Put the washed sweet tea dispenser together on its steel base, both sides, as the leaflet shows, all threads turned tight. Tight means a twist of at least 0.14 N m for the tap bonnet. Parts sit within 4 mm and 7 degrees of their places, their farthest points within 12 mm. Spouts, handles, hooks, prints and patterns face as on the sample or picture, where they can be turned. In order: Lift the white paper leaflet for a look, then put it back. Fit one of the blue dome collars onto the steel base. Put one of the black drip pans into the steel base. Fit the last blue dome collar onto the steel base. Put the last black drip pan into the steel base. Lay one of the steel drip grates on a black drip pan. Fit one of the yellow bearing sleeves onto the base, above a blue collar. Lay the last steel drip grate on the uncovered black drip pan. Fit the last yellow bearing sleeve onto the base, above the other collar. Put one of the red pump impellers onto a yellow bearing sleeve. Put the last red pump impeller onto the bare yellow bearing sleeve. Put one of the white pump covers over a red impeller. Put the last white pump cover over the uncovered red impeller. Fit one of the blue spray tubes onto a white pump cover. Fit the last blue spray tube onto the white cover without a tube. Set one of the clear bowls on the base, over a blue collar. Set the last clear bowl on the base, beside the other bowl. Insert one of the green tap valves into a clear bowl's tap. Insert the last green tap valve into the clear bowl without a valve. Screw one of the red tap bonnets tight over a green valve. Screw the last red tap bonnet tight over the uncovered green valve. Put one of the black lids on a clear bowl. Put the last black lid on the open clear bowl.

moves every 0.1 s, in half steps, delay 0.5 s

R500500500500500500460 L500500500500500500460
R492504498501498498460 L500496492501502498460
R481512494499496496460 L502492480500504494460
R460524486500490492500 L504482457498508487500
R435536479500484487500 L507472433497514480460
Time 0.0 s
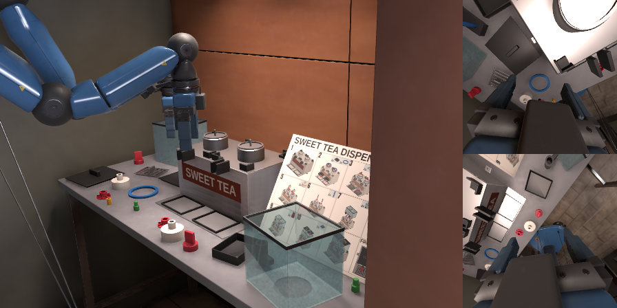C518 R470589540500600500492500400094e398555514 L445612649500600500492500400094e376575615

R412540472500480485460 L510464411495520474461
R395536467500478485461 L512458397493524469500
R389530465501476488500 L512456389491524468500
R387526465501478490500 L512454387491524468500
R387524467501478490500 L512458395490522470500
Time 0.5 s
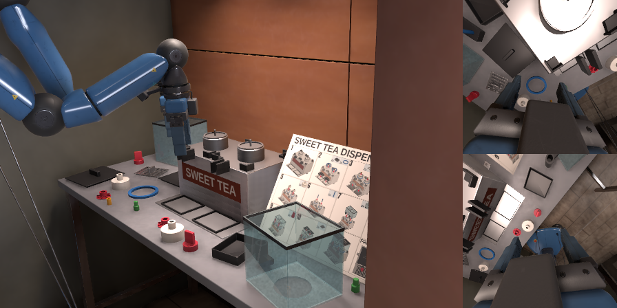C518 R464593538505600500498500400075e393560512 L446609642507600499488500401068e374576612

R387524467501478490500 L511462405489520474500
R393522468502480492500 L509470428490516478500
R400518471502482492500 L505480454492510485500
R423514477502486494500 L503490476496506493500
R450510485501490496500 L503496490
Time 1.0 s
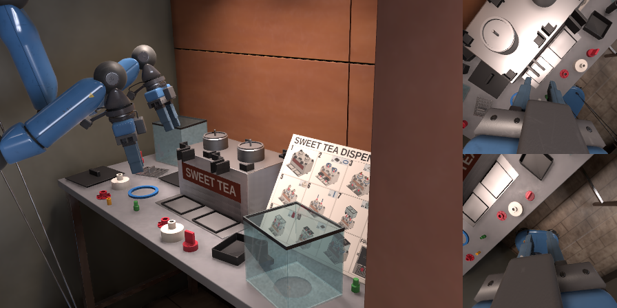C518 R435602529517598503519500402028e361578502 L450597613534593488466501406036e362580604

R475506493 L502500499
R492502498
hold
hold
hold
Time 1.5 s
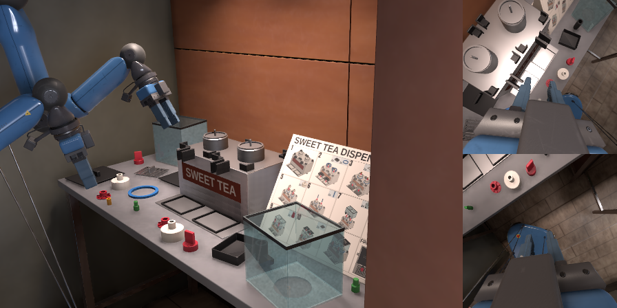C518 R408607521525597509536500407028e326581487 L451591598545587479456501410036e356581601

B501499501
B504497503
B508494507
B512491510
B515488513
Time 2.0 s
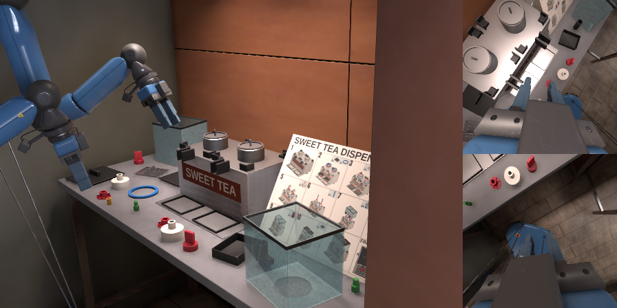C518 R407607521524597509536500407028e324581487 L451592599545587478456500410036e356581601

B519485516
B522483519
B526481522
B529479525
B531477527
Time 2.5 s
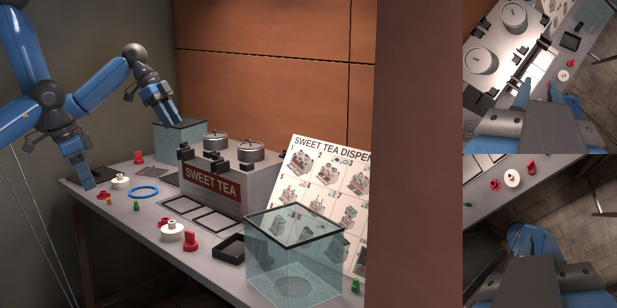C518 R411607520524597509538499407028e328581484 L453591599546586479458500409036e358581599

B533475529
B536473531
B539472533
B540471534
B541470535
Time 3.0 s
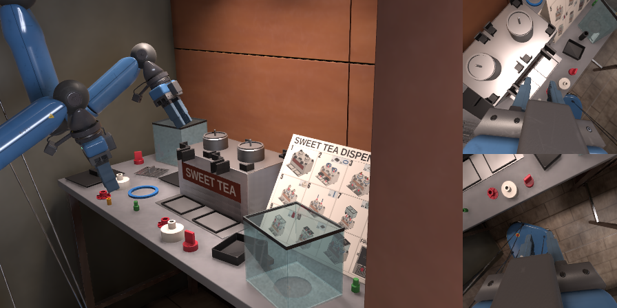C518 R426607516523597511546500411028e346581474 L462591598547586483466500406036e367581591

B542469536
B542469536
B542469536
B542469536
B542470536
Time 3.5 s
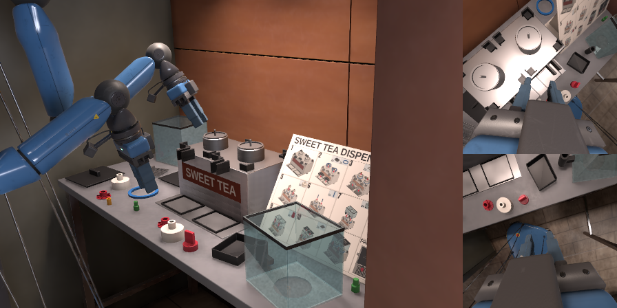C518 R449607513522597514556500417028e374581462 L475591599549587489478500402036e380581581

B541470535
B539471534
B538472532
B536474530
B533475529
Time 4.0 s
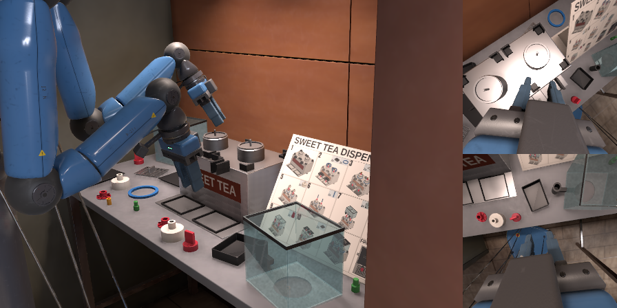C518 R476607513519597517567500426028e408581452 L489592601550587496492500400036e398581570

B530477527
B528479524
B525481522
B522483519
B518486516
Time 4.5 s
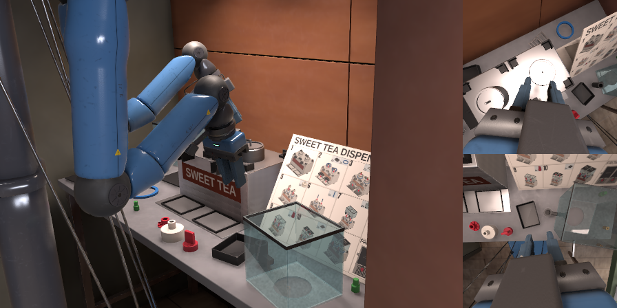C518 R501608516517597520577500436028e445581447 L502592606550587503505500400036e418581562

B515489513
B511492510
B507494506
hold
hold
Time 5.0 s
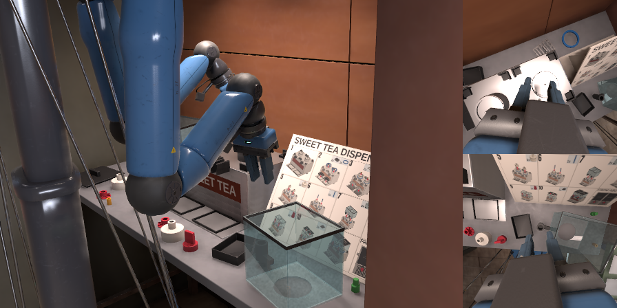C518 R516608520515597521581500442028e466581446 L510592609549587507513500401036e429581559

hold
hold
hold
hold
hold
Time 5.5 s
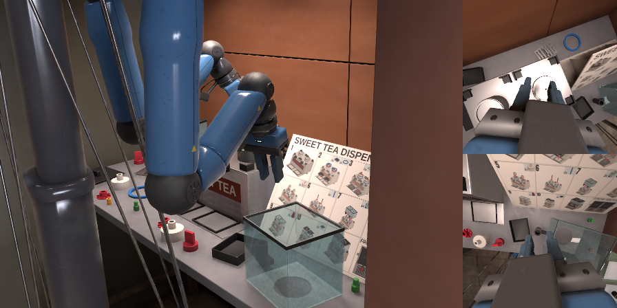C518 R520608521515597521583500444028e471581446 L512592610549587508515500401036e432581558

hold
hold
L509498490498504499500
L525498480494508498500
L549496462490516497500
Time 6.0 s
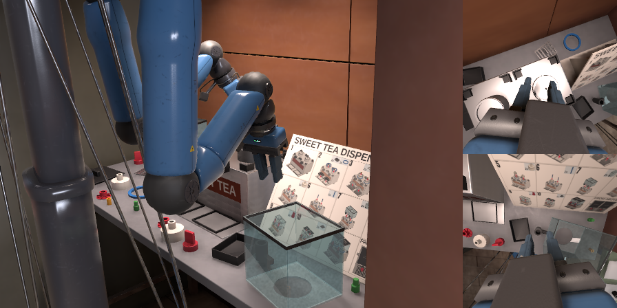C518 R519607521515597521583500444028e471581446 L511592610549587508515500401036e432581558

L568494445487522496500
L585492431485528495500
L592492423482532497500
L593492419480534496500
L592490421478534496500
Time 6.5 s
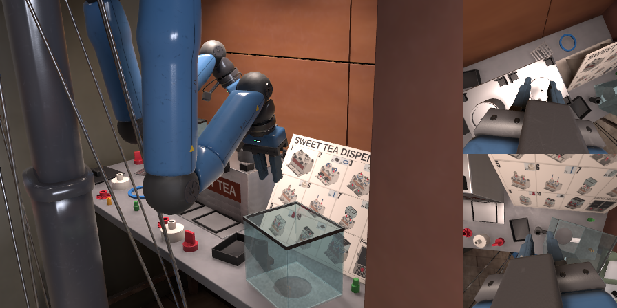C518 R519607521515597521583500444028e471581446 L515591607550586503511497401036e433581559

L592490421478534498500
L591492418480534498500
L589496416480534498500
L586500415477536500500
L578506412477538501500
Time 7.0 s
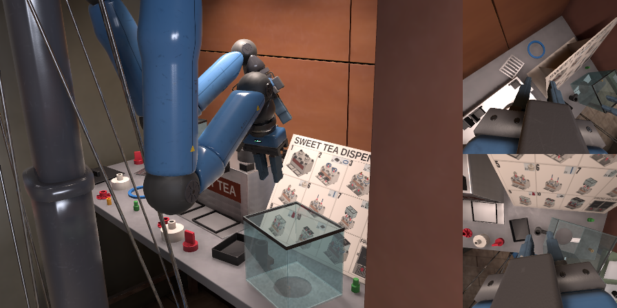C518 R519607521515597521583500444028e471581446 L539590587550583475482481403036e447578565

L572512411479538502500
L562516416480534503500
L549516425482528503500
L533512445489520503500
L518508466494514500500
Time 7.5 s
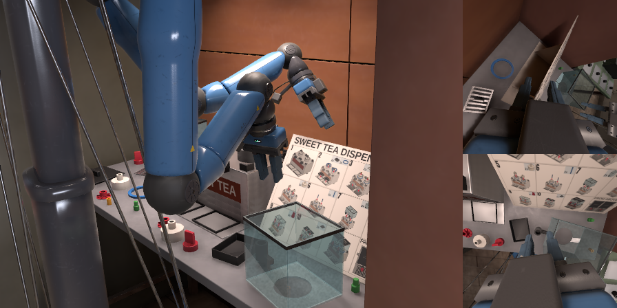C518 R519607521515597521583500444028e471581446 L563589564536574444452463420036e468568569

L508504486
L501502496498502499500
hold
hold
L497512497
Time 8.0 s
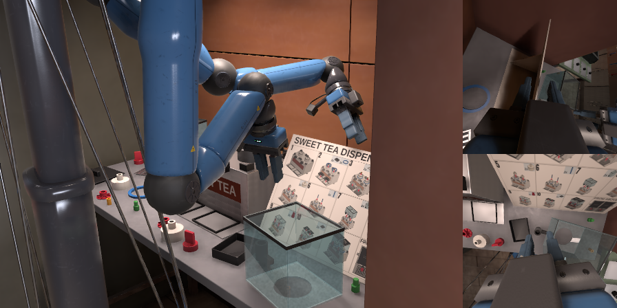C518 R519608521515597521583500444028e471581446 L577593544516565425434450443036e490551568

L492526493
L488530490502500501500
L486528490
L488528490
L488528490
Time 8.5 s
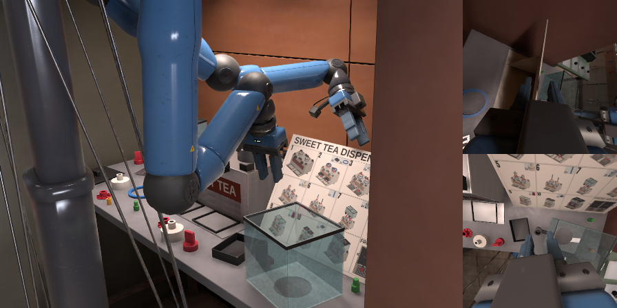C518 R519607521515597521583500444028e471581446 L577594544515564425434450444036e491550568

L493516494
hold
L500500500
L500500500500500500464
hold
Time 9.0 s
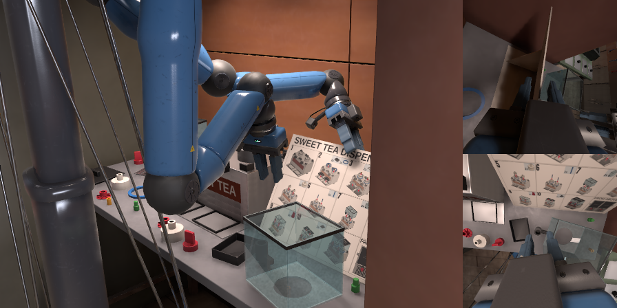C518 R519607521515597521583500444028e471581446 L574601541515565425434450444036e489553567

hold
hold
hold
hold
hold
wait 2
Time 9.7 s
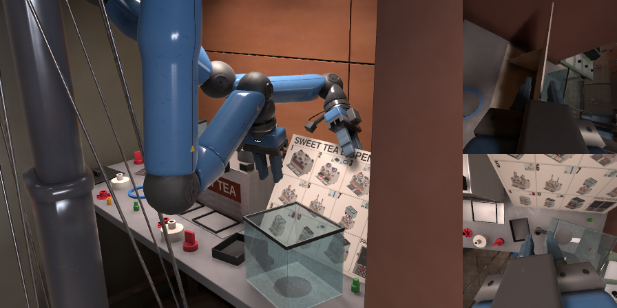C518 R519607521515597521583500444028e471581446 L574603540515565425434450444036e488554566

hold
L498492499
L498482499
L500464500
L500448500
L503430505
L508416509498498501500
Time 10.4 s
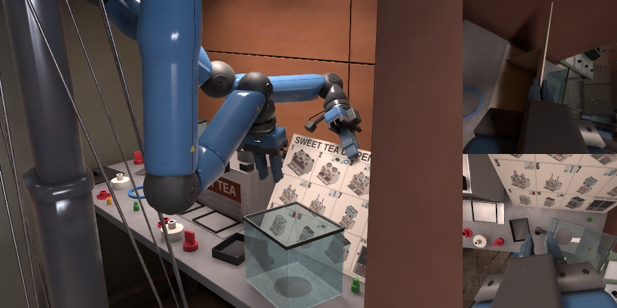C518 R519607521515597521583500444028e471581446 L574603541515565425434450444007e488554566

L516406515
L521402521
L522398523
L520398523
L520398523
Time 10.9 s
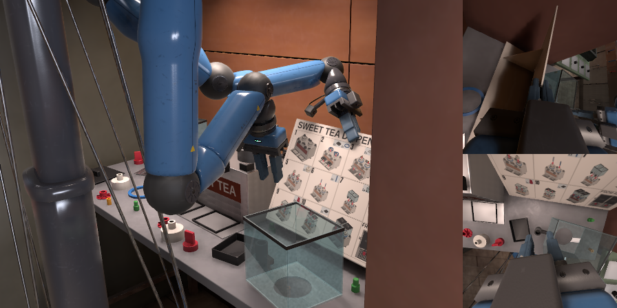C518 R519607521515597521583500444028e471581446 L574590541515565426434451443007e487555566

L519400520
L515404519
L513414519500502500500
L512428516
L509442511498502499500
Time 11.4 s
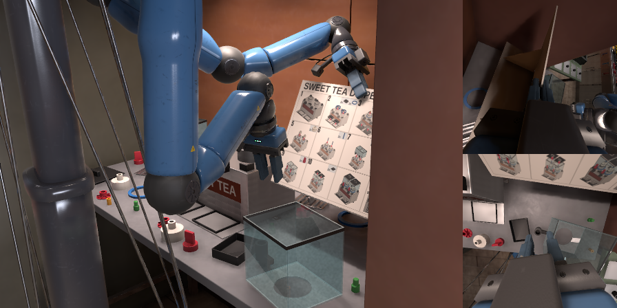C518 R519608521515597521583500444028e471581446 L581560548515565426435450443007e497542571

L505462506
L501478504
L499488502
hold
hold
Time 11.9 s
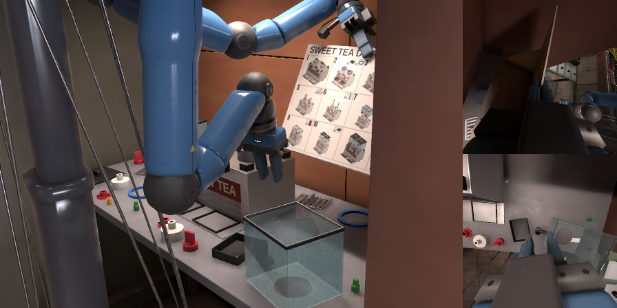C518 R519607521515597521583500444028e471581446 L584540552515565426434450444007e503530574

hold
L500498500499498504500
L500498500498496506500
L498498499498494508500
L498498499497492510500
L498498499497492510500
L498498499498494506500
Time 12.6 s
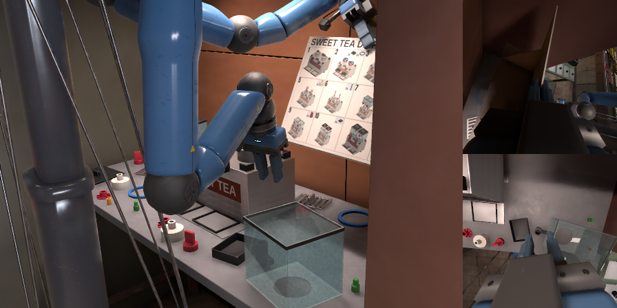C518 R519607521515597521583500444028e471581446 L585536553514565425434450444007e504526575

hold
L500498500499500502500
hold
L498496499
hold
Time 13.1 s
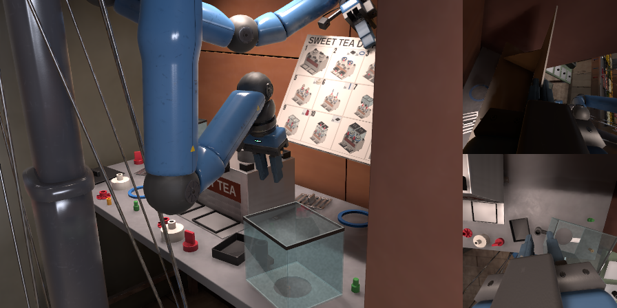C518 R519607521515597521583500444028e471581446 L585536553514565425441445441007e504526575

B499499505
B498498513
B497497523
B497496532
B496495541
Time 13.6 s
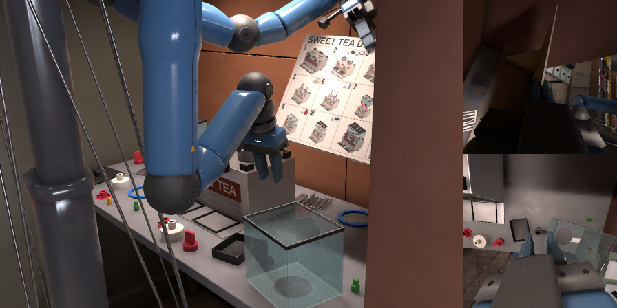C518 R519608521515597521583500444028e471581446 L585536553514565425442444441007e505526575

B494494549
B493493557
B493492563
B493491568
B492490572
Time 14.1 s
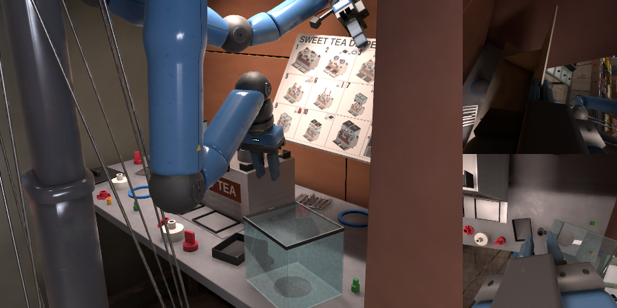C518 R517608525513597522586500449028e474581447 L580536561519565426446444437007e499526578

B491489576
B491489578
B491490580
B491490580
B491490579
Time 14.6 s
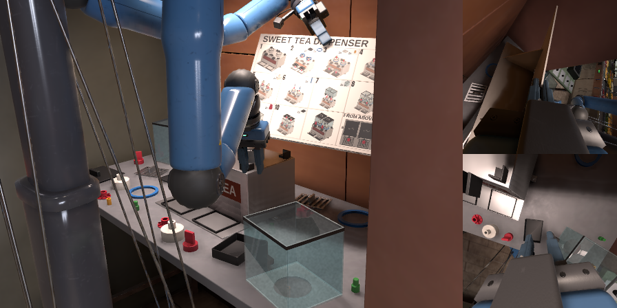C518 R507607537508597525595500469028e482581452 L561536586535565432461444427007e478526585

B492489577
B492490573
B492491568
B493492563
B494492556
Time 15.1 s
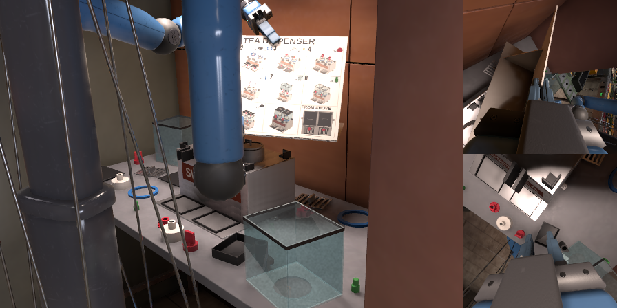C518 R491608550500597526600500499028e492581460 L527536612553565446485444419007e448526586

B495493550
B495495542
B496496533
B497497523
B498498514
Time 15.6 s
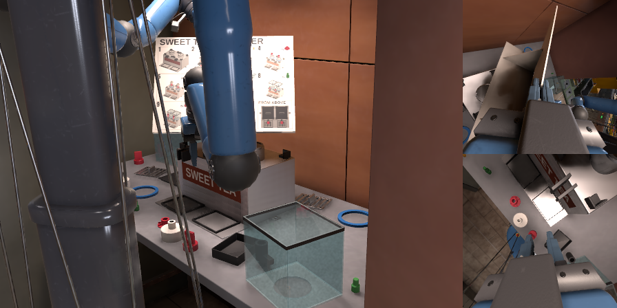C518 R473607556494597525597500526028e499581471 L491536626566565462508444418007e422526580

hold
hold
hold
hold
hold
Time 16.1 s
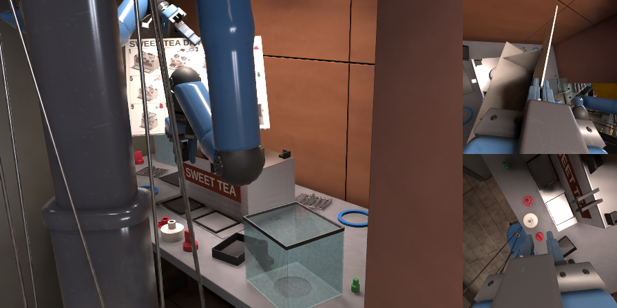C518 R463607558490597524591500541028e501581477 L470536630571565473520444420007e409526573

hold
R502500499
R513504498500502500500
R530510498498504499500
R557518498496508499500
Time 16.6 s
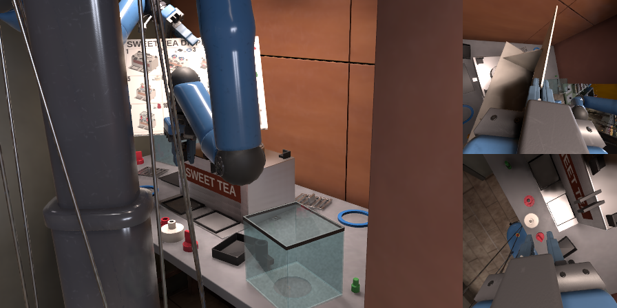C518 R463608558490597524591500541028e501581477 L470536630571565473520444420007e409526573

R582526497494514498500
R602534499493516496500
R613538500493518496500
R616540501492518498500
R617540505493518496500
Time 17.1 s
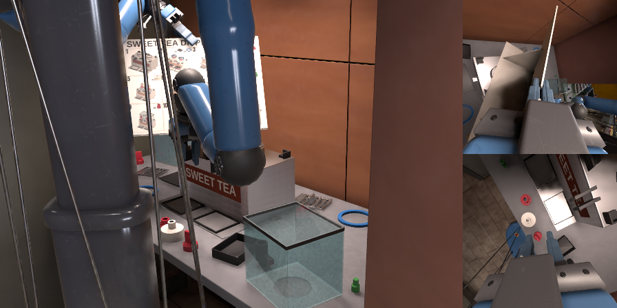C518 R467609558490597523592500539028e501580475 L470536630571565473520444420007e409526573

R617540512493518496500
R617540514492518498500
R615538519492518498500
R616538524493518496500
R615538528493518496500
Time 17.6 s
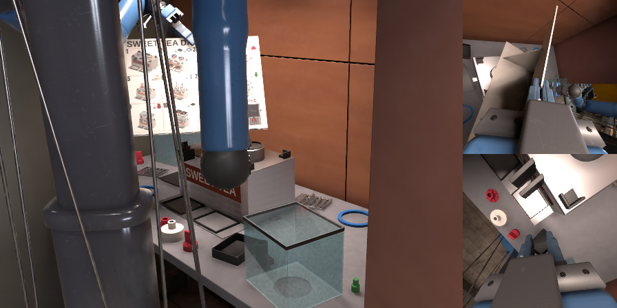C518 R496619558495598517597501524028e494580469 L470536630571565473520444420007e409526573

R614538531492516498500
R613536535492516498500
R612534537492516498500
R611534539492516498500
R609532540494516498500
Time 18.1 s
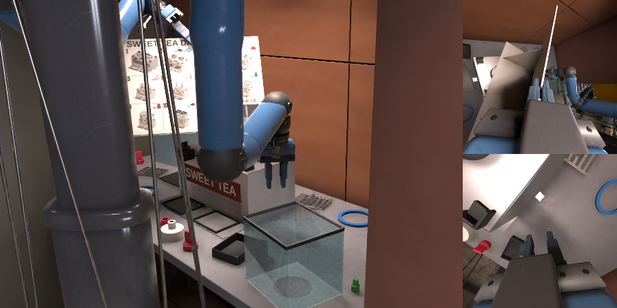C518 R528630563499599511600501507028e492582483 L470536630571565473520444420007e409526573

R596534537494516500500
R580538532494512498500
R554546522496508499500
R530554513
R513548506501502498500
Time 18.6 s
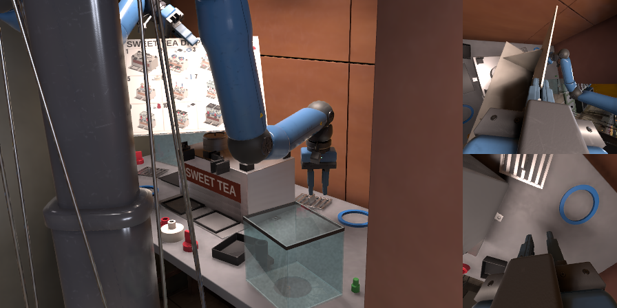C518 R558641572500600503600500492028e507580505 L470536630571565473520444420007e409526573

R504534501
R500516500
hold
hold
R494512500
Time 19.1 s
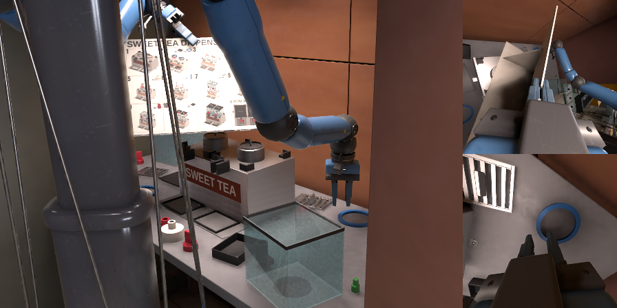C518 R574655578499600500599501484028e524571522 L470536630571565473520444420007e409526573

R491524502
R495528503
R498526501
R500516500
hold
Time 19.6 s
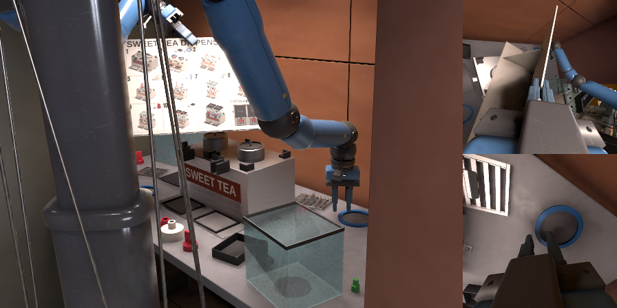C518 R574658578500600500599500483028e524570523 L470536630571565473520444420007e409526573

hold
R498498499500500500472
hold
hold
hold
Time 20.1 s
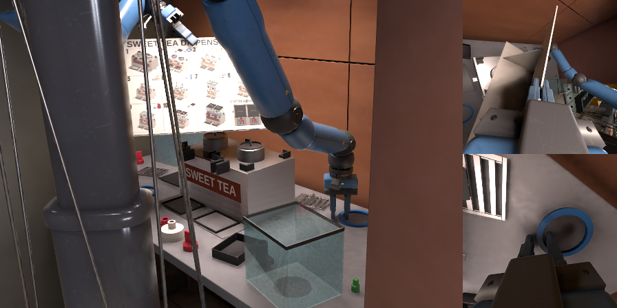C518 R573664579500600500599500484028e526569525 L470536630571565473520444420007e409526573

hold
hold
hold
hold
R501486498
R499468498
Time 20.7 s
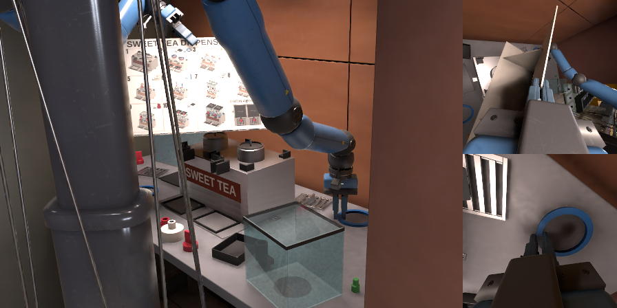C518 R573664579500600500599500484012e526569525 L470536630571565473520444420007e409526573

R492450498
R481434494502498501500
R456426487504496499500
R432424478506496500500
R416426473506494500500
R408426471506494500500
R407426470508494500500
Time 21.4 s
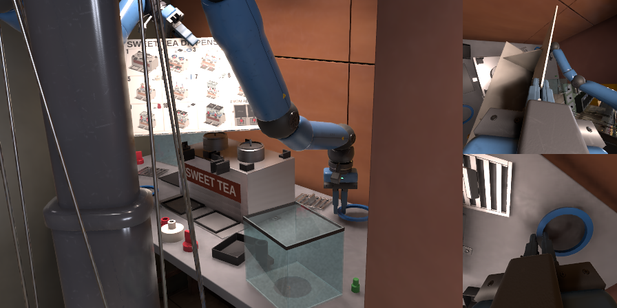C518 R573657579500600500599500484012e523571522 L470536630571565473520444420007e409526573

R404428472508494500500
R402430473508492500500
R401432475508492500500
R397438476508492500500
R392446478506492502500
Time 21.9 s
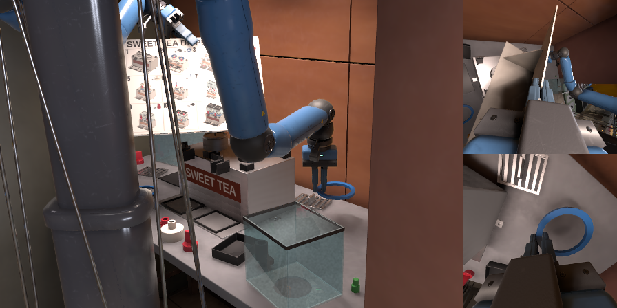C518 R554637573501600506599499488012e506580505 L470536630571565473520444420007e409526573

R389454482506492502500
R386462485508492502500
R391474489508492502500
R402482492506494502500
R428490496504496501500
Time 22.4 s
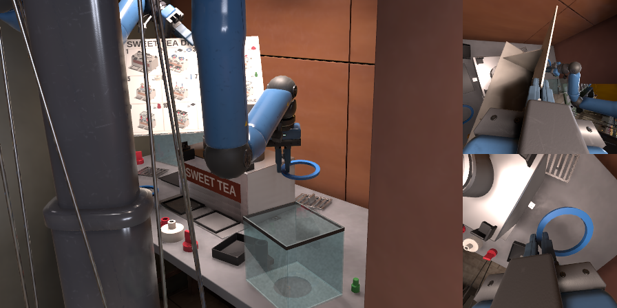C518 R527618566502599514600499495012e494582488 L470536630571565473520444420007e409526573

R457496498502496501500
R479498500
hold
hold
hold
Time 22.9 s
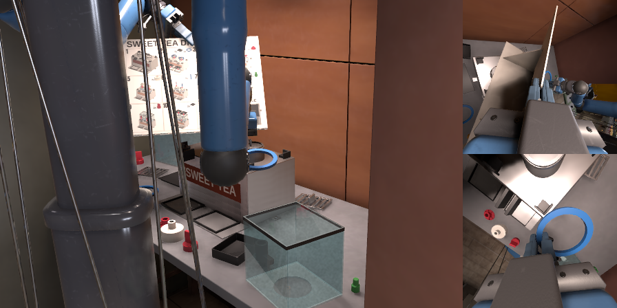C518 R496608562500598520600499502012e495581476 L470536630571565473520444420007e409526573

B500500498
B501501491
B502503482
B504504472
B505505462
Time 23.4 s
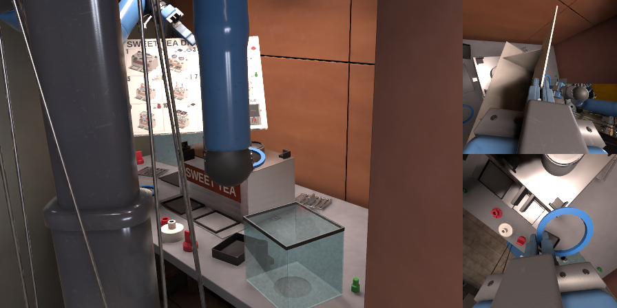C518 R493608562500598521600500503012e495581476 L470536630571565473520444420007e409526573

B506506454
B507507447
B508507440
B509508433
B509509428
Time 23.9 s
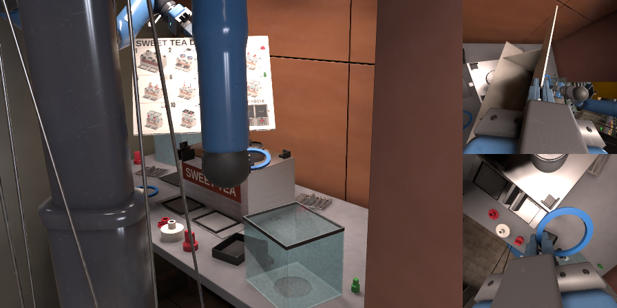C518 R497608560501598521600500497012e495581474 L479536629569565468515444419007e413526576

B510509425
B510509422
B511510421
B511510420
B510510421
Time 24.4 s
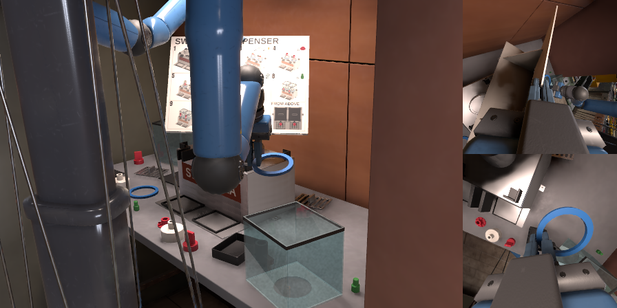C518 R512608549506598520597500474012e491581467 L510536621560565453496444417007e432526583

B510509423
B510509427
B509508432
B508508437
B507507443
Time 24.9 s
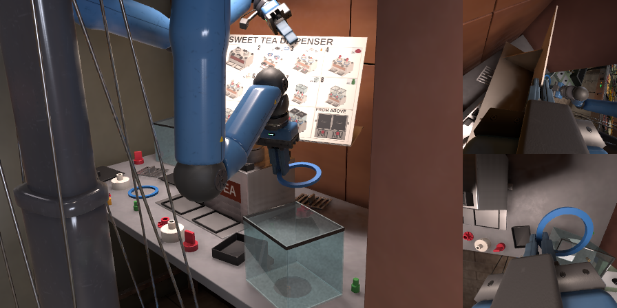C518 R528608531511598517585500447012e482581458 L547536600544565438472444422007e461526587

B506506451
B505505459
B504504467
B503503476
B502502486
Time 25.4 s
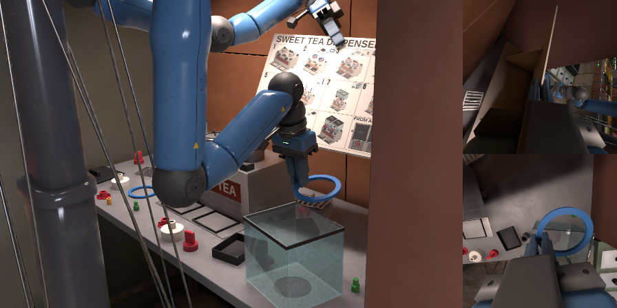C518 R536608511515598514568500426012e473581453 L573536573526565428452444432007e488526583

hold
hold
hold
hold
hold
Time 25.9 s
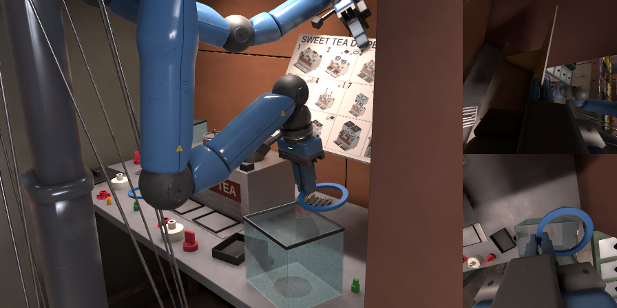C518 R538608501517598512557500418012e468581451 L582536557516565426444444439007e501526577

hold
L499504498
L497514495
L494528492
L491540487
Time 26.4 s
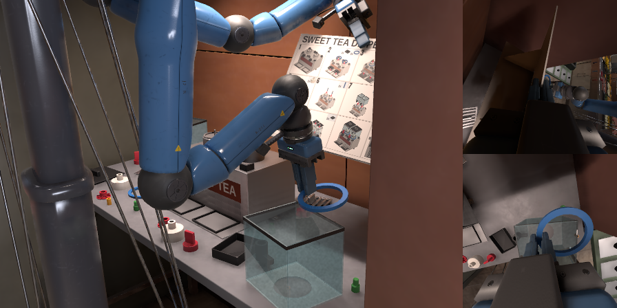C518 R538608500517598511557500418012e467581451 L582536557516565425444444439007e502526577

L489558480
L488572476498500501500
L487582473
L486590471
L484594470499502504500
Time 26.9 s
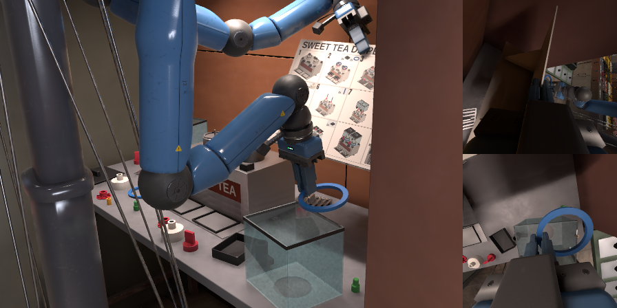C518 R538608500517598512557500418012e467581451 L582541555516565425444444439007e501528576

L484592470
L482590470
L482590470499502502500
L485586475
L487578481499502502500
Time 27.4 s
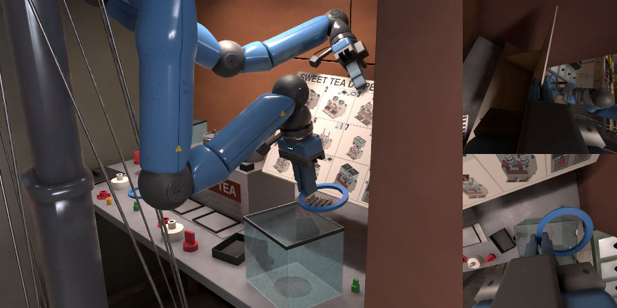C518 R538608500517598512557500418012e467581451 L579563548516564425444443440007e495541572

L492564491
L496550499
L498532501499500502500
L498518499
L500506500
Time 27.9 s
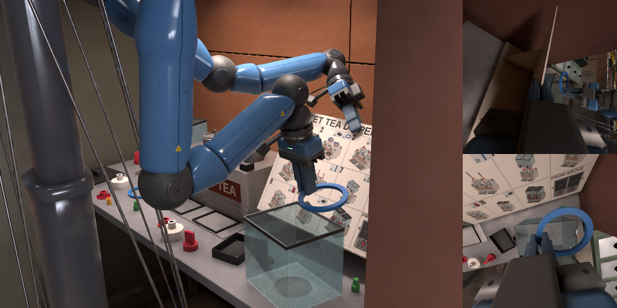C518 R538608500517598512557500418012e467581451 L575588540514563424443442441007e489550567

L498500499
hold
hold
hold
hold
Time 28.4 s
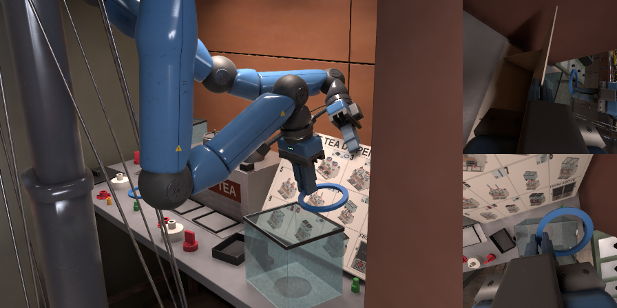C518 R538608500517598512557500418012e467581451 L574599540513563424443442442007e489550566

hold
hold
L498496499
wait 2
L500506500
L499512502498500499500
L498514501
L498516499500500500519
hold
L498504499
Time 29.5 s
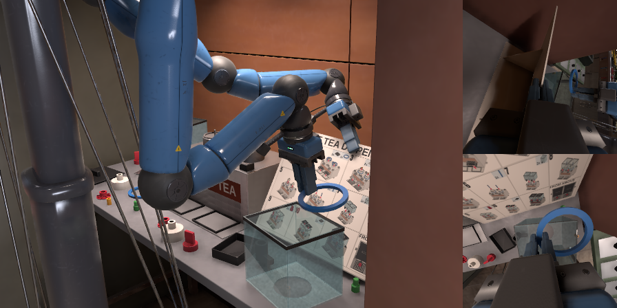C518 R538608500517598512557500418012e467581451 L574599540513564424443442441007e489550566

hold
hold
hold
hold
hold
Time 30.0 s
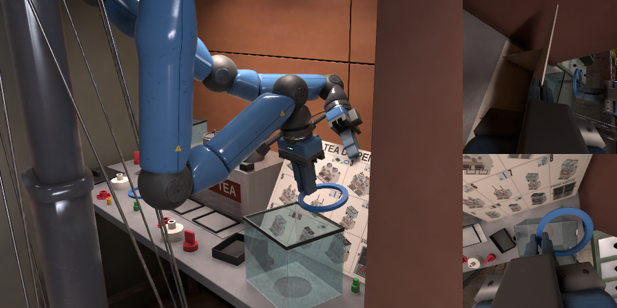C518 R538608500517598512557500418012e467581451 L574603540514563423442442442007e489550567

L505486506
L513470512
L522450519
L524438524502498499500
L514444525507494498500
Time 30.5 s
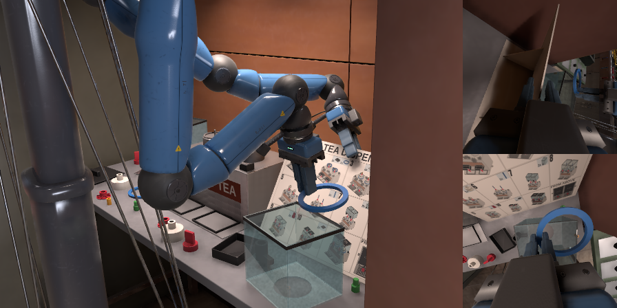C518 R538608500517598512557500418012e467581451 L574603540514563424443442442026e489550567

L494462521511492497500
L470480518516488494500
L455488518519482493500
L448494520521480494500
L437498523523480494500
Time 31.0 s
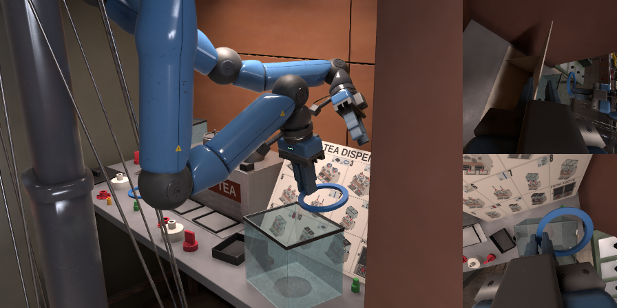C518 R538608500517598512557500418012e467581451 L579591544515564425443443440026e493545569

L424502525527476493500
L414504531529474492500
L400508535533472493500
L389514536535470494500
L392516535533470495500
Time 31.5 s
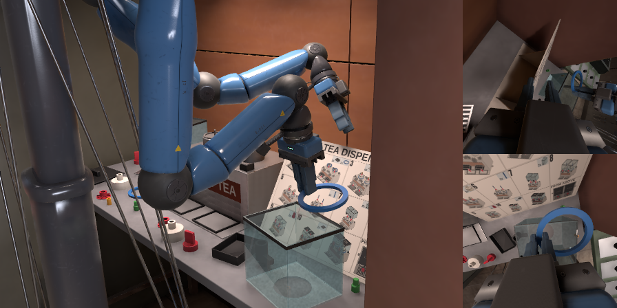C518 R538608500517598512557500418012e467581451 L568587550529575440451458423026e479561566

L405516532528474496500
L434512524520484497500
L463508514513490500500
L486506506
L498504501
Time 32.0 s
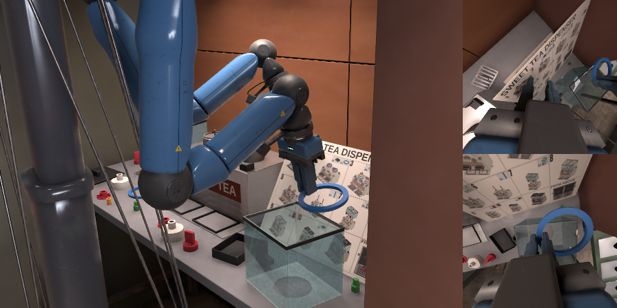C518 R538608500517598512557500418012e467581451 L542589559546585475473487405026e450577558

L500500500
hold
hold
B498504501
B495510503
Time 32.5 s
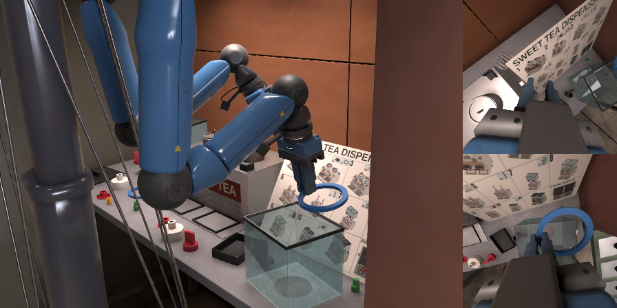C518 R538608500517598512557500418012e467581451 L529592564550586492485500401026e432581553

B492517506
B489524508
B486530510
B483534511
B481538513
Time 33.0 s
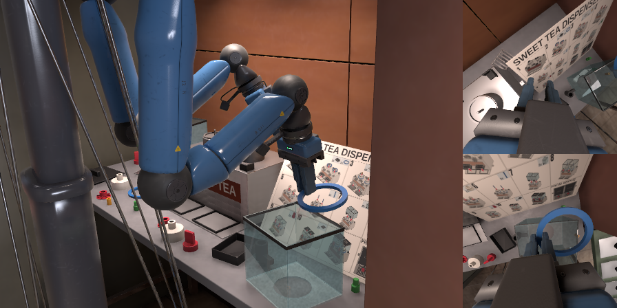C518 R537609501517598512557500418012e466581452 L528592565549587493485500401026e431581554

B480541514
B479543514
B479544515
B479544515
B479544515
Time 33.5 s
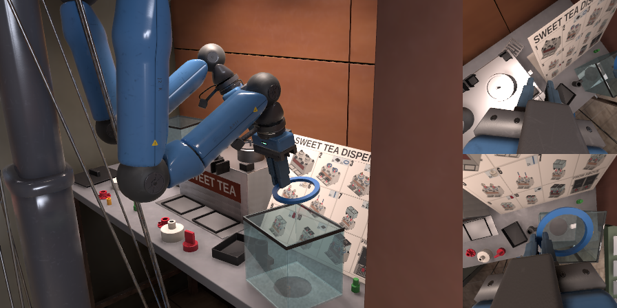C518 R523608514517598512560500420012e455581461 L511592577550587494488500401026e417581562

B479542514
B481539513
B483535512
B485531511
B487525509
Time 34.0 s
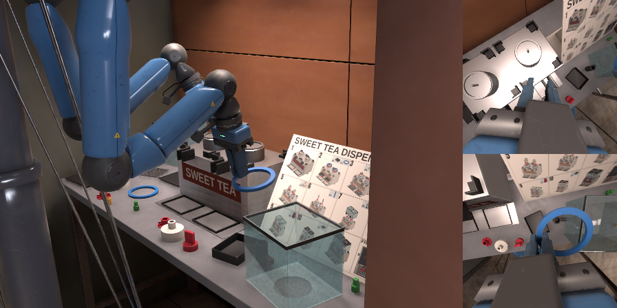C518 R498608533516598513565500424012e435581476 L483592595550587497494500400026e391581574

B491519506
B494513504
B497507502
hold
hold
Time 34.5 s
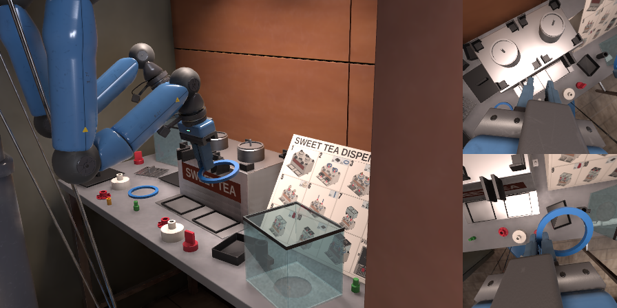C518 R476608549516598514568499427012e413581490 L458591610550587499499500400026e364581585

hold
hold
hold
R499498504
R504496514
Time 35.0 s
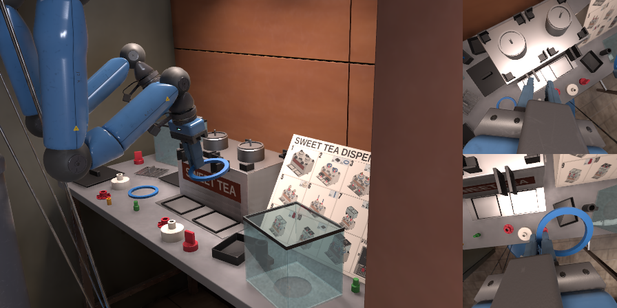C518 R473608551515598514569500428012e410581492 L454592612550587500499500400026e360581587

R515494527500498500500
R528488552499496502500
R539484578498496501500
R548480598498496501500
R552478607499494504500
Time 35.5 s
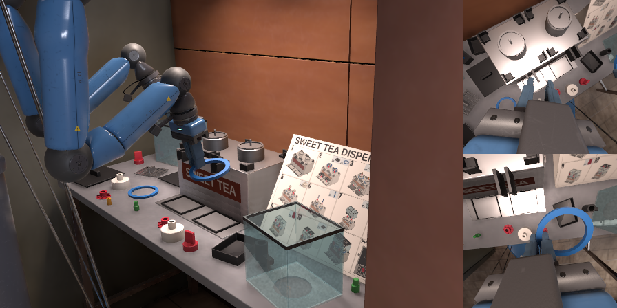C518 R473608552515598514569500427012e411581492 L454591612550587500499500400026e360581587

R553478611499494504500
R553480610498494501500
R551484609498494501500
R550488606497494503500
R544488592494496505500
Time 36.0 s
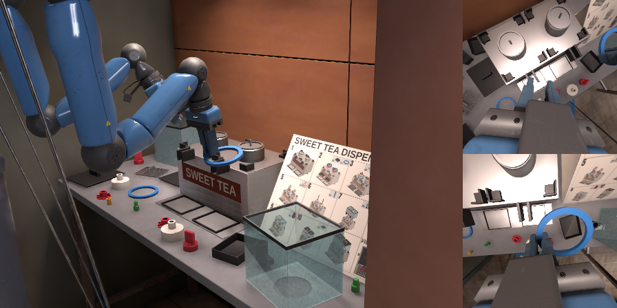C518 R483604571513598513571499430012e425582506 L454592612550587500500500400026e360581587

R532486574492496506500
R518482551489496509500
R506484529488496511500
R500512513491498510500
R499542504
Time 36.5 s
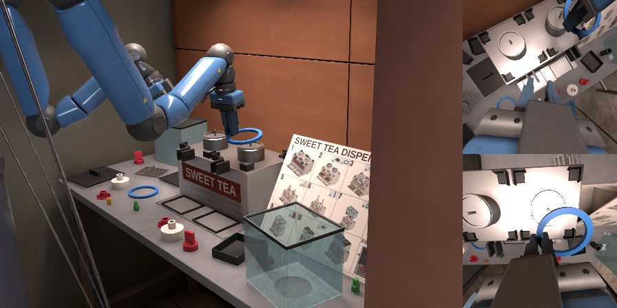C518 R497600601509599510575500434012e445572533 L454592612550587500500500400026e360581587

R498546499
R499536498500500500500
R500518500
R500506500
hold
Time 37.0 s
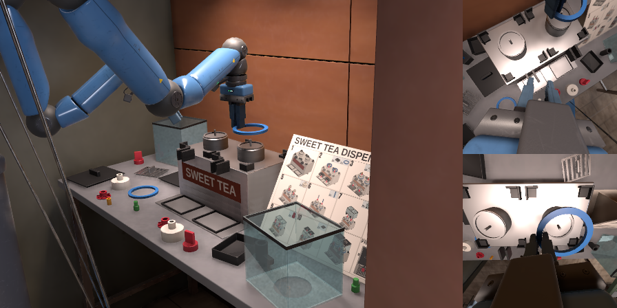C518 R500602611500600500577500436012e454561548 L454592612550587500500500400026e360581587

hold
hold
hold
hold
R501498498
hold
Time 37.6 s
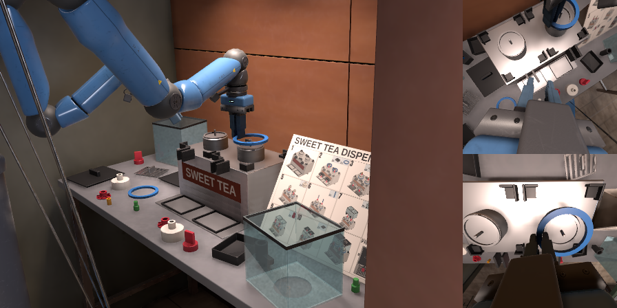C518 R500607611500600500577500436012e454562547 L454592612550587500499500400026e360581587

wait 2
R498502499
R496504499499500502500
R499510498
R501514498
R500516500
R498514499
R498508499
hold
R500500500
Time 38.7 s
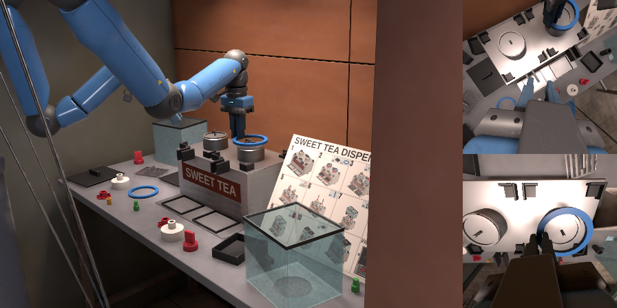C518 R500608610499600500577501436012e454562547 L454592612550587500499500400026e360581587

hold
R500500500500500500514
hold
hold
hold
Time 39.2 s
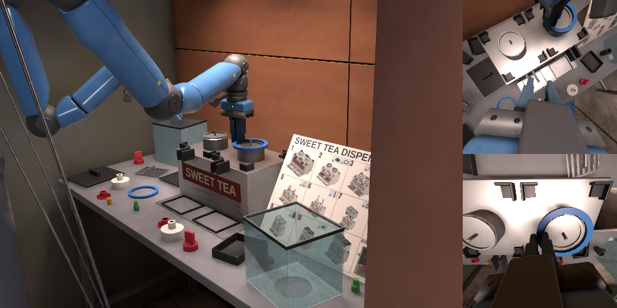C518 R500611610499600500577500436012e453562546 L454592612550587500499500400026e360581587

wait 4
R500488500
R501476498500500500540
R503470497500500500540
R506470493500500500540
R516478488500500500540
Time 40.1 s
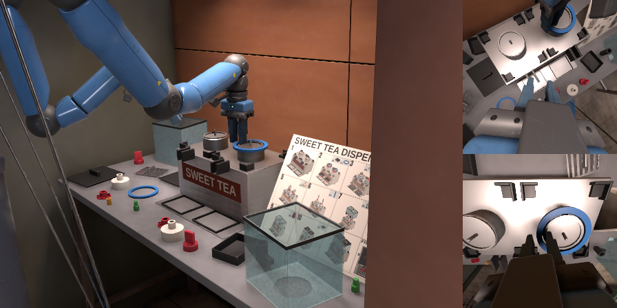C518 R500611610499600500577500436026e453562546 L454592612550587500499500400026e360581587

R524488482500500500540
R527494479500500500540
R530498477500500500532
R527500479
R520500483
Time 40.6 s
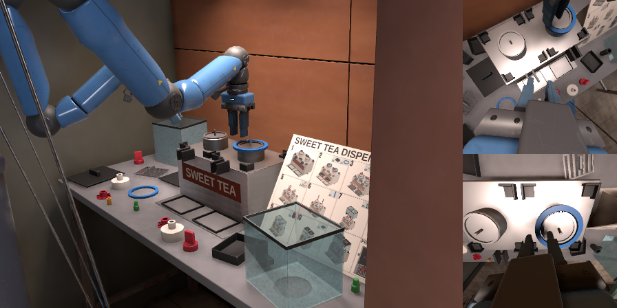C518 R501604609499600500577500436037e454562547 L454592612550587500499500400026e360581587

R511498491
hold
hold
hold
hold
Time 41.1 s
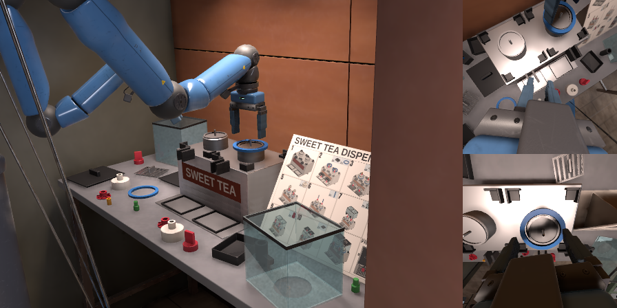C518 R508604604499600500577501436090e457561545 L454592612550587500499500400026e360581587

R500512500
R500524500501500498500
R501530498
R498528499
R498526499
R498524499
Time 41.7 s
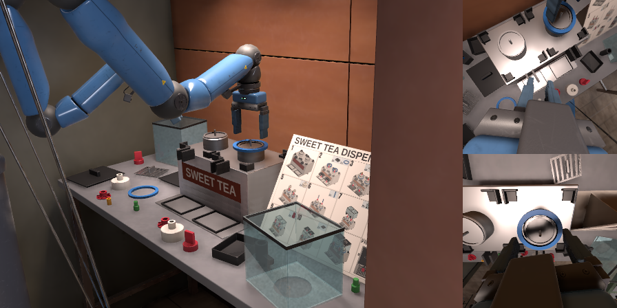C518 R509604603499600500577500436090e458561544 L454592612550587500499500400026e360581587

R500524500
R499530498
R498532499
R500532500
R498532499
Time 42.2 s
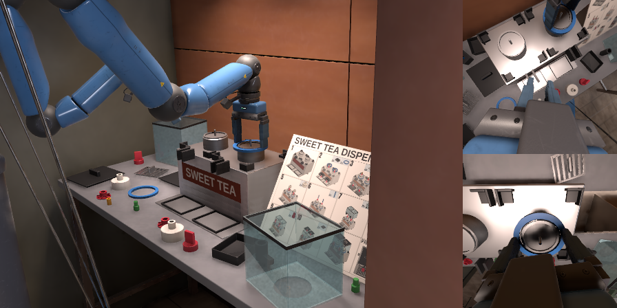C518 R509611603500600500577500436090e457563543 L454591612550587500499500400026e360581587

R498530499
R498530499
R499530498
R499524498
hold
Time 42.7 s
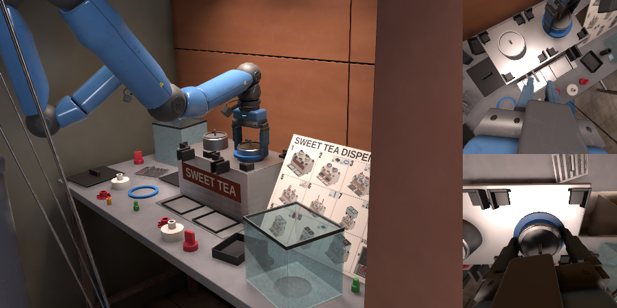C518 R509617603500600500577500436090e457563543 L454592612550587500499500400026e360581587

R499526498498500501500
hold
hold
R498512499
R498494499
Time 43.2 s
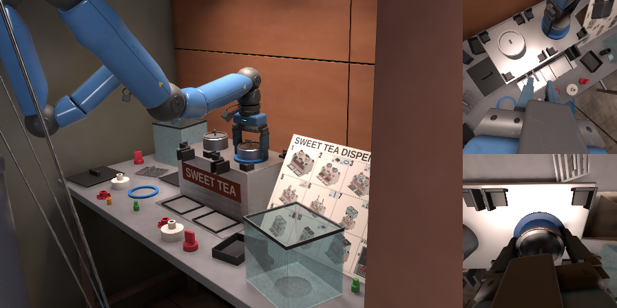C518 R509620603501600501577500436090e457563543 L453591612550586500499500400026e360581587

R498460499
R501424498
R497414495
R497426491501504498460
R494452479503510497460
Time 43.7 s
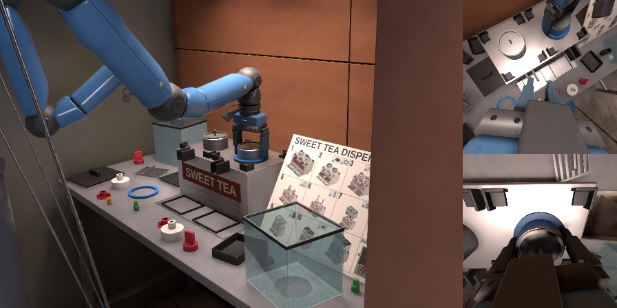C518 R509620603500600500577500436090e457563543 L454592612550587500499500400026e360581587

R488478463505520497460
R481500438506532493500
R477514416507542490460
R471522402508550488460
R466526396508552488470
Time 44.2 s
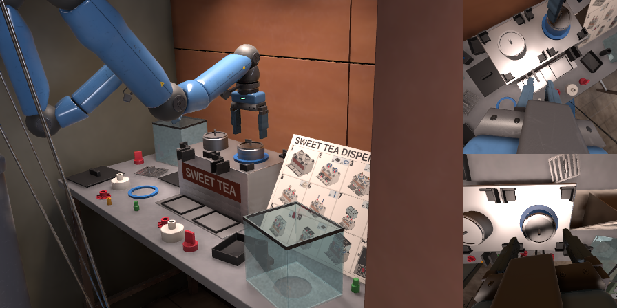C518 R509602602501600501576499435090e457562543 L454591612550587500499500400026e361581587

R466532396506552487500
R469538399503554488500
R471544402501554488500
R472552404500554487500
R476560405500554487500
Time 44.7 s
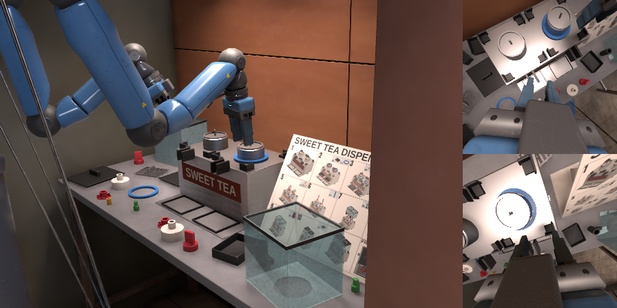C518 R503604581511599506547500412041e446574528 L454592612550587500499500400026e361581587

R475564407499552489500
R476568412497552489500
R477574414495552488500
R480580419495550490500
R482584428495544490500
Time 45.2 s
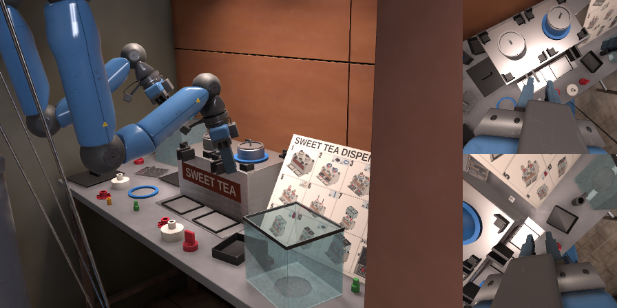C518 R494616554525597499497500400025e425582505 L454592612550587500499500400026e360581587

R487584450496530493500
R491578472499518498500
R497558489
R499536498500502500500
R500516500
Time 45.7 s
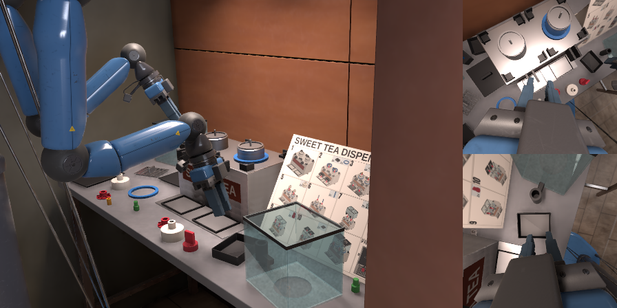C518 R488636530530594483451500413025e408581492 L454591612550587500499500400026e360581587

hold
R500500500
hold
R499502502
R498508501
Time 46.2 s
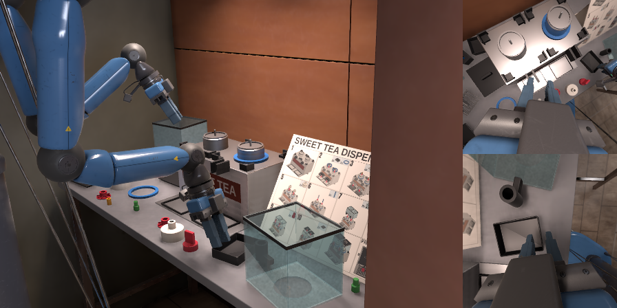C518 R487653524530593478440500420025e407580491 L454592612550587500499500400026e360581587

R498514501
R498522501
R498528501
R500526500
R500520500
R500510500501502498500
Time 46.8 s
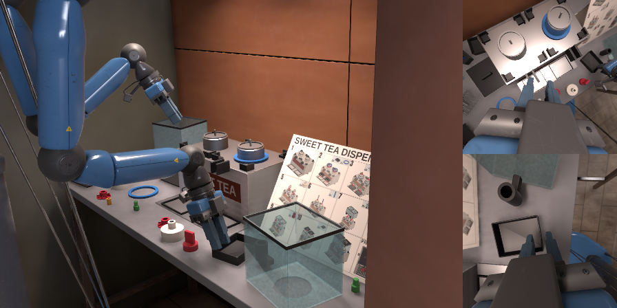C518 R487655525530593478441500420025e407580491 L454592612550587500499500400026e360581587

hold
hold
R500500500500500500475
hold
hold
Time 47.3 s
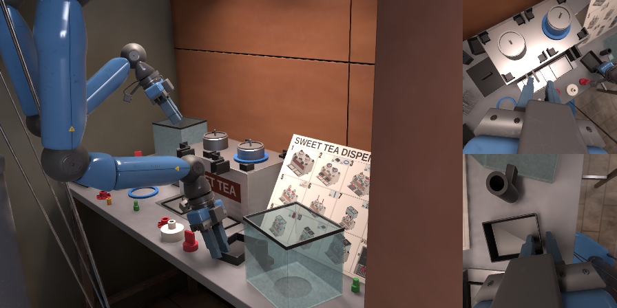C518 R486660525530593478440500420025e408581492 L454592612550587500499500400026e360581587

hold
hold
hold
hold
hold
R500484500
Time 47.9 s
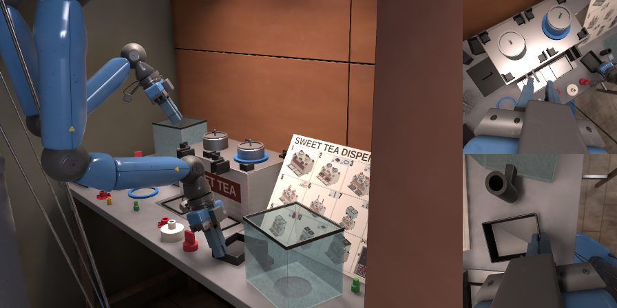C518 R486661525530593478440500420002e408581492 L454592612550587500499500400026e360581587

R500466500500498500500
R499452504500492500500
R497446512500484500500
R493454523500466500500
R491468537500450500500
R492478550500438500500
R493484558500430500500
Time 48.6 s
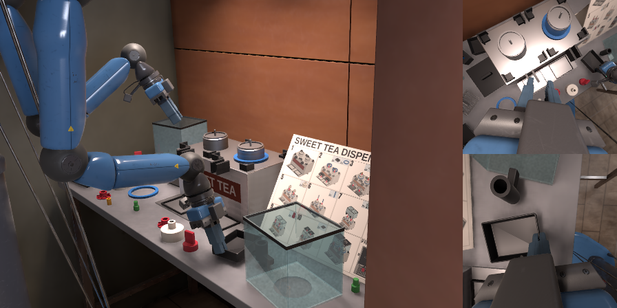C518 R487657525530593478441500420002e407580491 L454592612550587500499500400026e360581587

R493486565500428500500
R494488571500428500500
R496488578500428500500
R497490580502428501500
R501496575502438501500
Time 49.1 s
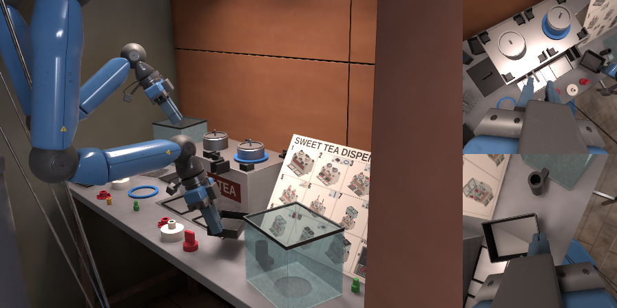C518 R485646533536593490474500403002e404579487 L454592612550587500499500400026e360581587

R503508568500450500500
R509532553500466500500
R516548538502482501500
R514546523502492501500
R511534512
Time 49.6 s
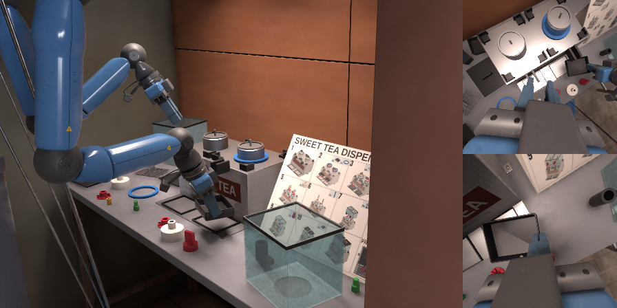C518 R483643553534593515541499409002e407580488 L454592612550587500500500400026e360581587

R505518504
hold
hold
R502506501504500493500
R505514504508502486500
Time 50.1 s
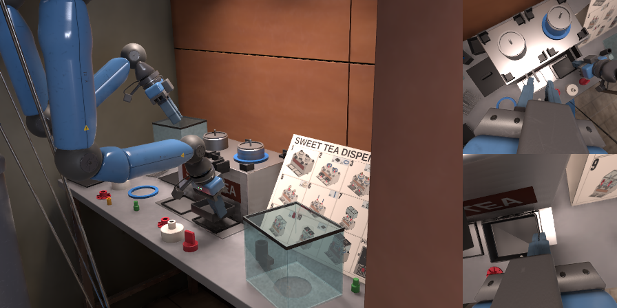C518 R486652566528593524565500424002e415581496 L454592612550587500500500400026e360581587

R504514501505502489500
R500512500
R494508498
R490502497
R492502498498500506500
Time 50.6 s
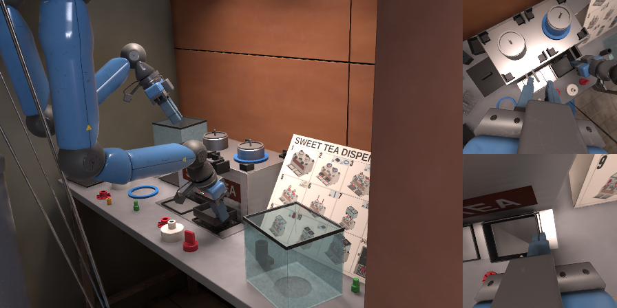C518 R487655567530592526565500424002e415582496 L454592612550587500499500400026e360581587

R498504499495500509500
R502508501495500509500
R504508501496500507500
R504504501
hold
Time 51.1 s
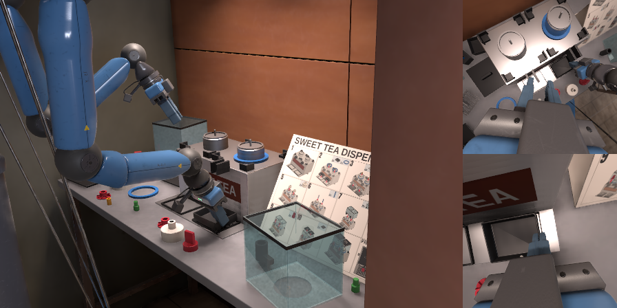C518 R487658567535590527564498424002e415581495 L454592612550587500499500400026e360581587

hold
R502500501500500500514
hold
hold
R500500500
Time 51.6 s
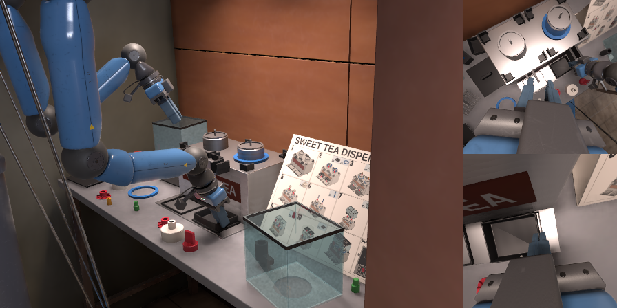C518 R487659567529593524565500424002e417582498 L454592612550587500499500400026e360581587

hold
hold
hold
hold
R495486496 L491508508499498502500
R490468491 L482522518500494506500
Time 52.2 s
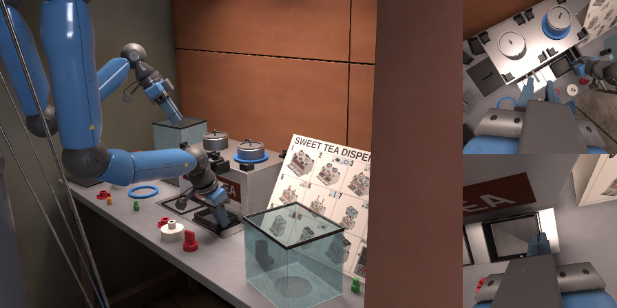C518 R487659567529593524564500424011e417582498 L454592612550587500499500400026e360581587

R488450484500496500500 L466540532501488511500
R494438479499492502500 L451558546499484516500
R515440471497480503500 L439570557498480520500
R540444464494468505540 L433578564498478522500
R562442454492456506540 L430582567496476522500
R574440447492448506540 L431582565496476522500
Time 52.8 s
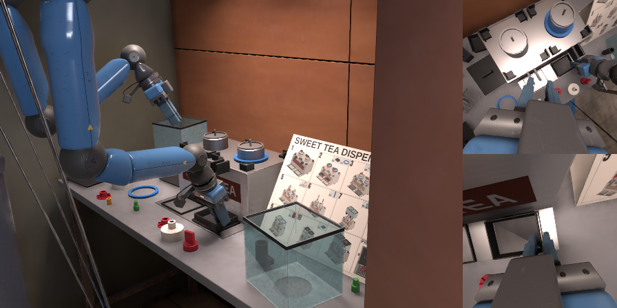C518 R486656566529593524565500424016e416582496 L452594614548588501501500400026e359581587

R574442447490448505540 L431582563496478522500
R567448451491454503540 L431580563495478524500
R548462464493466502500 L431578565493476523500
R529476479496478501500 L431576565494476521500
R513488491 L434574560492478519500
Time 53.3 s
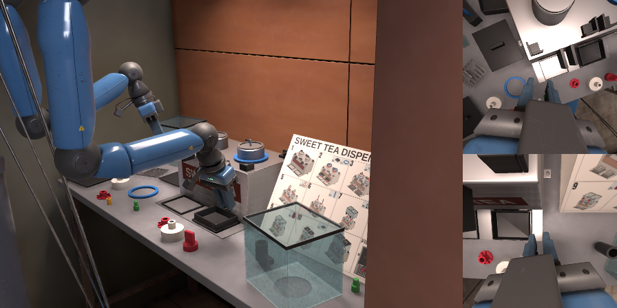C518 R493640557520594527581500441016e415582498 L436613629531595506520499402026e354582585

R503496497498498501500 L444574550493482517500
L463572535497488512500
L480572517498492508500
L494556507
L499536502
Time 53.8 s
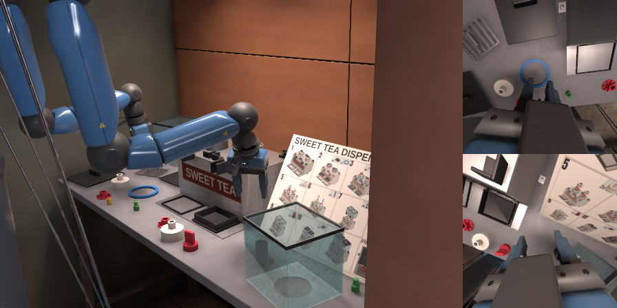C518 R509627546507596526597500476058e430581504 L415638649508600503543499410026e356581590

L500516500
hold
hold
hold
hold
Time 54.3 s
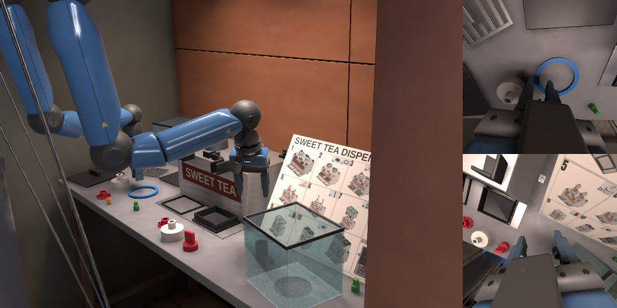C518 R509627546506597525597500476058e430581505 L408656655500600499551500414026e359581594

hold
L502500501
L504500501
hold
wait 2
L497512503
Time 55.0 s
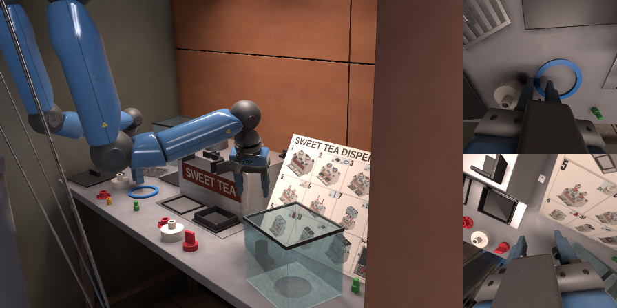C518 R509627546506597525597500476058e430581505 L408657655500600500551500414026e359581594

L494524505
R500500500 L496528505
L499526502
L500516500
hold
hold
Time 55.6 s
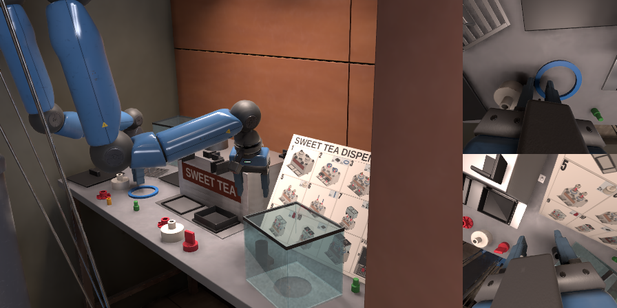C518 R509627546506597525597500476058e430581505 L408658656500600500551500414026e360581595

L500498500500500500474
hold
L500500500
hold
hold
hold
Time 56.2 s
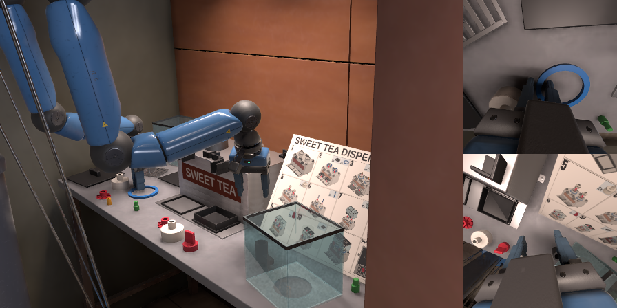C518 R509627546506597525597500476058e430581505 L408664656500600500551500414026e361580596

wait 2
L500488500
L500470500
L505444504500502500500
L510420507
L521404514500506500500
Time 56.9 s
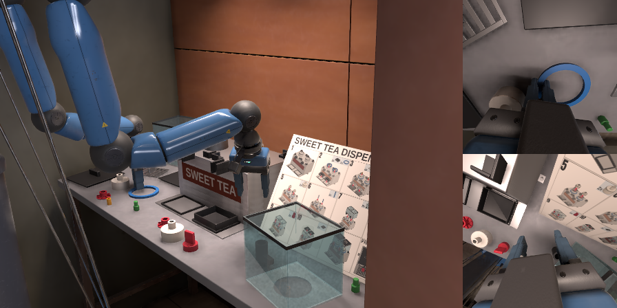C518 R509627546506597525597500476058e430581505 L408663656500600500551500414012e361580596

L533396522500508500500
R500500500 L543394525500510500500
L549396525500510500500
L557402519500508500500
L567406513500506500500
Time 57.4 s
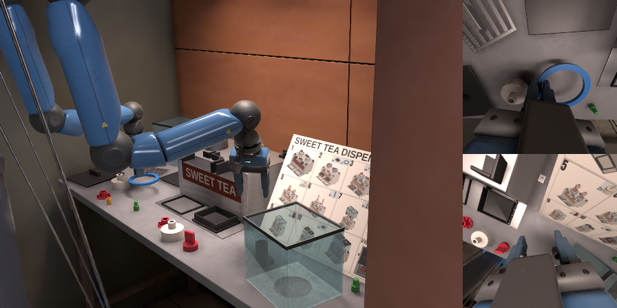C518 R509627546506597525597500476058e430581505 L409649657500600500549500413012e360581595

L579416507501504498500
L588426497501502496500
L596440485501500496500
L601450476501498496500
L603456468501494496500
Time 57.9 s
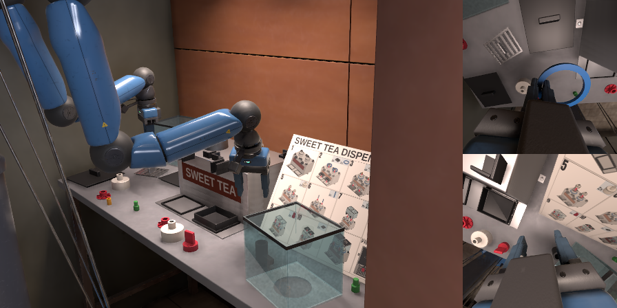C518 R509627546506597525597500476058e430581505 L425619663500600501541501409012e371576606

L601460461499492498500
L597466455498492499500
L589470453498490501500
L568486460497490503500
L548502470499494504500
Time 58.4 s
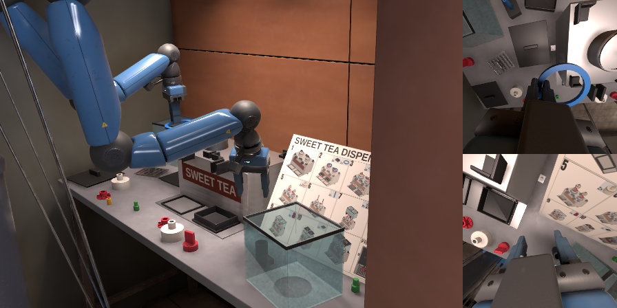C518 R509627546506597525597500476058e430581505 L448604660503600502542501409012e385570611

L528528483499496502500
L515544492
L505544497
L501532498
L498518499
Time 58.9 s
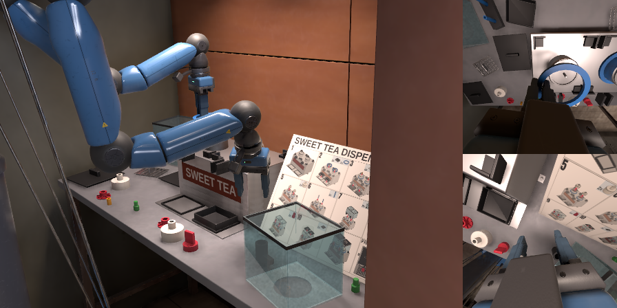C518 R509628546506597525597500476058e430581505 L472597648500600500549500413012e402560612

hold
hold
hold
L500502500
L498506499499500502500
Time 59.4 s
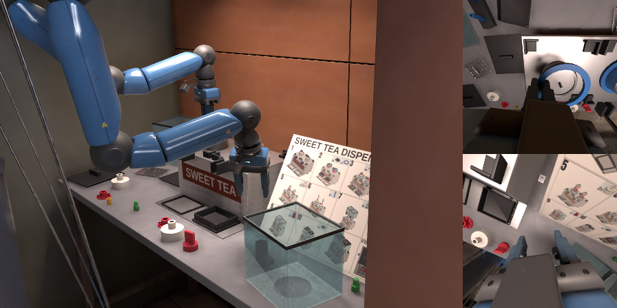C518 R509627546506597525597500476058e430581505 L475607647500600500551500414012e404559611

L499508498
L501510498
L500514500
L498514499
hold
L500502500
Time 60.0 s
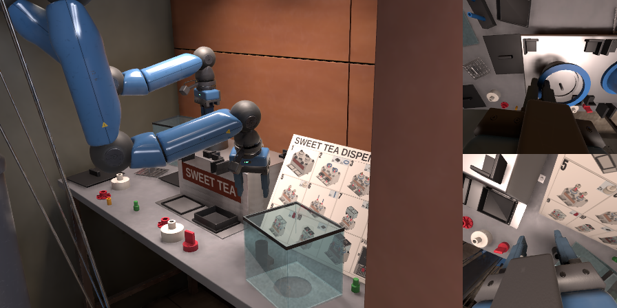C518 R509627546506597525597500476058e430581505 L475608647500600500551500414012e404559610

hold
hold
L500502500500500500514
hold
hold
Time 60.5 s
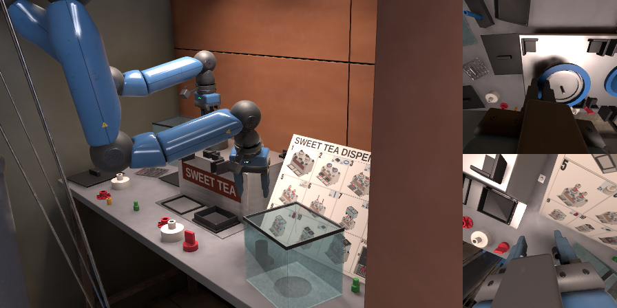C518 R509627546506597525597500476058e430581505 L475610646499600500551500414012e404559610

hold
hold
hold
hold
hold
L501490498
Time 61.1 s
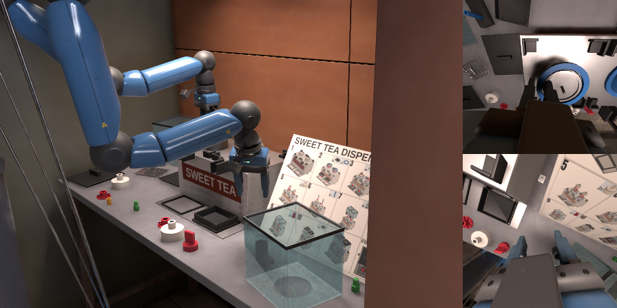C518 R509627546506597525597500476058e430581505 L474610647500600500551500414026e404559610

L501478498500500500540
L503470497500500500540
L505468491500500500540
L511476483500500500540
L516488475500500500540
L519496470500500500530
L520500468
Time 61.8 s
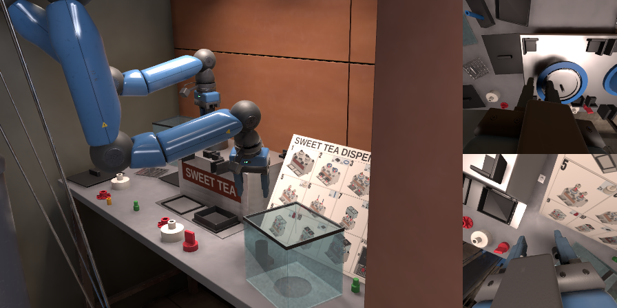C518 R509628546506597525597500476058e430581505 L475608646500600500551500414026e404559610

L517500472
L513498477
L508498486
hold
L499500502498500499500
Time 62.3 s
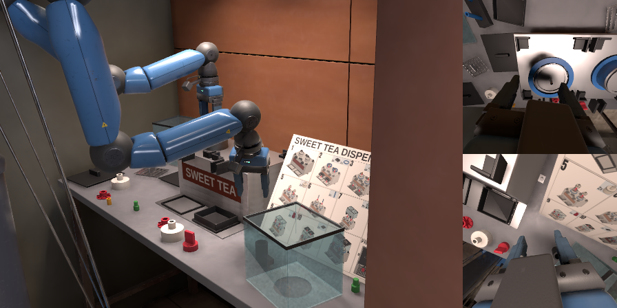C518 R509627546506597525597500476058e430581505 L478603640499600500551501414090e407558608

hold
hold
L501512498
L499524498
L498528499
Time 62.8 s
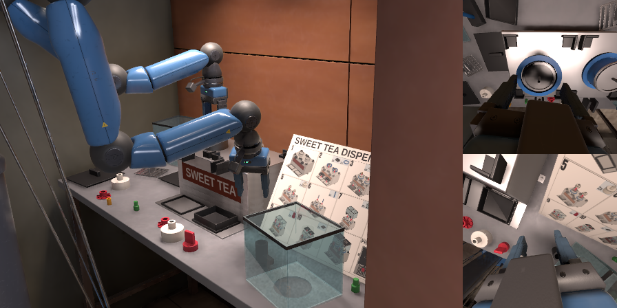C518 R509627546506597525597500476058e430581505 L481603636500600500551500414090e408557607

L499526502
L500526500
L500524500
L498526499
L498532499
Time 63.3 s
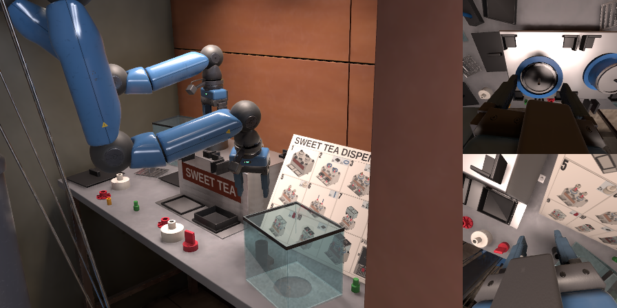C518 R509627546506597525597500476058e430581505 L481606636500600499551500414090e408557606

L498534499500500500500
L498534499
L498534499
L498534499
L498534499
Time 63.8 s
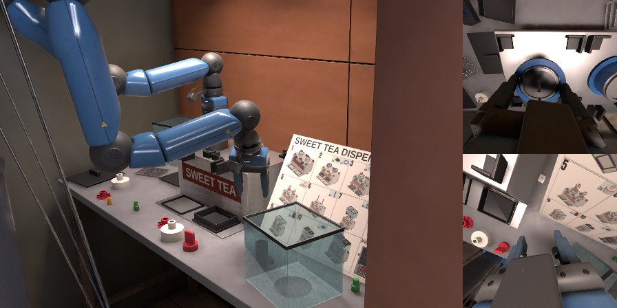C518 R508627545506597525597500476058e430581505 L481613636500600500551500414090e407558606

L498532499
L498526499
hold
hold
R512490503502500499500 L498514499
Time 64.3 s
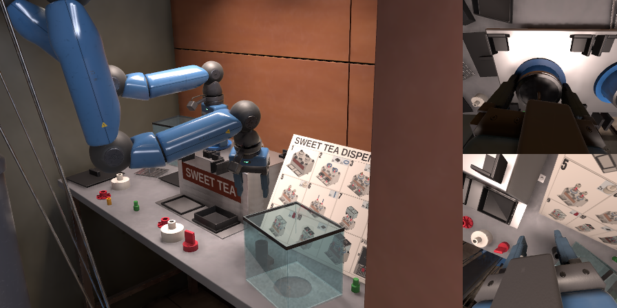C518 R508627545506597525597500476058e430581505 L481619637500600500551500414090e407558606

R520472504505500497500 L498498499
R534446504511500497500 L498464499
R545420503515502498500 L500428500
R554402501518502495500 L500414500
R558394500521502494500 L501418504501500498460
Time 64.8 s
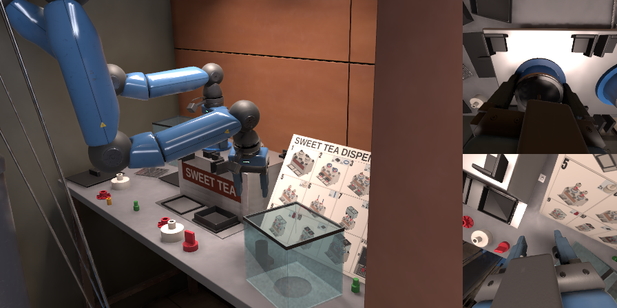C518 R508627545506597525597500476058e430581505 L481620637500600500551500414090e407557607

R562392502522502496500 L510434522504502495460
R563390504522502496500 L521452542507504492460
R565390505521502494500 L533462564508506486500
R563390504521502494500 L541462581510508480460
R562390504521502494500 L538462582511508478460
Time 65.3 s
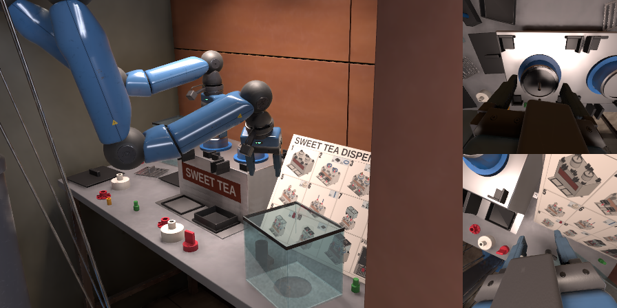C518 R520607546510592538597500474058e442579506 L481605637500600500551500414090e408557607

R560390503521500494500 L533466572510506480460
R556398502521502494500 L525474551508504486471
R550410500518502495500 L516484532505502491500
R537436501514500496500 L508492515
R523462500
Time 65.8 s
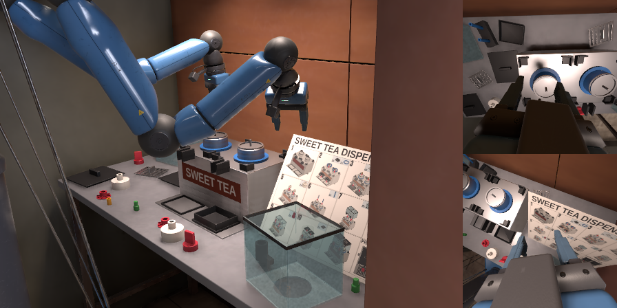C518 R538577547516582555596500473058e463571506 L489592652513599507546500411050e411551614

R510482501502502499500
hold
hold
hold
hold
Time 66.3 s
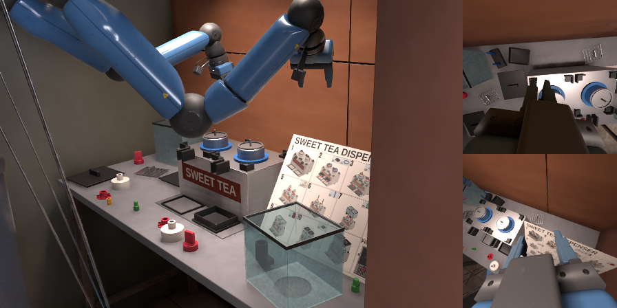C518 R551554548520571567596500472058e477561504 L494587663523597511544500410014e412548618

hold
B502499500
B507499500
B514500500
B520501500
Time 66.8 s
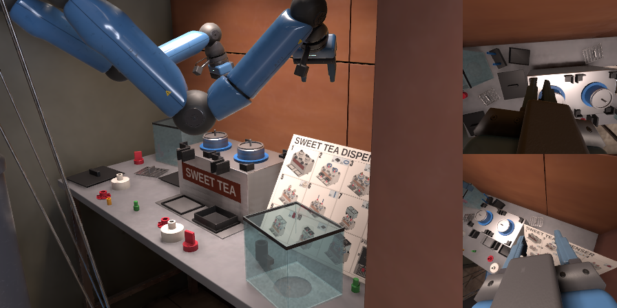C518 R551553548520571567596500471058e478561504 L494587663523597511544500410014e412548618

R505504506 L505504506500500500500 B524500500
B526500500
B526500501
B524500501
B519500500
B513500499
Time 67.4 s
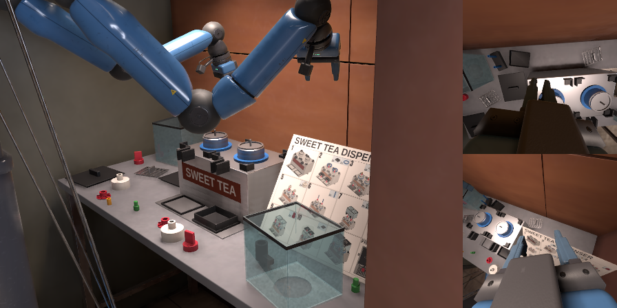C518 R555552550521571568596500471058e482561508 L497587665523597511544500410014e416548621

L495496496 B506500500
hold
hold
hold
hold
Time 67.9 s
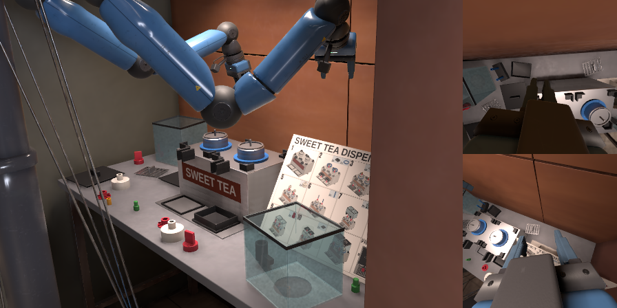C518 R566553560520571567596500471058e492561517 L508588675523597511544500410014e426548630

hold
hold
R500504500 L500504500
R498514499e500514500 L498514499e500514500
R498528499e502530501 L498528499e500532500
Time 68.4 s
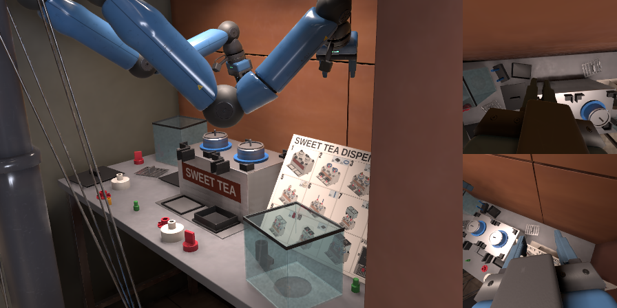C518 R566552561520571567596500471058e493561517 L509587675523597511544500410014e427548631

R498540499e500542500 L498540499e500542500
R500550500e496544499 L502550501e498544499
R502550501e496544499 L502550501e498542499
R500544500e498542499 L500542500e500542500
R498538499e500540500 L500536500e500540500
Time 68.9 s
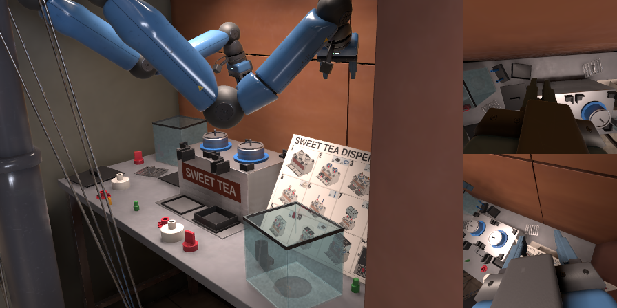C518 R567555561520571567596500471058e493565518 L509590676523597511544500410014e427551631

R498538499e500540500 L498538499e500540500
R498538499e500540500 L498538499e500540500
R500538500e500540500 L500538500e500540500
R500538500e502540501 L500538500e500540500
R500538500e502540501 L500538500e500540500
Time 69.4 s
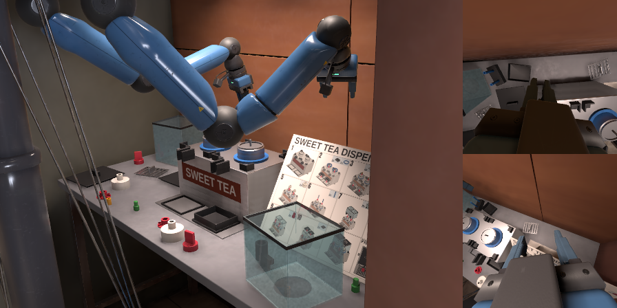C518 R567567561520571567596500471058e492574518 L509602676523597511544500410014e427561631

R500532500e504538499 L500534500e502540501
R498520499e506528500 L500520500e502530501
hold
hold
R501498498
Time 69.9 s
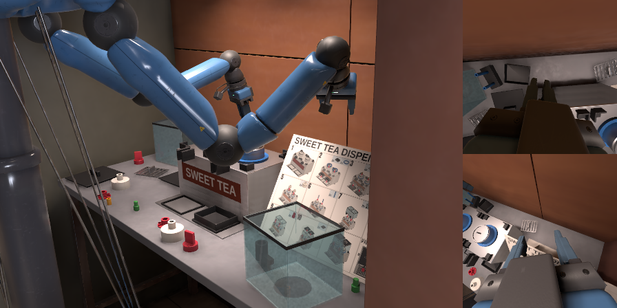C518 R567578561520571567596500471058e492586518 L509612676523597511544500410014e427572631

hold
R500500500
L498502501
L491508508
L481518522501498498500
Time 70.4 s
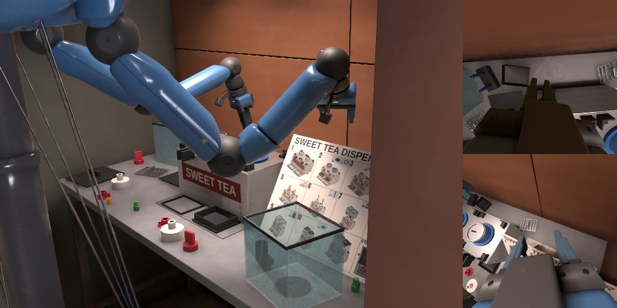C518 R567582561520571567596500471058e493591518 L509617676523597511544500410014e427578631

L466530536502498494500
L457542548504498493500
L448550558504496493500
L442554562504496493500
L441554564504498493500
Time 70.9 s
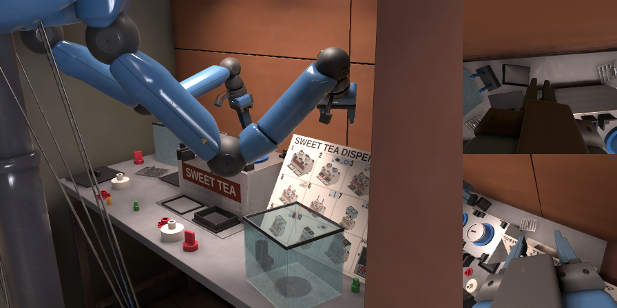C518 R567583561520571567596500471058e493591518 L508618677523597511544500410014e427578631

L443554560504498493500
L449554552504496493500
L459558540
L476564524
L489562509501500498500
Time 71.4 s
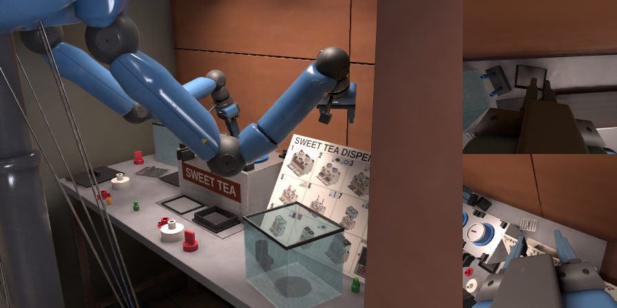C518 R567583561520571567596500471058e493591518 L496630690528595515547500411014e416586634

L497546503
L498526499
L500508500
hold
hold
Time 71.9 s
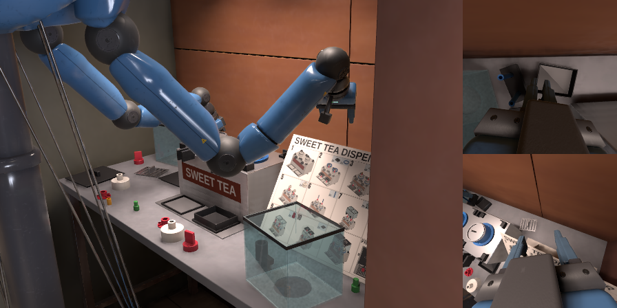C518 R567582561520571567596500471058e493591518 L484646703532593518548500412014e408590637

hold
hold
hold
L498500499
hold
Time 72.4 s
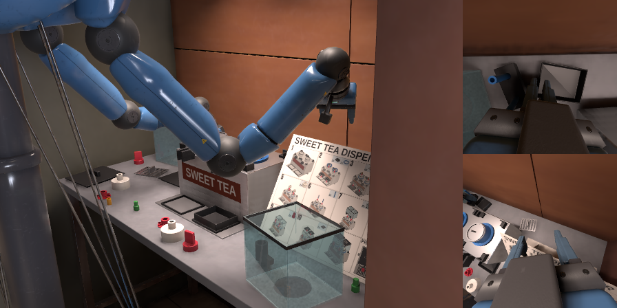C518 R567583561520571567596500471058e493591518 L484653703533593518548500412014e407591637

L498500499
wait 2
L499506498500498500500
L499514496
L499524498502498501500
L500528500
L500524500500500500500
L500518500
hold
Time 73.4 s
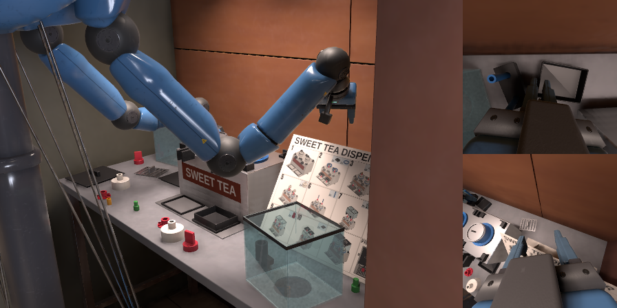C518 R567583561520571567596500471058e493591518 L483654703533593518549500413014e407591637

hold
hold
L500502500500500500486
hold
hold
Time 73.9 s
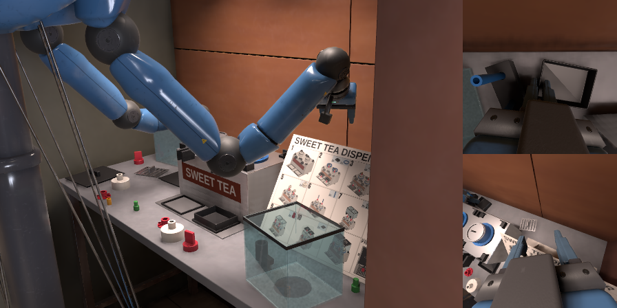C518 R567583561520571567596500471058e493591518 L483660703532593519549500413014e408590637

hold
hold
hold
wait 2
L500486500
L500468500
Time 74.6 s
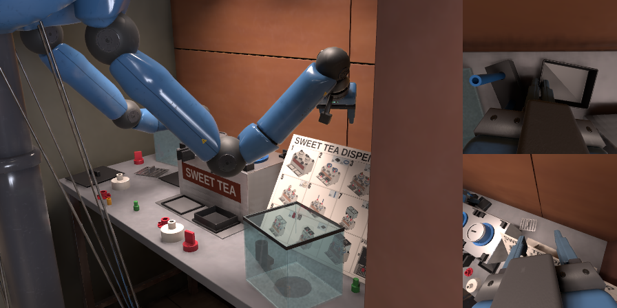C518 R567583561520571567596500471058e493591518 L483660703532593519549501413003e408590637

L501436504
L498412508500498500500
L489406509
L477416508
L455436497
L432454484
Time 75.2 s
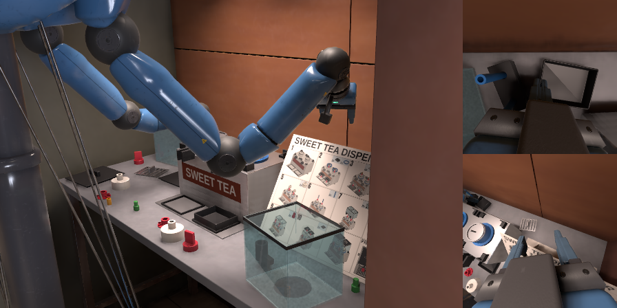C518 R567583561520571567596500471058e493591518 L483657703532593519549501413002e407591636

L409472469498502499500
L392484458498504501500
L386496450499506502500
L388502442
L391508437499504502500
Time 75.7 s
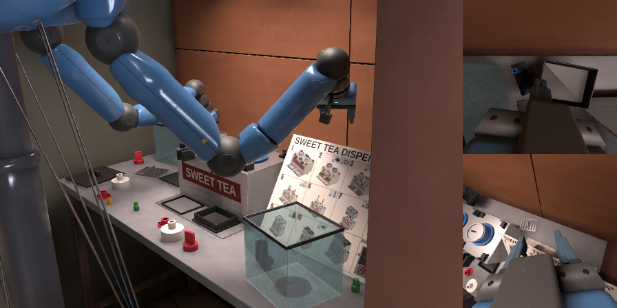C518 R567583561520571567596500471058e493591518 L478635704532593519550501413002e404593636

L395512432498504501500
L401516425
L406518416499502502500
L417520407499500502500
L430520398
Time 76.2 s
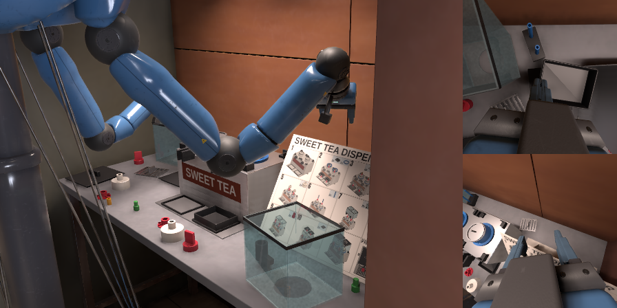C518 R567583561520571567596500471058e493591518 L450631692533593518547501412002e385606622

L451520392499496502500
L473520388499492502500
L502518386498488499500
L526514389499486498500
L546512401501486498500
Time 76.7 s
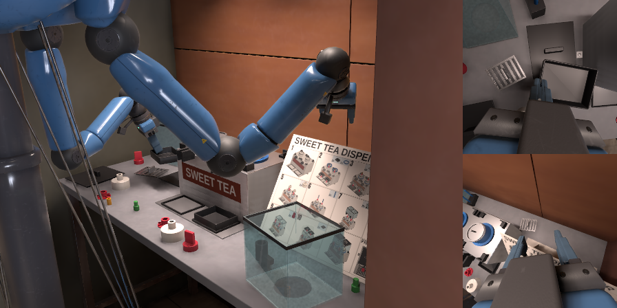C518 R567583561520571567596500471058e493591518 L422635668532593517546500411002e363612592

L557512413501486498500
L564516423499486498500
L570522431499486498500
L565534450499488498500
L549546475
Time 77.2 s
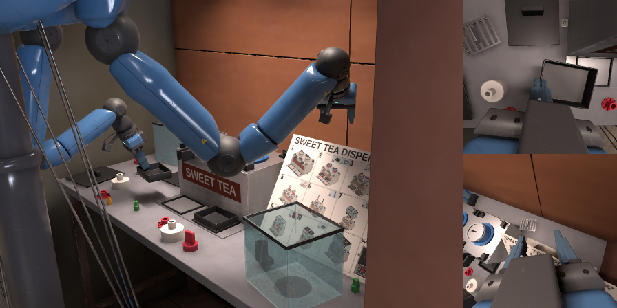C518 R567583561520571567596500471058e493591518 L420640640530593520553501415002e345607577

L533546495499496498500
L518536503
L507522504500500500500
L503508503
hold
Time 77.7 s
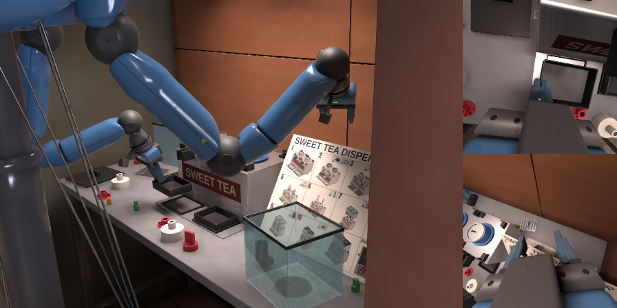C518 R567583561520571567596500471058e493591518 L437647620528593524564501424002e344609593

L500500500
hold
L500502500501500496500
L502506501502500492500
L503510503505500491500
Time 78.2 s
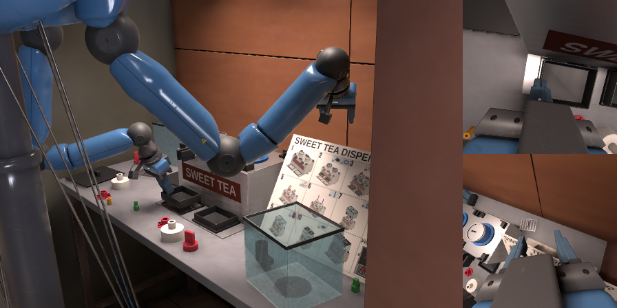C518 R567583561520571567596500471058e493591518 L441654620528593524565500424002e346610593

L505510504505500491500
L504510501502500492500
L502510499
L496508499
L490504497
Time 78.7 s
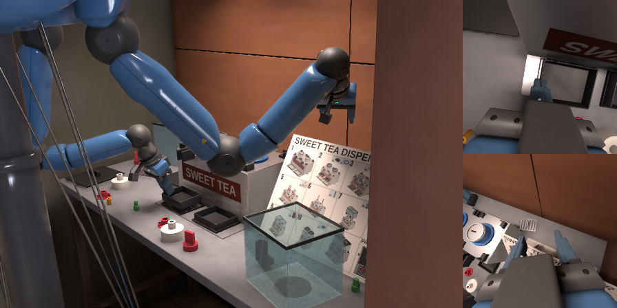C518 R567583561520571567596500471058e493591518 L442655621532591526565499424002e344609593

L490502499499500504500
L494502498495500509500
L498506499495500511500
L502508499495500509500
L504504499
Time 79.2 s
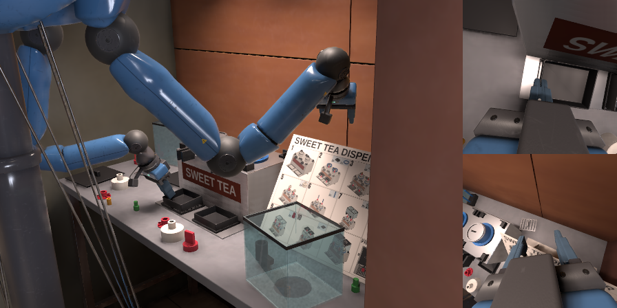C518 R567583561520571567596500471058e493591518 L442658621535590527565497424002e342609593

L502500501499500502500
hold
hold
L502500501500500500514
hold
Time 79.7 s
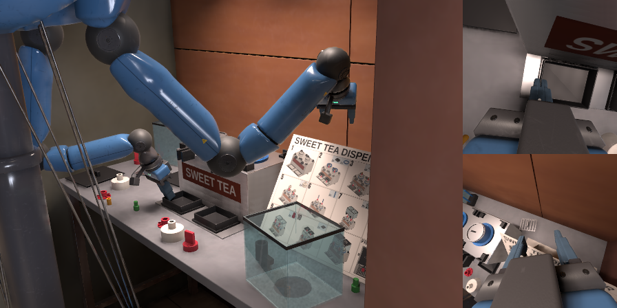C518 R567583561520571567596500471058e493591518 L442659621529593524565499424002e345609593

hold
hold
hold
hold
hold
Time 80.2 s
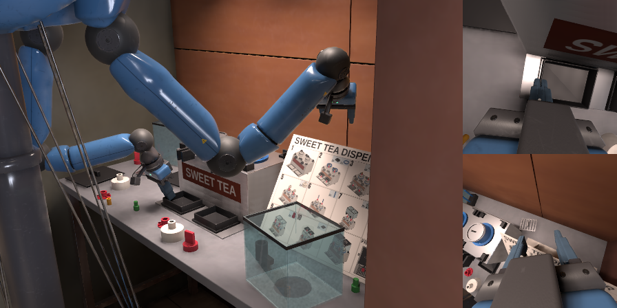C518 R567583561520571567596500471058e493591518 L442659621528593524565500424002e346610593

hold
L495488496
L492474493500500500510
L485458494
L482450497
L480458517501498498500
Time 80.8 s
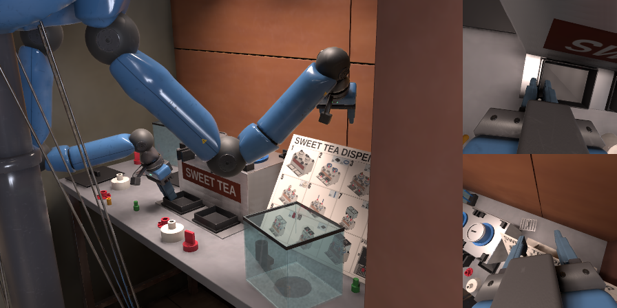C518 R567583561520571567596500471058e493591518 L442659621529593524565500424016e346610593

L479474542503496497500
L479486571503492497500
L482490595506490495500
L489490607506488495500
L499490610506488495500
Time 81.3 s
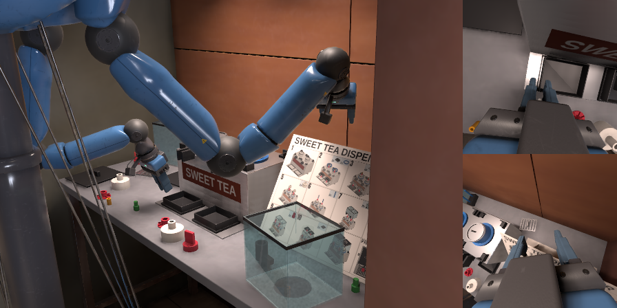C518 R567583561520571567596500471058e493591518 L439650620529593524565499424025e344609593

L509488611507488496500
L519488612507486496500
L528488610505486497500
L533488608505486497500
L533488599505486497500
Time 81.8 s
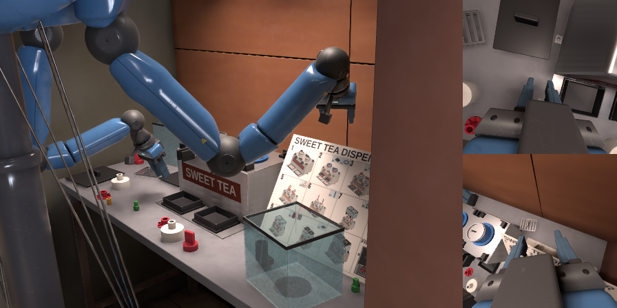C518 R567583561520571567596500471058e493591518 L434646643530591530572499430026e347609586

L531490584505488497500
L524492561505492497500
L515494536502494499500
L506496516
L503498505
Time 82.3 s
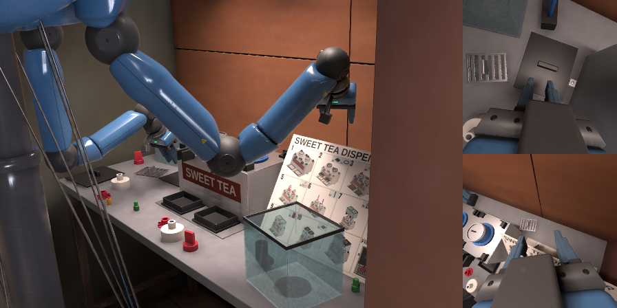C518 R567583561520571567596500471058e493591518 L441643675529588538580500441026e369612599

hold
hold
B499500501
B500503509
B501507525
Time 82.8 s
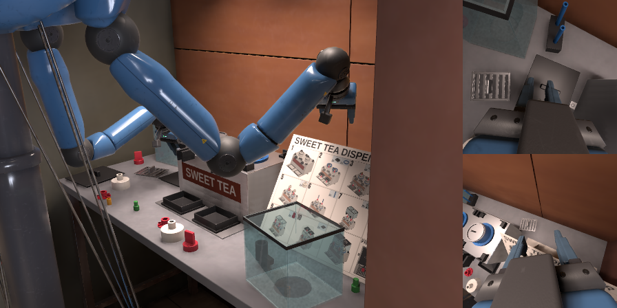C518 R567583561520571567596500471058e493591518 L445642685528587541583500444026e374611605

B501512542
B501517555
B502520562
B502520565
B501518562
B501515554
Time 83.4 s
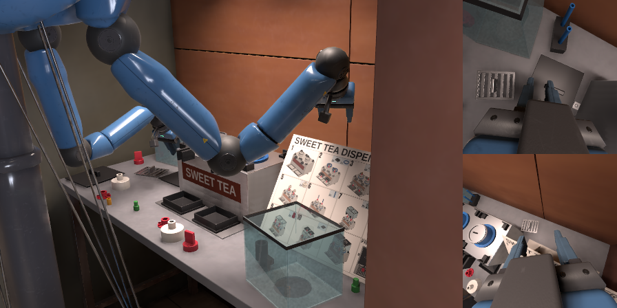C518 R565583571517571569597500476058e493591527 L437641688525587543586500449026e368611606

B501511542
B501507526
hold
hold
hold
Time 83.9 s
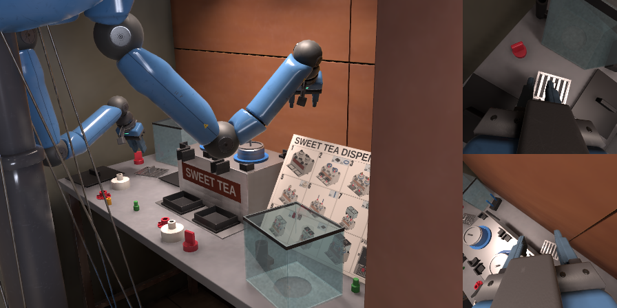C518 R548583617502571570600500497058e488591555 L398642704516587547595500468026e351611609

hold
hold
hold
R503512497496496499500
R513528491494492500500
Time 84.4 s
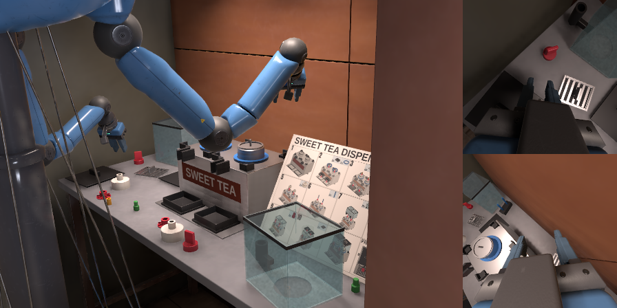C518 R539583633496571570600500506058e485591567 L383642707512587548597500476026e344611608

R524554482488484499500
R535576473480474496500
R541594466474468495500
R544602463471464492500
R543604459470460489500
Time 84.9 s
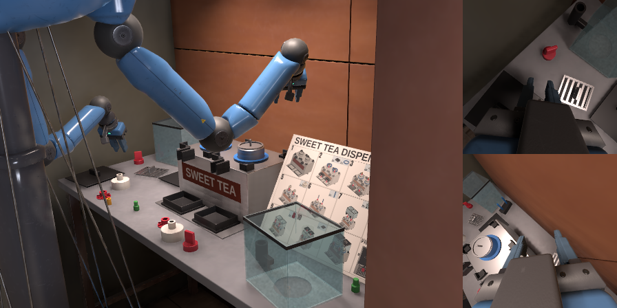C518 R540584632495572569600499507058e485591567 L383642707512587548597500476026e344611608

R545600453467458486500
R550596452466456480500
R548590456468454476500
R537578465470456474500
R522566475474460476500
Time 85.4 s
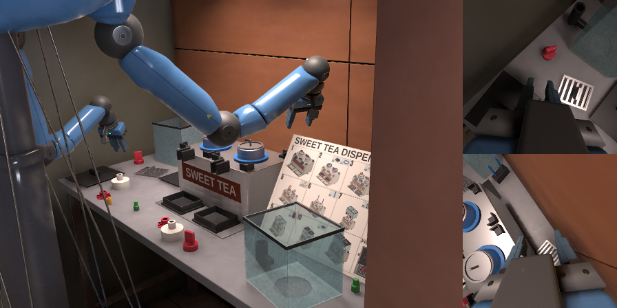C518 R549605625483584552595500532058e491586567 L383642707512587548597500476026e344611608

R497560482476464474500
R477560487480470475500
R475566493487480481500
R482570497493490489500
R492556500497496495500
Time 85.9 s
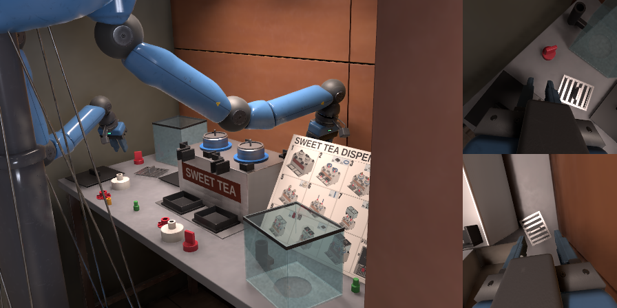C518 R562633613486598515571500571058e497578572 L383642707512587548597500476026e344611608

R498538501
R500518500
R500504500
hold
hold
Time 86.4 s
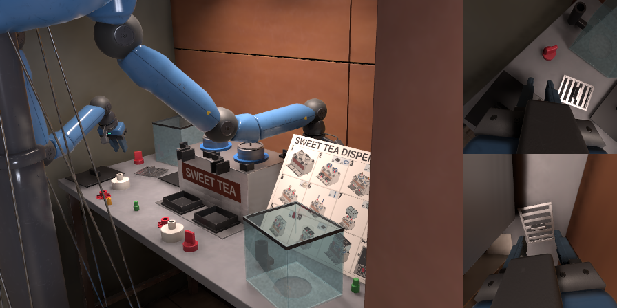C518 R558649610499600500555500583058e488587573 L383642707512587548597500476026e344611608

R498506499
R497516497
R497524497
R498528499
R500524500
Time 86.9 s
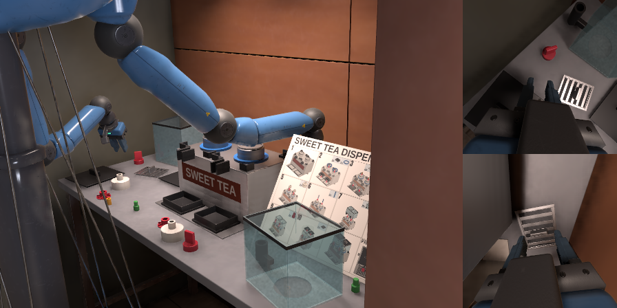C518 R557654610500600500555500584058e487587573 L383642707512587548597500476026e344611608

R500518500
R500510500
hold
hold
R500498500502500501460
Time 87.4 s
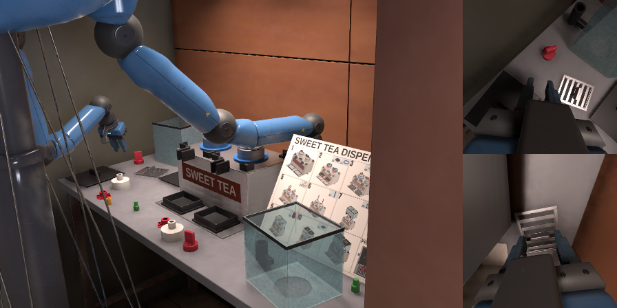C518 R557659610500600500555500584058e487587573 L383642707512587548597500476026e344611608

R500500500502500501460
R500500500500500500460
hold
R500498500500500500460
R498500499500500500460
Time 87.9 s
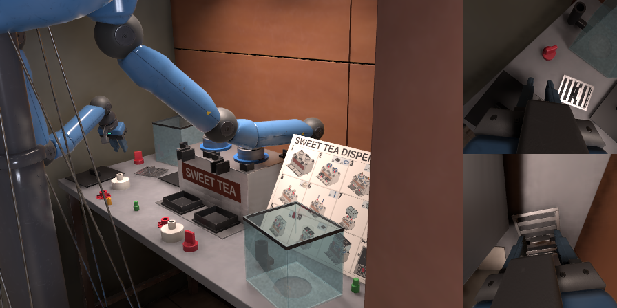C518 R557661610500600500555500584058e488587573 L383642707512587548597500476026e344611608

hold
hold
hold
hold
hold
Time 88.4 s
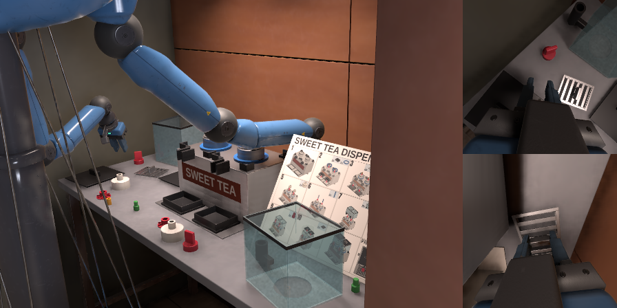C518 R557662610500600500555500584039e488587573 L383642707512587548597500476026e344611608

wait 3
R500492500
R500482500
R500470500
R499462502500502500500
R497462510
R492466519500504500500
R486468533501508502500
R479470550503510505500
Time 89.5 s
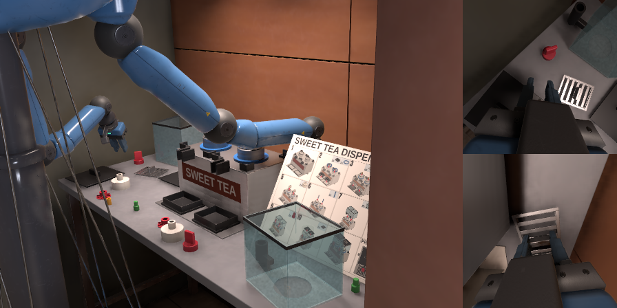C518 R557659610500600500555500584039e487588573 L383642707512587548597500476026e344611608

R469472568503512503500
R460474580503514503500
R452476586503514503500
R445476588503512503500
R439478586501508502500
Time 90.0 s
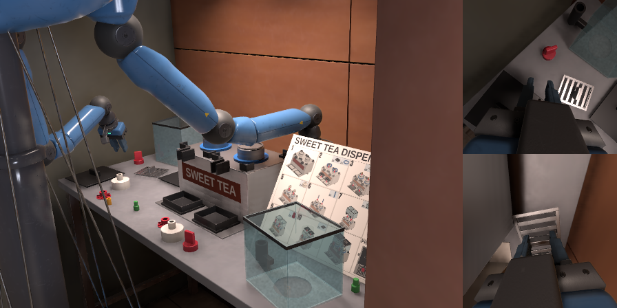C518 R554650616499600501559500581039e486587576 L383642707512587548597500476026e344611608

R436480583501506502500
R434482581
R433482580500502500500
R429482579
R427484577500502500500
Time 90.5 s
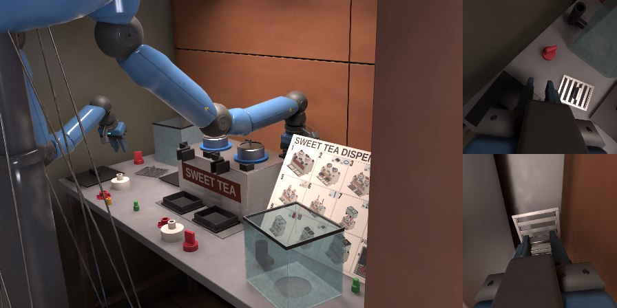C518 R544644636497600504567499574039e483585584 L383642707512587548597500476026e344611608

R426484574501502498500
R425482572499502498500
R423484569
R421482569498500499500
R418484566
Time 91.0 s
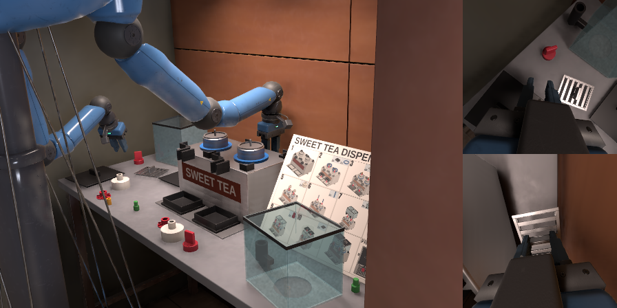C518 R525639658496600504570500572039e476582595 L383642707512587548597500476026e344611608

R415484561499500498500
R411484553
R409482548499502498500
R412484537497502497500
R414488525497502497500
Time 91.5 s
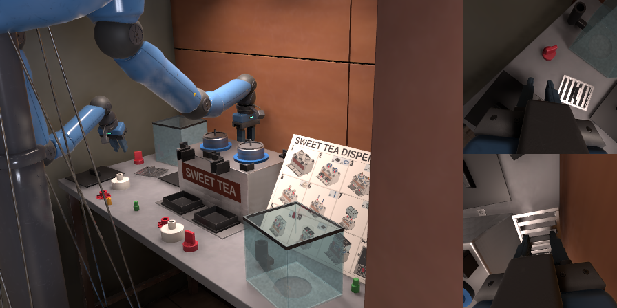C518 R504635678498600502571500571039e467577607 L383642707512587548597500476026e344611608

R418492509496504499500
R422494496496504499500
R424498482499504498500
R425502472499504498500
R423506457
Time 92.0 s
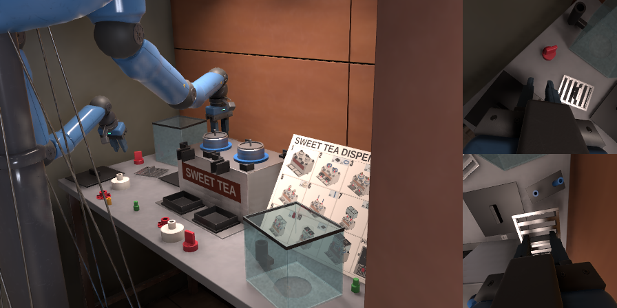C518 R480631692500600500572500570039e455571616 L383642707512587548597500476026e344611608

R422510446498502499500
R424518434499504502500
R428524427
R433530422
R438532421501500502500
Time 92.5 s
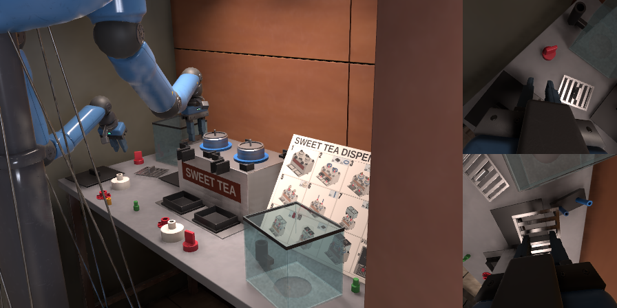C518 R458630690503600498574499567039e444579613 L383642707512587548597500476026e344611608

R442536420501502502500
R446538422501502502500
R453540432
R463540443501500502500
R473540459
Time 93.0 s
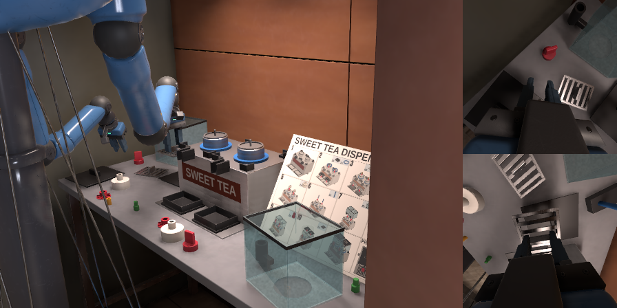C518 R438635672502600498575499566039e434595596 L383642707512587548597500476026e344611608

R481540472
R490542485
R496542493
R497532497
R499520498
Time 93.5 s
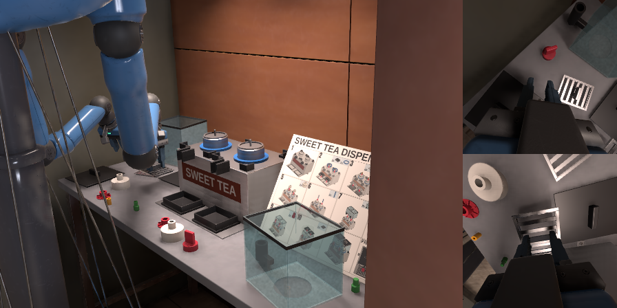C518 R424646653501600500576500565039e430606575 L383642707512587548597500476026e344611608

R500510500
hold
hold
hold
R500504500
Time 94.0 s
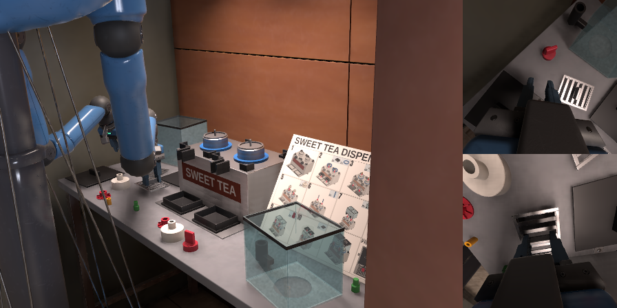C518 R421657648500600500576500565039e429608570 L383642707512587548597500476026e344611608

R502510501
R502514501
R501514498500500500514
R501510498
hold
hold
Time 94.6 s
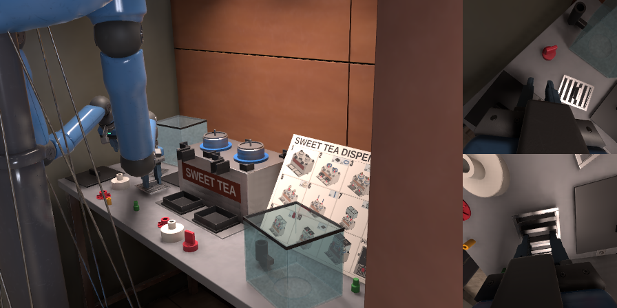C518 R421659649500600500576500565039e430608569 L383642707512587548597500476026e344611608

hold
hold
hold
hold
hold
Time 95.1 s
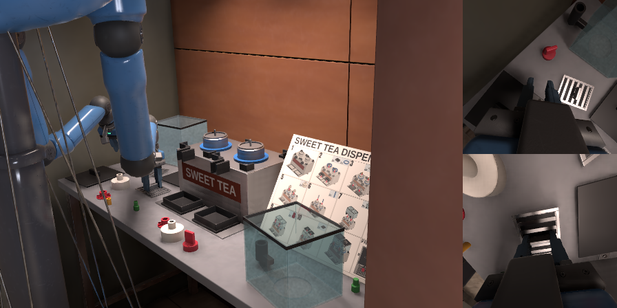C518 R422662648500600500576500565039e430608569 L383642707512587548597500476026e344611608

hold
R500486500
R498468499500500500480
R497444495504502501500
R495424488507508504500
R491408472514518510500
R493400458522526517500
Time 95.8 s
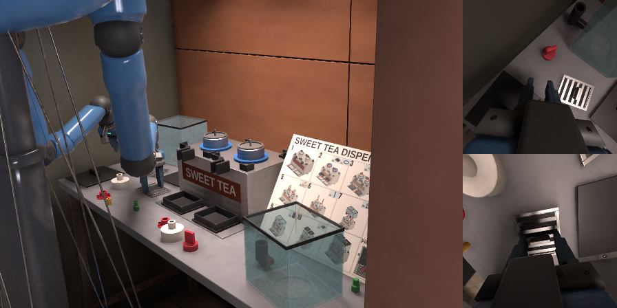C518 R422661648500600500576500565053e430608569 L383642707512587548597500476026e344611608

R505398454528530519500
R521396456530532517500
R544400465531532515500
R566408476531530515500
R584420485528528512500
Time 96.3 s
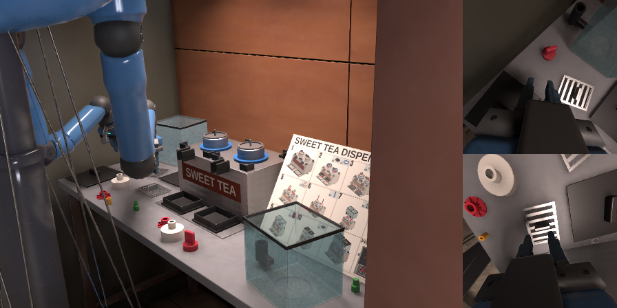C518 R420645646496600506580499560033e430609566 L383642707512587548597500476026e344611608

R597430489525528507500
R607440492522528504500
R614448494520528502500
R619456493518528501500
R621462492518528501500
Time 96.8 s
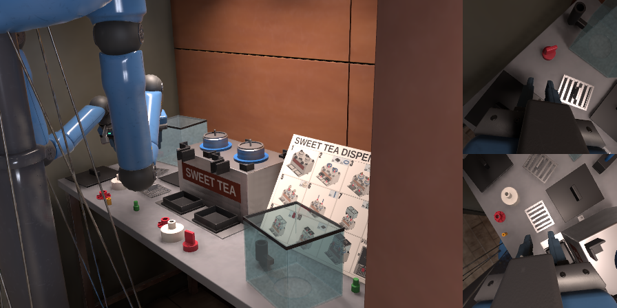C518 R429617635487592537594500534033e433612550 L383642707512587548597500476026e344611608

R622464490517528499500
R622468488515528498500
R614472488515526498500
R599478490513524498500
R571484492509518497500
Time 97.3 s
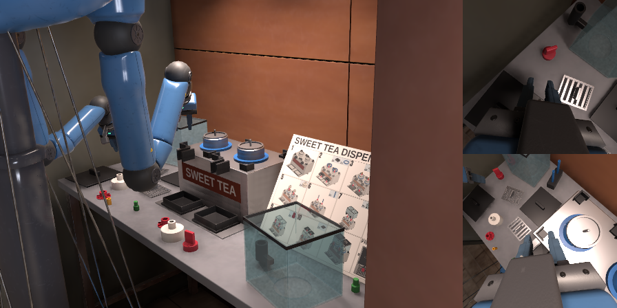C518 R458601633495582557600500509033e436611550 L383642707512587548597500476026e344611608

R543490494505510497500
R521494498502506499500
hold
hold
hold
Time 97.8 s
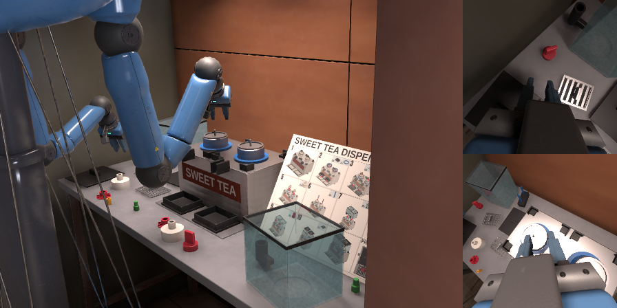C518 R490593629511572568599500484033e444610554 L383642707512587548597500476026e344611608

hold
B499499499
B493497493
B482494483
B468490471
B457487461
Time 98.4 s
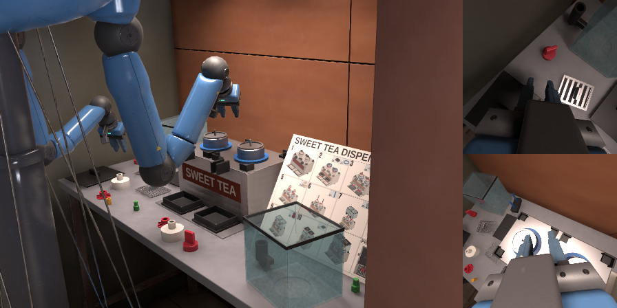C518 R494592629514571569598500480033e445610554 L383642707512587548597500476026e344611608

B448485453
B443484448
B441483447
B443484448
B448485452
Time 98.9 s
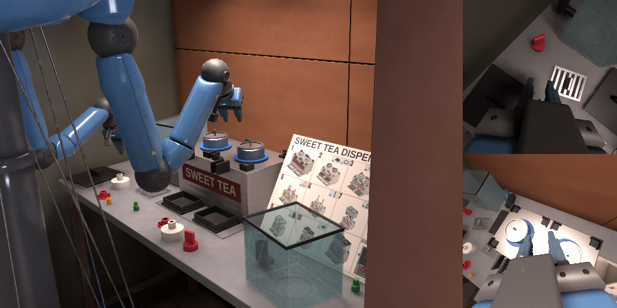C518 R497593613519571568596499474033e444610544 L391643698515587547595500470026e345611602

B456487458
B467490468
B478494479
B491497491
hold
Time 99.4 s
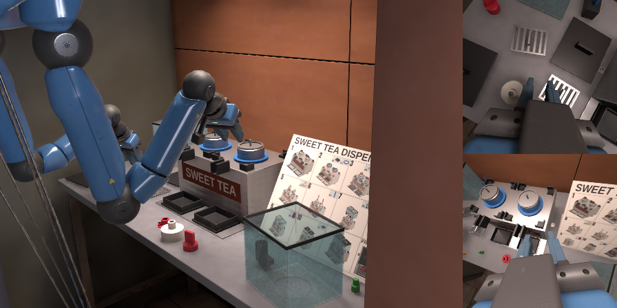C518 R496592550533571563589500454033e428610492 L410641656525587543587500450026e346611572

hold
hold
hold
hold
hold
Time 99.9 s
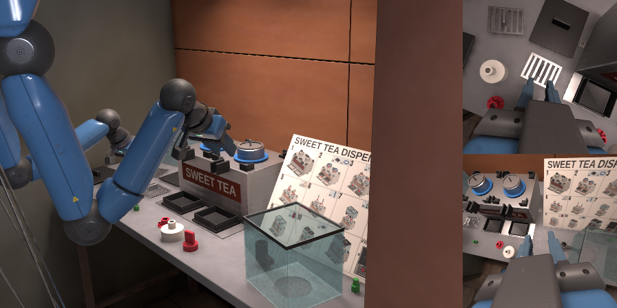C518 R493592530537570560585500448033e421610478 L415641642528586542583500444026e344611563

hold
hold
hold
L505508504500506500500
L510518509500516500500
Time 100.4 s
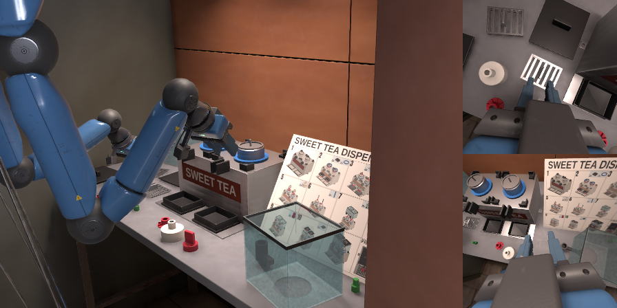C518 R493592531537571560585500448033e422610478 L415641643528587542583500444026e345611564

L518534518500526500500
L523546521500534500500
L522540519500530500500
L513526512500520500500
L507510506
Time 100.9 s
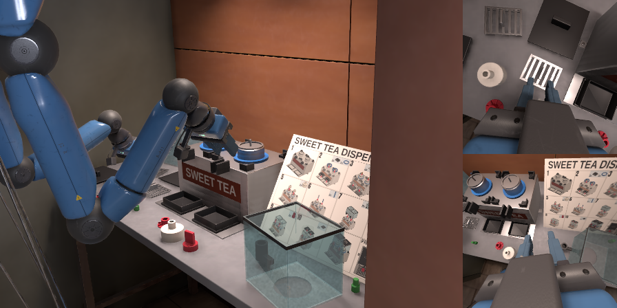C518 R493592531537571560585500448033e422610478 L416643644529587540581500442026e345611564

hold
hold
L498500499
hold
hold
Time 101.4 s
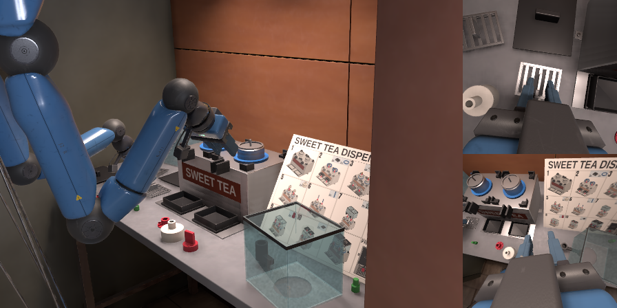C518 R494592532537571560585500448033e422610478 L421652648538587532565500424026e347610568

L500500500
L500500500
hold
L500500500
hold
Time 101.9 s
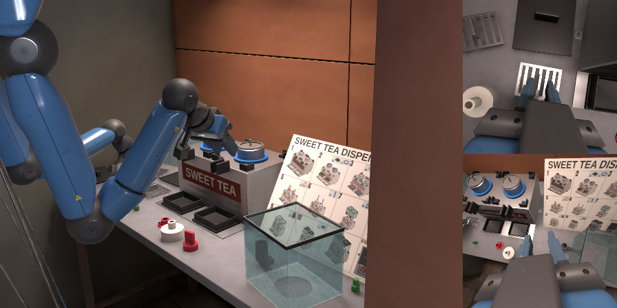C518 R493592531537571560585500448033e422610478 L421652648538587532565500424026e347610568

hold
L497506497500502500500
L495514494
L495524494
L499528498
L500524500
L500518500
L500510500
hold
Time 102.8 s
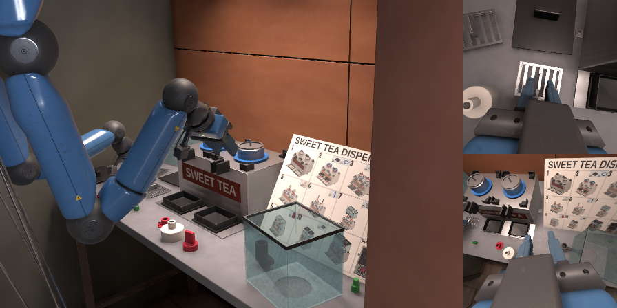C518 R493592531537571560585500448033e422610478 L420654648538587532565500424026e347610568

hold
L500498500501500498474
hold
hold
hold
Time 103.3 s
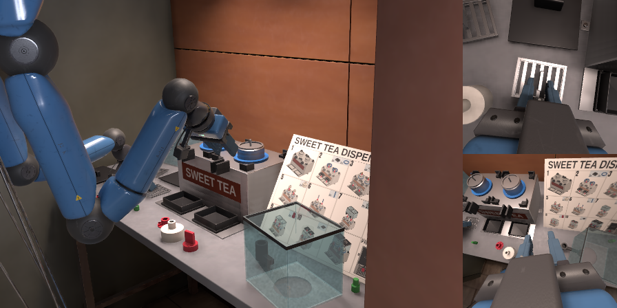C518 R493592531537571560585500448033e422610478 L420660647538587532565500424026e347610567

hold
hold
hold
hold
hold
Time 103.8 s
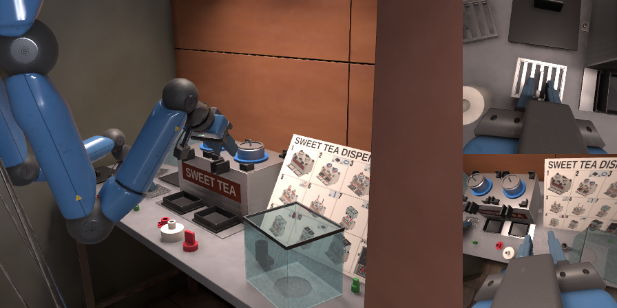C518 R493592531537571560585500448033e422610478 L420660648539586532565500424026e346610567

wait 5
L501486498
L501472498
L501456496
L503446488
L510452465
L518462445
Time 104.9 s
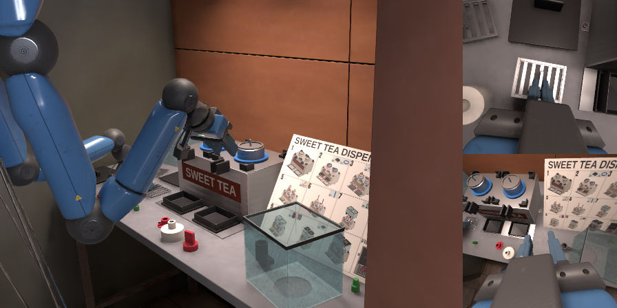C518 R493592531537571560585500448033e422610478 L420660647539586532565500424007e346610567

L530470426499502502500
L542474412
L551476411
L558478415
L562478422501500498500
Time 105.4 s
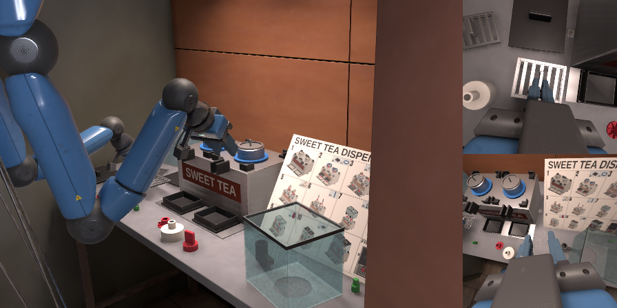C518 R493592532537571560585500448033e422610478 L422648642539586532565500424007e346610566

L563480429
L556492446
L548508466
L537528488
L532542505
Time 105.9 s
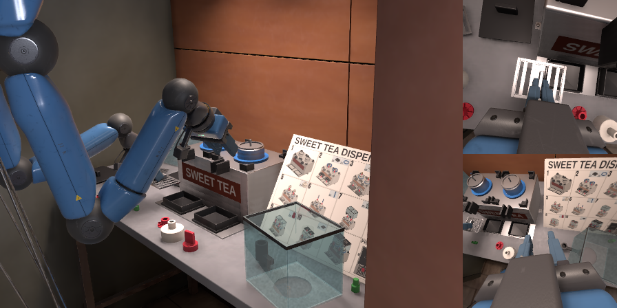C518 R493592531537571560585500448033e422610478 L435641619538587532564500423007e346611561

L521540513
L514528510
L505512506
hold
L498498499
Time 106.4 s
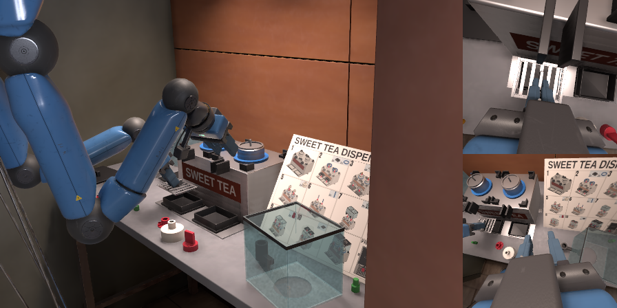C518 R493592531537571560585500448033e422610478 L448644609538587532564500423007e353610561

hold
L500500500501498498500
L504506501504498493500
L506514502506498487500
L502514501505500489500
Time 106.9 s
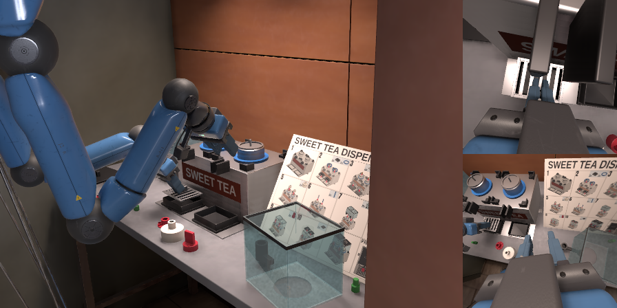C518 R493592531537571560585500448033e422610478 L451649611538586532564500423007e355609562

L498512499
L492508498
L490502497
L494500498496500505500
L498504499495498511500
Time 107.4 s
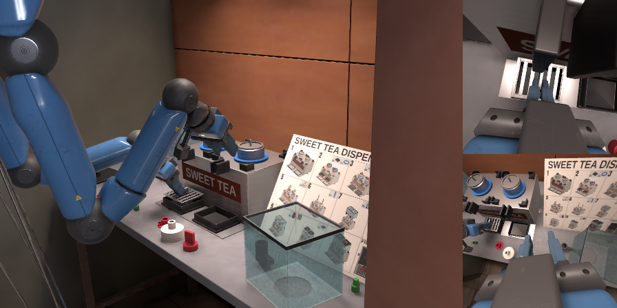C518 R493592531537571560585500448033e422610478 L452651611543583535565498424007e353610561

L506504502495498509500
L508504502496500505500
L506502502
L502500501499500502500
hold
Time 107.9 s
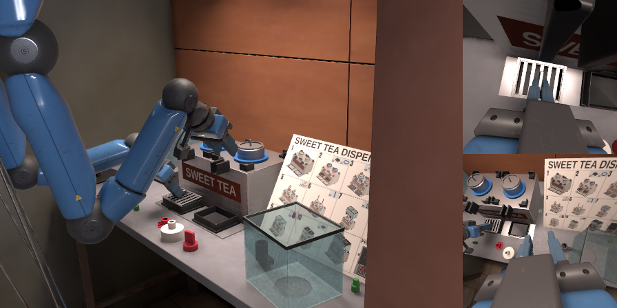C518 R493592531537571560585500448033e422610478 L450653611542584534565499424007e351610561

hold
L500502500500500500514
hold
hold
hold
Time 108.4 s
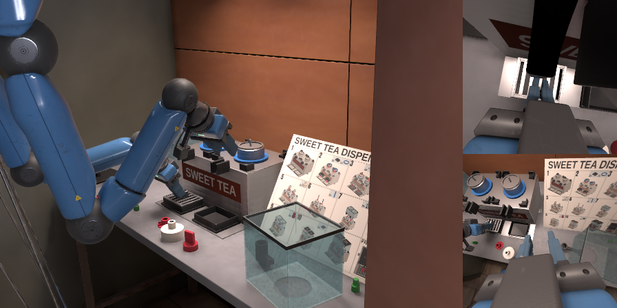C518 R493592531537571560585500448033e422610478 L451653611538587532565500424007e355609562

hold
hold
L500498500
hold
hold
hold
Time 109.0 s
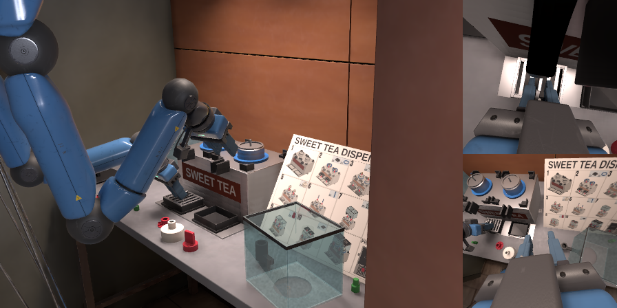C518 R493592531537571560585500448033e422610478 L451654611538587532565499424021e355609562

L495488496
L488474490500500500512
L477462485
L467454486499500502500
L449462495496500505500
L431476509491500510500
L408490523488500513500
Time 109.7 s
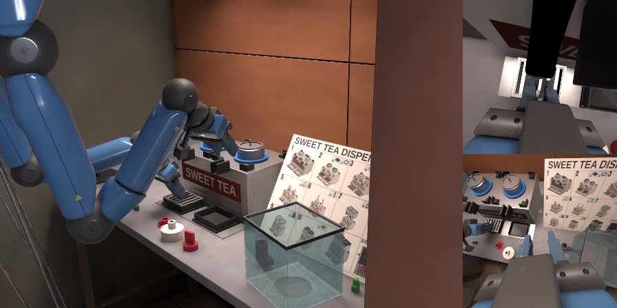C518 R493592531537571560585500448033e422610478 L451653611538587532565500424021e355609562

L390498532487500517500
L382502534486500519500
L382500534486500519500
L382500534484500518500
L386502533484500518500
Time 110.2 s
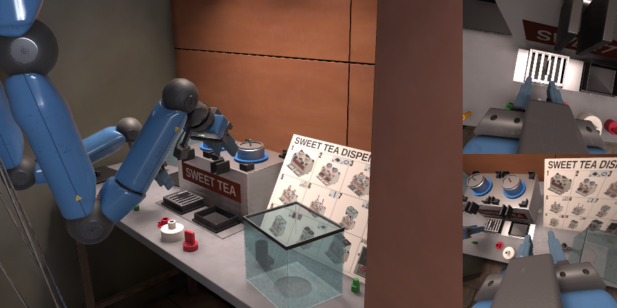C518 R493592531537571560585500448033e422610478 L439643609535589530565500424033e348611560

L402508527489500516500
L423518521492500512500
L450534514493500508500
L472548509496500505500
L488546505
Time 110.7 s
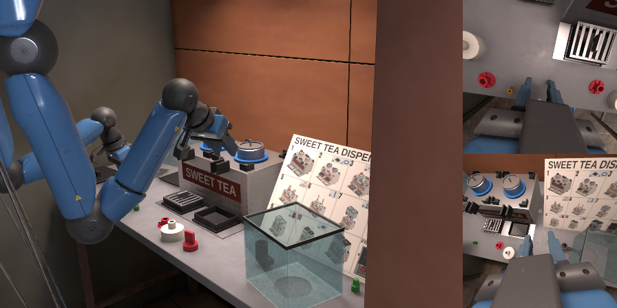C518 R493592531537571560585500448033e422610478 L408643618520596517565499424033e340612558

L496536501
L500518500
L500504500
L500500500
hold
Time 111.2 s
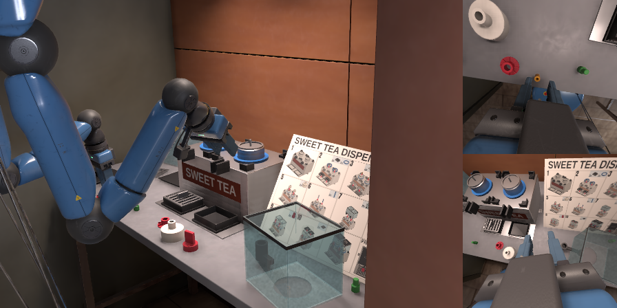C518 R493592531537571560585500448033e422610478 L390650623512599509565499424033e337612556

hold
L500506500
L501514502499500502500
L501522502
L500526500
L498524499
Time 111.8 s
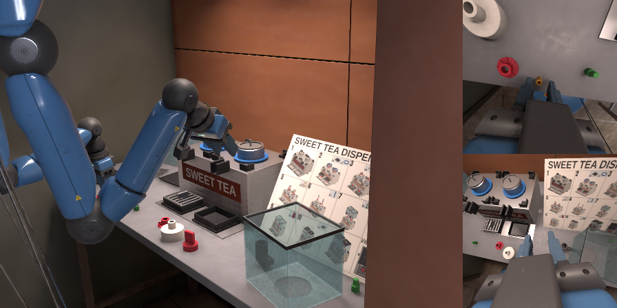C518 R493592531537571560585500448033e422610478 L389655624511599509565500424033e336612555

L500518500
L500510500
hold
hold
L500500500500500500467
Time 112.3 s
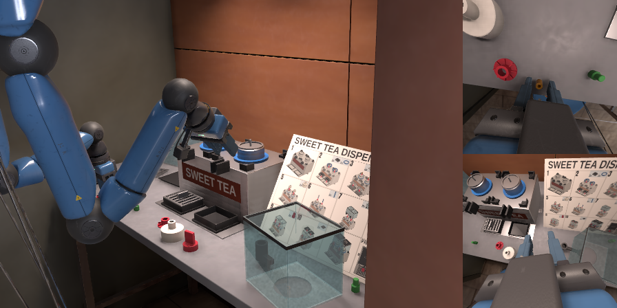C518 R493592531537571560585500448033e422610478 L389659624510599509565500424033e336612555

hold
hold
hold
hold
hold
hold
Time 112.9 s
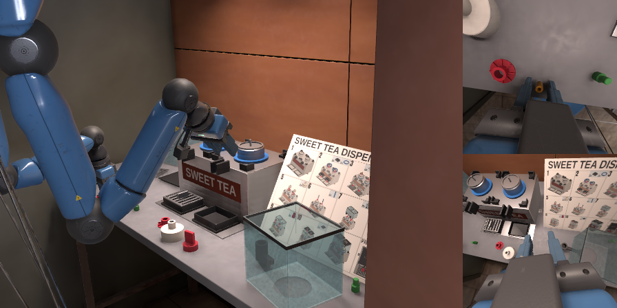C518 R493592531537571560585500448033e422610478 L389662624510599509565500424033e336612555

hold
L500486500
L500470500
L508450500
L519436499501500498500
L544428500501502498500
L570424502503504497500
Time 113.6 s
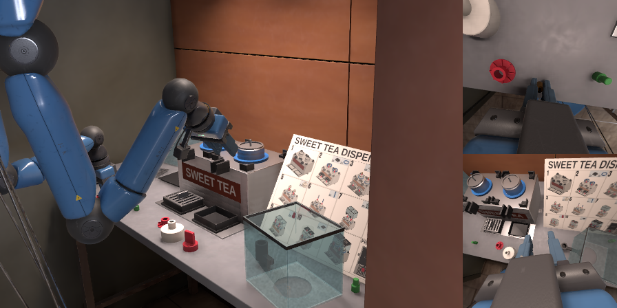C518 R493592531537571560585500448033e422610478 L389662624510599509565500424014e336612555

L589426503504506495500
L596428505504506493500
L598428506507506492500
L598428506507506490500
L600428507505506489500
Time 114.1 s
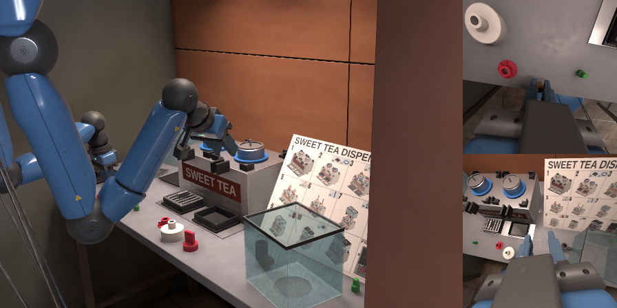C518 R493592531537571560585500448033e422610478 L394648624511599510564500424014e339612559

L600430509505504491500
L601432511506504493500
L602434513504506495500
L601438517501506496500
L601438519500506500500
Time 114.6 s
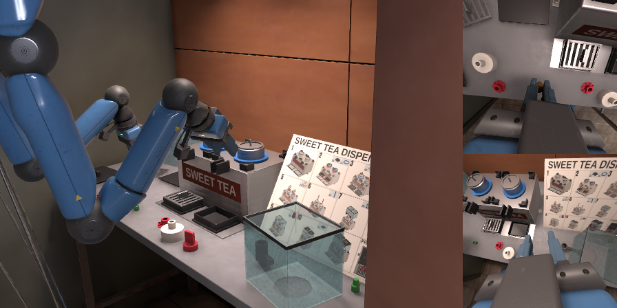C518 R493592531537571560585500448033e422610478 L420627625518597514560500420014e356608571

L598438521497506503500
L596440522496506505500
L591442523495504509500
L583448522492504512500
L565468519492504512500
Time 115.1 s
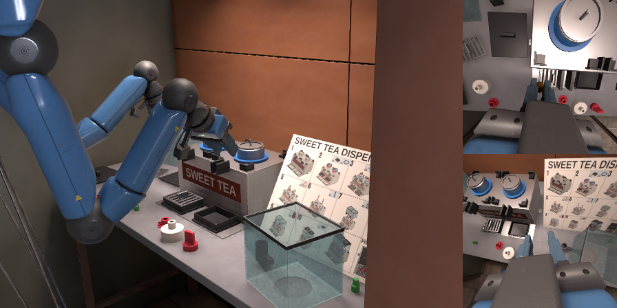C518 R493592531537571560585500448033e422610478 L448609629524596516556500417014e378597582

L546490514493502508500
L526520510496502505500
L513542506
L503546503
L499534502500500500500
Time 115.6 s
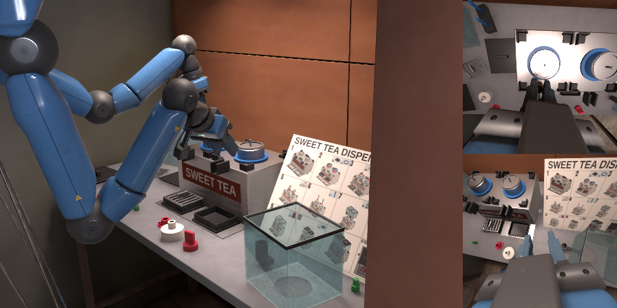C518 R493592531537571560585500448033e422610478 L474593635517598511552500415014e402571592

L498520499
L500506500
hold
hold
hold
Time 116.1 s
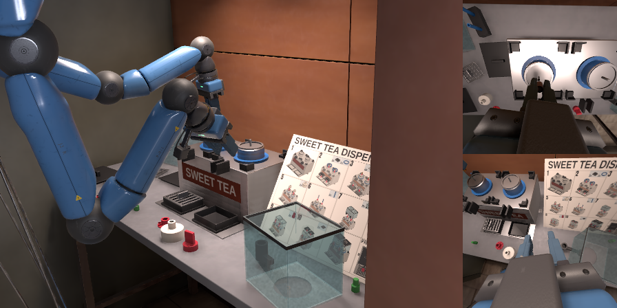C518 R493592531537571560585500448033e422610478 L482599637512599507551500414014e407561594

L498502499
L496506499
L496508499
L498508499
L500510500
L500510500
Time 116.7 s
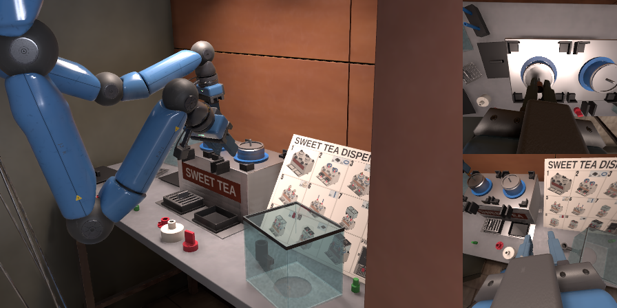C518 R493592531537571560585500448033e422610478 L482601637512599507551500414014e407561594

L500510500
L501512498
L499514498
L498512499
L498510499
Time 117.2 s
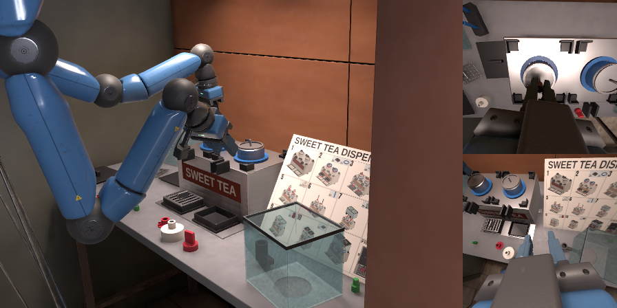C518 R493592531537571560585500448033e422610478 L481604637512599507551500414014e406563594

L498510499
L499510498
L499510498
L499506498
hold
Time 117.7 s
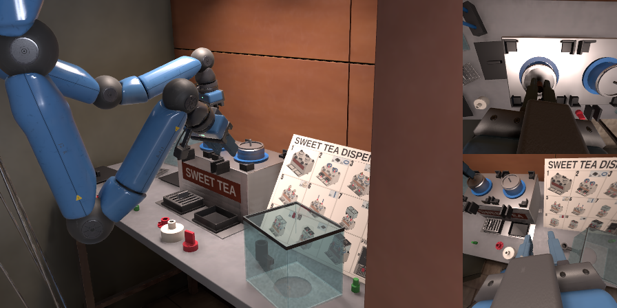C518 R493592532537571560585500448033e422610478 L481607637512599507551500414014e406564594

hold
L499498498500500500514
hold
hold
hold
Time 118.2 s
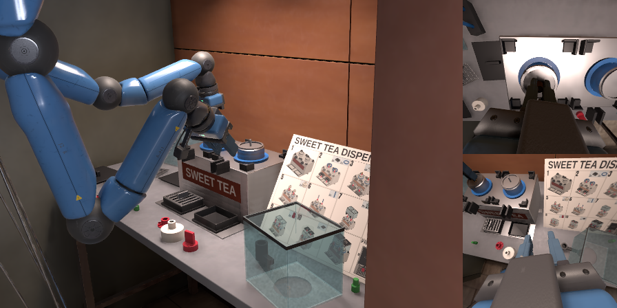C518 R494592532537571560585500448033e422610478 L481609637512599507551500414014e405564594

hold
L500498500
hold
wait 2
L498486499
L494470498
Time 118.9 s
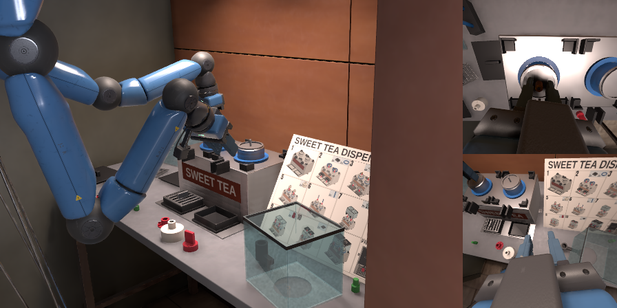C518 R493592531537571560585500448033e422610478 L481609636512599507551500414028e405565593

L492460500
L484460504500498500500
L472472519501494496500
L457492533504490495500
L441514551504486493500
L426530568507482492500
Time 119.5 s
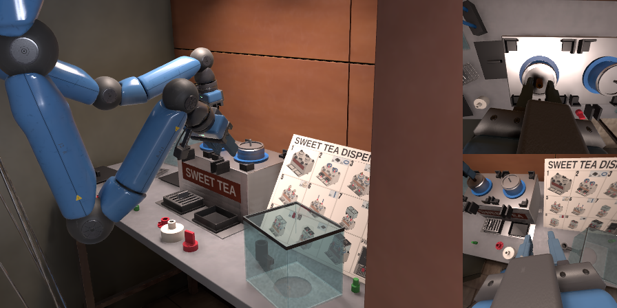C518 R493592531537571560585500448033e422610478 L480605637512599507551500414028e405564594

L420542574507480490500
L418546574507480490500
L418548572509480490500
L421550570511480491500
L421554570511480493500
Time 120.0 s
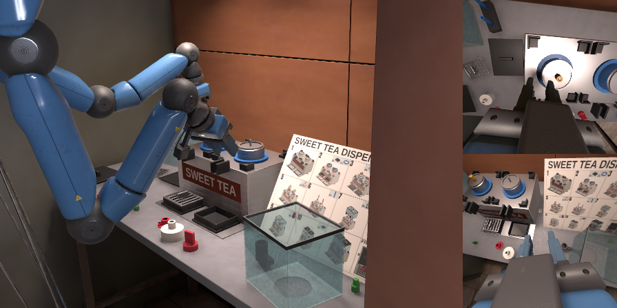C518 R494592531537571560585500448033e422610478 L469603646516598511558500419028e399571596

L420554572511480493500
L420556572511480493500
L421556570511478491500
L419556568511478491500
L421556569512480493500
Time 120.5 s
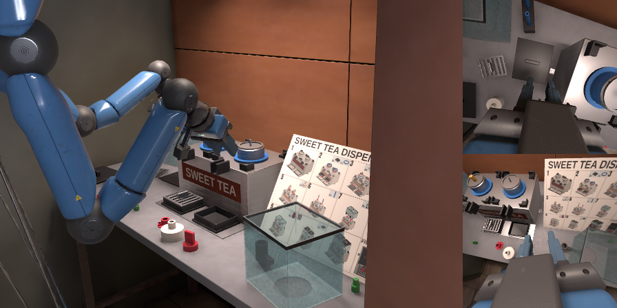C518 R493592531537571560585500448033e422610478 L447616666522595523573500431028e382585599

L427558564512482495500
L438562555510484495500
L458566538507488496500
L478566518504494499500
L492552506502498501500
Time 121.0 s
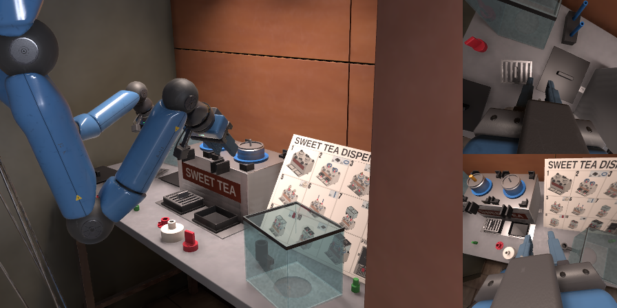C518 R493592531537571560585500448033e422610478 L425632685523590537585499447028e368593599

L498534501
L500516500
hold
L501500498
hold
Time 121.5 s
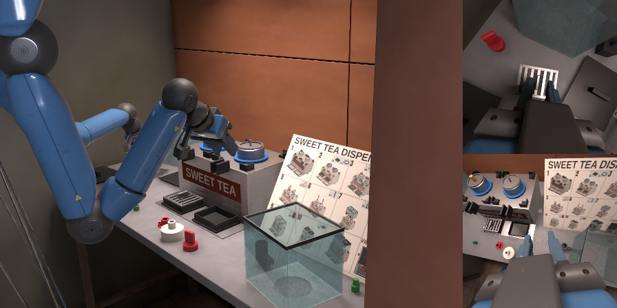C518 R493592532537571560585500448033e422610478 L412649696522587545590500457028e361595600

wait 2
L499506502
L498514501
L498524501
L500528500
L500524500
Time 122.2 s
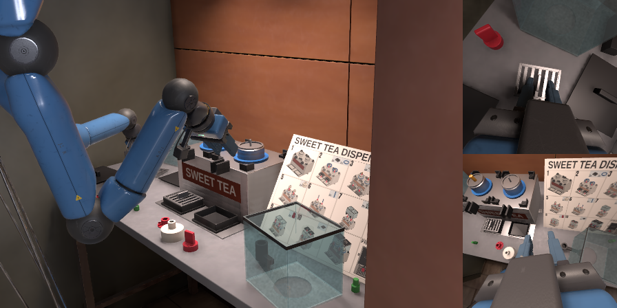C518 R493592531537571560585500448033e422610478 L412652696522587545590500457028e361595600

L500518500
L500510500
hold
hold
L498498499500500500472
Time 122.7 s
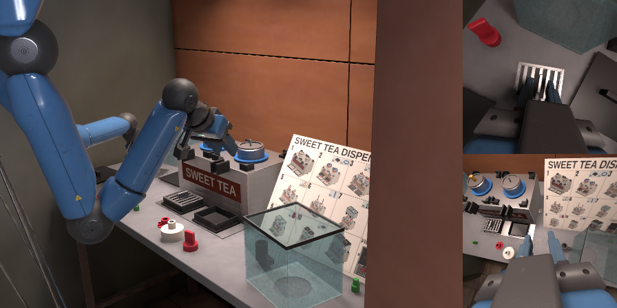C518 R493592531537571560585500448033e422610478 L412658697521587545590500457028e362595601

hold
L500500500
hold
hold
hold
hold
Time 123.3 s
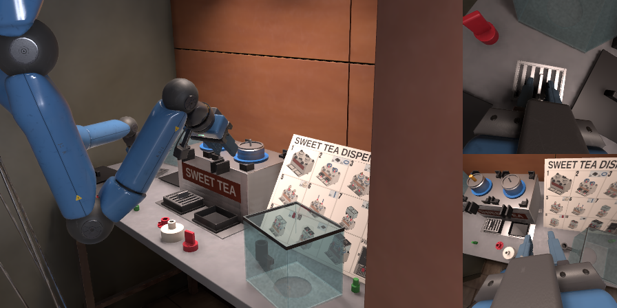C518 R493592531537571560585500448033e422610478 L412660697521587545590500457028e362594601

hold
L500486500
L501470498
L500456492
L499452481
L503456453500504500500
L507462425500510500500
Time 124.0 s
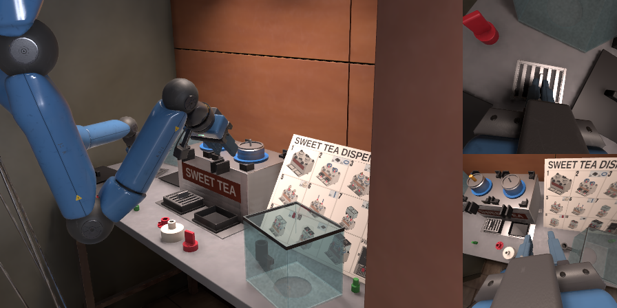C518 R493592531537571560585500448033e422610478 L412660697522587545590500457007e362594601

L509472400500512500500
L511476384500512500500
L515482379498514499500
L519484378498514499500
L523488380500512500500
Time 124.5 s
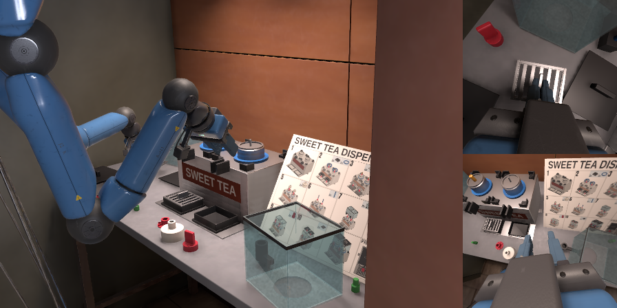C518 R493592532537571560585500448033e422610478 L412649691522587545590500456007e360598596

L527490381500512500500
L533490380498514499500
L541490383498512501500
L550492388500512500500
L557492392500512500500
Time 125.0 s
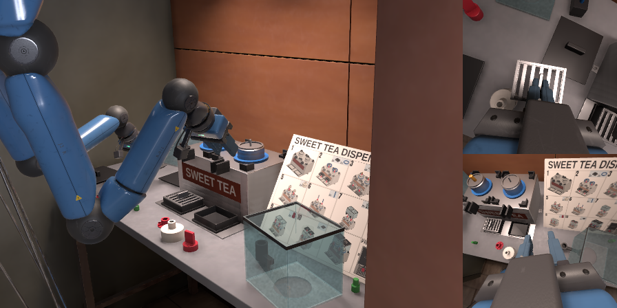C518 R493592531537571560585500448033e422610478 L416643661527587542584500445007e352608575

L565494394498510499500
L572496398498510499500
L576496404500510500500
L580496407501508498500
L585494408499508498500
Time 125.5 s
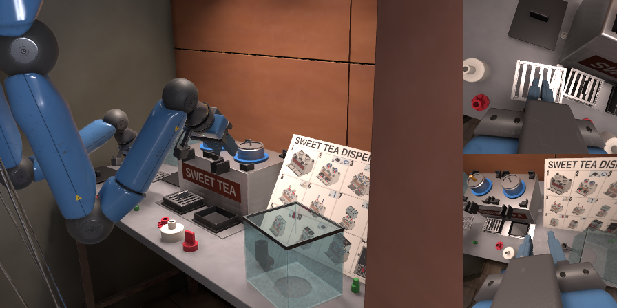C518 R493592531537571560585500448033e422610478 L426640629531587539577500436007e345611561

L587496409498508499500
L588498413500508500500
L586500419500508500500
L579506431501506498500
L570516448499506498500
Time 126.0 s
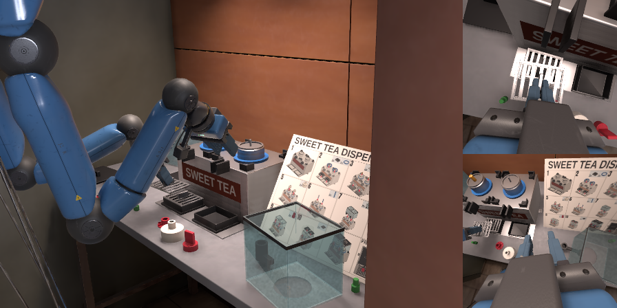C518 R493592531537571560585500448033e422610478 L448639599535587535571500429007e355610559

L555532477
L540542497
L525540507500502500500
L515530513
L506516508
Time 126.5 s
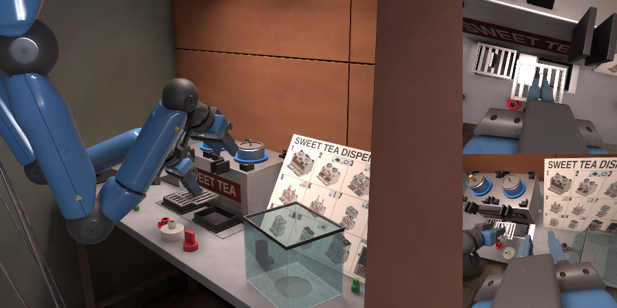C518 R494592531537571560585500448033e422610478 L469639579537587534567500425007e369605556

hold
hold
hold
L505506504504500493500
L508512507508500486500
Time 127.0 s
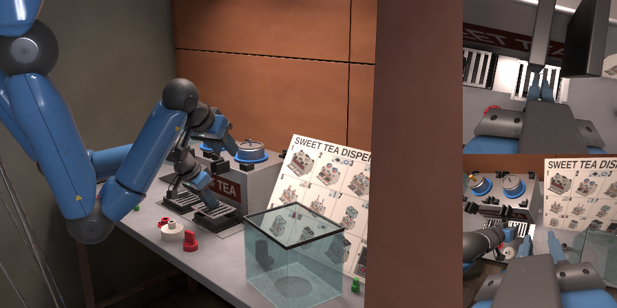C518 R494592531537571560585500448033e422610478 L480649577538587532565500424007e377602556

L505514504
L500512500501500496500
L492508498
L486504498
L490506499498500506500
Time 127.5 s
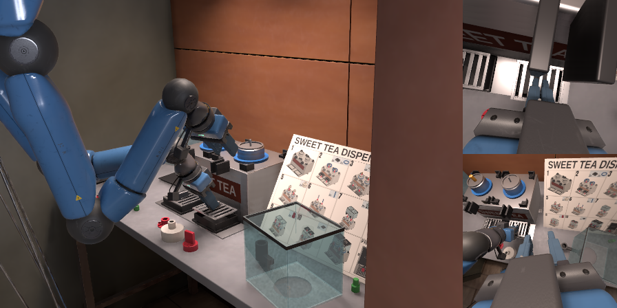C518 R493592531537571560585500448033e422610478 L480650578540586533565499424007e377602556

L500504500495500509500
L506504502495500509500
L508504502496500507500
hold
hold
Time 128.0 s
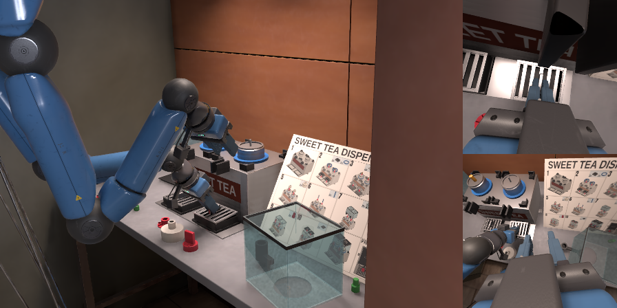C518 R493592531537571560585500448033e422610478 L479652578544583535565498424007e374604555

hold
hold
L500502500500500500514
hold
hold
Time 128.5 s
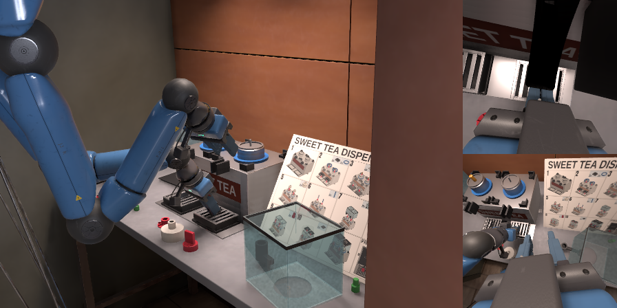C518 R493592531537571560585500448033e422610478 L480654578538587532565500424007e378601556

hold
hold
hold
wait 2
R500504485500502500500 L495486496
R503512468500504500500 L488472490
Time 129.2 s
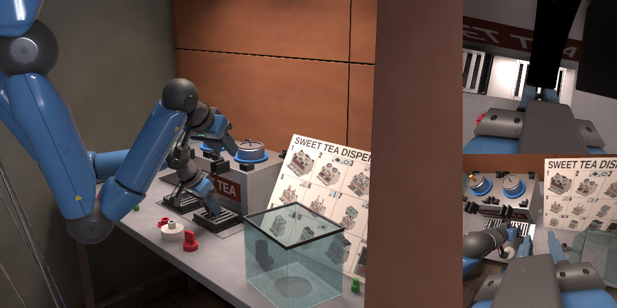C518 R493592531537571560585500448033e422610478 L480654578538587532565500424021e378601556

R505522439498508501500 L479458486
R508532411498512501500 L470452489
R509540392498514501500 L459462505
R511544384498516501500 L449480525499500502522
R512546383498518501500 L431492549
R512546383497518503500 L418498567499498502500
R510548380495518503500 L407500575
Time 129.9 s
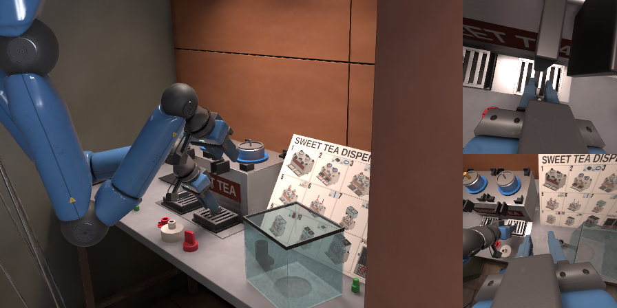C518 R494595524539571558584500445033e418611476 L478648577538587532565500424021e375603555

R513548379495518503500 L405500576
R515548379497518503500 L403498576
R517548380497518503500 L405496574500498500500
R520550381495518503500 L413498568499498502500
R526550385495520503500 L424498561
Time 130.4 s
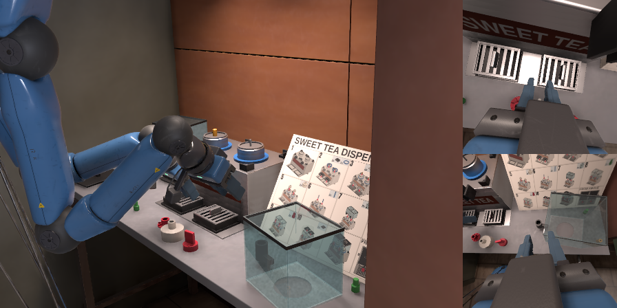C518 R497607493545573551574500433033e407612472 L461643586538587532565500424032e362608557

R535550402494520505500 L443498544
R547546424494518507500 L465500527502498501500
R562542454496518507500 L486500513
R576540483496518507500 L499500504
R594540513493518508500
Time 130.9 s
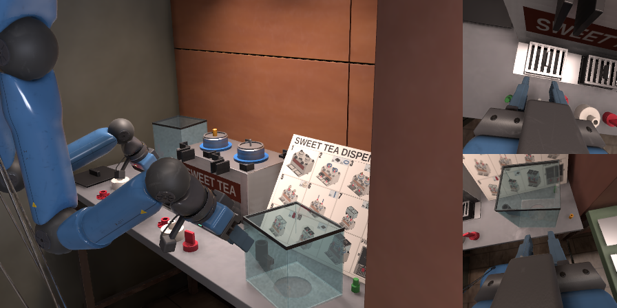C518 R501620460551575542563500422033e409612471 L435642606537587531565499424043e343611557

R607540534493518508500
R605542546495516509500
R594546549495514509500
R570552539496510505500
R545554526497506503500
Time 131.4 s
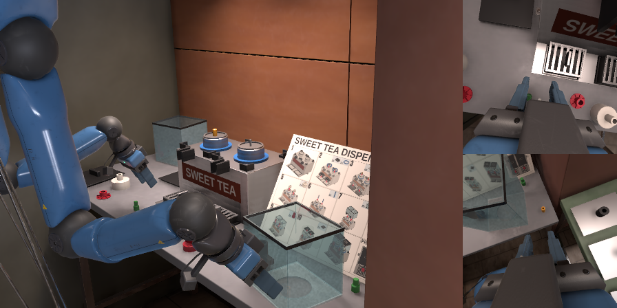C518 R515632443553579530548501413033e419610465 L427642612537587532566500425043e338612556

R521546513
R507534506
R501520502
hold
hold
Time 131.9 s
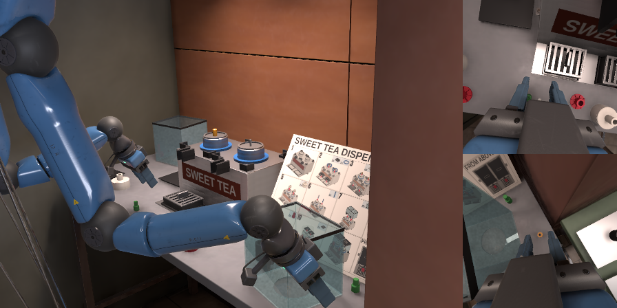C518 R541647453549585519536500407033e436606464 L427642613536587532566500425043e338612556

hold
R499506504
R499514504
R497522503501502498500
R499524502
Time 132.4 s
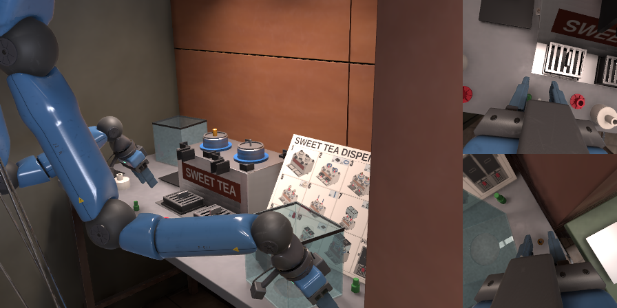C518 R543653455549585519535500406033e437606464 L427642613536587532566500425043e338612556

R500524500500500500500
R501518498
hold
R500502500
R500500500500500500467
hold
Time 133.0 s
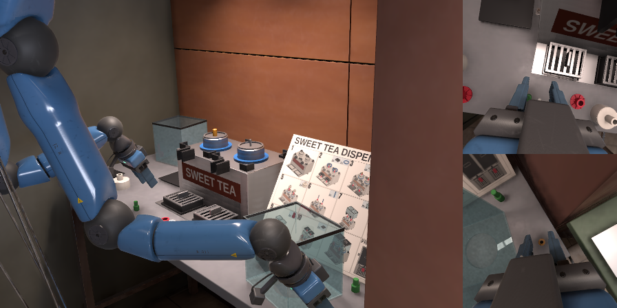C518 R543658455550585518534500406033e436606465 L427642613536587532566500425043e338612556

hold
hold
hold
hold
hold
hold
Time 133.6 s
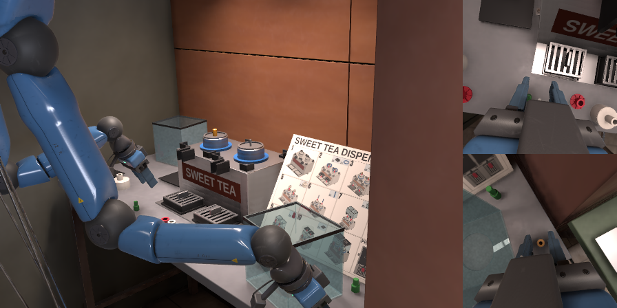C518 R543660455550585518535500406033e436606464 L427642613536587532566500425043e338612556

hold
R498484499
R498470499
R494462498
R488462492500498500500
R468476480501496498500
R446492470503492497500
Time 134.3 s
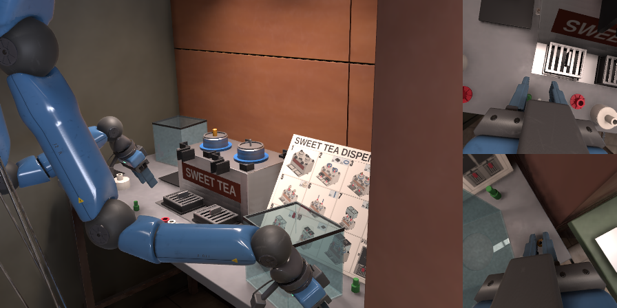C518 R543659455550585518535500406014e436606464 L427642613536587532566500425043e338612556

R424500467503490497500
R412500474501490496500
R411490497501490498500
R419474520500490500500
R426456547499492502500
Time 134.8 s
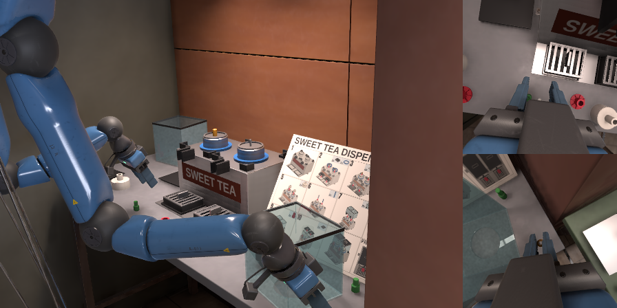C518 R538652452550584520537500407014e433607464 L427642613536587532566500425043e338612556

R428444566499492502500
R436438581499492502500
R446434590499494502500
R455434595501494502500
R462436599501494502500
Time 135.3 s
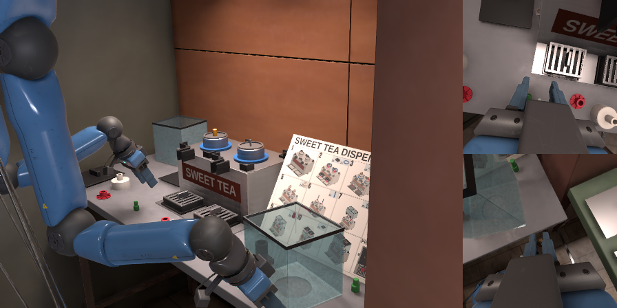C518 R515648451550583525545500411014e415611468 L427642613536587532566500425043e338612556

R472438602499494504500
R477440606499494502500
R482442609501494502500
R488444613502494501500
R495448615502494501500
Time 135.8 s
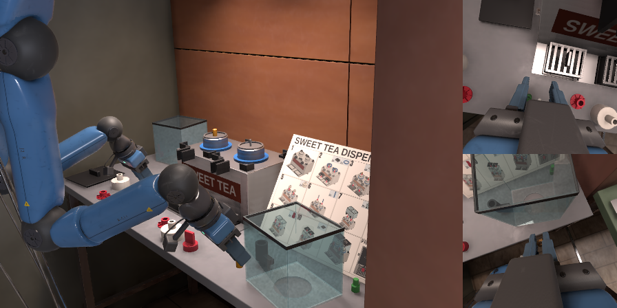C518 R499631474547584527550500414014e400612474 L427642613536587532566500425043e338612556

R498452618
R502454620500496500500
R504454620500494500500
R509456619502494501500
R511460618502496501500
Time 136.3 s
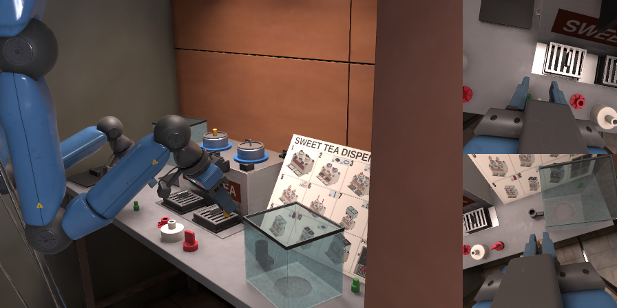C518 R494615503544585528555499416014e403612472 L427642613536587532566500425043e338612556

R514462617502496501500
R517462618502494501500
R521466619
R524468618501496498500
R524470616501494498500
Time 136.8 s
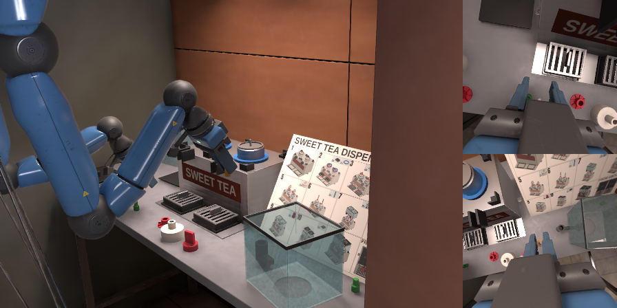C518 R495603535543585530558500419014e421610482 L427642613536587532566500425043e338612556

R526474616
R530478617502496501500
R533484616502496499500
R530494603502496499500
R525506585
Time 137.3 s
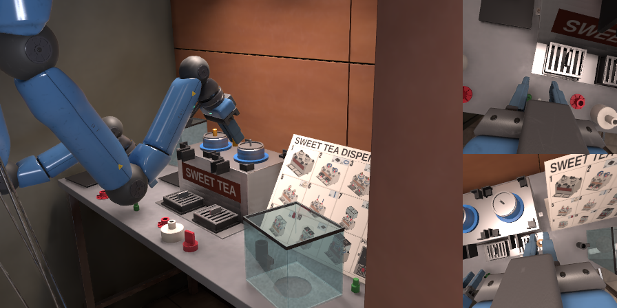C518 R501593570541585532562500421014e438598508 L427642613536587532566500425043e338612556

R518524559502498499500
R511540534
R507542512
R503534503500498500500
R502518499
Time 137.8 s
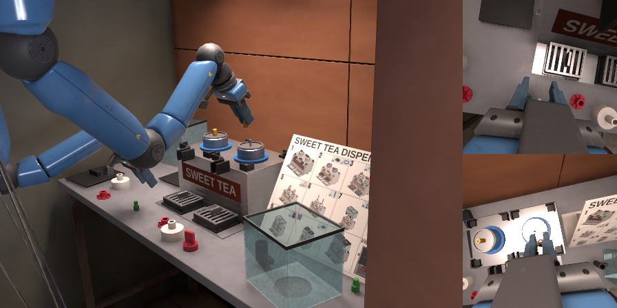C518 R509591599540585534564500423014e445584525 L427642613536587532566500425043e338612556

R501506498
hold
hold
hold
hold
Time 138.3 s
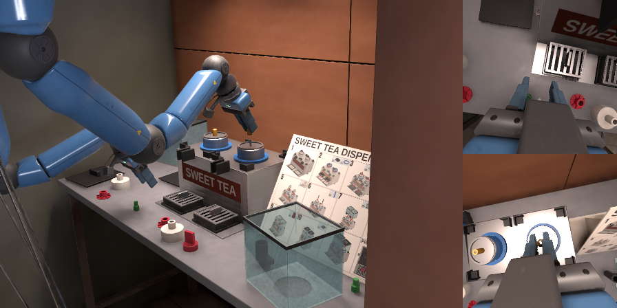C518 R510599604540585535565500424014e444584526 L427642613536587532566500425043e338612556

R498502499
R498506499
R500508500
R500510500
R500510500
R499510498
R499510498
R500512500
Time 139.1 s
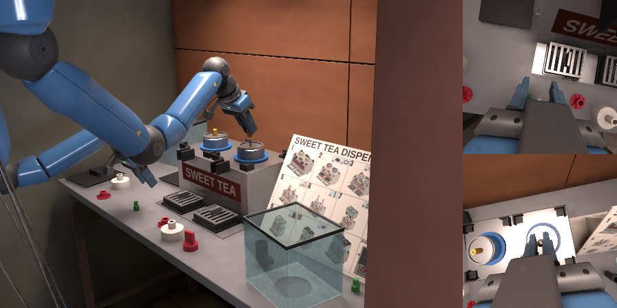C518 R510601604540585535565500424014e444585525 L427642613536587532566500425043e338612556

R500518500
R500500500500500500500
R500500500498500501500
hold
hold
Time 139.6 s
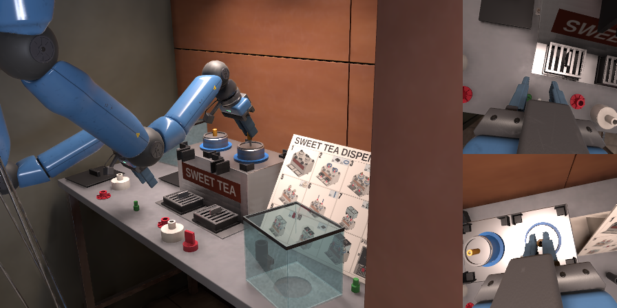C518 R510602604541584535565500424014e444585524 L427642613537587532566500425043e338612556

hold
hold
R499488498499500502500
R499480498
R500484500
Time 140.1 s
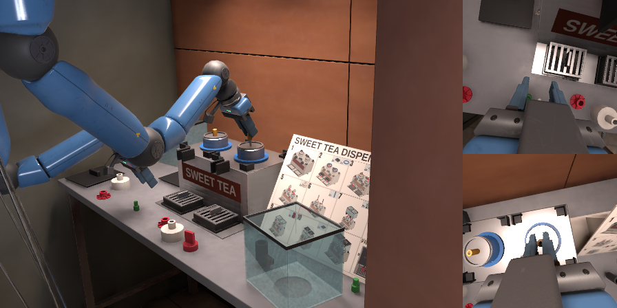C518 R510603604541585534565500424014e444585525 L427642613536587532566500425043e338612556

R500494500
hold
hold
R500500500501500498500
R500502500506500493500
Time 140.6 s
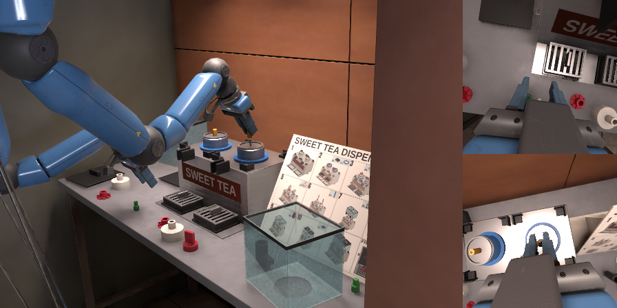C518 R510600604540585534565500424014e444584525 L427642613536587532566500425043e338612556

R498504499512500489500
R498506499509500490500
R500510500
R502510501
R500512500
R500512500
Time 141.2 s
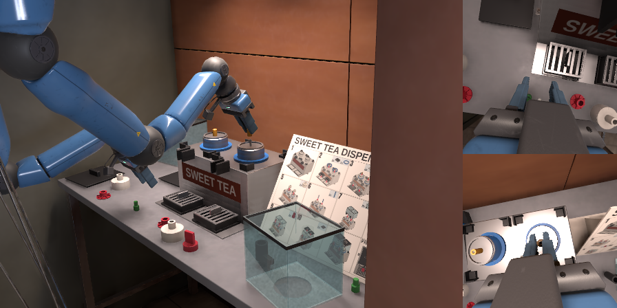C518 R510600604542583536565500424014e443585524 L427642613536587532566500425043e338612556

R500510500
R499510498
R499510498
R498512499
R498512499
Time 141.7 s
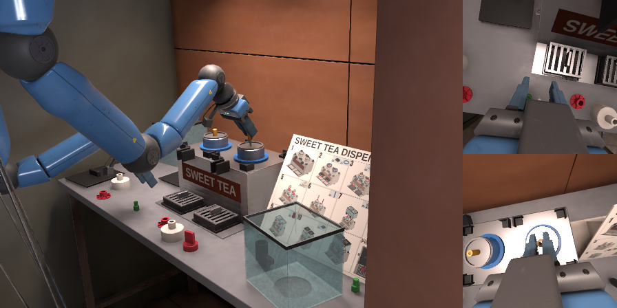C518 R510602604545580539565500424014e441589522 L427642613536587532566500425043e338612556

R499512498
R497510497
R497508497
R498498499
hold
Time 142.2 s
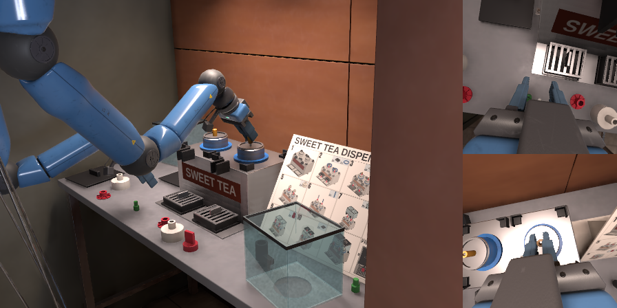C518 R510605604546580539565500424014e441589521 L427642613536587532566500425043e338612556

hold
hold
hold
hold
R497502497
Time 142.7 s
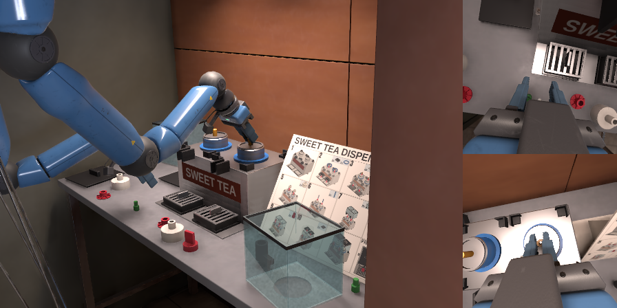C518 R511607604546580539565500424014e441590521 L427642613536587532566500425043e338612556

R495506496
R493508494498500501500
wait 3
R493508496
R493514496
R493516494
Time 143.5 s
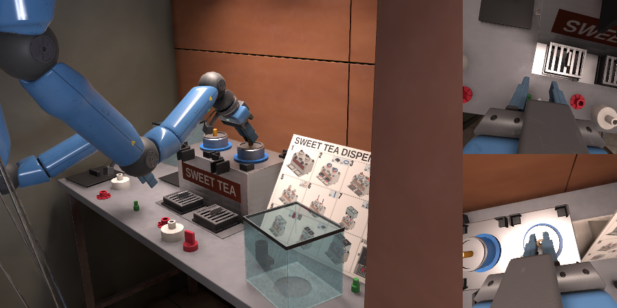C518 R511607604546580539565500424014e440590521 L427642613536587532566500425043e338612556

R493516494
hold
hold
R495506496498500501500
R497500497500500500514
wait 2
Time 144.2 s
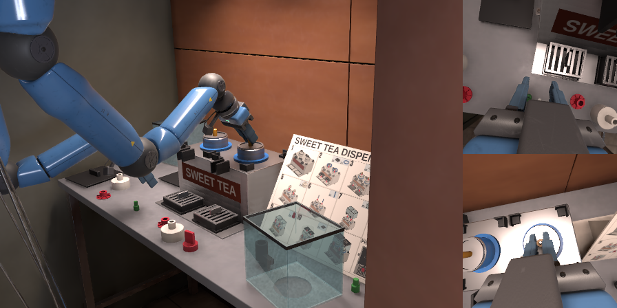C518 R511608604546579539565500424014e440590520 L427642613536587532566500425043e338612556

hold
hold
R498498499
hold
hold
hold
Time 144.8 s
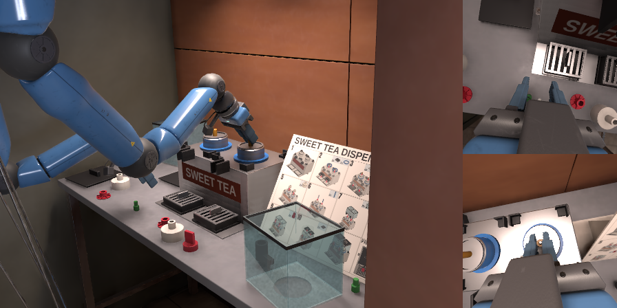C518 R510608604546579539565500424027e440590520 L427642613536587532566500425043e338612556

hold
hold
hold
R493490496 L490500505499500502500
R486478492500500500515 L475500514497498503500
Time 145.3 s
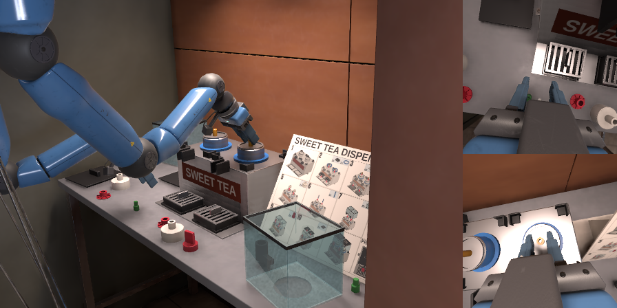C518 R510608604546579539565500424028e440590520 L427642613536587532566500425043e338612556

R475466484 L454500528494494507500
R464460479 L436502540491494510500
R447472482498496501500 L421502548488492511500
R431492488497492503500 L411502553488492513500
R412514493497488503500 L408502556487492515500
R397530495494484505500 L408500556487490515500
R392546493494482505500 L411500555486490513500
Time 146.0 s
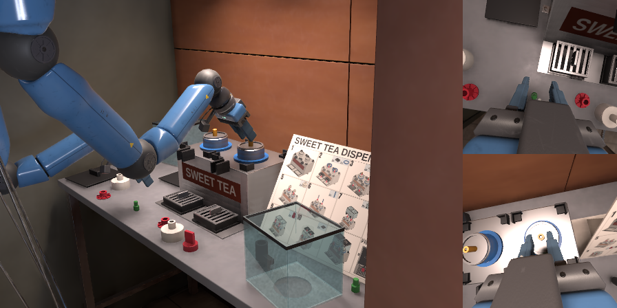C518 R507603602546579539565500424028e439591520 L422642616533589531568500426043e338612555

R397558488494480505500 L414500552486490513500
R409574482494480507500 L429506544490492512500
R424584475494478507500 L447518532493494508500
R439584474494480505500 L467538520496498505500
R454576474494484505500 L483550509497498503500
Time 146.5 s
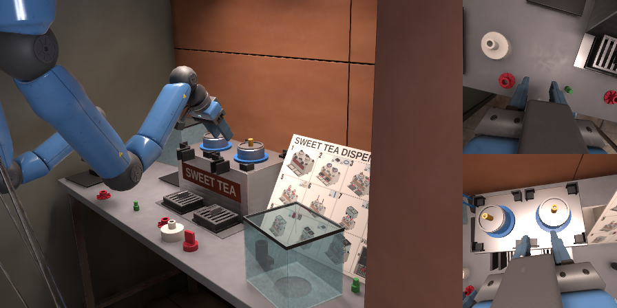C518 R483604599540582541573499431043e427599513 L396643632519596521574500432043e339612559

R470554481497488503500 L493546504
R483534489498492501500 L498532501
R493516496 L500516500
hold
hold
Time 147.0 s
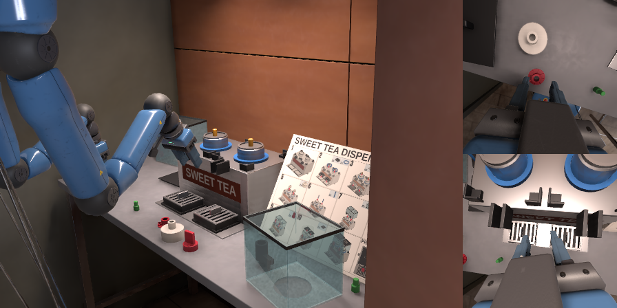C518 R462625593528586543584499446043e417607499 L380649641512598514577499436043e340611563

hold
hold
L500512500
L501524498
L501528498
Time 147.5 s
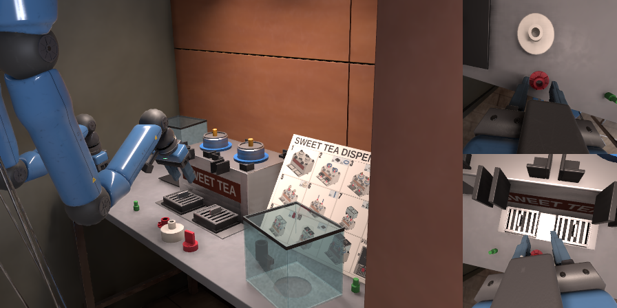C518 R458632591525587543587499450043e415608496 L380655641511598513577500437043e340611562

L500526500502502501500
L500516500
L500506500500500500500
hold
L500498500500500500460
L500498500500500500460
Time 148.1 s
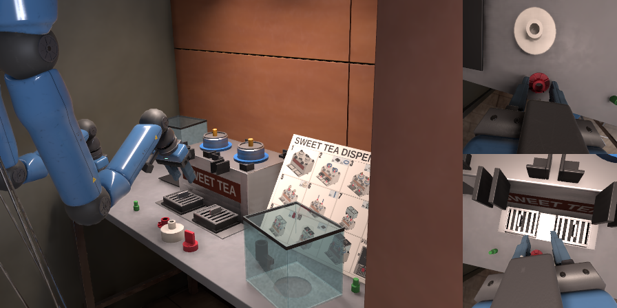C518 R458632591525587543587499450043e415608496 L380660641511598513577500436043e339611562

L500498500500500500460
hold
L500500500500500500470
hold
hold
hold
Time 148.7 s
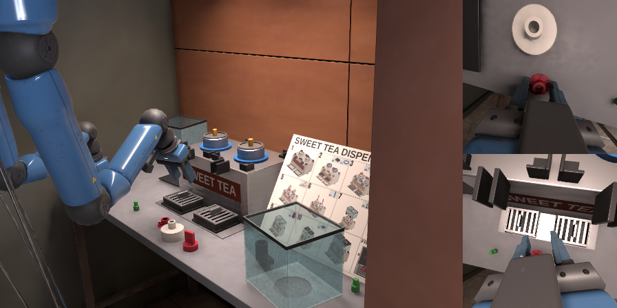C518 R458632591525587543587499450043e415608496 L380661641511598514577500436037e339611561

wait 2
L500486500
L500468500
L508448500
L521434500
L550424500503502497500
L577422502506504495500
L591422502506506495500
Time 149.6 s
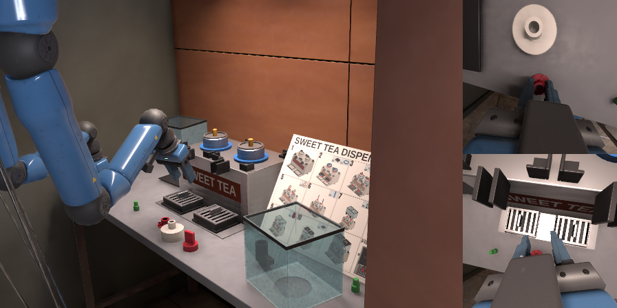C518 R458632591525587543587499450043e415608496 L380660641511598514577500436025e339611562

L597422504506506493500
L599424502506506493500
L600426500506504493500
L601428498504504493500
L601430498504506495500
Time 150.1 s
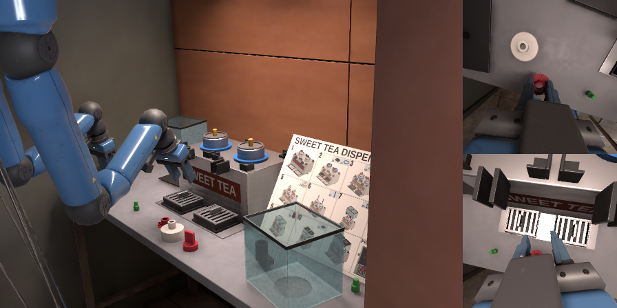C518 R458632591525587543587499450043e415608496 L390642642513598516576501435025e344610567

L603432497504506495500
L606434496504506495500
L606436494503506497500
L607438492503506497500
L607438490503506497500
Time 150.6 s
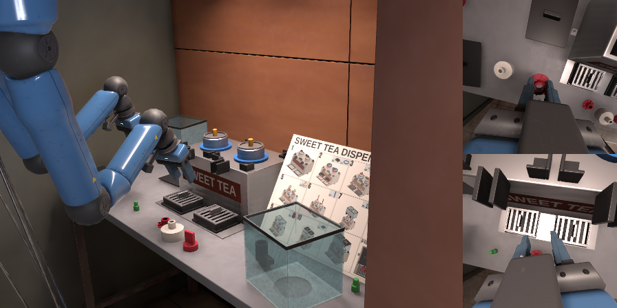C518 R458632591525587543587499450043e415608496 L420620642520596521572500431025e363603581

L607442490503504497500
L608446488503504497500
L604454487501506498500
L587470488
L563490491501504498500
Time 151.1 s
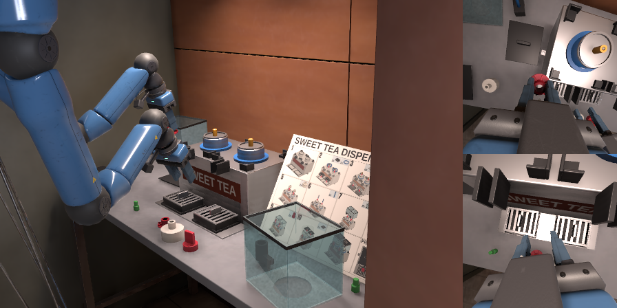C518 R459632591525587543587499450043e415608496 L447604641523595522569500427025e380593588

L539520495
L520542497
L506546500
L502536501
L500518500
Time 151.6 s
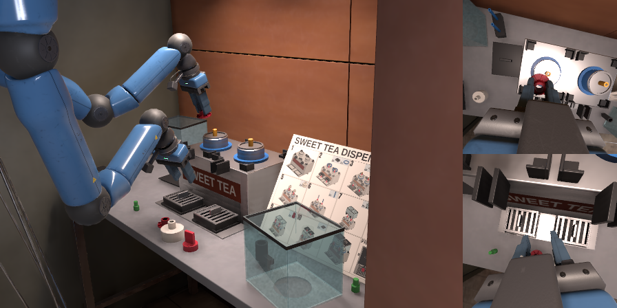C518 R459632591525587543587499450043e415608496 L475591637525594522566500425025e400575590

L498504499
hold
hold
hold
L500500500
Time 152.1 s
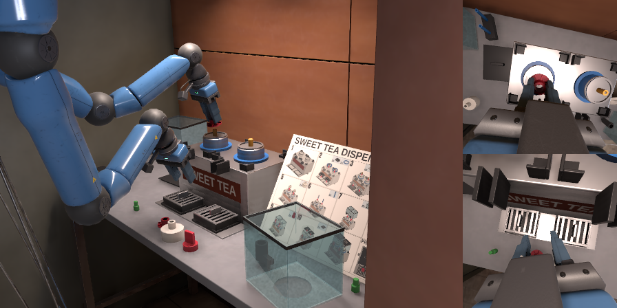C518 R458632591525587543587499450043e415608496 L481599637526594522565500424025e401575589

L500502500
L498506499
L497510497
L497510497
L498510499
L502508501
L503506503
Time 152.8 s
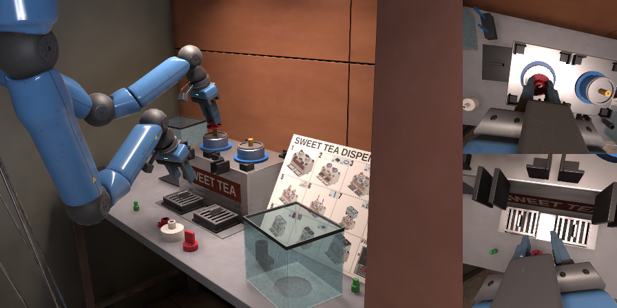C518 R459632591525587543587499450043e415608496 L481600637526594522565500424025e400575589

L503502503
L503502503498500501500
L503504503494500507500
L501504502489500516500
L500502500486500519500
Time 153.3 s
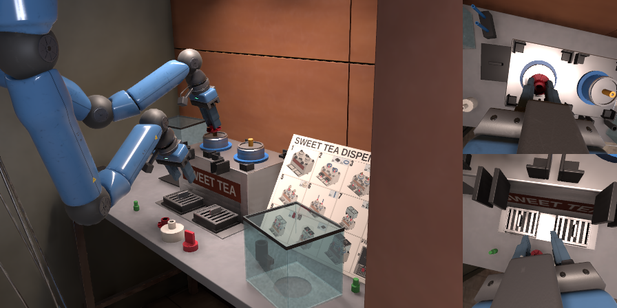C518 R458632591525587543587499450043e415608496 L481603637526594522565500424025e400576588

L499502498487500515500
L499504498491500508500
L498508499
L498510499
L498510499
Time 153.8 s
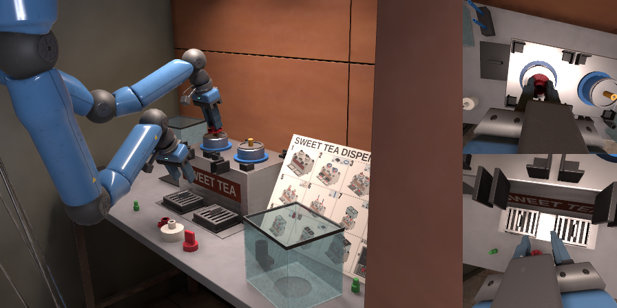C518 R458632591525587543587499450043e415608496 L481604637520596518565500424025e402572590

L500510500
L501510498
L499508498
L498504499
hold
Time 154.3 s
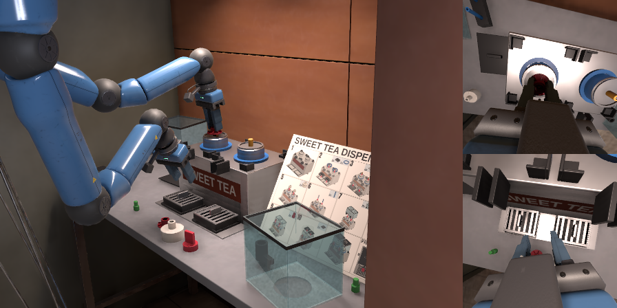C518 R458632591525587543587499450043e415608496 L481606637513598511565500424025e405566592

hold
hold
L500498500500500500514
hold
hold
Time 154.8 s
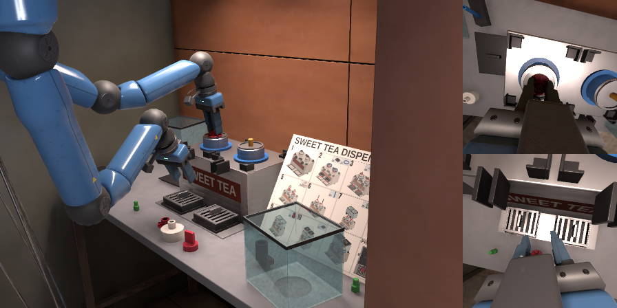C518 R459632591525587543587500450043e415608496 L481609637513598511565500424025e405567592

hold
hold
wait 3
R493506494497500503500 L499486498
R483514487490500505500 L495470496500500500503
R465528477480500511500 L488460499
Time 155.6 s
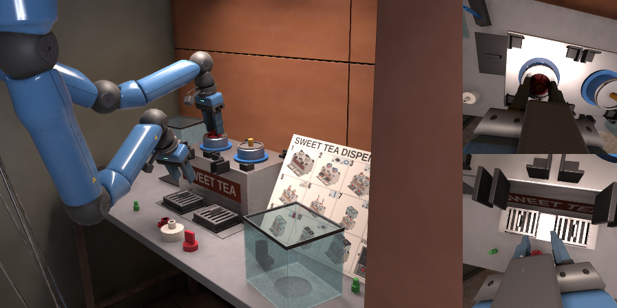C518 R459632591525587543587500450043e415608496 L481608637513598511565500424039e405567592

R452542471475500515500 L477458501
R446552465470498518500 L456472514
R448556466470498518500 L437490531500498500500
R463558477478500512500 L414512544500496500500
R481556488488500507500 L399526547
R492544493 L392540541500498500500
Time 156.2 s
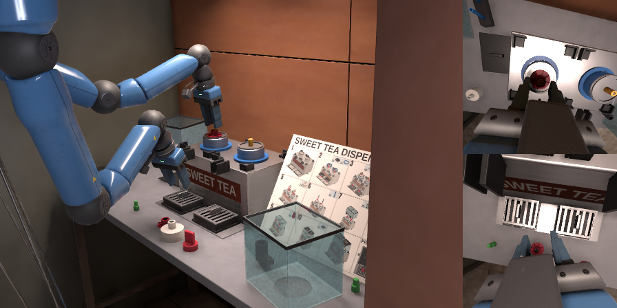C518 R453636587520592534587500450043e415608496 L479602637514598512565500424039e405567592

R497528497 L393550531500496500500
R498514499 L397564516499496502500
R500504500 L407574504499496502500
L420578495499496502500
L434574489499496502500
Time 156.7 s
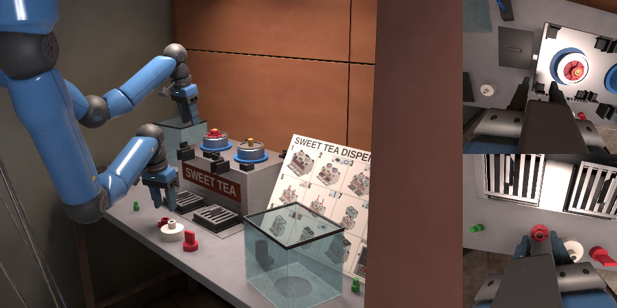C518 R444652581509599515587500451043e414608497 L458603646514598512566500425042e393578596

L454554486
L474532490
L489516495
hold
hold
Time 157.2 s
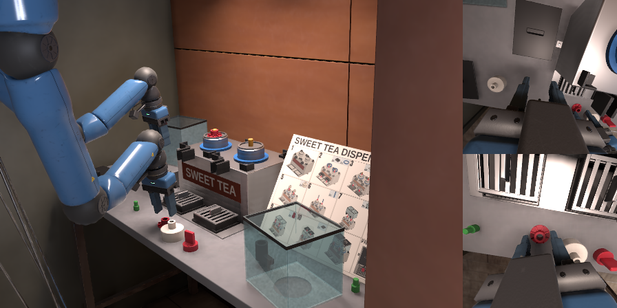C518 R443655581508599515587500451043e414608497 L432622649513598512569500428042e374595591

hold
R498512501
R496524501
R498528501
R500528500
R500516500
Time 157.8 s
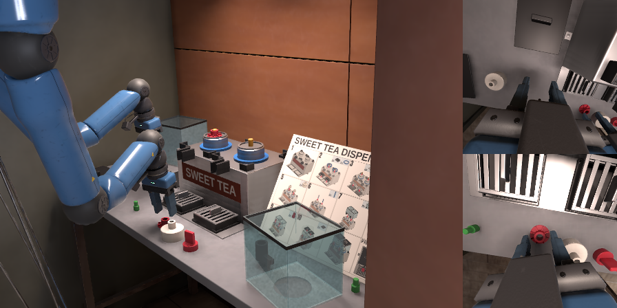C518 R443655581508598515587500451043e414608497 L427629647512598512569500428042e368600587

hold
hold
R500498500500500500460
R500500500500500500460
R500500500500500500460
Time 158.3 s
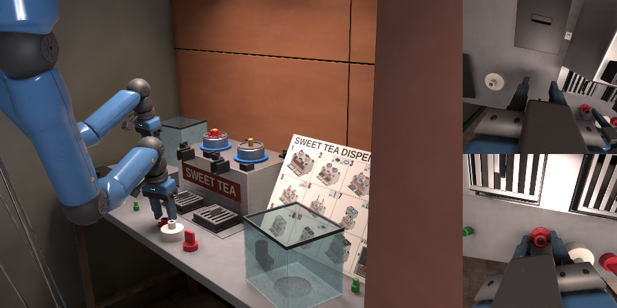C518 R443660581509599515587500451043e414608496 L427629647512599512569500428042e368600587

hold
R500498500500500500468
hold
hold
R498500499
hold
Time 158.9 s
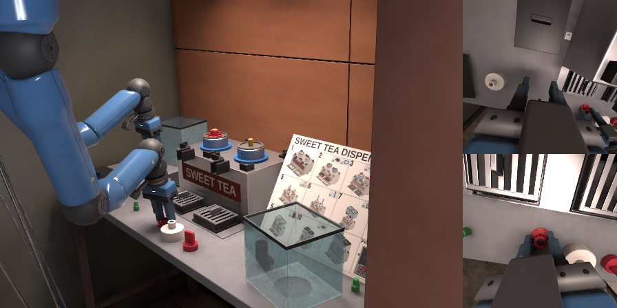C518 R443661581508599515587500451026e414608496 L427629647512599512569500428042e368600587

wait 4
R500484500
R502464501
R509436505502502499500
R518412509
R535398516503504497500
R551392525505506497500
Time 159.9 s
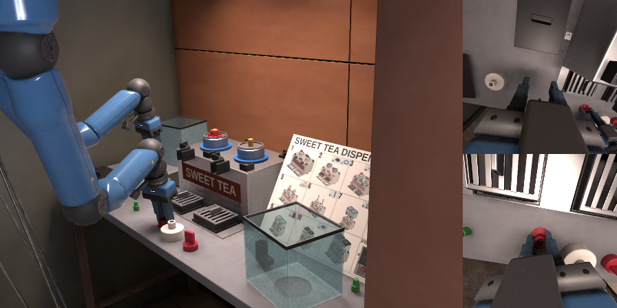C518 R443661581508599515587500451024e414608496 L427629647512599512569500428042e368600587

R560392528507506496500
R566396530507506496500
R572400532506506495500
R578404531506506495500
R585412529506508495500
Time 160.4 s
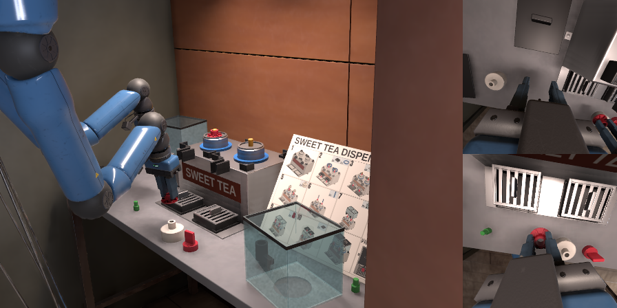C518 R448639584511598518586500449024e416607501 L427629647512598512569500428042e368600587

R592420529506508495500
R600426529506506495500
R604432529506506495500
R605440527506508495500
R601448526503508497500
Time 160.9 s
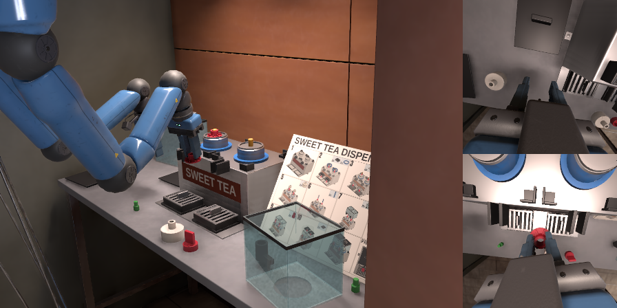C518 R468611592515596523583500444024e427598516 L427629647512598512569500428042e368600587

R584468520503506497500
R564490515
R541520508502502499500
R522542504
R508546502
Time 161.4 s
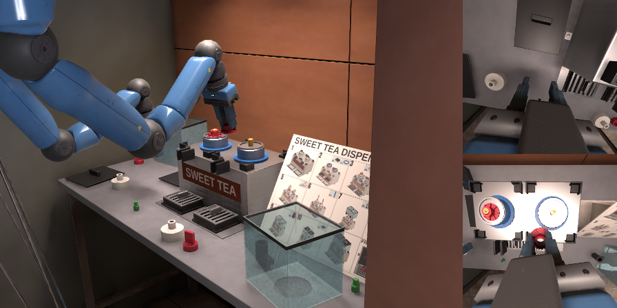C518 R499592601520595525578500438024e447578530 L427629647512598512569500428042e368600587

R500536500
R498520499
R498506499
hold
hold
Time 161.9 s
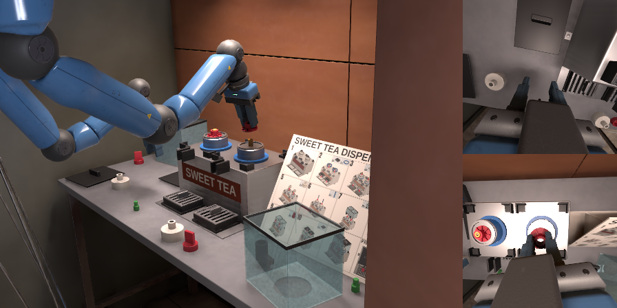C518 R510596603521594526577500436024e452573531 L427629647512599512569500428042e368600587

hold
R498504499
R496508499
R497510497
R499510498
R500510500
R501508502
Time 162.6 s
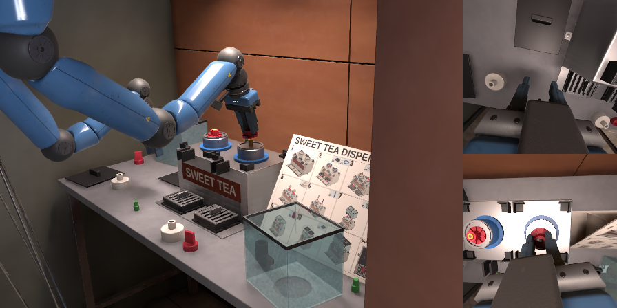C518 R509600603521594527577500436024e451575530 L427629647512599512569500428042e368600587

R503506503
R503502505498500499500
R503502505495500503500
R503502503491500508500
R502502501486500513500
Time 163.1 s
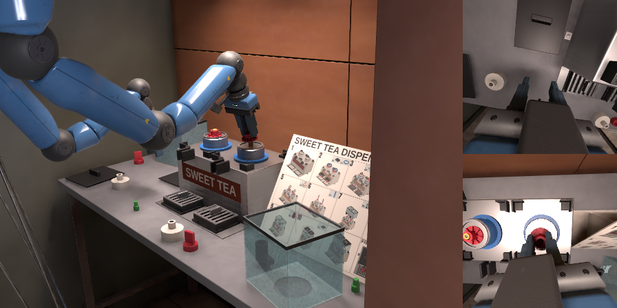C518 R509603603522594527577500436024e450577529 L427629647512599512569500428042e368600587

R500504500484500512500
R499504498486500511500
R497506497492500506500
R499508498
R498510499
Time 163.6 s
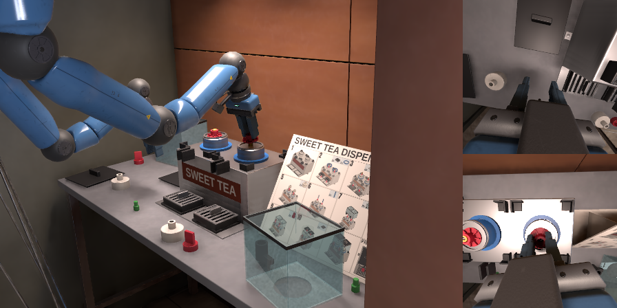C518 R510604604519596523577500436024e452573531 L427629647512598512569500428042e368600587

R498510499
R500510500
R500510500
hold
R499502498
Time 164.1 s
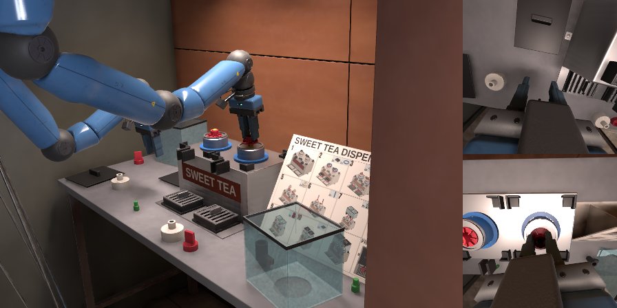C518 R510606604511598513577500436024e455566535 L427629647512599512569500428042e368600587

hold
hold
hold
hold
R500498500500500500514
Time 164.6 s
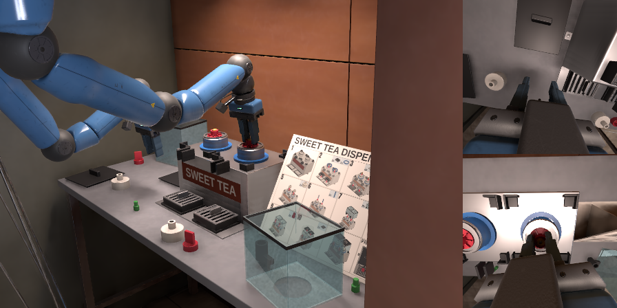C518 R509608604511598513577500436024e454567534 L427629647512599512569500428042e368600587

hold
hold
hold
hold
hold
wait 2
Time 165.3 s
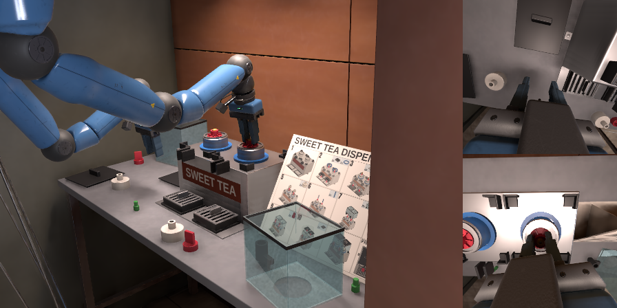C518 R510608604511598513577500436024e454567534 L427629647512599512569500428042e368600587

R497486497
R495470494500500500504
R488460490
R477458487502498499500
R456476479505498497500
R434496468508498494500
R414512458511496491500
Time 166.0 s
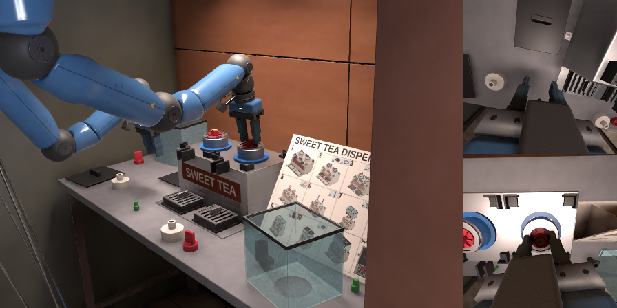C518 R509607603511598513577500436038e454567534 L427629647512599512569500428042e368600587

R402522450514496489500
R397530445511494491500
R397536440509494492500
R402546436505494497500
R408558431499492502500
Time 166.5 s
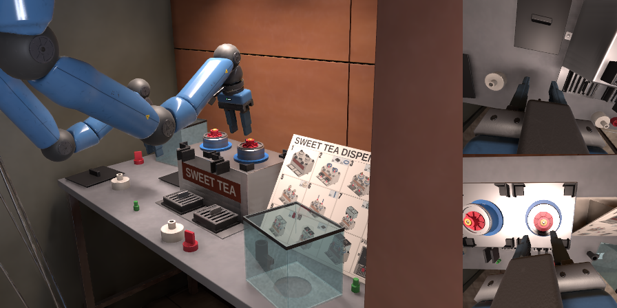C518 R500600599514597517578500437042e449577530 L427629647512599512569500428042e368600587

R418572430494490507500
R425584428487490509500
R435592431485490510500
R444594436482490511500
R460594451487492509500
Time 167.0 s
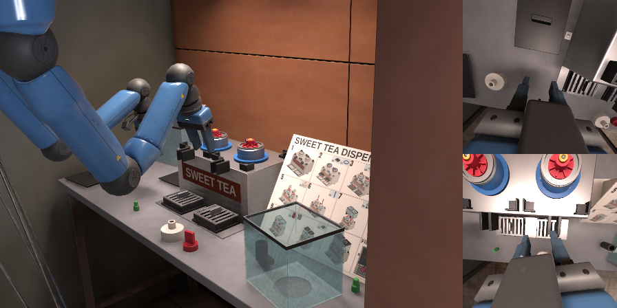C518 R473608583520594528581500441042e428600511 L427629647512599512569500428042e368600587

R478590468492496506500
R490570485495498503500
R497546497
R500522500
hold
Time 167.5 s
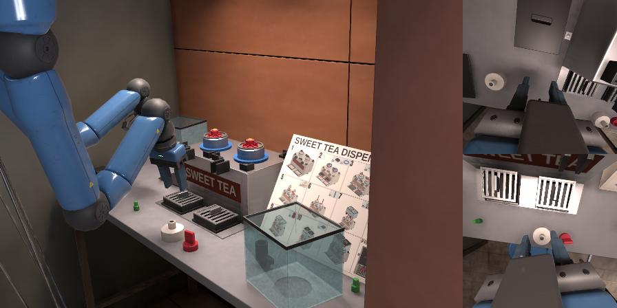C518 R454631564511598519586500449042e415610490 L427629647512599512569500428042e368600587

hold
R500506500
R501516502
R499526502
R500530500
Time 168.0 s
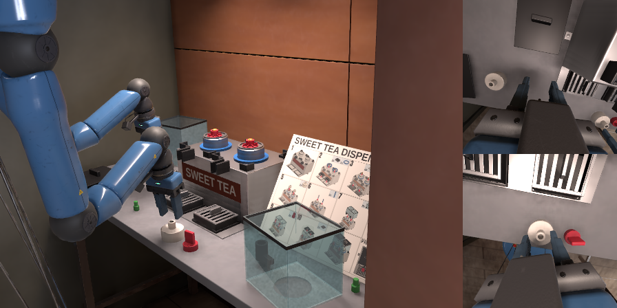C518 R451647560508599515587500451042e411611483 L427629647512599512569500428042e368600587

R501526498
R500520500
hold
R500502500
hold
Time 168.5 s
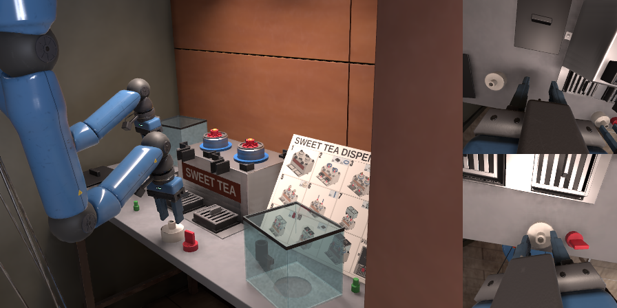C518 R451652560508599515587500451042e411611482 L427629647512599512569500428042e368600587

R500500500500500500460
R500500500500500500460
R500500500500500500460
R500498500500500500467
hold
hold
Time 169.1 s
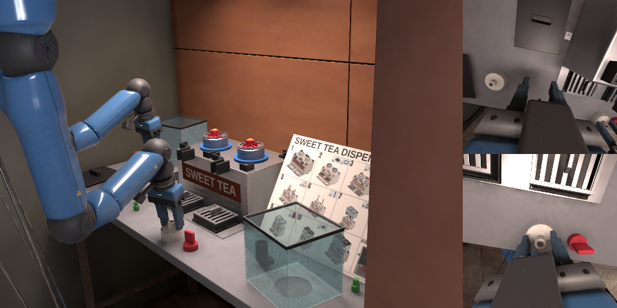C518 R451656560508599515587500451042e410611481 L427629647512599512569500428042e368600587

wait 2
R498486499
R500468500
R502444509502500499500
R505422520502502499500
R510408543505502497500
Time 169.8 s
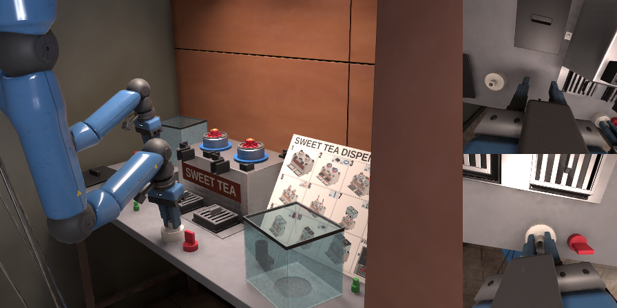C518 R451655560508599515587500451020e410611481 L427629647512599512569500428042e368600587

R515404561507502496500
R523404571510504495500
R530404576511504493500
R538408576512504493500
R544412576512504493500
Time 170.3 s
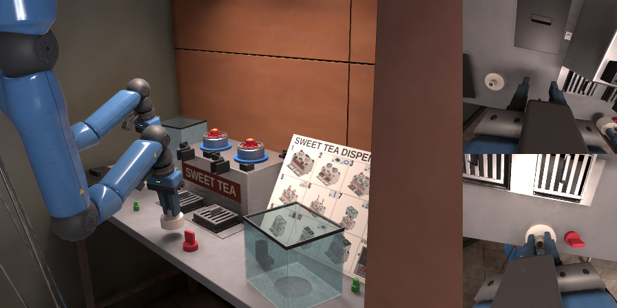C518 R451644562509598516587500450020e412611485 L427629647512598512569500428042e368600587

R556416571511504493500
R568422566507506496500
R581430559502506499500
R591438552498506501500
R599444540493508504500
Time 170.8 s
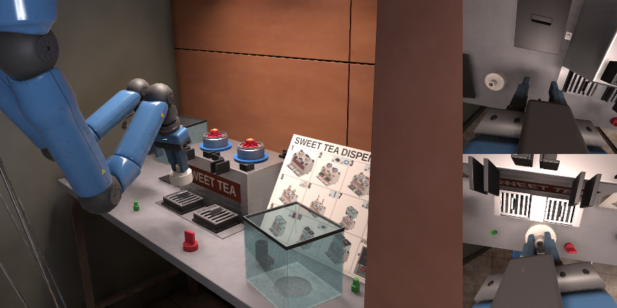C518 R459618582515596525585500448020e421604506 L427629647512599512569500428042e368600587

R602448528490508505500
R601450517489508507500
R595454509489508509500
R579468502489506507500
R556490500492504506500
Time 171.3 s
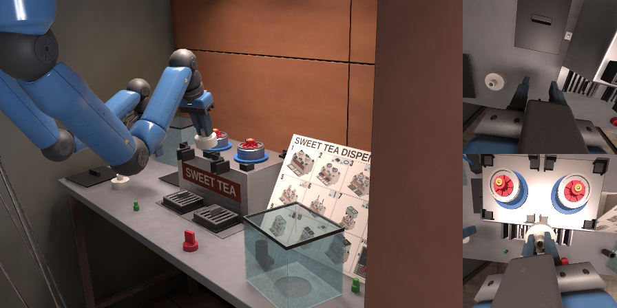C518 R481596600518595526582500443020e440583529 L427629647512598512569500428042e368600587

R534520498
R519542499498502501500
R509544498
R502532499
R498518499
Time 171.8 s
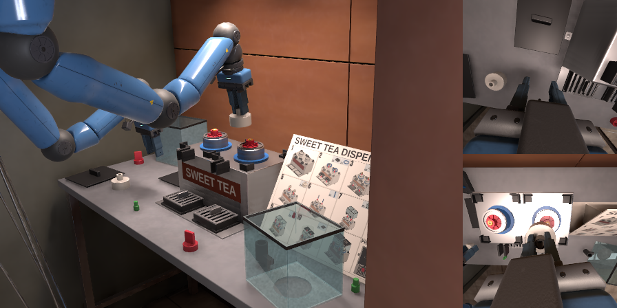C518 R504585604513598516578500438020e454563537 L427629647512599512569500428042e368600587

R498506499
hold
hold
R500512500502500499500
R501524498506500495500
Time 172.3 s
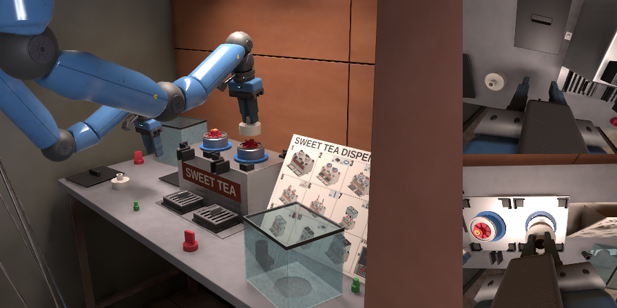C518 R510594604511598513577500436020e456562536 L427629647512599512569500428042e368600587

R499530498508500494500
R499528498508500494500
R498520499
R498510499
R497504497
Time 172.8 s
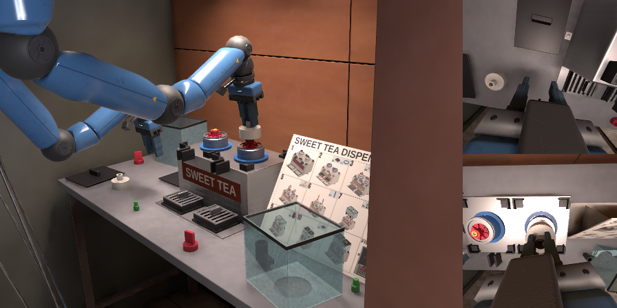C518 R510596604512598515577500436020e456563536 L427629647512599512569500428042e368600587

R495504494
R497502495497500503500
R499502498492500506500
R501502502491500508500
R501504502494500507500
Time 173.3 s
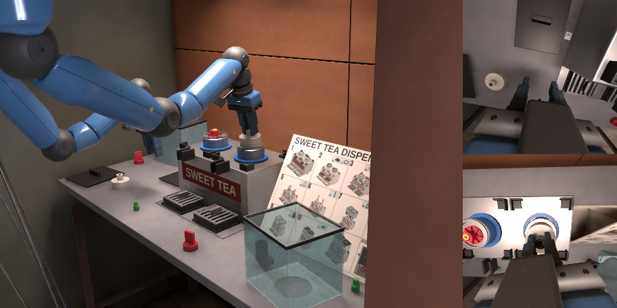C518 R509602603515597519577500436020e453570533 L427629647512599512569500428042e368600587

R501502502
hold
hold
R500500500500500500514
hold
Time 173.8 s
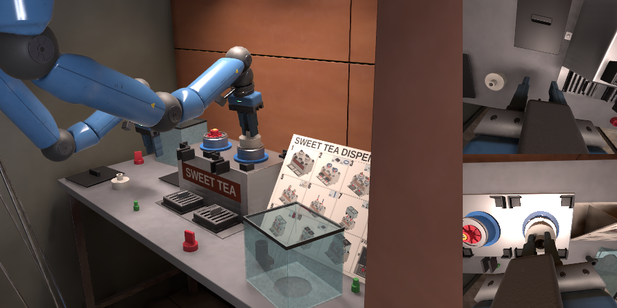C518 R509603603511598514577500436020e455567534 L427629647512598512569500428042e368600587

hold
hold
hold
hold
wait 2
R500486500 L488500505500498500500
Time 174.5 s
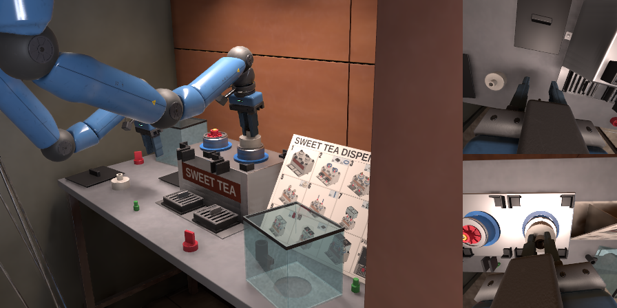C518 R509603603510599513577500436020e455565535 L427629647512599512569500428042e368600587

R499472498500500500494 L476504512
R495458490501502498500 L455508520500496500500
R492452483 L436512527500494500500
R496464472503508497500 L420514533500492500500
R500482456506514493500 L410516538500492500500
R502504430509522490500 L407516539500492500500
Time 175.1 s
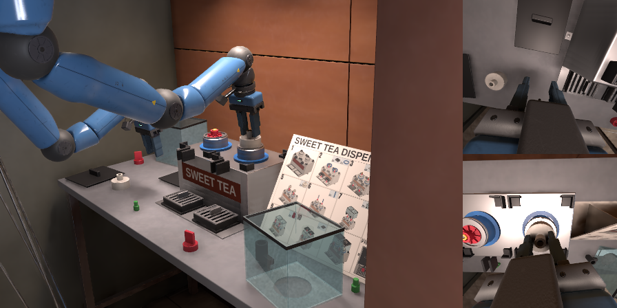C518 R510602603510599513577500436034e455565535 L426629647512599512570500428042e367600587

R504516409512530487500 L412516537500492500500
R504520395513534485500 L429520529
R504518387513536483500 L448526520501496502500
R503516382511536483500 L469542512
R502516382507536483500 L486554506
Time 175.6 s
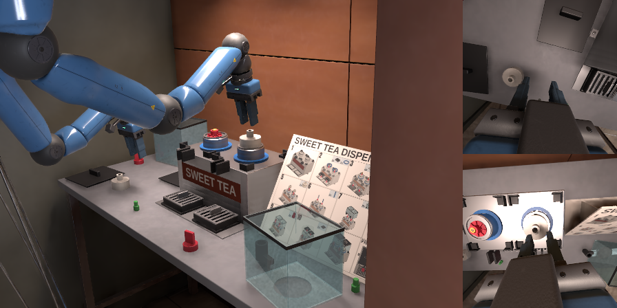C518 R509593595516597516572500430028e453574529 L405633657512599513574500433042e356603587

R502514382505536483500 L495548503
R502512382505538483500 L498532501
R500510381505538483500 L498514499
R498510379503536482500
R498508379501536482500
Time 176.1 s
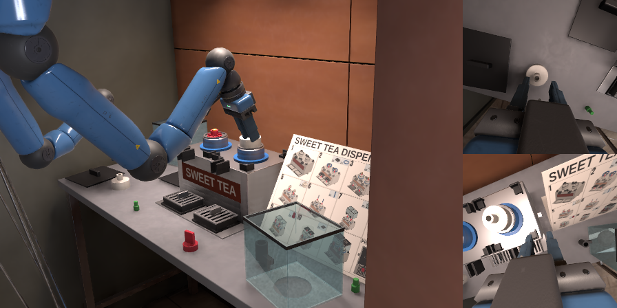C518 R510597569534592520549501413028e445592512 L391640663511599513577500436042e351605586

R498508379501538484500
R498508379499538483500
R498506380497536482500
R497506389496532484500
R495506403498528487500
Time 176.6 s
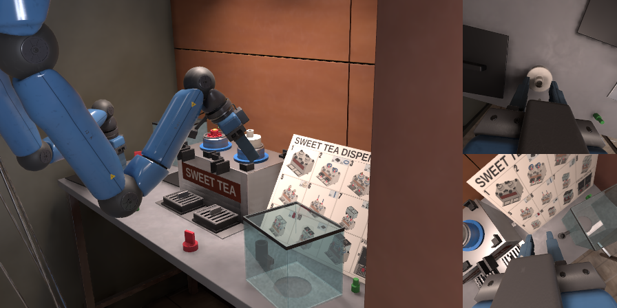C518 R509600536554584510517501401028e432605494 L390648663511599513577500436042e350605584

R498504430497522491500
R499502460497514495500
R499500481
hold
R500500500
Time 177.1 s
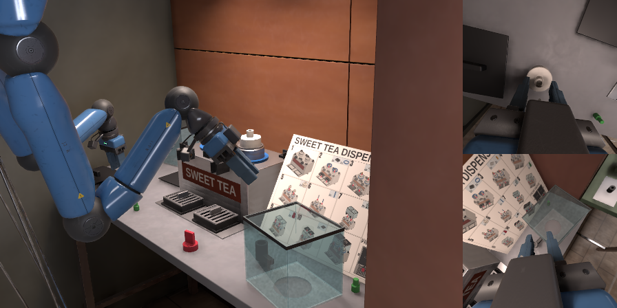C518 R509602504566574489484500401028e418611480 L390647663511599513577500436042e350605584

hold
L500500500
L502508501
L502516501501498498500
L500526500
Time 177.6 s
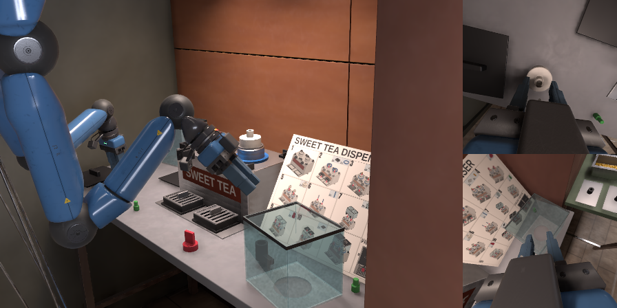C518 R508602493568571481473500404028e413611476 L390647663511599513577500436042e350605584

L498530499
L498528499
L500522500
hold
L501502498
L501500498500500500460
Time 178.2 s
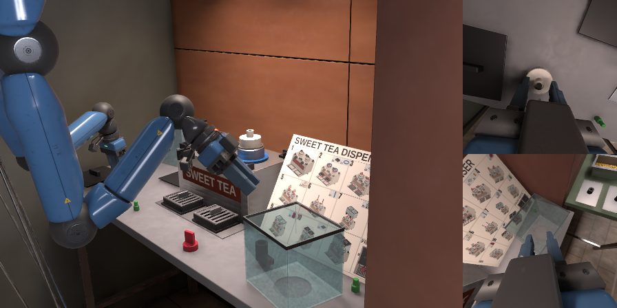C518 R508602493568571481473500404028e413611476 L390651663511598514577500437042e350606584

L500500500500500500460
L498500499500500500460
hold
L500500500500500500465
hold
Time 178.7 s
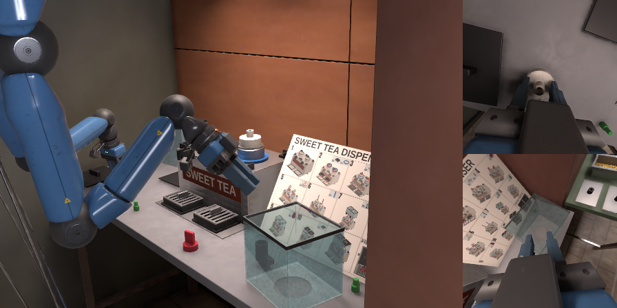C518 R508602493568571481473500404028e413611476 L390656663511598514578500437042e350606583

hold
hold
hold
hold
L500486500
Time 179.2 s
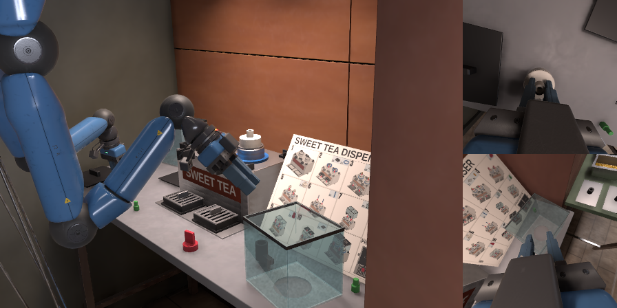C518 R508602493568571481473500404028e413611476 L390656663511598514578500437021e350606583

L500468500
L508450500
L521436498498502499500
L547426497500504500500
L571424498500504500500
L588424497500504500500
L595426495500506500500
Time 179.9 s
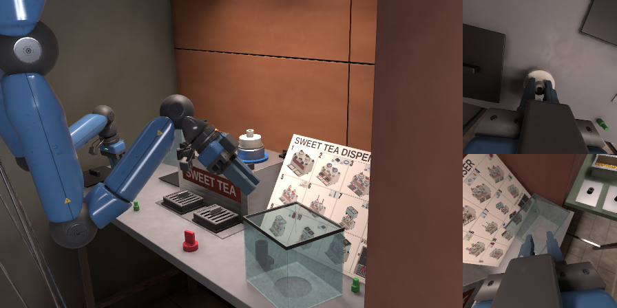C518 R508602494568571481473500404028e413611476 L391651663511598514578500437020e350606583

L597428491500506500500
L597428491501506498500
L597428489501506498500
L598428485501506498500
L599430481
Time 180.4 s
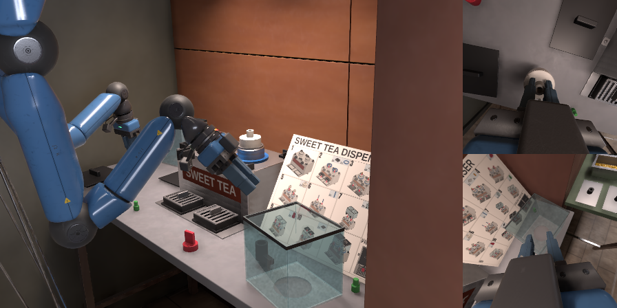C518 R508602493568571481473500404028e413611476 L408631662512598514575500434020e358601590

L599434475501504498500
L598436471501506498500
L596436466500506500500
L595436459500506500500
L593438454500506500500
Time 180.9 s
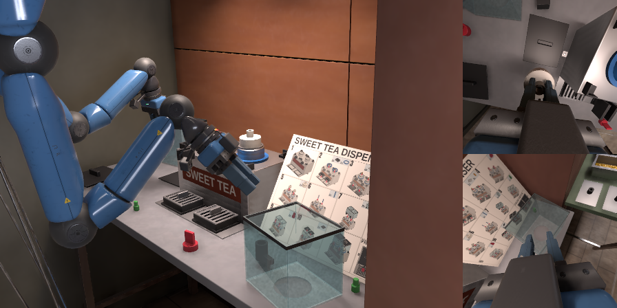C518 R508602494568571481473500404028e413611476 L435612659513598513572500430020e376590598

L588442449500506500500
L582450447
L565468455498504499500
L548490466
L527520479
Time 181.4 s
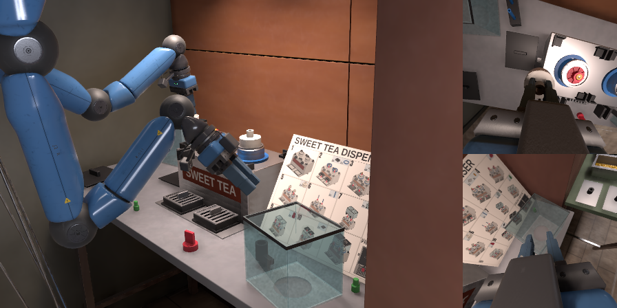C518 R508602494568571481473500404028e413611476 L464593648513598512568500426020e398570599

L515540490
L505544497500500500500
L501534498
L500518500
hold
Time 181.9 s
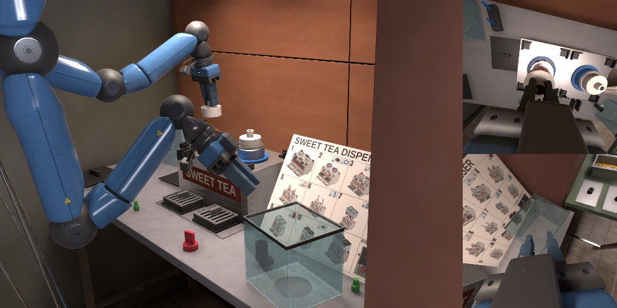C518 R508602493568571481473500404028e413611476 L480586638513598511565500424020e408559595

L498498499
hold
hold
L500510500503500497500
L500522500506500495500
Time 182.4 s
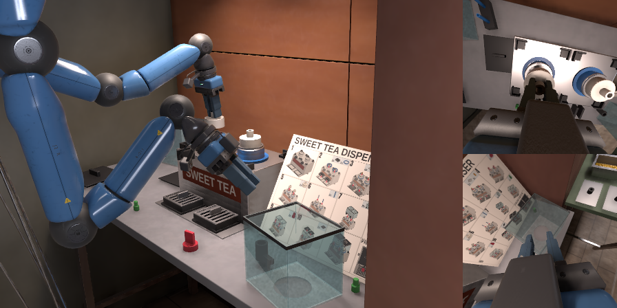C518 R508602494568571481473500404028e413611476 L481595637513598511565500424020e407562594

L498528499506500493500
L498528499506500493500
L498520499
L499512498501500498500
L495506496
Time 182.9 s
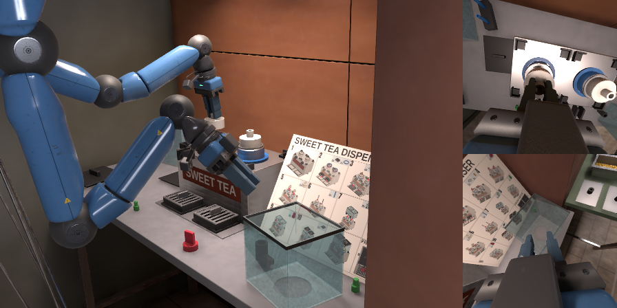C518 R508602493568571481473500404028e413611476 L481597637515598513565500424020e406563593

L493502494
L497502497497500503500
L500504500493500508500
L501504502493500508500
L501502502494500507500
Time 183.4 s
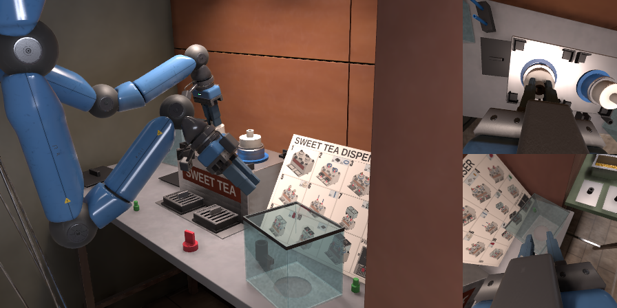C518 R508602493568571481473500404028e413611476 L481602637518597516565500424020e403570591

L501502502
hold
hold
L500500500500500500514
hold
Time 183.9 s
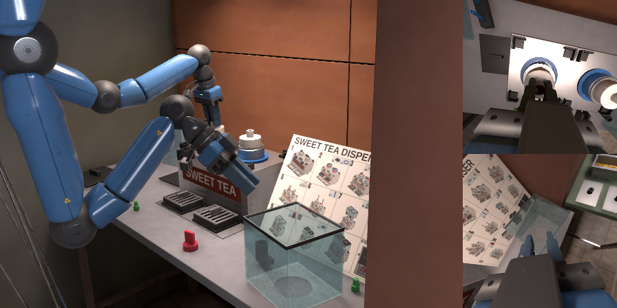C518 R508602493568571481473500404028e413611476 L481603637514598512565500424020e405567592

hold
hold
hold
hold
L498484499
L496470499500500500496
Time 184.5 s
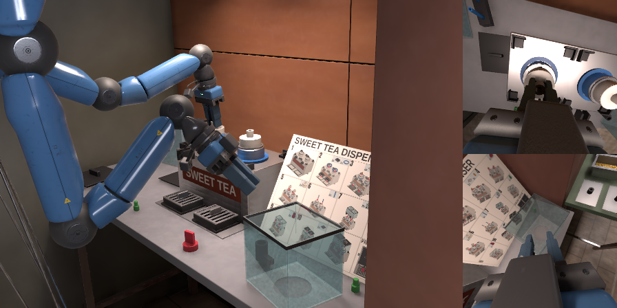C518 R508602493568571481473500404028e413611476 L481603637513599511565500424027e406565593

L494458500
L487456509
L478460533500498500500
L468470559499496502500
L462478579499494502500
L461482582499494502500
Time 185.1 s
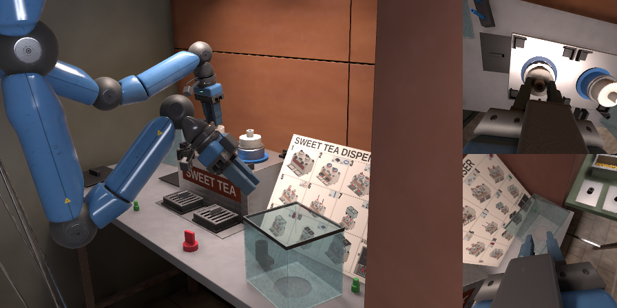C518 R508602493568571481473500404028e413611476 L481600637513599511565500424034e406564593

L471486564499496502500
L482492539500498500500
L491496516500498500500
L497498503
hold
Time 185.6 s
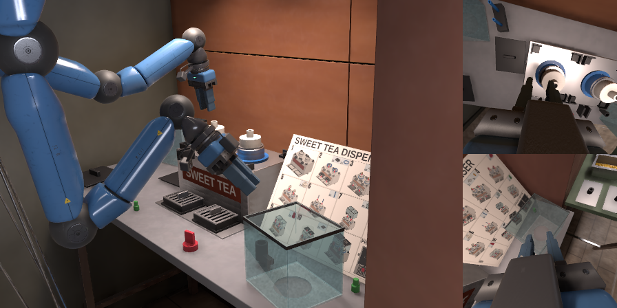C518 R508602493568571481473500404028e413611476 L474591648512599511567500426030e404560600

hold
hold
B503503500
B508508500
B514513500
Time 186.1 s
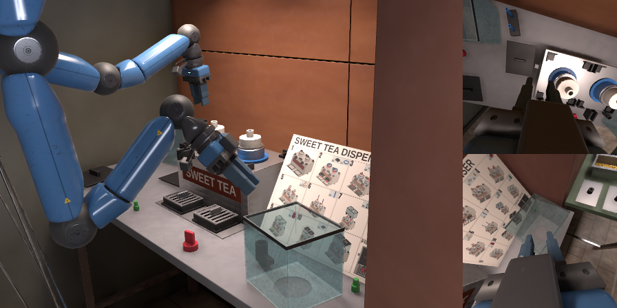C518 R508602493568571481473500404028e413611476 L469589658511599511569500428030e403556606

B519518500
B523522499
B527526499
B530528500
B531530500
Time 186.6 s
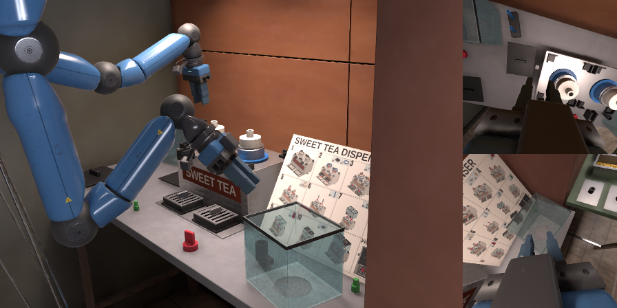C518 R508602496568571481473501404028e414611478 L470588660511599511569500428030e403556607

B532530499
B532530499
B530529500
B528527500
B525524499
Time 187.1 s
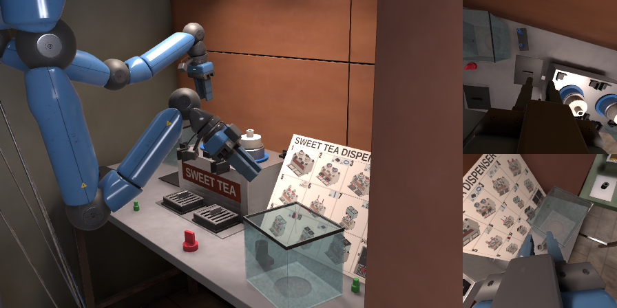C518 R510602516568571481473500404028e415611496 L472589680511599511569500428030e405556626

B521520499
B517516500
B512511500
B506506500
hold
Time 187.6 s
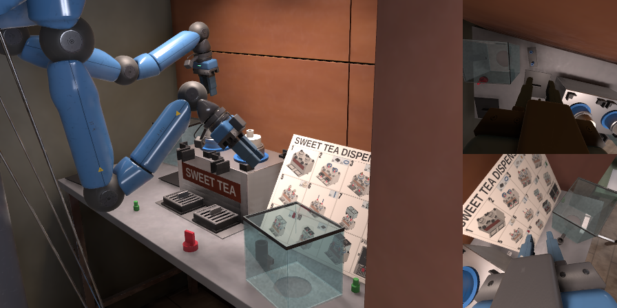C518 R513602539568571481472500404028e418611520 L475589704511599511569500428030e407556649

hold
hold
hold
hold
hold
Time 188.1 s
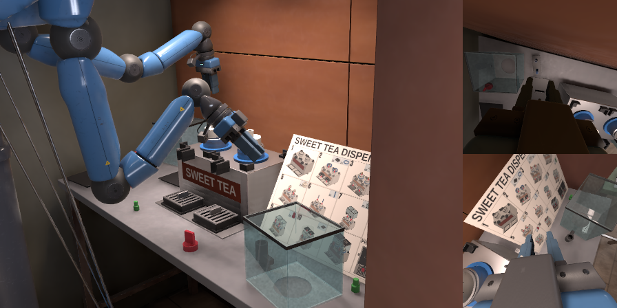C518 R514602548568571480472500404028e419611531 L476589713511599511569500428030e409556660

hold
hold
hold
hold
L498512499
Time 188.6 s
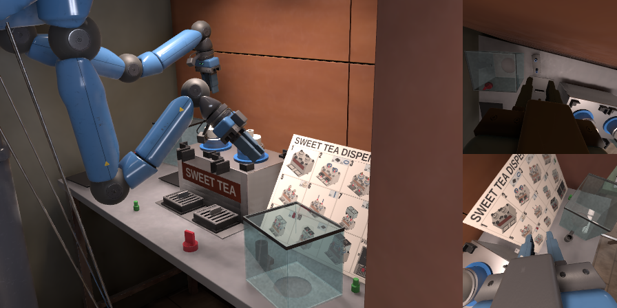C518 R514602547568571481472500404028e419611531 L476589712511599511569500428030e409556660

L496528499502502499500
L491554495504504495500
L488574490504506493500
L485592487506506493500
L485600487506508493500
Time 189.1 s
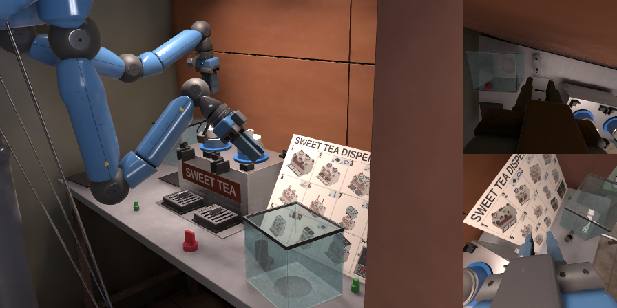C518 R514602547568571481472500404028e419611531 L476590712511599511569500428030e409556660

L486604490507508492500
L488604492507506492500
L490598493504504495500
L495584496
L499560498
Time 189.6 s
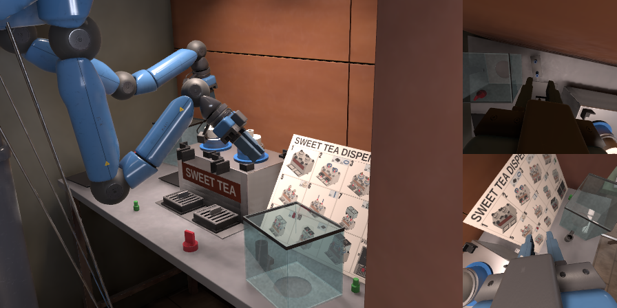C518 R514602548568571481472500404028e419611531 L473608710516598514565500424030e403570656

L499536498
L500516500
L500504500
hold
hold
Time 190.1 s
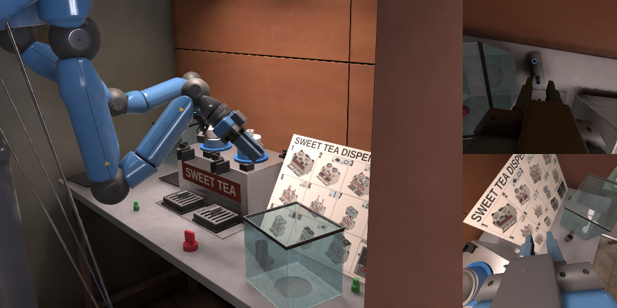C518 R514602548568571481472500404028e419611531 L471634708521596517562500422030e395582650

L498508499502502501500
L498520501
L498532501
L499536502
L500536500
L500526500
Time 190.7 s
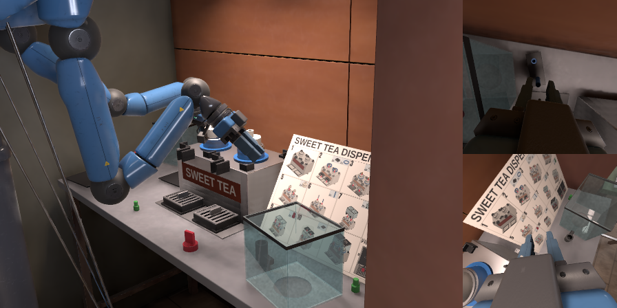C518 R514602548568571481472500404028e419611531 L471637708522596517562500422030e395583650

L499514498
hold
hold
L500498500501500498470
hold
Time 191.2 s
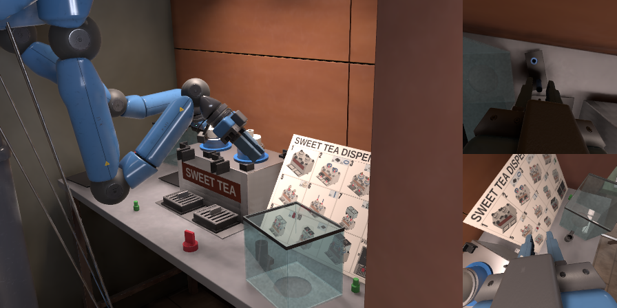C518 R514602548568571481472500404028e419611531 L470646709521596517562500421030e395583650

L500500500500500500500
hold
hold
hold
hold
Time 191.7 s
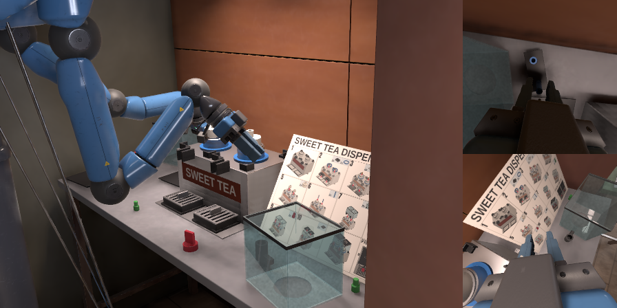C518 R514602547568571481472500404028e419611531 L470647708522596518562500421030e394583649

hold
hold
hold
L499498502
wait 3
L500486500
L500466500
L501442498
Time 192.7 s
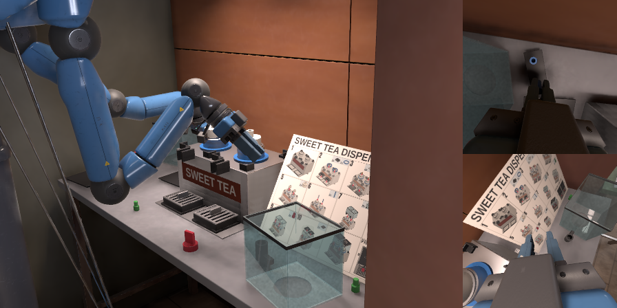C518 R514602548568571481472500404028e419611531 L470648708522596518562500421011e394583650

L504426495500502500500
L519420478501506498500
L535418458503510497500
L550420438504514495500
L557420425504516493500
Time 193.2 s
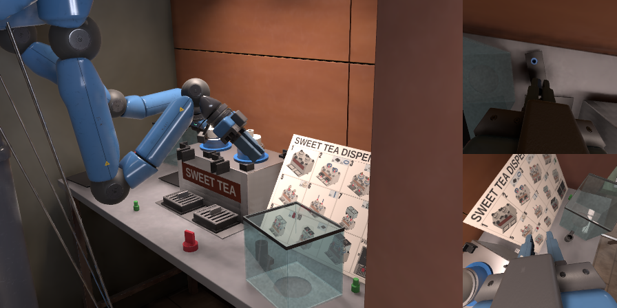C518 R514602548568571481472500404028e419611531 L470640709522596518562500421011e394584649

L558422417504518493500
L555424412504518493500
L552428409504518493500
L550430408502518494500
L545430403502520494500
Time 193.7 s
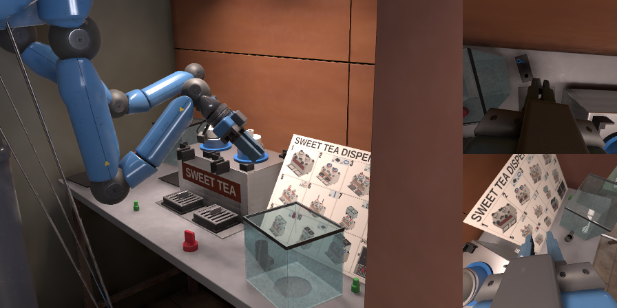C518 R514602548568571481472500404028e419611531 L479621698527595518554500416011e397583646

L543432398502520494500
L536438394501518496500
L530440392501518496500
L526444391501518496500
L523444388499518498500
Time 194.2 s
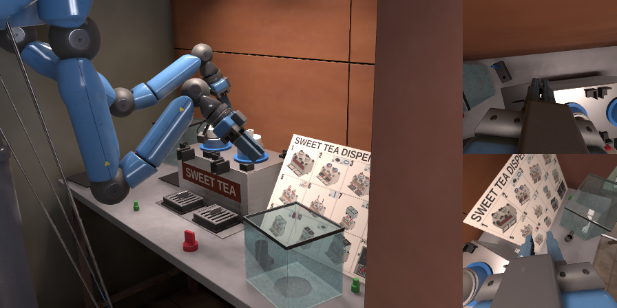C518 R514602548568571481472500404028e419611531 L494600673536592516539500408011e405580637

L519446385499520498500
L517448384501520498500
L515450386500518500500
L514454389498516499500
L509470405498514499500
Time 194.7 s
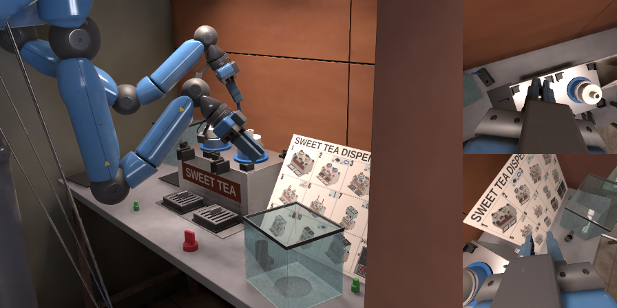C518 R514602547568571481472500404028e419611531 L502583644542590510523501403011e412576625

L507490427501512498500
L503518453501508498500
L502538473500504500500
L501544490
L501536498
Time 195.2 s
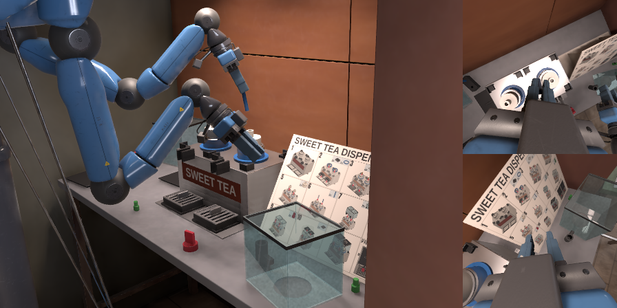C518 R514602547568571481472500404028e419611531 L507570612544590503506500400011e419569611

L498520499
hold
L500498500
hold
L500500500
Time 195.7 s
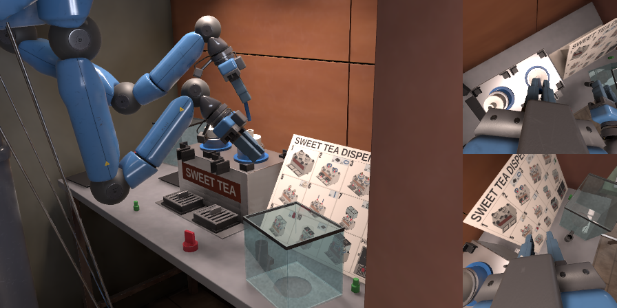C518 R514602548568571481472500404028e419611531 L508577603544590501501501400011e418571605

L500504500
L500508500
L500510500499500498500
L500512500
L500512500
L502510499
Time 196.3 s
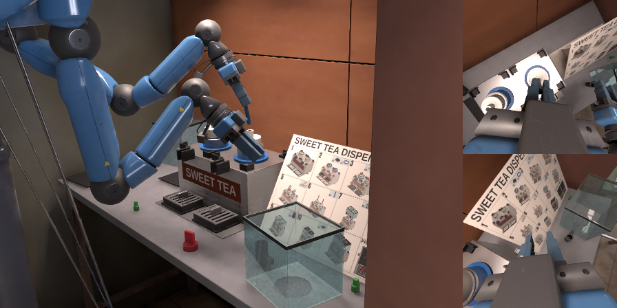C518 R514602548568571481472500404028e419611531 L508579603544590501501501400011e416573605

L501510498
L498510499
L496506501
L494502500
L494502500499500502500
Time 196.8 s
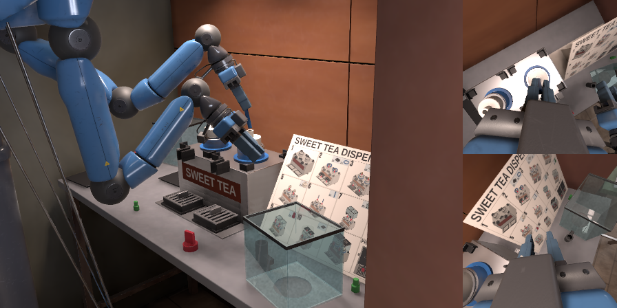C518 R514602548568571481472500404028e419611531 L508582603545589500501500400011e415574606

L498502499500500506500
L502502501501500511500
L506502500500500513500
L506502500500500513500
L506502500499500512500
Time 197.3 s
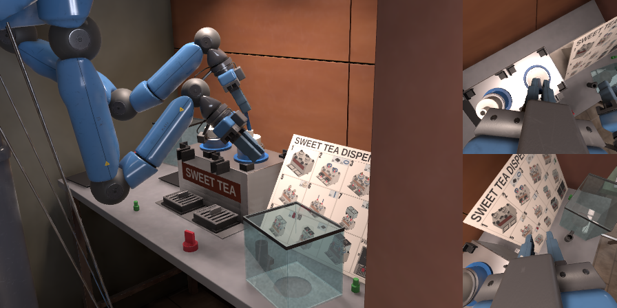C518 R514602547568571481472500404028e419611531 L507584603545589500501500400011e414576606

L508502500499500510500
L508504500499500510500
L508504500500500508500
L506506500500500506500
L504510499
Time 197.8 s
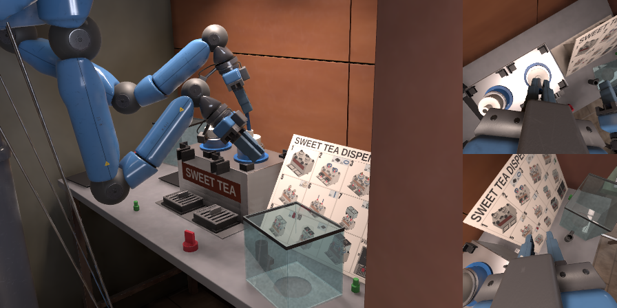C518 R514602547568571481472500404028e419611531 L509584603536593501501500400011e418571606

L502512501
L500514500
L502516501
L502520501
L502520501
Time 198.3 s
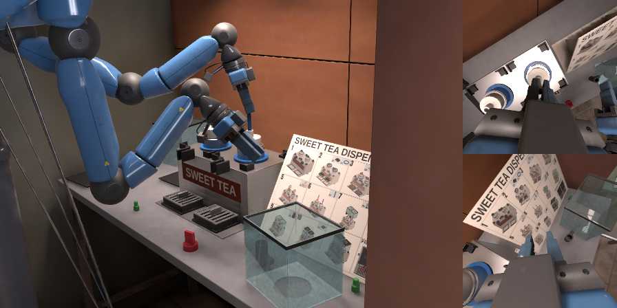C518 R514602547568571481472500404028e419611531 L510585603529596500501500400011e422564606

L502518501
L502518501
L502518501
L502516499
hold
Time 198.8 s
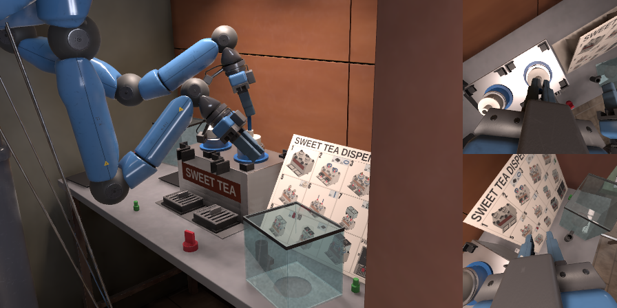C518 R513602547568571481472500404028e419611531 L510587603529596500501500400011e421565606

hold
L502508501
L500500500500500500514
hold
L500498500
hold
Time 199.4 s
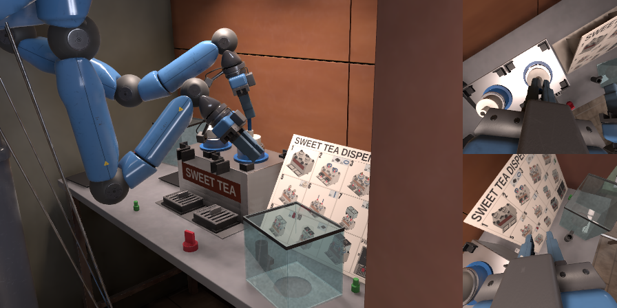C518 R513602547568571481472500404028e419611531 L510589603529596500501500400011e421566606

hold
hold
hold
L500500500
hold
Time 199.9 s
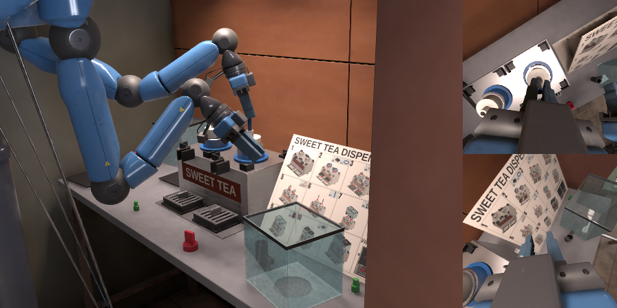C518 R514602547568571481472500404028e419611531 L510589603529596500501500400025e421566606

hold
L496486501
L489470501500500500506
L485452502
L484446506501500498500
L486460521501496496500
L486482540499492496500
L487508571500486494500
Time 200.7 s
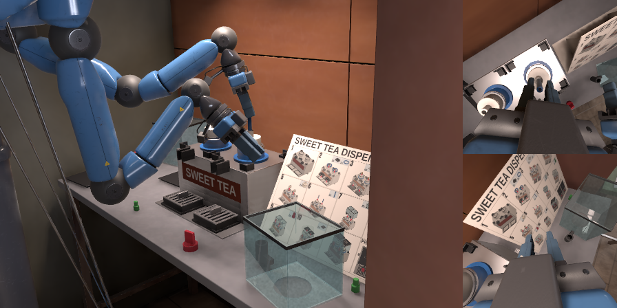C518 R514602548568571481472500404028e419611531 L510587603529596500501500400025e421566606

L488526597501482490500
L486538611501478488500
L481544613501476488500
L477548614503476490500
L473548613503478490500
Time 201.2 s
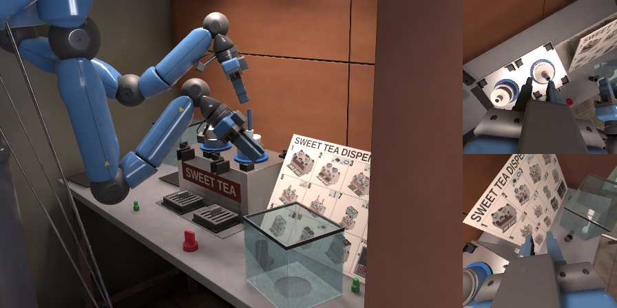C518 R514602547568571481472500404028e419611531 L506577609532595502505500400031e421566608

L472548610503478490500
L470548610502476492500
L469550612504476493500
L469550612504478493500
L467550611504478493500
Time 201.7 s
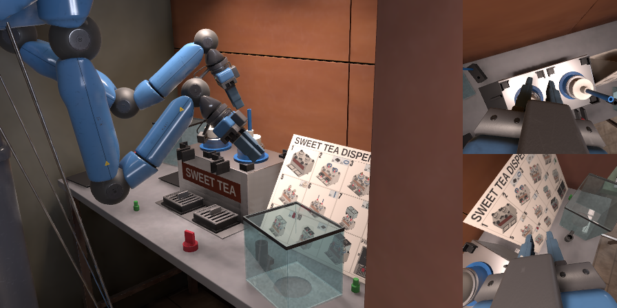C518 R514602548568571481472500404028e419611531 L501589640540591511526500403031e412578620

L467548611504476493500
L465550611506476493500
L465548611506476493500
L465548611506476493500
L465548611506478493500
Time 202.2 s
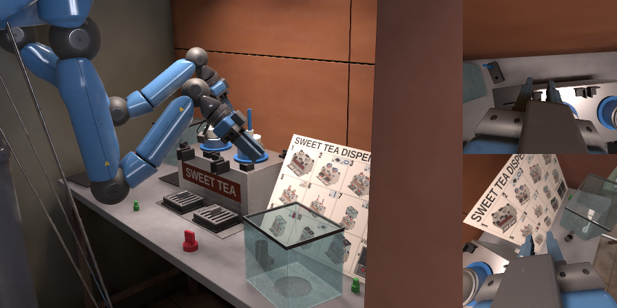C518 R514602548568571481472500404028e419611531 L492602671543587522546500411031e401586631

L468552603506480495500
L472554590504480495500
L481560563504486495500
L489562536503492497500
L494552515
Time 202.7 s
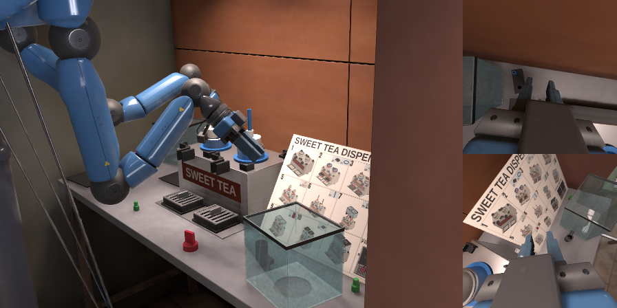C518 R514602548568571481472500404028e419611531 L483616702542583536565500424031e393589639

L499536502
L501518498
L501504498
hold
hold
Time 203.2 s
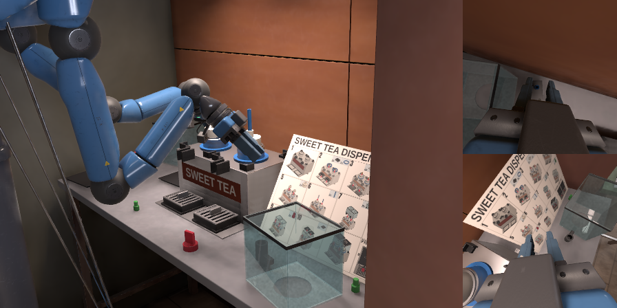C518 R514602548568571481472500404028e419611531 L477634720540581544574500433031e390588646

L500510500
L502522501
L502532501
L500536500
L498534499
L498526499
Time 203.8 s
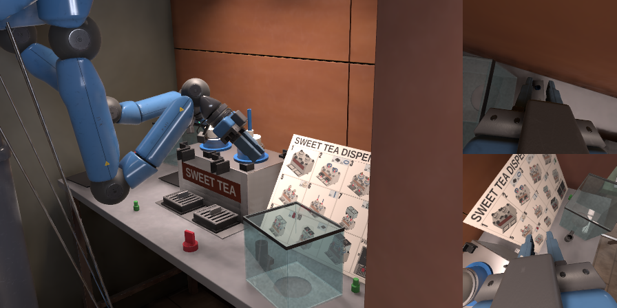C518 R514602548568571481472500404028e419611531 L477636720540581544574500433031e390589646

L500514500
hold
hold
L500498500499500502470
hold
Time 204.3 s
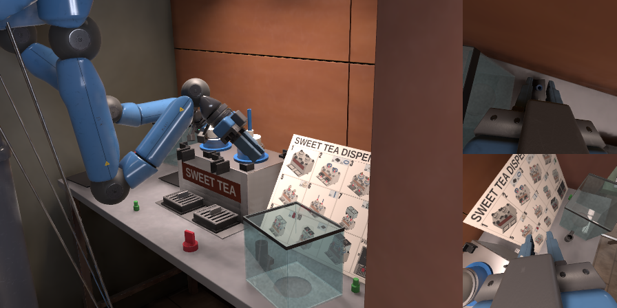C518 R514602548568571481472500404028e419611531 L477645720540581544574500433031e391588646

hold
hold
hold
hold
hold
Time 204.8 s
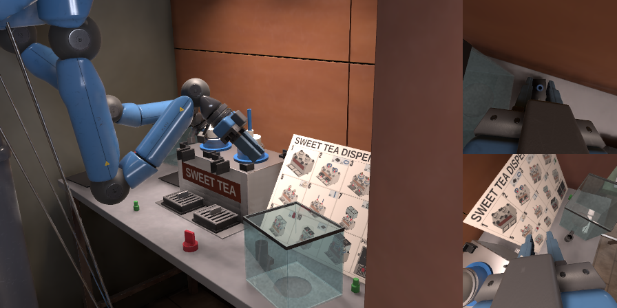C518 R514602548568571481472500404028e419611531 L477647720539581543574500433031e391587647

hold
hold
hold
L500488500
L500472500
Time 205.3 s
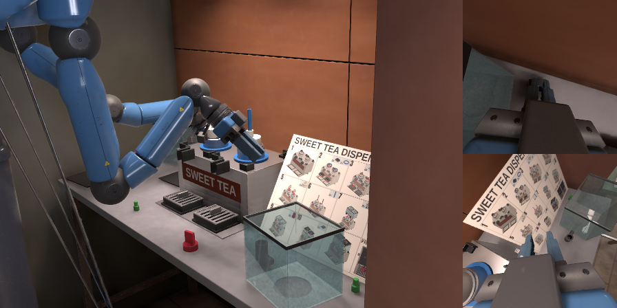C518 R514602548568571481472500404028e419611531 L477646720539581543574500433011e391587647

L501452498
L499438496
L503444482500504500500
L509460463500508500500
L515474436500516500500
L519480414500522500500
L521486406500522500500
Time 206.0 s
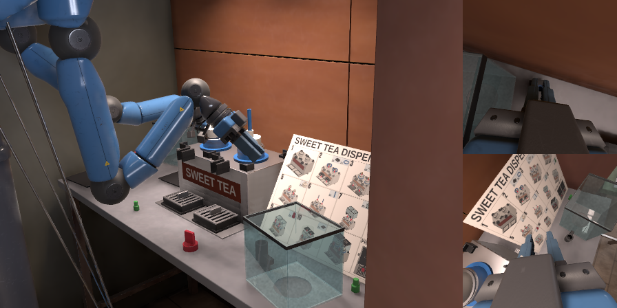C518 R514602548568571481472500404028e419611531 L477637720539581543574500433011e391588646

L519488414500520500500
L514492439500516500500
L508496465500510500500
L505498483
L502500494
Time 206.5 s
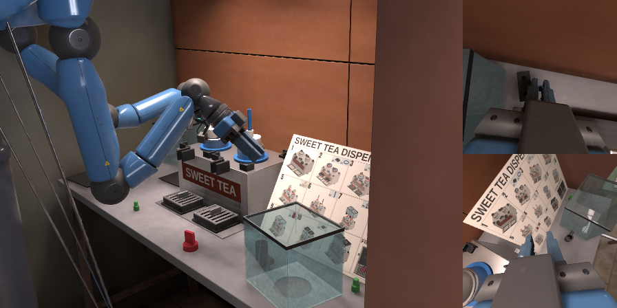C518 R514602548568571481472500404028e419611531 L482629702545581537563500422011e388594638

hold
hold
R500494500 L498494501
R500482500e500482500 L499482502e498482499
R500466500e498464499 L500466500e498464499
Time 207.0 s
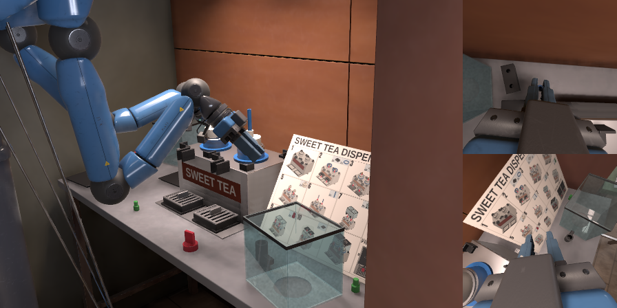C518 R514602548568571481472500404028e419611531 L484628692548581533557500417011e387596634

R498458499e498456499 L500456500e498456499
R498462499e496460499 L498462499e498460499
R498472499e498470499 L500472500e498472499
Re498488499
hold
L500500500
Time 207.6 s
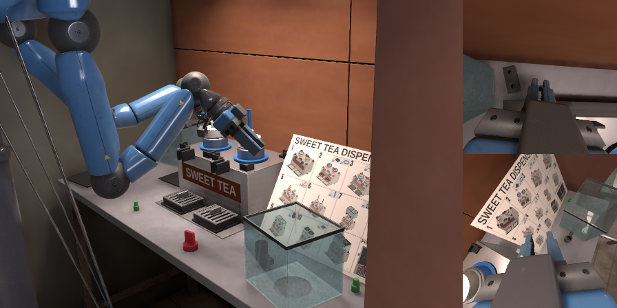C518 R514596548568571481472500404028e419605531 L484622692548581533557500418011e387590634

hold
hold
L497486491501504498500
L494470479501506498500
L489448461503510497500
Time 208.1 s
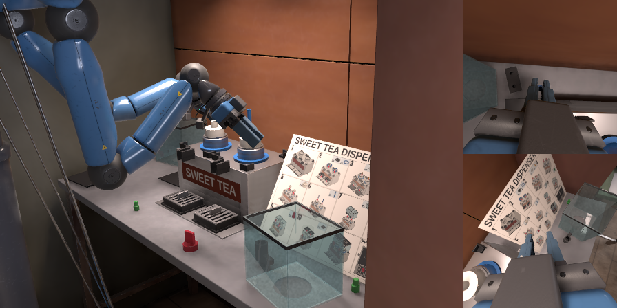C518 R514592548568571481472500404028e419601531 L484618692548581533557500418011e387586634

L483426445504514495500
L481412430502516492500
L482406420502520492500
L487408411504520493500
L492412406504520493500
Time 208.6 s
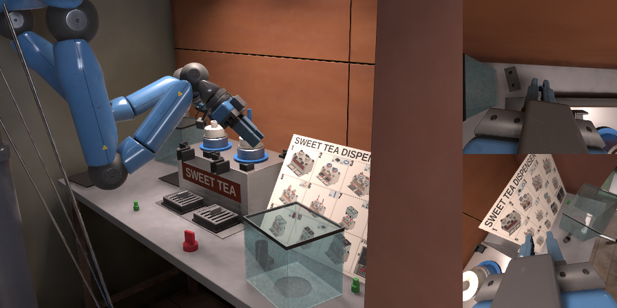C518 R514592548568571481472500404028e419601531 L483614689550580532554500416011e386587633

L498416401502520492500
L501418398502522492500
L502422401502520494500
L504430407500518494500
L503452426500516494500
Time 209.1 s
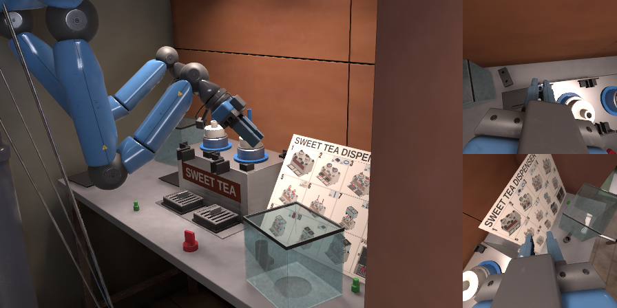C518 R513592548568571481472500404028e419601531 L478590668561575526539500408011e382591627

L503478447499512496500
L503514470501506498500
L500542485501502498500
L500546494
L499536498
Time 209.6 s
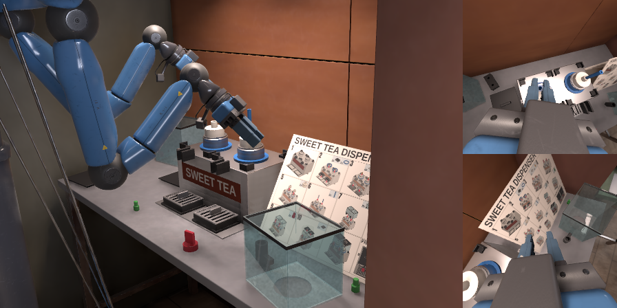C518 R514592547568571481472500404028e419601531 L478569641570570515521500402011e387589620

L500520500
L500506500
hold
hold
L500500500
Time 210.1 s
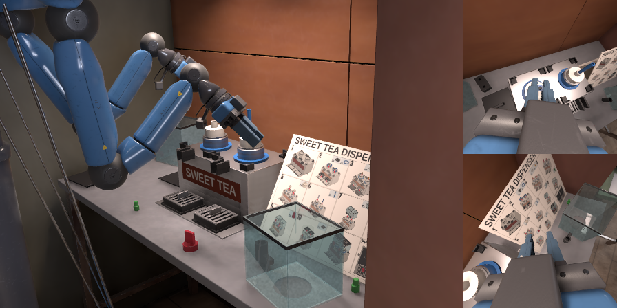C518 R513592548568571481472500404028e419601531 L479576636571569513518500402011e382592617

L500504500
L500508500
L502510499
L502510499
L502510501499500502500
L500510500
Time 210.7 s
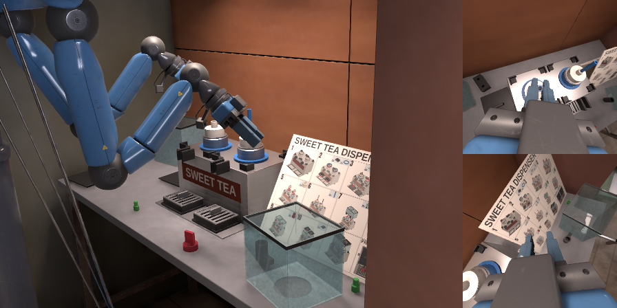C518 R514592548568571481472500404028e419601531 L479578636571569513518500402011e380593617

L500510500
L498510499
L496506499
L494502498
L494502498499500504500
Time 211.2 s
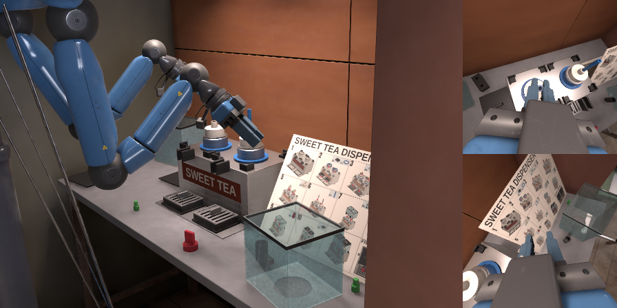C518 R514592548568571481472500404028e419601531 L479581636571570513518500402011e379593617

L496502499500500508500
L502504501499500510500
L506504502499500512500
L508506502496500513500
L508504502496500513500
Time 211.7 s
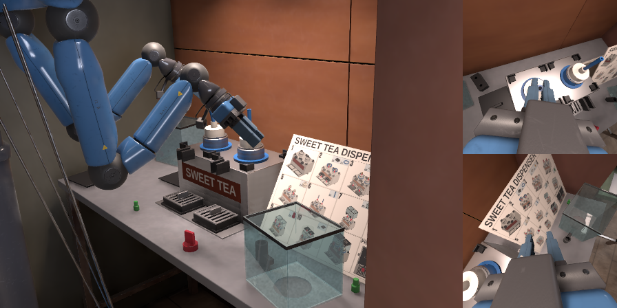C518 R514592548568571481472500404028e419601531 L479583636571569513518500402011e378594616

L506506502498500514500
L506506502499500512500
L508508502499500512500
L506510502
L502512501
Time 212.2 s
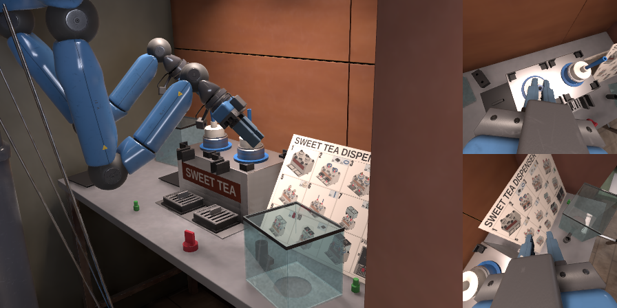C518 R514592548568571481472500404028e419601531 L480583636564576512518500402011e384591618

L500514500
L500514500
L500516500
R502500501 L500518500
L500520500
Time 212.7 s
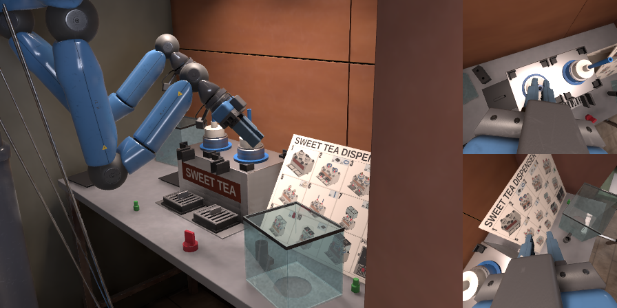C518 R513592547568571481472500404028e419601531 L482584637558581511518500402011e388588618

L500518500
L500518500
L500518500
hold
hold
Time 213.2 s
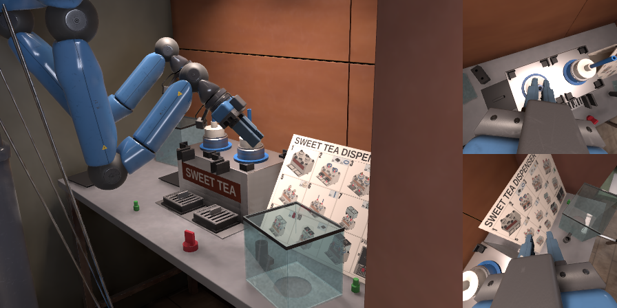C518 R513592547568571481472500404028e419601531 L482586637558580511518500402011e387589618

hold
L500508500499500502500
L500500500500500500514
hold
L500498500
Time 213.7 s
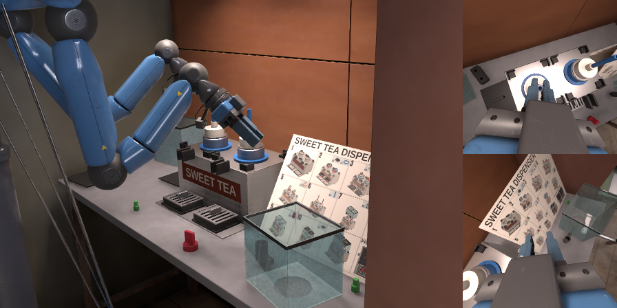C518 R513592547568571481472500404028e419601531 L482587636559580511518501402011e386590618

hold
hold
hold
hold
hold
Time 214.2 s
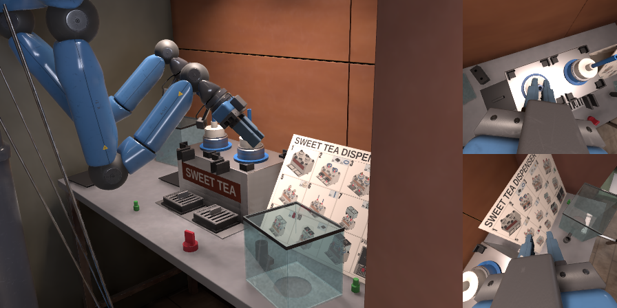C518 R514592548568571481472500404028e419601531 L482588636559580511518501402014e386590618

L492490498
L482476497
L470460495
L462450495500502500503
L463460506500504500500
L467478521499506502500
L467502547499512502500
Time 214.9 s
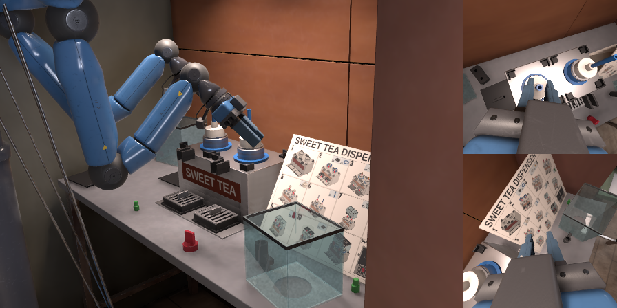C518 R514592548568571481472500404028e419601531 L481587636559580511518501402025e386590618

L466520571499518502500
L463534589499522502500
L460540599499524502500
L458542600500526500500
L458542600500526500500
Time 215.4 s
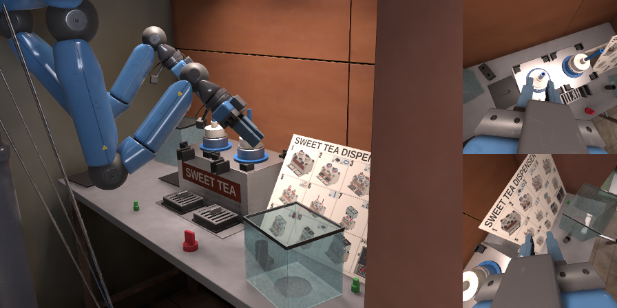C518 R514592547568571481472500404028e419601531 L472577638559580510516501401028e386590620

L458542600501526502500
L458540600501526502500
L455538602501526502500
L454538601501526502500
L452536600501526502500
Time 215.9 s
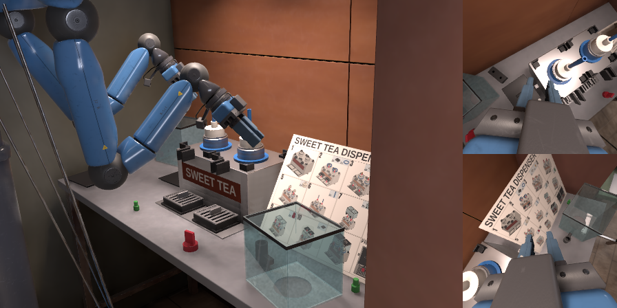C518 R514592548568571481472500404028e419601531 L462586662559581497494500400028e377592632

L448532599501528502500
L440526597503532505500
L437522592503532505500
L442522577503530503500
L450526558503524503500
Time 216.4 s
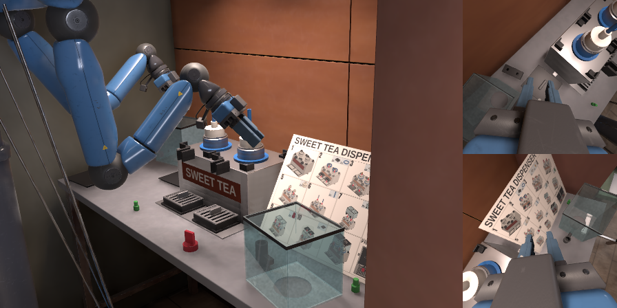C518 R514592548568571481472500404028e419601531 L450597689555582482469500405028e373588646

L466538538503516503500
L481550522503510503500
L491546508
L498534501
L500518500
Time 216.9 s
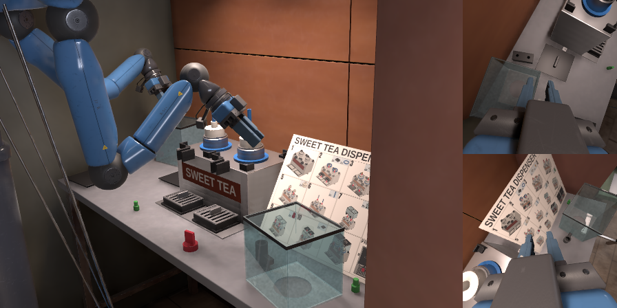C518 R514592548568571481472500404028e419601531 L434604715545583468443500418028e371576665

hold
hold
L501500498
hold
hold
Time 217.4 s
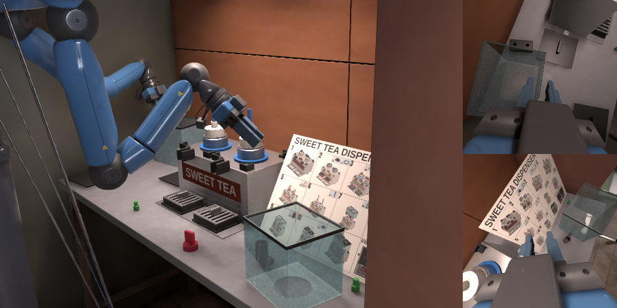C518 R514592548568571481472500404028e419601531 L429616720541585466436500423028e370574669

L497508495
L496520493
L497530495500502500500
L499536498
L500540500
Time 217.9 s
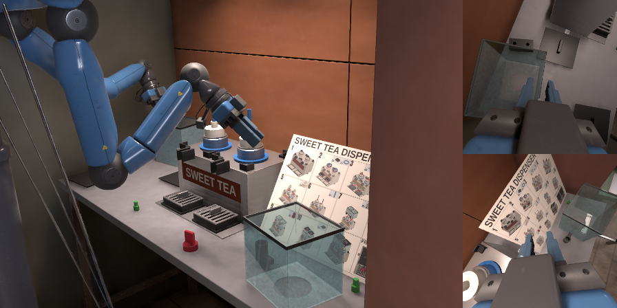C518 R514592548568571481472500404028e419601531 L429616720541585466436500423028e370574668

L500540500
L500532500
L498524499
L498514499
hold
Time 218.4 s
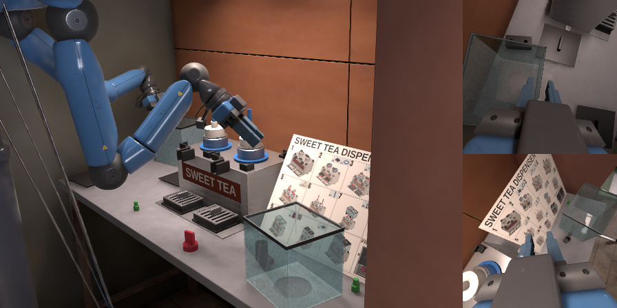C518 R514592548568571481472500404028e419601531 L428624719541585466436500423028e370575667

hold
L500498500500500500472
hold
hold
hold
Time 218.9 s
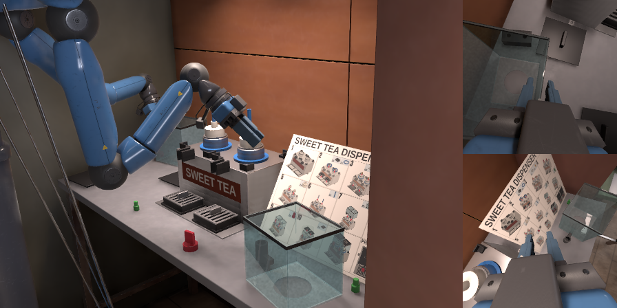C518 R514592548568571481472500404028e419601531 L428631719541585466436500423028e370575668

hold
hold
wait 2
L500492500
L500480500
L502460501
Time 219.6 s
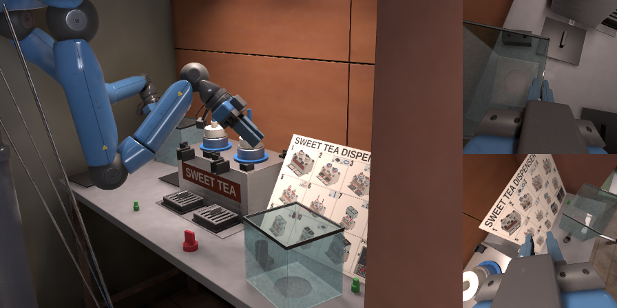C518 R514592548568571481472500404028e419601531 L428630719541585466436500423008e370575668

L502446501502498499500
L499440498503492497500
L498446493501486496500
L497454491499478496500
L497462489499470496500
L496464486500462494500
L497464482500456492500
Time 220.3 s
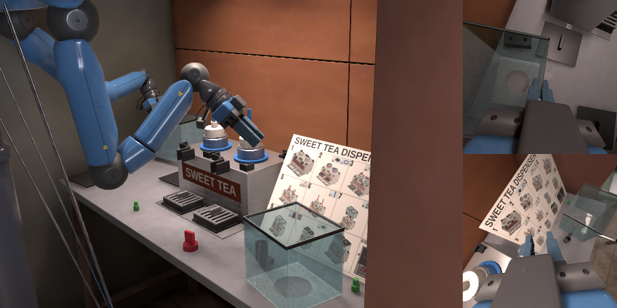C518 R514592548568571480472500404028e419601531 L429624720540585466436499423008e370575668

L495462482500454492500
L495460482500454494500
L494460484500454494500
L494464484502454492500
L494464484502456492500
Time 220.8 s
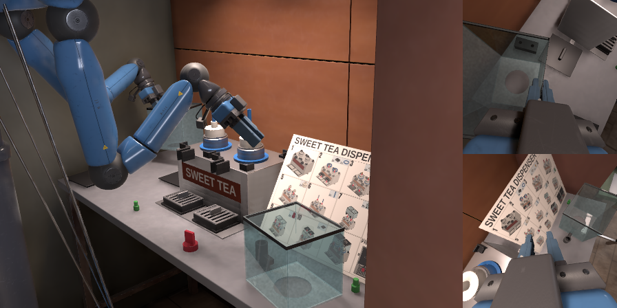C518 R514592548568571481472500404028e419601531 L428612717549584476458499409008e366582660

L492466485502460494500
L493472488504468495500
L495478490506474495500
L496484493503482497500
L497488497502490499500
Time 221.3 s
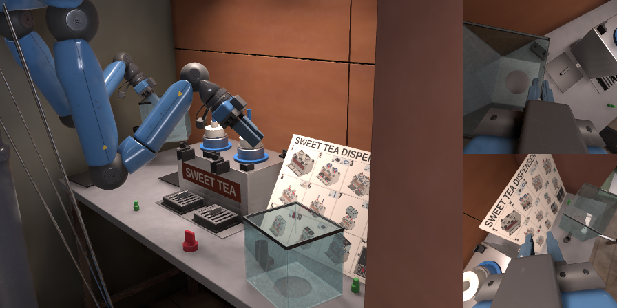C518 R514592548568571481472500404028e419601531 L426603712559581501502499400008e360591647

hold
hold
hold
L498496499504500501500 B498498500
B494494500
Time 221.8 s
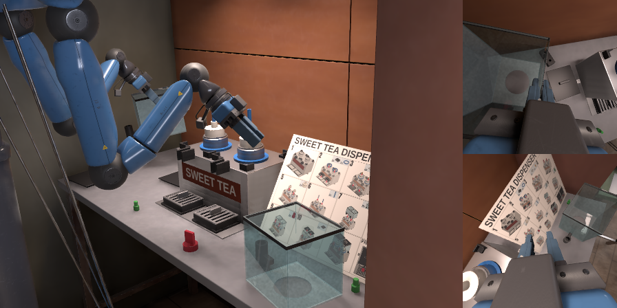C518 R514592548568571481472500404028e419601531 L425597709560578519532499405008e358595639

L499494496 B487487501
B479480501
B473474501
B469469500
B466466500
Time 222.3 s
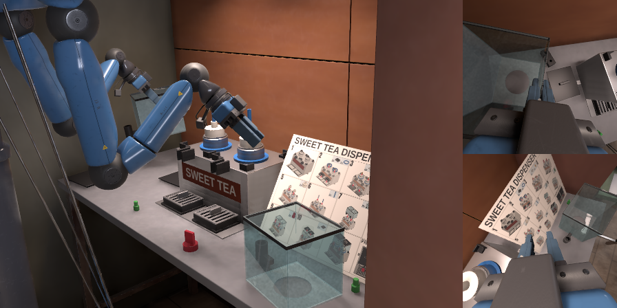C518 R514592547568571480472500404028e419601529 L425597708559578520533499406008e358595637

B464465501
B464465502
B466466501
B468469501
B472473501
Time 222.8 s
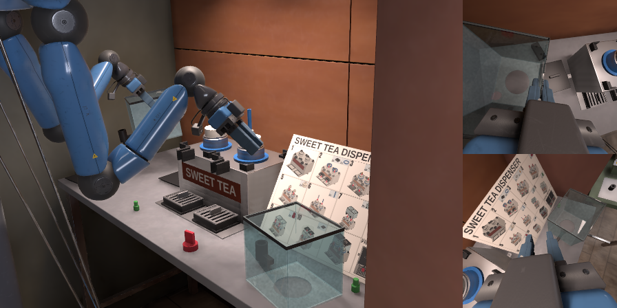C518 R512592526568571481473500404028e417601509 L422596687559578521533500406008e356595616

B477478501
B484484500
B490490500
hold
hold
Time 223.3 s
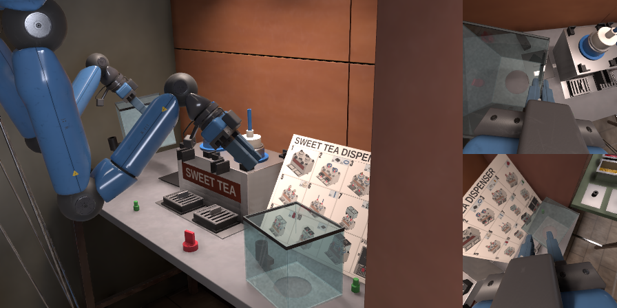C518 R509592503568571481473500404028e415601488 L419596663559578521534500406008e354595595

hold
hold
L499494498504500499500
hold
hold
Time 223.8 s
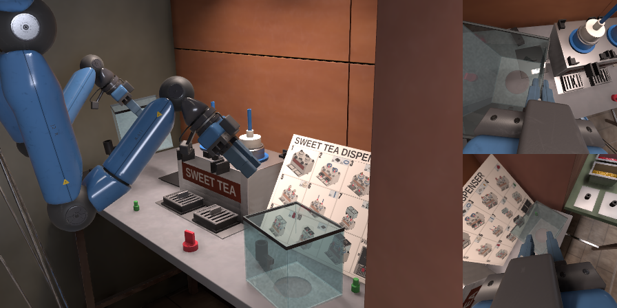C518 R509592494568571481473500404028e414601476 L419596654559578521534500406008e352595584

hold
hold
hold
L505490497
L512480495502498501500
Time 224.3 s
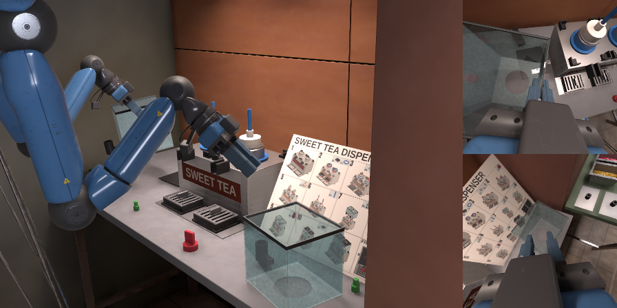C518 R509592494568571481473500404028e414601477 L419596655559578521534500406008e352595584

L523466492504496501500
L534454491504494499500
L547440489504494499500
L558428488504492499500
L567418486504492499500
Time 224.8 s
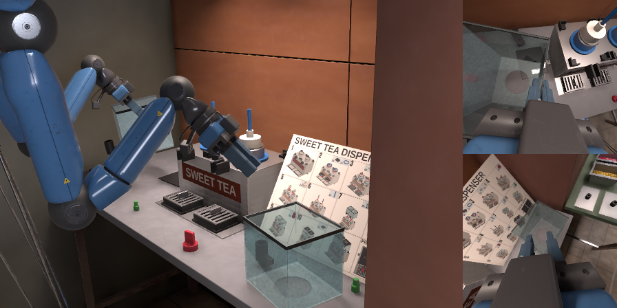C518 R509592494568571481473500404028e414601477 L420596655559578521534500406008e353595584

L571416485502490499500
L572414484502490499500
L570416481504490499500
L571418479504490499500
L573418480504490499500
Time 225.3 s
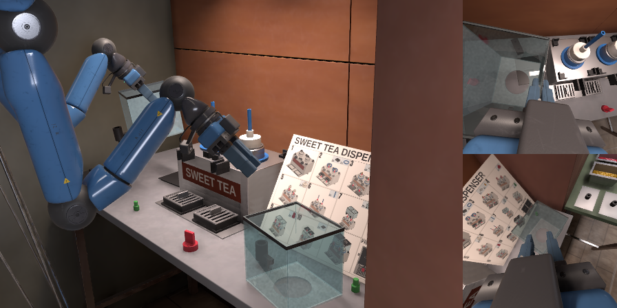C518 R509592494568571481473500404028e414601477 L432581653557578526541501409008e362591589

L574420476504490501500
L575424472502490501500
L579432465501490502500
L581438459501490502500
L581448451501490504500
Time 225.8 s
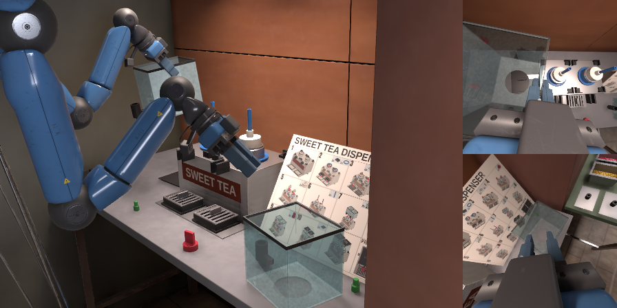C518 R509592494568571481473500404028e414601477 L452559648554578532550501414008e381578596

L578458446500492506500
L571470444498492508500
L562482445498494508500
L547498455498496506500
L530510467498498506500
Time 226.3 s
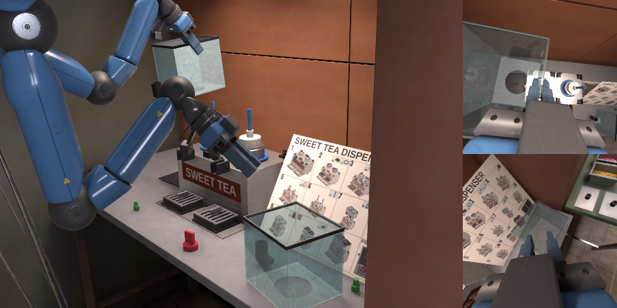C518 R509592494568571481473500404028e414601477 L476540638548580537560501420008e405557592

L516526482
L507542492501500502500
L501564496
L499578498
L497588497
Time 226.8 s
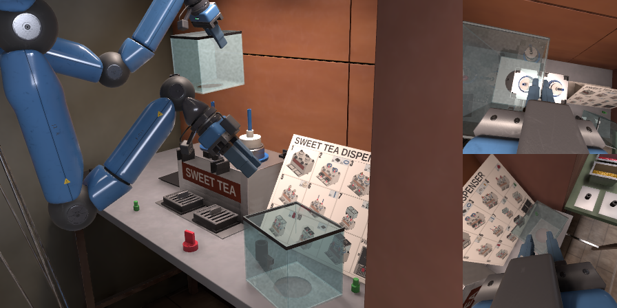C518 R509592494568571481473500404028e414601477 L491538625541583537564502423008e415547585

L497588497
L496576499
L496560499
L496538499
L496520499
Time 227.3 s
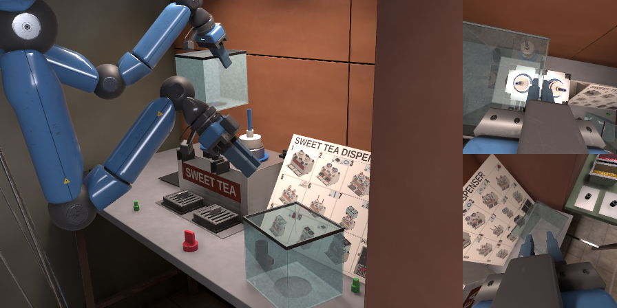C518 R509592494568571481473500404028e414601477 L493555624541584536564502423008e412554581

L498506499
hold
L499496498501498502500
hold
hold
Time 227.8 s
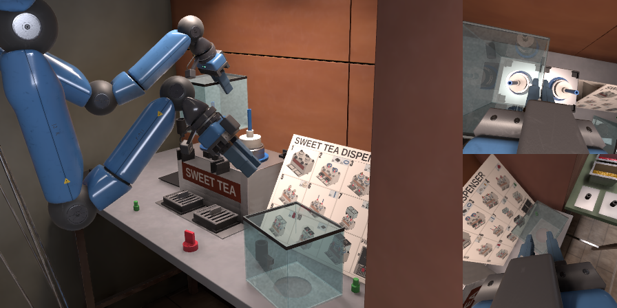C518 R509592494568571481473500404028e414601477 L493573624540584536564502424008e405565579

hold
hold
L496494499
hold
L497494497
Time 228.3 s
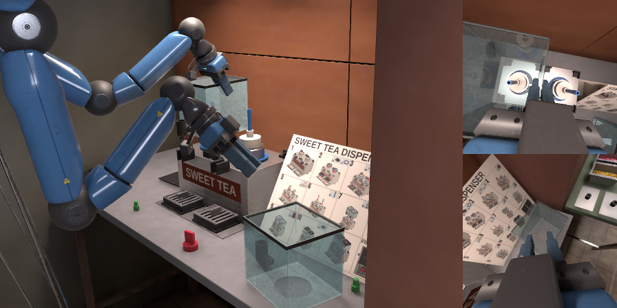C518 R509592494568571481473500404028e414601477 L493574624539584536565502424008e405565579

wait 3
L498504499501500504500
L498512501
L498514501
L498512499
L497510497
L497510497
L498512499496500499500
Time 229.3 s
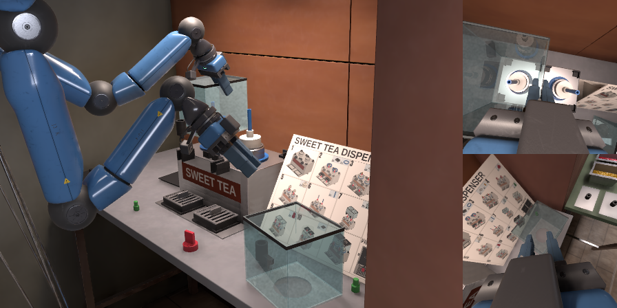C518 R509592494568571481473500404028e414601477 L493574623539585536565502424008e405565579

L500514500492500493500
L500522500490500493500
L500532500487500494500
L501540502488500497500
L501544504490500499500
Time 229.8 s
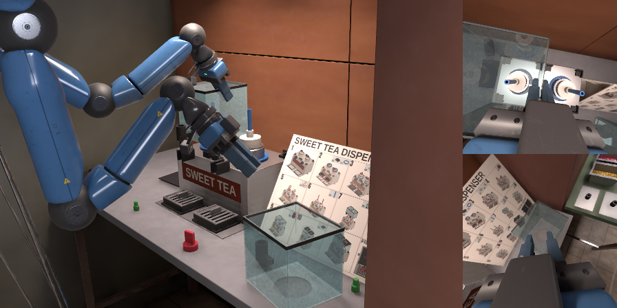C518 R509592494568571481473500404028e414601477 L493578623539585536565502424008e404567579

L499542504
L497538503494500500500
L496536505
L496536507
L492538512495498503500
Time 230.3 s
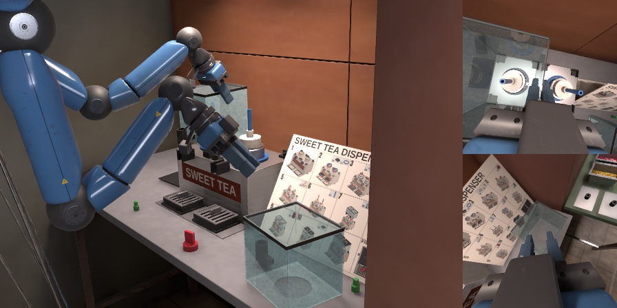C518 R508592494568571481473500404028e414601477 L493581623544584531565494424008e402569580

L490540514497500503500
L490540514
L492540512497500503500
hold
hold
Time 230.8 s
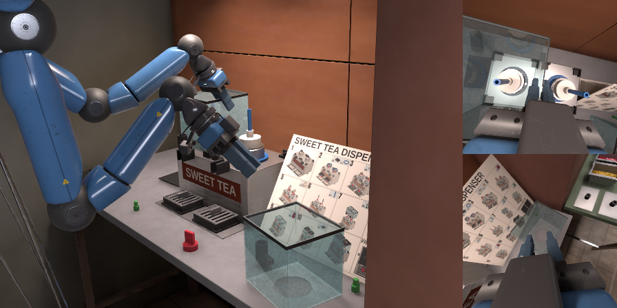C518 R509592493568571481473500404028e414601477 L494586623544585530565493424009e401570580

L491530510500500506500
L492520506506500508500
L493512504508500509500
L496506501507500506518
L496504501
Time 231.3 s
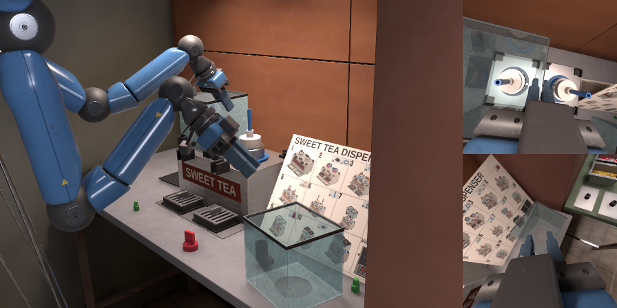C518 R509592493568571481473501404028e414601476 L494586623543585530565494424008e401570580

hold
hold
hold
hold
L498500499
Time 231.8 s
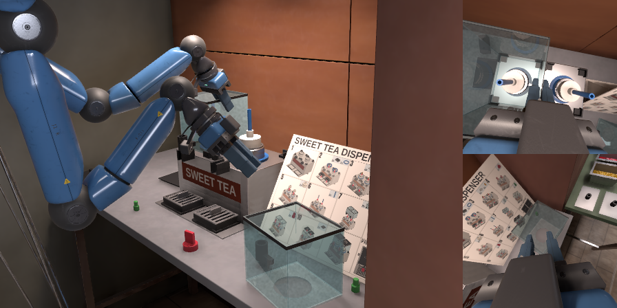C518 R509592494568571481473500404028e414602477 L493586624539585535565501424008e402570578

hold
hold
hold
hold
L500502500
L502504501
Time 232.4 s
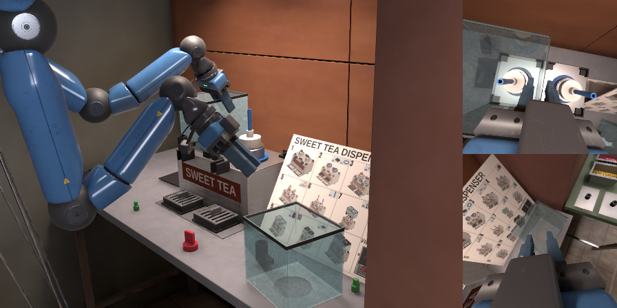C518 R509592494568571481473500404028e414601477 L493587623539585536565502424026e402570578

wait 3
R501504496500506500500 L493486494
R503510490501516502500 L485470487
R506518481501530504500 L475448478
R508526473503544505500 L467430470502500501504
R510534467505556506500 L459434463
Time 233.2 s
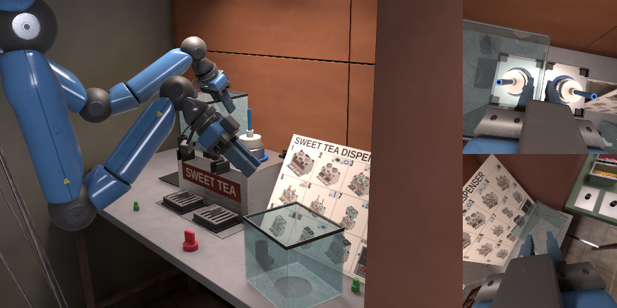C518 R509592494568571481473500404028e414601477 L493587624539585536565502424026e402570578

R511540464504562507500 L449450460500502500500
R510542465505560506500 L438474457501502498500
R507544471505554506500 L426498455
R502548478503540503500 L419530464
R502552486502526501500 L418556474498500501500
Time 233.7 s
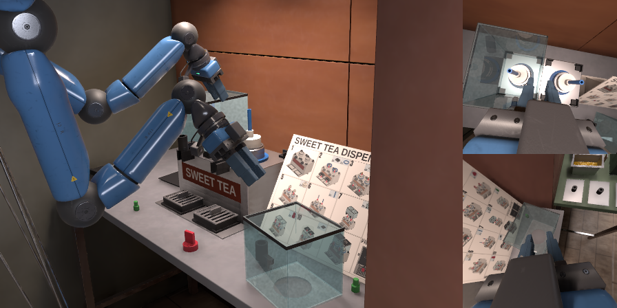C518 R510597489558573465448501415028e418601479 L487574618539585536565503424026e402570576

R500544494502512501500 L419582486494500505500
R499530498 L420598495491498508500
R498516499 L424604503491496510500
R499506502 L427608506490496512500
L431608507488496513500
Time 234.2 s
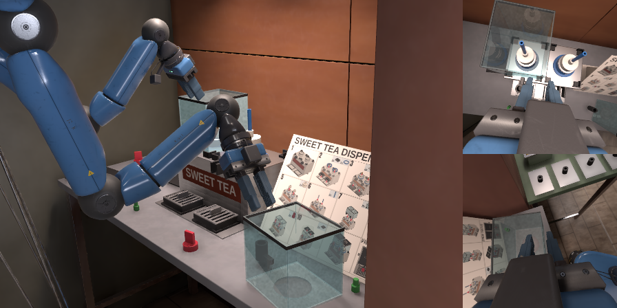C518 R513610482533577445414500448028e428599483 L468574607540584536564502423030e393580571

L434608505488498513500
L433608507488498511500
L433608509488496511500
L437600509490496512500
L446586505491498510500
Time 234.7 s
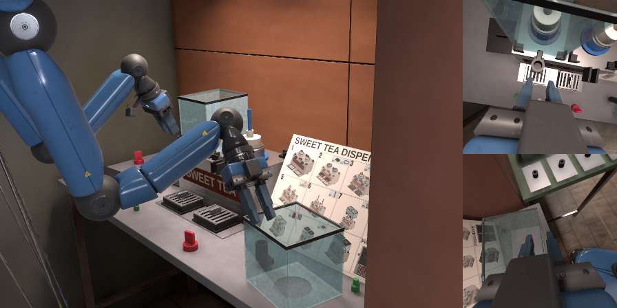C518 R512616481531578445413500451028e427599482 L447601607532590530566501425030e370595567

L462562503493498508500
L476538503496498505500
L491516502
hold
L500500500
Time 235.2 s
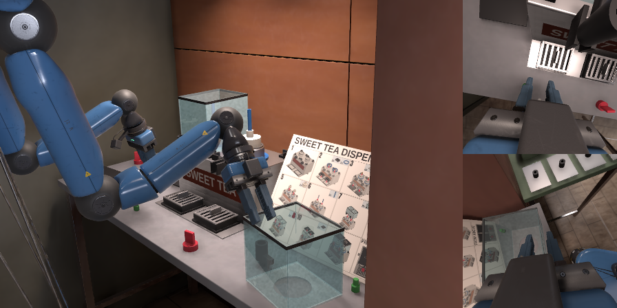C518 R513616481531578445413500451028e427599482 L429632609521596519568500426030e349601561

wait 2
R501508498
R499520496
R499530498
R500538500
R500540500
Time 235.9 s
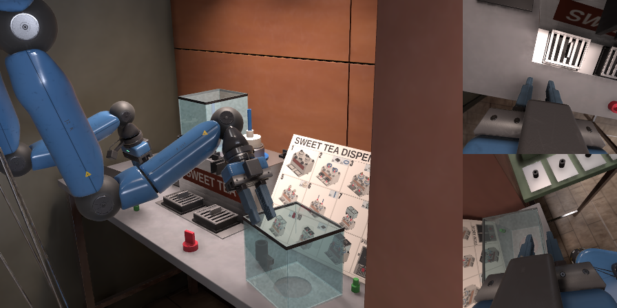C518 R513616481531578445413500451028e427599482 L426638609519597518568500427030e347601561

R498540499
R500532500
R500524500
R498514499
hold
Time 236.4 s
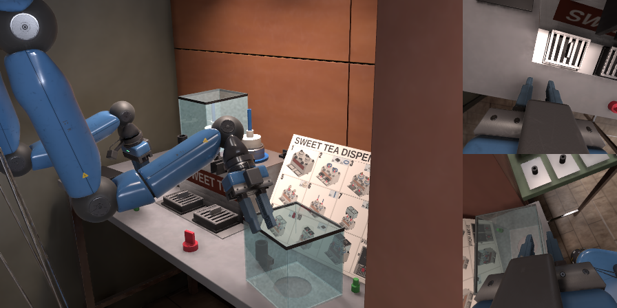C518 R513623481531578445413500451028e424600481 L426638609519597518568500427030e347601561

hold
R500498500500500500472
hold
R500500500
hold
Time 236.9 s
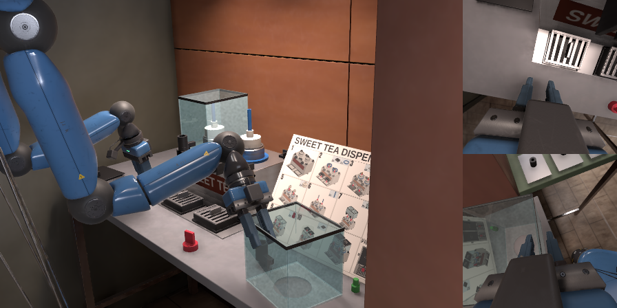C518 R513630481531578445413500451028e423600480 L426638609519597518568500427030e347601561

hold
hold
hold
hold
R500492500
R500480500
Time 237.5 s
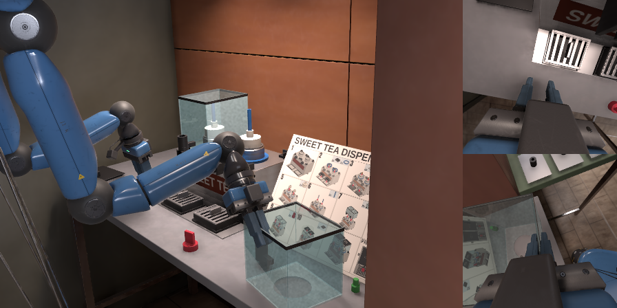C518 R513630481531578445413500451007e423600480 L426638609519597518568500427030e347601561

R500460500
R501442502
R502422507501490496500
R503410509503476497500
R505408512502466499500
R508412517501460498500
R512416524501456496500
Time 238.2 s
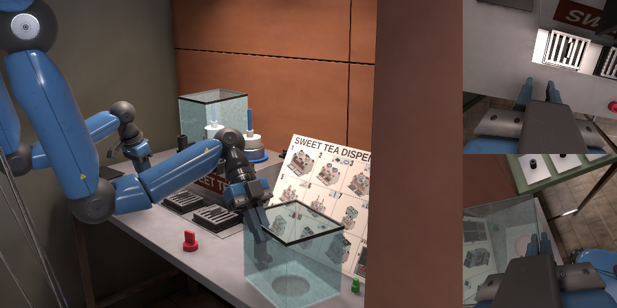C518 R513625481530578445413499451007e425600481 L426638609519597518568501427030e347601561

R515418527501456496500 L498500499
R518422532500456494500
R520426539500456494500
R522428546500456494500
R525430551500456492500
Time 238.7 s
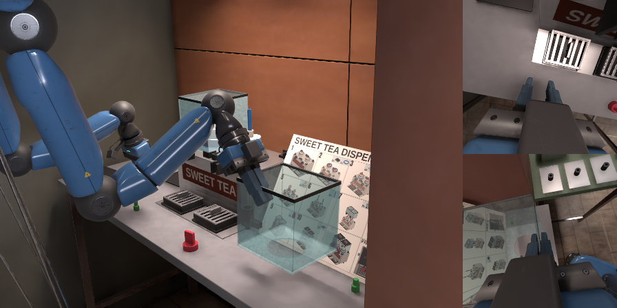C518 R514604484542579455428499431007e427599482 L426638609519597518568500427030e347601561

R527432556502456492500
R529434563502456492500
R531434572502458492500
R529438577502460492500
R528440583504464495500
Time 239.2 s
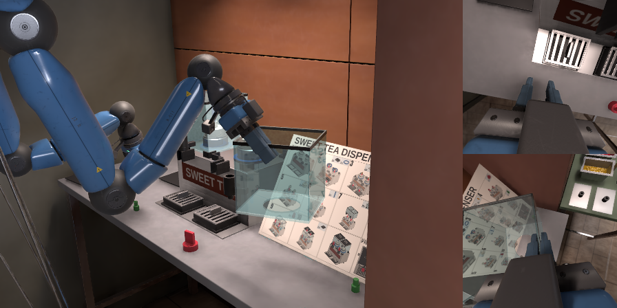C518 R519584494559577477465499407007e434597485 L426638609519597518568500427030e347601561

R524440588503466497500
R523442592503468497500
R520446594504470499500
R513450596504472499500
R507452598504474501500
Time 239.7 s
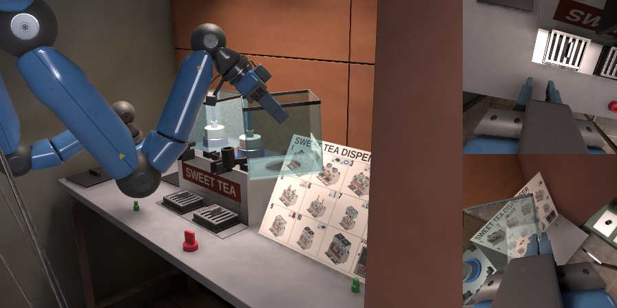C518 R528565514568573506509500400007e451588493 L426638609519597518568501427030e347601561

R502454599502476501500
R493456600501478502500
R485460602503478503500
R477462600503480505500
R469468597501482504500
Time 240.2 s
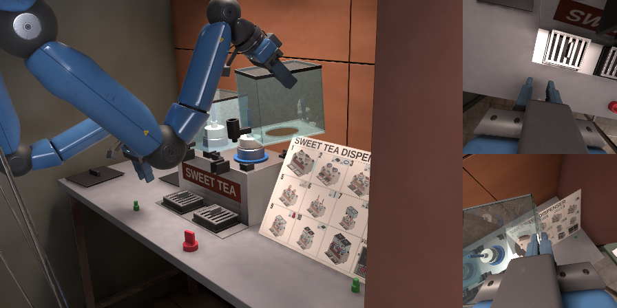C518 R534552537564573524535500406007e460578503 L426638609519597518568501427030e347601561

R462472595501484504500
R461480584501486504500
R465486571501490504500
R472498552501492504500
R479510536501494502500
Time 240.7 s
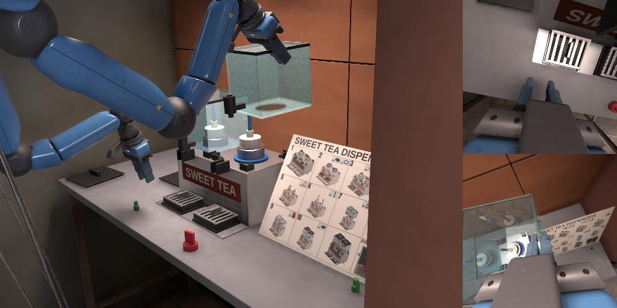C518 R532542565555575537554501416007e465565517 L426638610519597518568501427030e347601561

R489524517501496502500
R493540508
R498560501
R498576499
R497584497
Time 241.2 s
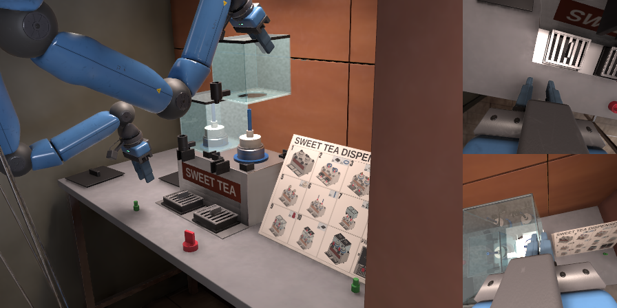C518 R523539587549577541563501423007e461558529 L426638610519597518568500427030e347601561

R496584499
R496572499
R497556497
R497536497
R498518499
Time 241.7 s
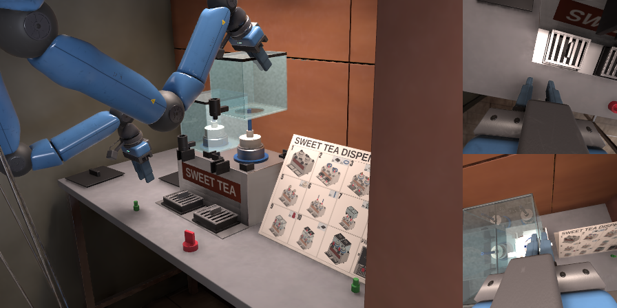C518 R522555590548577542565501424007e455569524 L426638610519597518568500427030e347601561

R498504499
hold
hold
R496496499504500501500
hold
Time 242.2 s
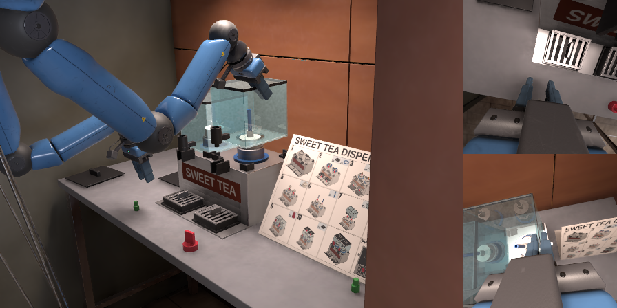C518 R522572590548577542565501424007e451576519 L426638610519597518568500427030e347601561

R499500498503500503500
R499506498
R497510497
R496512499
R496512499
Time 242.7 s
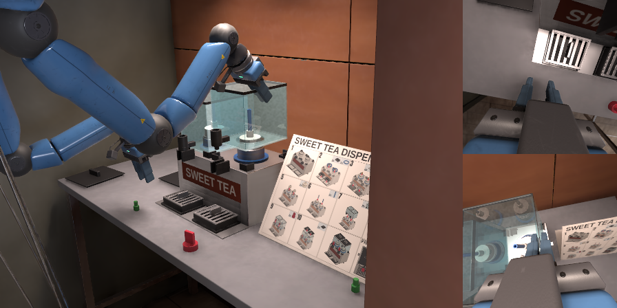C518 R521573590547577542565502424007e450576519 L426638610519597518568500427030e347601561

R498510499
R498510499500498500500
R498512499495498496500
R498516499492500493500
R500526500487500494500
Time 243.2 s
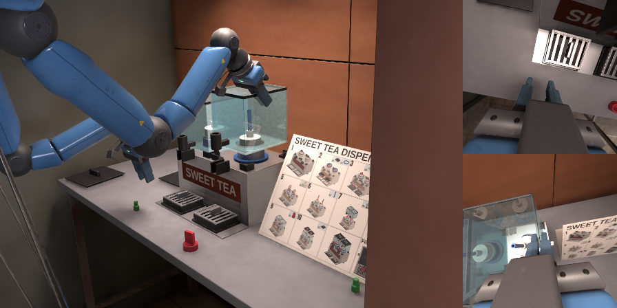C518 R521576590547577542565503424007e449577518 L426638610519597518568500427030e347601561

R502536501487500496500
R502544501488500497500
R502544501
R501540502
R499536502
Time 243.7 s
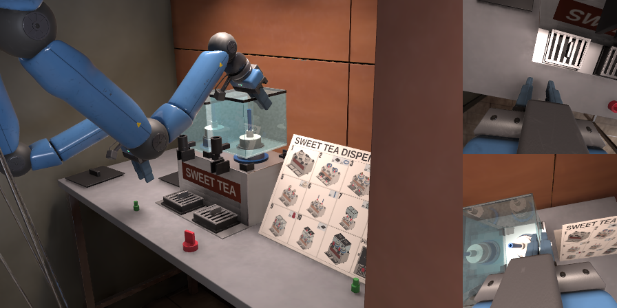C518 R521578590550577541565498424008e448578517 L425637609519596518568500427030e347601561

R498536501494500500500
R493534508
R490538514495500503500
R492540512496498505500
hold
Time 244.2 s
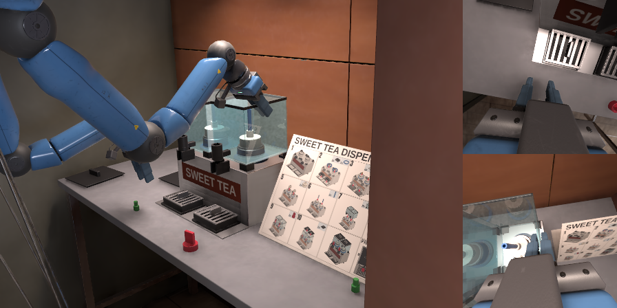C518 R522584589551577538565494424008e446580517 L425638609519597518568500427030e347601560

hold
R494530507499500504500
R493520504504500507500
R494510500506500508500
R496504499505500506519
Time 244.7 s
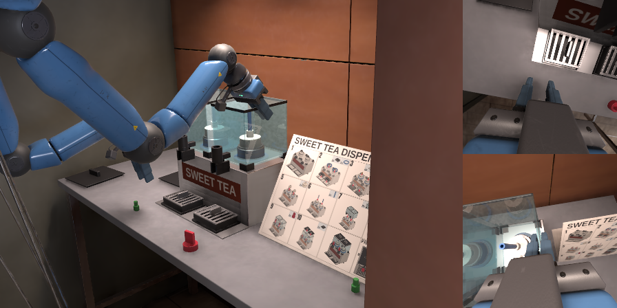C518 R522586590551577539565495424008e446580516 L425637609519596518568501427030e347601560

R496502499
R496502499503498503500
hold
hold
hold
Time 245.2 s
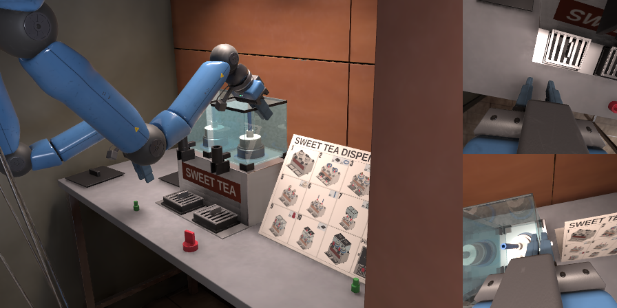C518 R522586590548577542565501424007e446581515 L426638610519597518568500427030e347601561

hold
hold
hold
R493490494
R485476487
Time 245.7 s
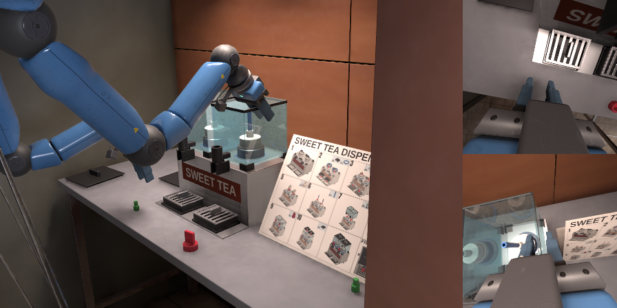C518 R521586590547577543565503424027e446581514 L426638609519597518568500427030e347601561

R474456476
R464442466500502500503
R467446463
R478460462
R496480451498500501500
R514500437
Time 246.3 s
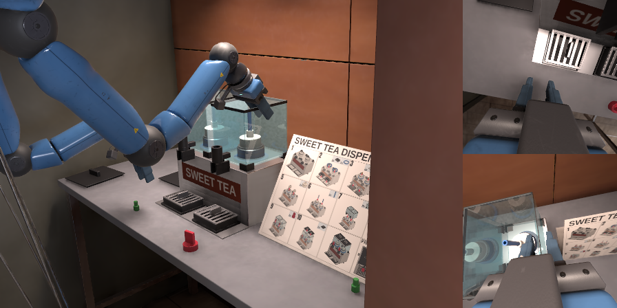C518 R520584588546577543565503424027e446582514 L426638609519597518568500427030e347601561

R532522420
R542536406
R544546400498500501500
R543554402
R540558406
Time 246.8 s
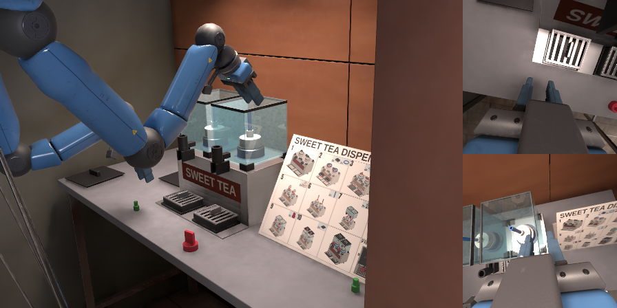C518 R513572578547577543565503424030e446583512 L425638609519597518568500427030e347601561

R540562407498500501500
R540564407
R540566407
R540566407
R539568409498502501500
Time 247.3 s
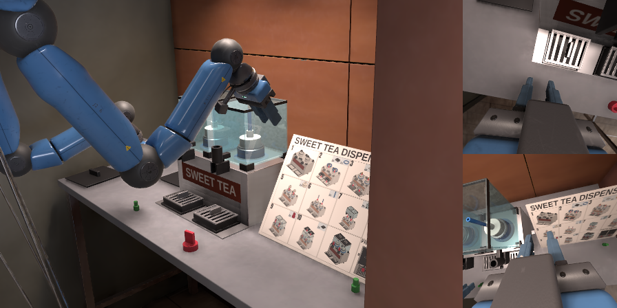C518 R525584550546578542565503424030e446590494 L426638609519597518568500427030e347601561

R541568412
R542568412498500501500
R548568414
R552568417498500499500
R556570423
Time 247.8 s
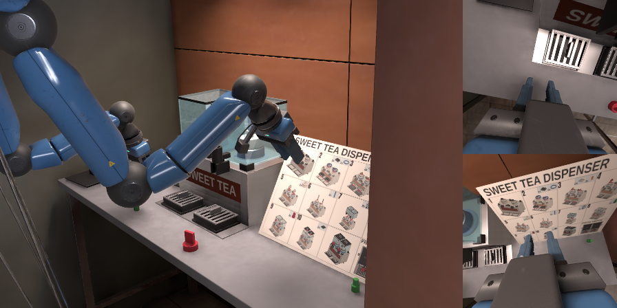C518 R536602525545579541565502424030e442594482 L426638609519597518568500427030e347601561

R560572430498502499500
R562576437
R560578447498500499500
R542578462
R525572478
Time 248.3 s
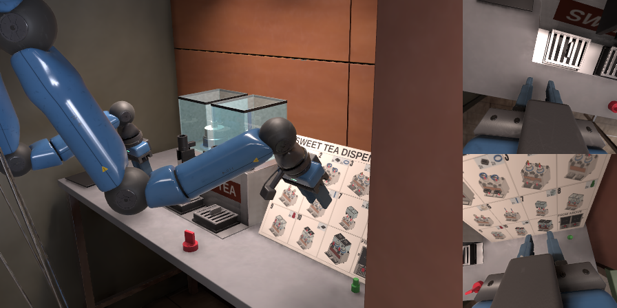C518 R548619504544580540565502424030e445593475 L426638609519597518568500427030e347601561

R511556493
R502536499
R499516502
hold
hold
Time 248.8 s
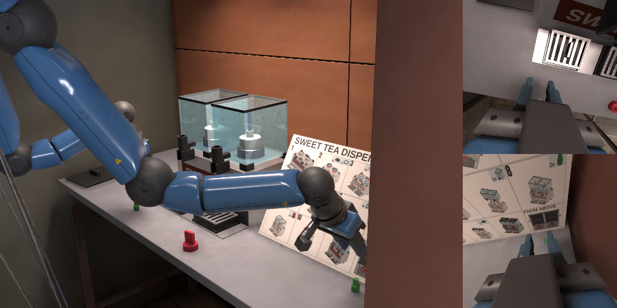C518 R563641488544581539565502424030e458586469 L426638609519597518568500427030e347601561

hold
R500512500498500499500
R498524501
R498528501
R500526500
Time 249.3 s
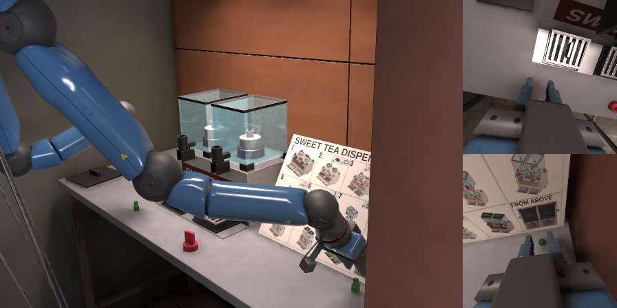C518 R564649487544581539565501424030e461584469 L426638609519597518568500427030e347601561

R501516498
hold
hold
R498498499500500500470
hold
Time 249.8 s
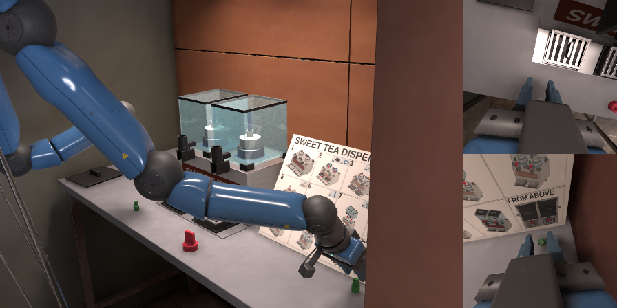C518 R564654487545581538565500424030e461584469 L426638609519597518568500427030e347601561

R500500500
hold
hold
hold
hold
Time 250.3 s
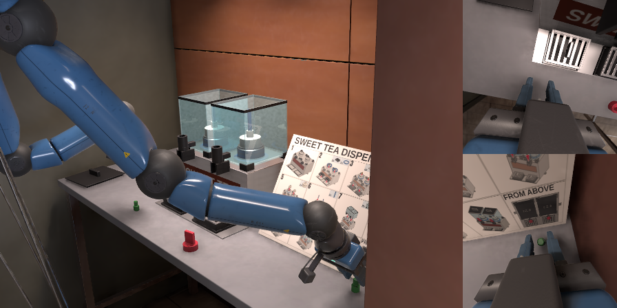C518 R564656487545581538565500424030e462583469 L426638609519597518568500427030e347601561

hold
R500486500
R498470501
R491456503
R479448506
R452448515500498500500
R424454525
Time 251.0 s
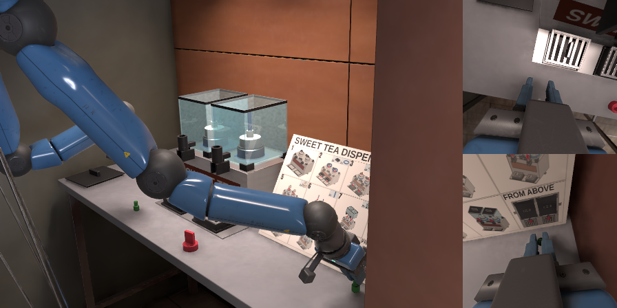C518 R564656487545581538565500424012e462583469 L426638609519597518568500427030e347601561

R406456537500496500500
R398456549499494502500
R403454561499494502500
R410452572502494501500
R419450583502494501500
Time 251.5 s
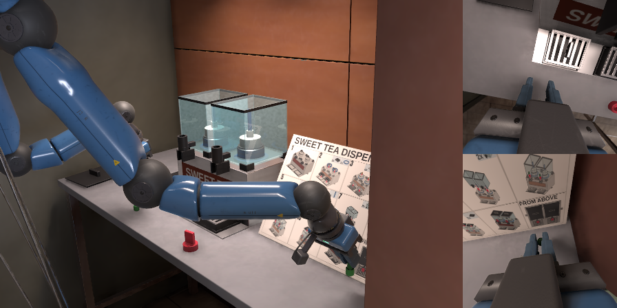C518 R557643489544581538565500424012e448592471 L426638609519597518568501427030e347601561

R428446587
R434444591502494501500
R437444594502494501500
R441444595500494500500
R445442596500494500500
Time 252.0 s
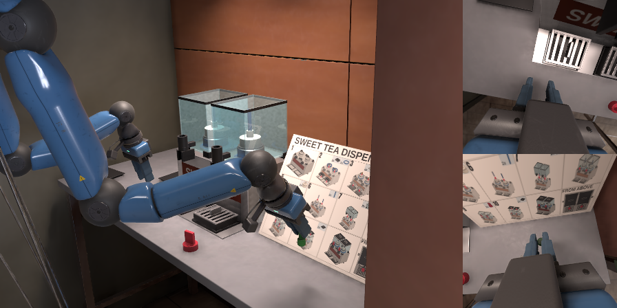C518 R533632502543581539568500427012e430599474 L426638609519597518568500427030e347601561

R446440597
R446440597502496501500
R446440597502494501500
R447438595502494501500
R449438595500494500500
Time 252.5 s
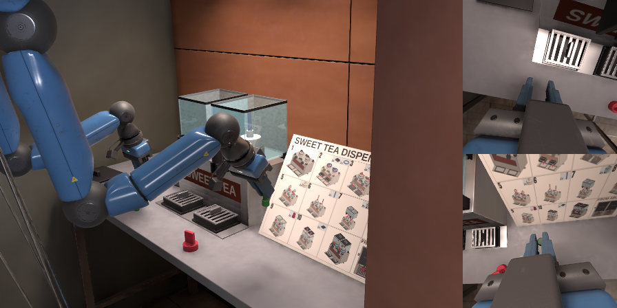C518 R515616527541581541571500430012e422600478 L426638609519597518568500427030e347601561

R451438594
R451440594500496500500
R453446588502494501500
R461462574
R473484557500498500500
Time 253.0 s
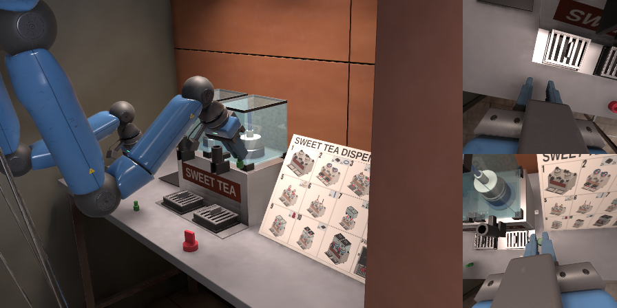C518 R500600553540581543574500432012e426599487 L426638609519597518568501427030e347601561

R483512537500498500500
R490534520
R496540507
R499534502
R500520500
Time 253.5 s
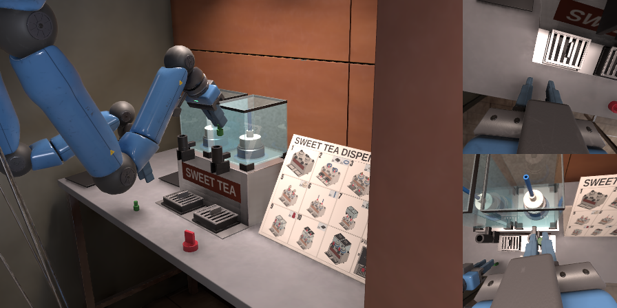C518 R488585577538581545576500435012e431593504 L426638610519597518568500427030e347601561

hold
hold
hold
hold
hold
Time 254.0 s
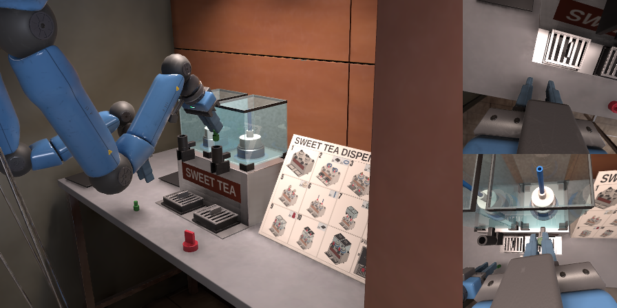C518 R485593583538581545577500436012e428594504 L426638609519597518568500427030e347601561

R499498498
hold
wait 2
R500502500
R500504500
R499506502
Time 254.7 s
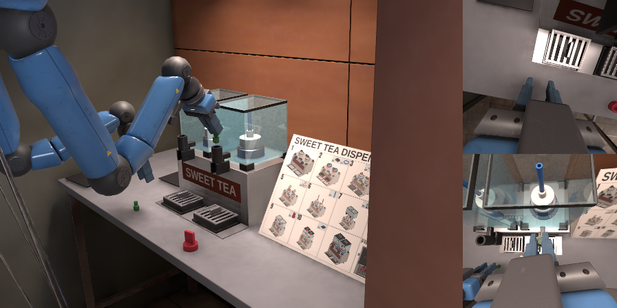C518 R485593583538581545577500436012e427594503 L426638609519597518568500427030e347601561

R499508502
R500510500
R500510500
R500510500
R500510500
R500510500
R498510499
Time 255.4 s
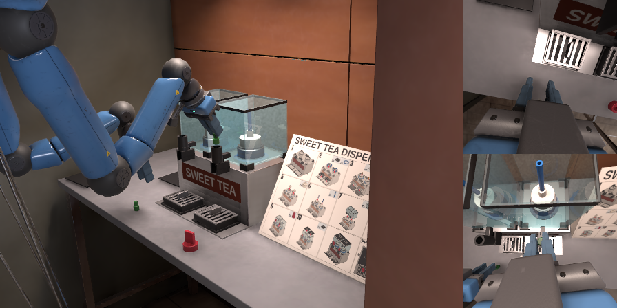C518 R485595583538581545577500436012e427594502 L426638609519597518568500427030e347601561

R499510498
R501510498
R500512500
R500510500
R498510499
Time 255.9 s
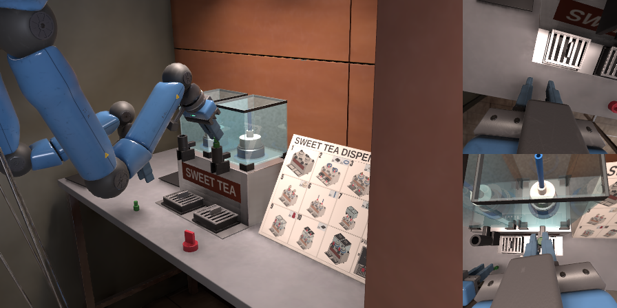C518 R485598583538581545577500436012e426595501 L426638609519597518568500427030e347601561

R500510500
R500508500
hold
hold
hold
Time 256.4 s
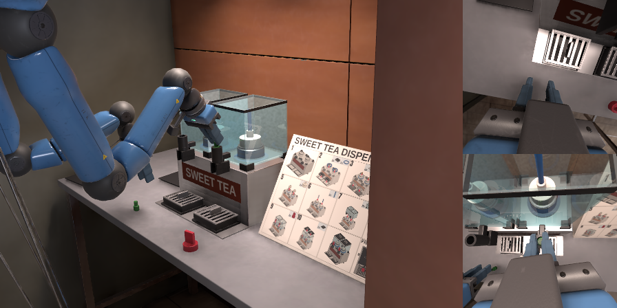C518 R485601583538581545577500436012e425596500 L426638609519597518568500427030e347601561

R500500500499500502514
hold
R500498500500500500500
hold
hold
hold
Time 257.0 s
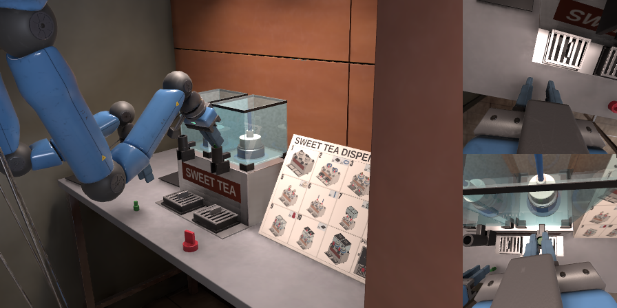C518 R485602583538581545577500436012e425596499 L426638609519597518568500427030e347601561

hold
hold
hold
R495490494
R489480486500500500504
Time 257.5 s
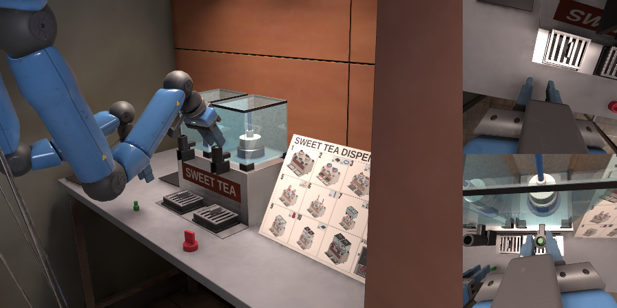C518 R485602583537581545577500436026e425596500 L426638609519597518568500427030e347601561

R485476481500496500500
R485480475498490499500
R485494466496480501500
R484512462494466505500
R487532465494452505500
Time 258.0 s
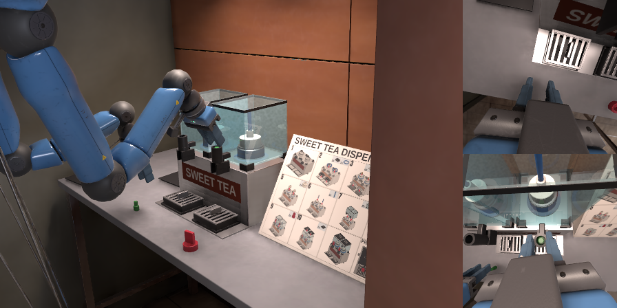C518 R484601582537581545577500436026e425596500 L426638609519597518568500427030e347601561

R491544472493442504500
R496548484491444502500
R500544494493450502500
R500532500496464501500
R502518501496480499500
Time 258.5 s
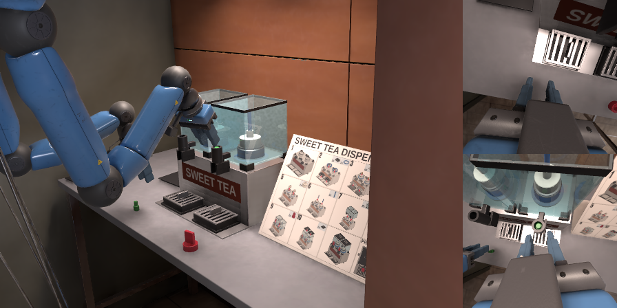C518 R480600574526583549588500453030e424597495 L426638609519597518568500427030e347601561

R500508500498490499500
hold
hold
hold
R500498500 L500498500
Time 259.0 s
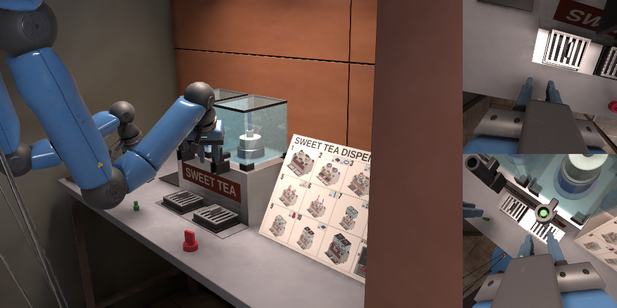C518 R480611571502586550600500496030e427597492 L426638610519597518568500427030e347601561

R500490500e502490501 L500490500e502490501
R500476500e500474500 L500474500e502474501
R500460500e502462501 L500460500e502462501
R498450499e503458503 L500450500e502458501
R498450499e503458503 L498450499e502458501
R500456500e501458502 L500456500e502458501
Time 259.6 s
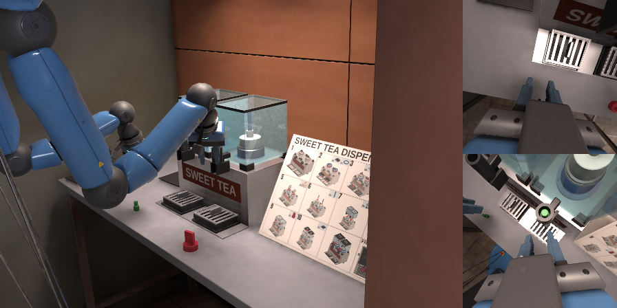C518 R480612571501586550600500498030e427597492 L426638609519597518568500427030e347601561

R500460500e502458501 L500460500e500458500
R500460500e500458500 L500460500e500458500
R500466500e499460498 L500466500e498458499
R501480498e497470497 L500482500e498470499
hold
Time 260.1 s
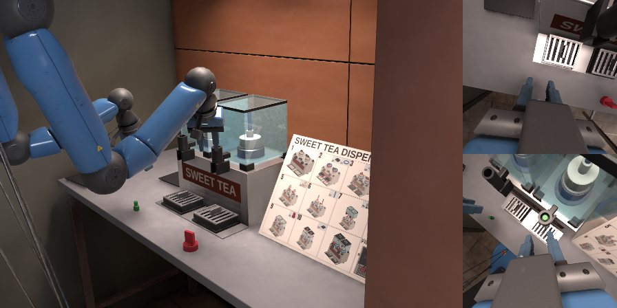C518 R480601571501586550600500498030e428588493 L426627609519597518568500427030e348592561

hold
L500498500
hold
hold
L496504499
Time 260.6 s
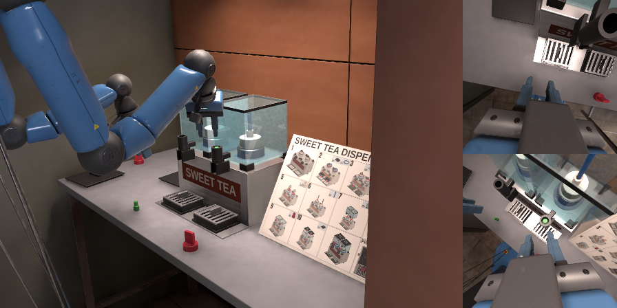C518 R480591571501586550600500498030e428577492 L426618610519597518568500427030e347581561

L492516500500502500500
L484536499
L475556499501504498500
L469574499501504496500
L465586500503504497500
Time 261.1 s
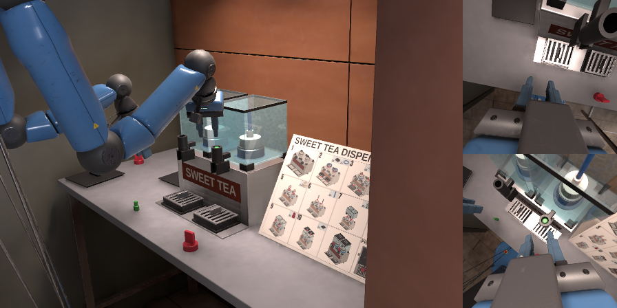C518 R480592571501586550600500498030e427577492 L426618610519597518568500427030e347581561

L469588499503504497500
L480582498
R500500500 L492564500
L498542501500502500500
L500520500
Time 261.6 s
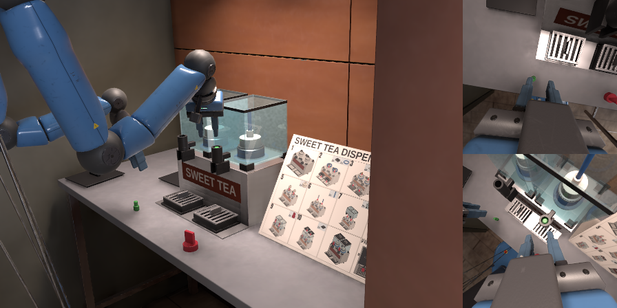C518 R480592571501586550600500498030e427577492 L421630609520596518566500425030e341582557

L500506500
hold
hold
hold
hold
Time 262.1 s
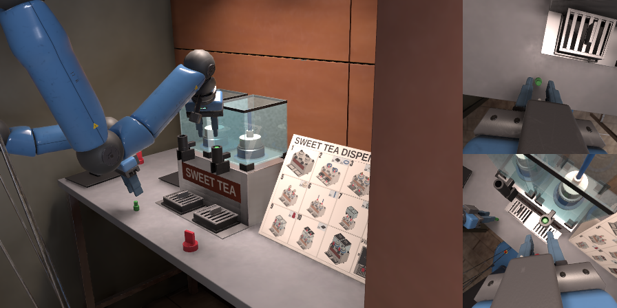C518 R480592571501586550600500498030e427577492 L416650609522596518565500424030e337582555

L500512500
L500524500501498498500
L502528501
L500528500
L500518500
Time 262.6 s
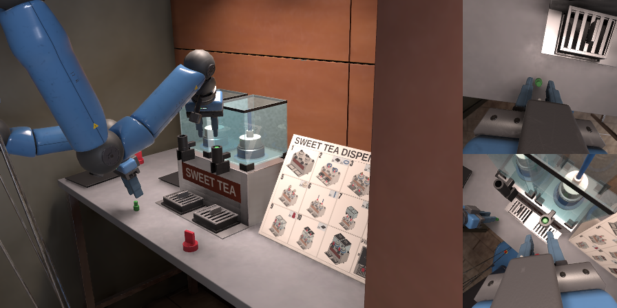C518 R480592571501586550600500498030e427577492 L416650610522596518564500424030e337582555

hold
hold
L500498500502500501470
hold
hold
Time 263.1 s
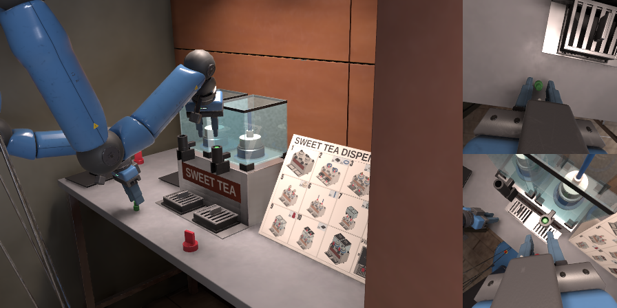C518 R480592571501586550600500498030e427577492 L416657610523596519565499424030e338582555

hold
hold
hold
hold
hold
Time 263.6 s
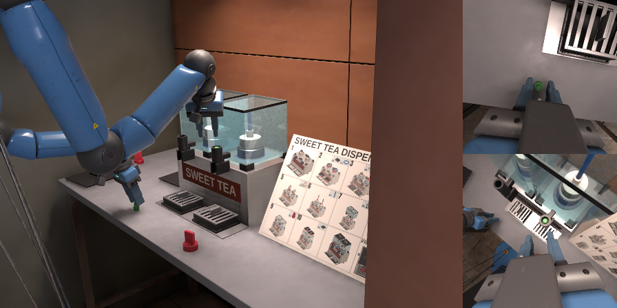C518 R480592571501586550600500498030e427577492 L416657610523595520565500424028e338582555

L501486498
L501468498
L506440500
L516416503
L534400506
L550396506
L558394507
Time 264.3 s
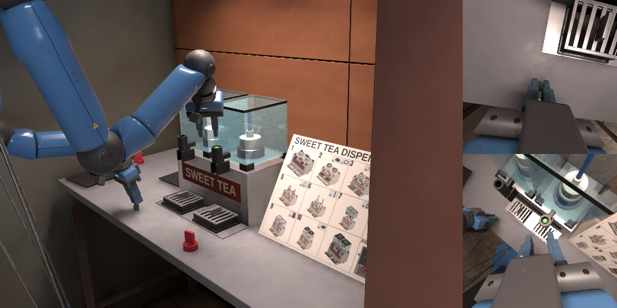C518 R480592571501586550600500498030e427577492 L416656610523595520565500424012e338582555

L560394507
L562394508
L562394508
L562396508498500501500
L564398510
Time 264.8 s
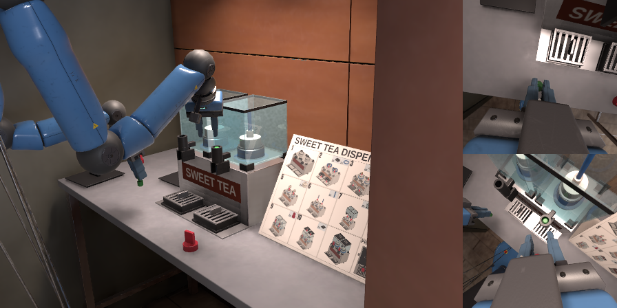C518 R480592571501586550600500498030e427577492 L425630611523595520565500424012e344581559

L565406513500500500500
L564418515
L554444514
L541472510
L525510507
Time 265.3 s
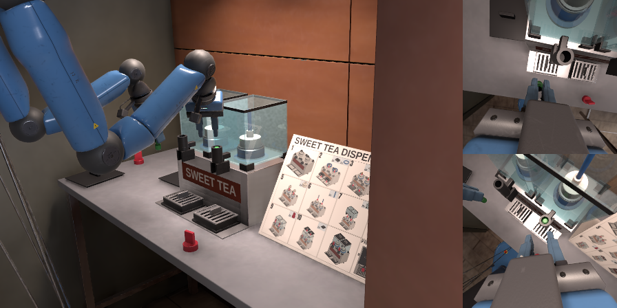C518 R480592571501586550600500498030e427577492 L440604612522596519565500424012e361578567

L512538503
L504542501
L500532500
L498518499
R500500500 L500506500
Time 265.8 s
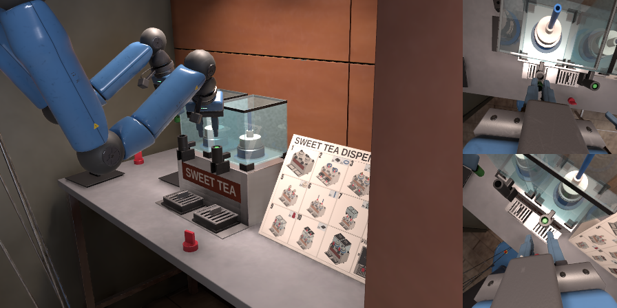C518 R480592571501586550600500498030e427577492 L455586616522596519565500424012e379568575

hold
hold
hold
hold
hold
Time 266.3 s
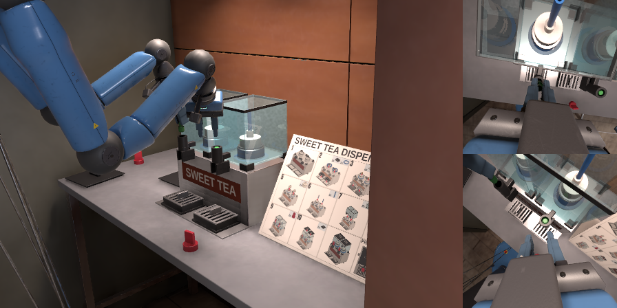C518 R480592571501586550600500498030e427577492 L457594617522596519565500424012e378570574

L499498498
hold
L500498500
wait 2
L500502500
L500504500
L500506500
L500508500
L500510500
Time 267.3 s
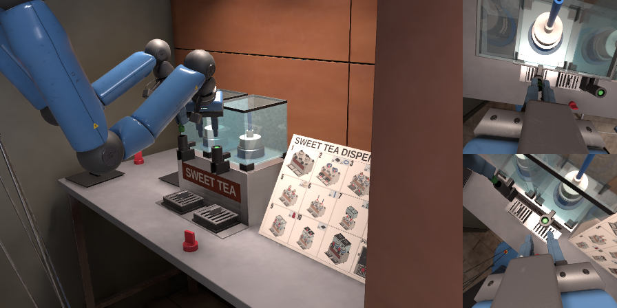C518 R480592571501586550600500498030e427577492 L457594616522596519565500424012e378570574

L498510499
L498510499
L500510500
L500510500
L500510500
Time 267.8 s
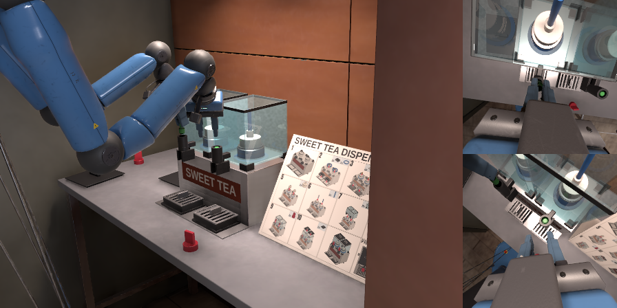C518 R480592571501586550600500498030e427577492 L457596617522596519565500424012e377570574

L500510500
L500510500
L498510499
L498510499
L500510500
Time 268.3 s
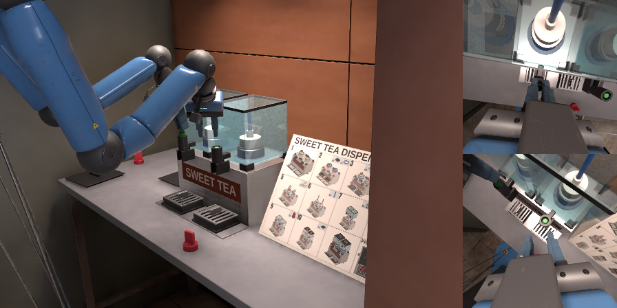C518 R480592571501586550600500498030e427577492 L457599617522596519565500424012e376570573

L500510500
L500508500
hold
hold
hold
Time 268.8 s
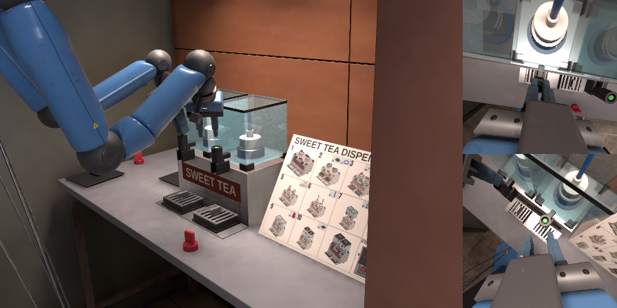C518 R480592571501586550600500498030e427577492 L457602617522596519565500424012e375571573

L501498498500500500514
hold
hold
hold
hold
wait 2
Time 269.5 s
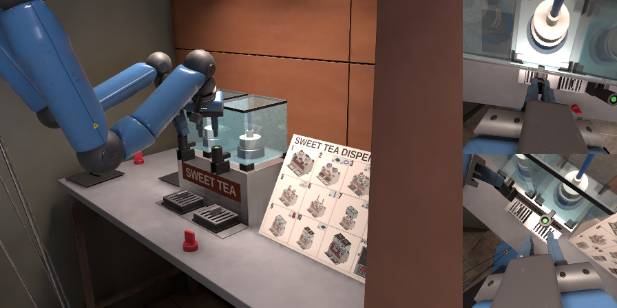C518 R480592571501586550600500498030e427577492 L457603617522596519565500424012e375571573

hold
hold
R496510493496494501500 L495486496
R488524484492484500500 L491472495500500500504
R480546469484470497500 L487462496500498500500
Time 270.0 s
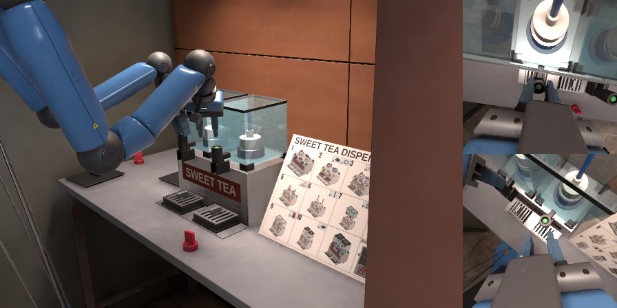C518 R480592571501586550600500498030e427577492 L457603616522596519565500424026e375571573

R472566454476456497500 L479460500500492500500
R470580447473448494500 L465476513500482500500
R467586442472442490500 L452500528499472502500
R466590438470440487500 L435524545498458501500
R470588439472440483500 L422538558498448499500
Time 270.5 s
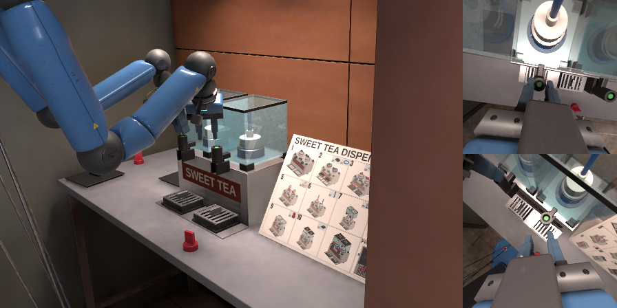C518 R479594569499588548600500503030e427577492 L456600616522596519565500424026e375571573

R471590442475442480500 L414546564499442502500
R474590446479446479500 L414546566499440502500
R483592459486460485500 L414548564498440501500
R490588476493476489500 L415550562498442501500
R497568491495488494500 L422546558500446500500
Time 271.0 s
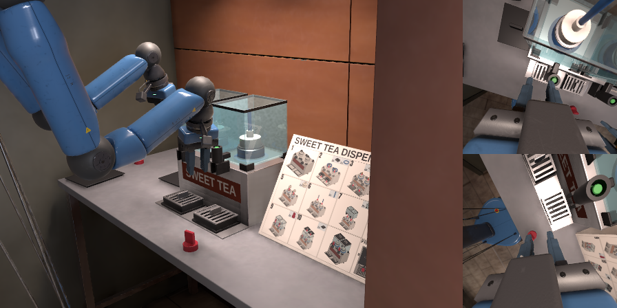C518 R470619553489598517583500555030e421580487 L443599623516596523583500445030e368574573

R499544498 L431540551500452500500
R501518502 L452528536500466500500
R500504500 L470516523500480500500
L487506509
L496500501502498501500
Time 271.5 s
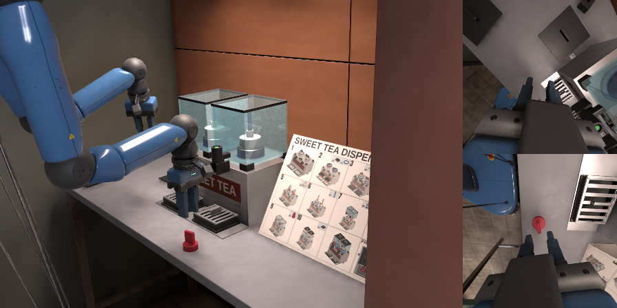C518 R465641543499600501558500582030e414581481 L422611639502597526600500492030e361576575

hold
hold
hold
hold
R498512501502506501500
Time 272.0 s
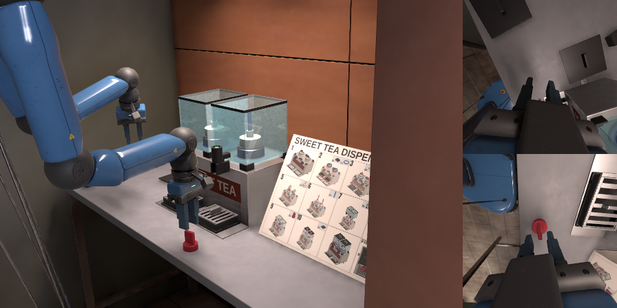C518 R465647542500600499556501583030e414581481 L410618648495597525598499520030e358576577

R498524499502510501500
R499530498
R500528500
R499516502
hold
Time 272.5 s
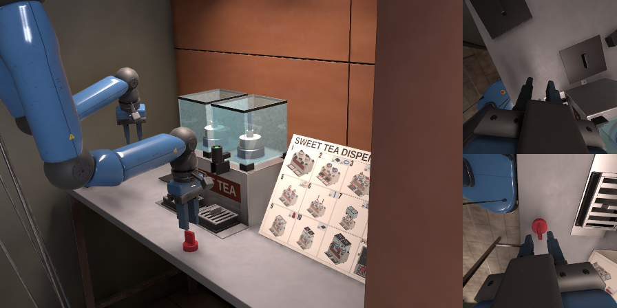C518 R465647542500600500557500582030e414581481 L410617648495596526598500520030e358576577

hold
R499500498501502498470
hold
R500500500500500500500
hold
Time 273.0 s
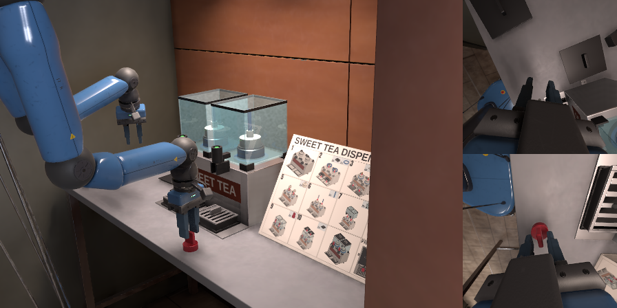C518 R464654543500600500560500580030e414581482 L410617648495596526598500520030e358576577

hold
hold
hold
hold
R500486500
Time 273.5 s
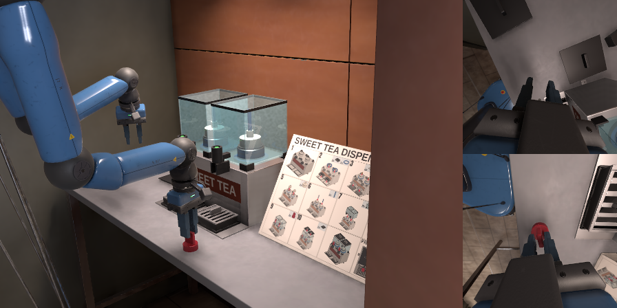C518 R464654542500600500560499580012e414581481 L410617648495596526598500520030e358576577

R500470500
R500450506
R499436516500502500500
R500426542502504499500
R502422565502506499500
R503420580502508499500
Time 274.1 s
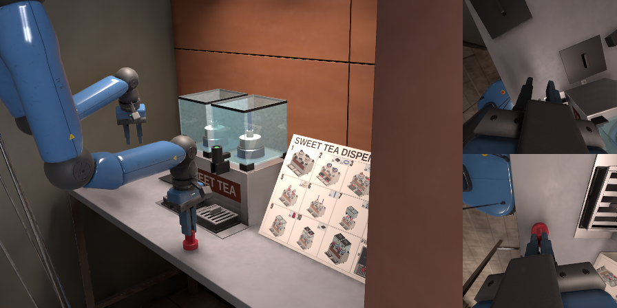C518 R465652543500600500560499580009e414581481 L410617648495596526598500520030e358576577

R503422588502508499500
R502422592502508499500
R501422590502510499500
R499422589504510499500
R496424591504508499500
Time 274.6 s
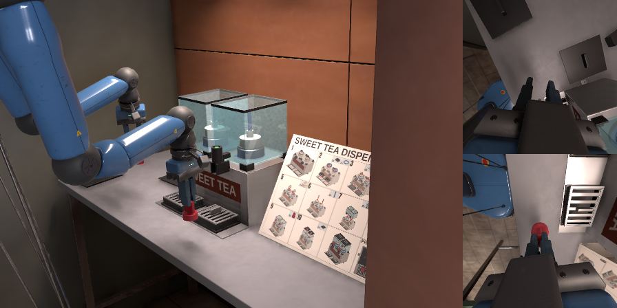C518 R465633553502600502563498577009e416580486 L410617648495596526598500520030e358576577

R494424592504508499500
R490424591504508499500
R485422587503506497500
R479420586503506497500
R473424578503506497500
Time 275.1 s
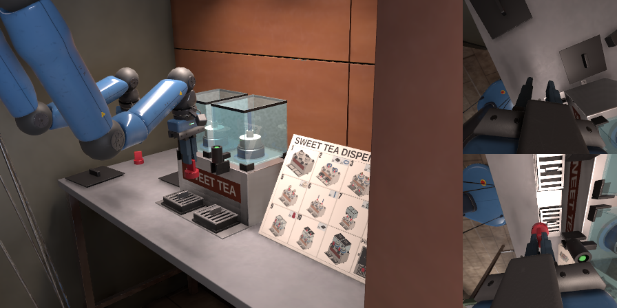C518 R465612578503600504570494571009e425574505 L410617648495596526598500520030e358576577

R469434570501504496500
R473454557501504498500
R480478540501502498500
R489512524
R494536513
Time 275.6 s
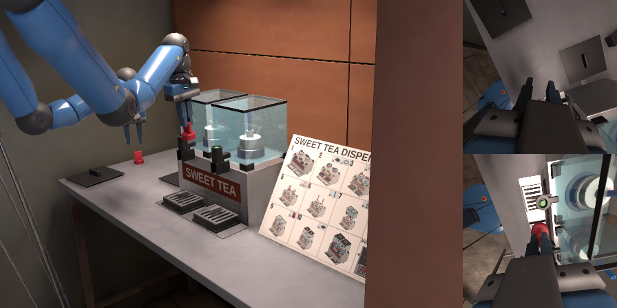C518 R460588605506600507575491566009e429557530 L410617648495596526598500520030e358576577

R496540505
R499530502
R500516500
hold
hold
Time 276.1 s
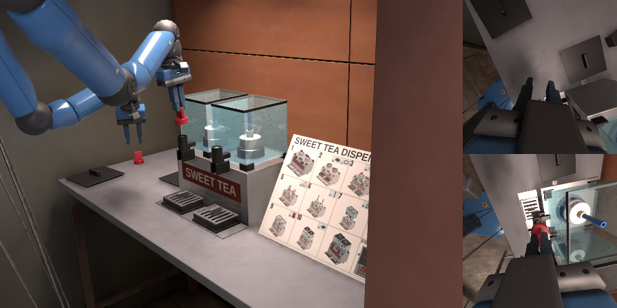C518 R455585615508599507575490565009e428551538 L410617648495596526598500520030e358576577

R501500498500502500500
hold
hold
R495506496500498500500
R492514493500496500500
R495516494500496500500
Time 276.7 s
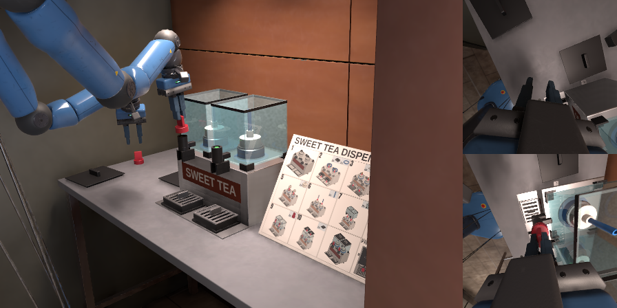C518 R455591615508599507576489565009e427552537 L410617648495596526598500520030e358576577

R498512499
R503508503
R507504506
R508500507
R507500504497500503500
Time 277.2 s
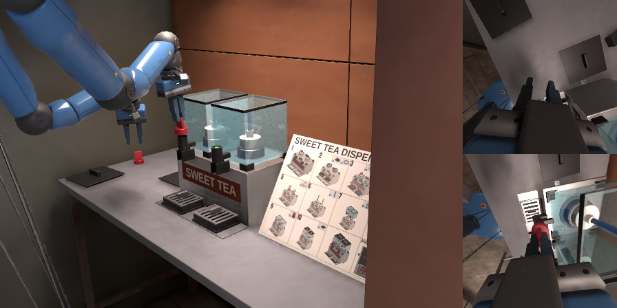C518 R454592614508599507575489565009e427553536 L410617648495596526598500520030e358576577

R507502504494500507500
R507502504491500508500
R507504504491500508500
R505502504494500507500
R501502498499502502500
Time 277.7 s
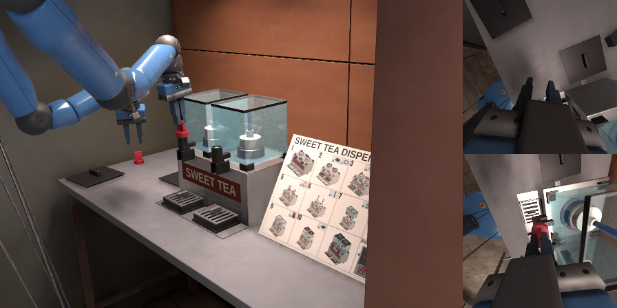C518 R455594615507600506575491566009e428551537 L410617648495596526598500520030e358576577

R499502496501506498500
R499502498500516500500
R499502498500524500500
R499502498500518500500
R499502498500508500500
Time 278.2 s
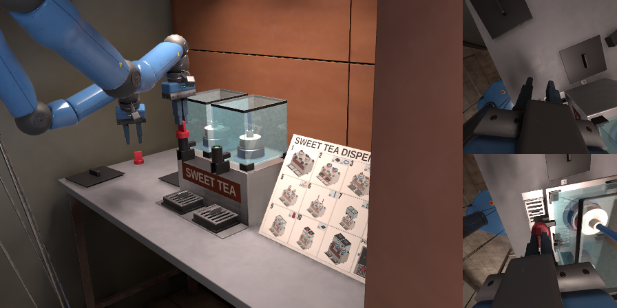C518 R456595616500600500575500566009e430546541 L410617648495596526598500520030e358576577

hold
hold
R498502499500526500500
R498500499500558500500
R498500499500584500500
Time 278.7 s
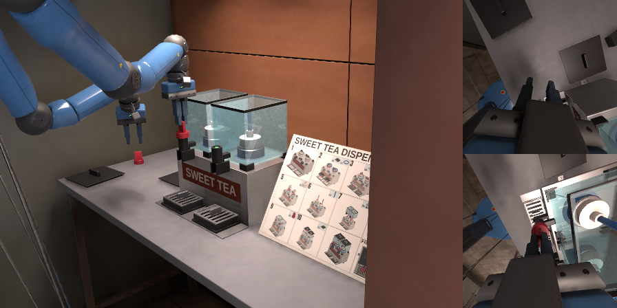C518 R456595616500600500583500556009e430547541 L410617648495596526598500520030e358576577

R498498499500600500500
R498498499500608500500
R498496499500610500500
R499496498500610500500
R501496498500610500500
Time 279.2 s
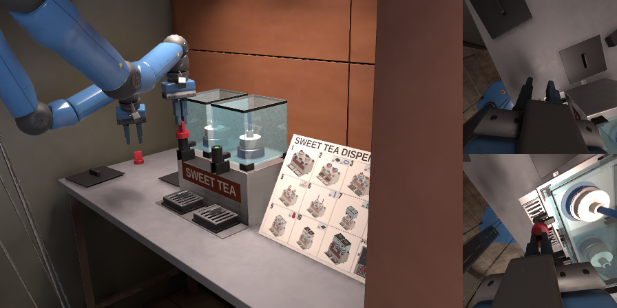C518 R456595616500600500596500529009e430547541 L410617648495596526598500520030e358576577

R500496500500610500500
R498496499500610500500
R498498499500610500500
R498498499500610500500
R498498499500610500500
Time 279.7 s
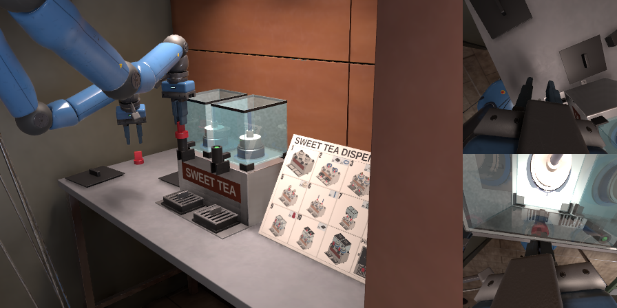C518 R456595616500600500581500441009e430547540 L410618648495596526598500520030e358576577

R498498499500612500500
R498498499500610500500
R499498502500610500500
R499498502500610500500
R499498502500608500500
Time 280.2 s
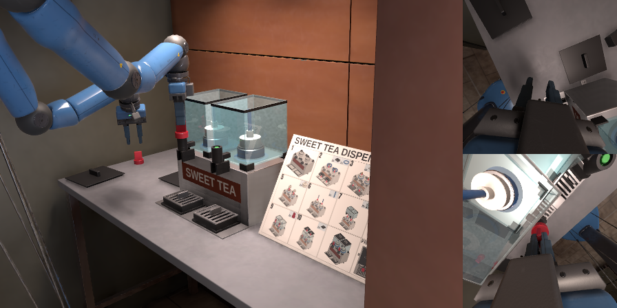C518 R456595615500600500491500400009e430547541 L410617648495596526598500520030e358576577

R499498502500590500500
R499498502500570500500
R499498502500540500500
hold
hold
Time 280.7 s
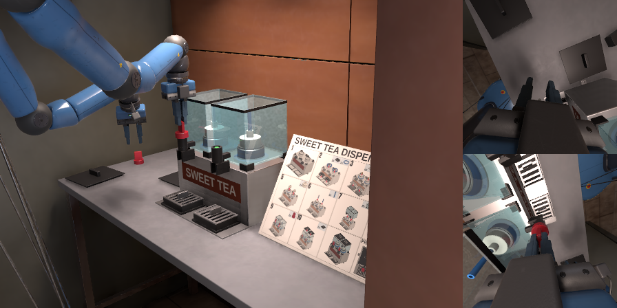C518 R456595615500600500409500458009e430547541 L410617648495596526598500520030e358576577

R500498500500500500531
hold
hold
hold
hold
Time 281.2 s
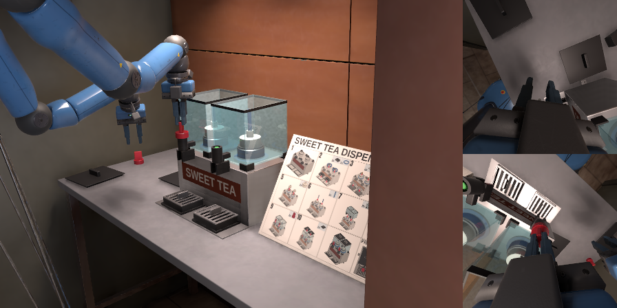C518 R456595615500600500401500510009e430547541 L410617648495596526598500520030e358576577

hold
R500500500500494500500
R500500500500464500500
R498498499500430500500
R498500499500408500500
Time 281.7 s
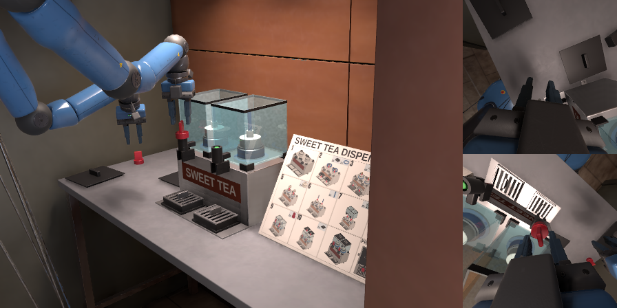C518 R456595616500600500401500510040e430547541 L410617648495596526598500520030e358576577

R500500500502396501500
R500500500502392501500
R501498498500390500500
R501498498500390500500
R500500500500390500500
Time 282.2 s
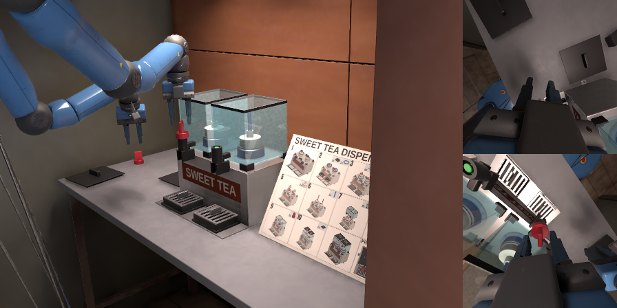C518 R456595616500600500401500483040e430547541 L410617648495596526598500520030e358576577

R500500500500390500500
R498498499500390500500
R500498500500390500500
R500500500500390500500
R500500500500390500500
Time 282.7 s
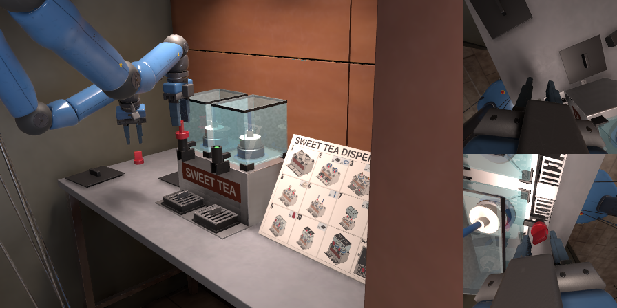C518 R456595615500600500462500407040e430547540 L410617648495596526598500520030e358576577

R500500500500392500500
R500500500500402500500
R500498500500418500500
R498498499500450500500
R499498498500482500500
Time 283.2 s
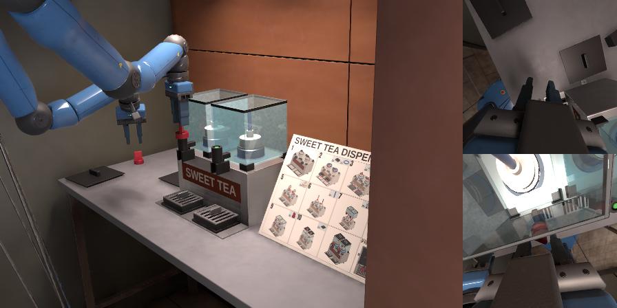C518 R456595616500600500561500421040e430547541 L410617648495596526598500520030e358576577

hold
R500500500500500500460
hold
hold
hold
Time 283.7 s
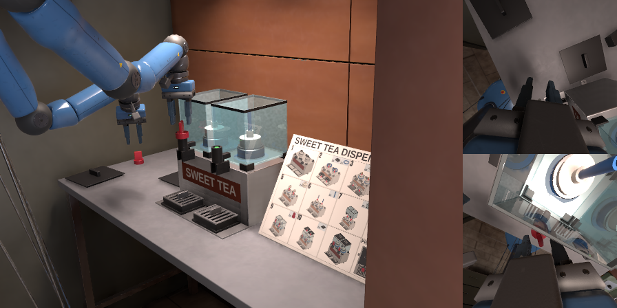C518 R456595616500600500599500490040e430547541 L410617648495596526598500520030e358576577

hold
hold
R500500500500506500500
R500500500500536500500
R500500500500570500500
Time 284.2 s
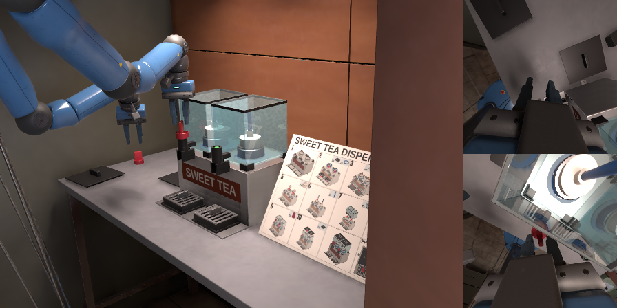C518 R456595616500600500600500490019e430547541 L410617648495596526598500520030e358576577

R500500500500592500500
R500500500500604500500
R501500498500610500500
R501500498500610500500
R500500500500610500500
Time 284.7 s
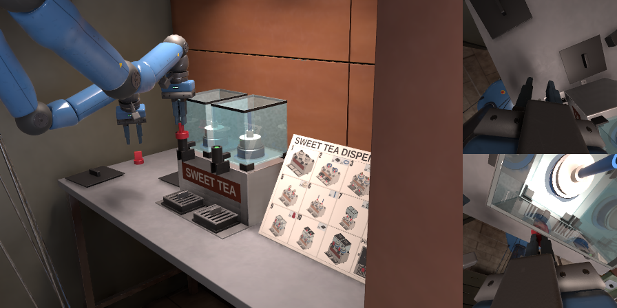C518 R456595616500600500598500479009e430547541 L410617648495596526598500520030e358576577

R500500500500610500500
R500500500500610500500
R500500500500610500500
R500500500498610499500
R501500498500610500500
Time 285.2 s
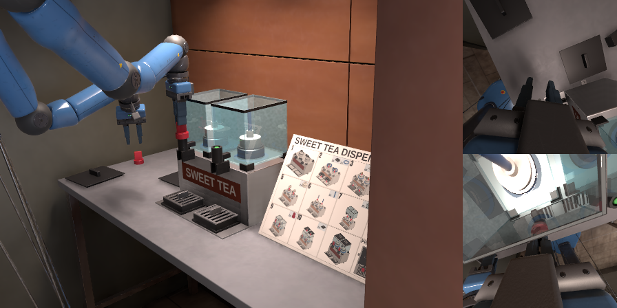C518 R456595616500600500538500408009e430547540 L410617648495596526598500520030e358576577

R501500498500610500500
R500500500500610500500
R500500500500600500500
R500500500500584500500
R500500500500550500500
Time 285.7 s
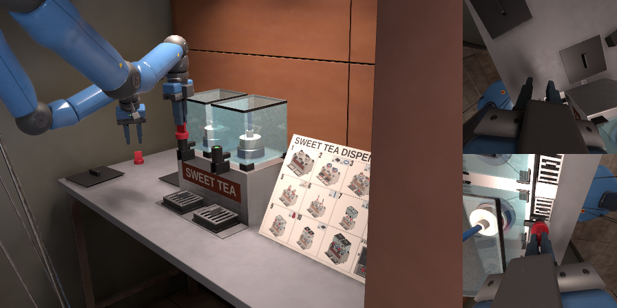C518 R456595616500600500440500420009e430547541 L410617648495596526598500520030e358576577

hold
hold
hold
R498500499500500500531
hold
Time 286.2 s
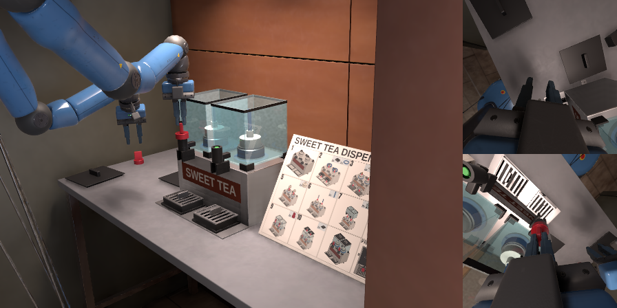C518 R456595616500600500400500503009e430547540 L410617648495596526598500520030e358576577

hold
hold
hold
hold
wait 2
R500498500500480500500
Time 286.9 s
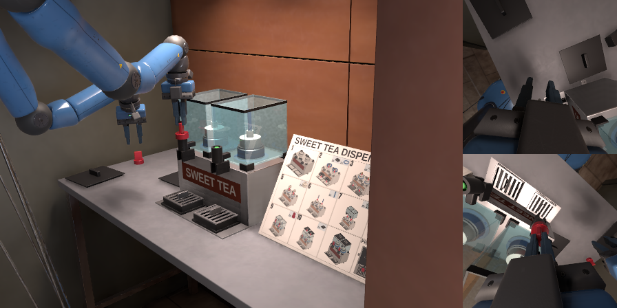C518 R455596615500600500401500510023e430547540 L410617648495596526598500520030e358576577

R500498500500446500500
R500498500500418500500
R500500500500402500500
R500500500500394500500
R501500498500390500500
R501498498500390500500
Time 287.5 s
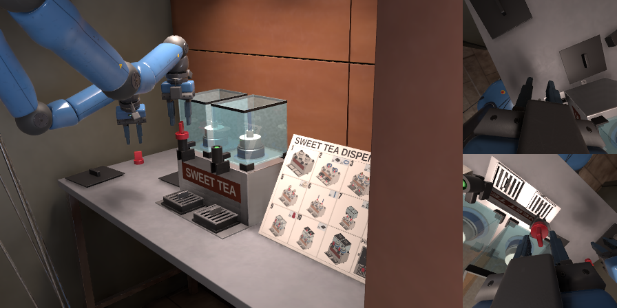C518 R455596616500600500400500504040e430547540 L410617648495596526598500520030e358576577

R500498500500390500500
R500500500500390500500
R500500500500390500500
R500500500500390500500
R500498500500390500500
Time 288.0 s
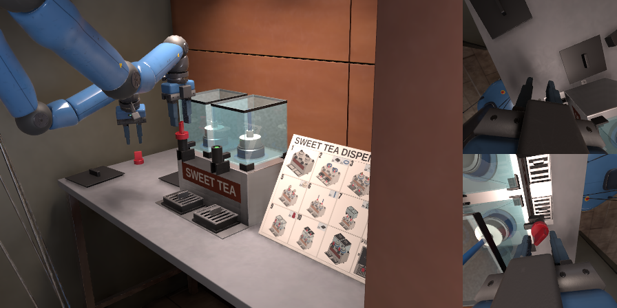C518 R456596616500600500436500423040e430547541 L410617648495596526598500520030e358576577

R498498499500390500500
R498500499500390500500
R500500500500396500500
R501500498500406500500
R501498498500432500500
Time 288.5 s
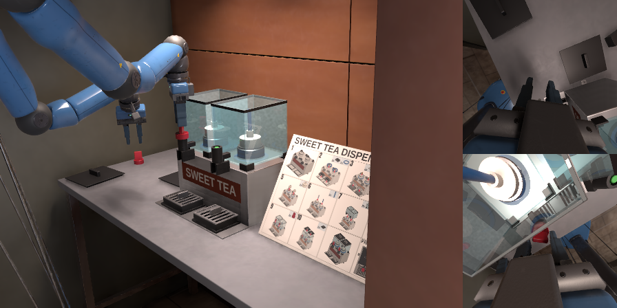C518 R456596616500600500534500406040e430547541 L410617648495596526598500520030e358576577

R500500500500470500500
hold
R498500499500500500500
R498498499500500500460
hold
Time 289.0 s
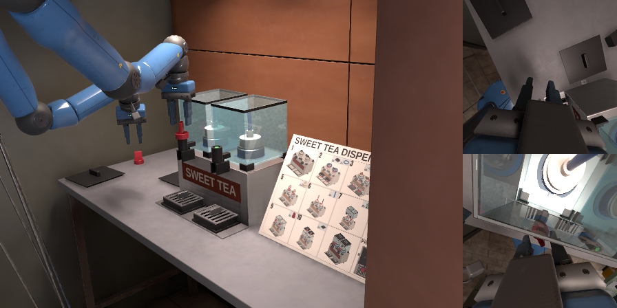C518 R456595616500600500597500476040e430547540 L410617648495596526598500520030e358576577

hold
hold
hold
hold
hold
hold
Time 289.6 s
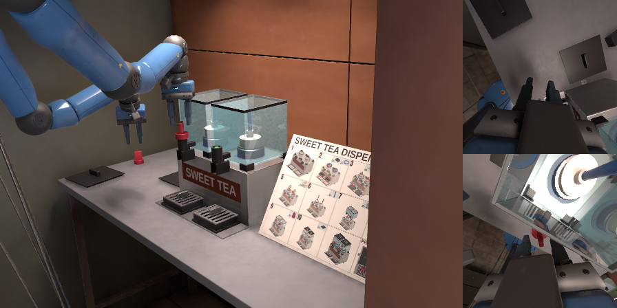C518 R455595616500600500600500490040e430547540 L410617648495596526598500520030e358576577

R501500498500520500500
R501500498500552500500
R500500500500582500500
R500500500500600500500
R500500500500608500500
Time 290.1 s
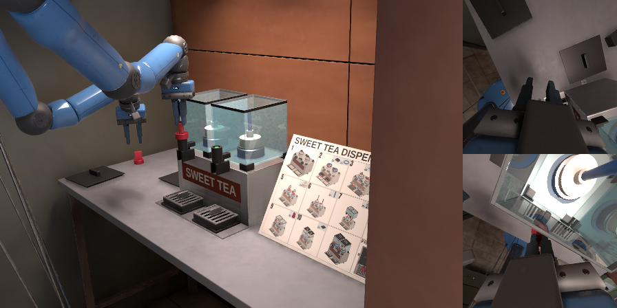C518 R455595616500600500599500490009e430547540 L410617648495596526598500520030e358576577

R500500500500610500500
R500500500500610500500
R500500500500610500500
R500500500500610500500
R500500500500610500500
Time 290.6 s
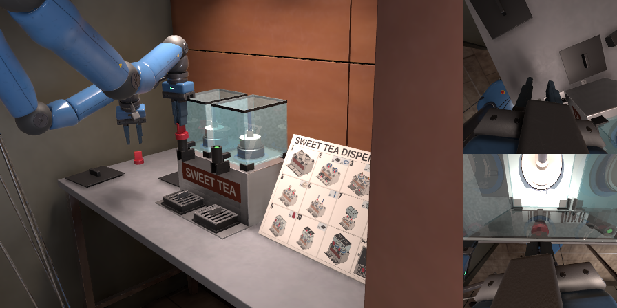C518 R456596616500600500572500431009e430547540 L410617648495596526598500520030e358576577

R500500500500610500500
R500500500500610500500
R500500500500610500500
R500500500500610500500
R500500500500604500500
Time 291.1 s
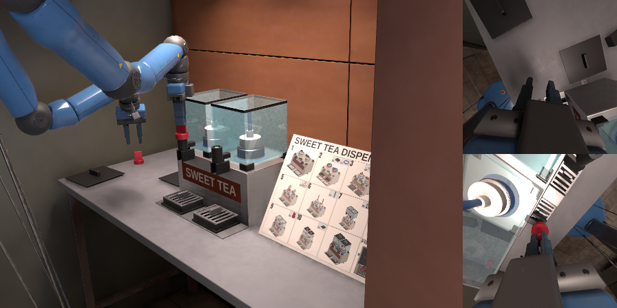C518 R456596615500600500467500406009e430547540 L410617648495596526598500520030e358576577

R500500500500594500500
R500500500500568500500
R500500500500532500500
hold
hold
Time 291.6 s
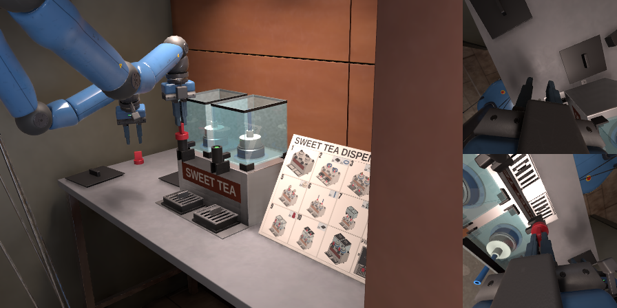C518 R455596615500600500402500479009e430547540 L410617648495596526598500520030e358576577

R500500500500500500531
hold
hold
hold
hold
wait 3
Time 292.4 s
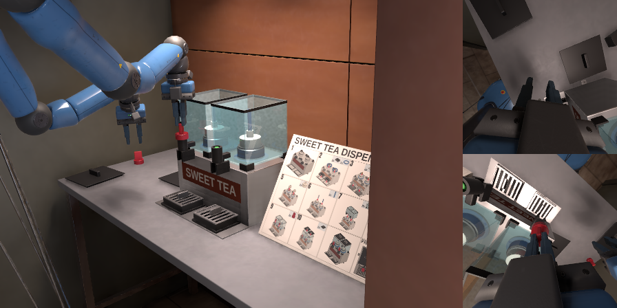C518 R455596615500600500401500510009e430547540 L410617648495596526598500520030e358576577

R500498500500494500500
R500498500500470500500
R500500500500440500500
R500500500500414500500
R500500500500398500500
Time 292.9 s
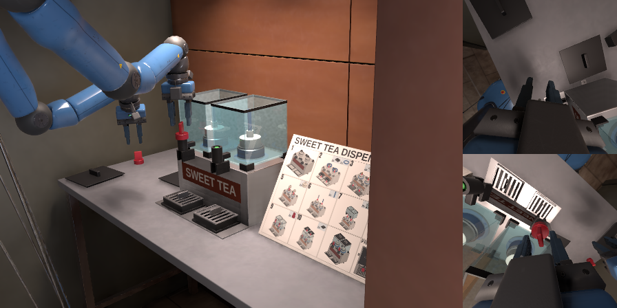C518 R456596615500600500401500510040e430547540 L410617648495596526598500520030e358576577

R498498499500392500500
R498498499500390500500
R501500498500390500500
R501500498500390500500
R500500500500390500500
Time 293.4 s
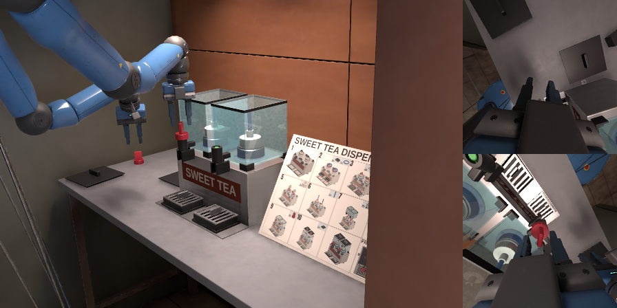C518 R456596616500600500405500469040e430547541 L410617648495596526598500520030e358576577

R500500500500390500500
R500498500500390500500
R500498500500390500500
R500500500500390500500
R500500500500390500500
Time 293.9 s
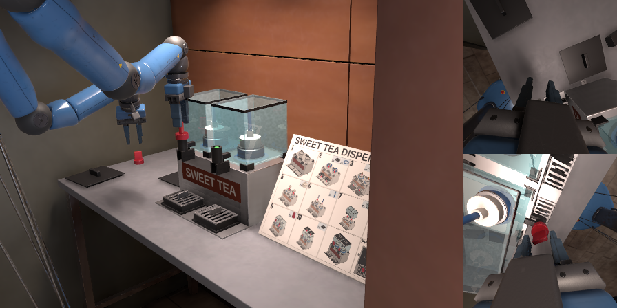C518 R456596615500600500478500403040e430547540 L410617648495596526598500520030e358576577

R500500500500390500500
R498500499498390499500
R499498498498390499500
R500498500500390500500
R500500500500392500500
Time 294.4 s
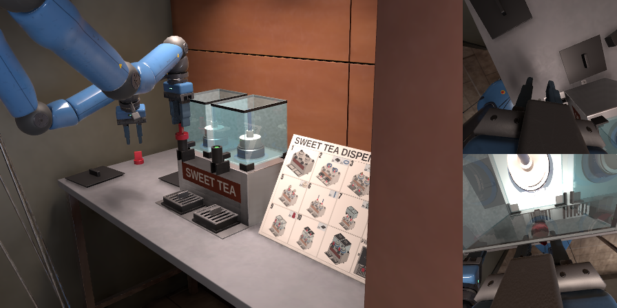C518 R456596616500600500580500440040e430547540 L410617648495596526598500520030e358576577

R500500500500390500500
R500498500500390500500
R500498500500394500500
R500500500500406500500
R498500499500424500500
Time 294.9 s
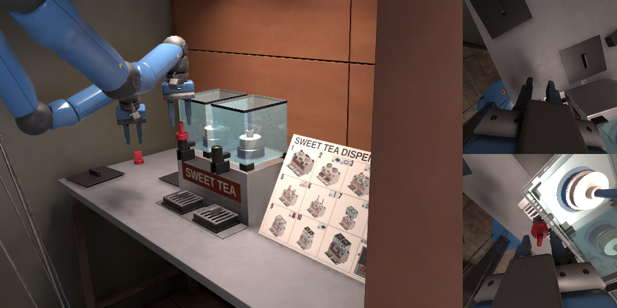C518 R456596616500600500596500529040e430547540 L410617648495596526598500520030e358576577

R499498498500458500500
R501498498500486500500
R500500500
R500500500500500500460
hold
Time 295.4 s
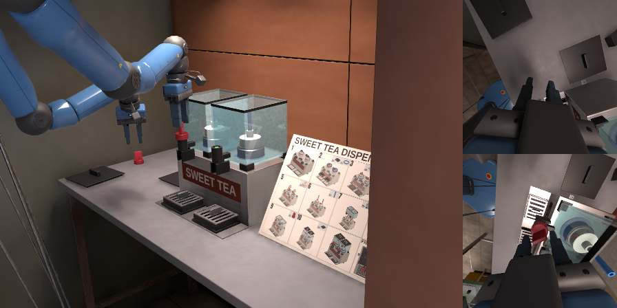C518 R456596616500600500529500596040e430547540 L410617648495596526598500520030e358576577

hold
hold
hold
hold
R500500500500506500500
R500500500500530500500
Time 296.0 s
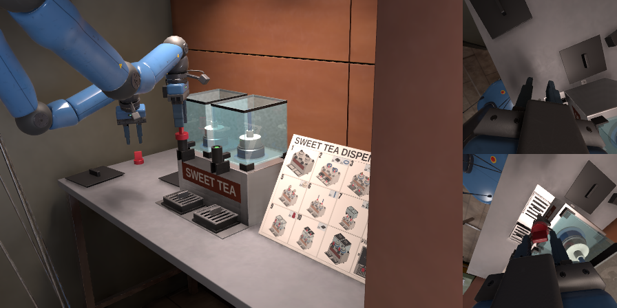C518 R456596616500600500510500600040e430547540 L410617648495596526598500520030e358576577

R500500500500560500500
R500500500500586500500
R500500500500602500500
R500500500500608500500
R500500500500610500500
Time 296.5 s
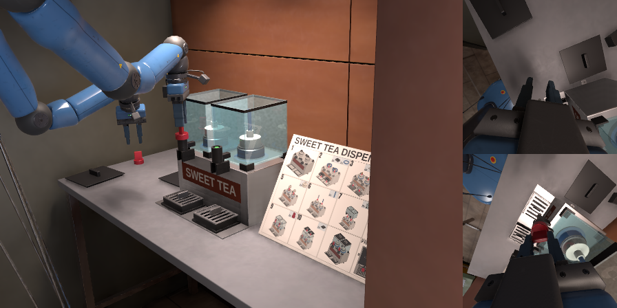C518 R456596615500600500514500599031e430547540 L410617648495596526598500520030e358576577

R500500500500610500500
R500500500500610500500
R500500500500610500500
R500500500500610500500
R500500500500610500500
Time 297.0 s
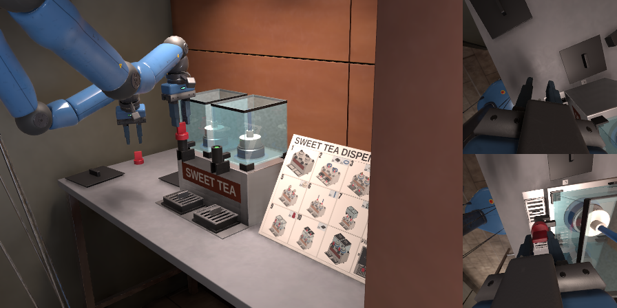C518 R456596615500600500585500552031e430547540 L410617648495596526598500520030e358576577

R500500500500610500500
R502500501500610500500
R502500501500610500500
R500500500500610500500
R500500500500610500500
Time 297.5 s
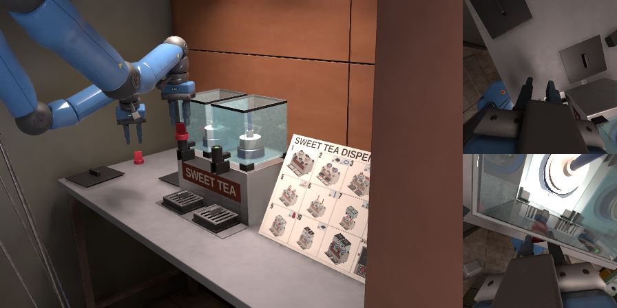C518 R455596615500600500592500462031e430547540 L410617648495596526598500520030e358576577

R500500500500610500500
R500500500500610500500
R501500498500610500500
R501500498500610500500
R500500500500610500500
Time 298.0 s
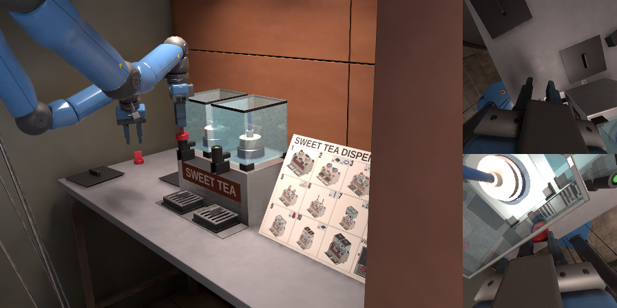C518 R455596616500600500514500401031e430547540 L410617648495596526598500520030e358576577

R500500500500608500500
R498500499500594500500
R498500499500574500500
R498500499499542502500
R498500499499514502500
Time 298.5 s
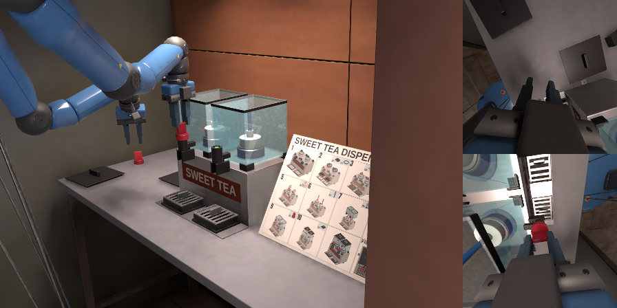C518 R456596616500600500422500438031e430547540 L410617648495596526598500520030e358576577

hold
R501500498500500500500
hold
hold
R500500500500500500510
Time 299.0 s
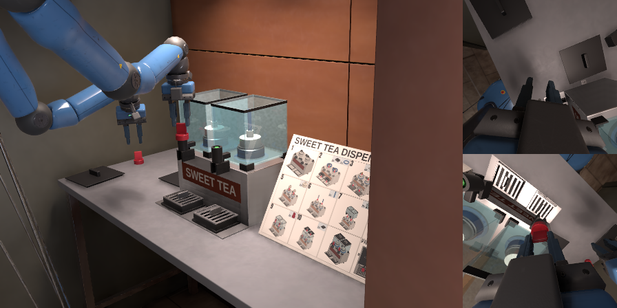C518 R456596616500600500400500509031e430547540 L410617648495596526598500520030e358576577

R500500500500500500509
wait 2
R498498499500496500500
R498498499500470500500
R500498500500440500500
R500500500500416500500
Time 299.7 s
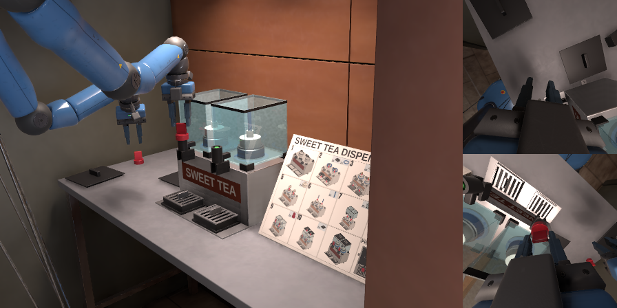C518 R456597616500600500400500510041e430547540 L410617648495596526598500520030e358576577

R501500498500398500500
R501500498500392500500
R500498500500390500500
R500498500500390500500
R498500499500390500500
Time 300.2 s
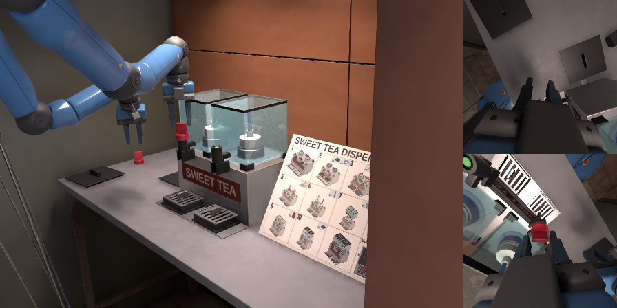C518 R456596616500600500402500479040e430547540 L410617648495596526598500520030e358576577

R498500499500390500500
R500498500500390500500
R500498500500390500500
R500500500500390500500
R500500500500390500500
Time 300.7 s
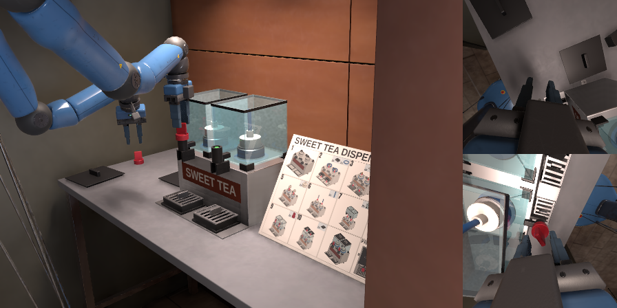C518 R456596616500600500468500405040e430547540 L410617648495596526598500520030e358576577

R500500500500390500500
R501498498500390500500
R501498498500390500500
R500500500500390500500
R500500500500390500500
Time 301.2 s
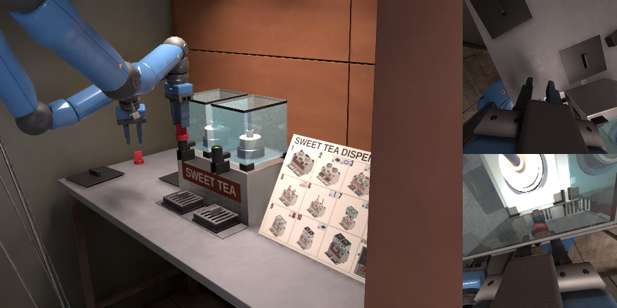C518 R456597616500600500566500424040e430547540 L410617648495596526598500520030e358576577

R498500499500390500500
R498500499500392500500
R500498500501392498500
R500498500501392498500
R498500499500406500500
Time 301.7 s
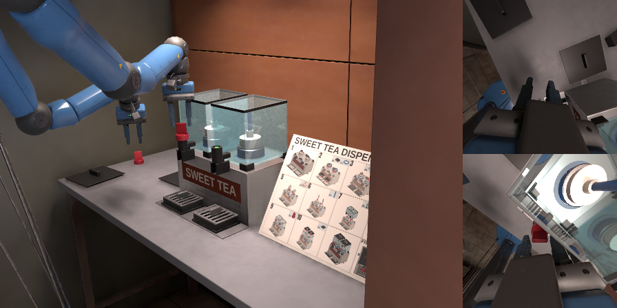C518 R456596616500600500598500519040e430547540 L410617648495596526598500520030e358576577

R500500500500426500500
R500498500500458500500
R500500500500486500500
R500500500
R501498498500500500460
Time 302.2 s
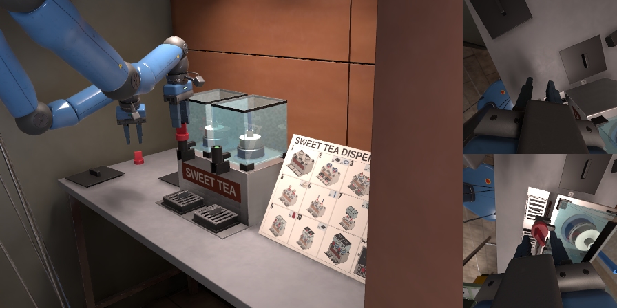C518 R455597616500600500529500596040e430547540 L410617648495596526598500520030e358576577

hold
hold
hold
hold
hold
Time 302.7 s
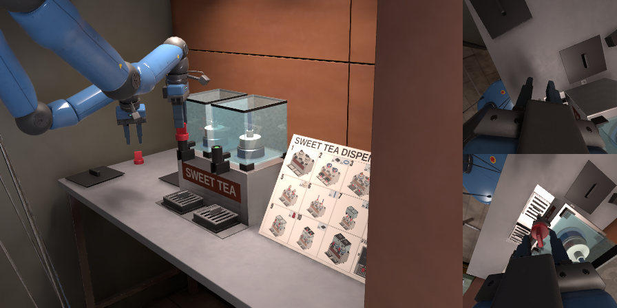C518 R456597616500600500510500600040e430547540 L410617648495596526598500520030e358576577

R500500500500504500500
R500500500500524500500
R500500500500548500500
R500500500500576500500
R500500500500596500500
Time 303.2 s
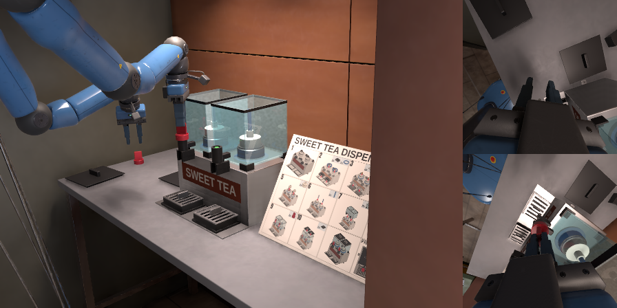C518 R456596615500600500510500600009e430547540 L410617648495596526598500520030e358576577

R500500500500606500500
R500500500500610500500
R500500500500610500500
R500500500500608500500
R500500500500608500500
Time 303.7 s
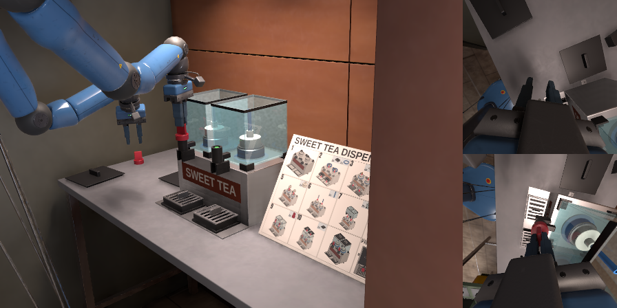C518 R456596615500600500552500586009e430547540 L410617648495596526598500520030e358576577

R500500500500608500500
R500500500500610500500
R500500500500610500500
R500500500500608500500
R500500500500608500500
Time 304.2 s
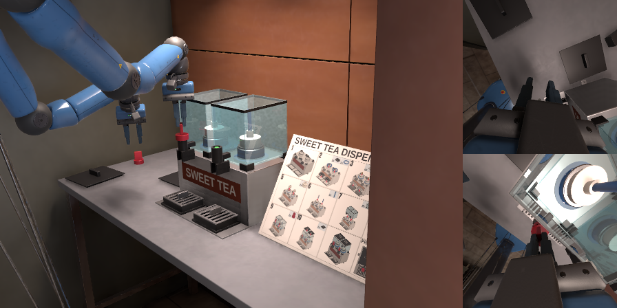C518 R456597615500600500600500500009e430547540 L410617648495596526598500520030e358576577

R500500500500610500500
R500500500500610500500
R500500500500610500500
R500500500500604500500
R500500500500586500500
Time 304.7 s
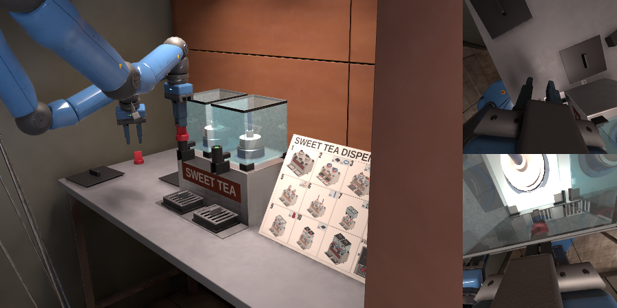C518 R455597615500600500542500409009e430547540 L410617648495596526598500520030e358576577

R500500500500564500500
R500500500500544500500
R500500500500530500500
R500500500500524500500
R501500498500522500500
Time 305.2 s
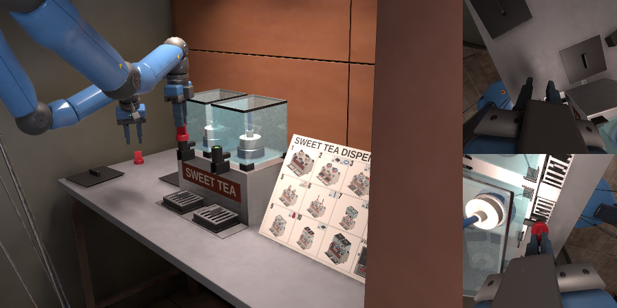C518 R455597615500600500456500410009e430547540 L410617648495596526598500520030e358576577

R501500498500518500500
R501500498500512500500
R501500498500510500500
R501500498500510500500
R500500500500498500500
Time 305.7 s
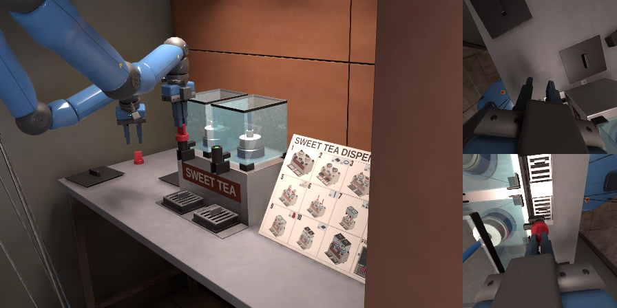C518 R455597616500600500428500431009e430547540 L410617648495596526598500520030e358576577

hold
R500500500500500500500
hold
hold
R501500498500504500500
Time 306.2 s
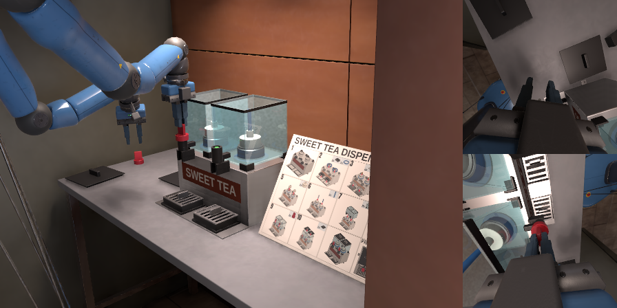C518 R455597616500600500423500436009e430547540 L410617648495596526598500520030e358576577

R501500498500508500500
hold
hold
R500500500500506500514
hold
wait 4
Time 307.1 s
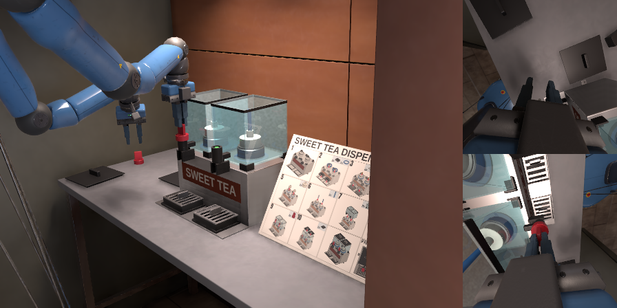C518 R455597616500600500423500436009e430547540 L410617648495596526598500520030e358576577

hold
hold
R498498499
hold
hold
hold
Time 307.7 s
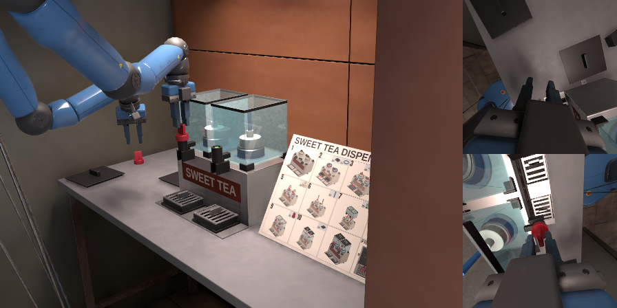C518 R456597616500600500421500438023e430547540 L410617648495596526598500520030e358576577

R500486500
R500472500
R501464496
R501464488
R507480471502498501500
R512504451503496503500
R519530428501496502500
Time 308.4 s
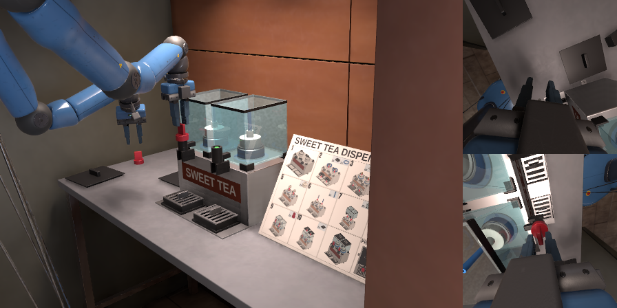C518 R455595616500600500421500438023e430547540 L410617648495596526598500520030e358576577

R524548413501494502500
R521560406501492502500
R520564404502488501500
R516564403500486500500
R515562400496484499500
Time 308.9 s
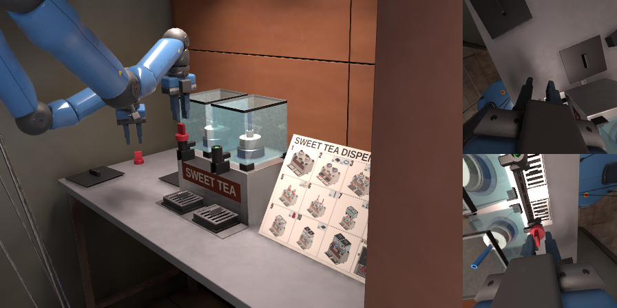C518 R457591608499600502423500437023e430552536 L410618648495596526598500520030e358576577

R512558397497482497500
R508554394497480497500
R505548391497480497500
R503544390498482499500
R501542390498482499500
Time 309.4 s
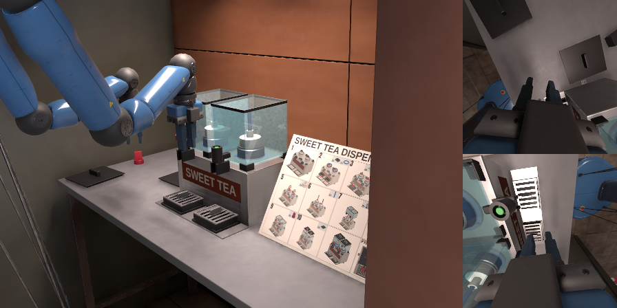C518 R463607582498600503430500429023e428569514 L410617648495596526598500520030e358576577

R499540391499480498500
R498534399499482498500
R498528414498486499500
R499520439498490499500
R501512463500494500500
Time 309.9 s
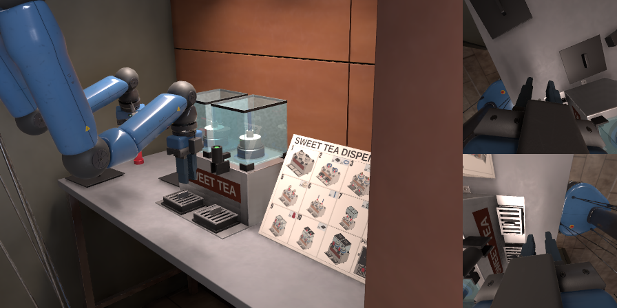C518 R465621552499600501444500417023e420579491 L410617648495596526598500520030e358576577

R501506484
R499502496
hold
hold
hold
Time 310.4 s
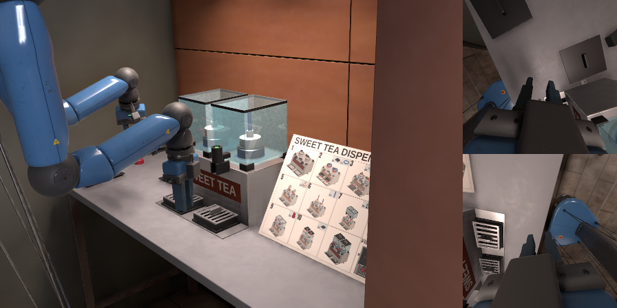C518 R465629529500600500456500410023e408582473 L410617648495596526598500520030e358576577

B502506495
B505517487
B508530478
R498500508498500499500 B511540470
B514549464
B517555459
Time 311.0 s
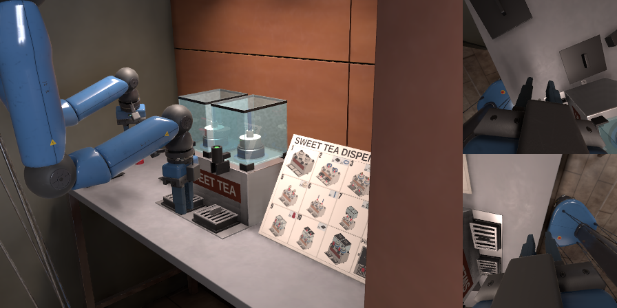C518 R464629528500600500456500410023e407582473 L410617648495596526598500520030e358576577

R499498504 B518559455
B519560453
B518560453
B517556456
B516551460
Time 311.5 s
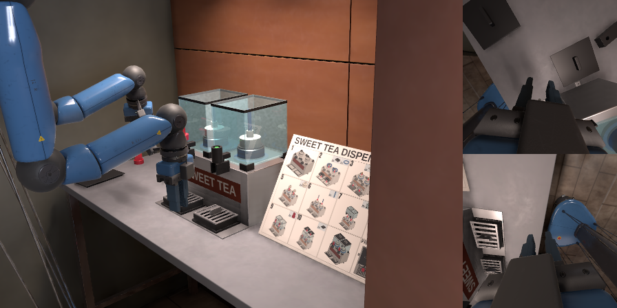C518 R459630534500600500448500415023e397582485 L416617658497596527599500511030e358576592

B513543467
B510534474
B507524482
B503512490
hold
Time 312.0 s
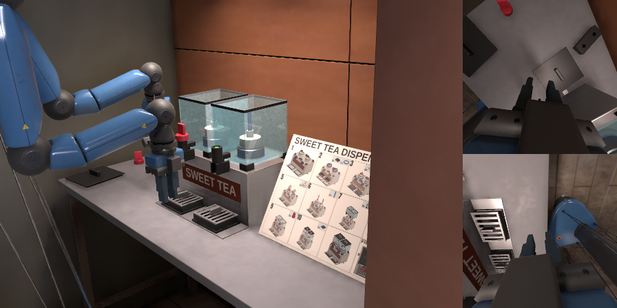C518 R451629548500600500434500425023e382582510 L430618678502596526600500494030e361576623

hold
hold
hold
hold
L498502506 B500500500
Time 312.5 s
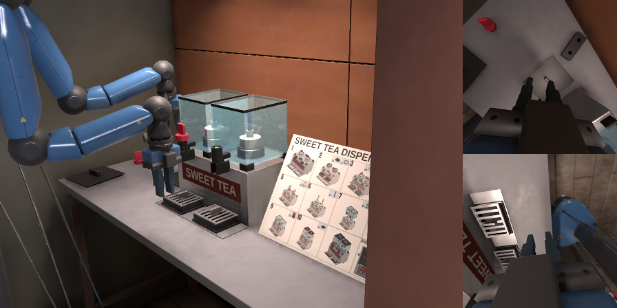C518 R448629556500600500427500431023e376582524 L439618688504597526599500485030e366576638

L491504510498494499500
L481506515498484501500
L464512531496470501500
L448520549492458500500
L434528562488446499500
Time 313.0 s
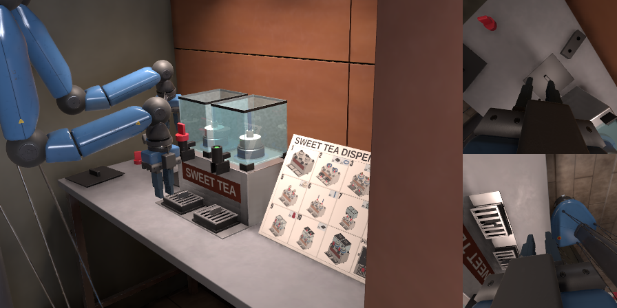C518 R448629555500600500427500431023e376582523 L439617686504596526599500485030e365576637

L429530571488440499500
L427530570488440497500
L428528568489440495500
L428526568491440495500
L430526569492440493500
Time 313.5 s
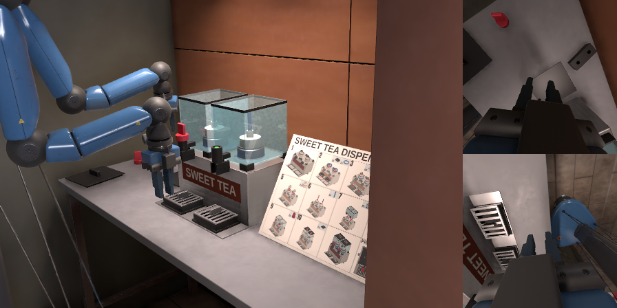C518 R448629554500600500427500431023e376582523 L430621695498598521599500511030e364576641

L430526569492440491500
L432526568492442491500
L445526561496450493500
L457530546498460493500
L473544528499476496500
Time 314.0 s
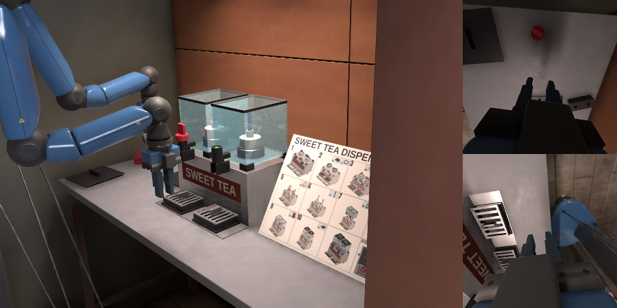C518 R448629555500600500427500431023e376582523 L412629712494599509580500560030e361575649

L485554514501488498500
L494548507
L499534502
L500518500500500500500
hold
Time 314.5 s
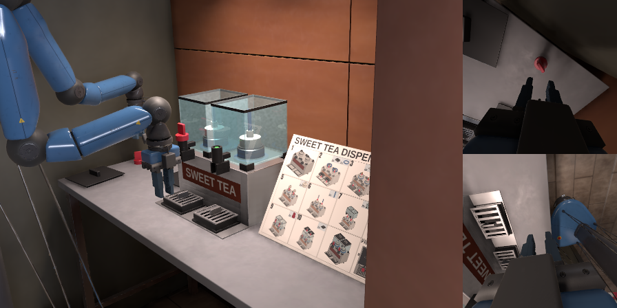C518 R448629555500600500427500431023e376582523 L395637729500600500542500591030e357572659

hold
hold
L501500498500492500500
L501498496500480500500
L499498496500464500500
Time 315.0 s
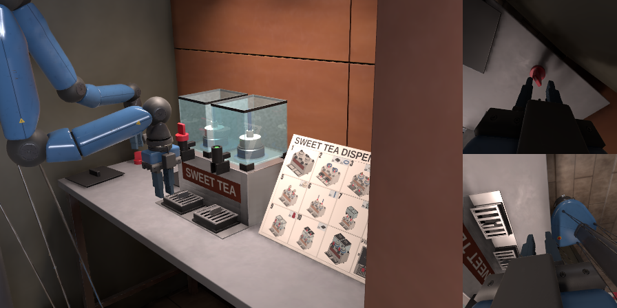C518 R448629555500600500427500431023e376582523 L393648731500600500536500593030e357571662

L500498494500450500500
L500498494500444500500
L500498494500444500500
L499500496500458500500
L499500498500474500500
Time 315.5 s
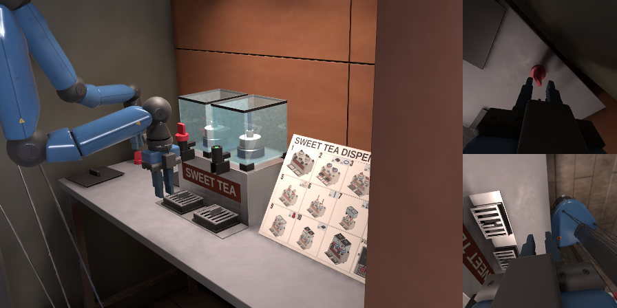C518 R448629555500600500427500431023e376582523 L393647731500600500526500597030e357571662

L500500500500488500500
hold
hold
hold
L499510502500492500500
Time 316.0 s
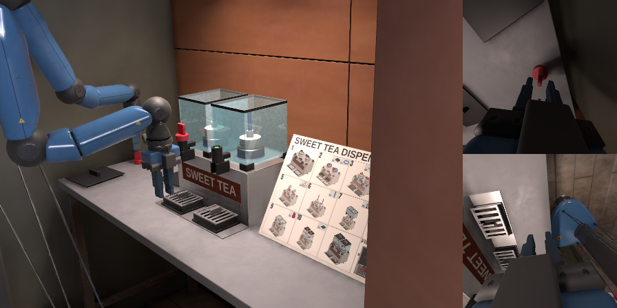C518 R448629555500600500427500431023e376582523 L393647730500600500481500598030e357572660

L499522502499486502500
L500528500499490502500
L500528500
L500518500
hold
hold
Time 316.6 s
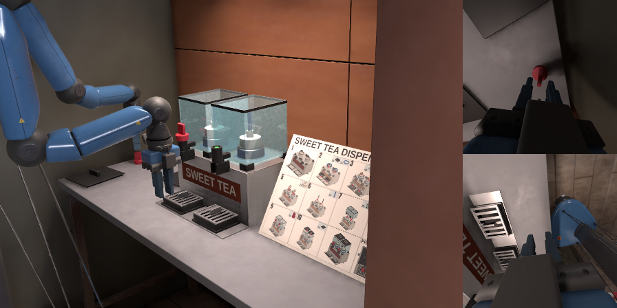C518 R448629555500600500427500431023e376582523 L393648730500600500475500597030e357572661

L498498499500500500470
hold
hold
hold
hold
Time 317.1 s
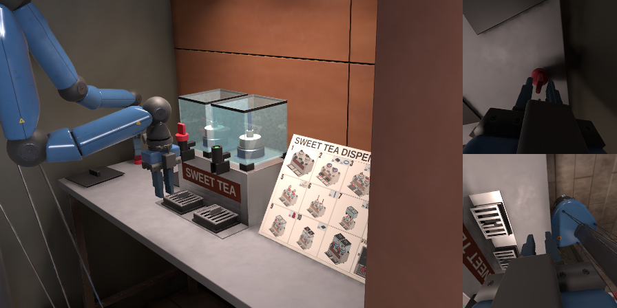C518 R448629555500600500427500431023e376582523 L393654730499600500471500596030e358571663

hold
hold
hold
L500486500
L501468498
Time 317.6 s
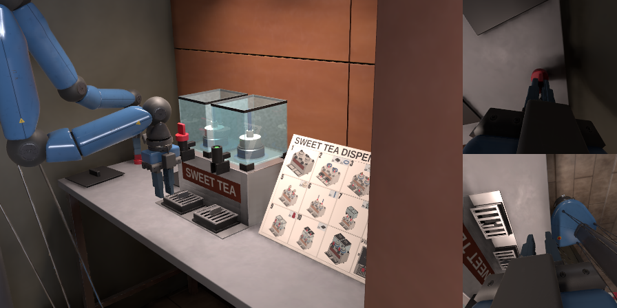C518 R448629555500600500427500431023e376582523 L393654730499600500471500596009e358571663

L499452489500502500500
L497442474
L495434446501506502500
L495430419501510502500
L496436401501512502500
L499442391499512502500
L505450385500514500500
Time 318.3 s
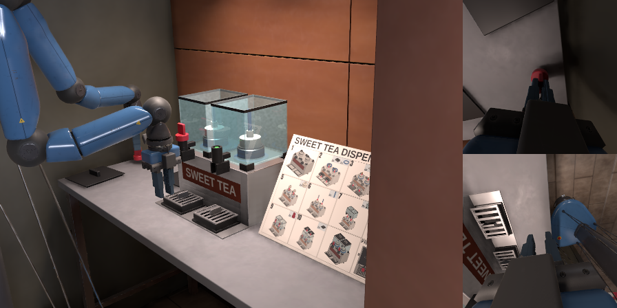C518 R448629555500600500427500431023e376582523 L393646728500600500472500596009e356573658

L512456383501516498500
L518464382501518498500
L522468382499518496500
L527472381499518496500
L531476380500520494500
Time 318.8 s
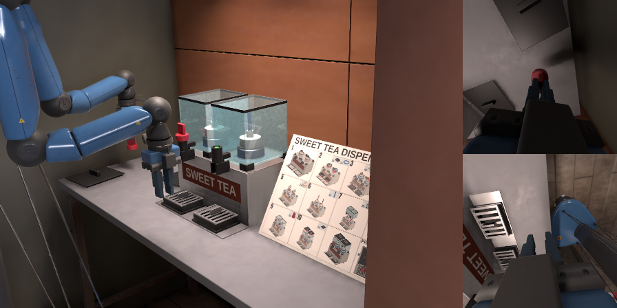C518 R448629555500600500427500431023e376582523 L392630707498600502480498598009e349580640

L538480380500520494500
L541482381500520494500
L547482383500522494500
L553482384498522493500
L558482388498522493500
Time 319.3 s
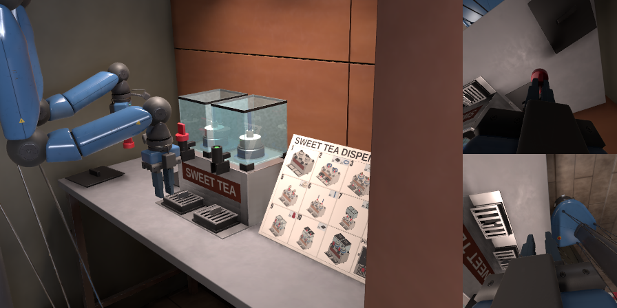C518 R448629555500600500427500431023e376582523 L398620675501600504496496600009e337582624

L563482391497522495500
L571482394497522495500
L578482398499522496500
L583480403499524498500
L589478410499524498500
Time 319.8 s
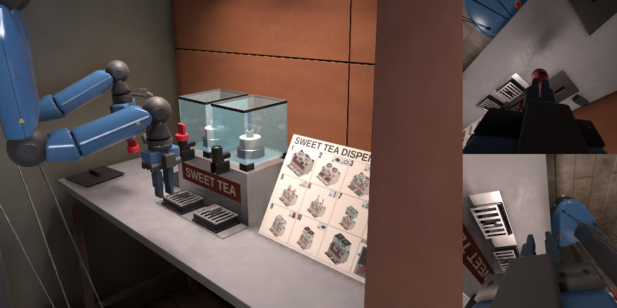C518 R448629555500600500427500431023e376582523 L409614643508600505515494599009e331582622

L595474418501524498500
L598470423502524501500
L600466429502524501500
L601460434502524501500
L599450440504524501500
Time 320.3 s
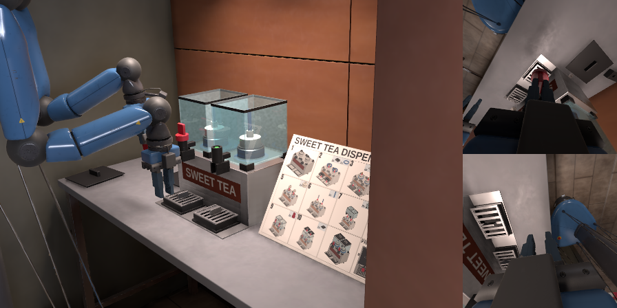C518 R448629555500600500427500431023e376582523 L429609616512599502536494593009e348581623

L597440445505524504500
L591432452507524504500
L583430460507522504500
L568446468506520502500
L552466478506516502500
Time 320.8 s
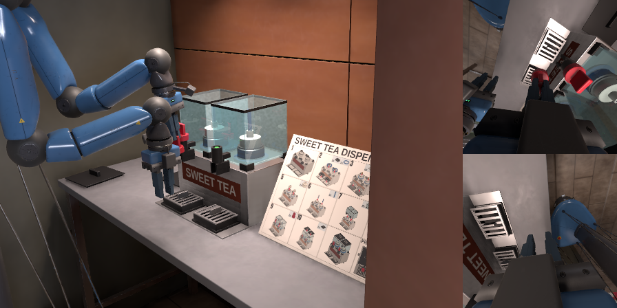C518 R448629555500600500427500431023e376582523 L458599594512599501557492582009e382569611

L533500487504510501500
L519526493502506501500
L507538498
L502532499
L500520500
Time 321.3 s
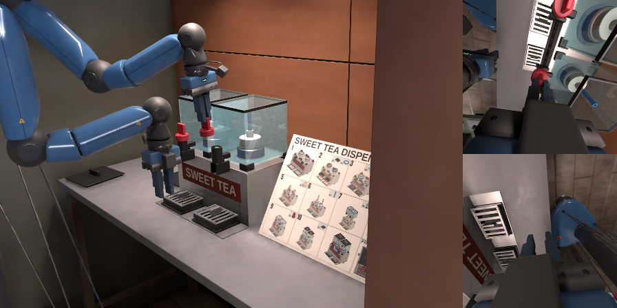C518 R448629555500600500427500431023e376582523 L480584583508599506573490568009e404549602

hold
hold
hold
L494508498500498500500
L493516496
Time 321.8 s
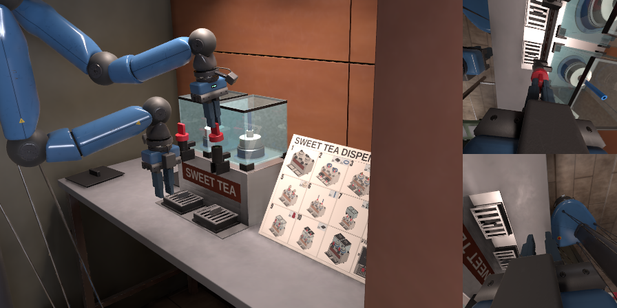C518 R448629555500600500427500431023e376582523 L484590581508599507576490564009e405548602

L495516496500498500500
L500512500
L503508503
L507504506
L508500507498500501500
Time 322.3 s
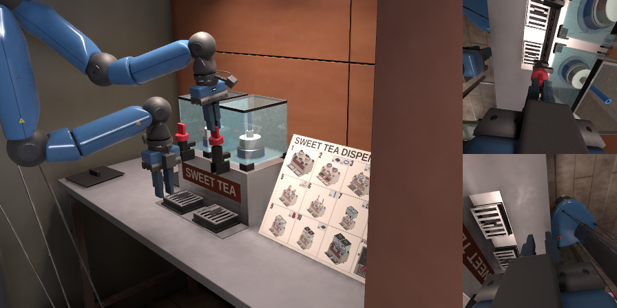C518 R448629555500600500427500431023e376582523 L483592581508599507575490565009e404549602

L508502507497500503500
L508502507494500505500
L508502507491500508500
L507502506491500508500
L503504503494500507500
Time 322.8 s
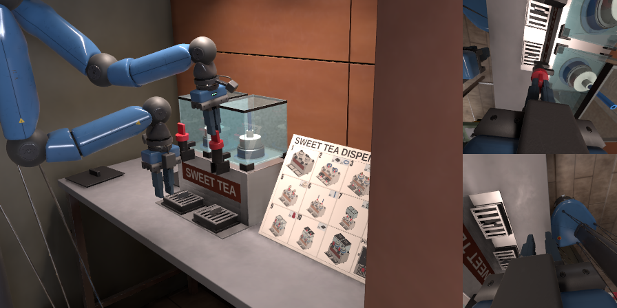C518 R448629555500600500427500431023e376582523 L484594582507600506575491566009e405548602

L500504500498502501500
L497504497501506498500
L497504497500516500500
L498504499500524500500
L498504499500518500500
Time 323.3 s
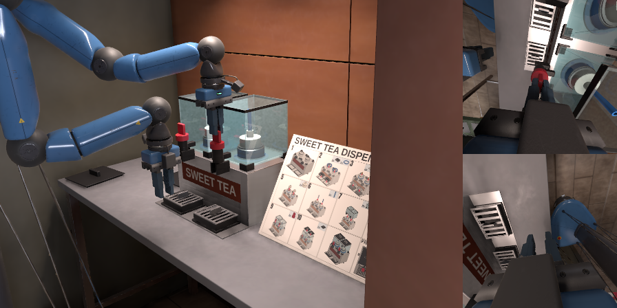C518 R448629555500600500427500431023e376582523 L485595582500600500575500566009e408545604

hold
hold
hold
L498502499500524500500
L498502499500550500500
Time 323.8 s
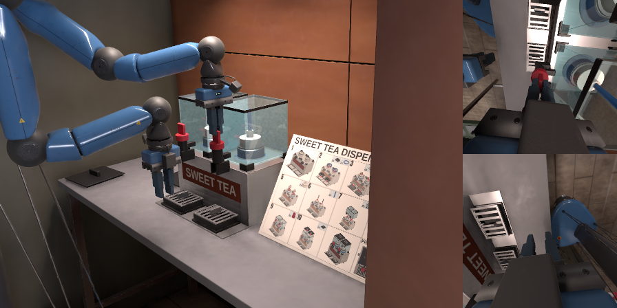C518 R448629555500600500427500431023e376582523 L484595582500600500583500556009e408545604

L499500498500576500500
L499500498500598500500
L498498499500608500500
L498498499500608500500
L500498500500608500500
L500498500500608500500
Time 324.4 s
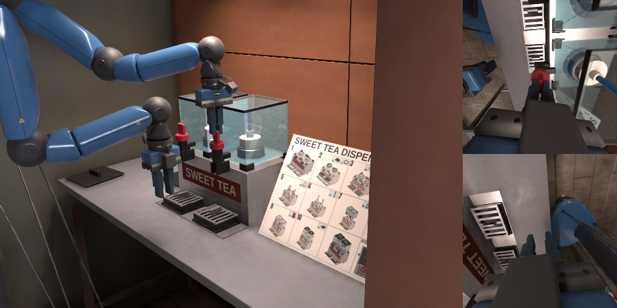C518 R448629555500600500427500431023e376582523 L484595582500600500592500540009e408545604

L498498499500608500500
L498498499500610500500
L498498499500610500500
L498498499500608500500
L498498499502608501500
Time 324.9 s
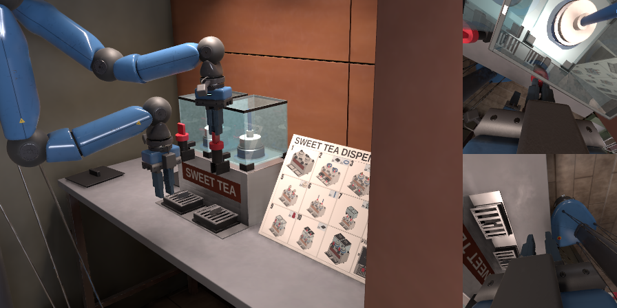C518 R448629555500600500427500431023e376582523 L484595582500600500578500437009e408545604

L498498499502608501500
L498498501500608500500
L499498502500608500500
L500498500502610501500
L500498500500610500500
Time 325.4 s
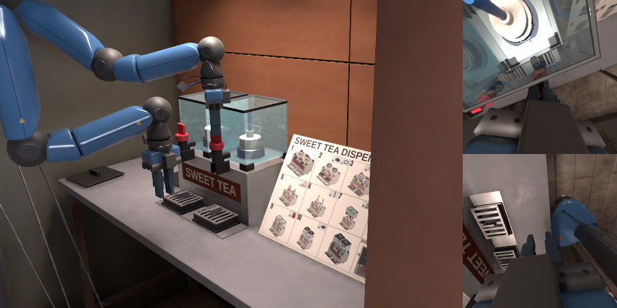C518 R448629555500600500427500431023e376582523 L484595582501600500497500400009e407545604

L499498502500608500500
L499498502502608501500
L500498500502608501500
L500498500500608500500
L500498500500610500500
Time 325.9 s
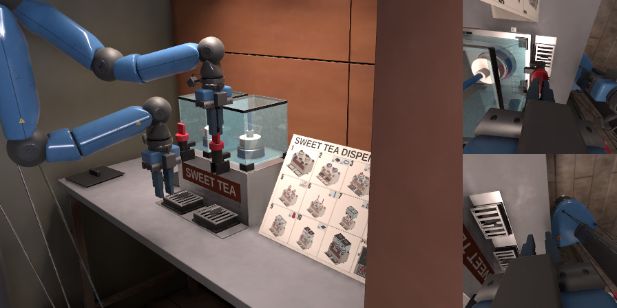C518 R448629555500600500427500431023e376582523 L484595582500600500413500452009e408545604

L500498500500610500500
L500498500500608500500
L500498500500604500500
L500498500500586500500
L500498500500562500500
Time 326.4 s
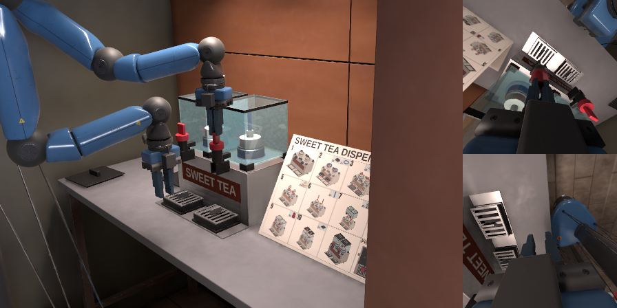C518 R448629555500600500427500431023e376582523 L484595582500600500413500550009e408545604

L500498500500534500500
hold
hold
L498498499500500500531
hold
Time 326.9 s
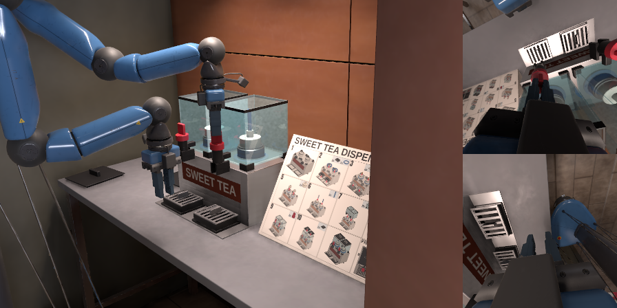C518 R448629555500600500427500431023e376582523 L484595582500600500491500600009e408545604

hold
hold
hold
hold
L499500502500494500500
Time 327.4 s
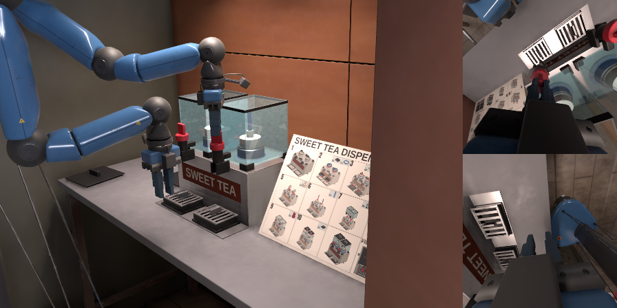C518 R448629555500600500427500431023e376582523 L484595582500600500506500600009e408545604

L499500502500470500500
L500500500500440500500
L500500500500414500500
L500498500500398500500
L500498500500392500500
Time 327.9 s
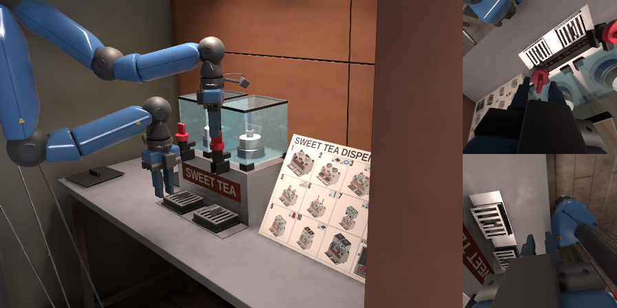C518 R448629555500600500427500431023e376582523 L484595582500600500506500600040e408545604

L500500500500392500500
L500500500500390500500
L498500499500390500500
L498500499502390501500
L500500500502390501500
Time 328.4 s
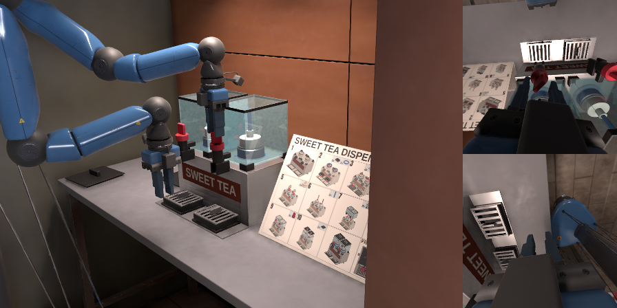C518 R448629555500600500427500431023e376582523 L484595582500600500447500585040e408545604

L500498500500390500500
L500498500500390500500
L500500500500390500500
L500500500500390500500
L498500499500390500500
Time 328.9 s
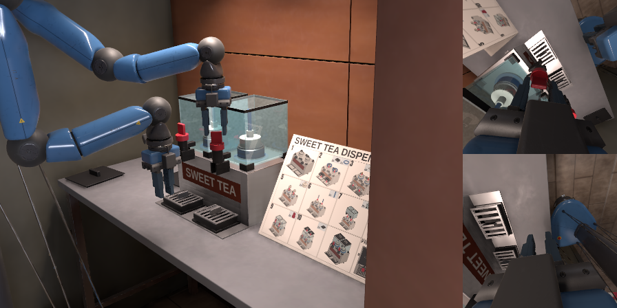C518 R448629555500600500427500431023e376582523 L484595582500600500401500487040e408545604

L500498500500390500500
L500498500501390498500
L500500500501390498500
L498500499500390500500
L499500502500390500500
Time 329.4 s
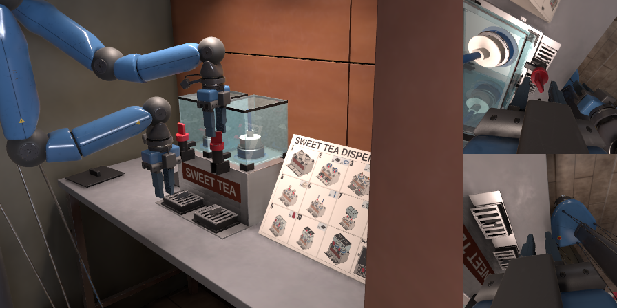C518 R448629555500600500427500431023e376582523 L484595582500600500452500412040e408545604

L499500502500390500500
L500500500500394500500
L500498500500408500500
L500498500500426500500
L500498500500456500500
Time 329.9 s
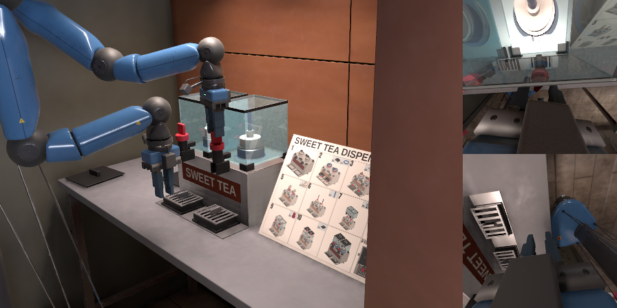C518 R448629555500600500427500431023e376582523 L484595582500600500552500414040e408545604

hold
hold
L498500499500500500460
hold
hold
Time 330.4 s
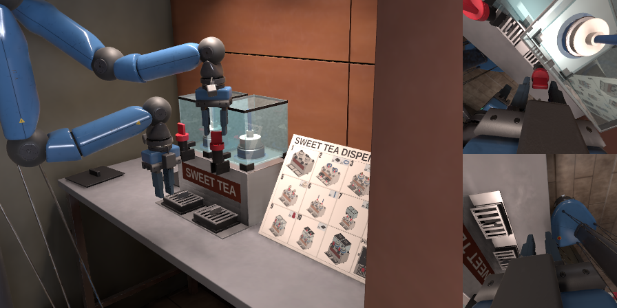C518 R448629555500600500427500431023e376582523 L484595582500600500599500488040e408545604

hold
hold
hold
L500500500500506500500
L500500500500530500500
L500500500500558500500
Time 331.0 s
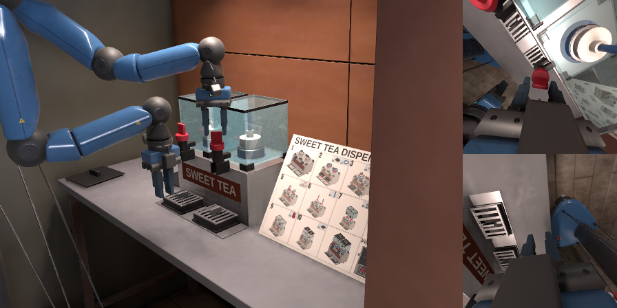C518 R448629555500600500427500431023e376582523 L484595582500600500600500495033e408545604

L500500500498584499500
L500500500498602499500
L500500500500608500500
L500500500500610500500
L500500500500610500500
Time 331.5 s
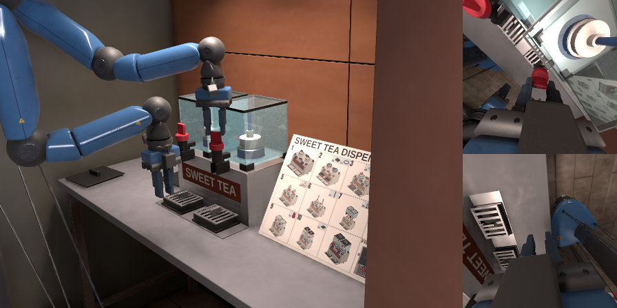C518 R448629555500600500427500431023e376582523 L484595582500600500596501472031e408545604

L500500500500610500500
L500500500500610500500
L500500500500610500500
L500500500500610500500
L500500500499612502500
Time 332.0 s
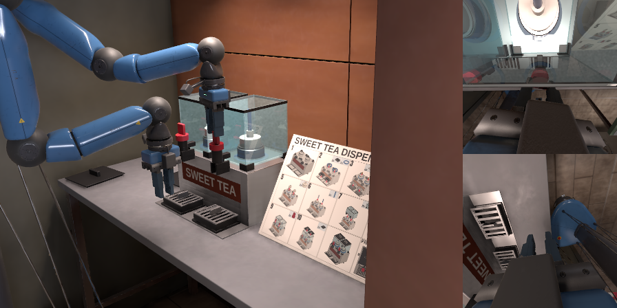C518 R448629555500600500427500431023e376582523 L484595582500600500528500404031e408545604

L500500500499610502500
L500500500500610500500
L500500500500610500500
L500500500500610500500
L500500500500610500500
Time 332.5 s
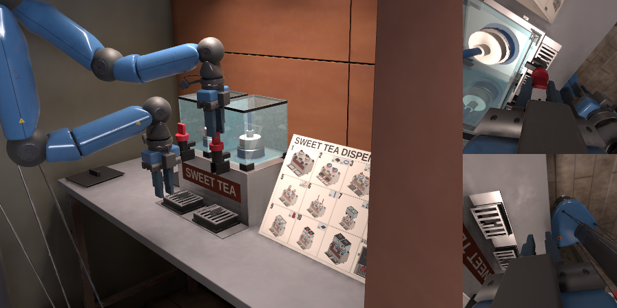C518 R448629555500600500427500431023e376582523 L484596582500600500439500421031e407545604

L500500500500610500500
L500500500500610500500
L500500500500610500500
L500500500500610500500
L500500500502608501500
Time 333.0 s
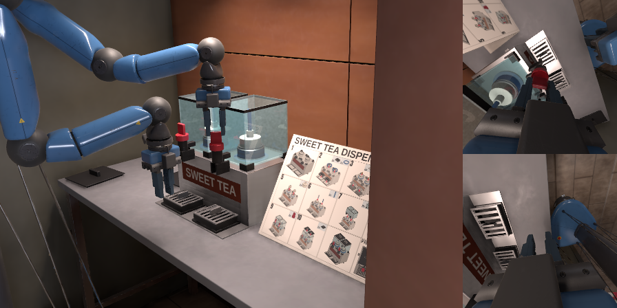C518 R448629555500600500427500431023e376582523 L484596582500600500403500523031e408545604

L500500500502594501500
L500500500500574500500
L500500500502542501500
hold
L500500500500502500500
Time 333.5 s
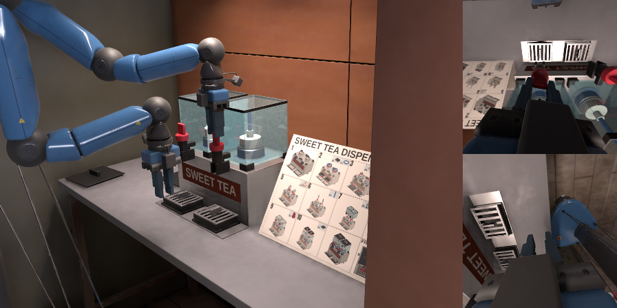C518 R448629555500600500427500431023e376582523 L484596582500600500461500592031e408545604

hold
hold
L500500500502500501510
L499500502502500501509
hold
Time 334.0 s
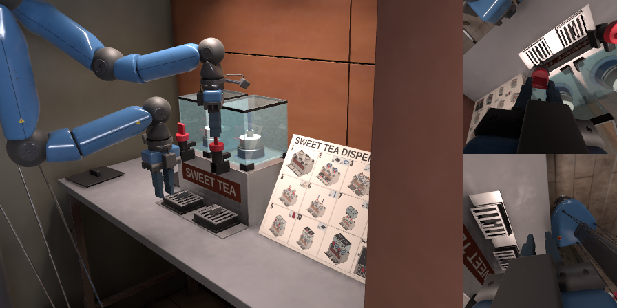C518 R448629555500600500427500431023e376582523 L484596582500600499505501600031e408545604

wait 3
L498498499500494500500
L499498498500470500500
L501500498500440500500
L500500500500414500500
L499498502500398500500
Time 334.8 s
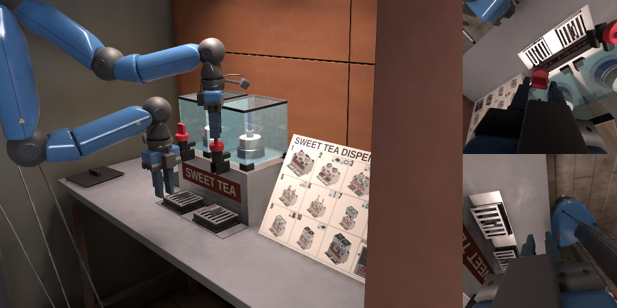C518 R448629555500600500427500431023e376582523 L484596582500600500505500600040e408545604

L500498500501392498500
L500500500501392498500
L498500499500390500500
L500500500500390500500
L500500500500390500500
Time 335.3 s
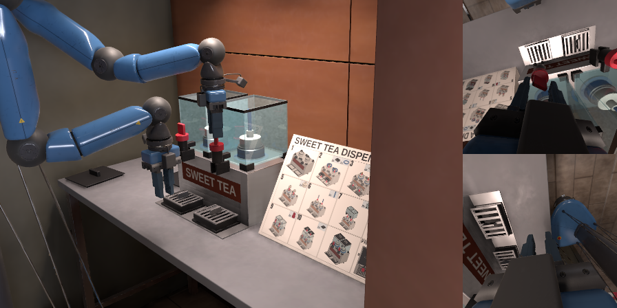C518 R448629555500600500427500431023e376582523 L484596582500600500464500593040e408545604

L500500500500390500500
L500498500500390500500
L500498500500390500500
L498500499500390500500
L498500499500390500500
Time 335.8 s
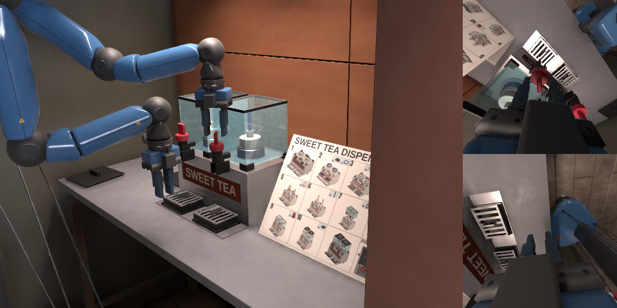C518 R448629555500600500427500431023e376582523 L484596582500600500400500507040e408545604

L500500500500390500500
L500498500500390500500
L499498502500390500500
L500500500500390500500
L500500500500390500500
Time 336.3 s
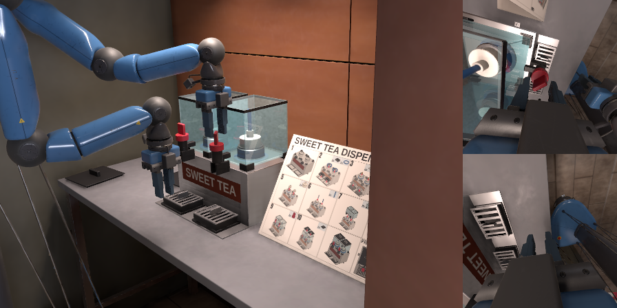C518 R448629555500600500427500431023e376582523 L484596582500600500436500424040e408545604

L500498500501390498500
L500498500501390498500
L498500499500394500500
L498500499500408500500
L500500500500426500500
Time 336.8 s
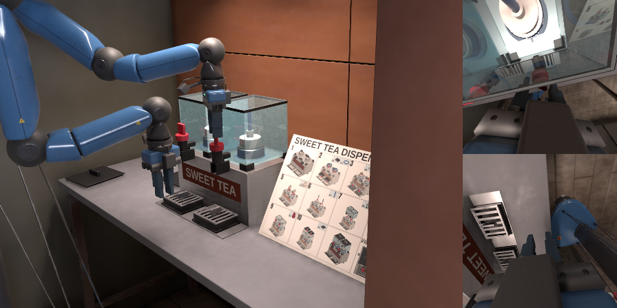C518 R448629555500600500427500431023e376582523 L484596582500600500534500406040e408545604

L500500500500456500500
hold
hold
L500498500500500500460
hold
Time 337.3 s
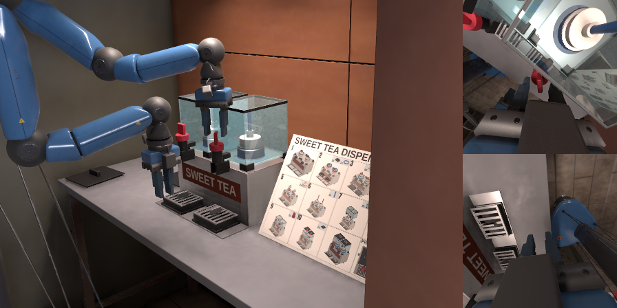C518 R448629555500600500427500431023e376582523 L484596582500600500597500476040e408545604

hold
hold
hold
hold
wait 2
L500500500500506500500
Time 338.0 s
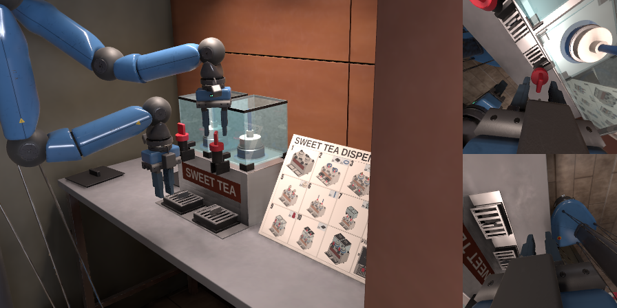C518 R448629555500600500427500431023e376582523 L484596582500600500600500496032e408545604

L500500500500532500500
L500500500500560500500
L500500500500584500500
L500500500500602500500
L500500500500608500500
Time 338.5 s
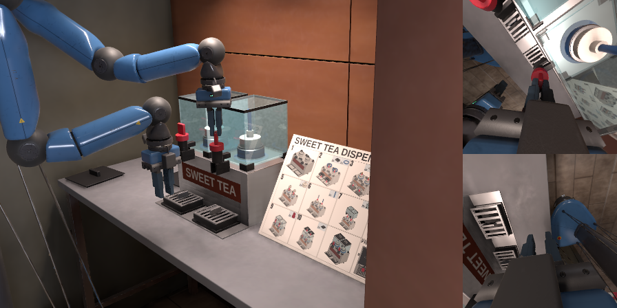C518 R448629555500600500427500431023e376582523 L484596582500600500600500495009e408545604

L500500500500610500500
L500500500500610500500
L500500500500610500500
L500500500499610502500
L500500500499610502500
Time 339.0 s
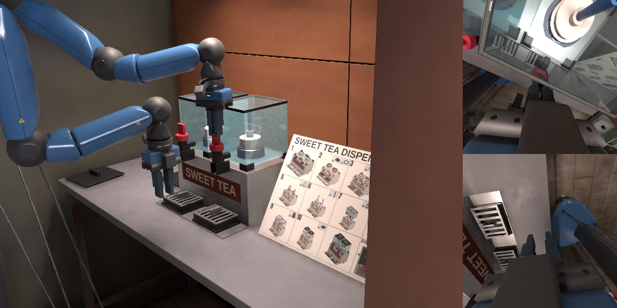C518 R448629555500600500427500431023e376582523 L484596582500600500579500438009e408545604

L498500501500610500500
L498500501500610500500
L500500500499610502500
L500500500500612500500
L500500500500610500500
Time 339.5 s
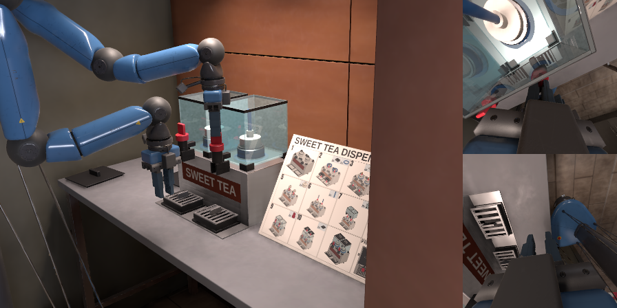C518 R448629555500600500427500431023e376582523 L484596582500600500487500401009e408545604

L500500500502610501500
L500500500500610500500
L500500500500610500500
L500500500500610500500
L500500500500610500500
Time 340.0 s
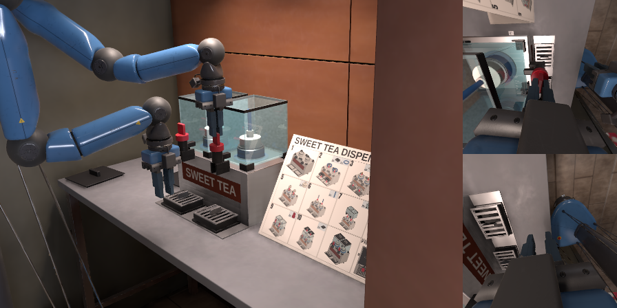C518 R448629555500600500427500431023e376582523 L484596582500600499408500462009e408545604

L500500500500610500500
L500500500500608500500
L500500500500594500500
L500500500500576500500
L500500500500544500500
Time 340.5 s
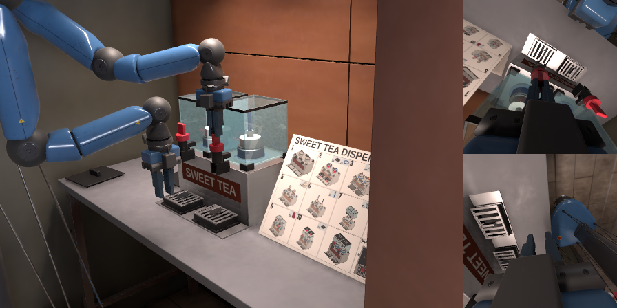C518 R448629555500600500427500431023e376582523 L484596582500600500420500560009e408545604

hold
hold
L500500500500500500531
hold
hold
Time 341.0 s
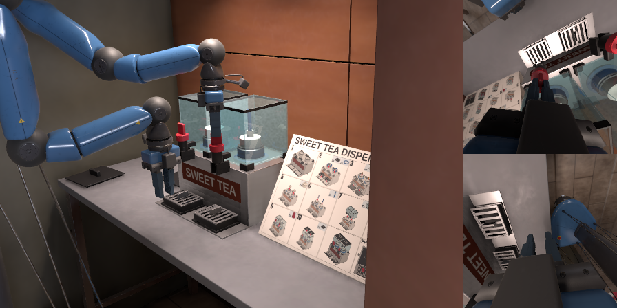C518 R448629555500600500427500431023e376582523 L484596582500600500499500600009e408545604

hold
hold
hold
hold
hold
L498500499500496500500
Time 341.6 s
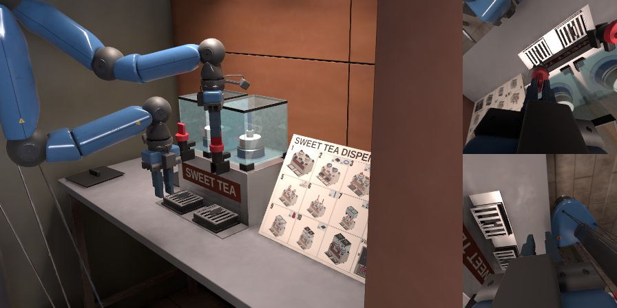C518 R448629555500600500427500431023e376582523 L484596582500600500505500600020e408545604

L498500499500470500500
L500500500500440500500
L500498500500414500500
L500498500500398500500
L499500502500392500500
L499500502500390500500
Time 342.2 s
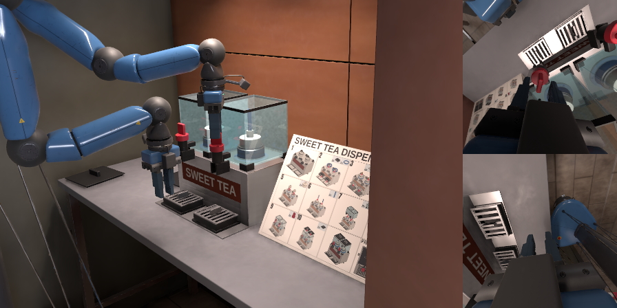C518 R448629555500600500427500431023e376582523 L484596582500600500504500600040e408545604

L500500500500390500500
L498500499502390501500
L498498499502390501500
L500498500500390500500
L500500500501390498500
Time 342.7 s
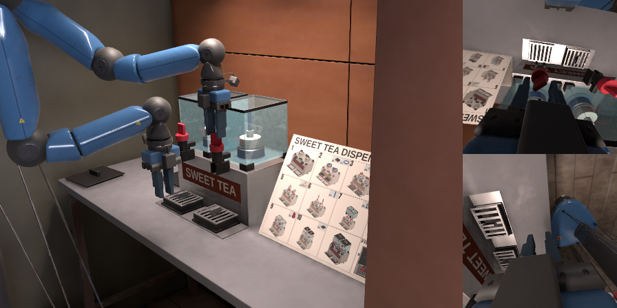C518 R448629555500600500427500431023e376582523 L484596582500600499423500564040e408545604

L500500500500390500500
L500500500500390500500
L500498500500390500500
L498498499500390500500
L500500500500390500500
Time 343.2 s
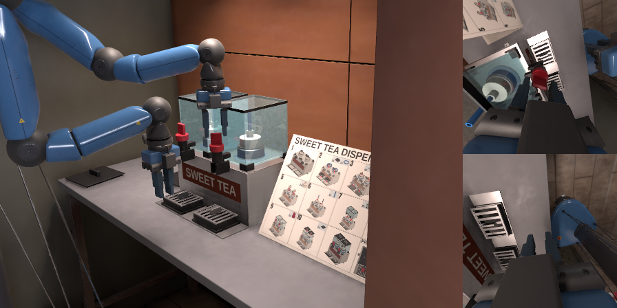C518 R448629555500600500427500431023e376582523 L484596582500600500406500466040e408545604

L500500500500390500500
L500498500500390500500
L500498500500390500500
L500500500500390500500
L500500500500390500500
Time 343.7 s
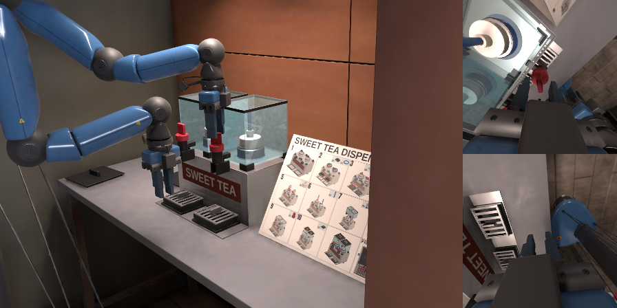C518 R448629555500600500427500431023e376582523 L484596582500600500482500402040e408545604

L498500499501392498500
L498500499501406498500
L500500500500426500500
L500498500500458500500
hold
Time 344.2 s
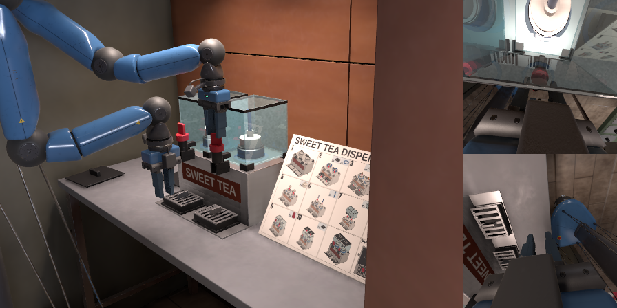C518 R448629555500600500427500431023e376582523 L484596582500600500576500435040e408545604

hold
L500500500500500500460
hold
hold
hold
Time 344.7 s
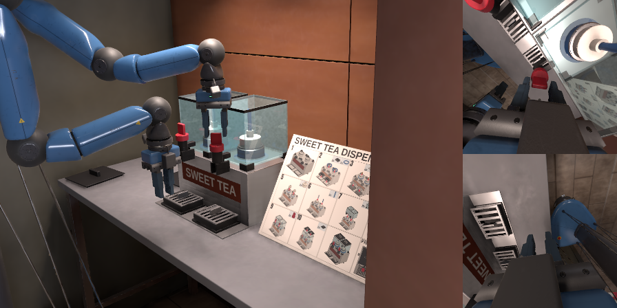C518 R448629555500600500427500431023e376582523 L484596582500600500600500495040e408545604

hold
hold
L499500502500504500500
L499500502500524500500
L500500500500550500500
L500500500500578500500
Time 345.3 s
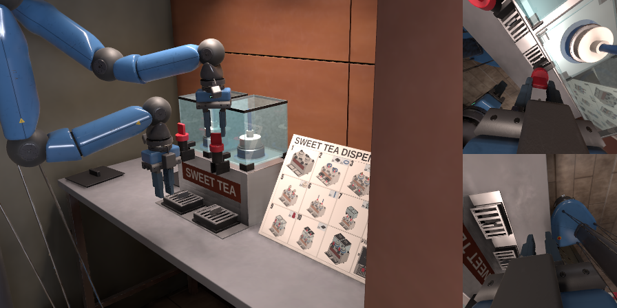C518 R448629555500600500427500431023e376582523 L484596582500600500600500495031e408545604

L500500500500598500500
L500500500500608500500
L500500500500610500500
L500500500500610500500
L500500500500610500500
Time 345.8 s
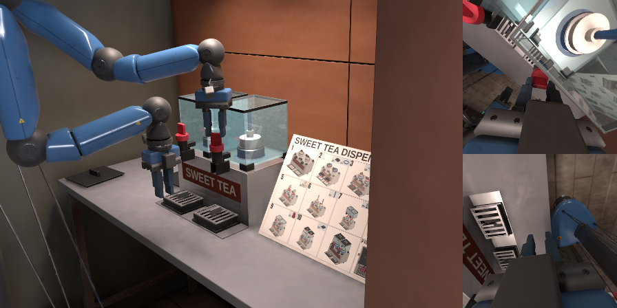C518 R448629555500600500427500431023e376582523 L484596582500600500595500469031e408545604

L500500500500610500500
L500500500500610500500
L500500500500610500500
L500500500500610500500
L500500500500610500500
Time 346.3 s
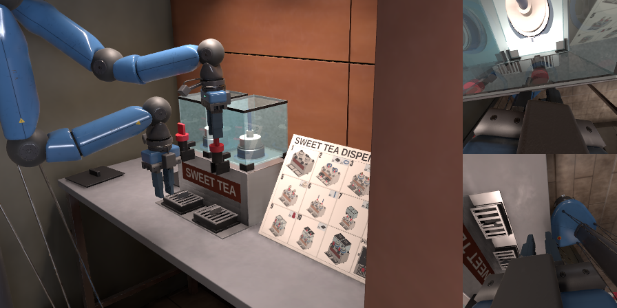C518 R448629555500600500427500431023e376582523 L484597582500600500523500403031e407545604

L500500500502610501500
L500500500502610501500
L500500500500610500500
L500500500500610500500
L500500500500606500500
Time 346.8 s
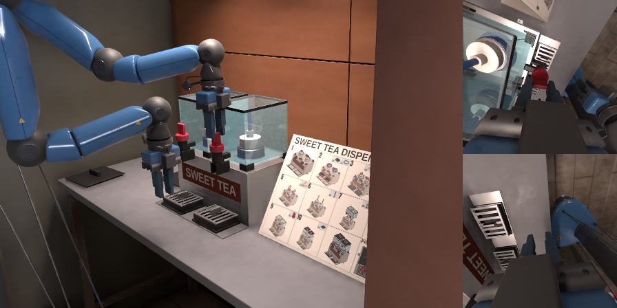C518 R448629555500600500427500431023e376582523 L484597582500600500428500431031e407545604

L500500500500588500500
L498500499500566500500
L498500499500544500500
L500500500500530500500
L500498500500524500500
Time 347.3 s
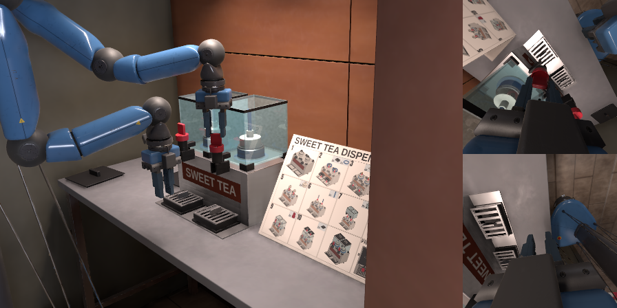C518 R448629555500600500427500431023e376582523 L484597582500600500404500527031e408545604

L500498500500522500500
L501498498500518500500
L501498498500512500500
L500498500500510500500
L500498500500510500500
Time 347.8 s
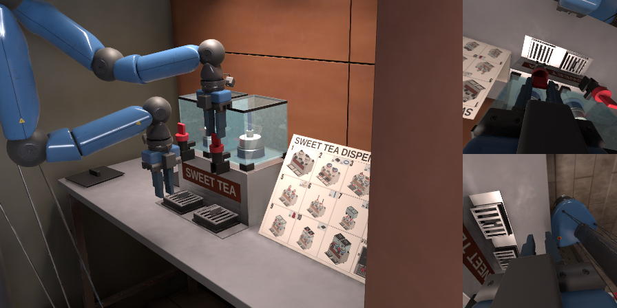C518 R448629555500600500427500431023e376582523 L484597582500600500429500570031e408545604

L500498500500510500500
L500500500500498500500
hold
hold
hold
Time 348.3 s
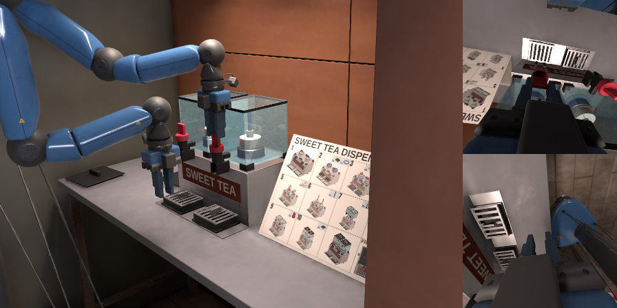C518 R448629555500600500427500431023e376582523 L484597582500600500436500577031e408545604

hold
L498500499500504500500
L498500499500508500500
L500500500500508500500
hold
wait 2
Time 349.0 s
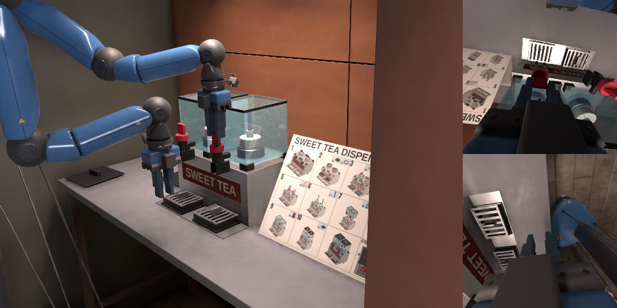C518 R448629555500600500427500431023e376582523 L484597582500600500437500577031e408545604

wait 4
L500500500500506500514
hold
L500500500500504500500
hold
hold
L500500500
hold
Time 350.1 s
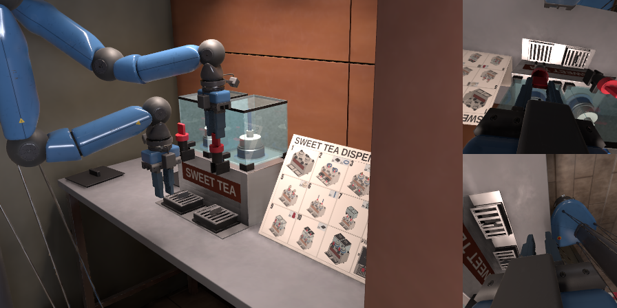C518 R448629555500600500427500431023e376582523 L484597582500600500438500579031e408545604

hold
R507500490500504500500 L500484500
R518500476500510500500 L498470499
R533500458500518500500 L495460496500498500500
R547500441500524500500 L488458490499492502500
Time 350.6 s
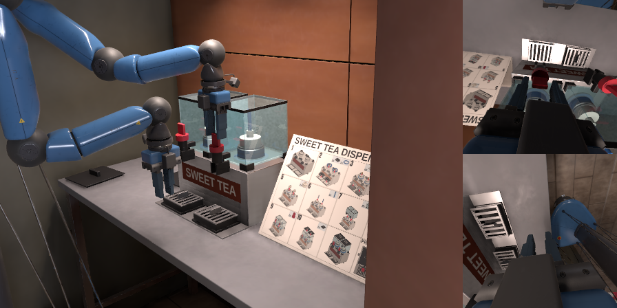C518 R448629555500600500427500431023e376582523 L484597582500600500440500580045e408545604

R554498430500526500500 L475474480497480503500
R551498432500526500500 L457498469494468507500
R538500449498520499500 L439522465491454508500
R524500469498512499500 L427536470489442509533
R510498488 L423542486487434509500
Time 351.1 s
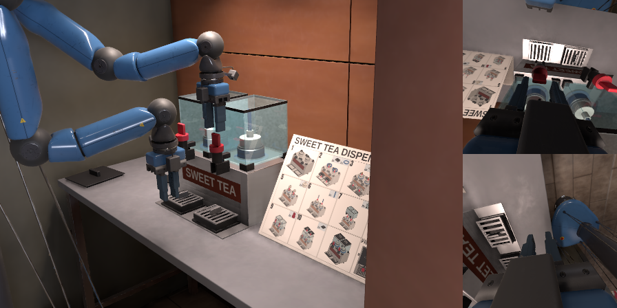C518 R454630548500600500421500439023e377582524 L483590582500600500439500579045e408545604

L429542500486432506500
L433542514486430504500
L439542524487432502500
R500500500 L446538528487436500500
L453532526489444501500
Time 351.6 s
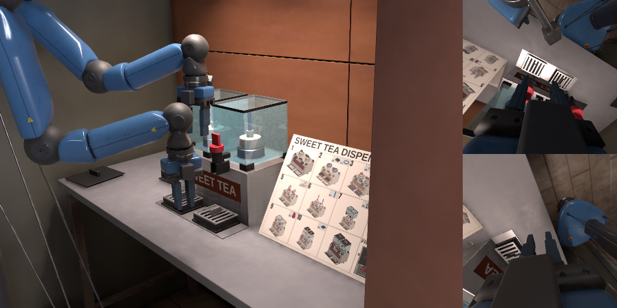C518 R464630534500600500411500454023e385581524 L469594574495599491412500548045e400554603

L467524521494460500500
L481514515496476501500
L492506506498488501500
L498502501
hold
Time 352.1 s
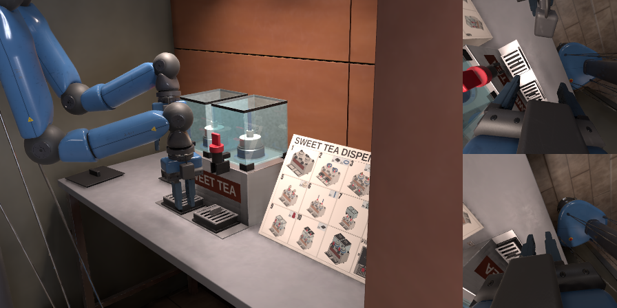C518 R464629534500600500411500454023e386581524 L452605579504597477401501487078e379571612

L500500500
hold
B500493500
B499481500
B499469501
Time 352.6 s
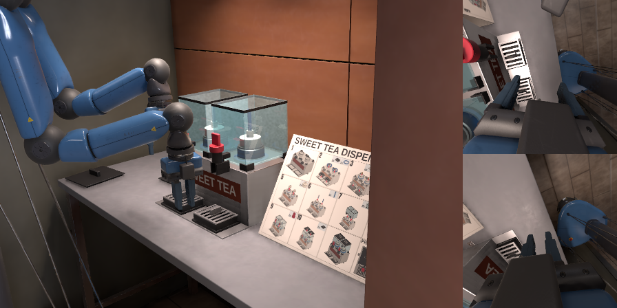C518 R464630534500600500411500454023e386581524 L448607582507597475404500470078e370575615

B499461501
B499458500
B499461500
B499469501
B499481501
hold
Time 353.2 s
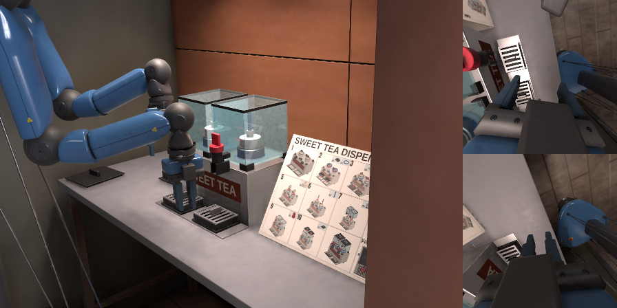C518 R466629529500600499411500454023e388581518 L450607577508596475404500471078e372575609

hold
hold
hold
hold
hold
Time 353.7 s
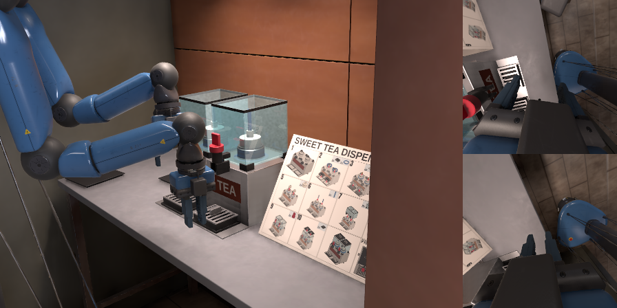C518 R473630509500600501411500454023e394581500 L457608556507597476404500470078e379575590

hold
hold
hold
hold
L492502512500494500500
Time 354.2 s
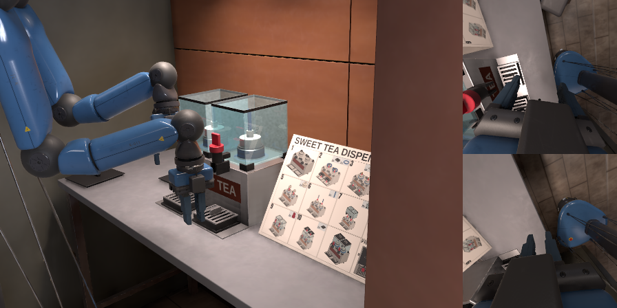C518 R472629511500600500411500453023e394581500 L456607559507597475404500470078e378575591

L484508525498486499500
L473516548496474499500
L460522572496462499500
L453526590495454496500
L449528602495450494500
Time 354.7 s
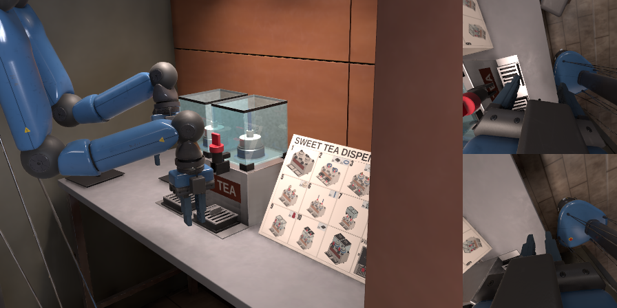C518 R472629511500600500411500453023e394581500 L456607558507597475404500470078e378575591

L450530606495448494500
L454530605495448494500
L459530605495448494500
L464530608497448495500
L469530614497446495500
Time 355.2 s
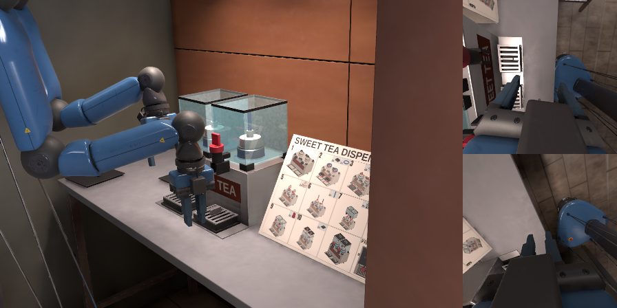C518 R473630510500600500411500454023e394581500 L448612573516596475417500445078e363580597

L476530616498446493500
L484530618500446492500
L492530621502446492500
L501530623502446494500
L510528622502446492500
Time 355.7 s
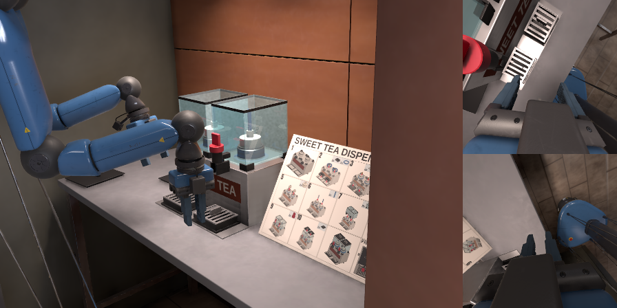C518 R472629510500600500411500454023e394581500 L436620603532593483453499412078e340582599

L523528621502444492500
L534528618504444493500
L550526615507446492500
L561524605507448492500
L566526588504452493500
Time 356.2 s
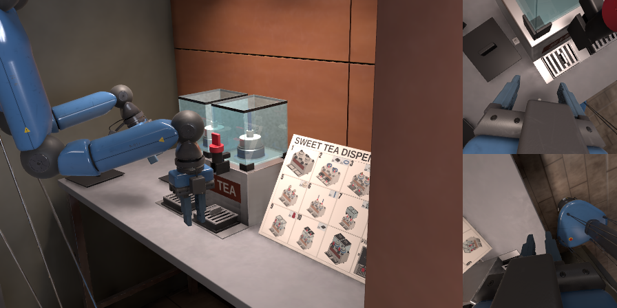C518 R472629510500600500411500454023e394581500 L432628635542591500502499400078e338581595

L563530569504460495500
L545542545505474497500
L528552525504484499500
L514548510
L506534502
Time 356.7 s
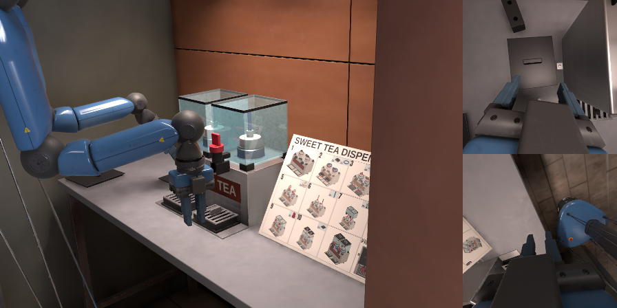C518 R472629510500600500411500453023e394581500 L442636666543587525551500414078e352581604

L501518498
hold
hold
hold
hold
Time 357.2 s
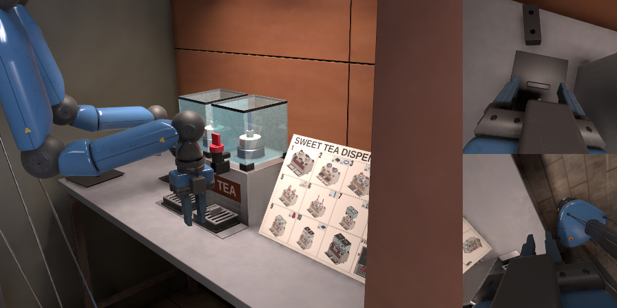C518 R472630510500600500411500453023e394581500 L452648678538585537570500428078e365579613

L501508502
L501518502499498498500
L502526501
L500532500
L500528500
L498522499
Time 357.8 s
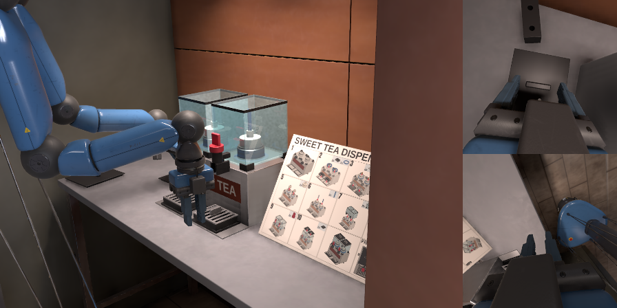C518 R472630510500600500411500454023e394581500 L452650677538585537570500428078e366578613

L500512500
hold
hold
L498498499500500500460
L498498499500500500460
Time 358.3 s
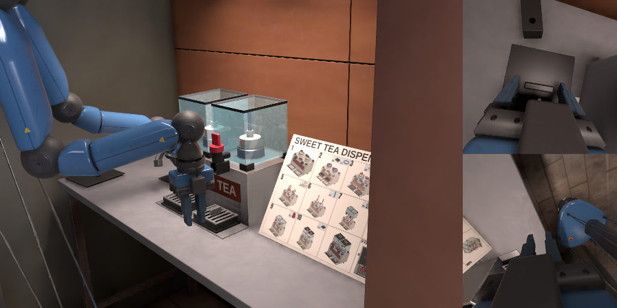C518 R472630510500600500411500454023e394581500 L452658678538585537570499429078e369577615

L500500500500500500460
hold
L500500500500500500460
L500498500500500500490
L500498500500500500490
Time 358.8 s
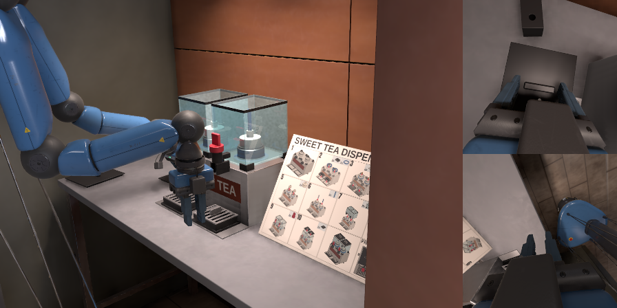C518 R472629510500600500411500454023e394581500 L452659678538585537570499429078e369577615

L500500500500500500490
hold
hold
hold
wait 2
L500486500
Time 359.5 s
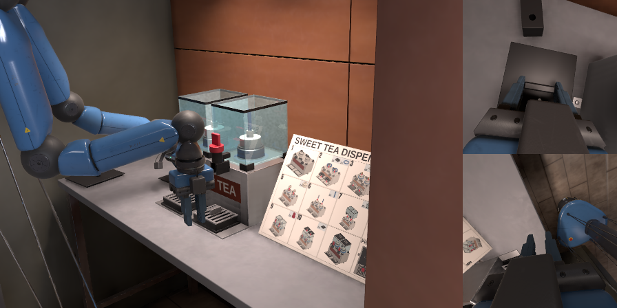C518 R472629510500600500411500453023e394581500 L452659678538585537570499429060e369577615

L500468500
L499440502
L496414501502502501500
L493394504
L492384506500502500500
L491380508500504500500
L491382508500504500500
L494382507500504500500
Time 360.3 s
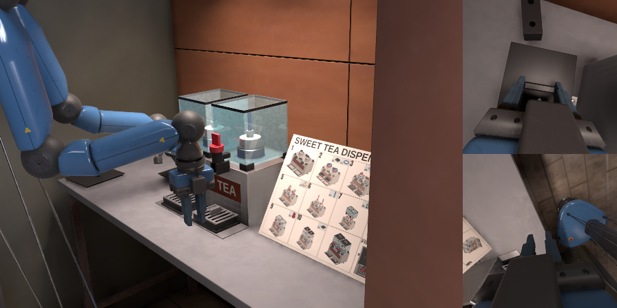C518 R473630511500600500411500454023e394581500 L452652678538585537570499429060e366578614

L496380505
L499378502500502500500
L502378499500504500500
L508380494
L514380489501502498500
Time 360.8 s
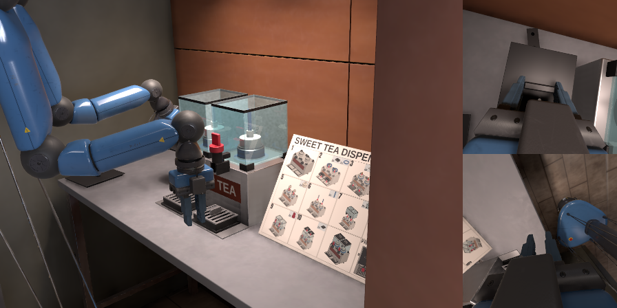C518 R472629510500600500411500454023e394581500 L450622679539585536568500427060e362579612

L523386478501502498500
L535394465502504499500
L549408448
L557424433501502498500
L563442421501500498500
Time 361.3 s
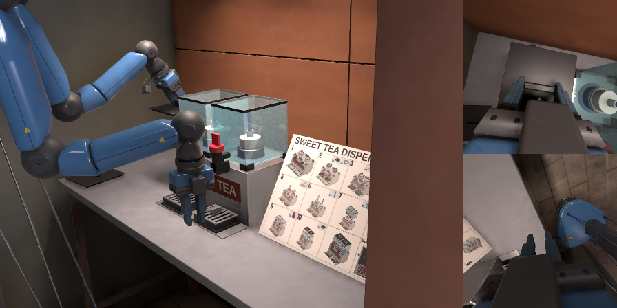C518 R472629510500600500411500454023e394581500 L450586679540585535565500424060e372576619

L566458411
L566472405
L563484406498500501500
L552500422
L539516439
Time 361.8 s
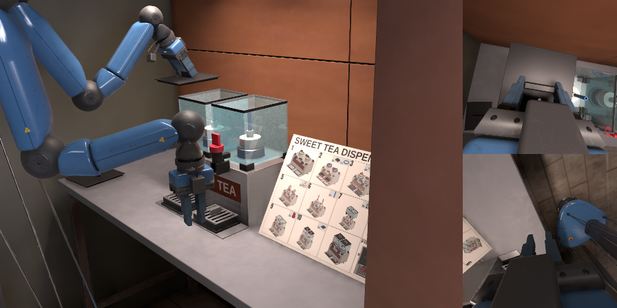C518 R472629511500600500411500454023e394581500 L460563667542584535564500423060e385570621

L524536461498498499500
L513548479
L505544491500500500500
L501532498
L498516499
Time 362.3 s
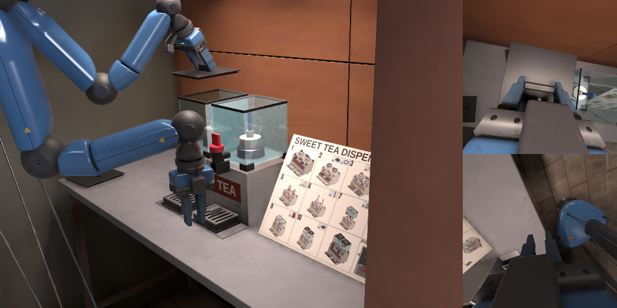C518 R473630510500600500411500454023e394581500 L479557642541584535565500424060e399564610

hold
hold
hold
hold
hold
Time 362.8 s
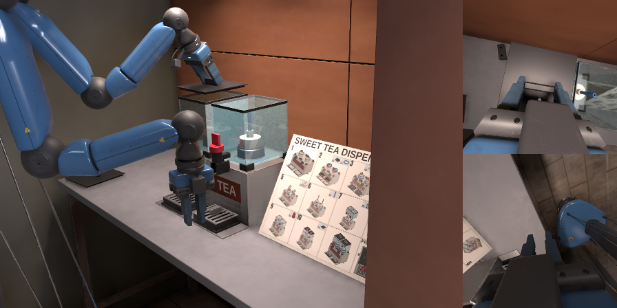C518 R472629511500600500411500453023e394581500 L481568637541585534565500424060e395567607

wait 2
L501500498
L501504498
L501508498
L500510500
L498514499
L498518499
L498518499
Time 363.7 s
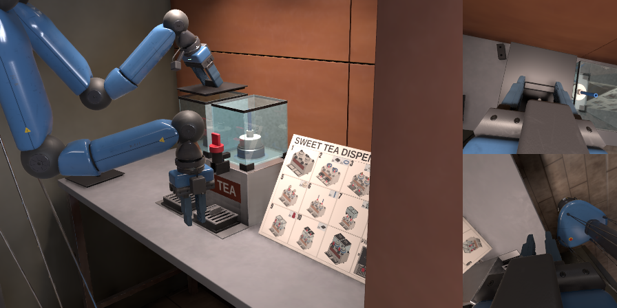C518 R472630510500600500411500454023e394581500 L481569637541585534565500424060e395567607

L500514500
hold
hold
L498500499
hold
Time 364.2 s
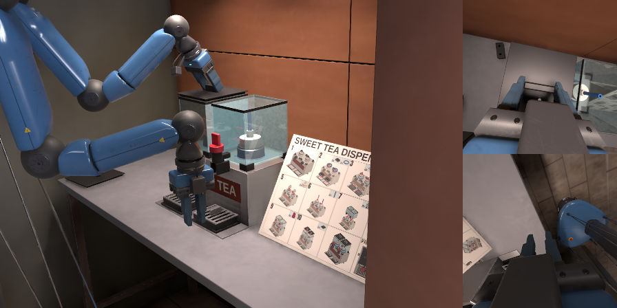C518 R472630510500600500411500454023e394581500 L481573637541585534565500424060e393568607

L498500499499500502514
hold
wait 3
L500500500
hold
hold
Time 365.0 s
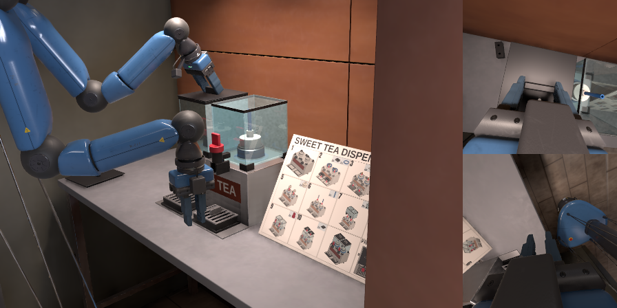C518 R472630510500600500411500454023e394581500 L481574637541585534565499424060e392569607

L495488496
L488474490500500500504
L479460486
L471454485
L460464501
L448478522501500498500
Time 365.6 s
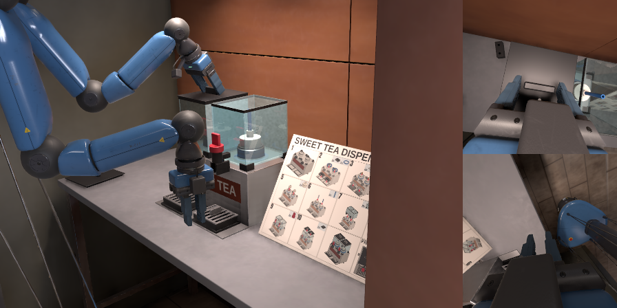C518 R472630510500600500411500454023e394581500 L481574637540585534565500424074e392569607

L428494547
L410506563502498499500
L403518567
L401528567499498502500
L403536561497498503500
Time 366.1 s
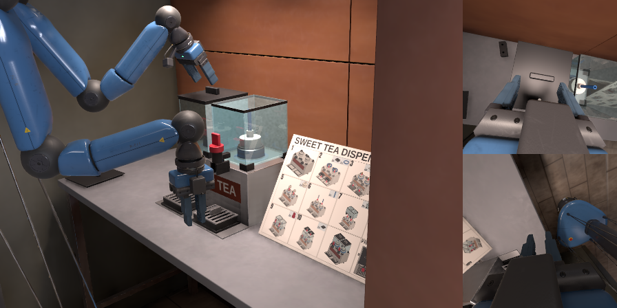C518 R472630510500600500411500454023e394581500 L475565635540585534565500424078e392568606

L404544557496496505500
L405552553496496505500
L404556549496496507500
L405560545496496507500
L406564543493496508500
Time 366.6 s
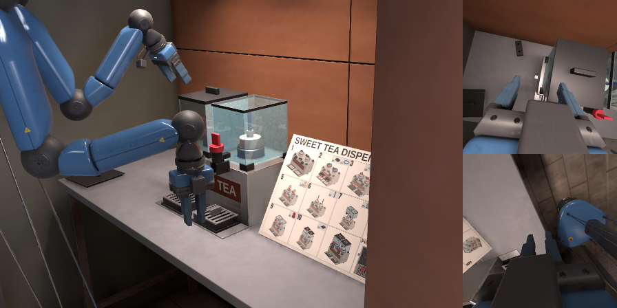C518 R472629511500600500411500453023e394581500 L451567651541584535566499424078e375576611

L407568541493496508500
L407570539493496508500
L410572538493496508500
L410574536493496508500
L411576534493496508500
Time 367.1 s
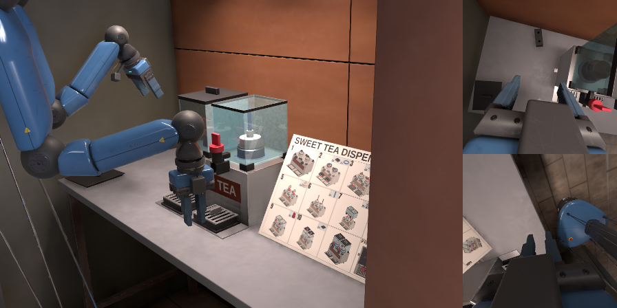C518 R472629510500600500411500454023e394581500 L425582665536588532568499426078e355581607

L413576535493496508500
L413578535493496510500
L413578535493496510500
L413578535493496510500
L413580533493496508500
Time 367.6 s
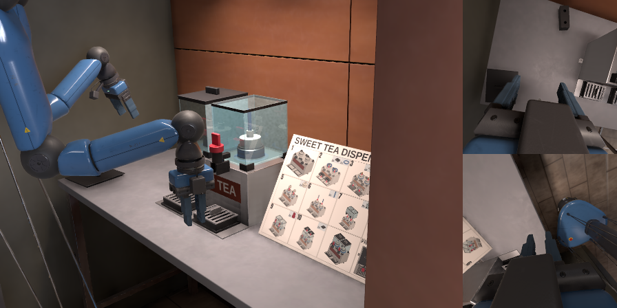C518 R472629510500600500411500454023e394581500 L397604677528592526570499429078e344582597

L418582532493496508500
L424584530493496508500
L444584521494496507500
L466580515496498505500
L485560508
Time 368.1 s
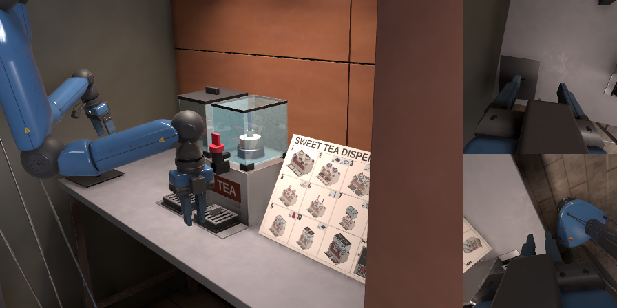C518 R472629510500600500411500454023e394581500 L375623685520596521572499431078e345582597

L495538503
L500518500
hold
hold
hold
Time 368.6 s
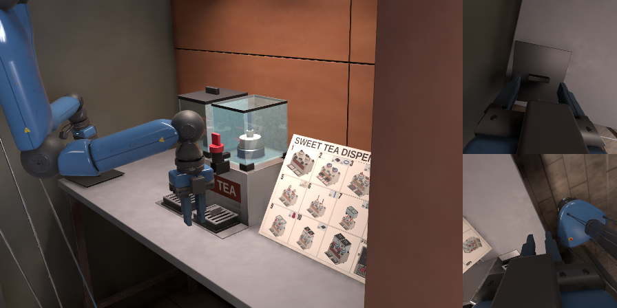C518 R472629510500600500411500454023e394581500 L358646691515598515574499433078e346582603

hold
hold
hold
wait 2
L504508495
L507518490500498500500
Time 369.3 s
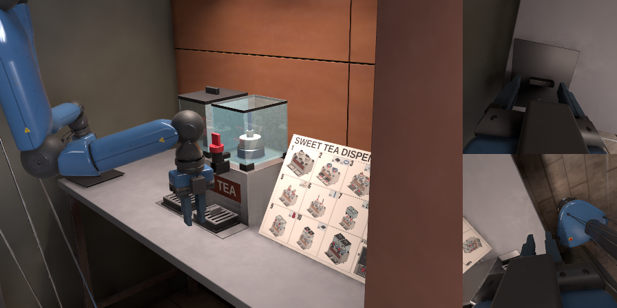C518 R472629510500600500411500453023e394581500 L357652692514598515574500433078e346582604

L505528491
L501532496
L500530500
L500522500
L500512500
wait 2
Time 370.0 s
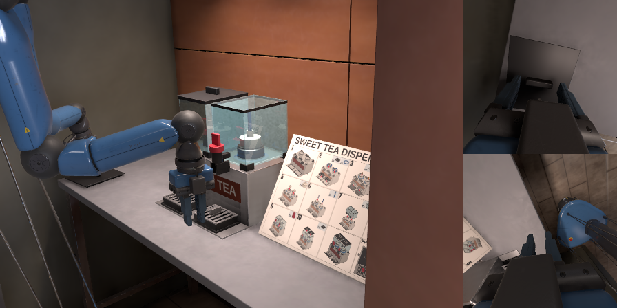C518 R472629510500600500411500454023e394581500 L358655690514598515575500434078e346582603

L500498500500500500460
L500500500500500500460
L500500500500500500460
hold
L500498500500500500460
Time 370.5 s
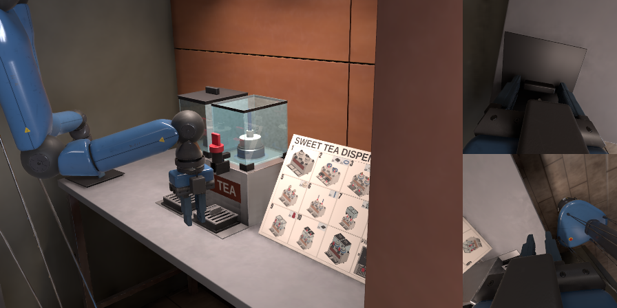C518 R472629510500600500411500454023e394581500 L359660690514598515575500434078e346582604

L500500500500500500490
L500500500500500500490
L500500500500500500490
hold
hold
hold
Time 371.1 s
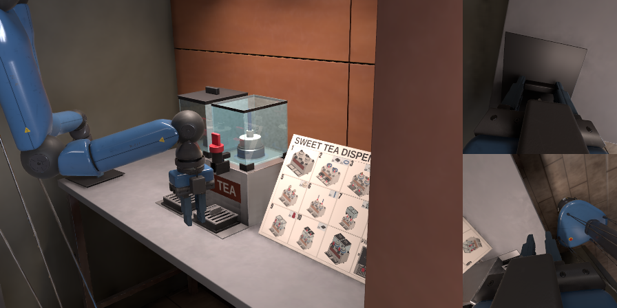C518 R472629510500600500411500453023e394581500 L359660690514598515575500434060e346582604

hold
L500484500
L500466500
L508440494500502500500
L517418484500506500500
L533402472500512500500
L549396462500516500500
L558396459502518499500
L562398458504520495500
L569400458504520493500
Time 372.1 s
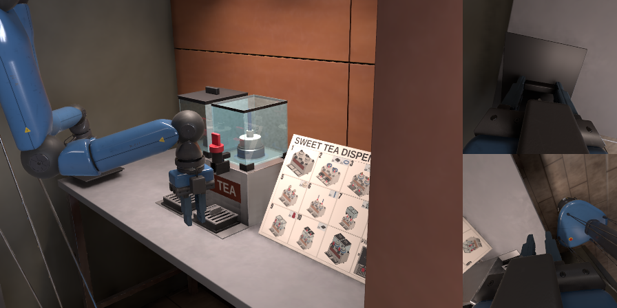C518 R472629511500600500411500454023e394581500 L359653690514598515575500433060e346582602

L573402459505518491500
L576402460506516487500
L582404462508516486500
L586408463509514484500
L590410464509512484500
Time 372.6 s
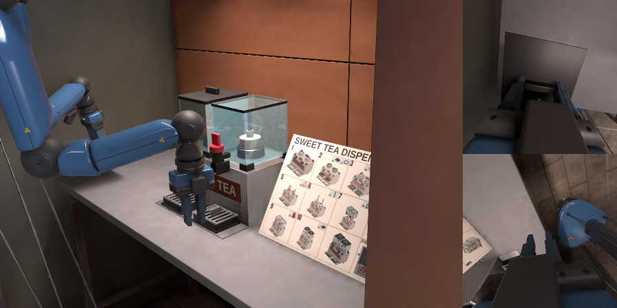C518 R472630510500600500411500454023e394581500 L372626680517597515564501423060e344582594

L592414463509512484500
L597418462507512483500
L601422461507510483500
L606426460507508483500
L608434459506506485500
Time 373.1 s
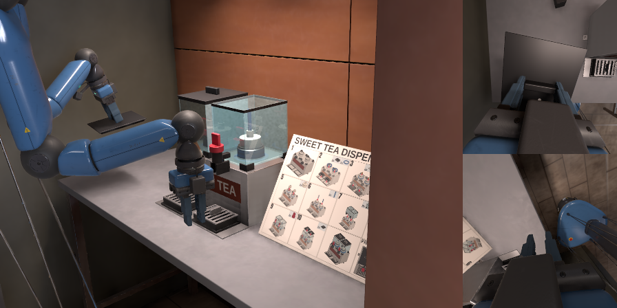C518 R472629510500600500411500453023e394581500 L396597668531593519551501414060e344582597

L611440458503504488500
L613446456503504490500
L613452456502502492500
L614458454
L612462452501500498500
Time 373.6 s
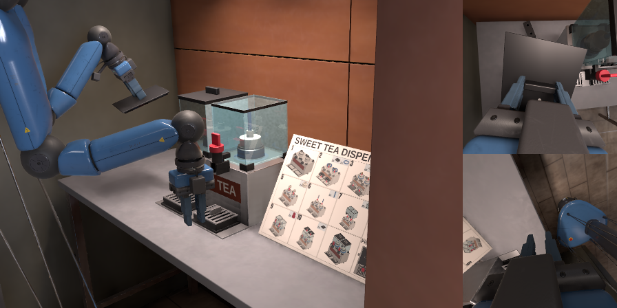C518 R472629510500600500411500453023e394581500 L419578659544587522544501410060e351581605

L613466450500498500500
L611472447499496502500
L610476445497494503500
L609478440496492507500
L607480436495490511500
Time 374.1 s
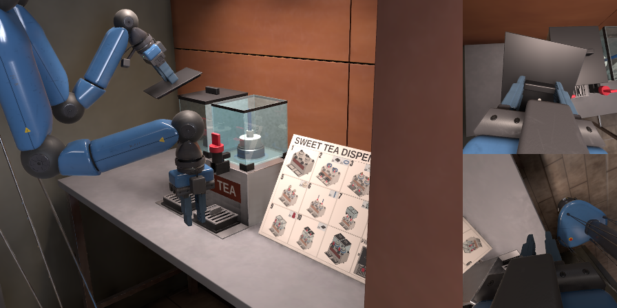C518 R472629511500600500411500453023e394581500 L450565647550583524543500410060e373577612

L600486429492488514500
L593492423486486519500
L587498417483482522500
L572508419482482524500
L554522428483484522500
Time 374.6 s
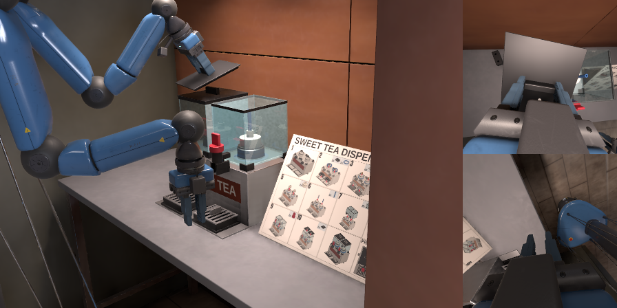C518 R472629510500600500411500454023e394581500 L483557630544586525548500412060e403561607

L536538450487488515500
L519550472491492508500
L505548489
L501538498
L499520502
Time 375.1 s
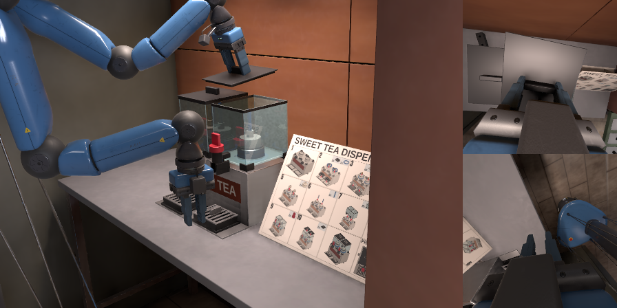C518 R473630510500600500411500454023e394581500 L506558609522596517561500421060e424537599

hold
hold
L498500499
hold
L496500501498502501500
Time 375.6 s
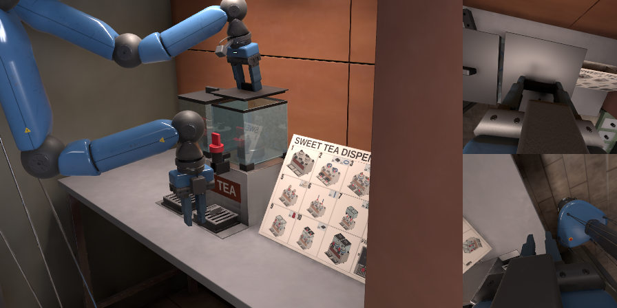C518 R472630510500600500411500453023e394581500 L510568603516598514565500424060e425536597

L494502500495504503500
L494508500
L496510501
L498514499
L500516500
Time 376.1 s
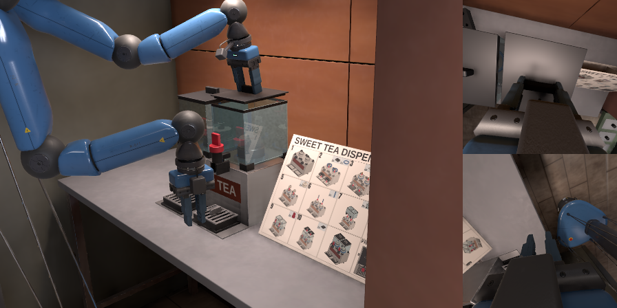C518 R472630510500600500411500454023e394581500 L510569603516598513565500424060e424536598

L500516500
L500510500
L498506501
hold
hold
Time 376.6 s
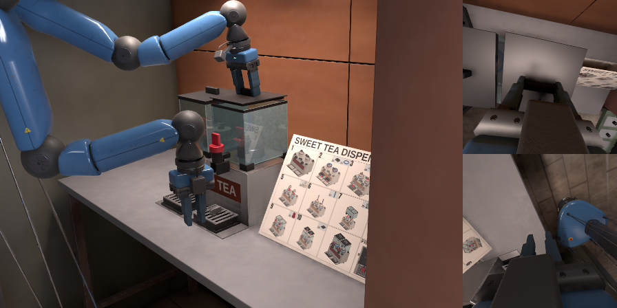C518 R472630510500600500411500454023e394581500 L509573604515598511564499423060e423538598

hold
L498502499498500501514
hold
hold
hold
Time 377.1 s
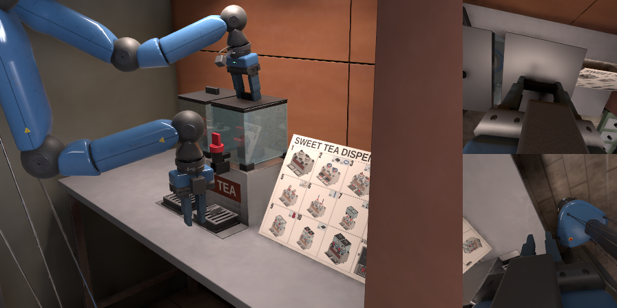C518 R472630510500600500411500454023e394581500 L509575603515598512564499423060e423538598

hold
hold
hold
hold
hold
L498488499
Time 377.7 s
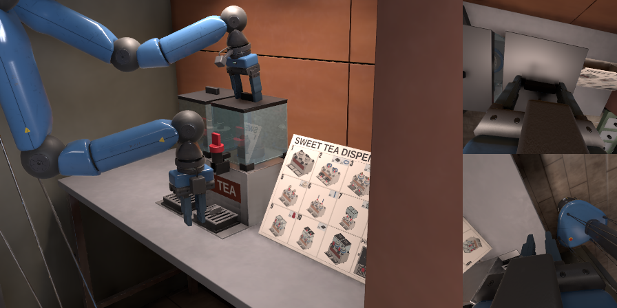C518 R472630511500600500411500453023e394581500 L509575604515598511564499423074e423538598

L496474499
L493454494502502499500
L494432492506502495500
L497412491513506485500
L500402492520510475500
L502408492523510471500
L504422493520508475500
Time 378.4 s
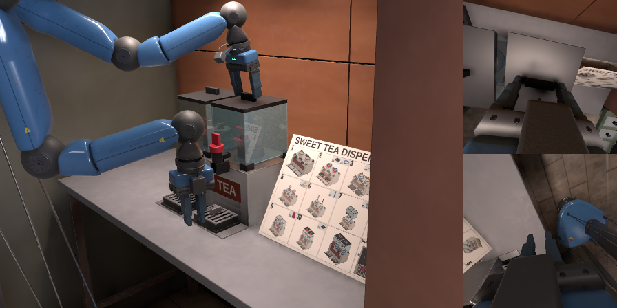C518 R472630510500600500411500454023e394581500 L509571603515598511564499423074e423538598

L502448494516506482500
L502470499510504488500
L502486499
hold
hold
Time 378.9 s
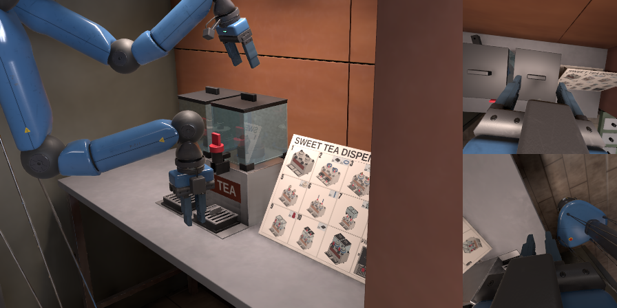C518 R472629510500600500411500454023e394581500 L509546601536590525557499418074e422539592

hold
hold
hold
hold
hold
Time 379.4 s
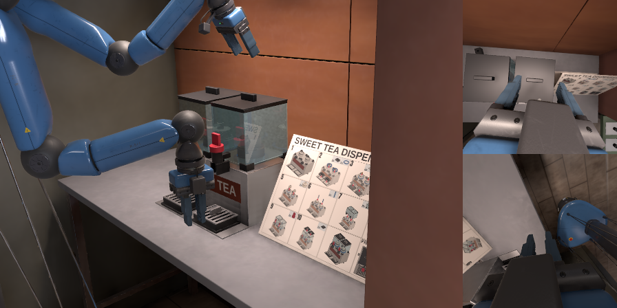C518 R472630510500600500411500453023e394581500 L509542600541587528556500417074e422540591

hold
hold
hold
hold
hold
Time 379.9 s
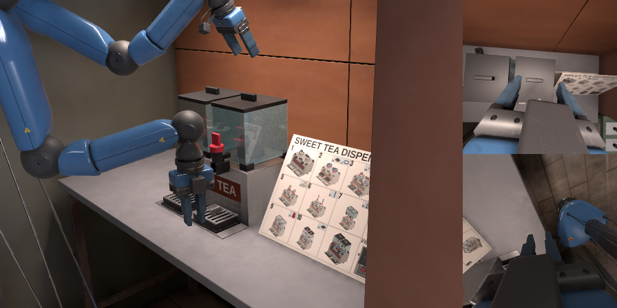C518 R472630510500600500411500454023e394581500 L509542600541587528556500417074e422540591

hold
hold
hold
hold
hold
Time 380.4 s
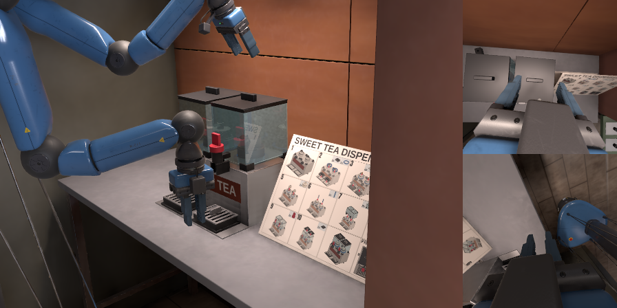C518 R472630510500600500411500454023e394581500 L509542600541587528556500417074e422540591

done
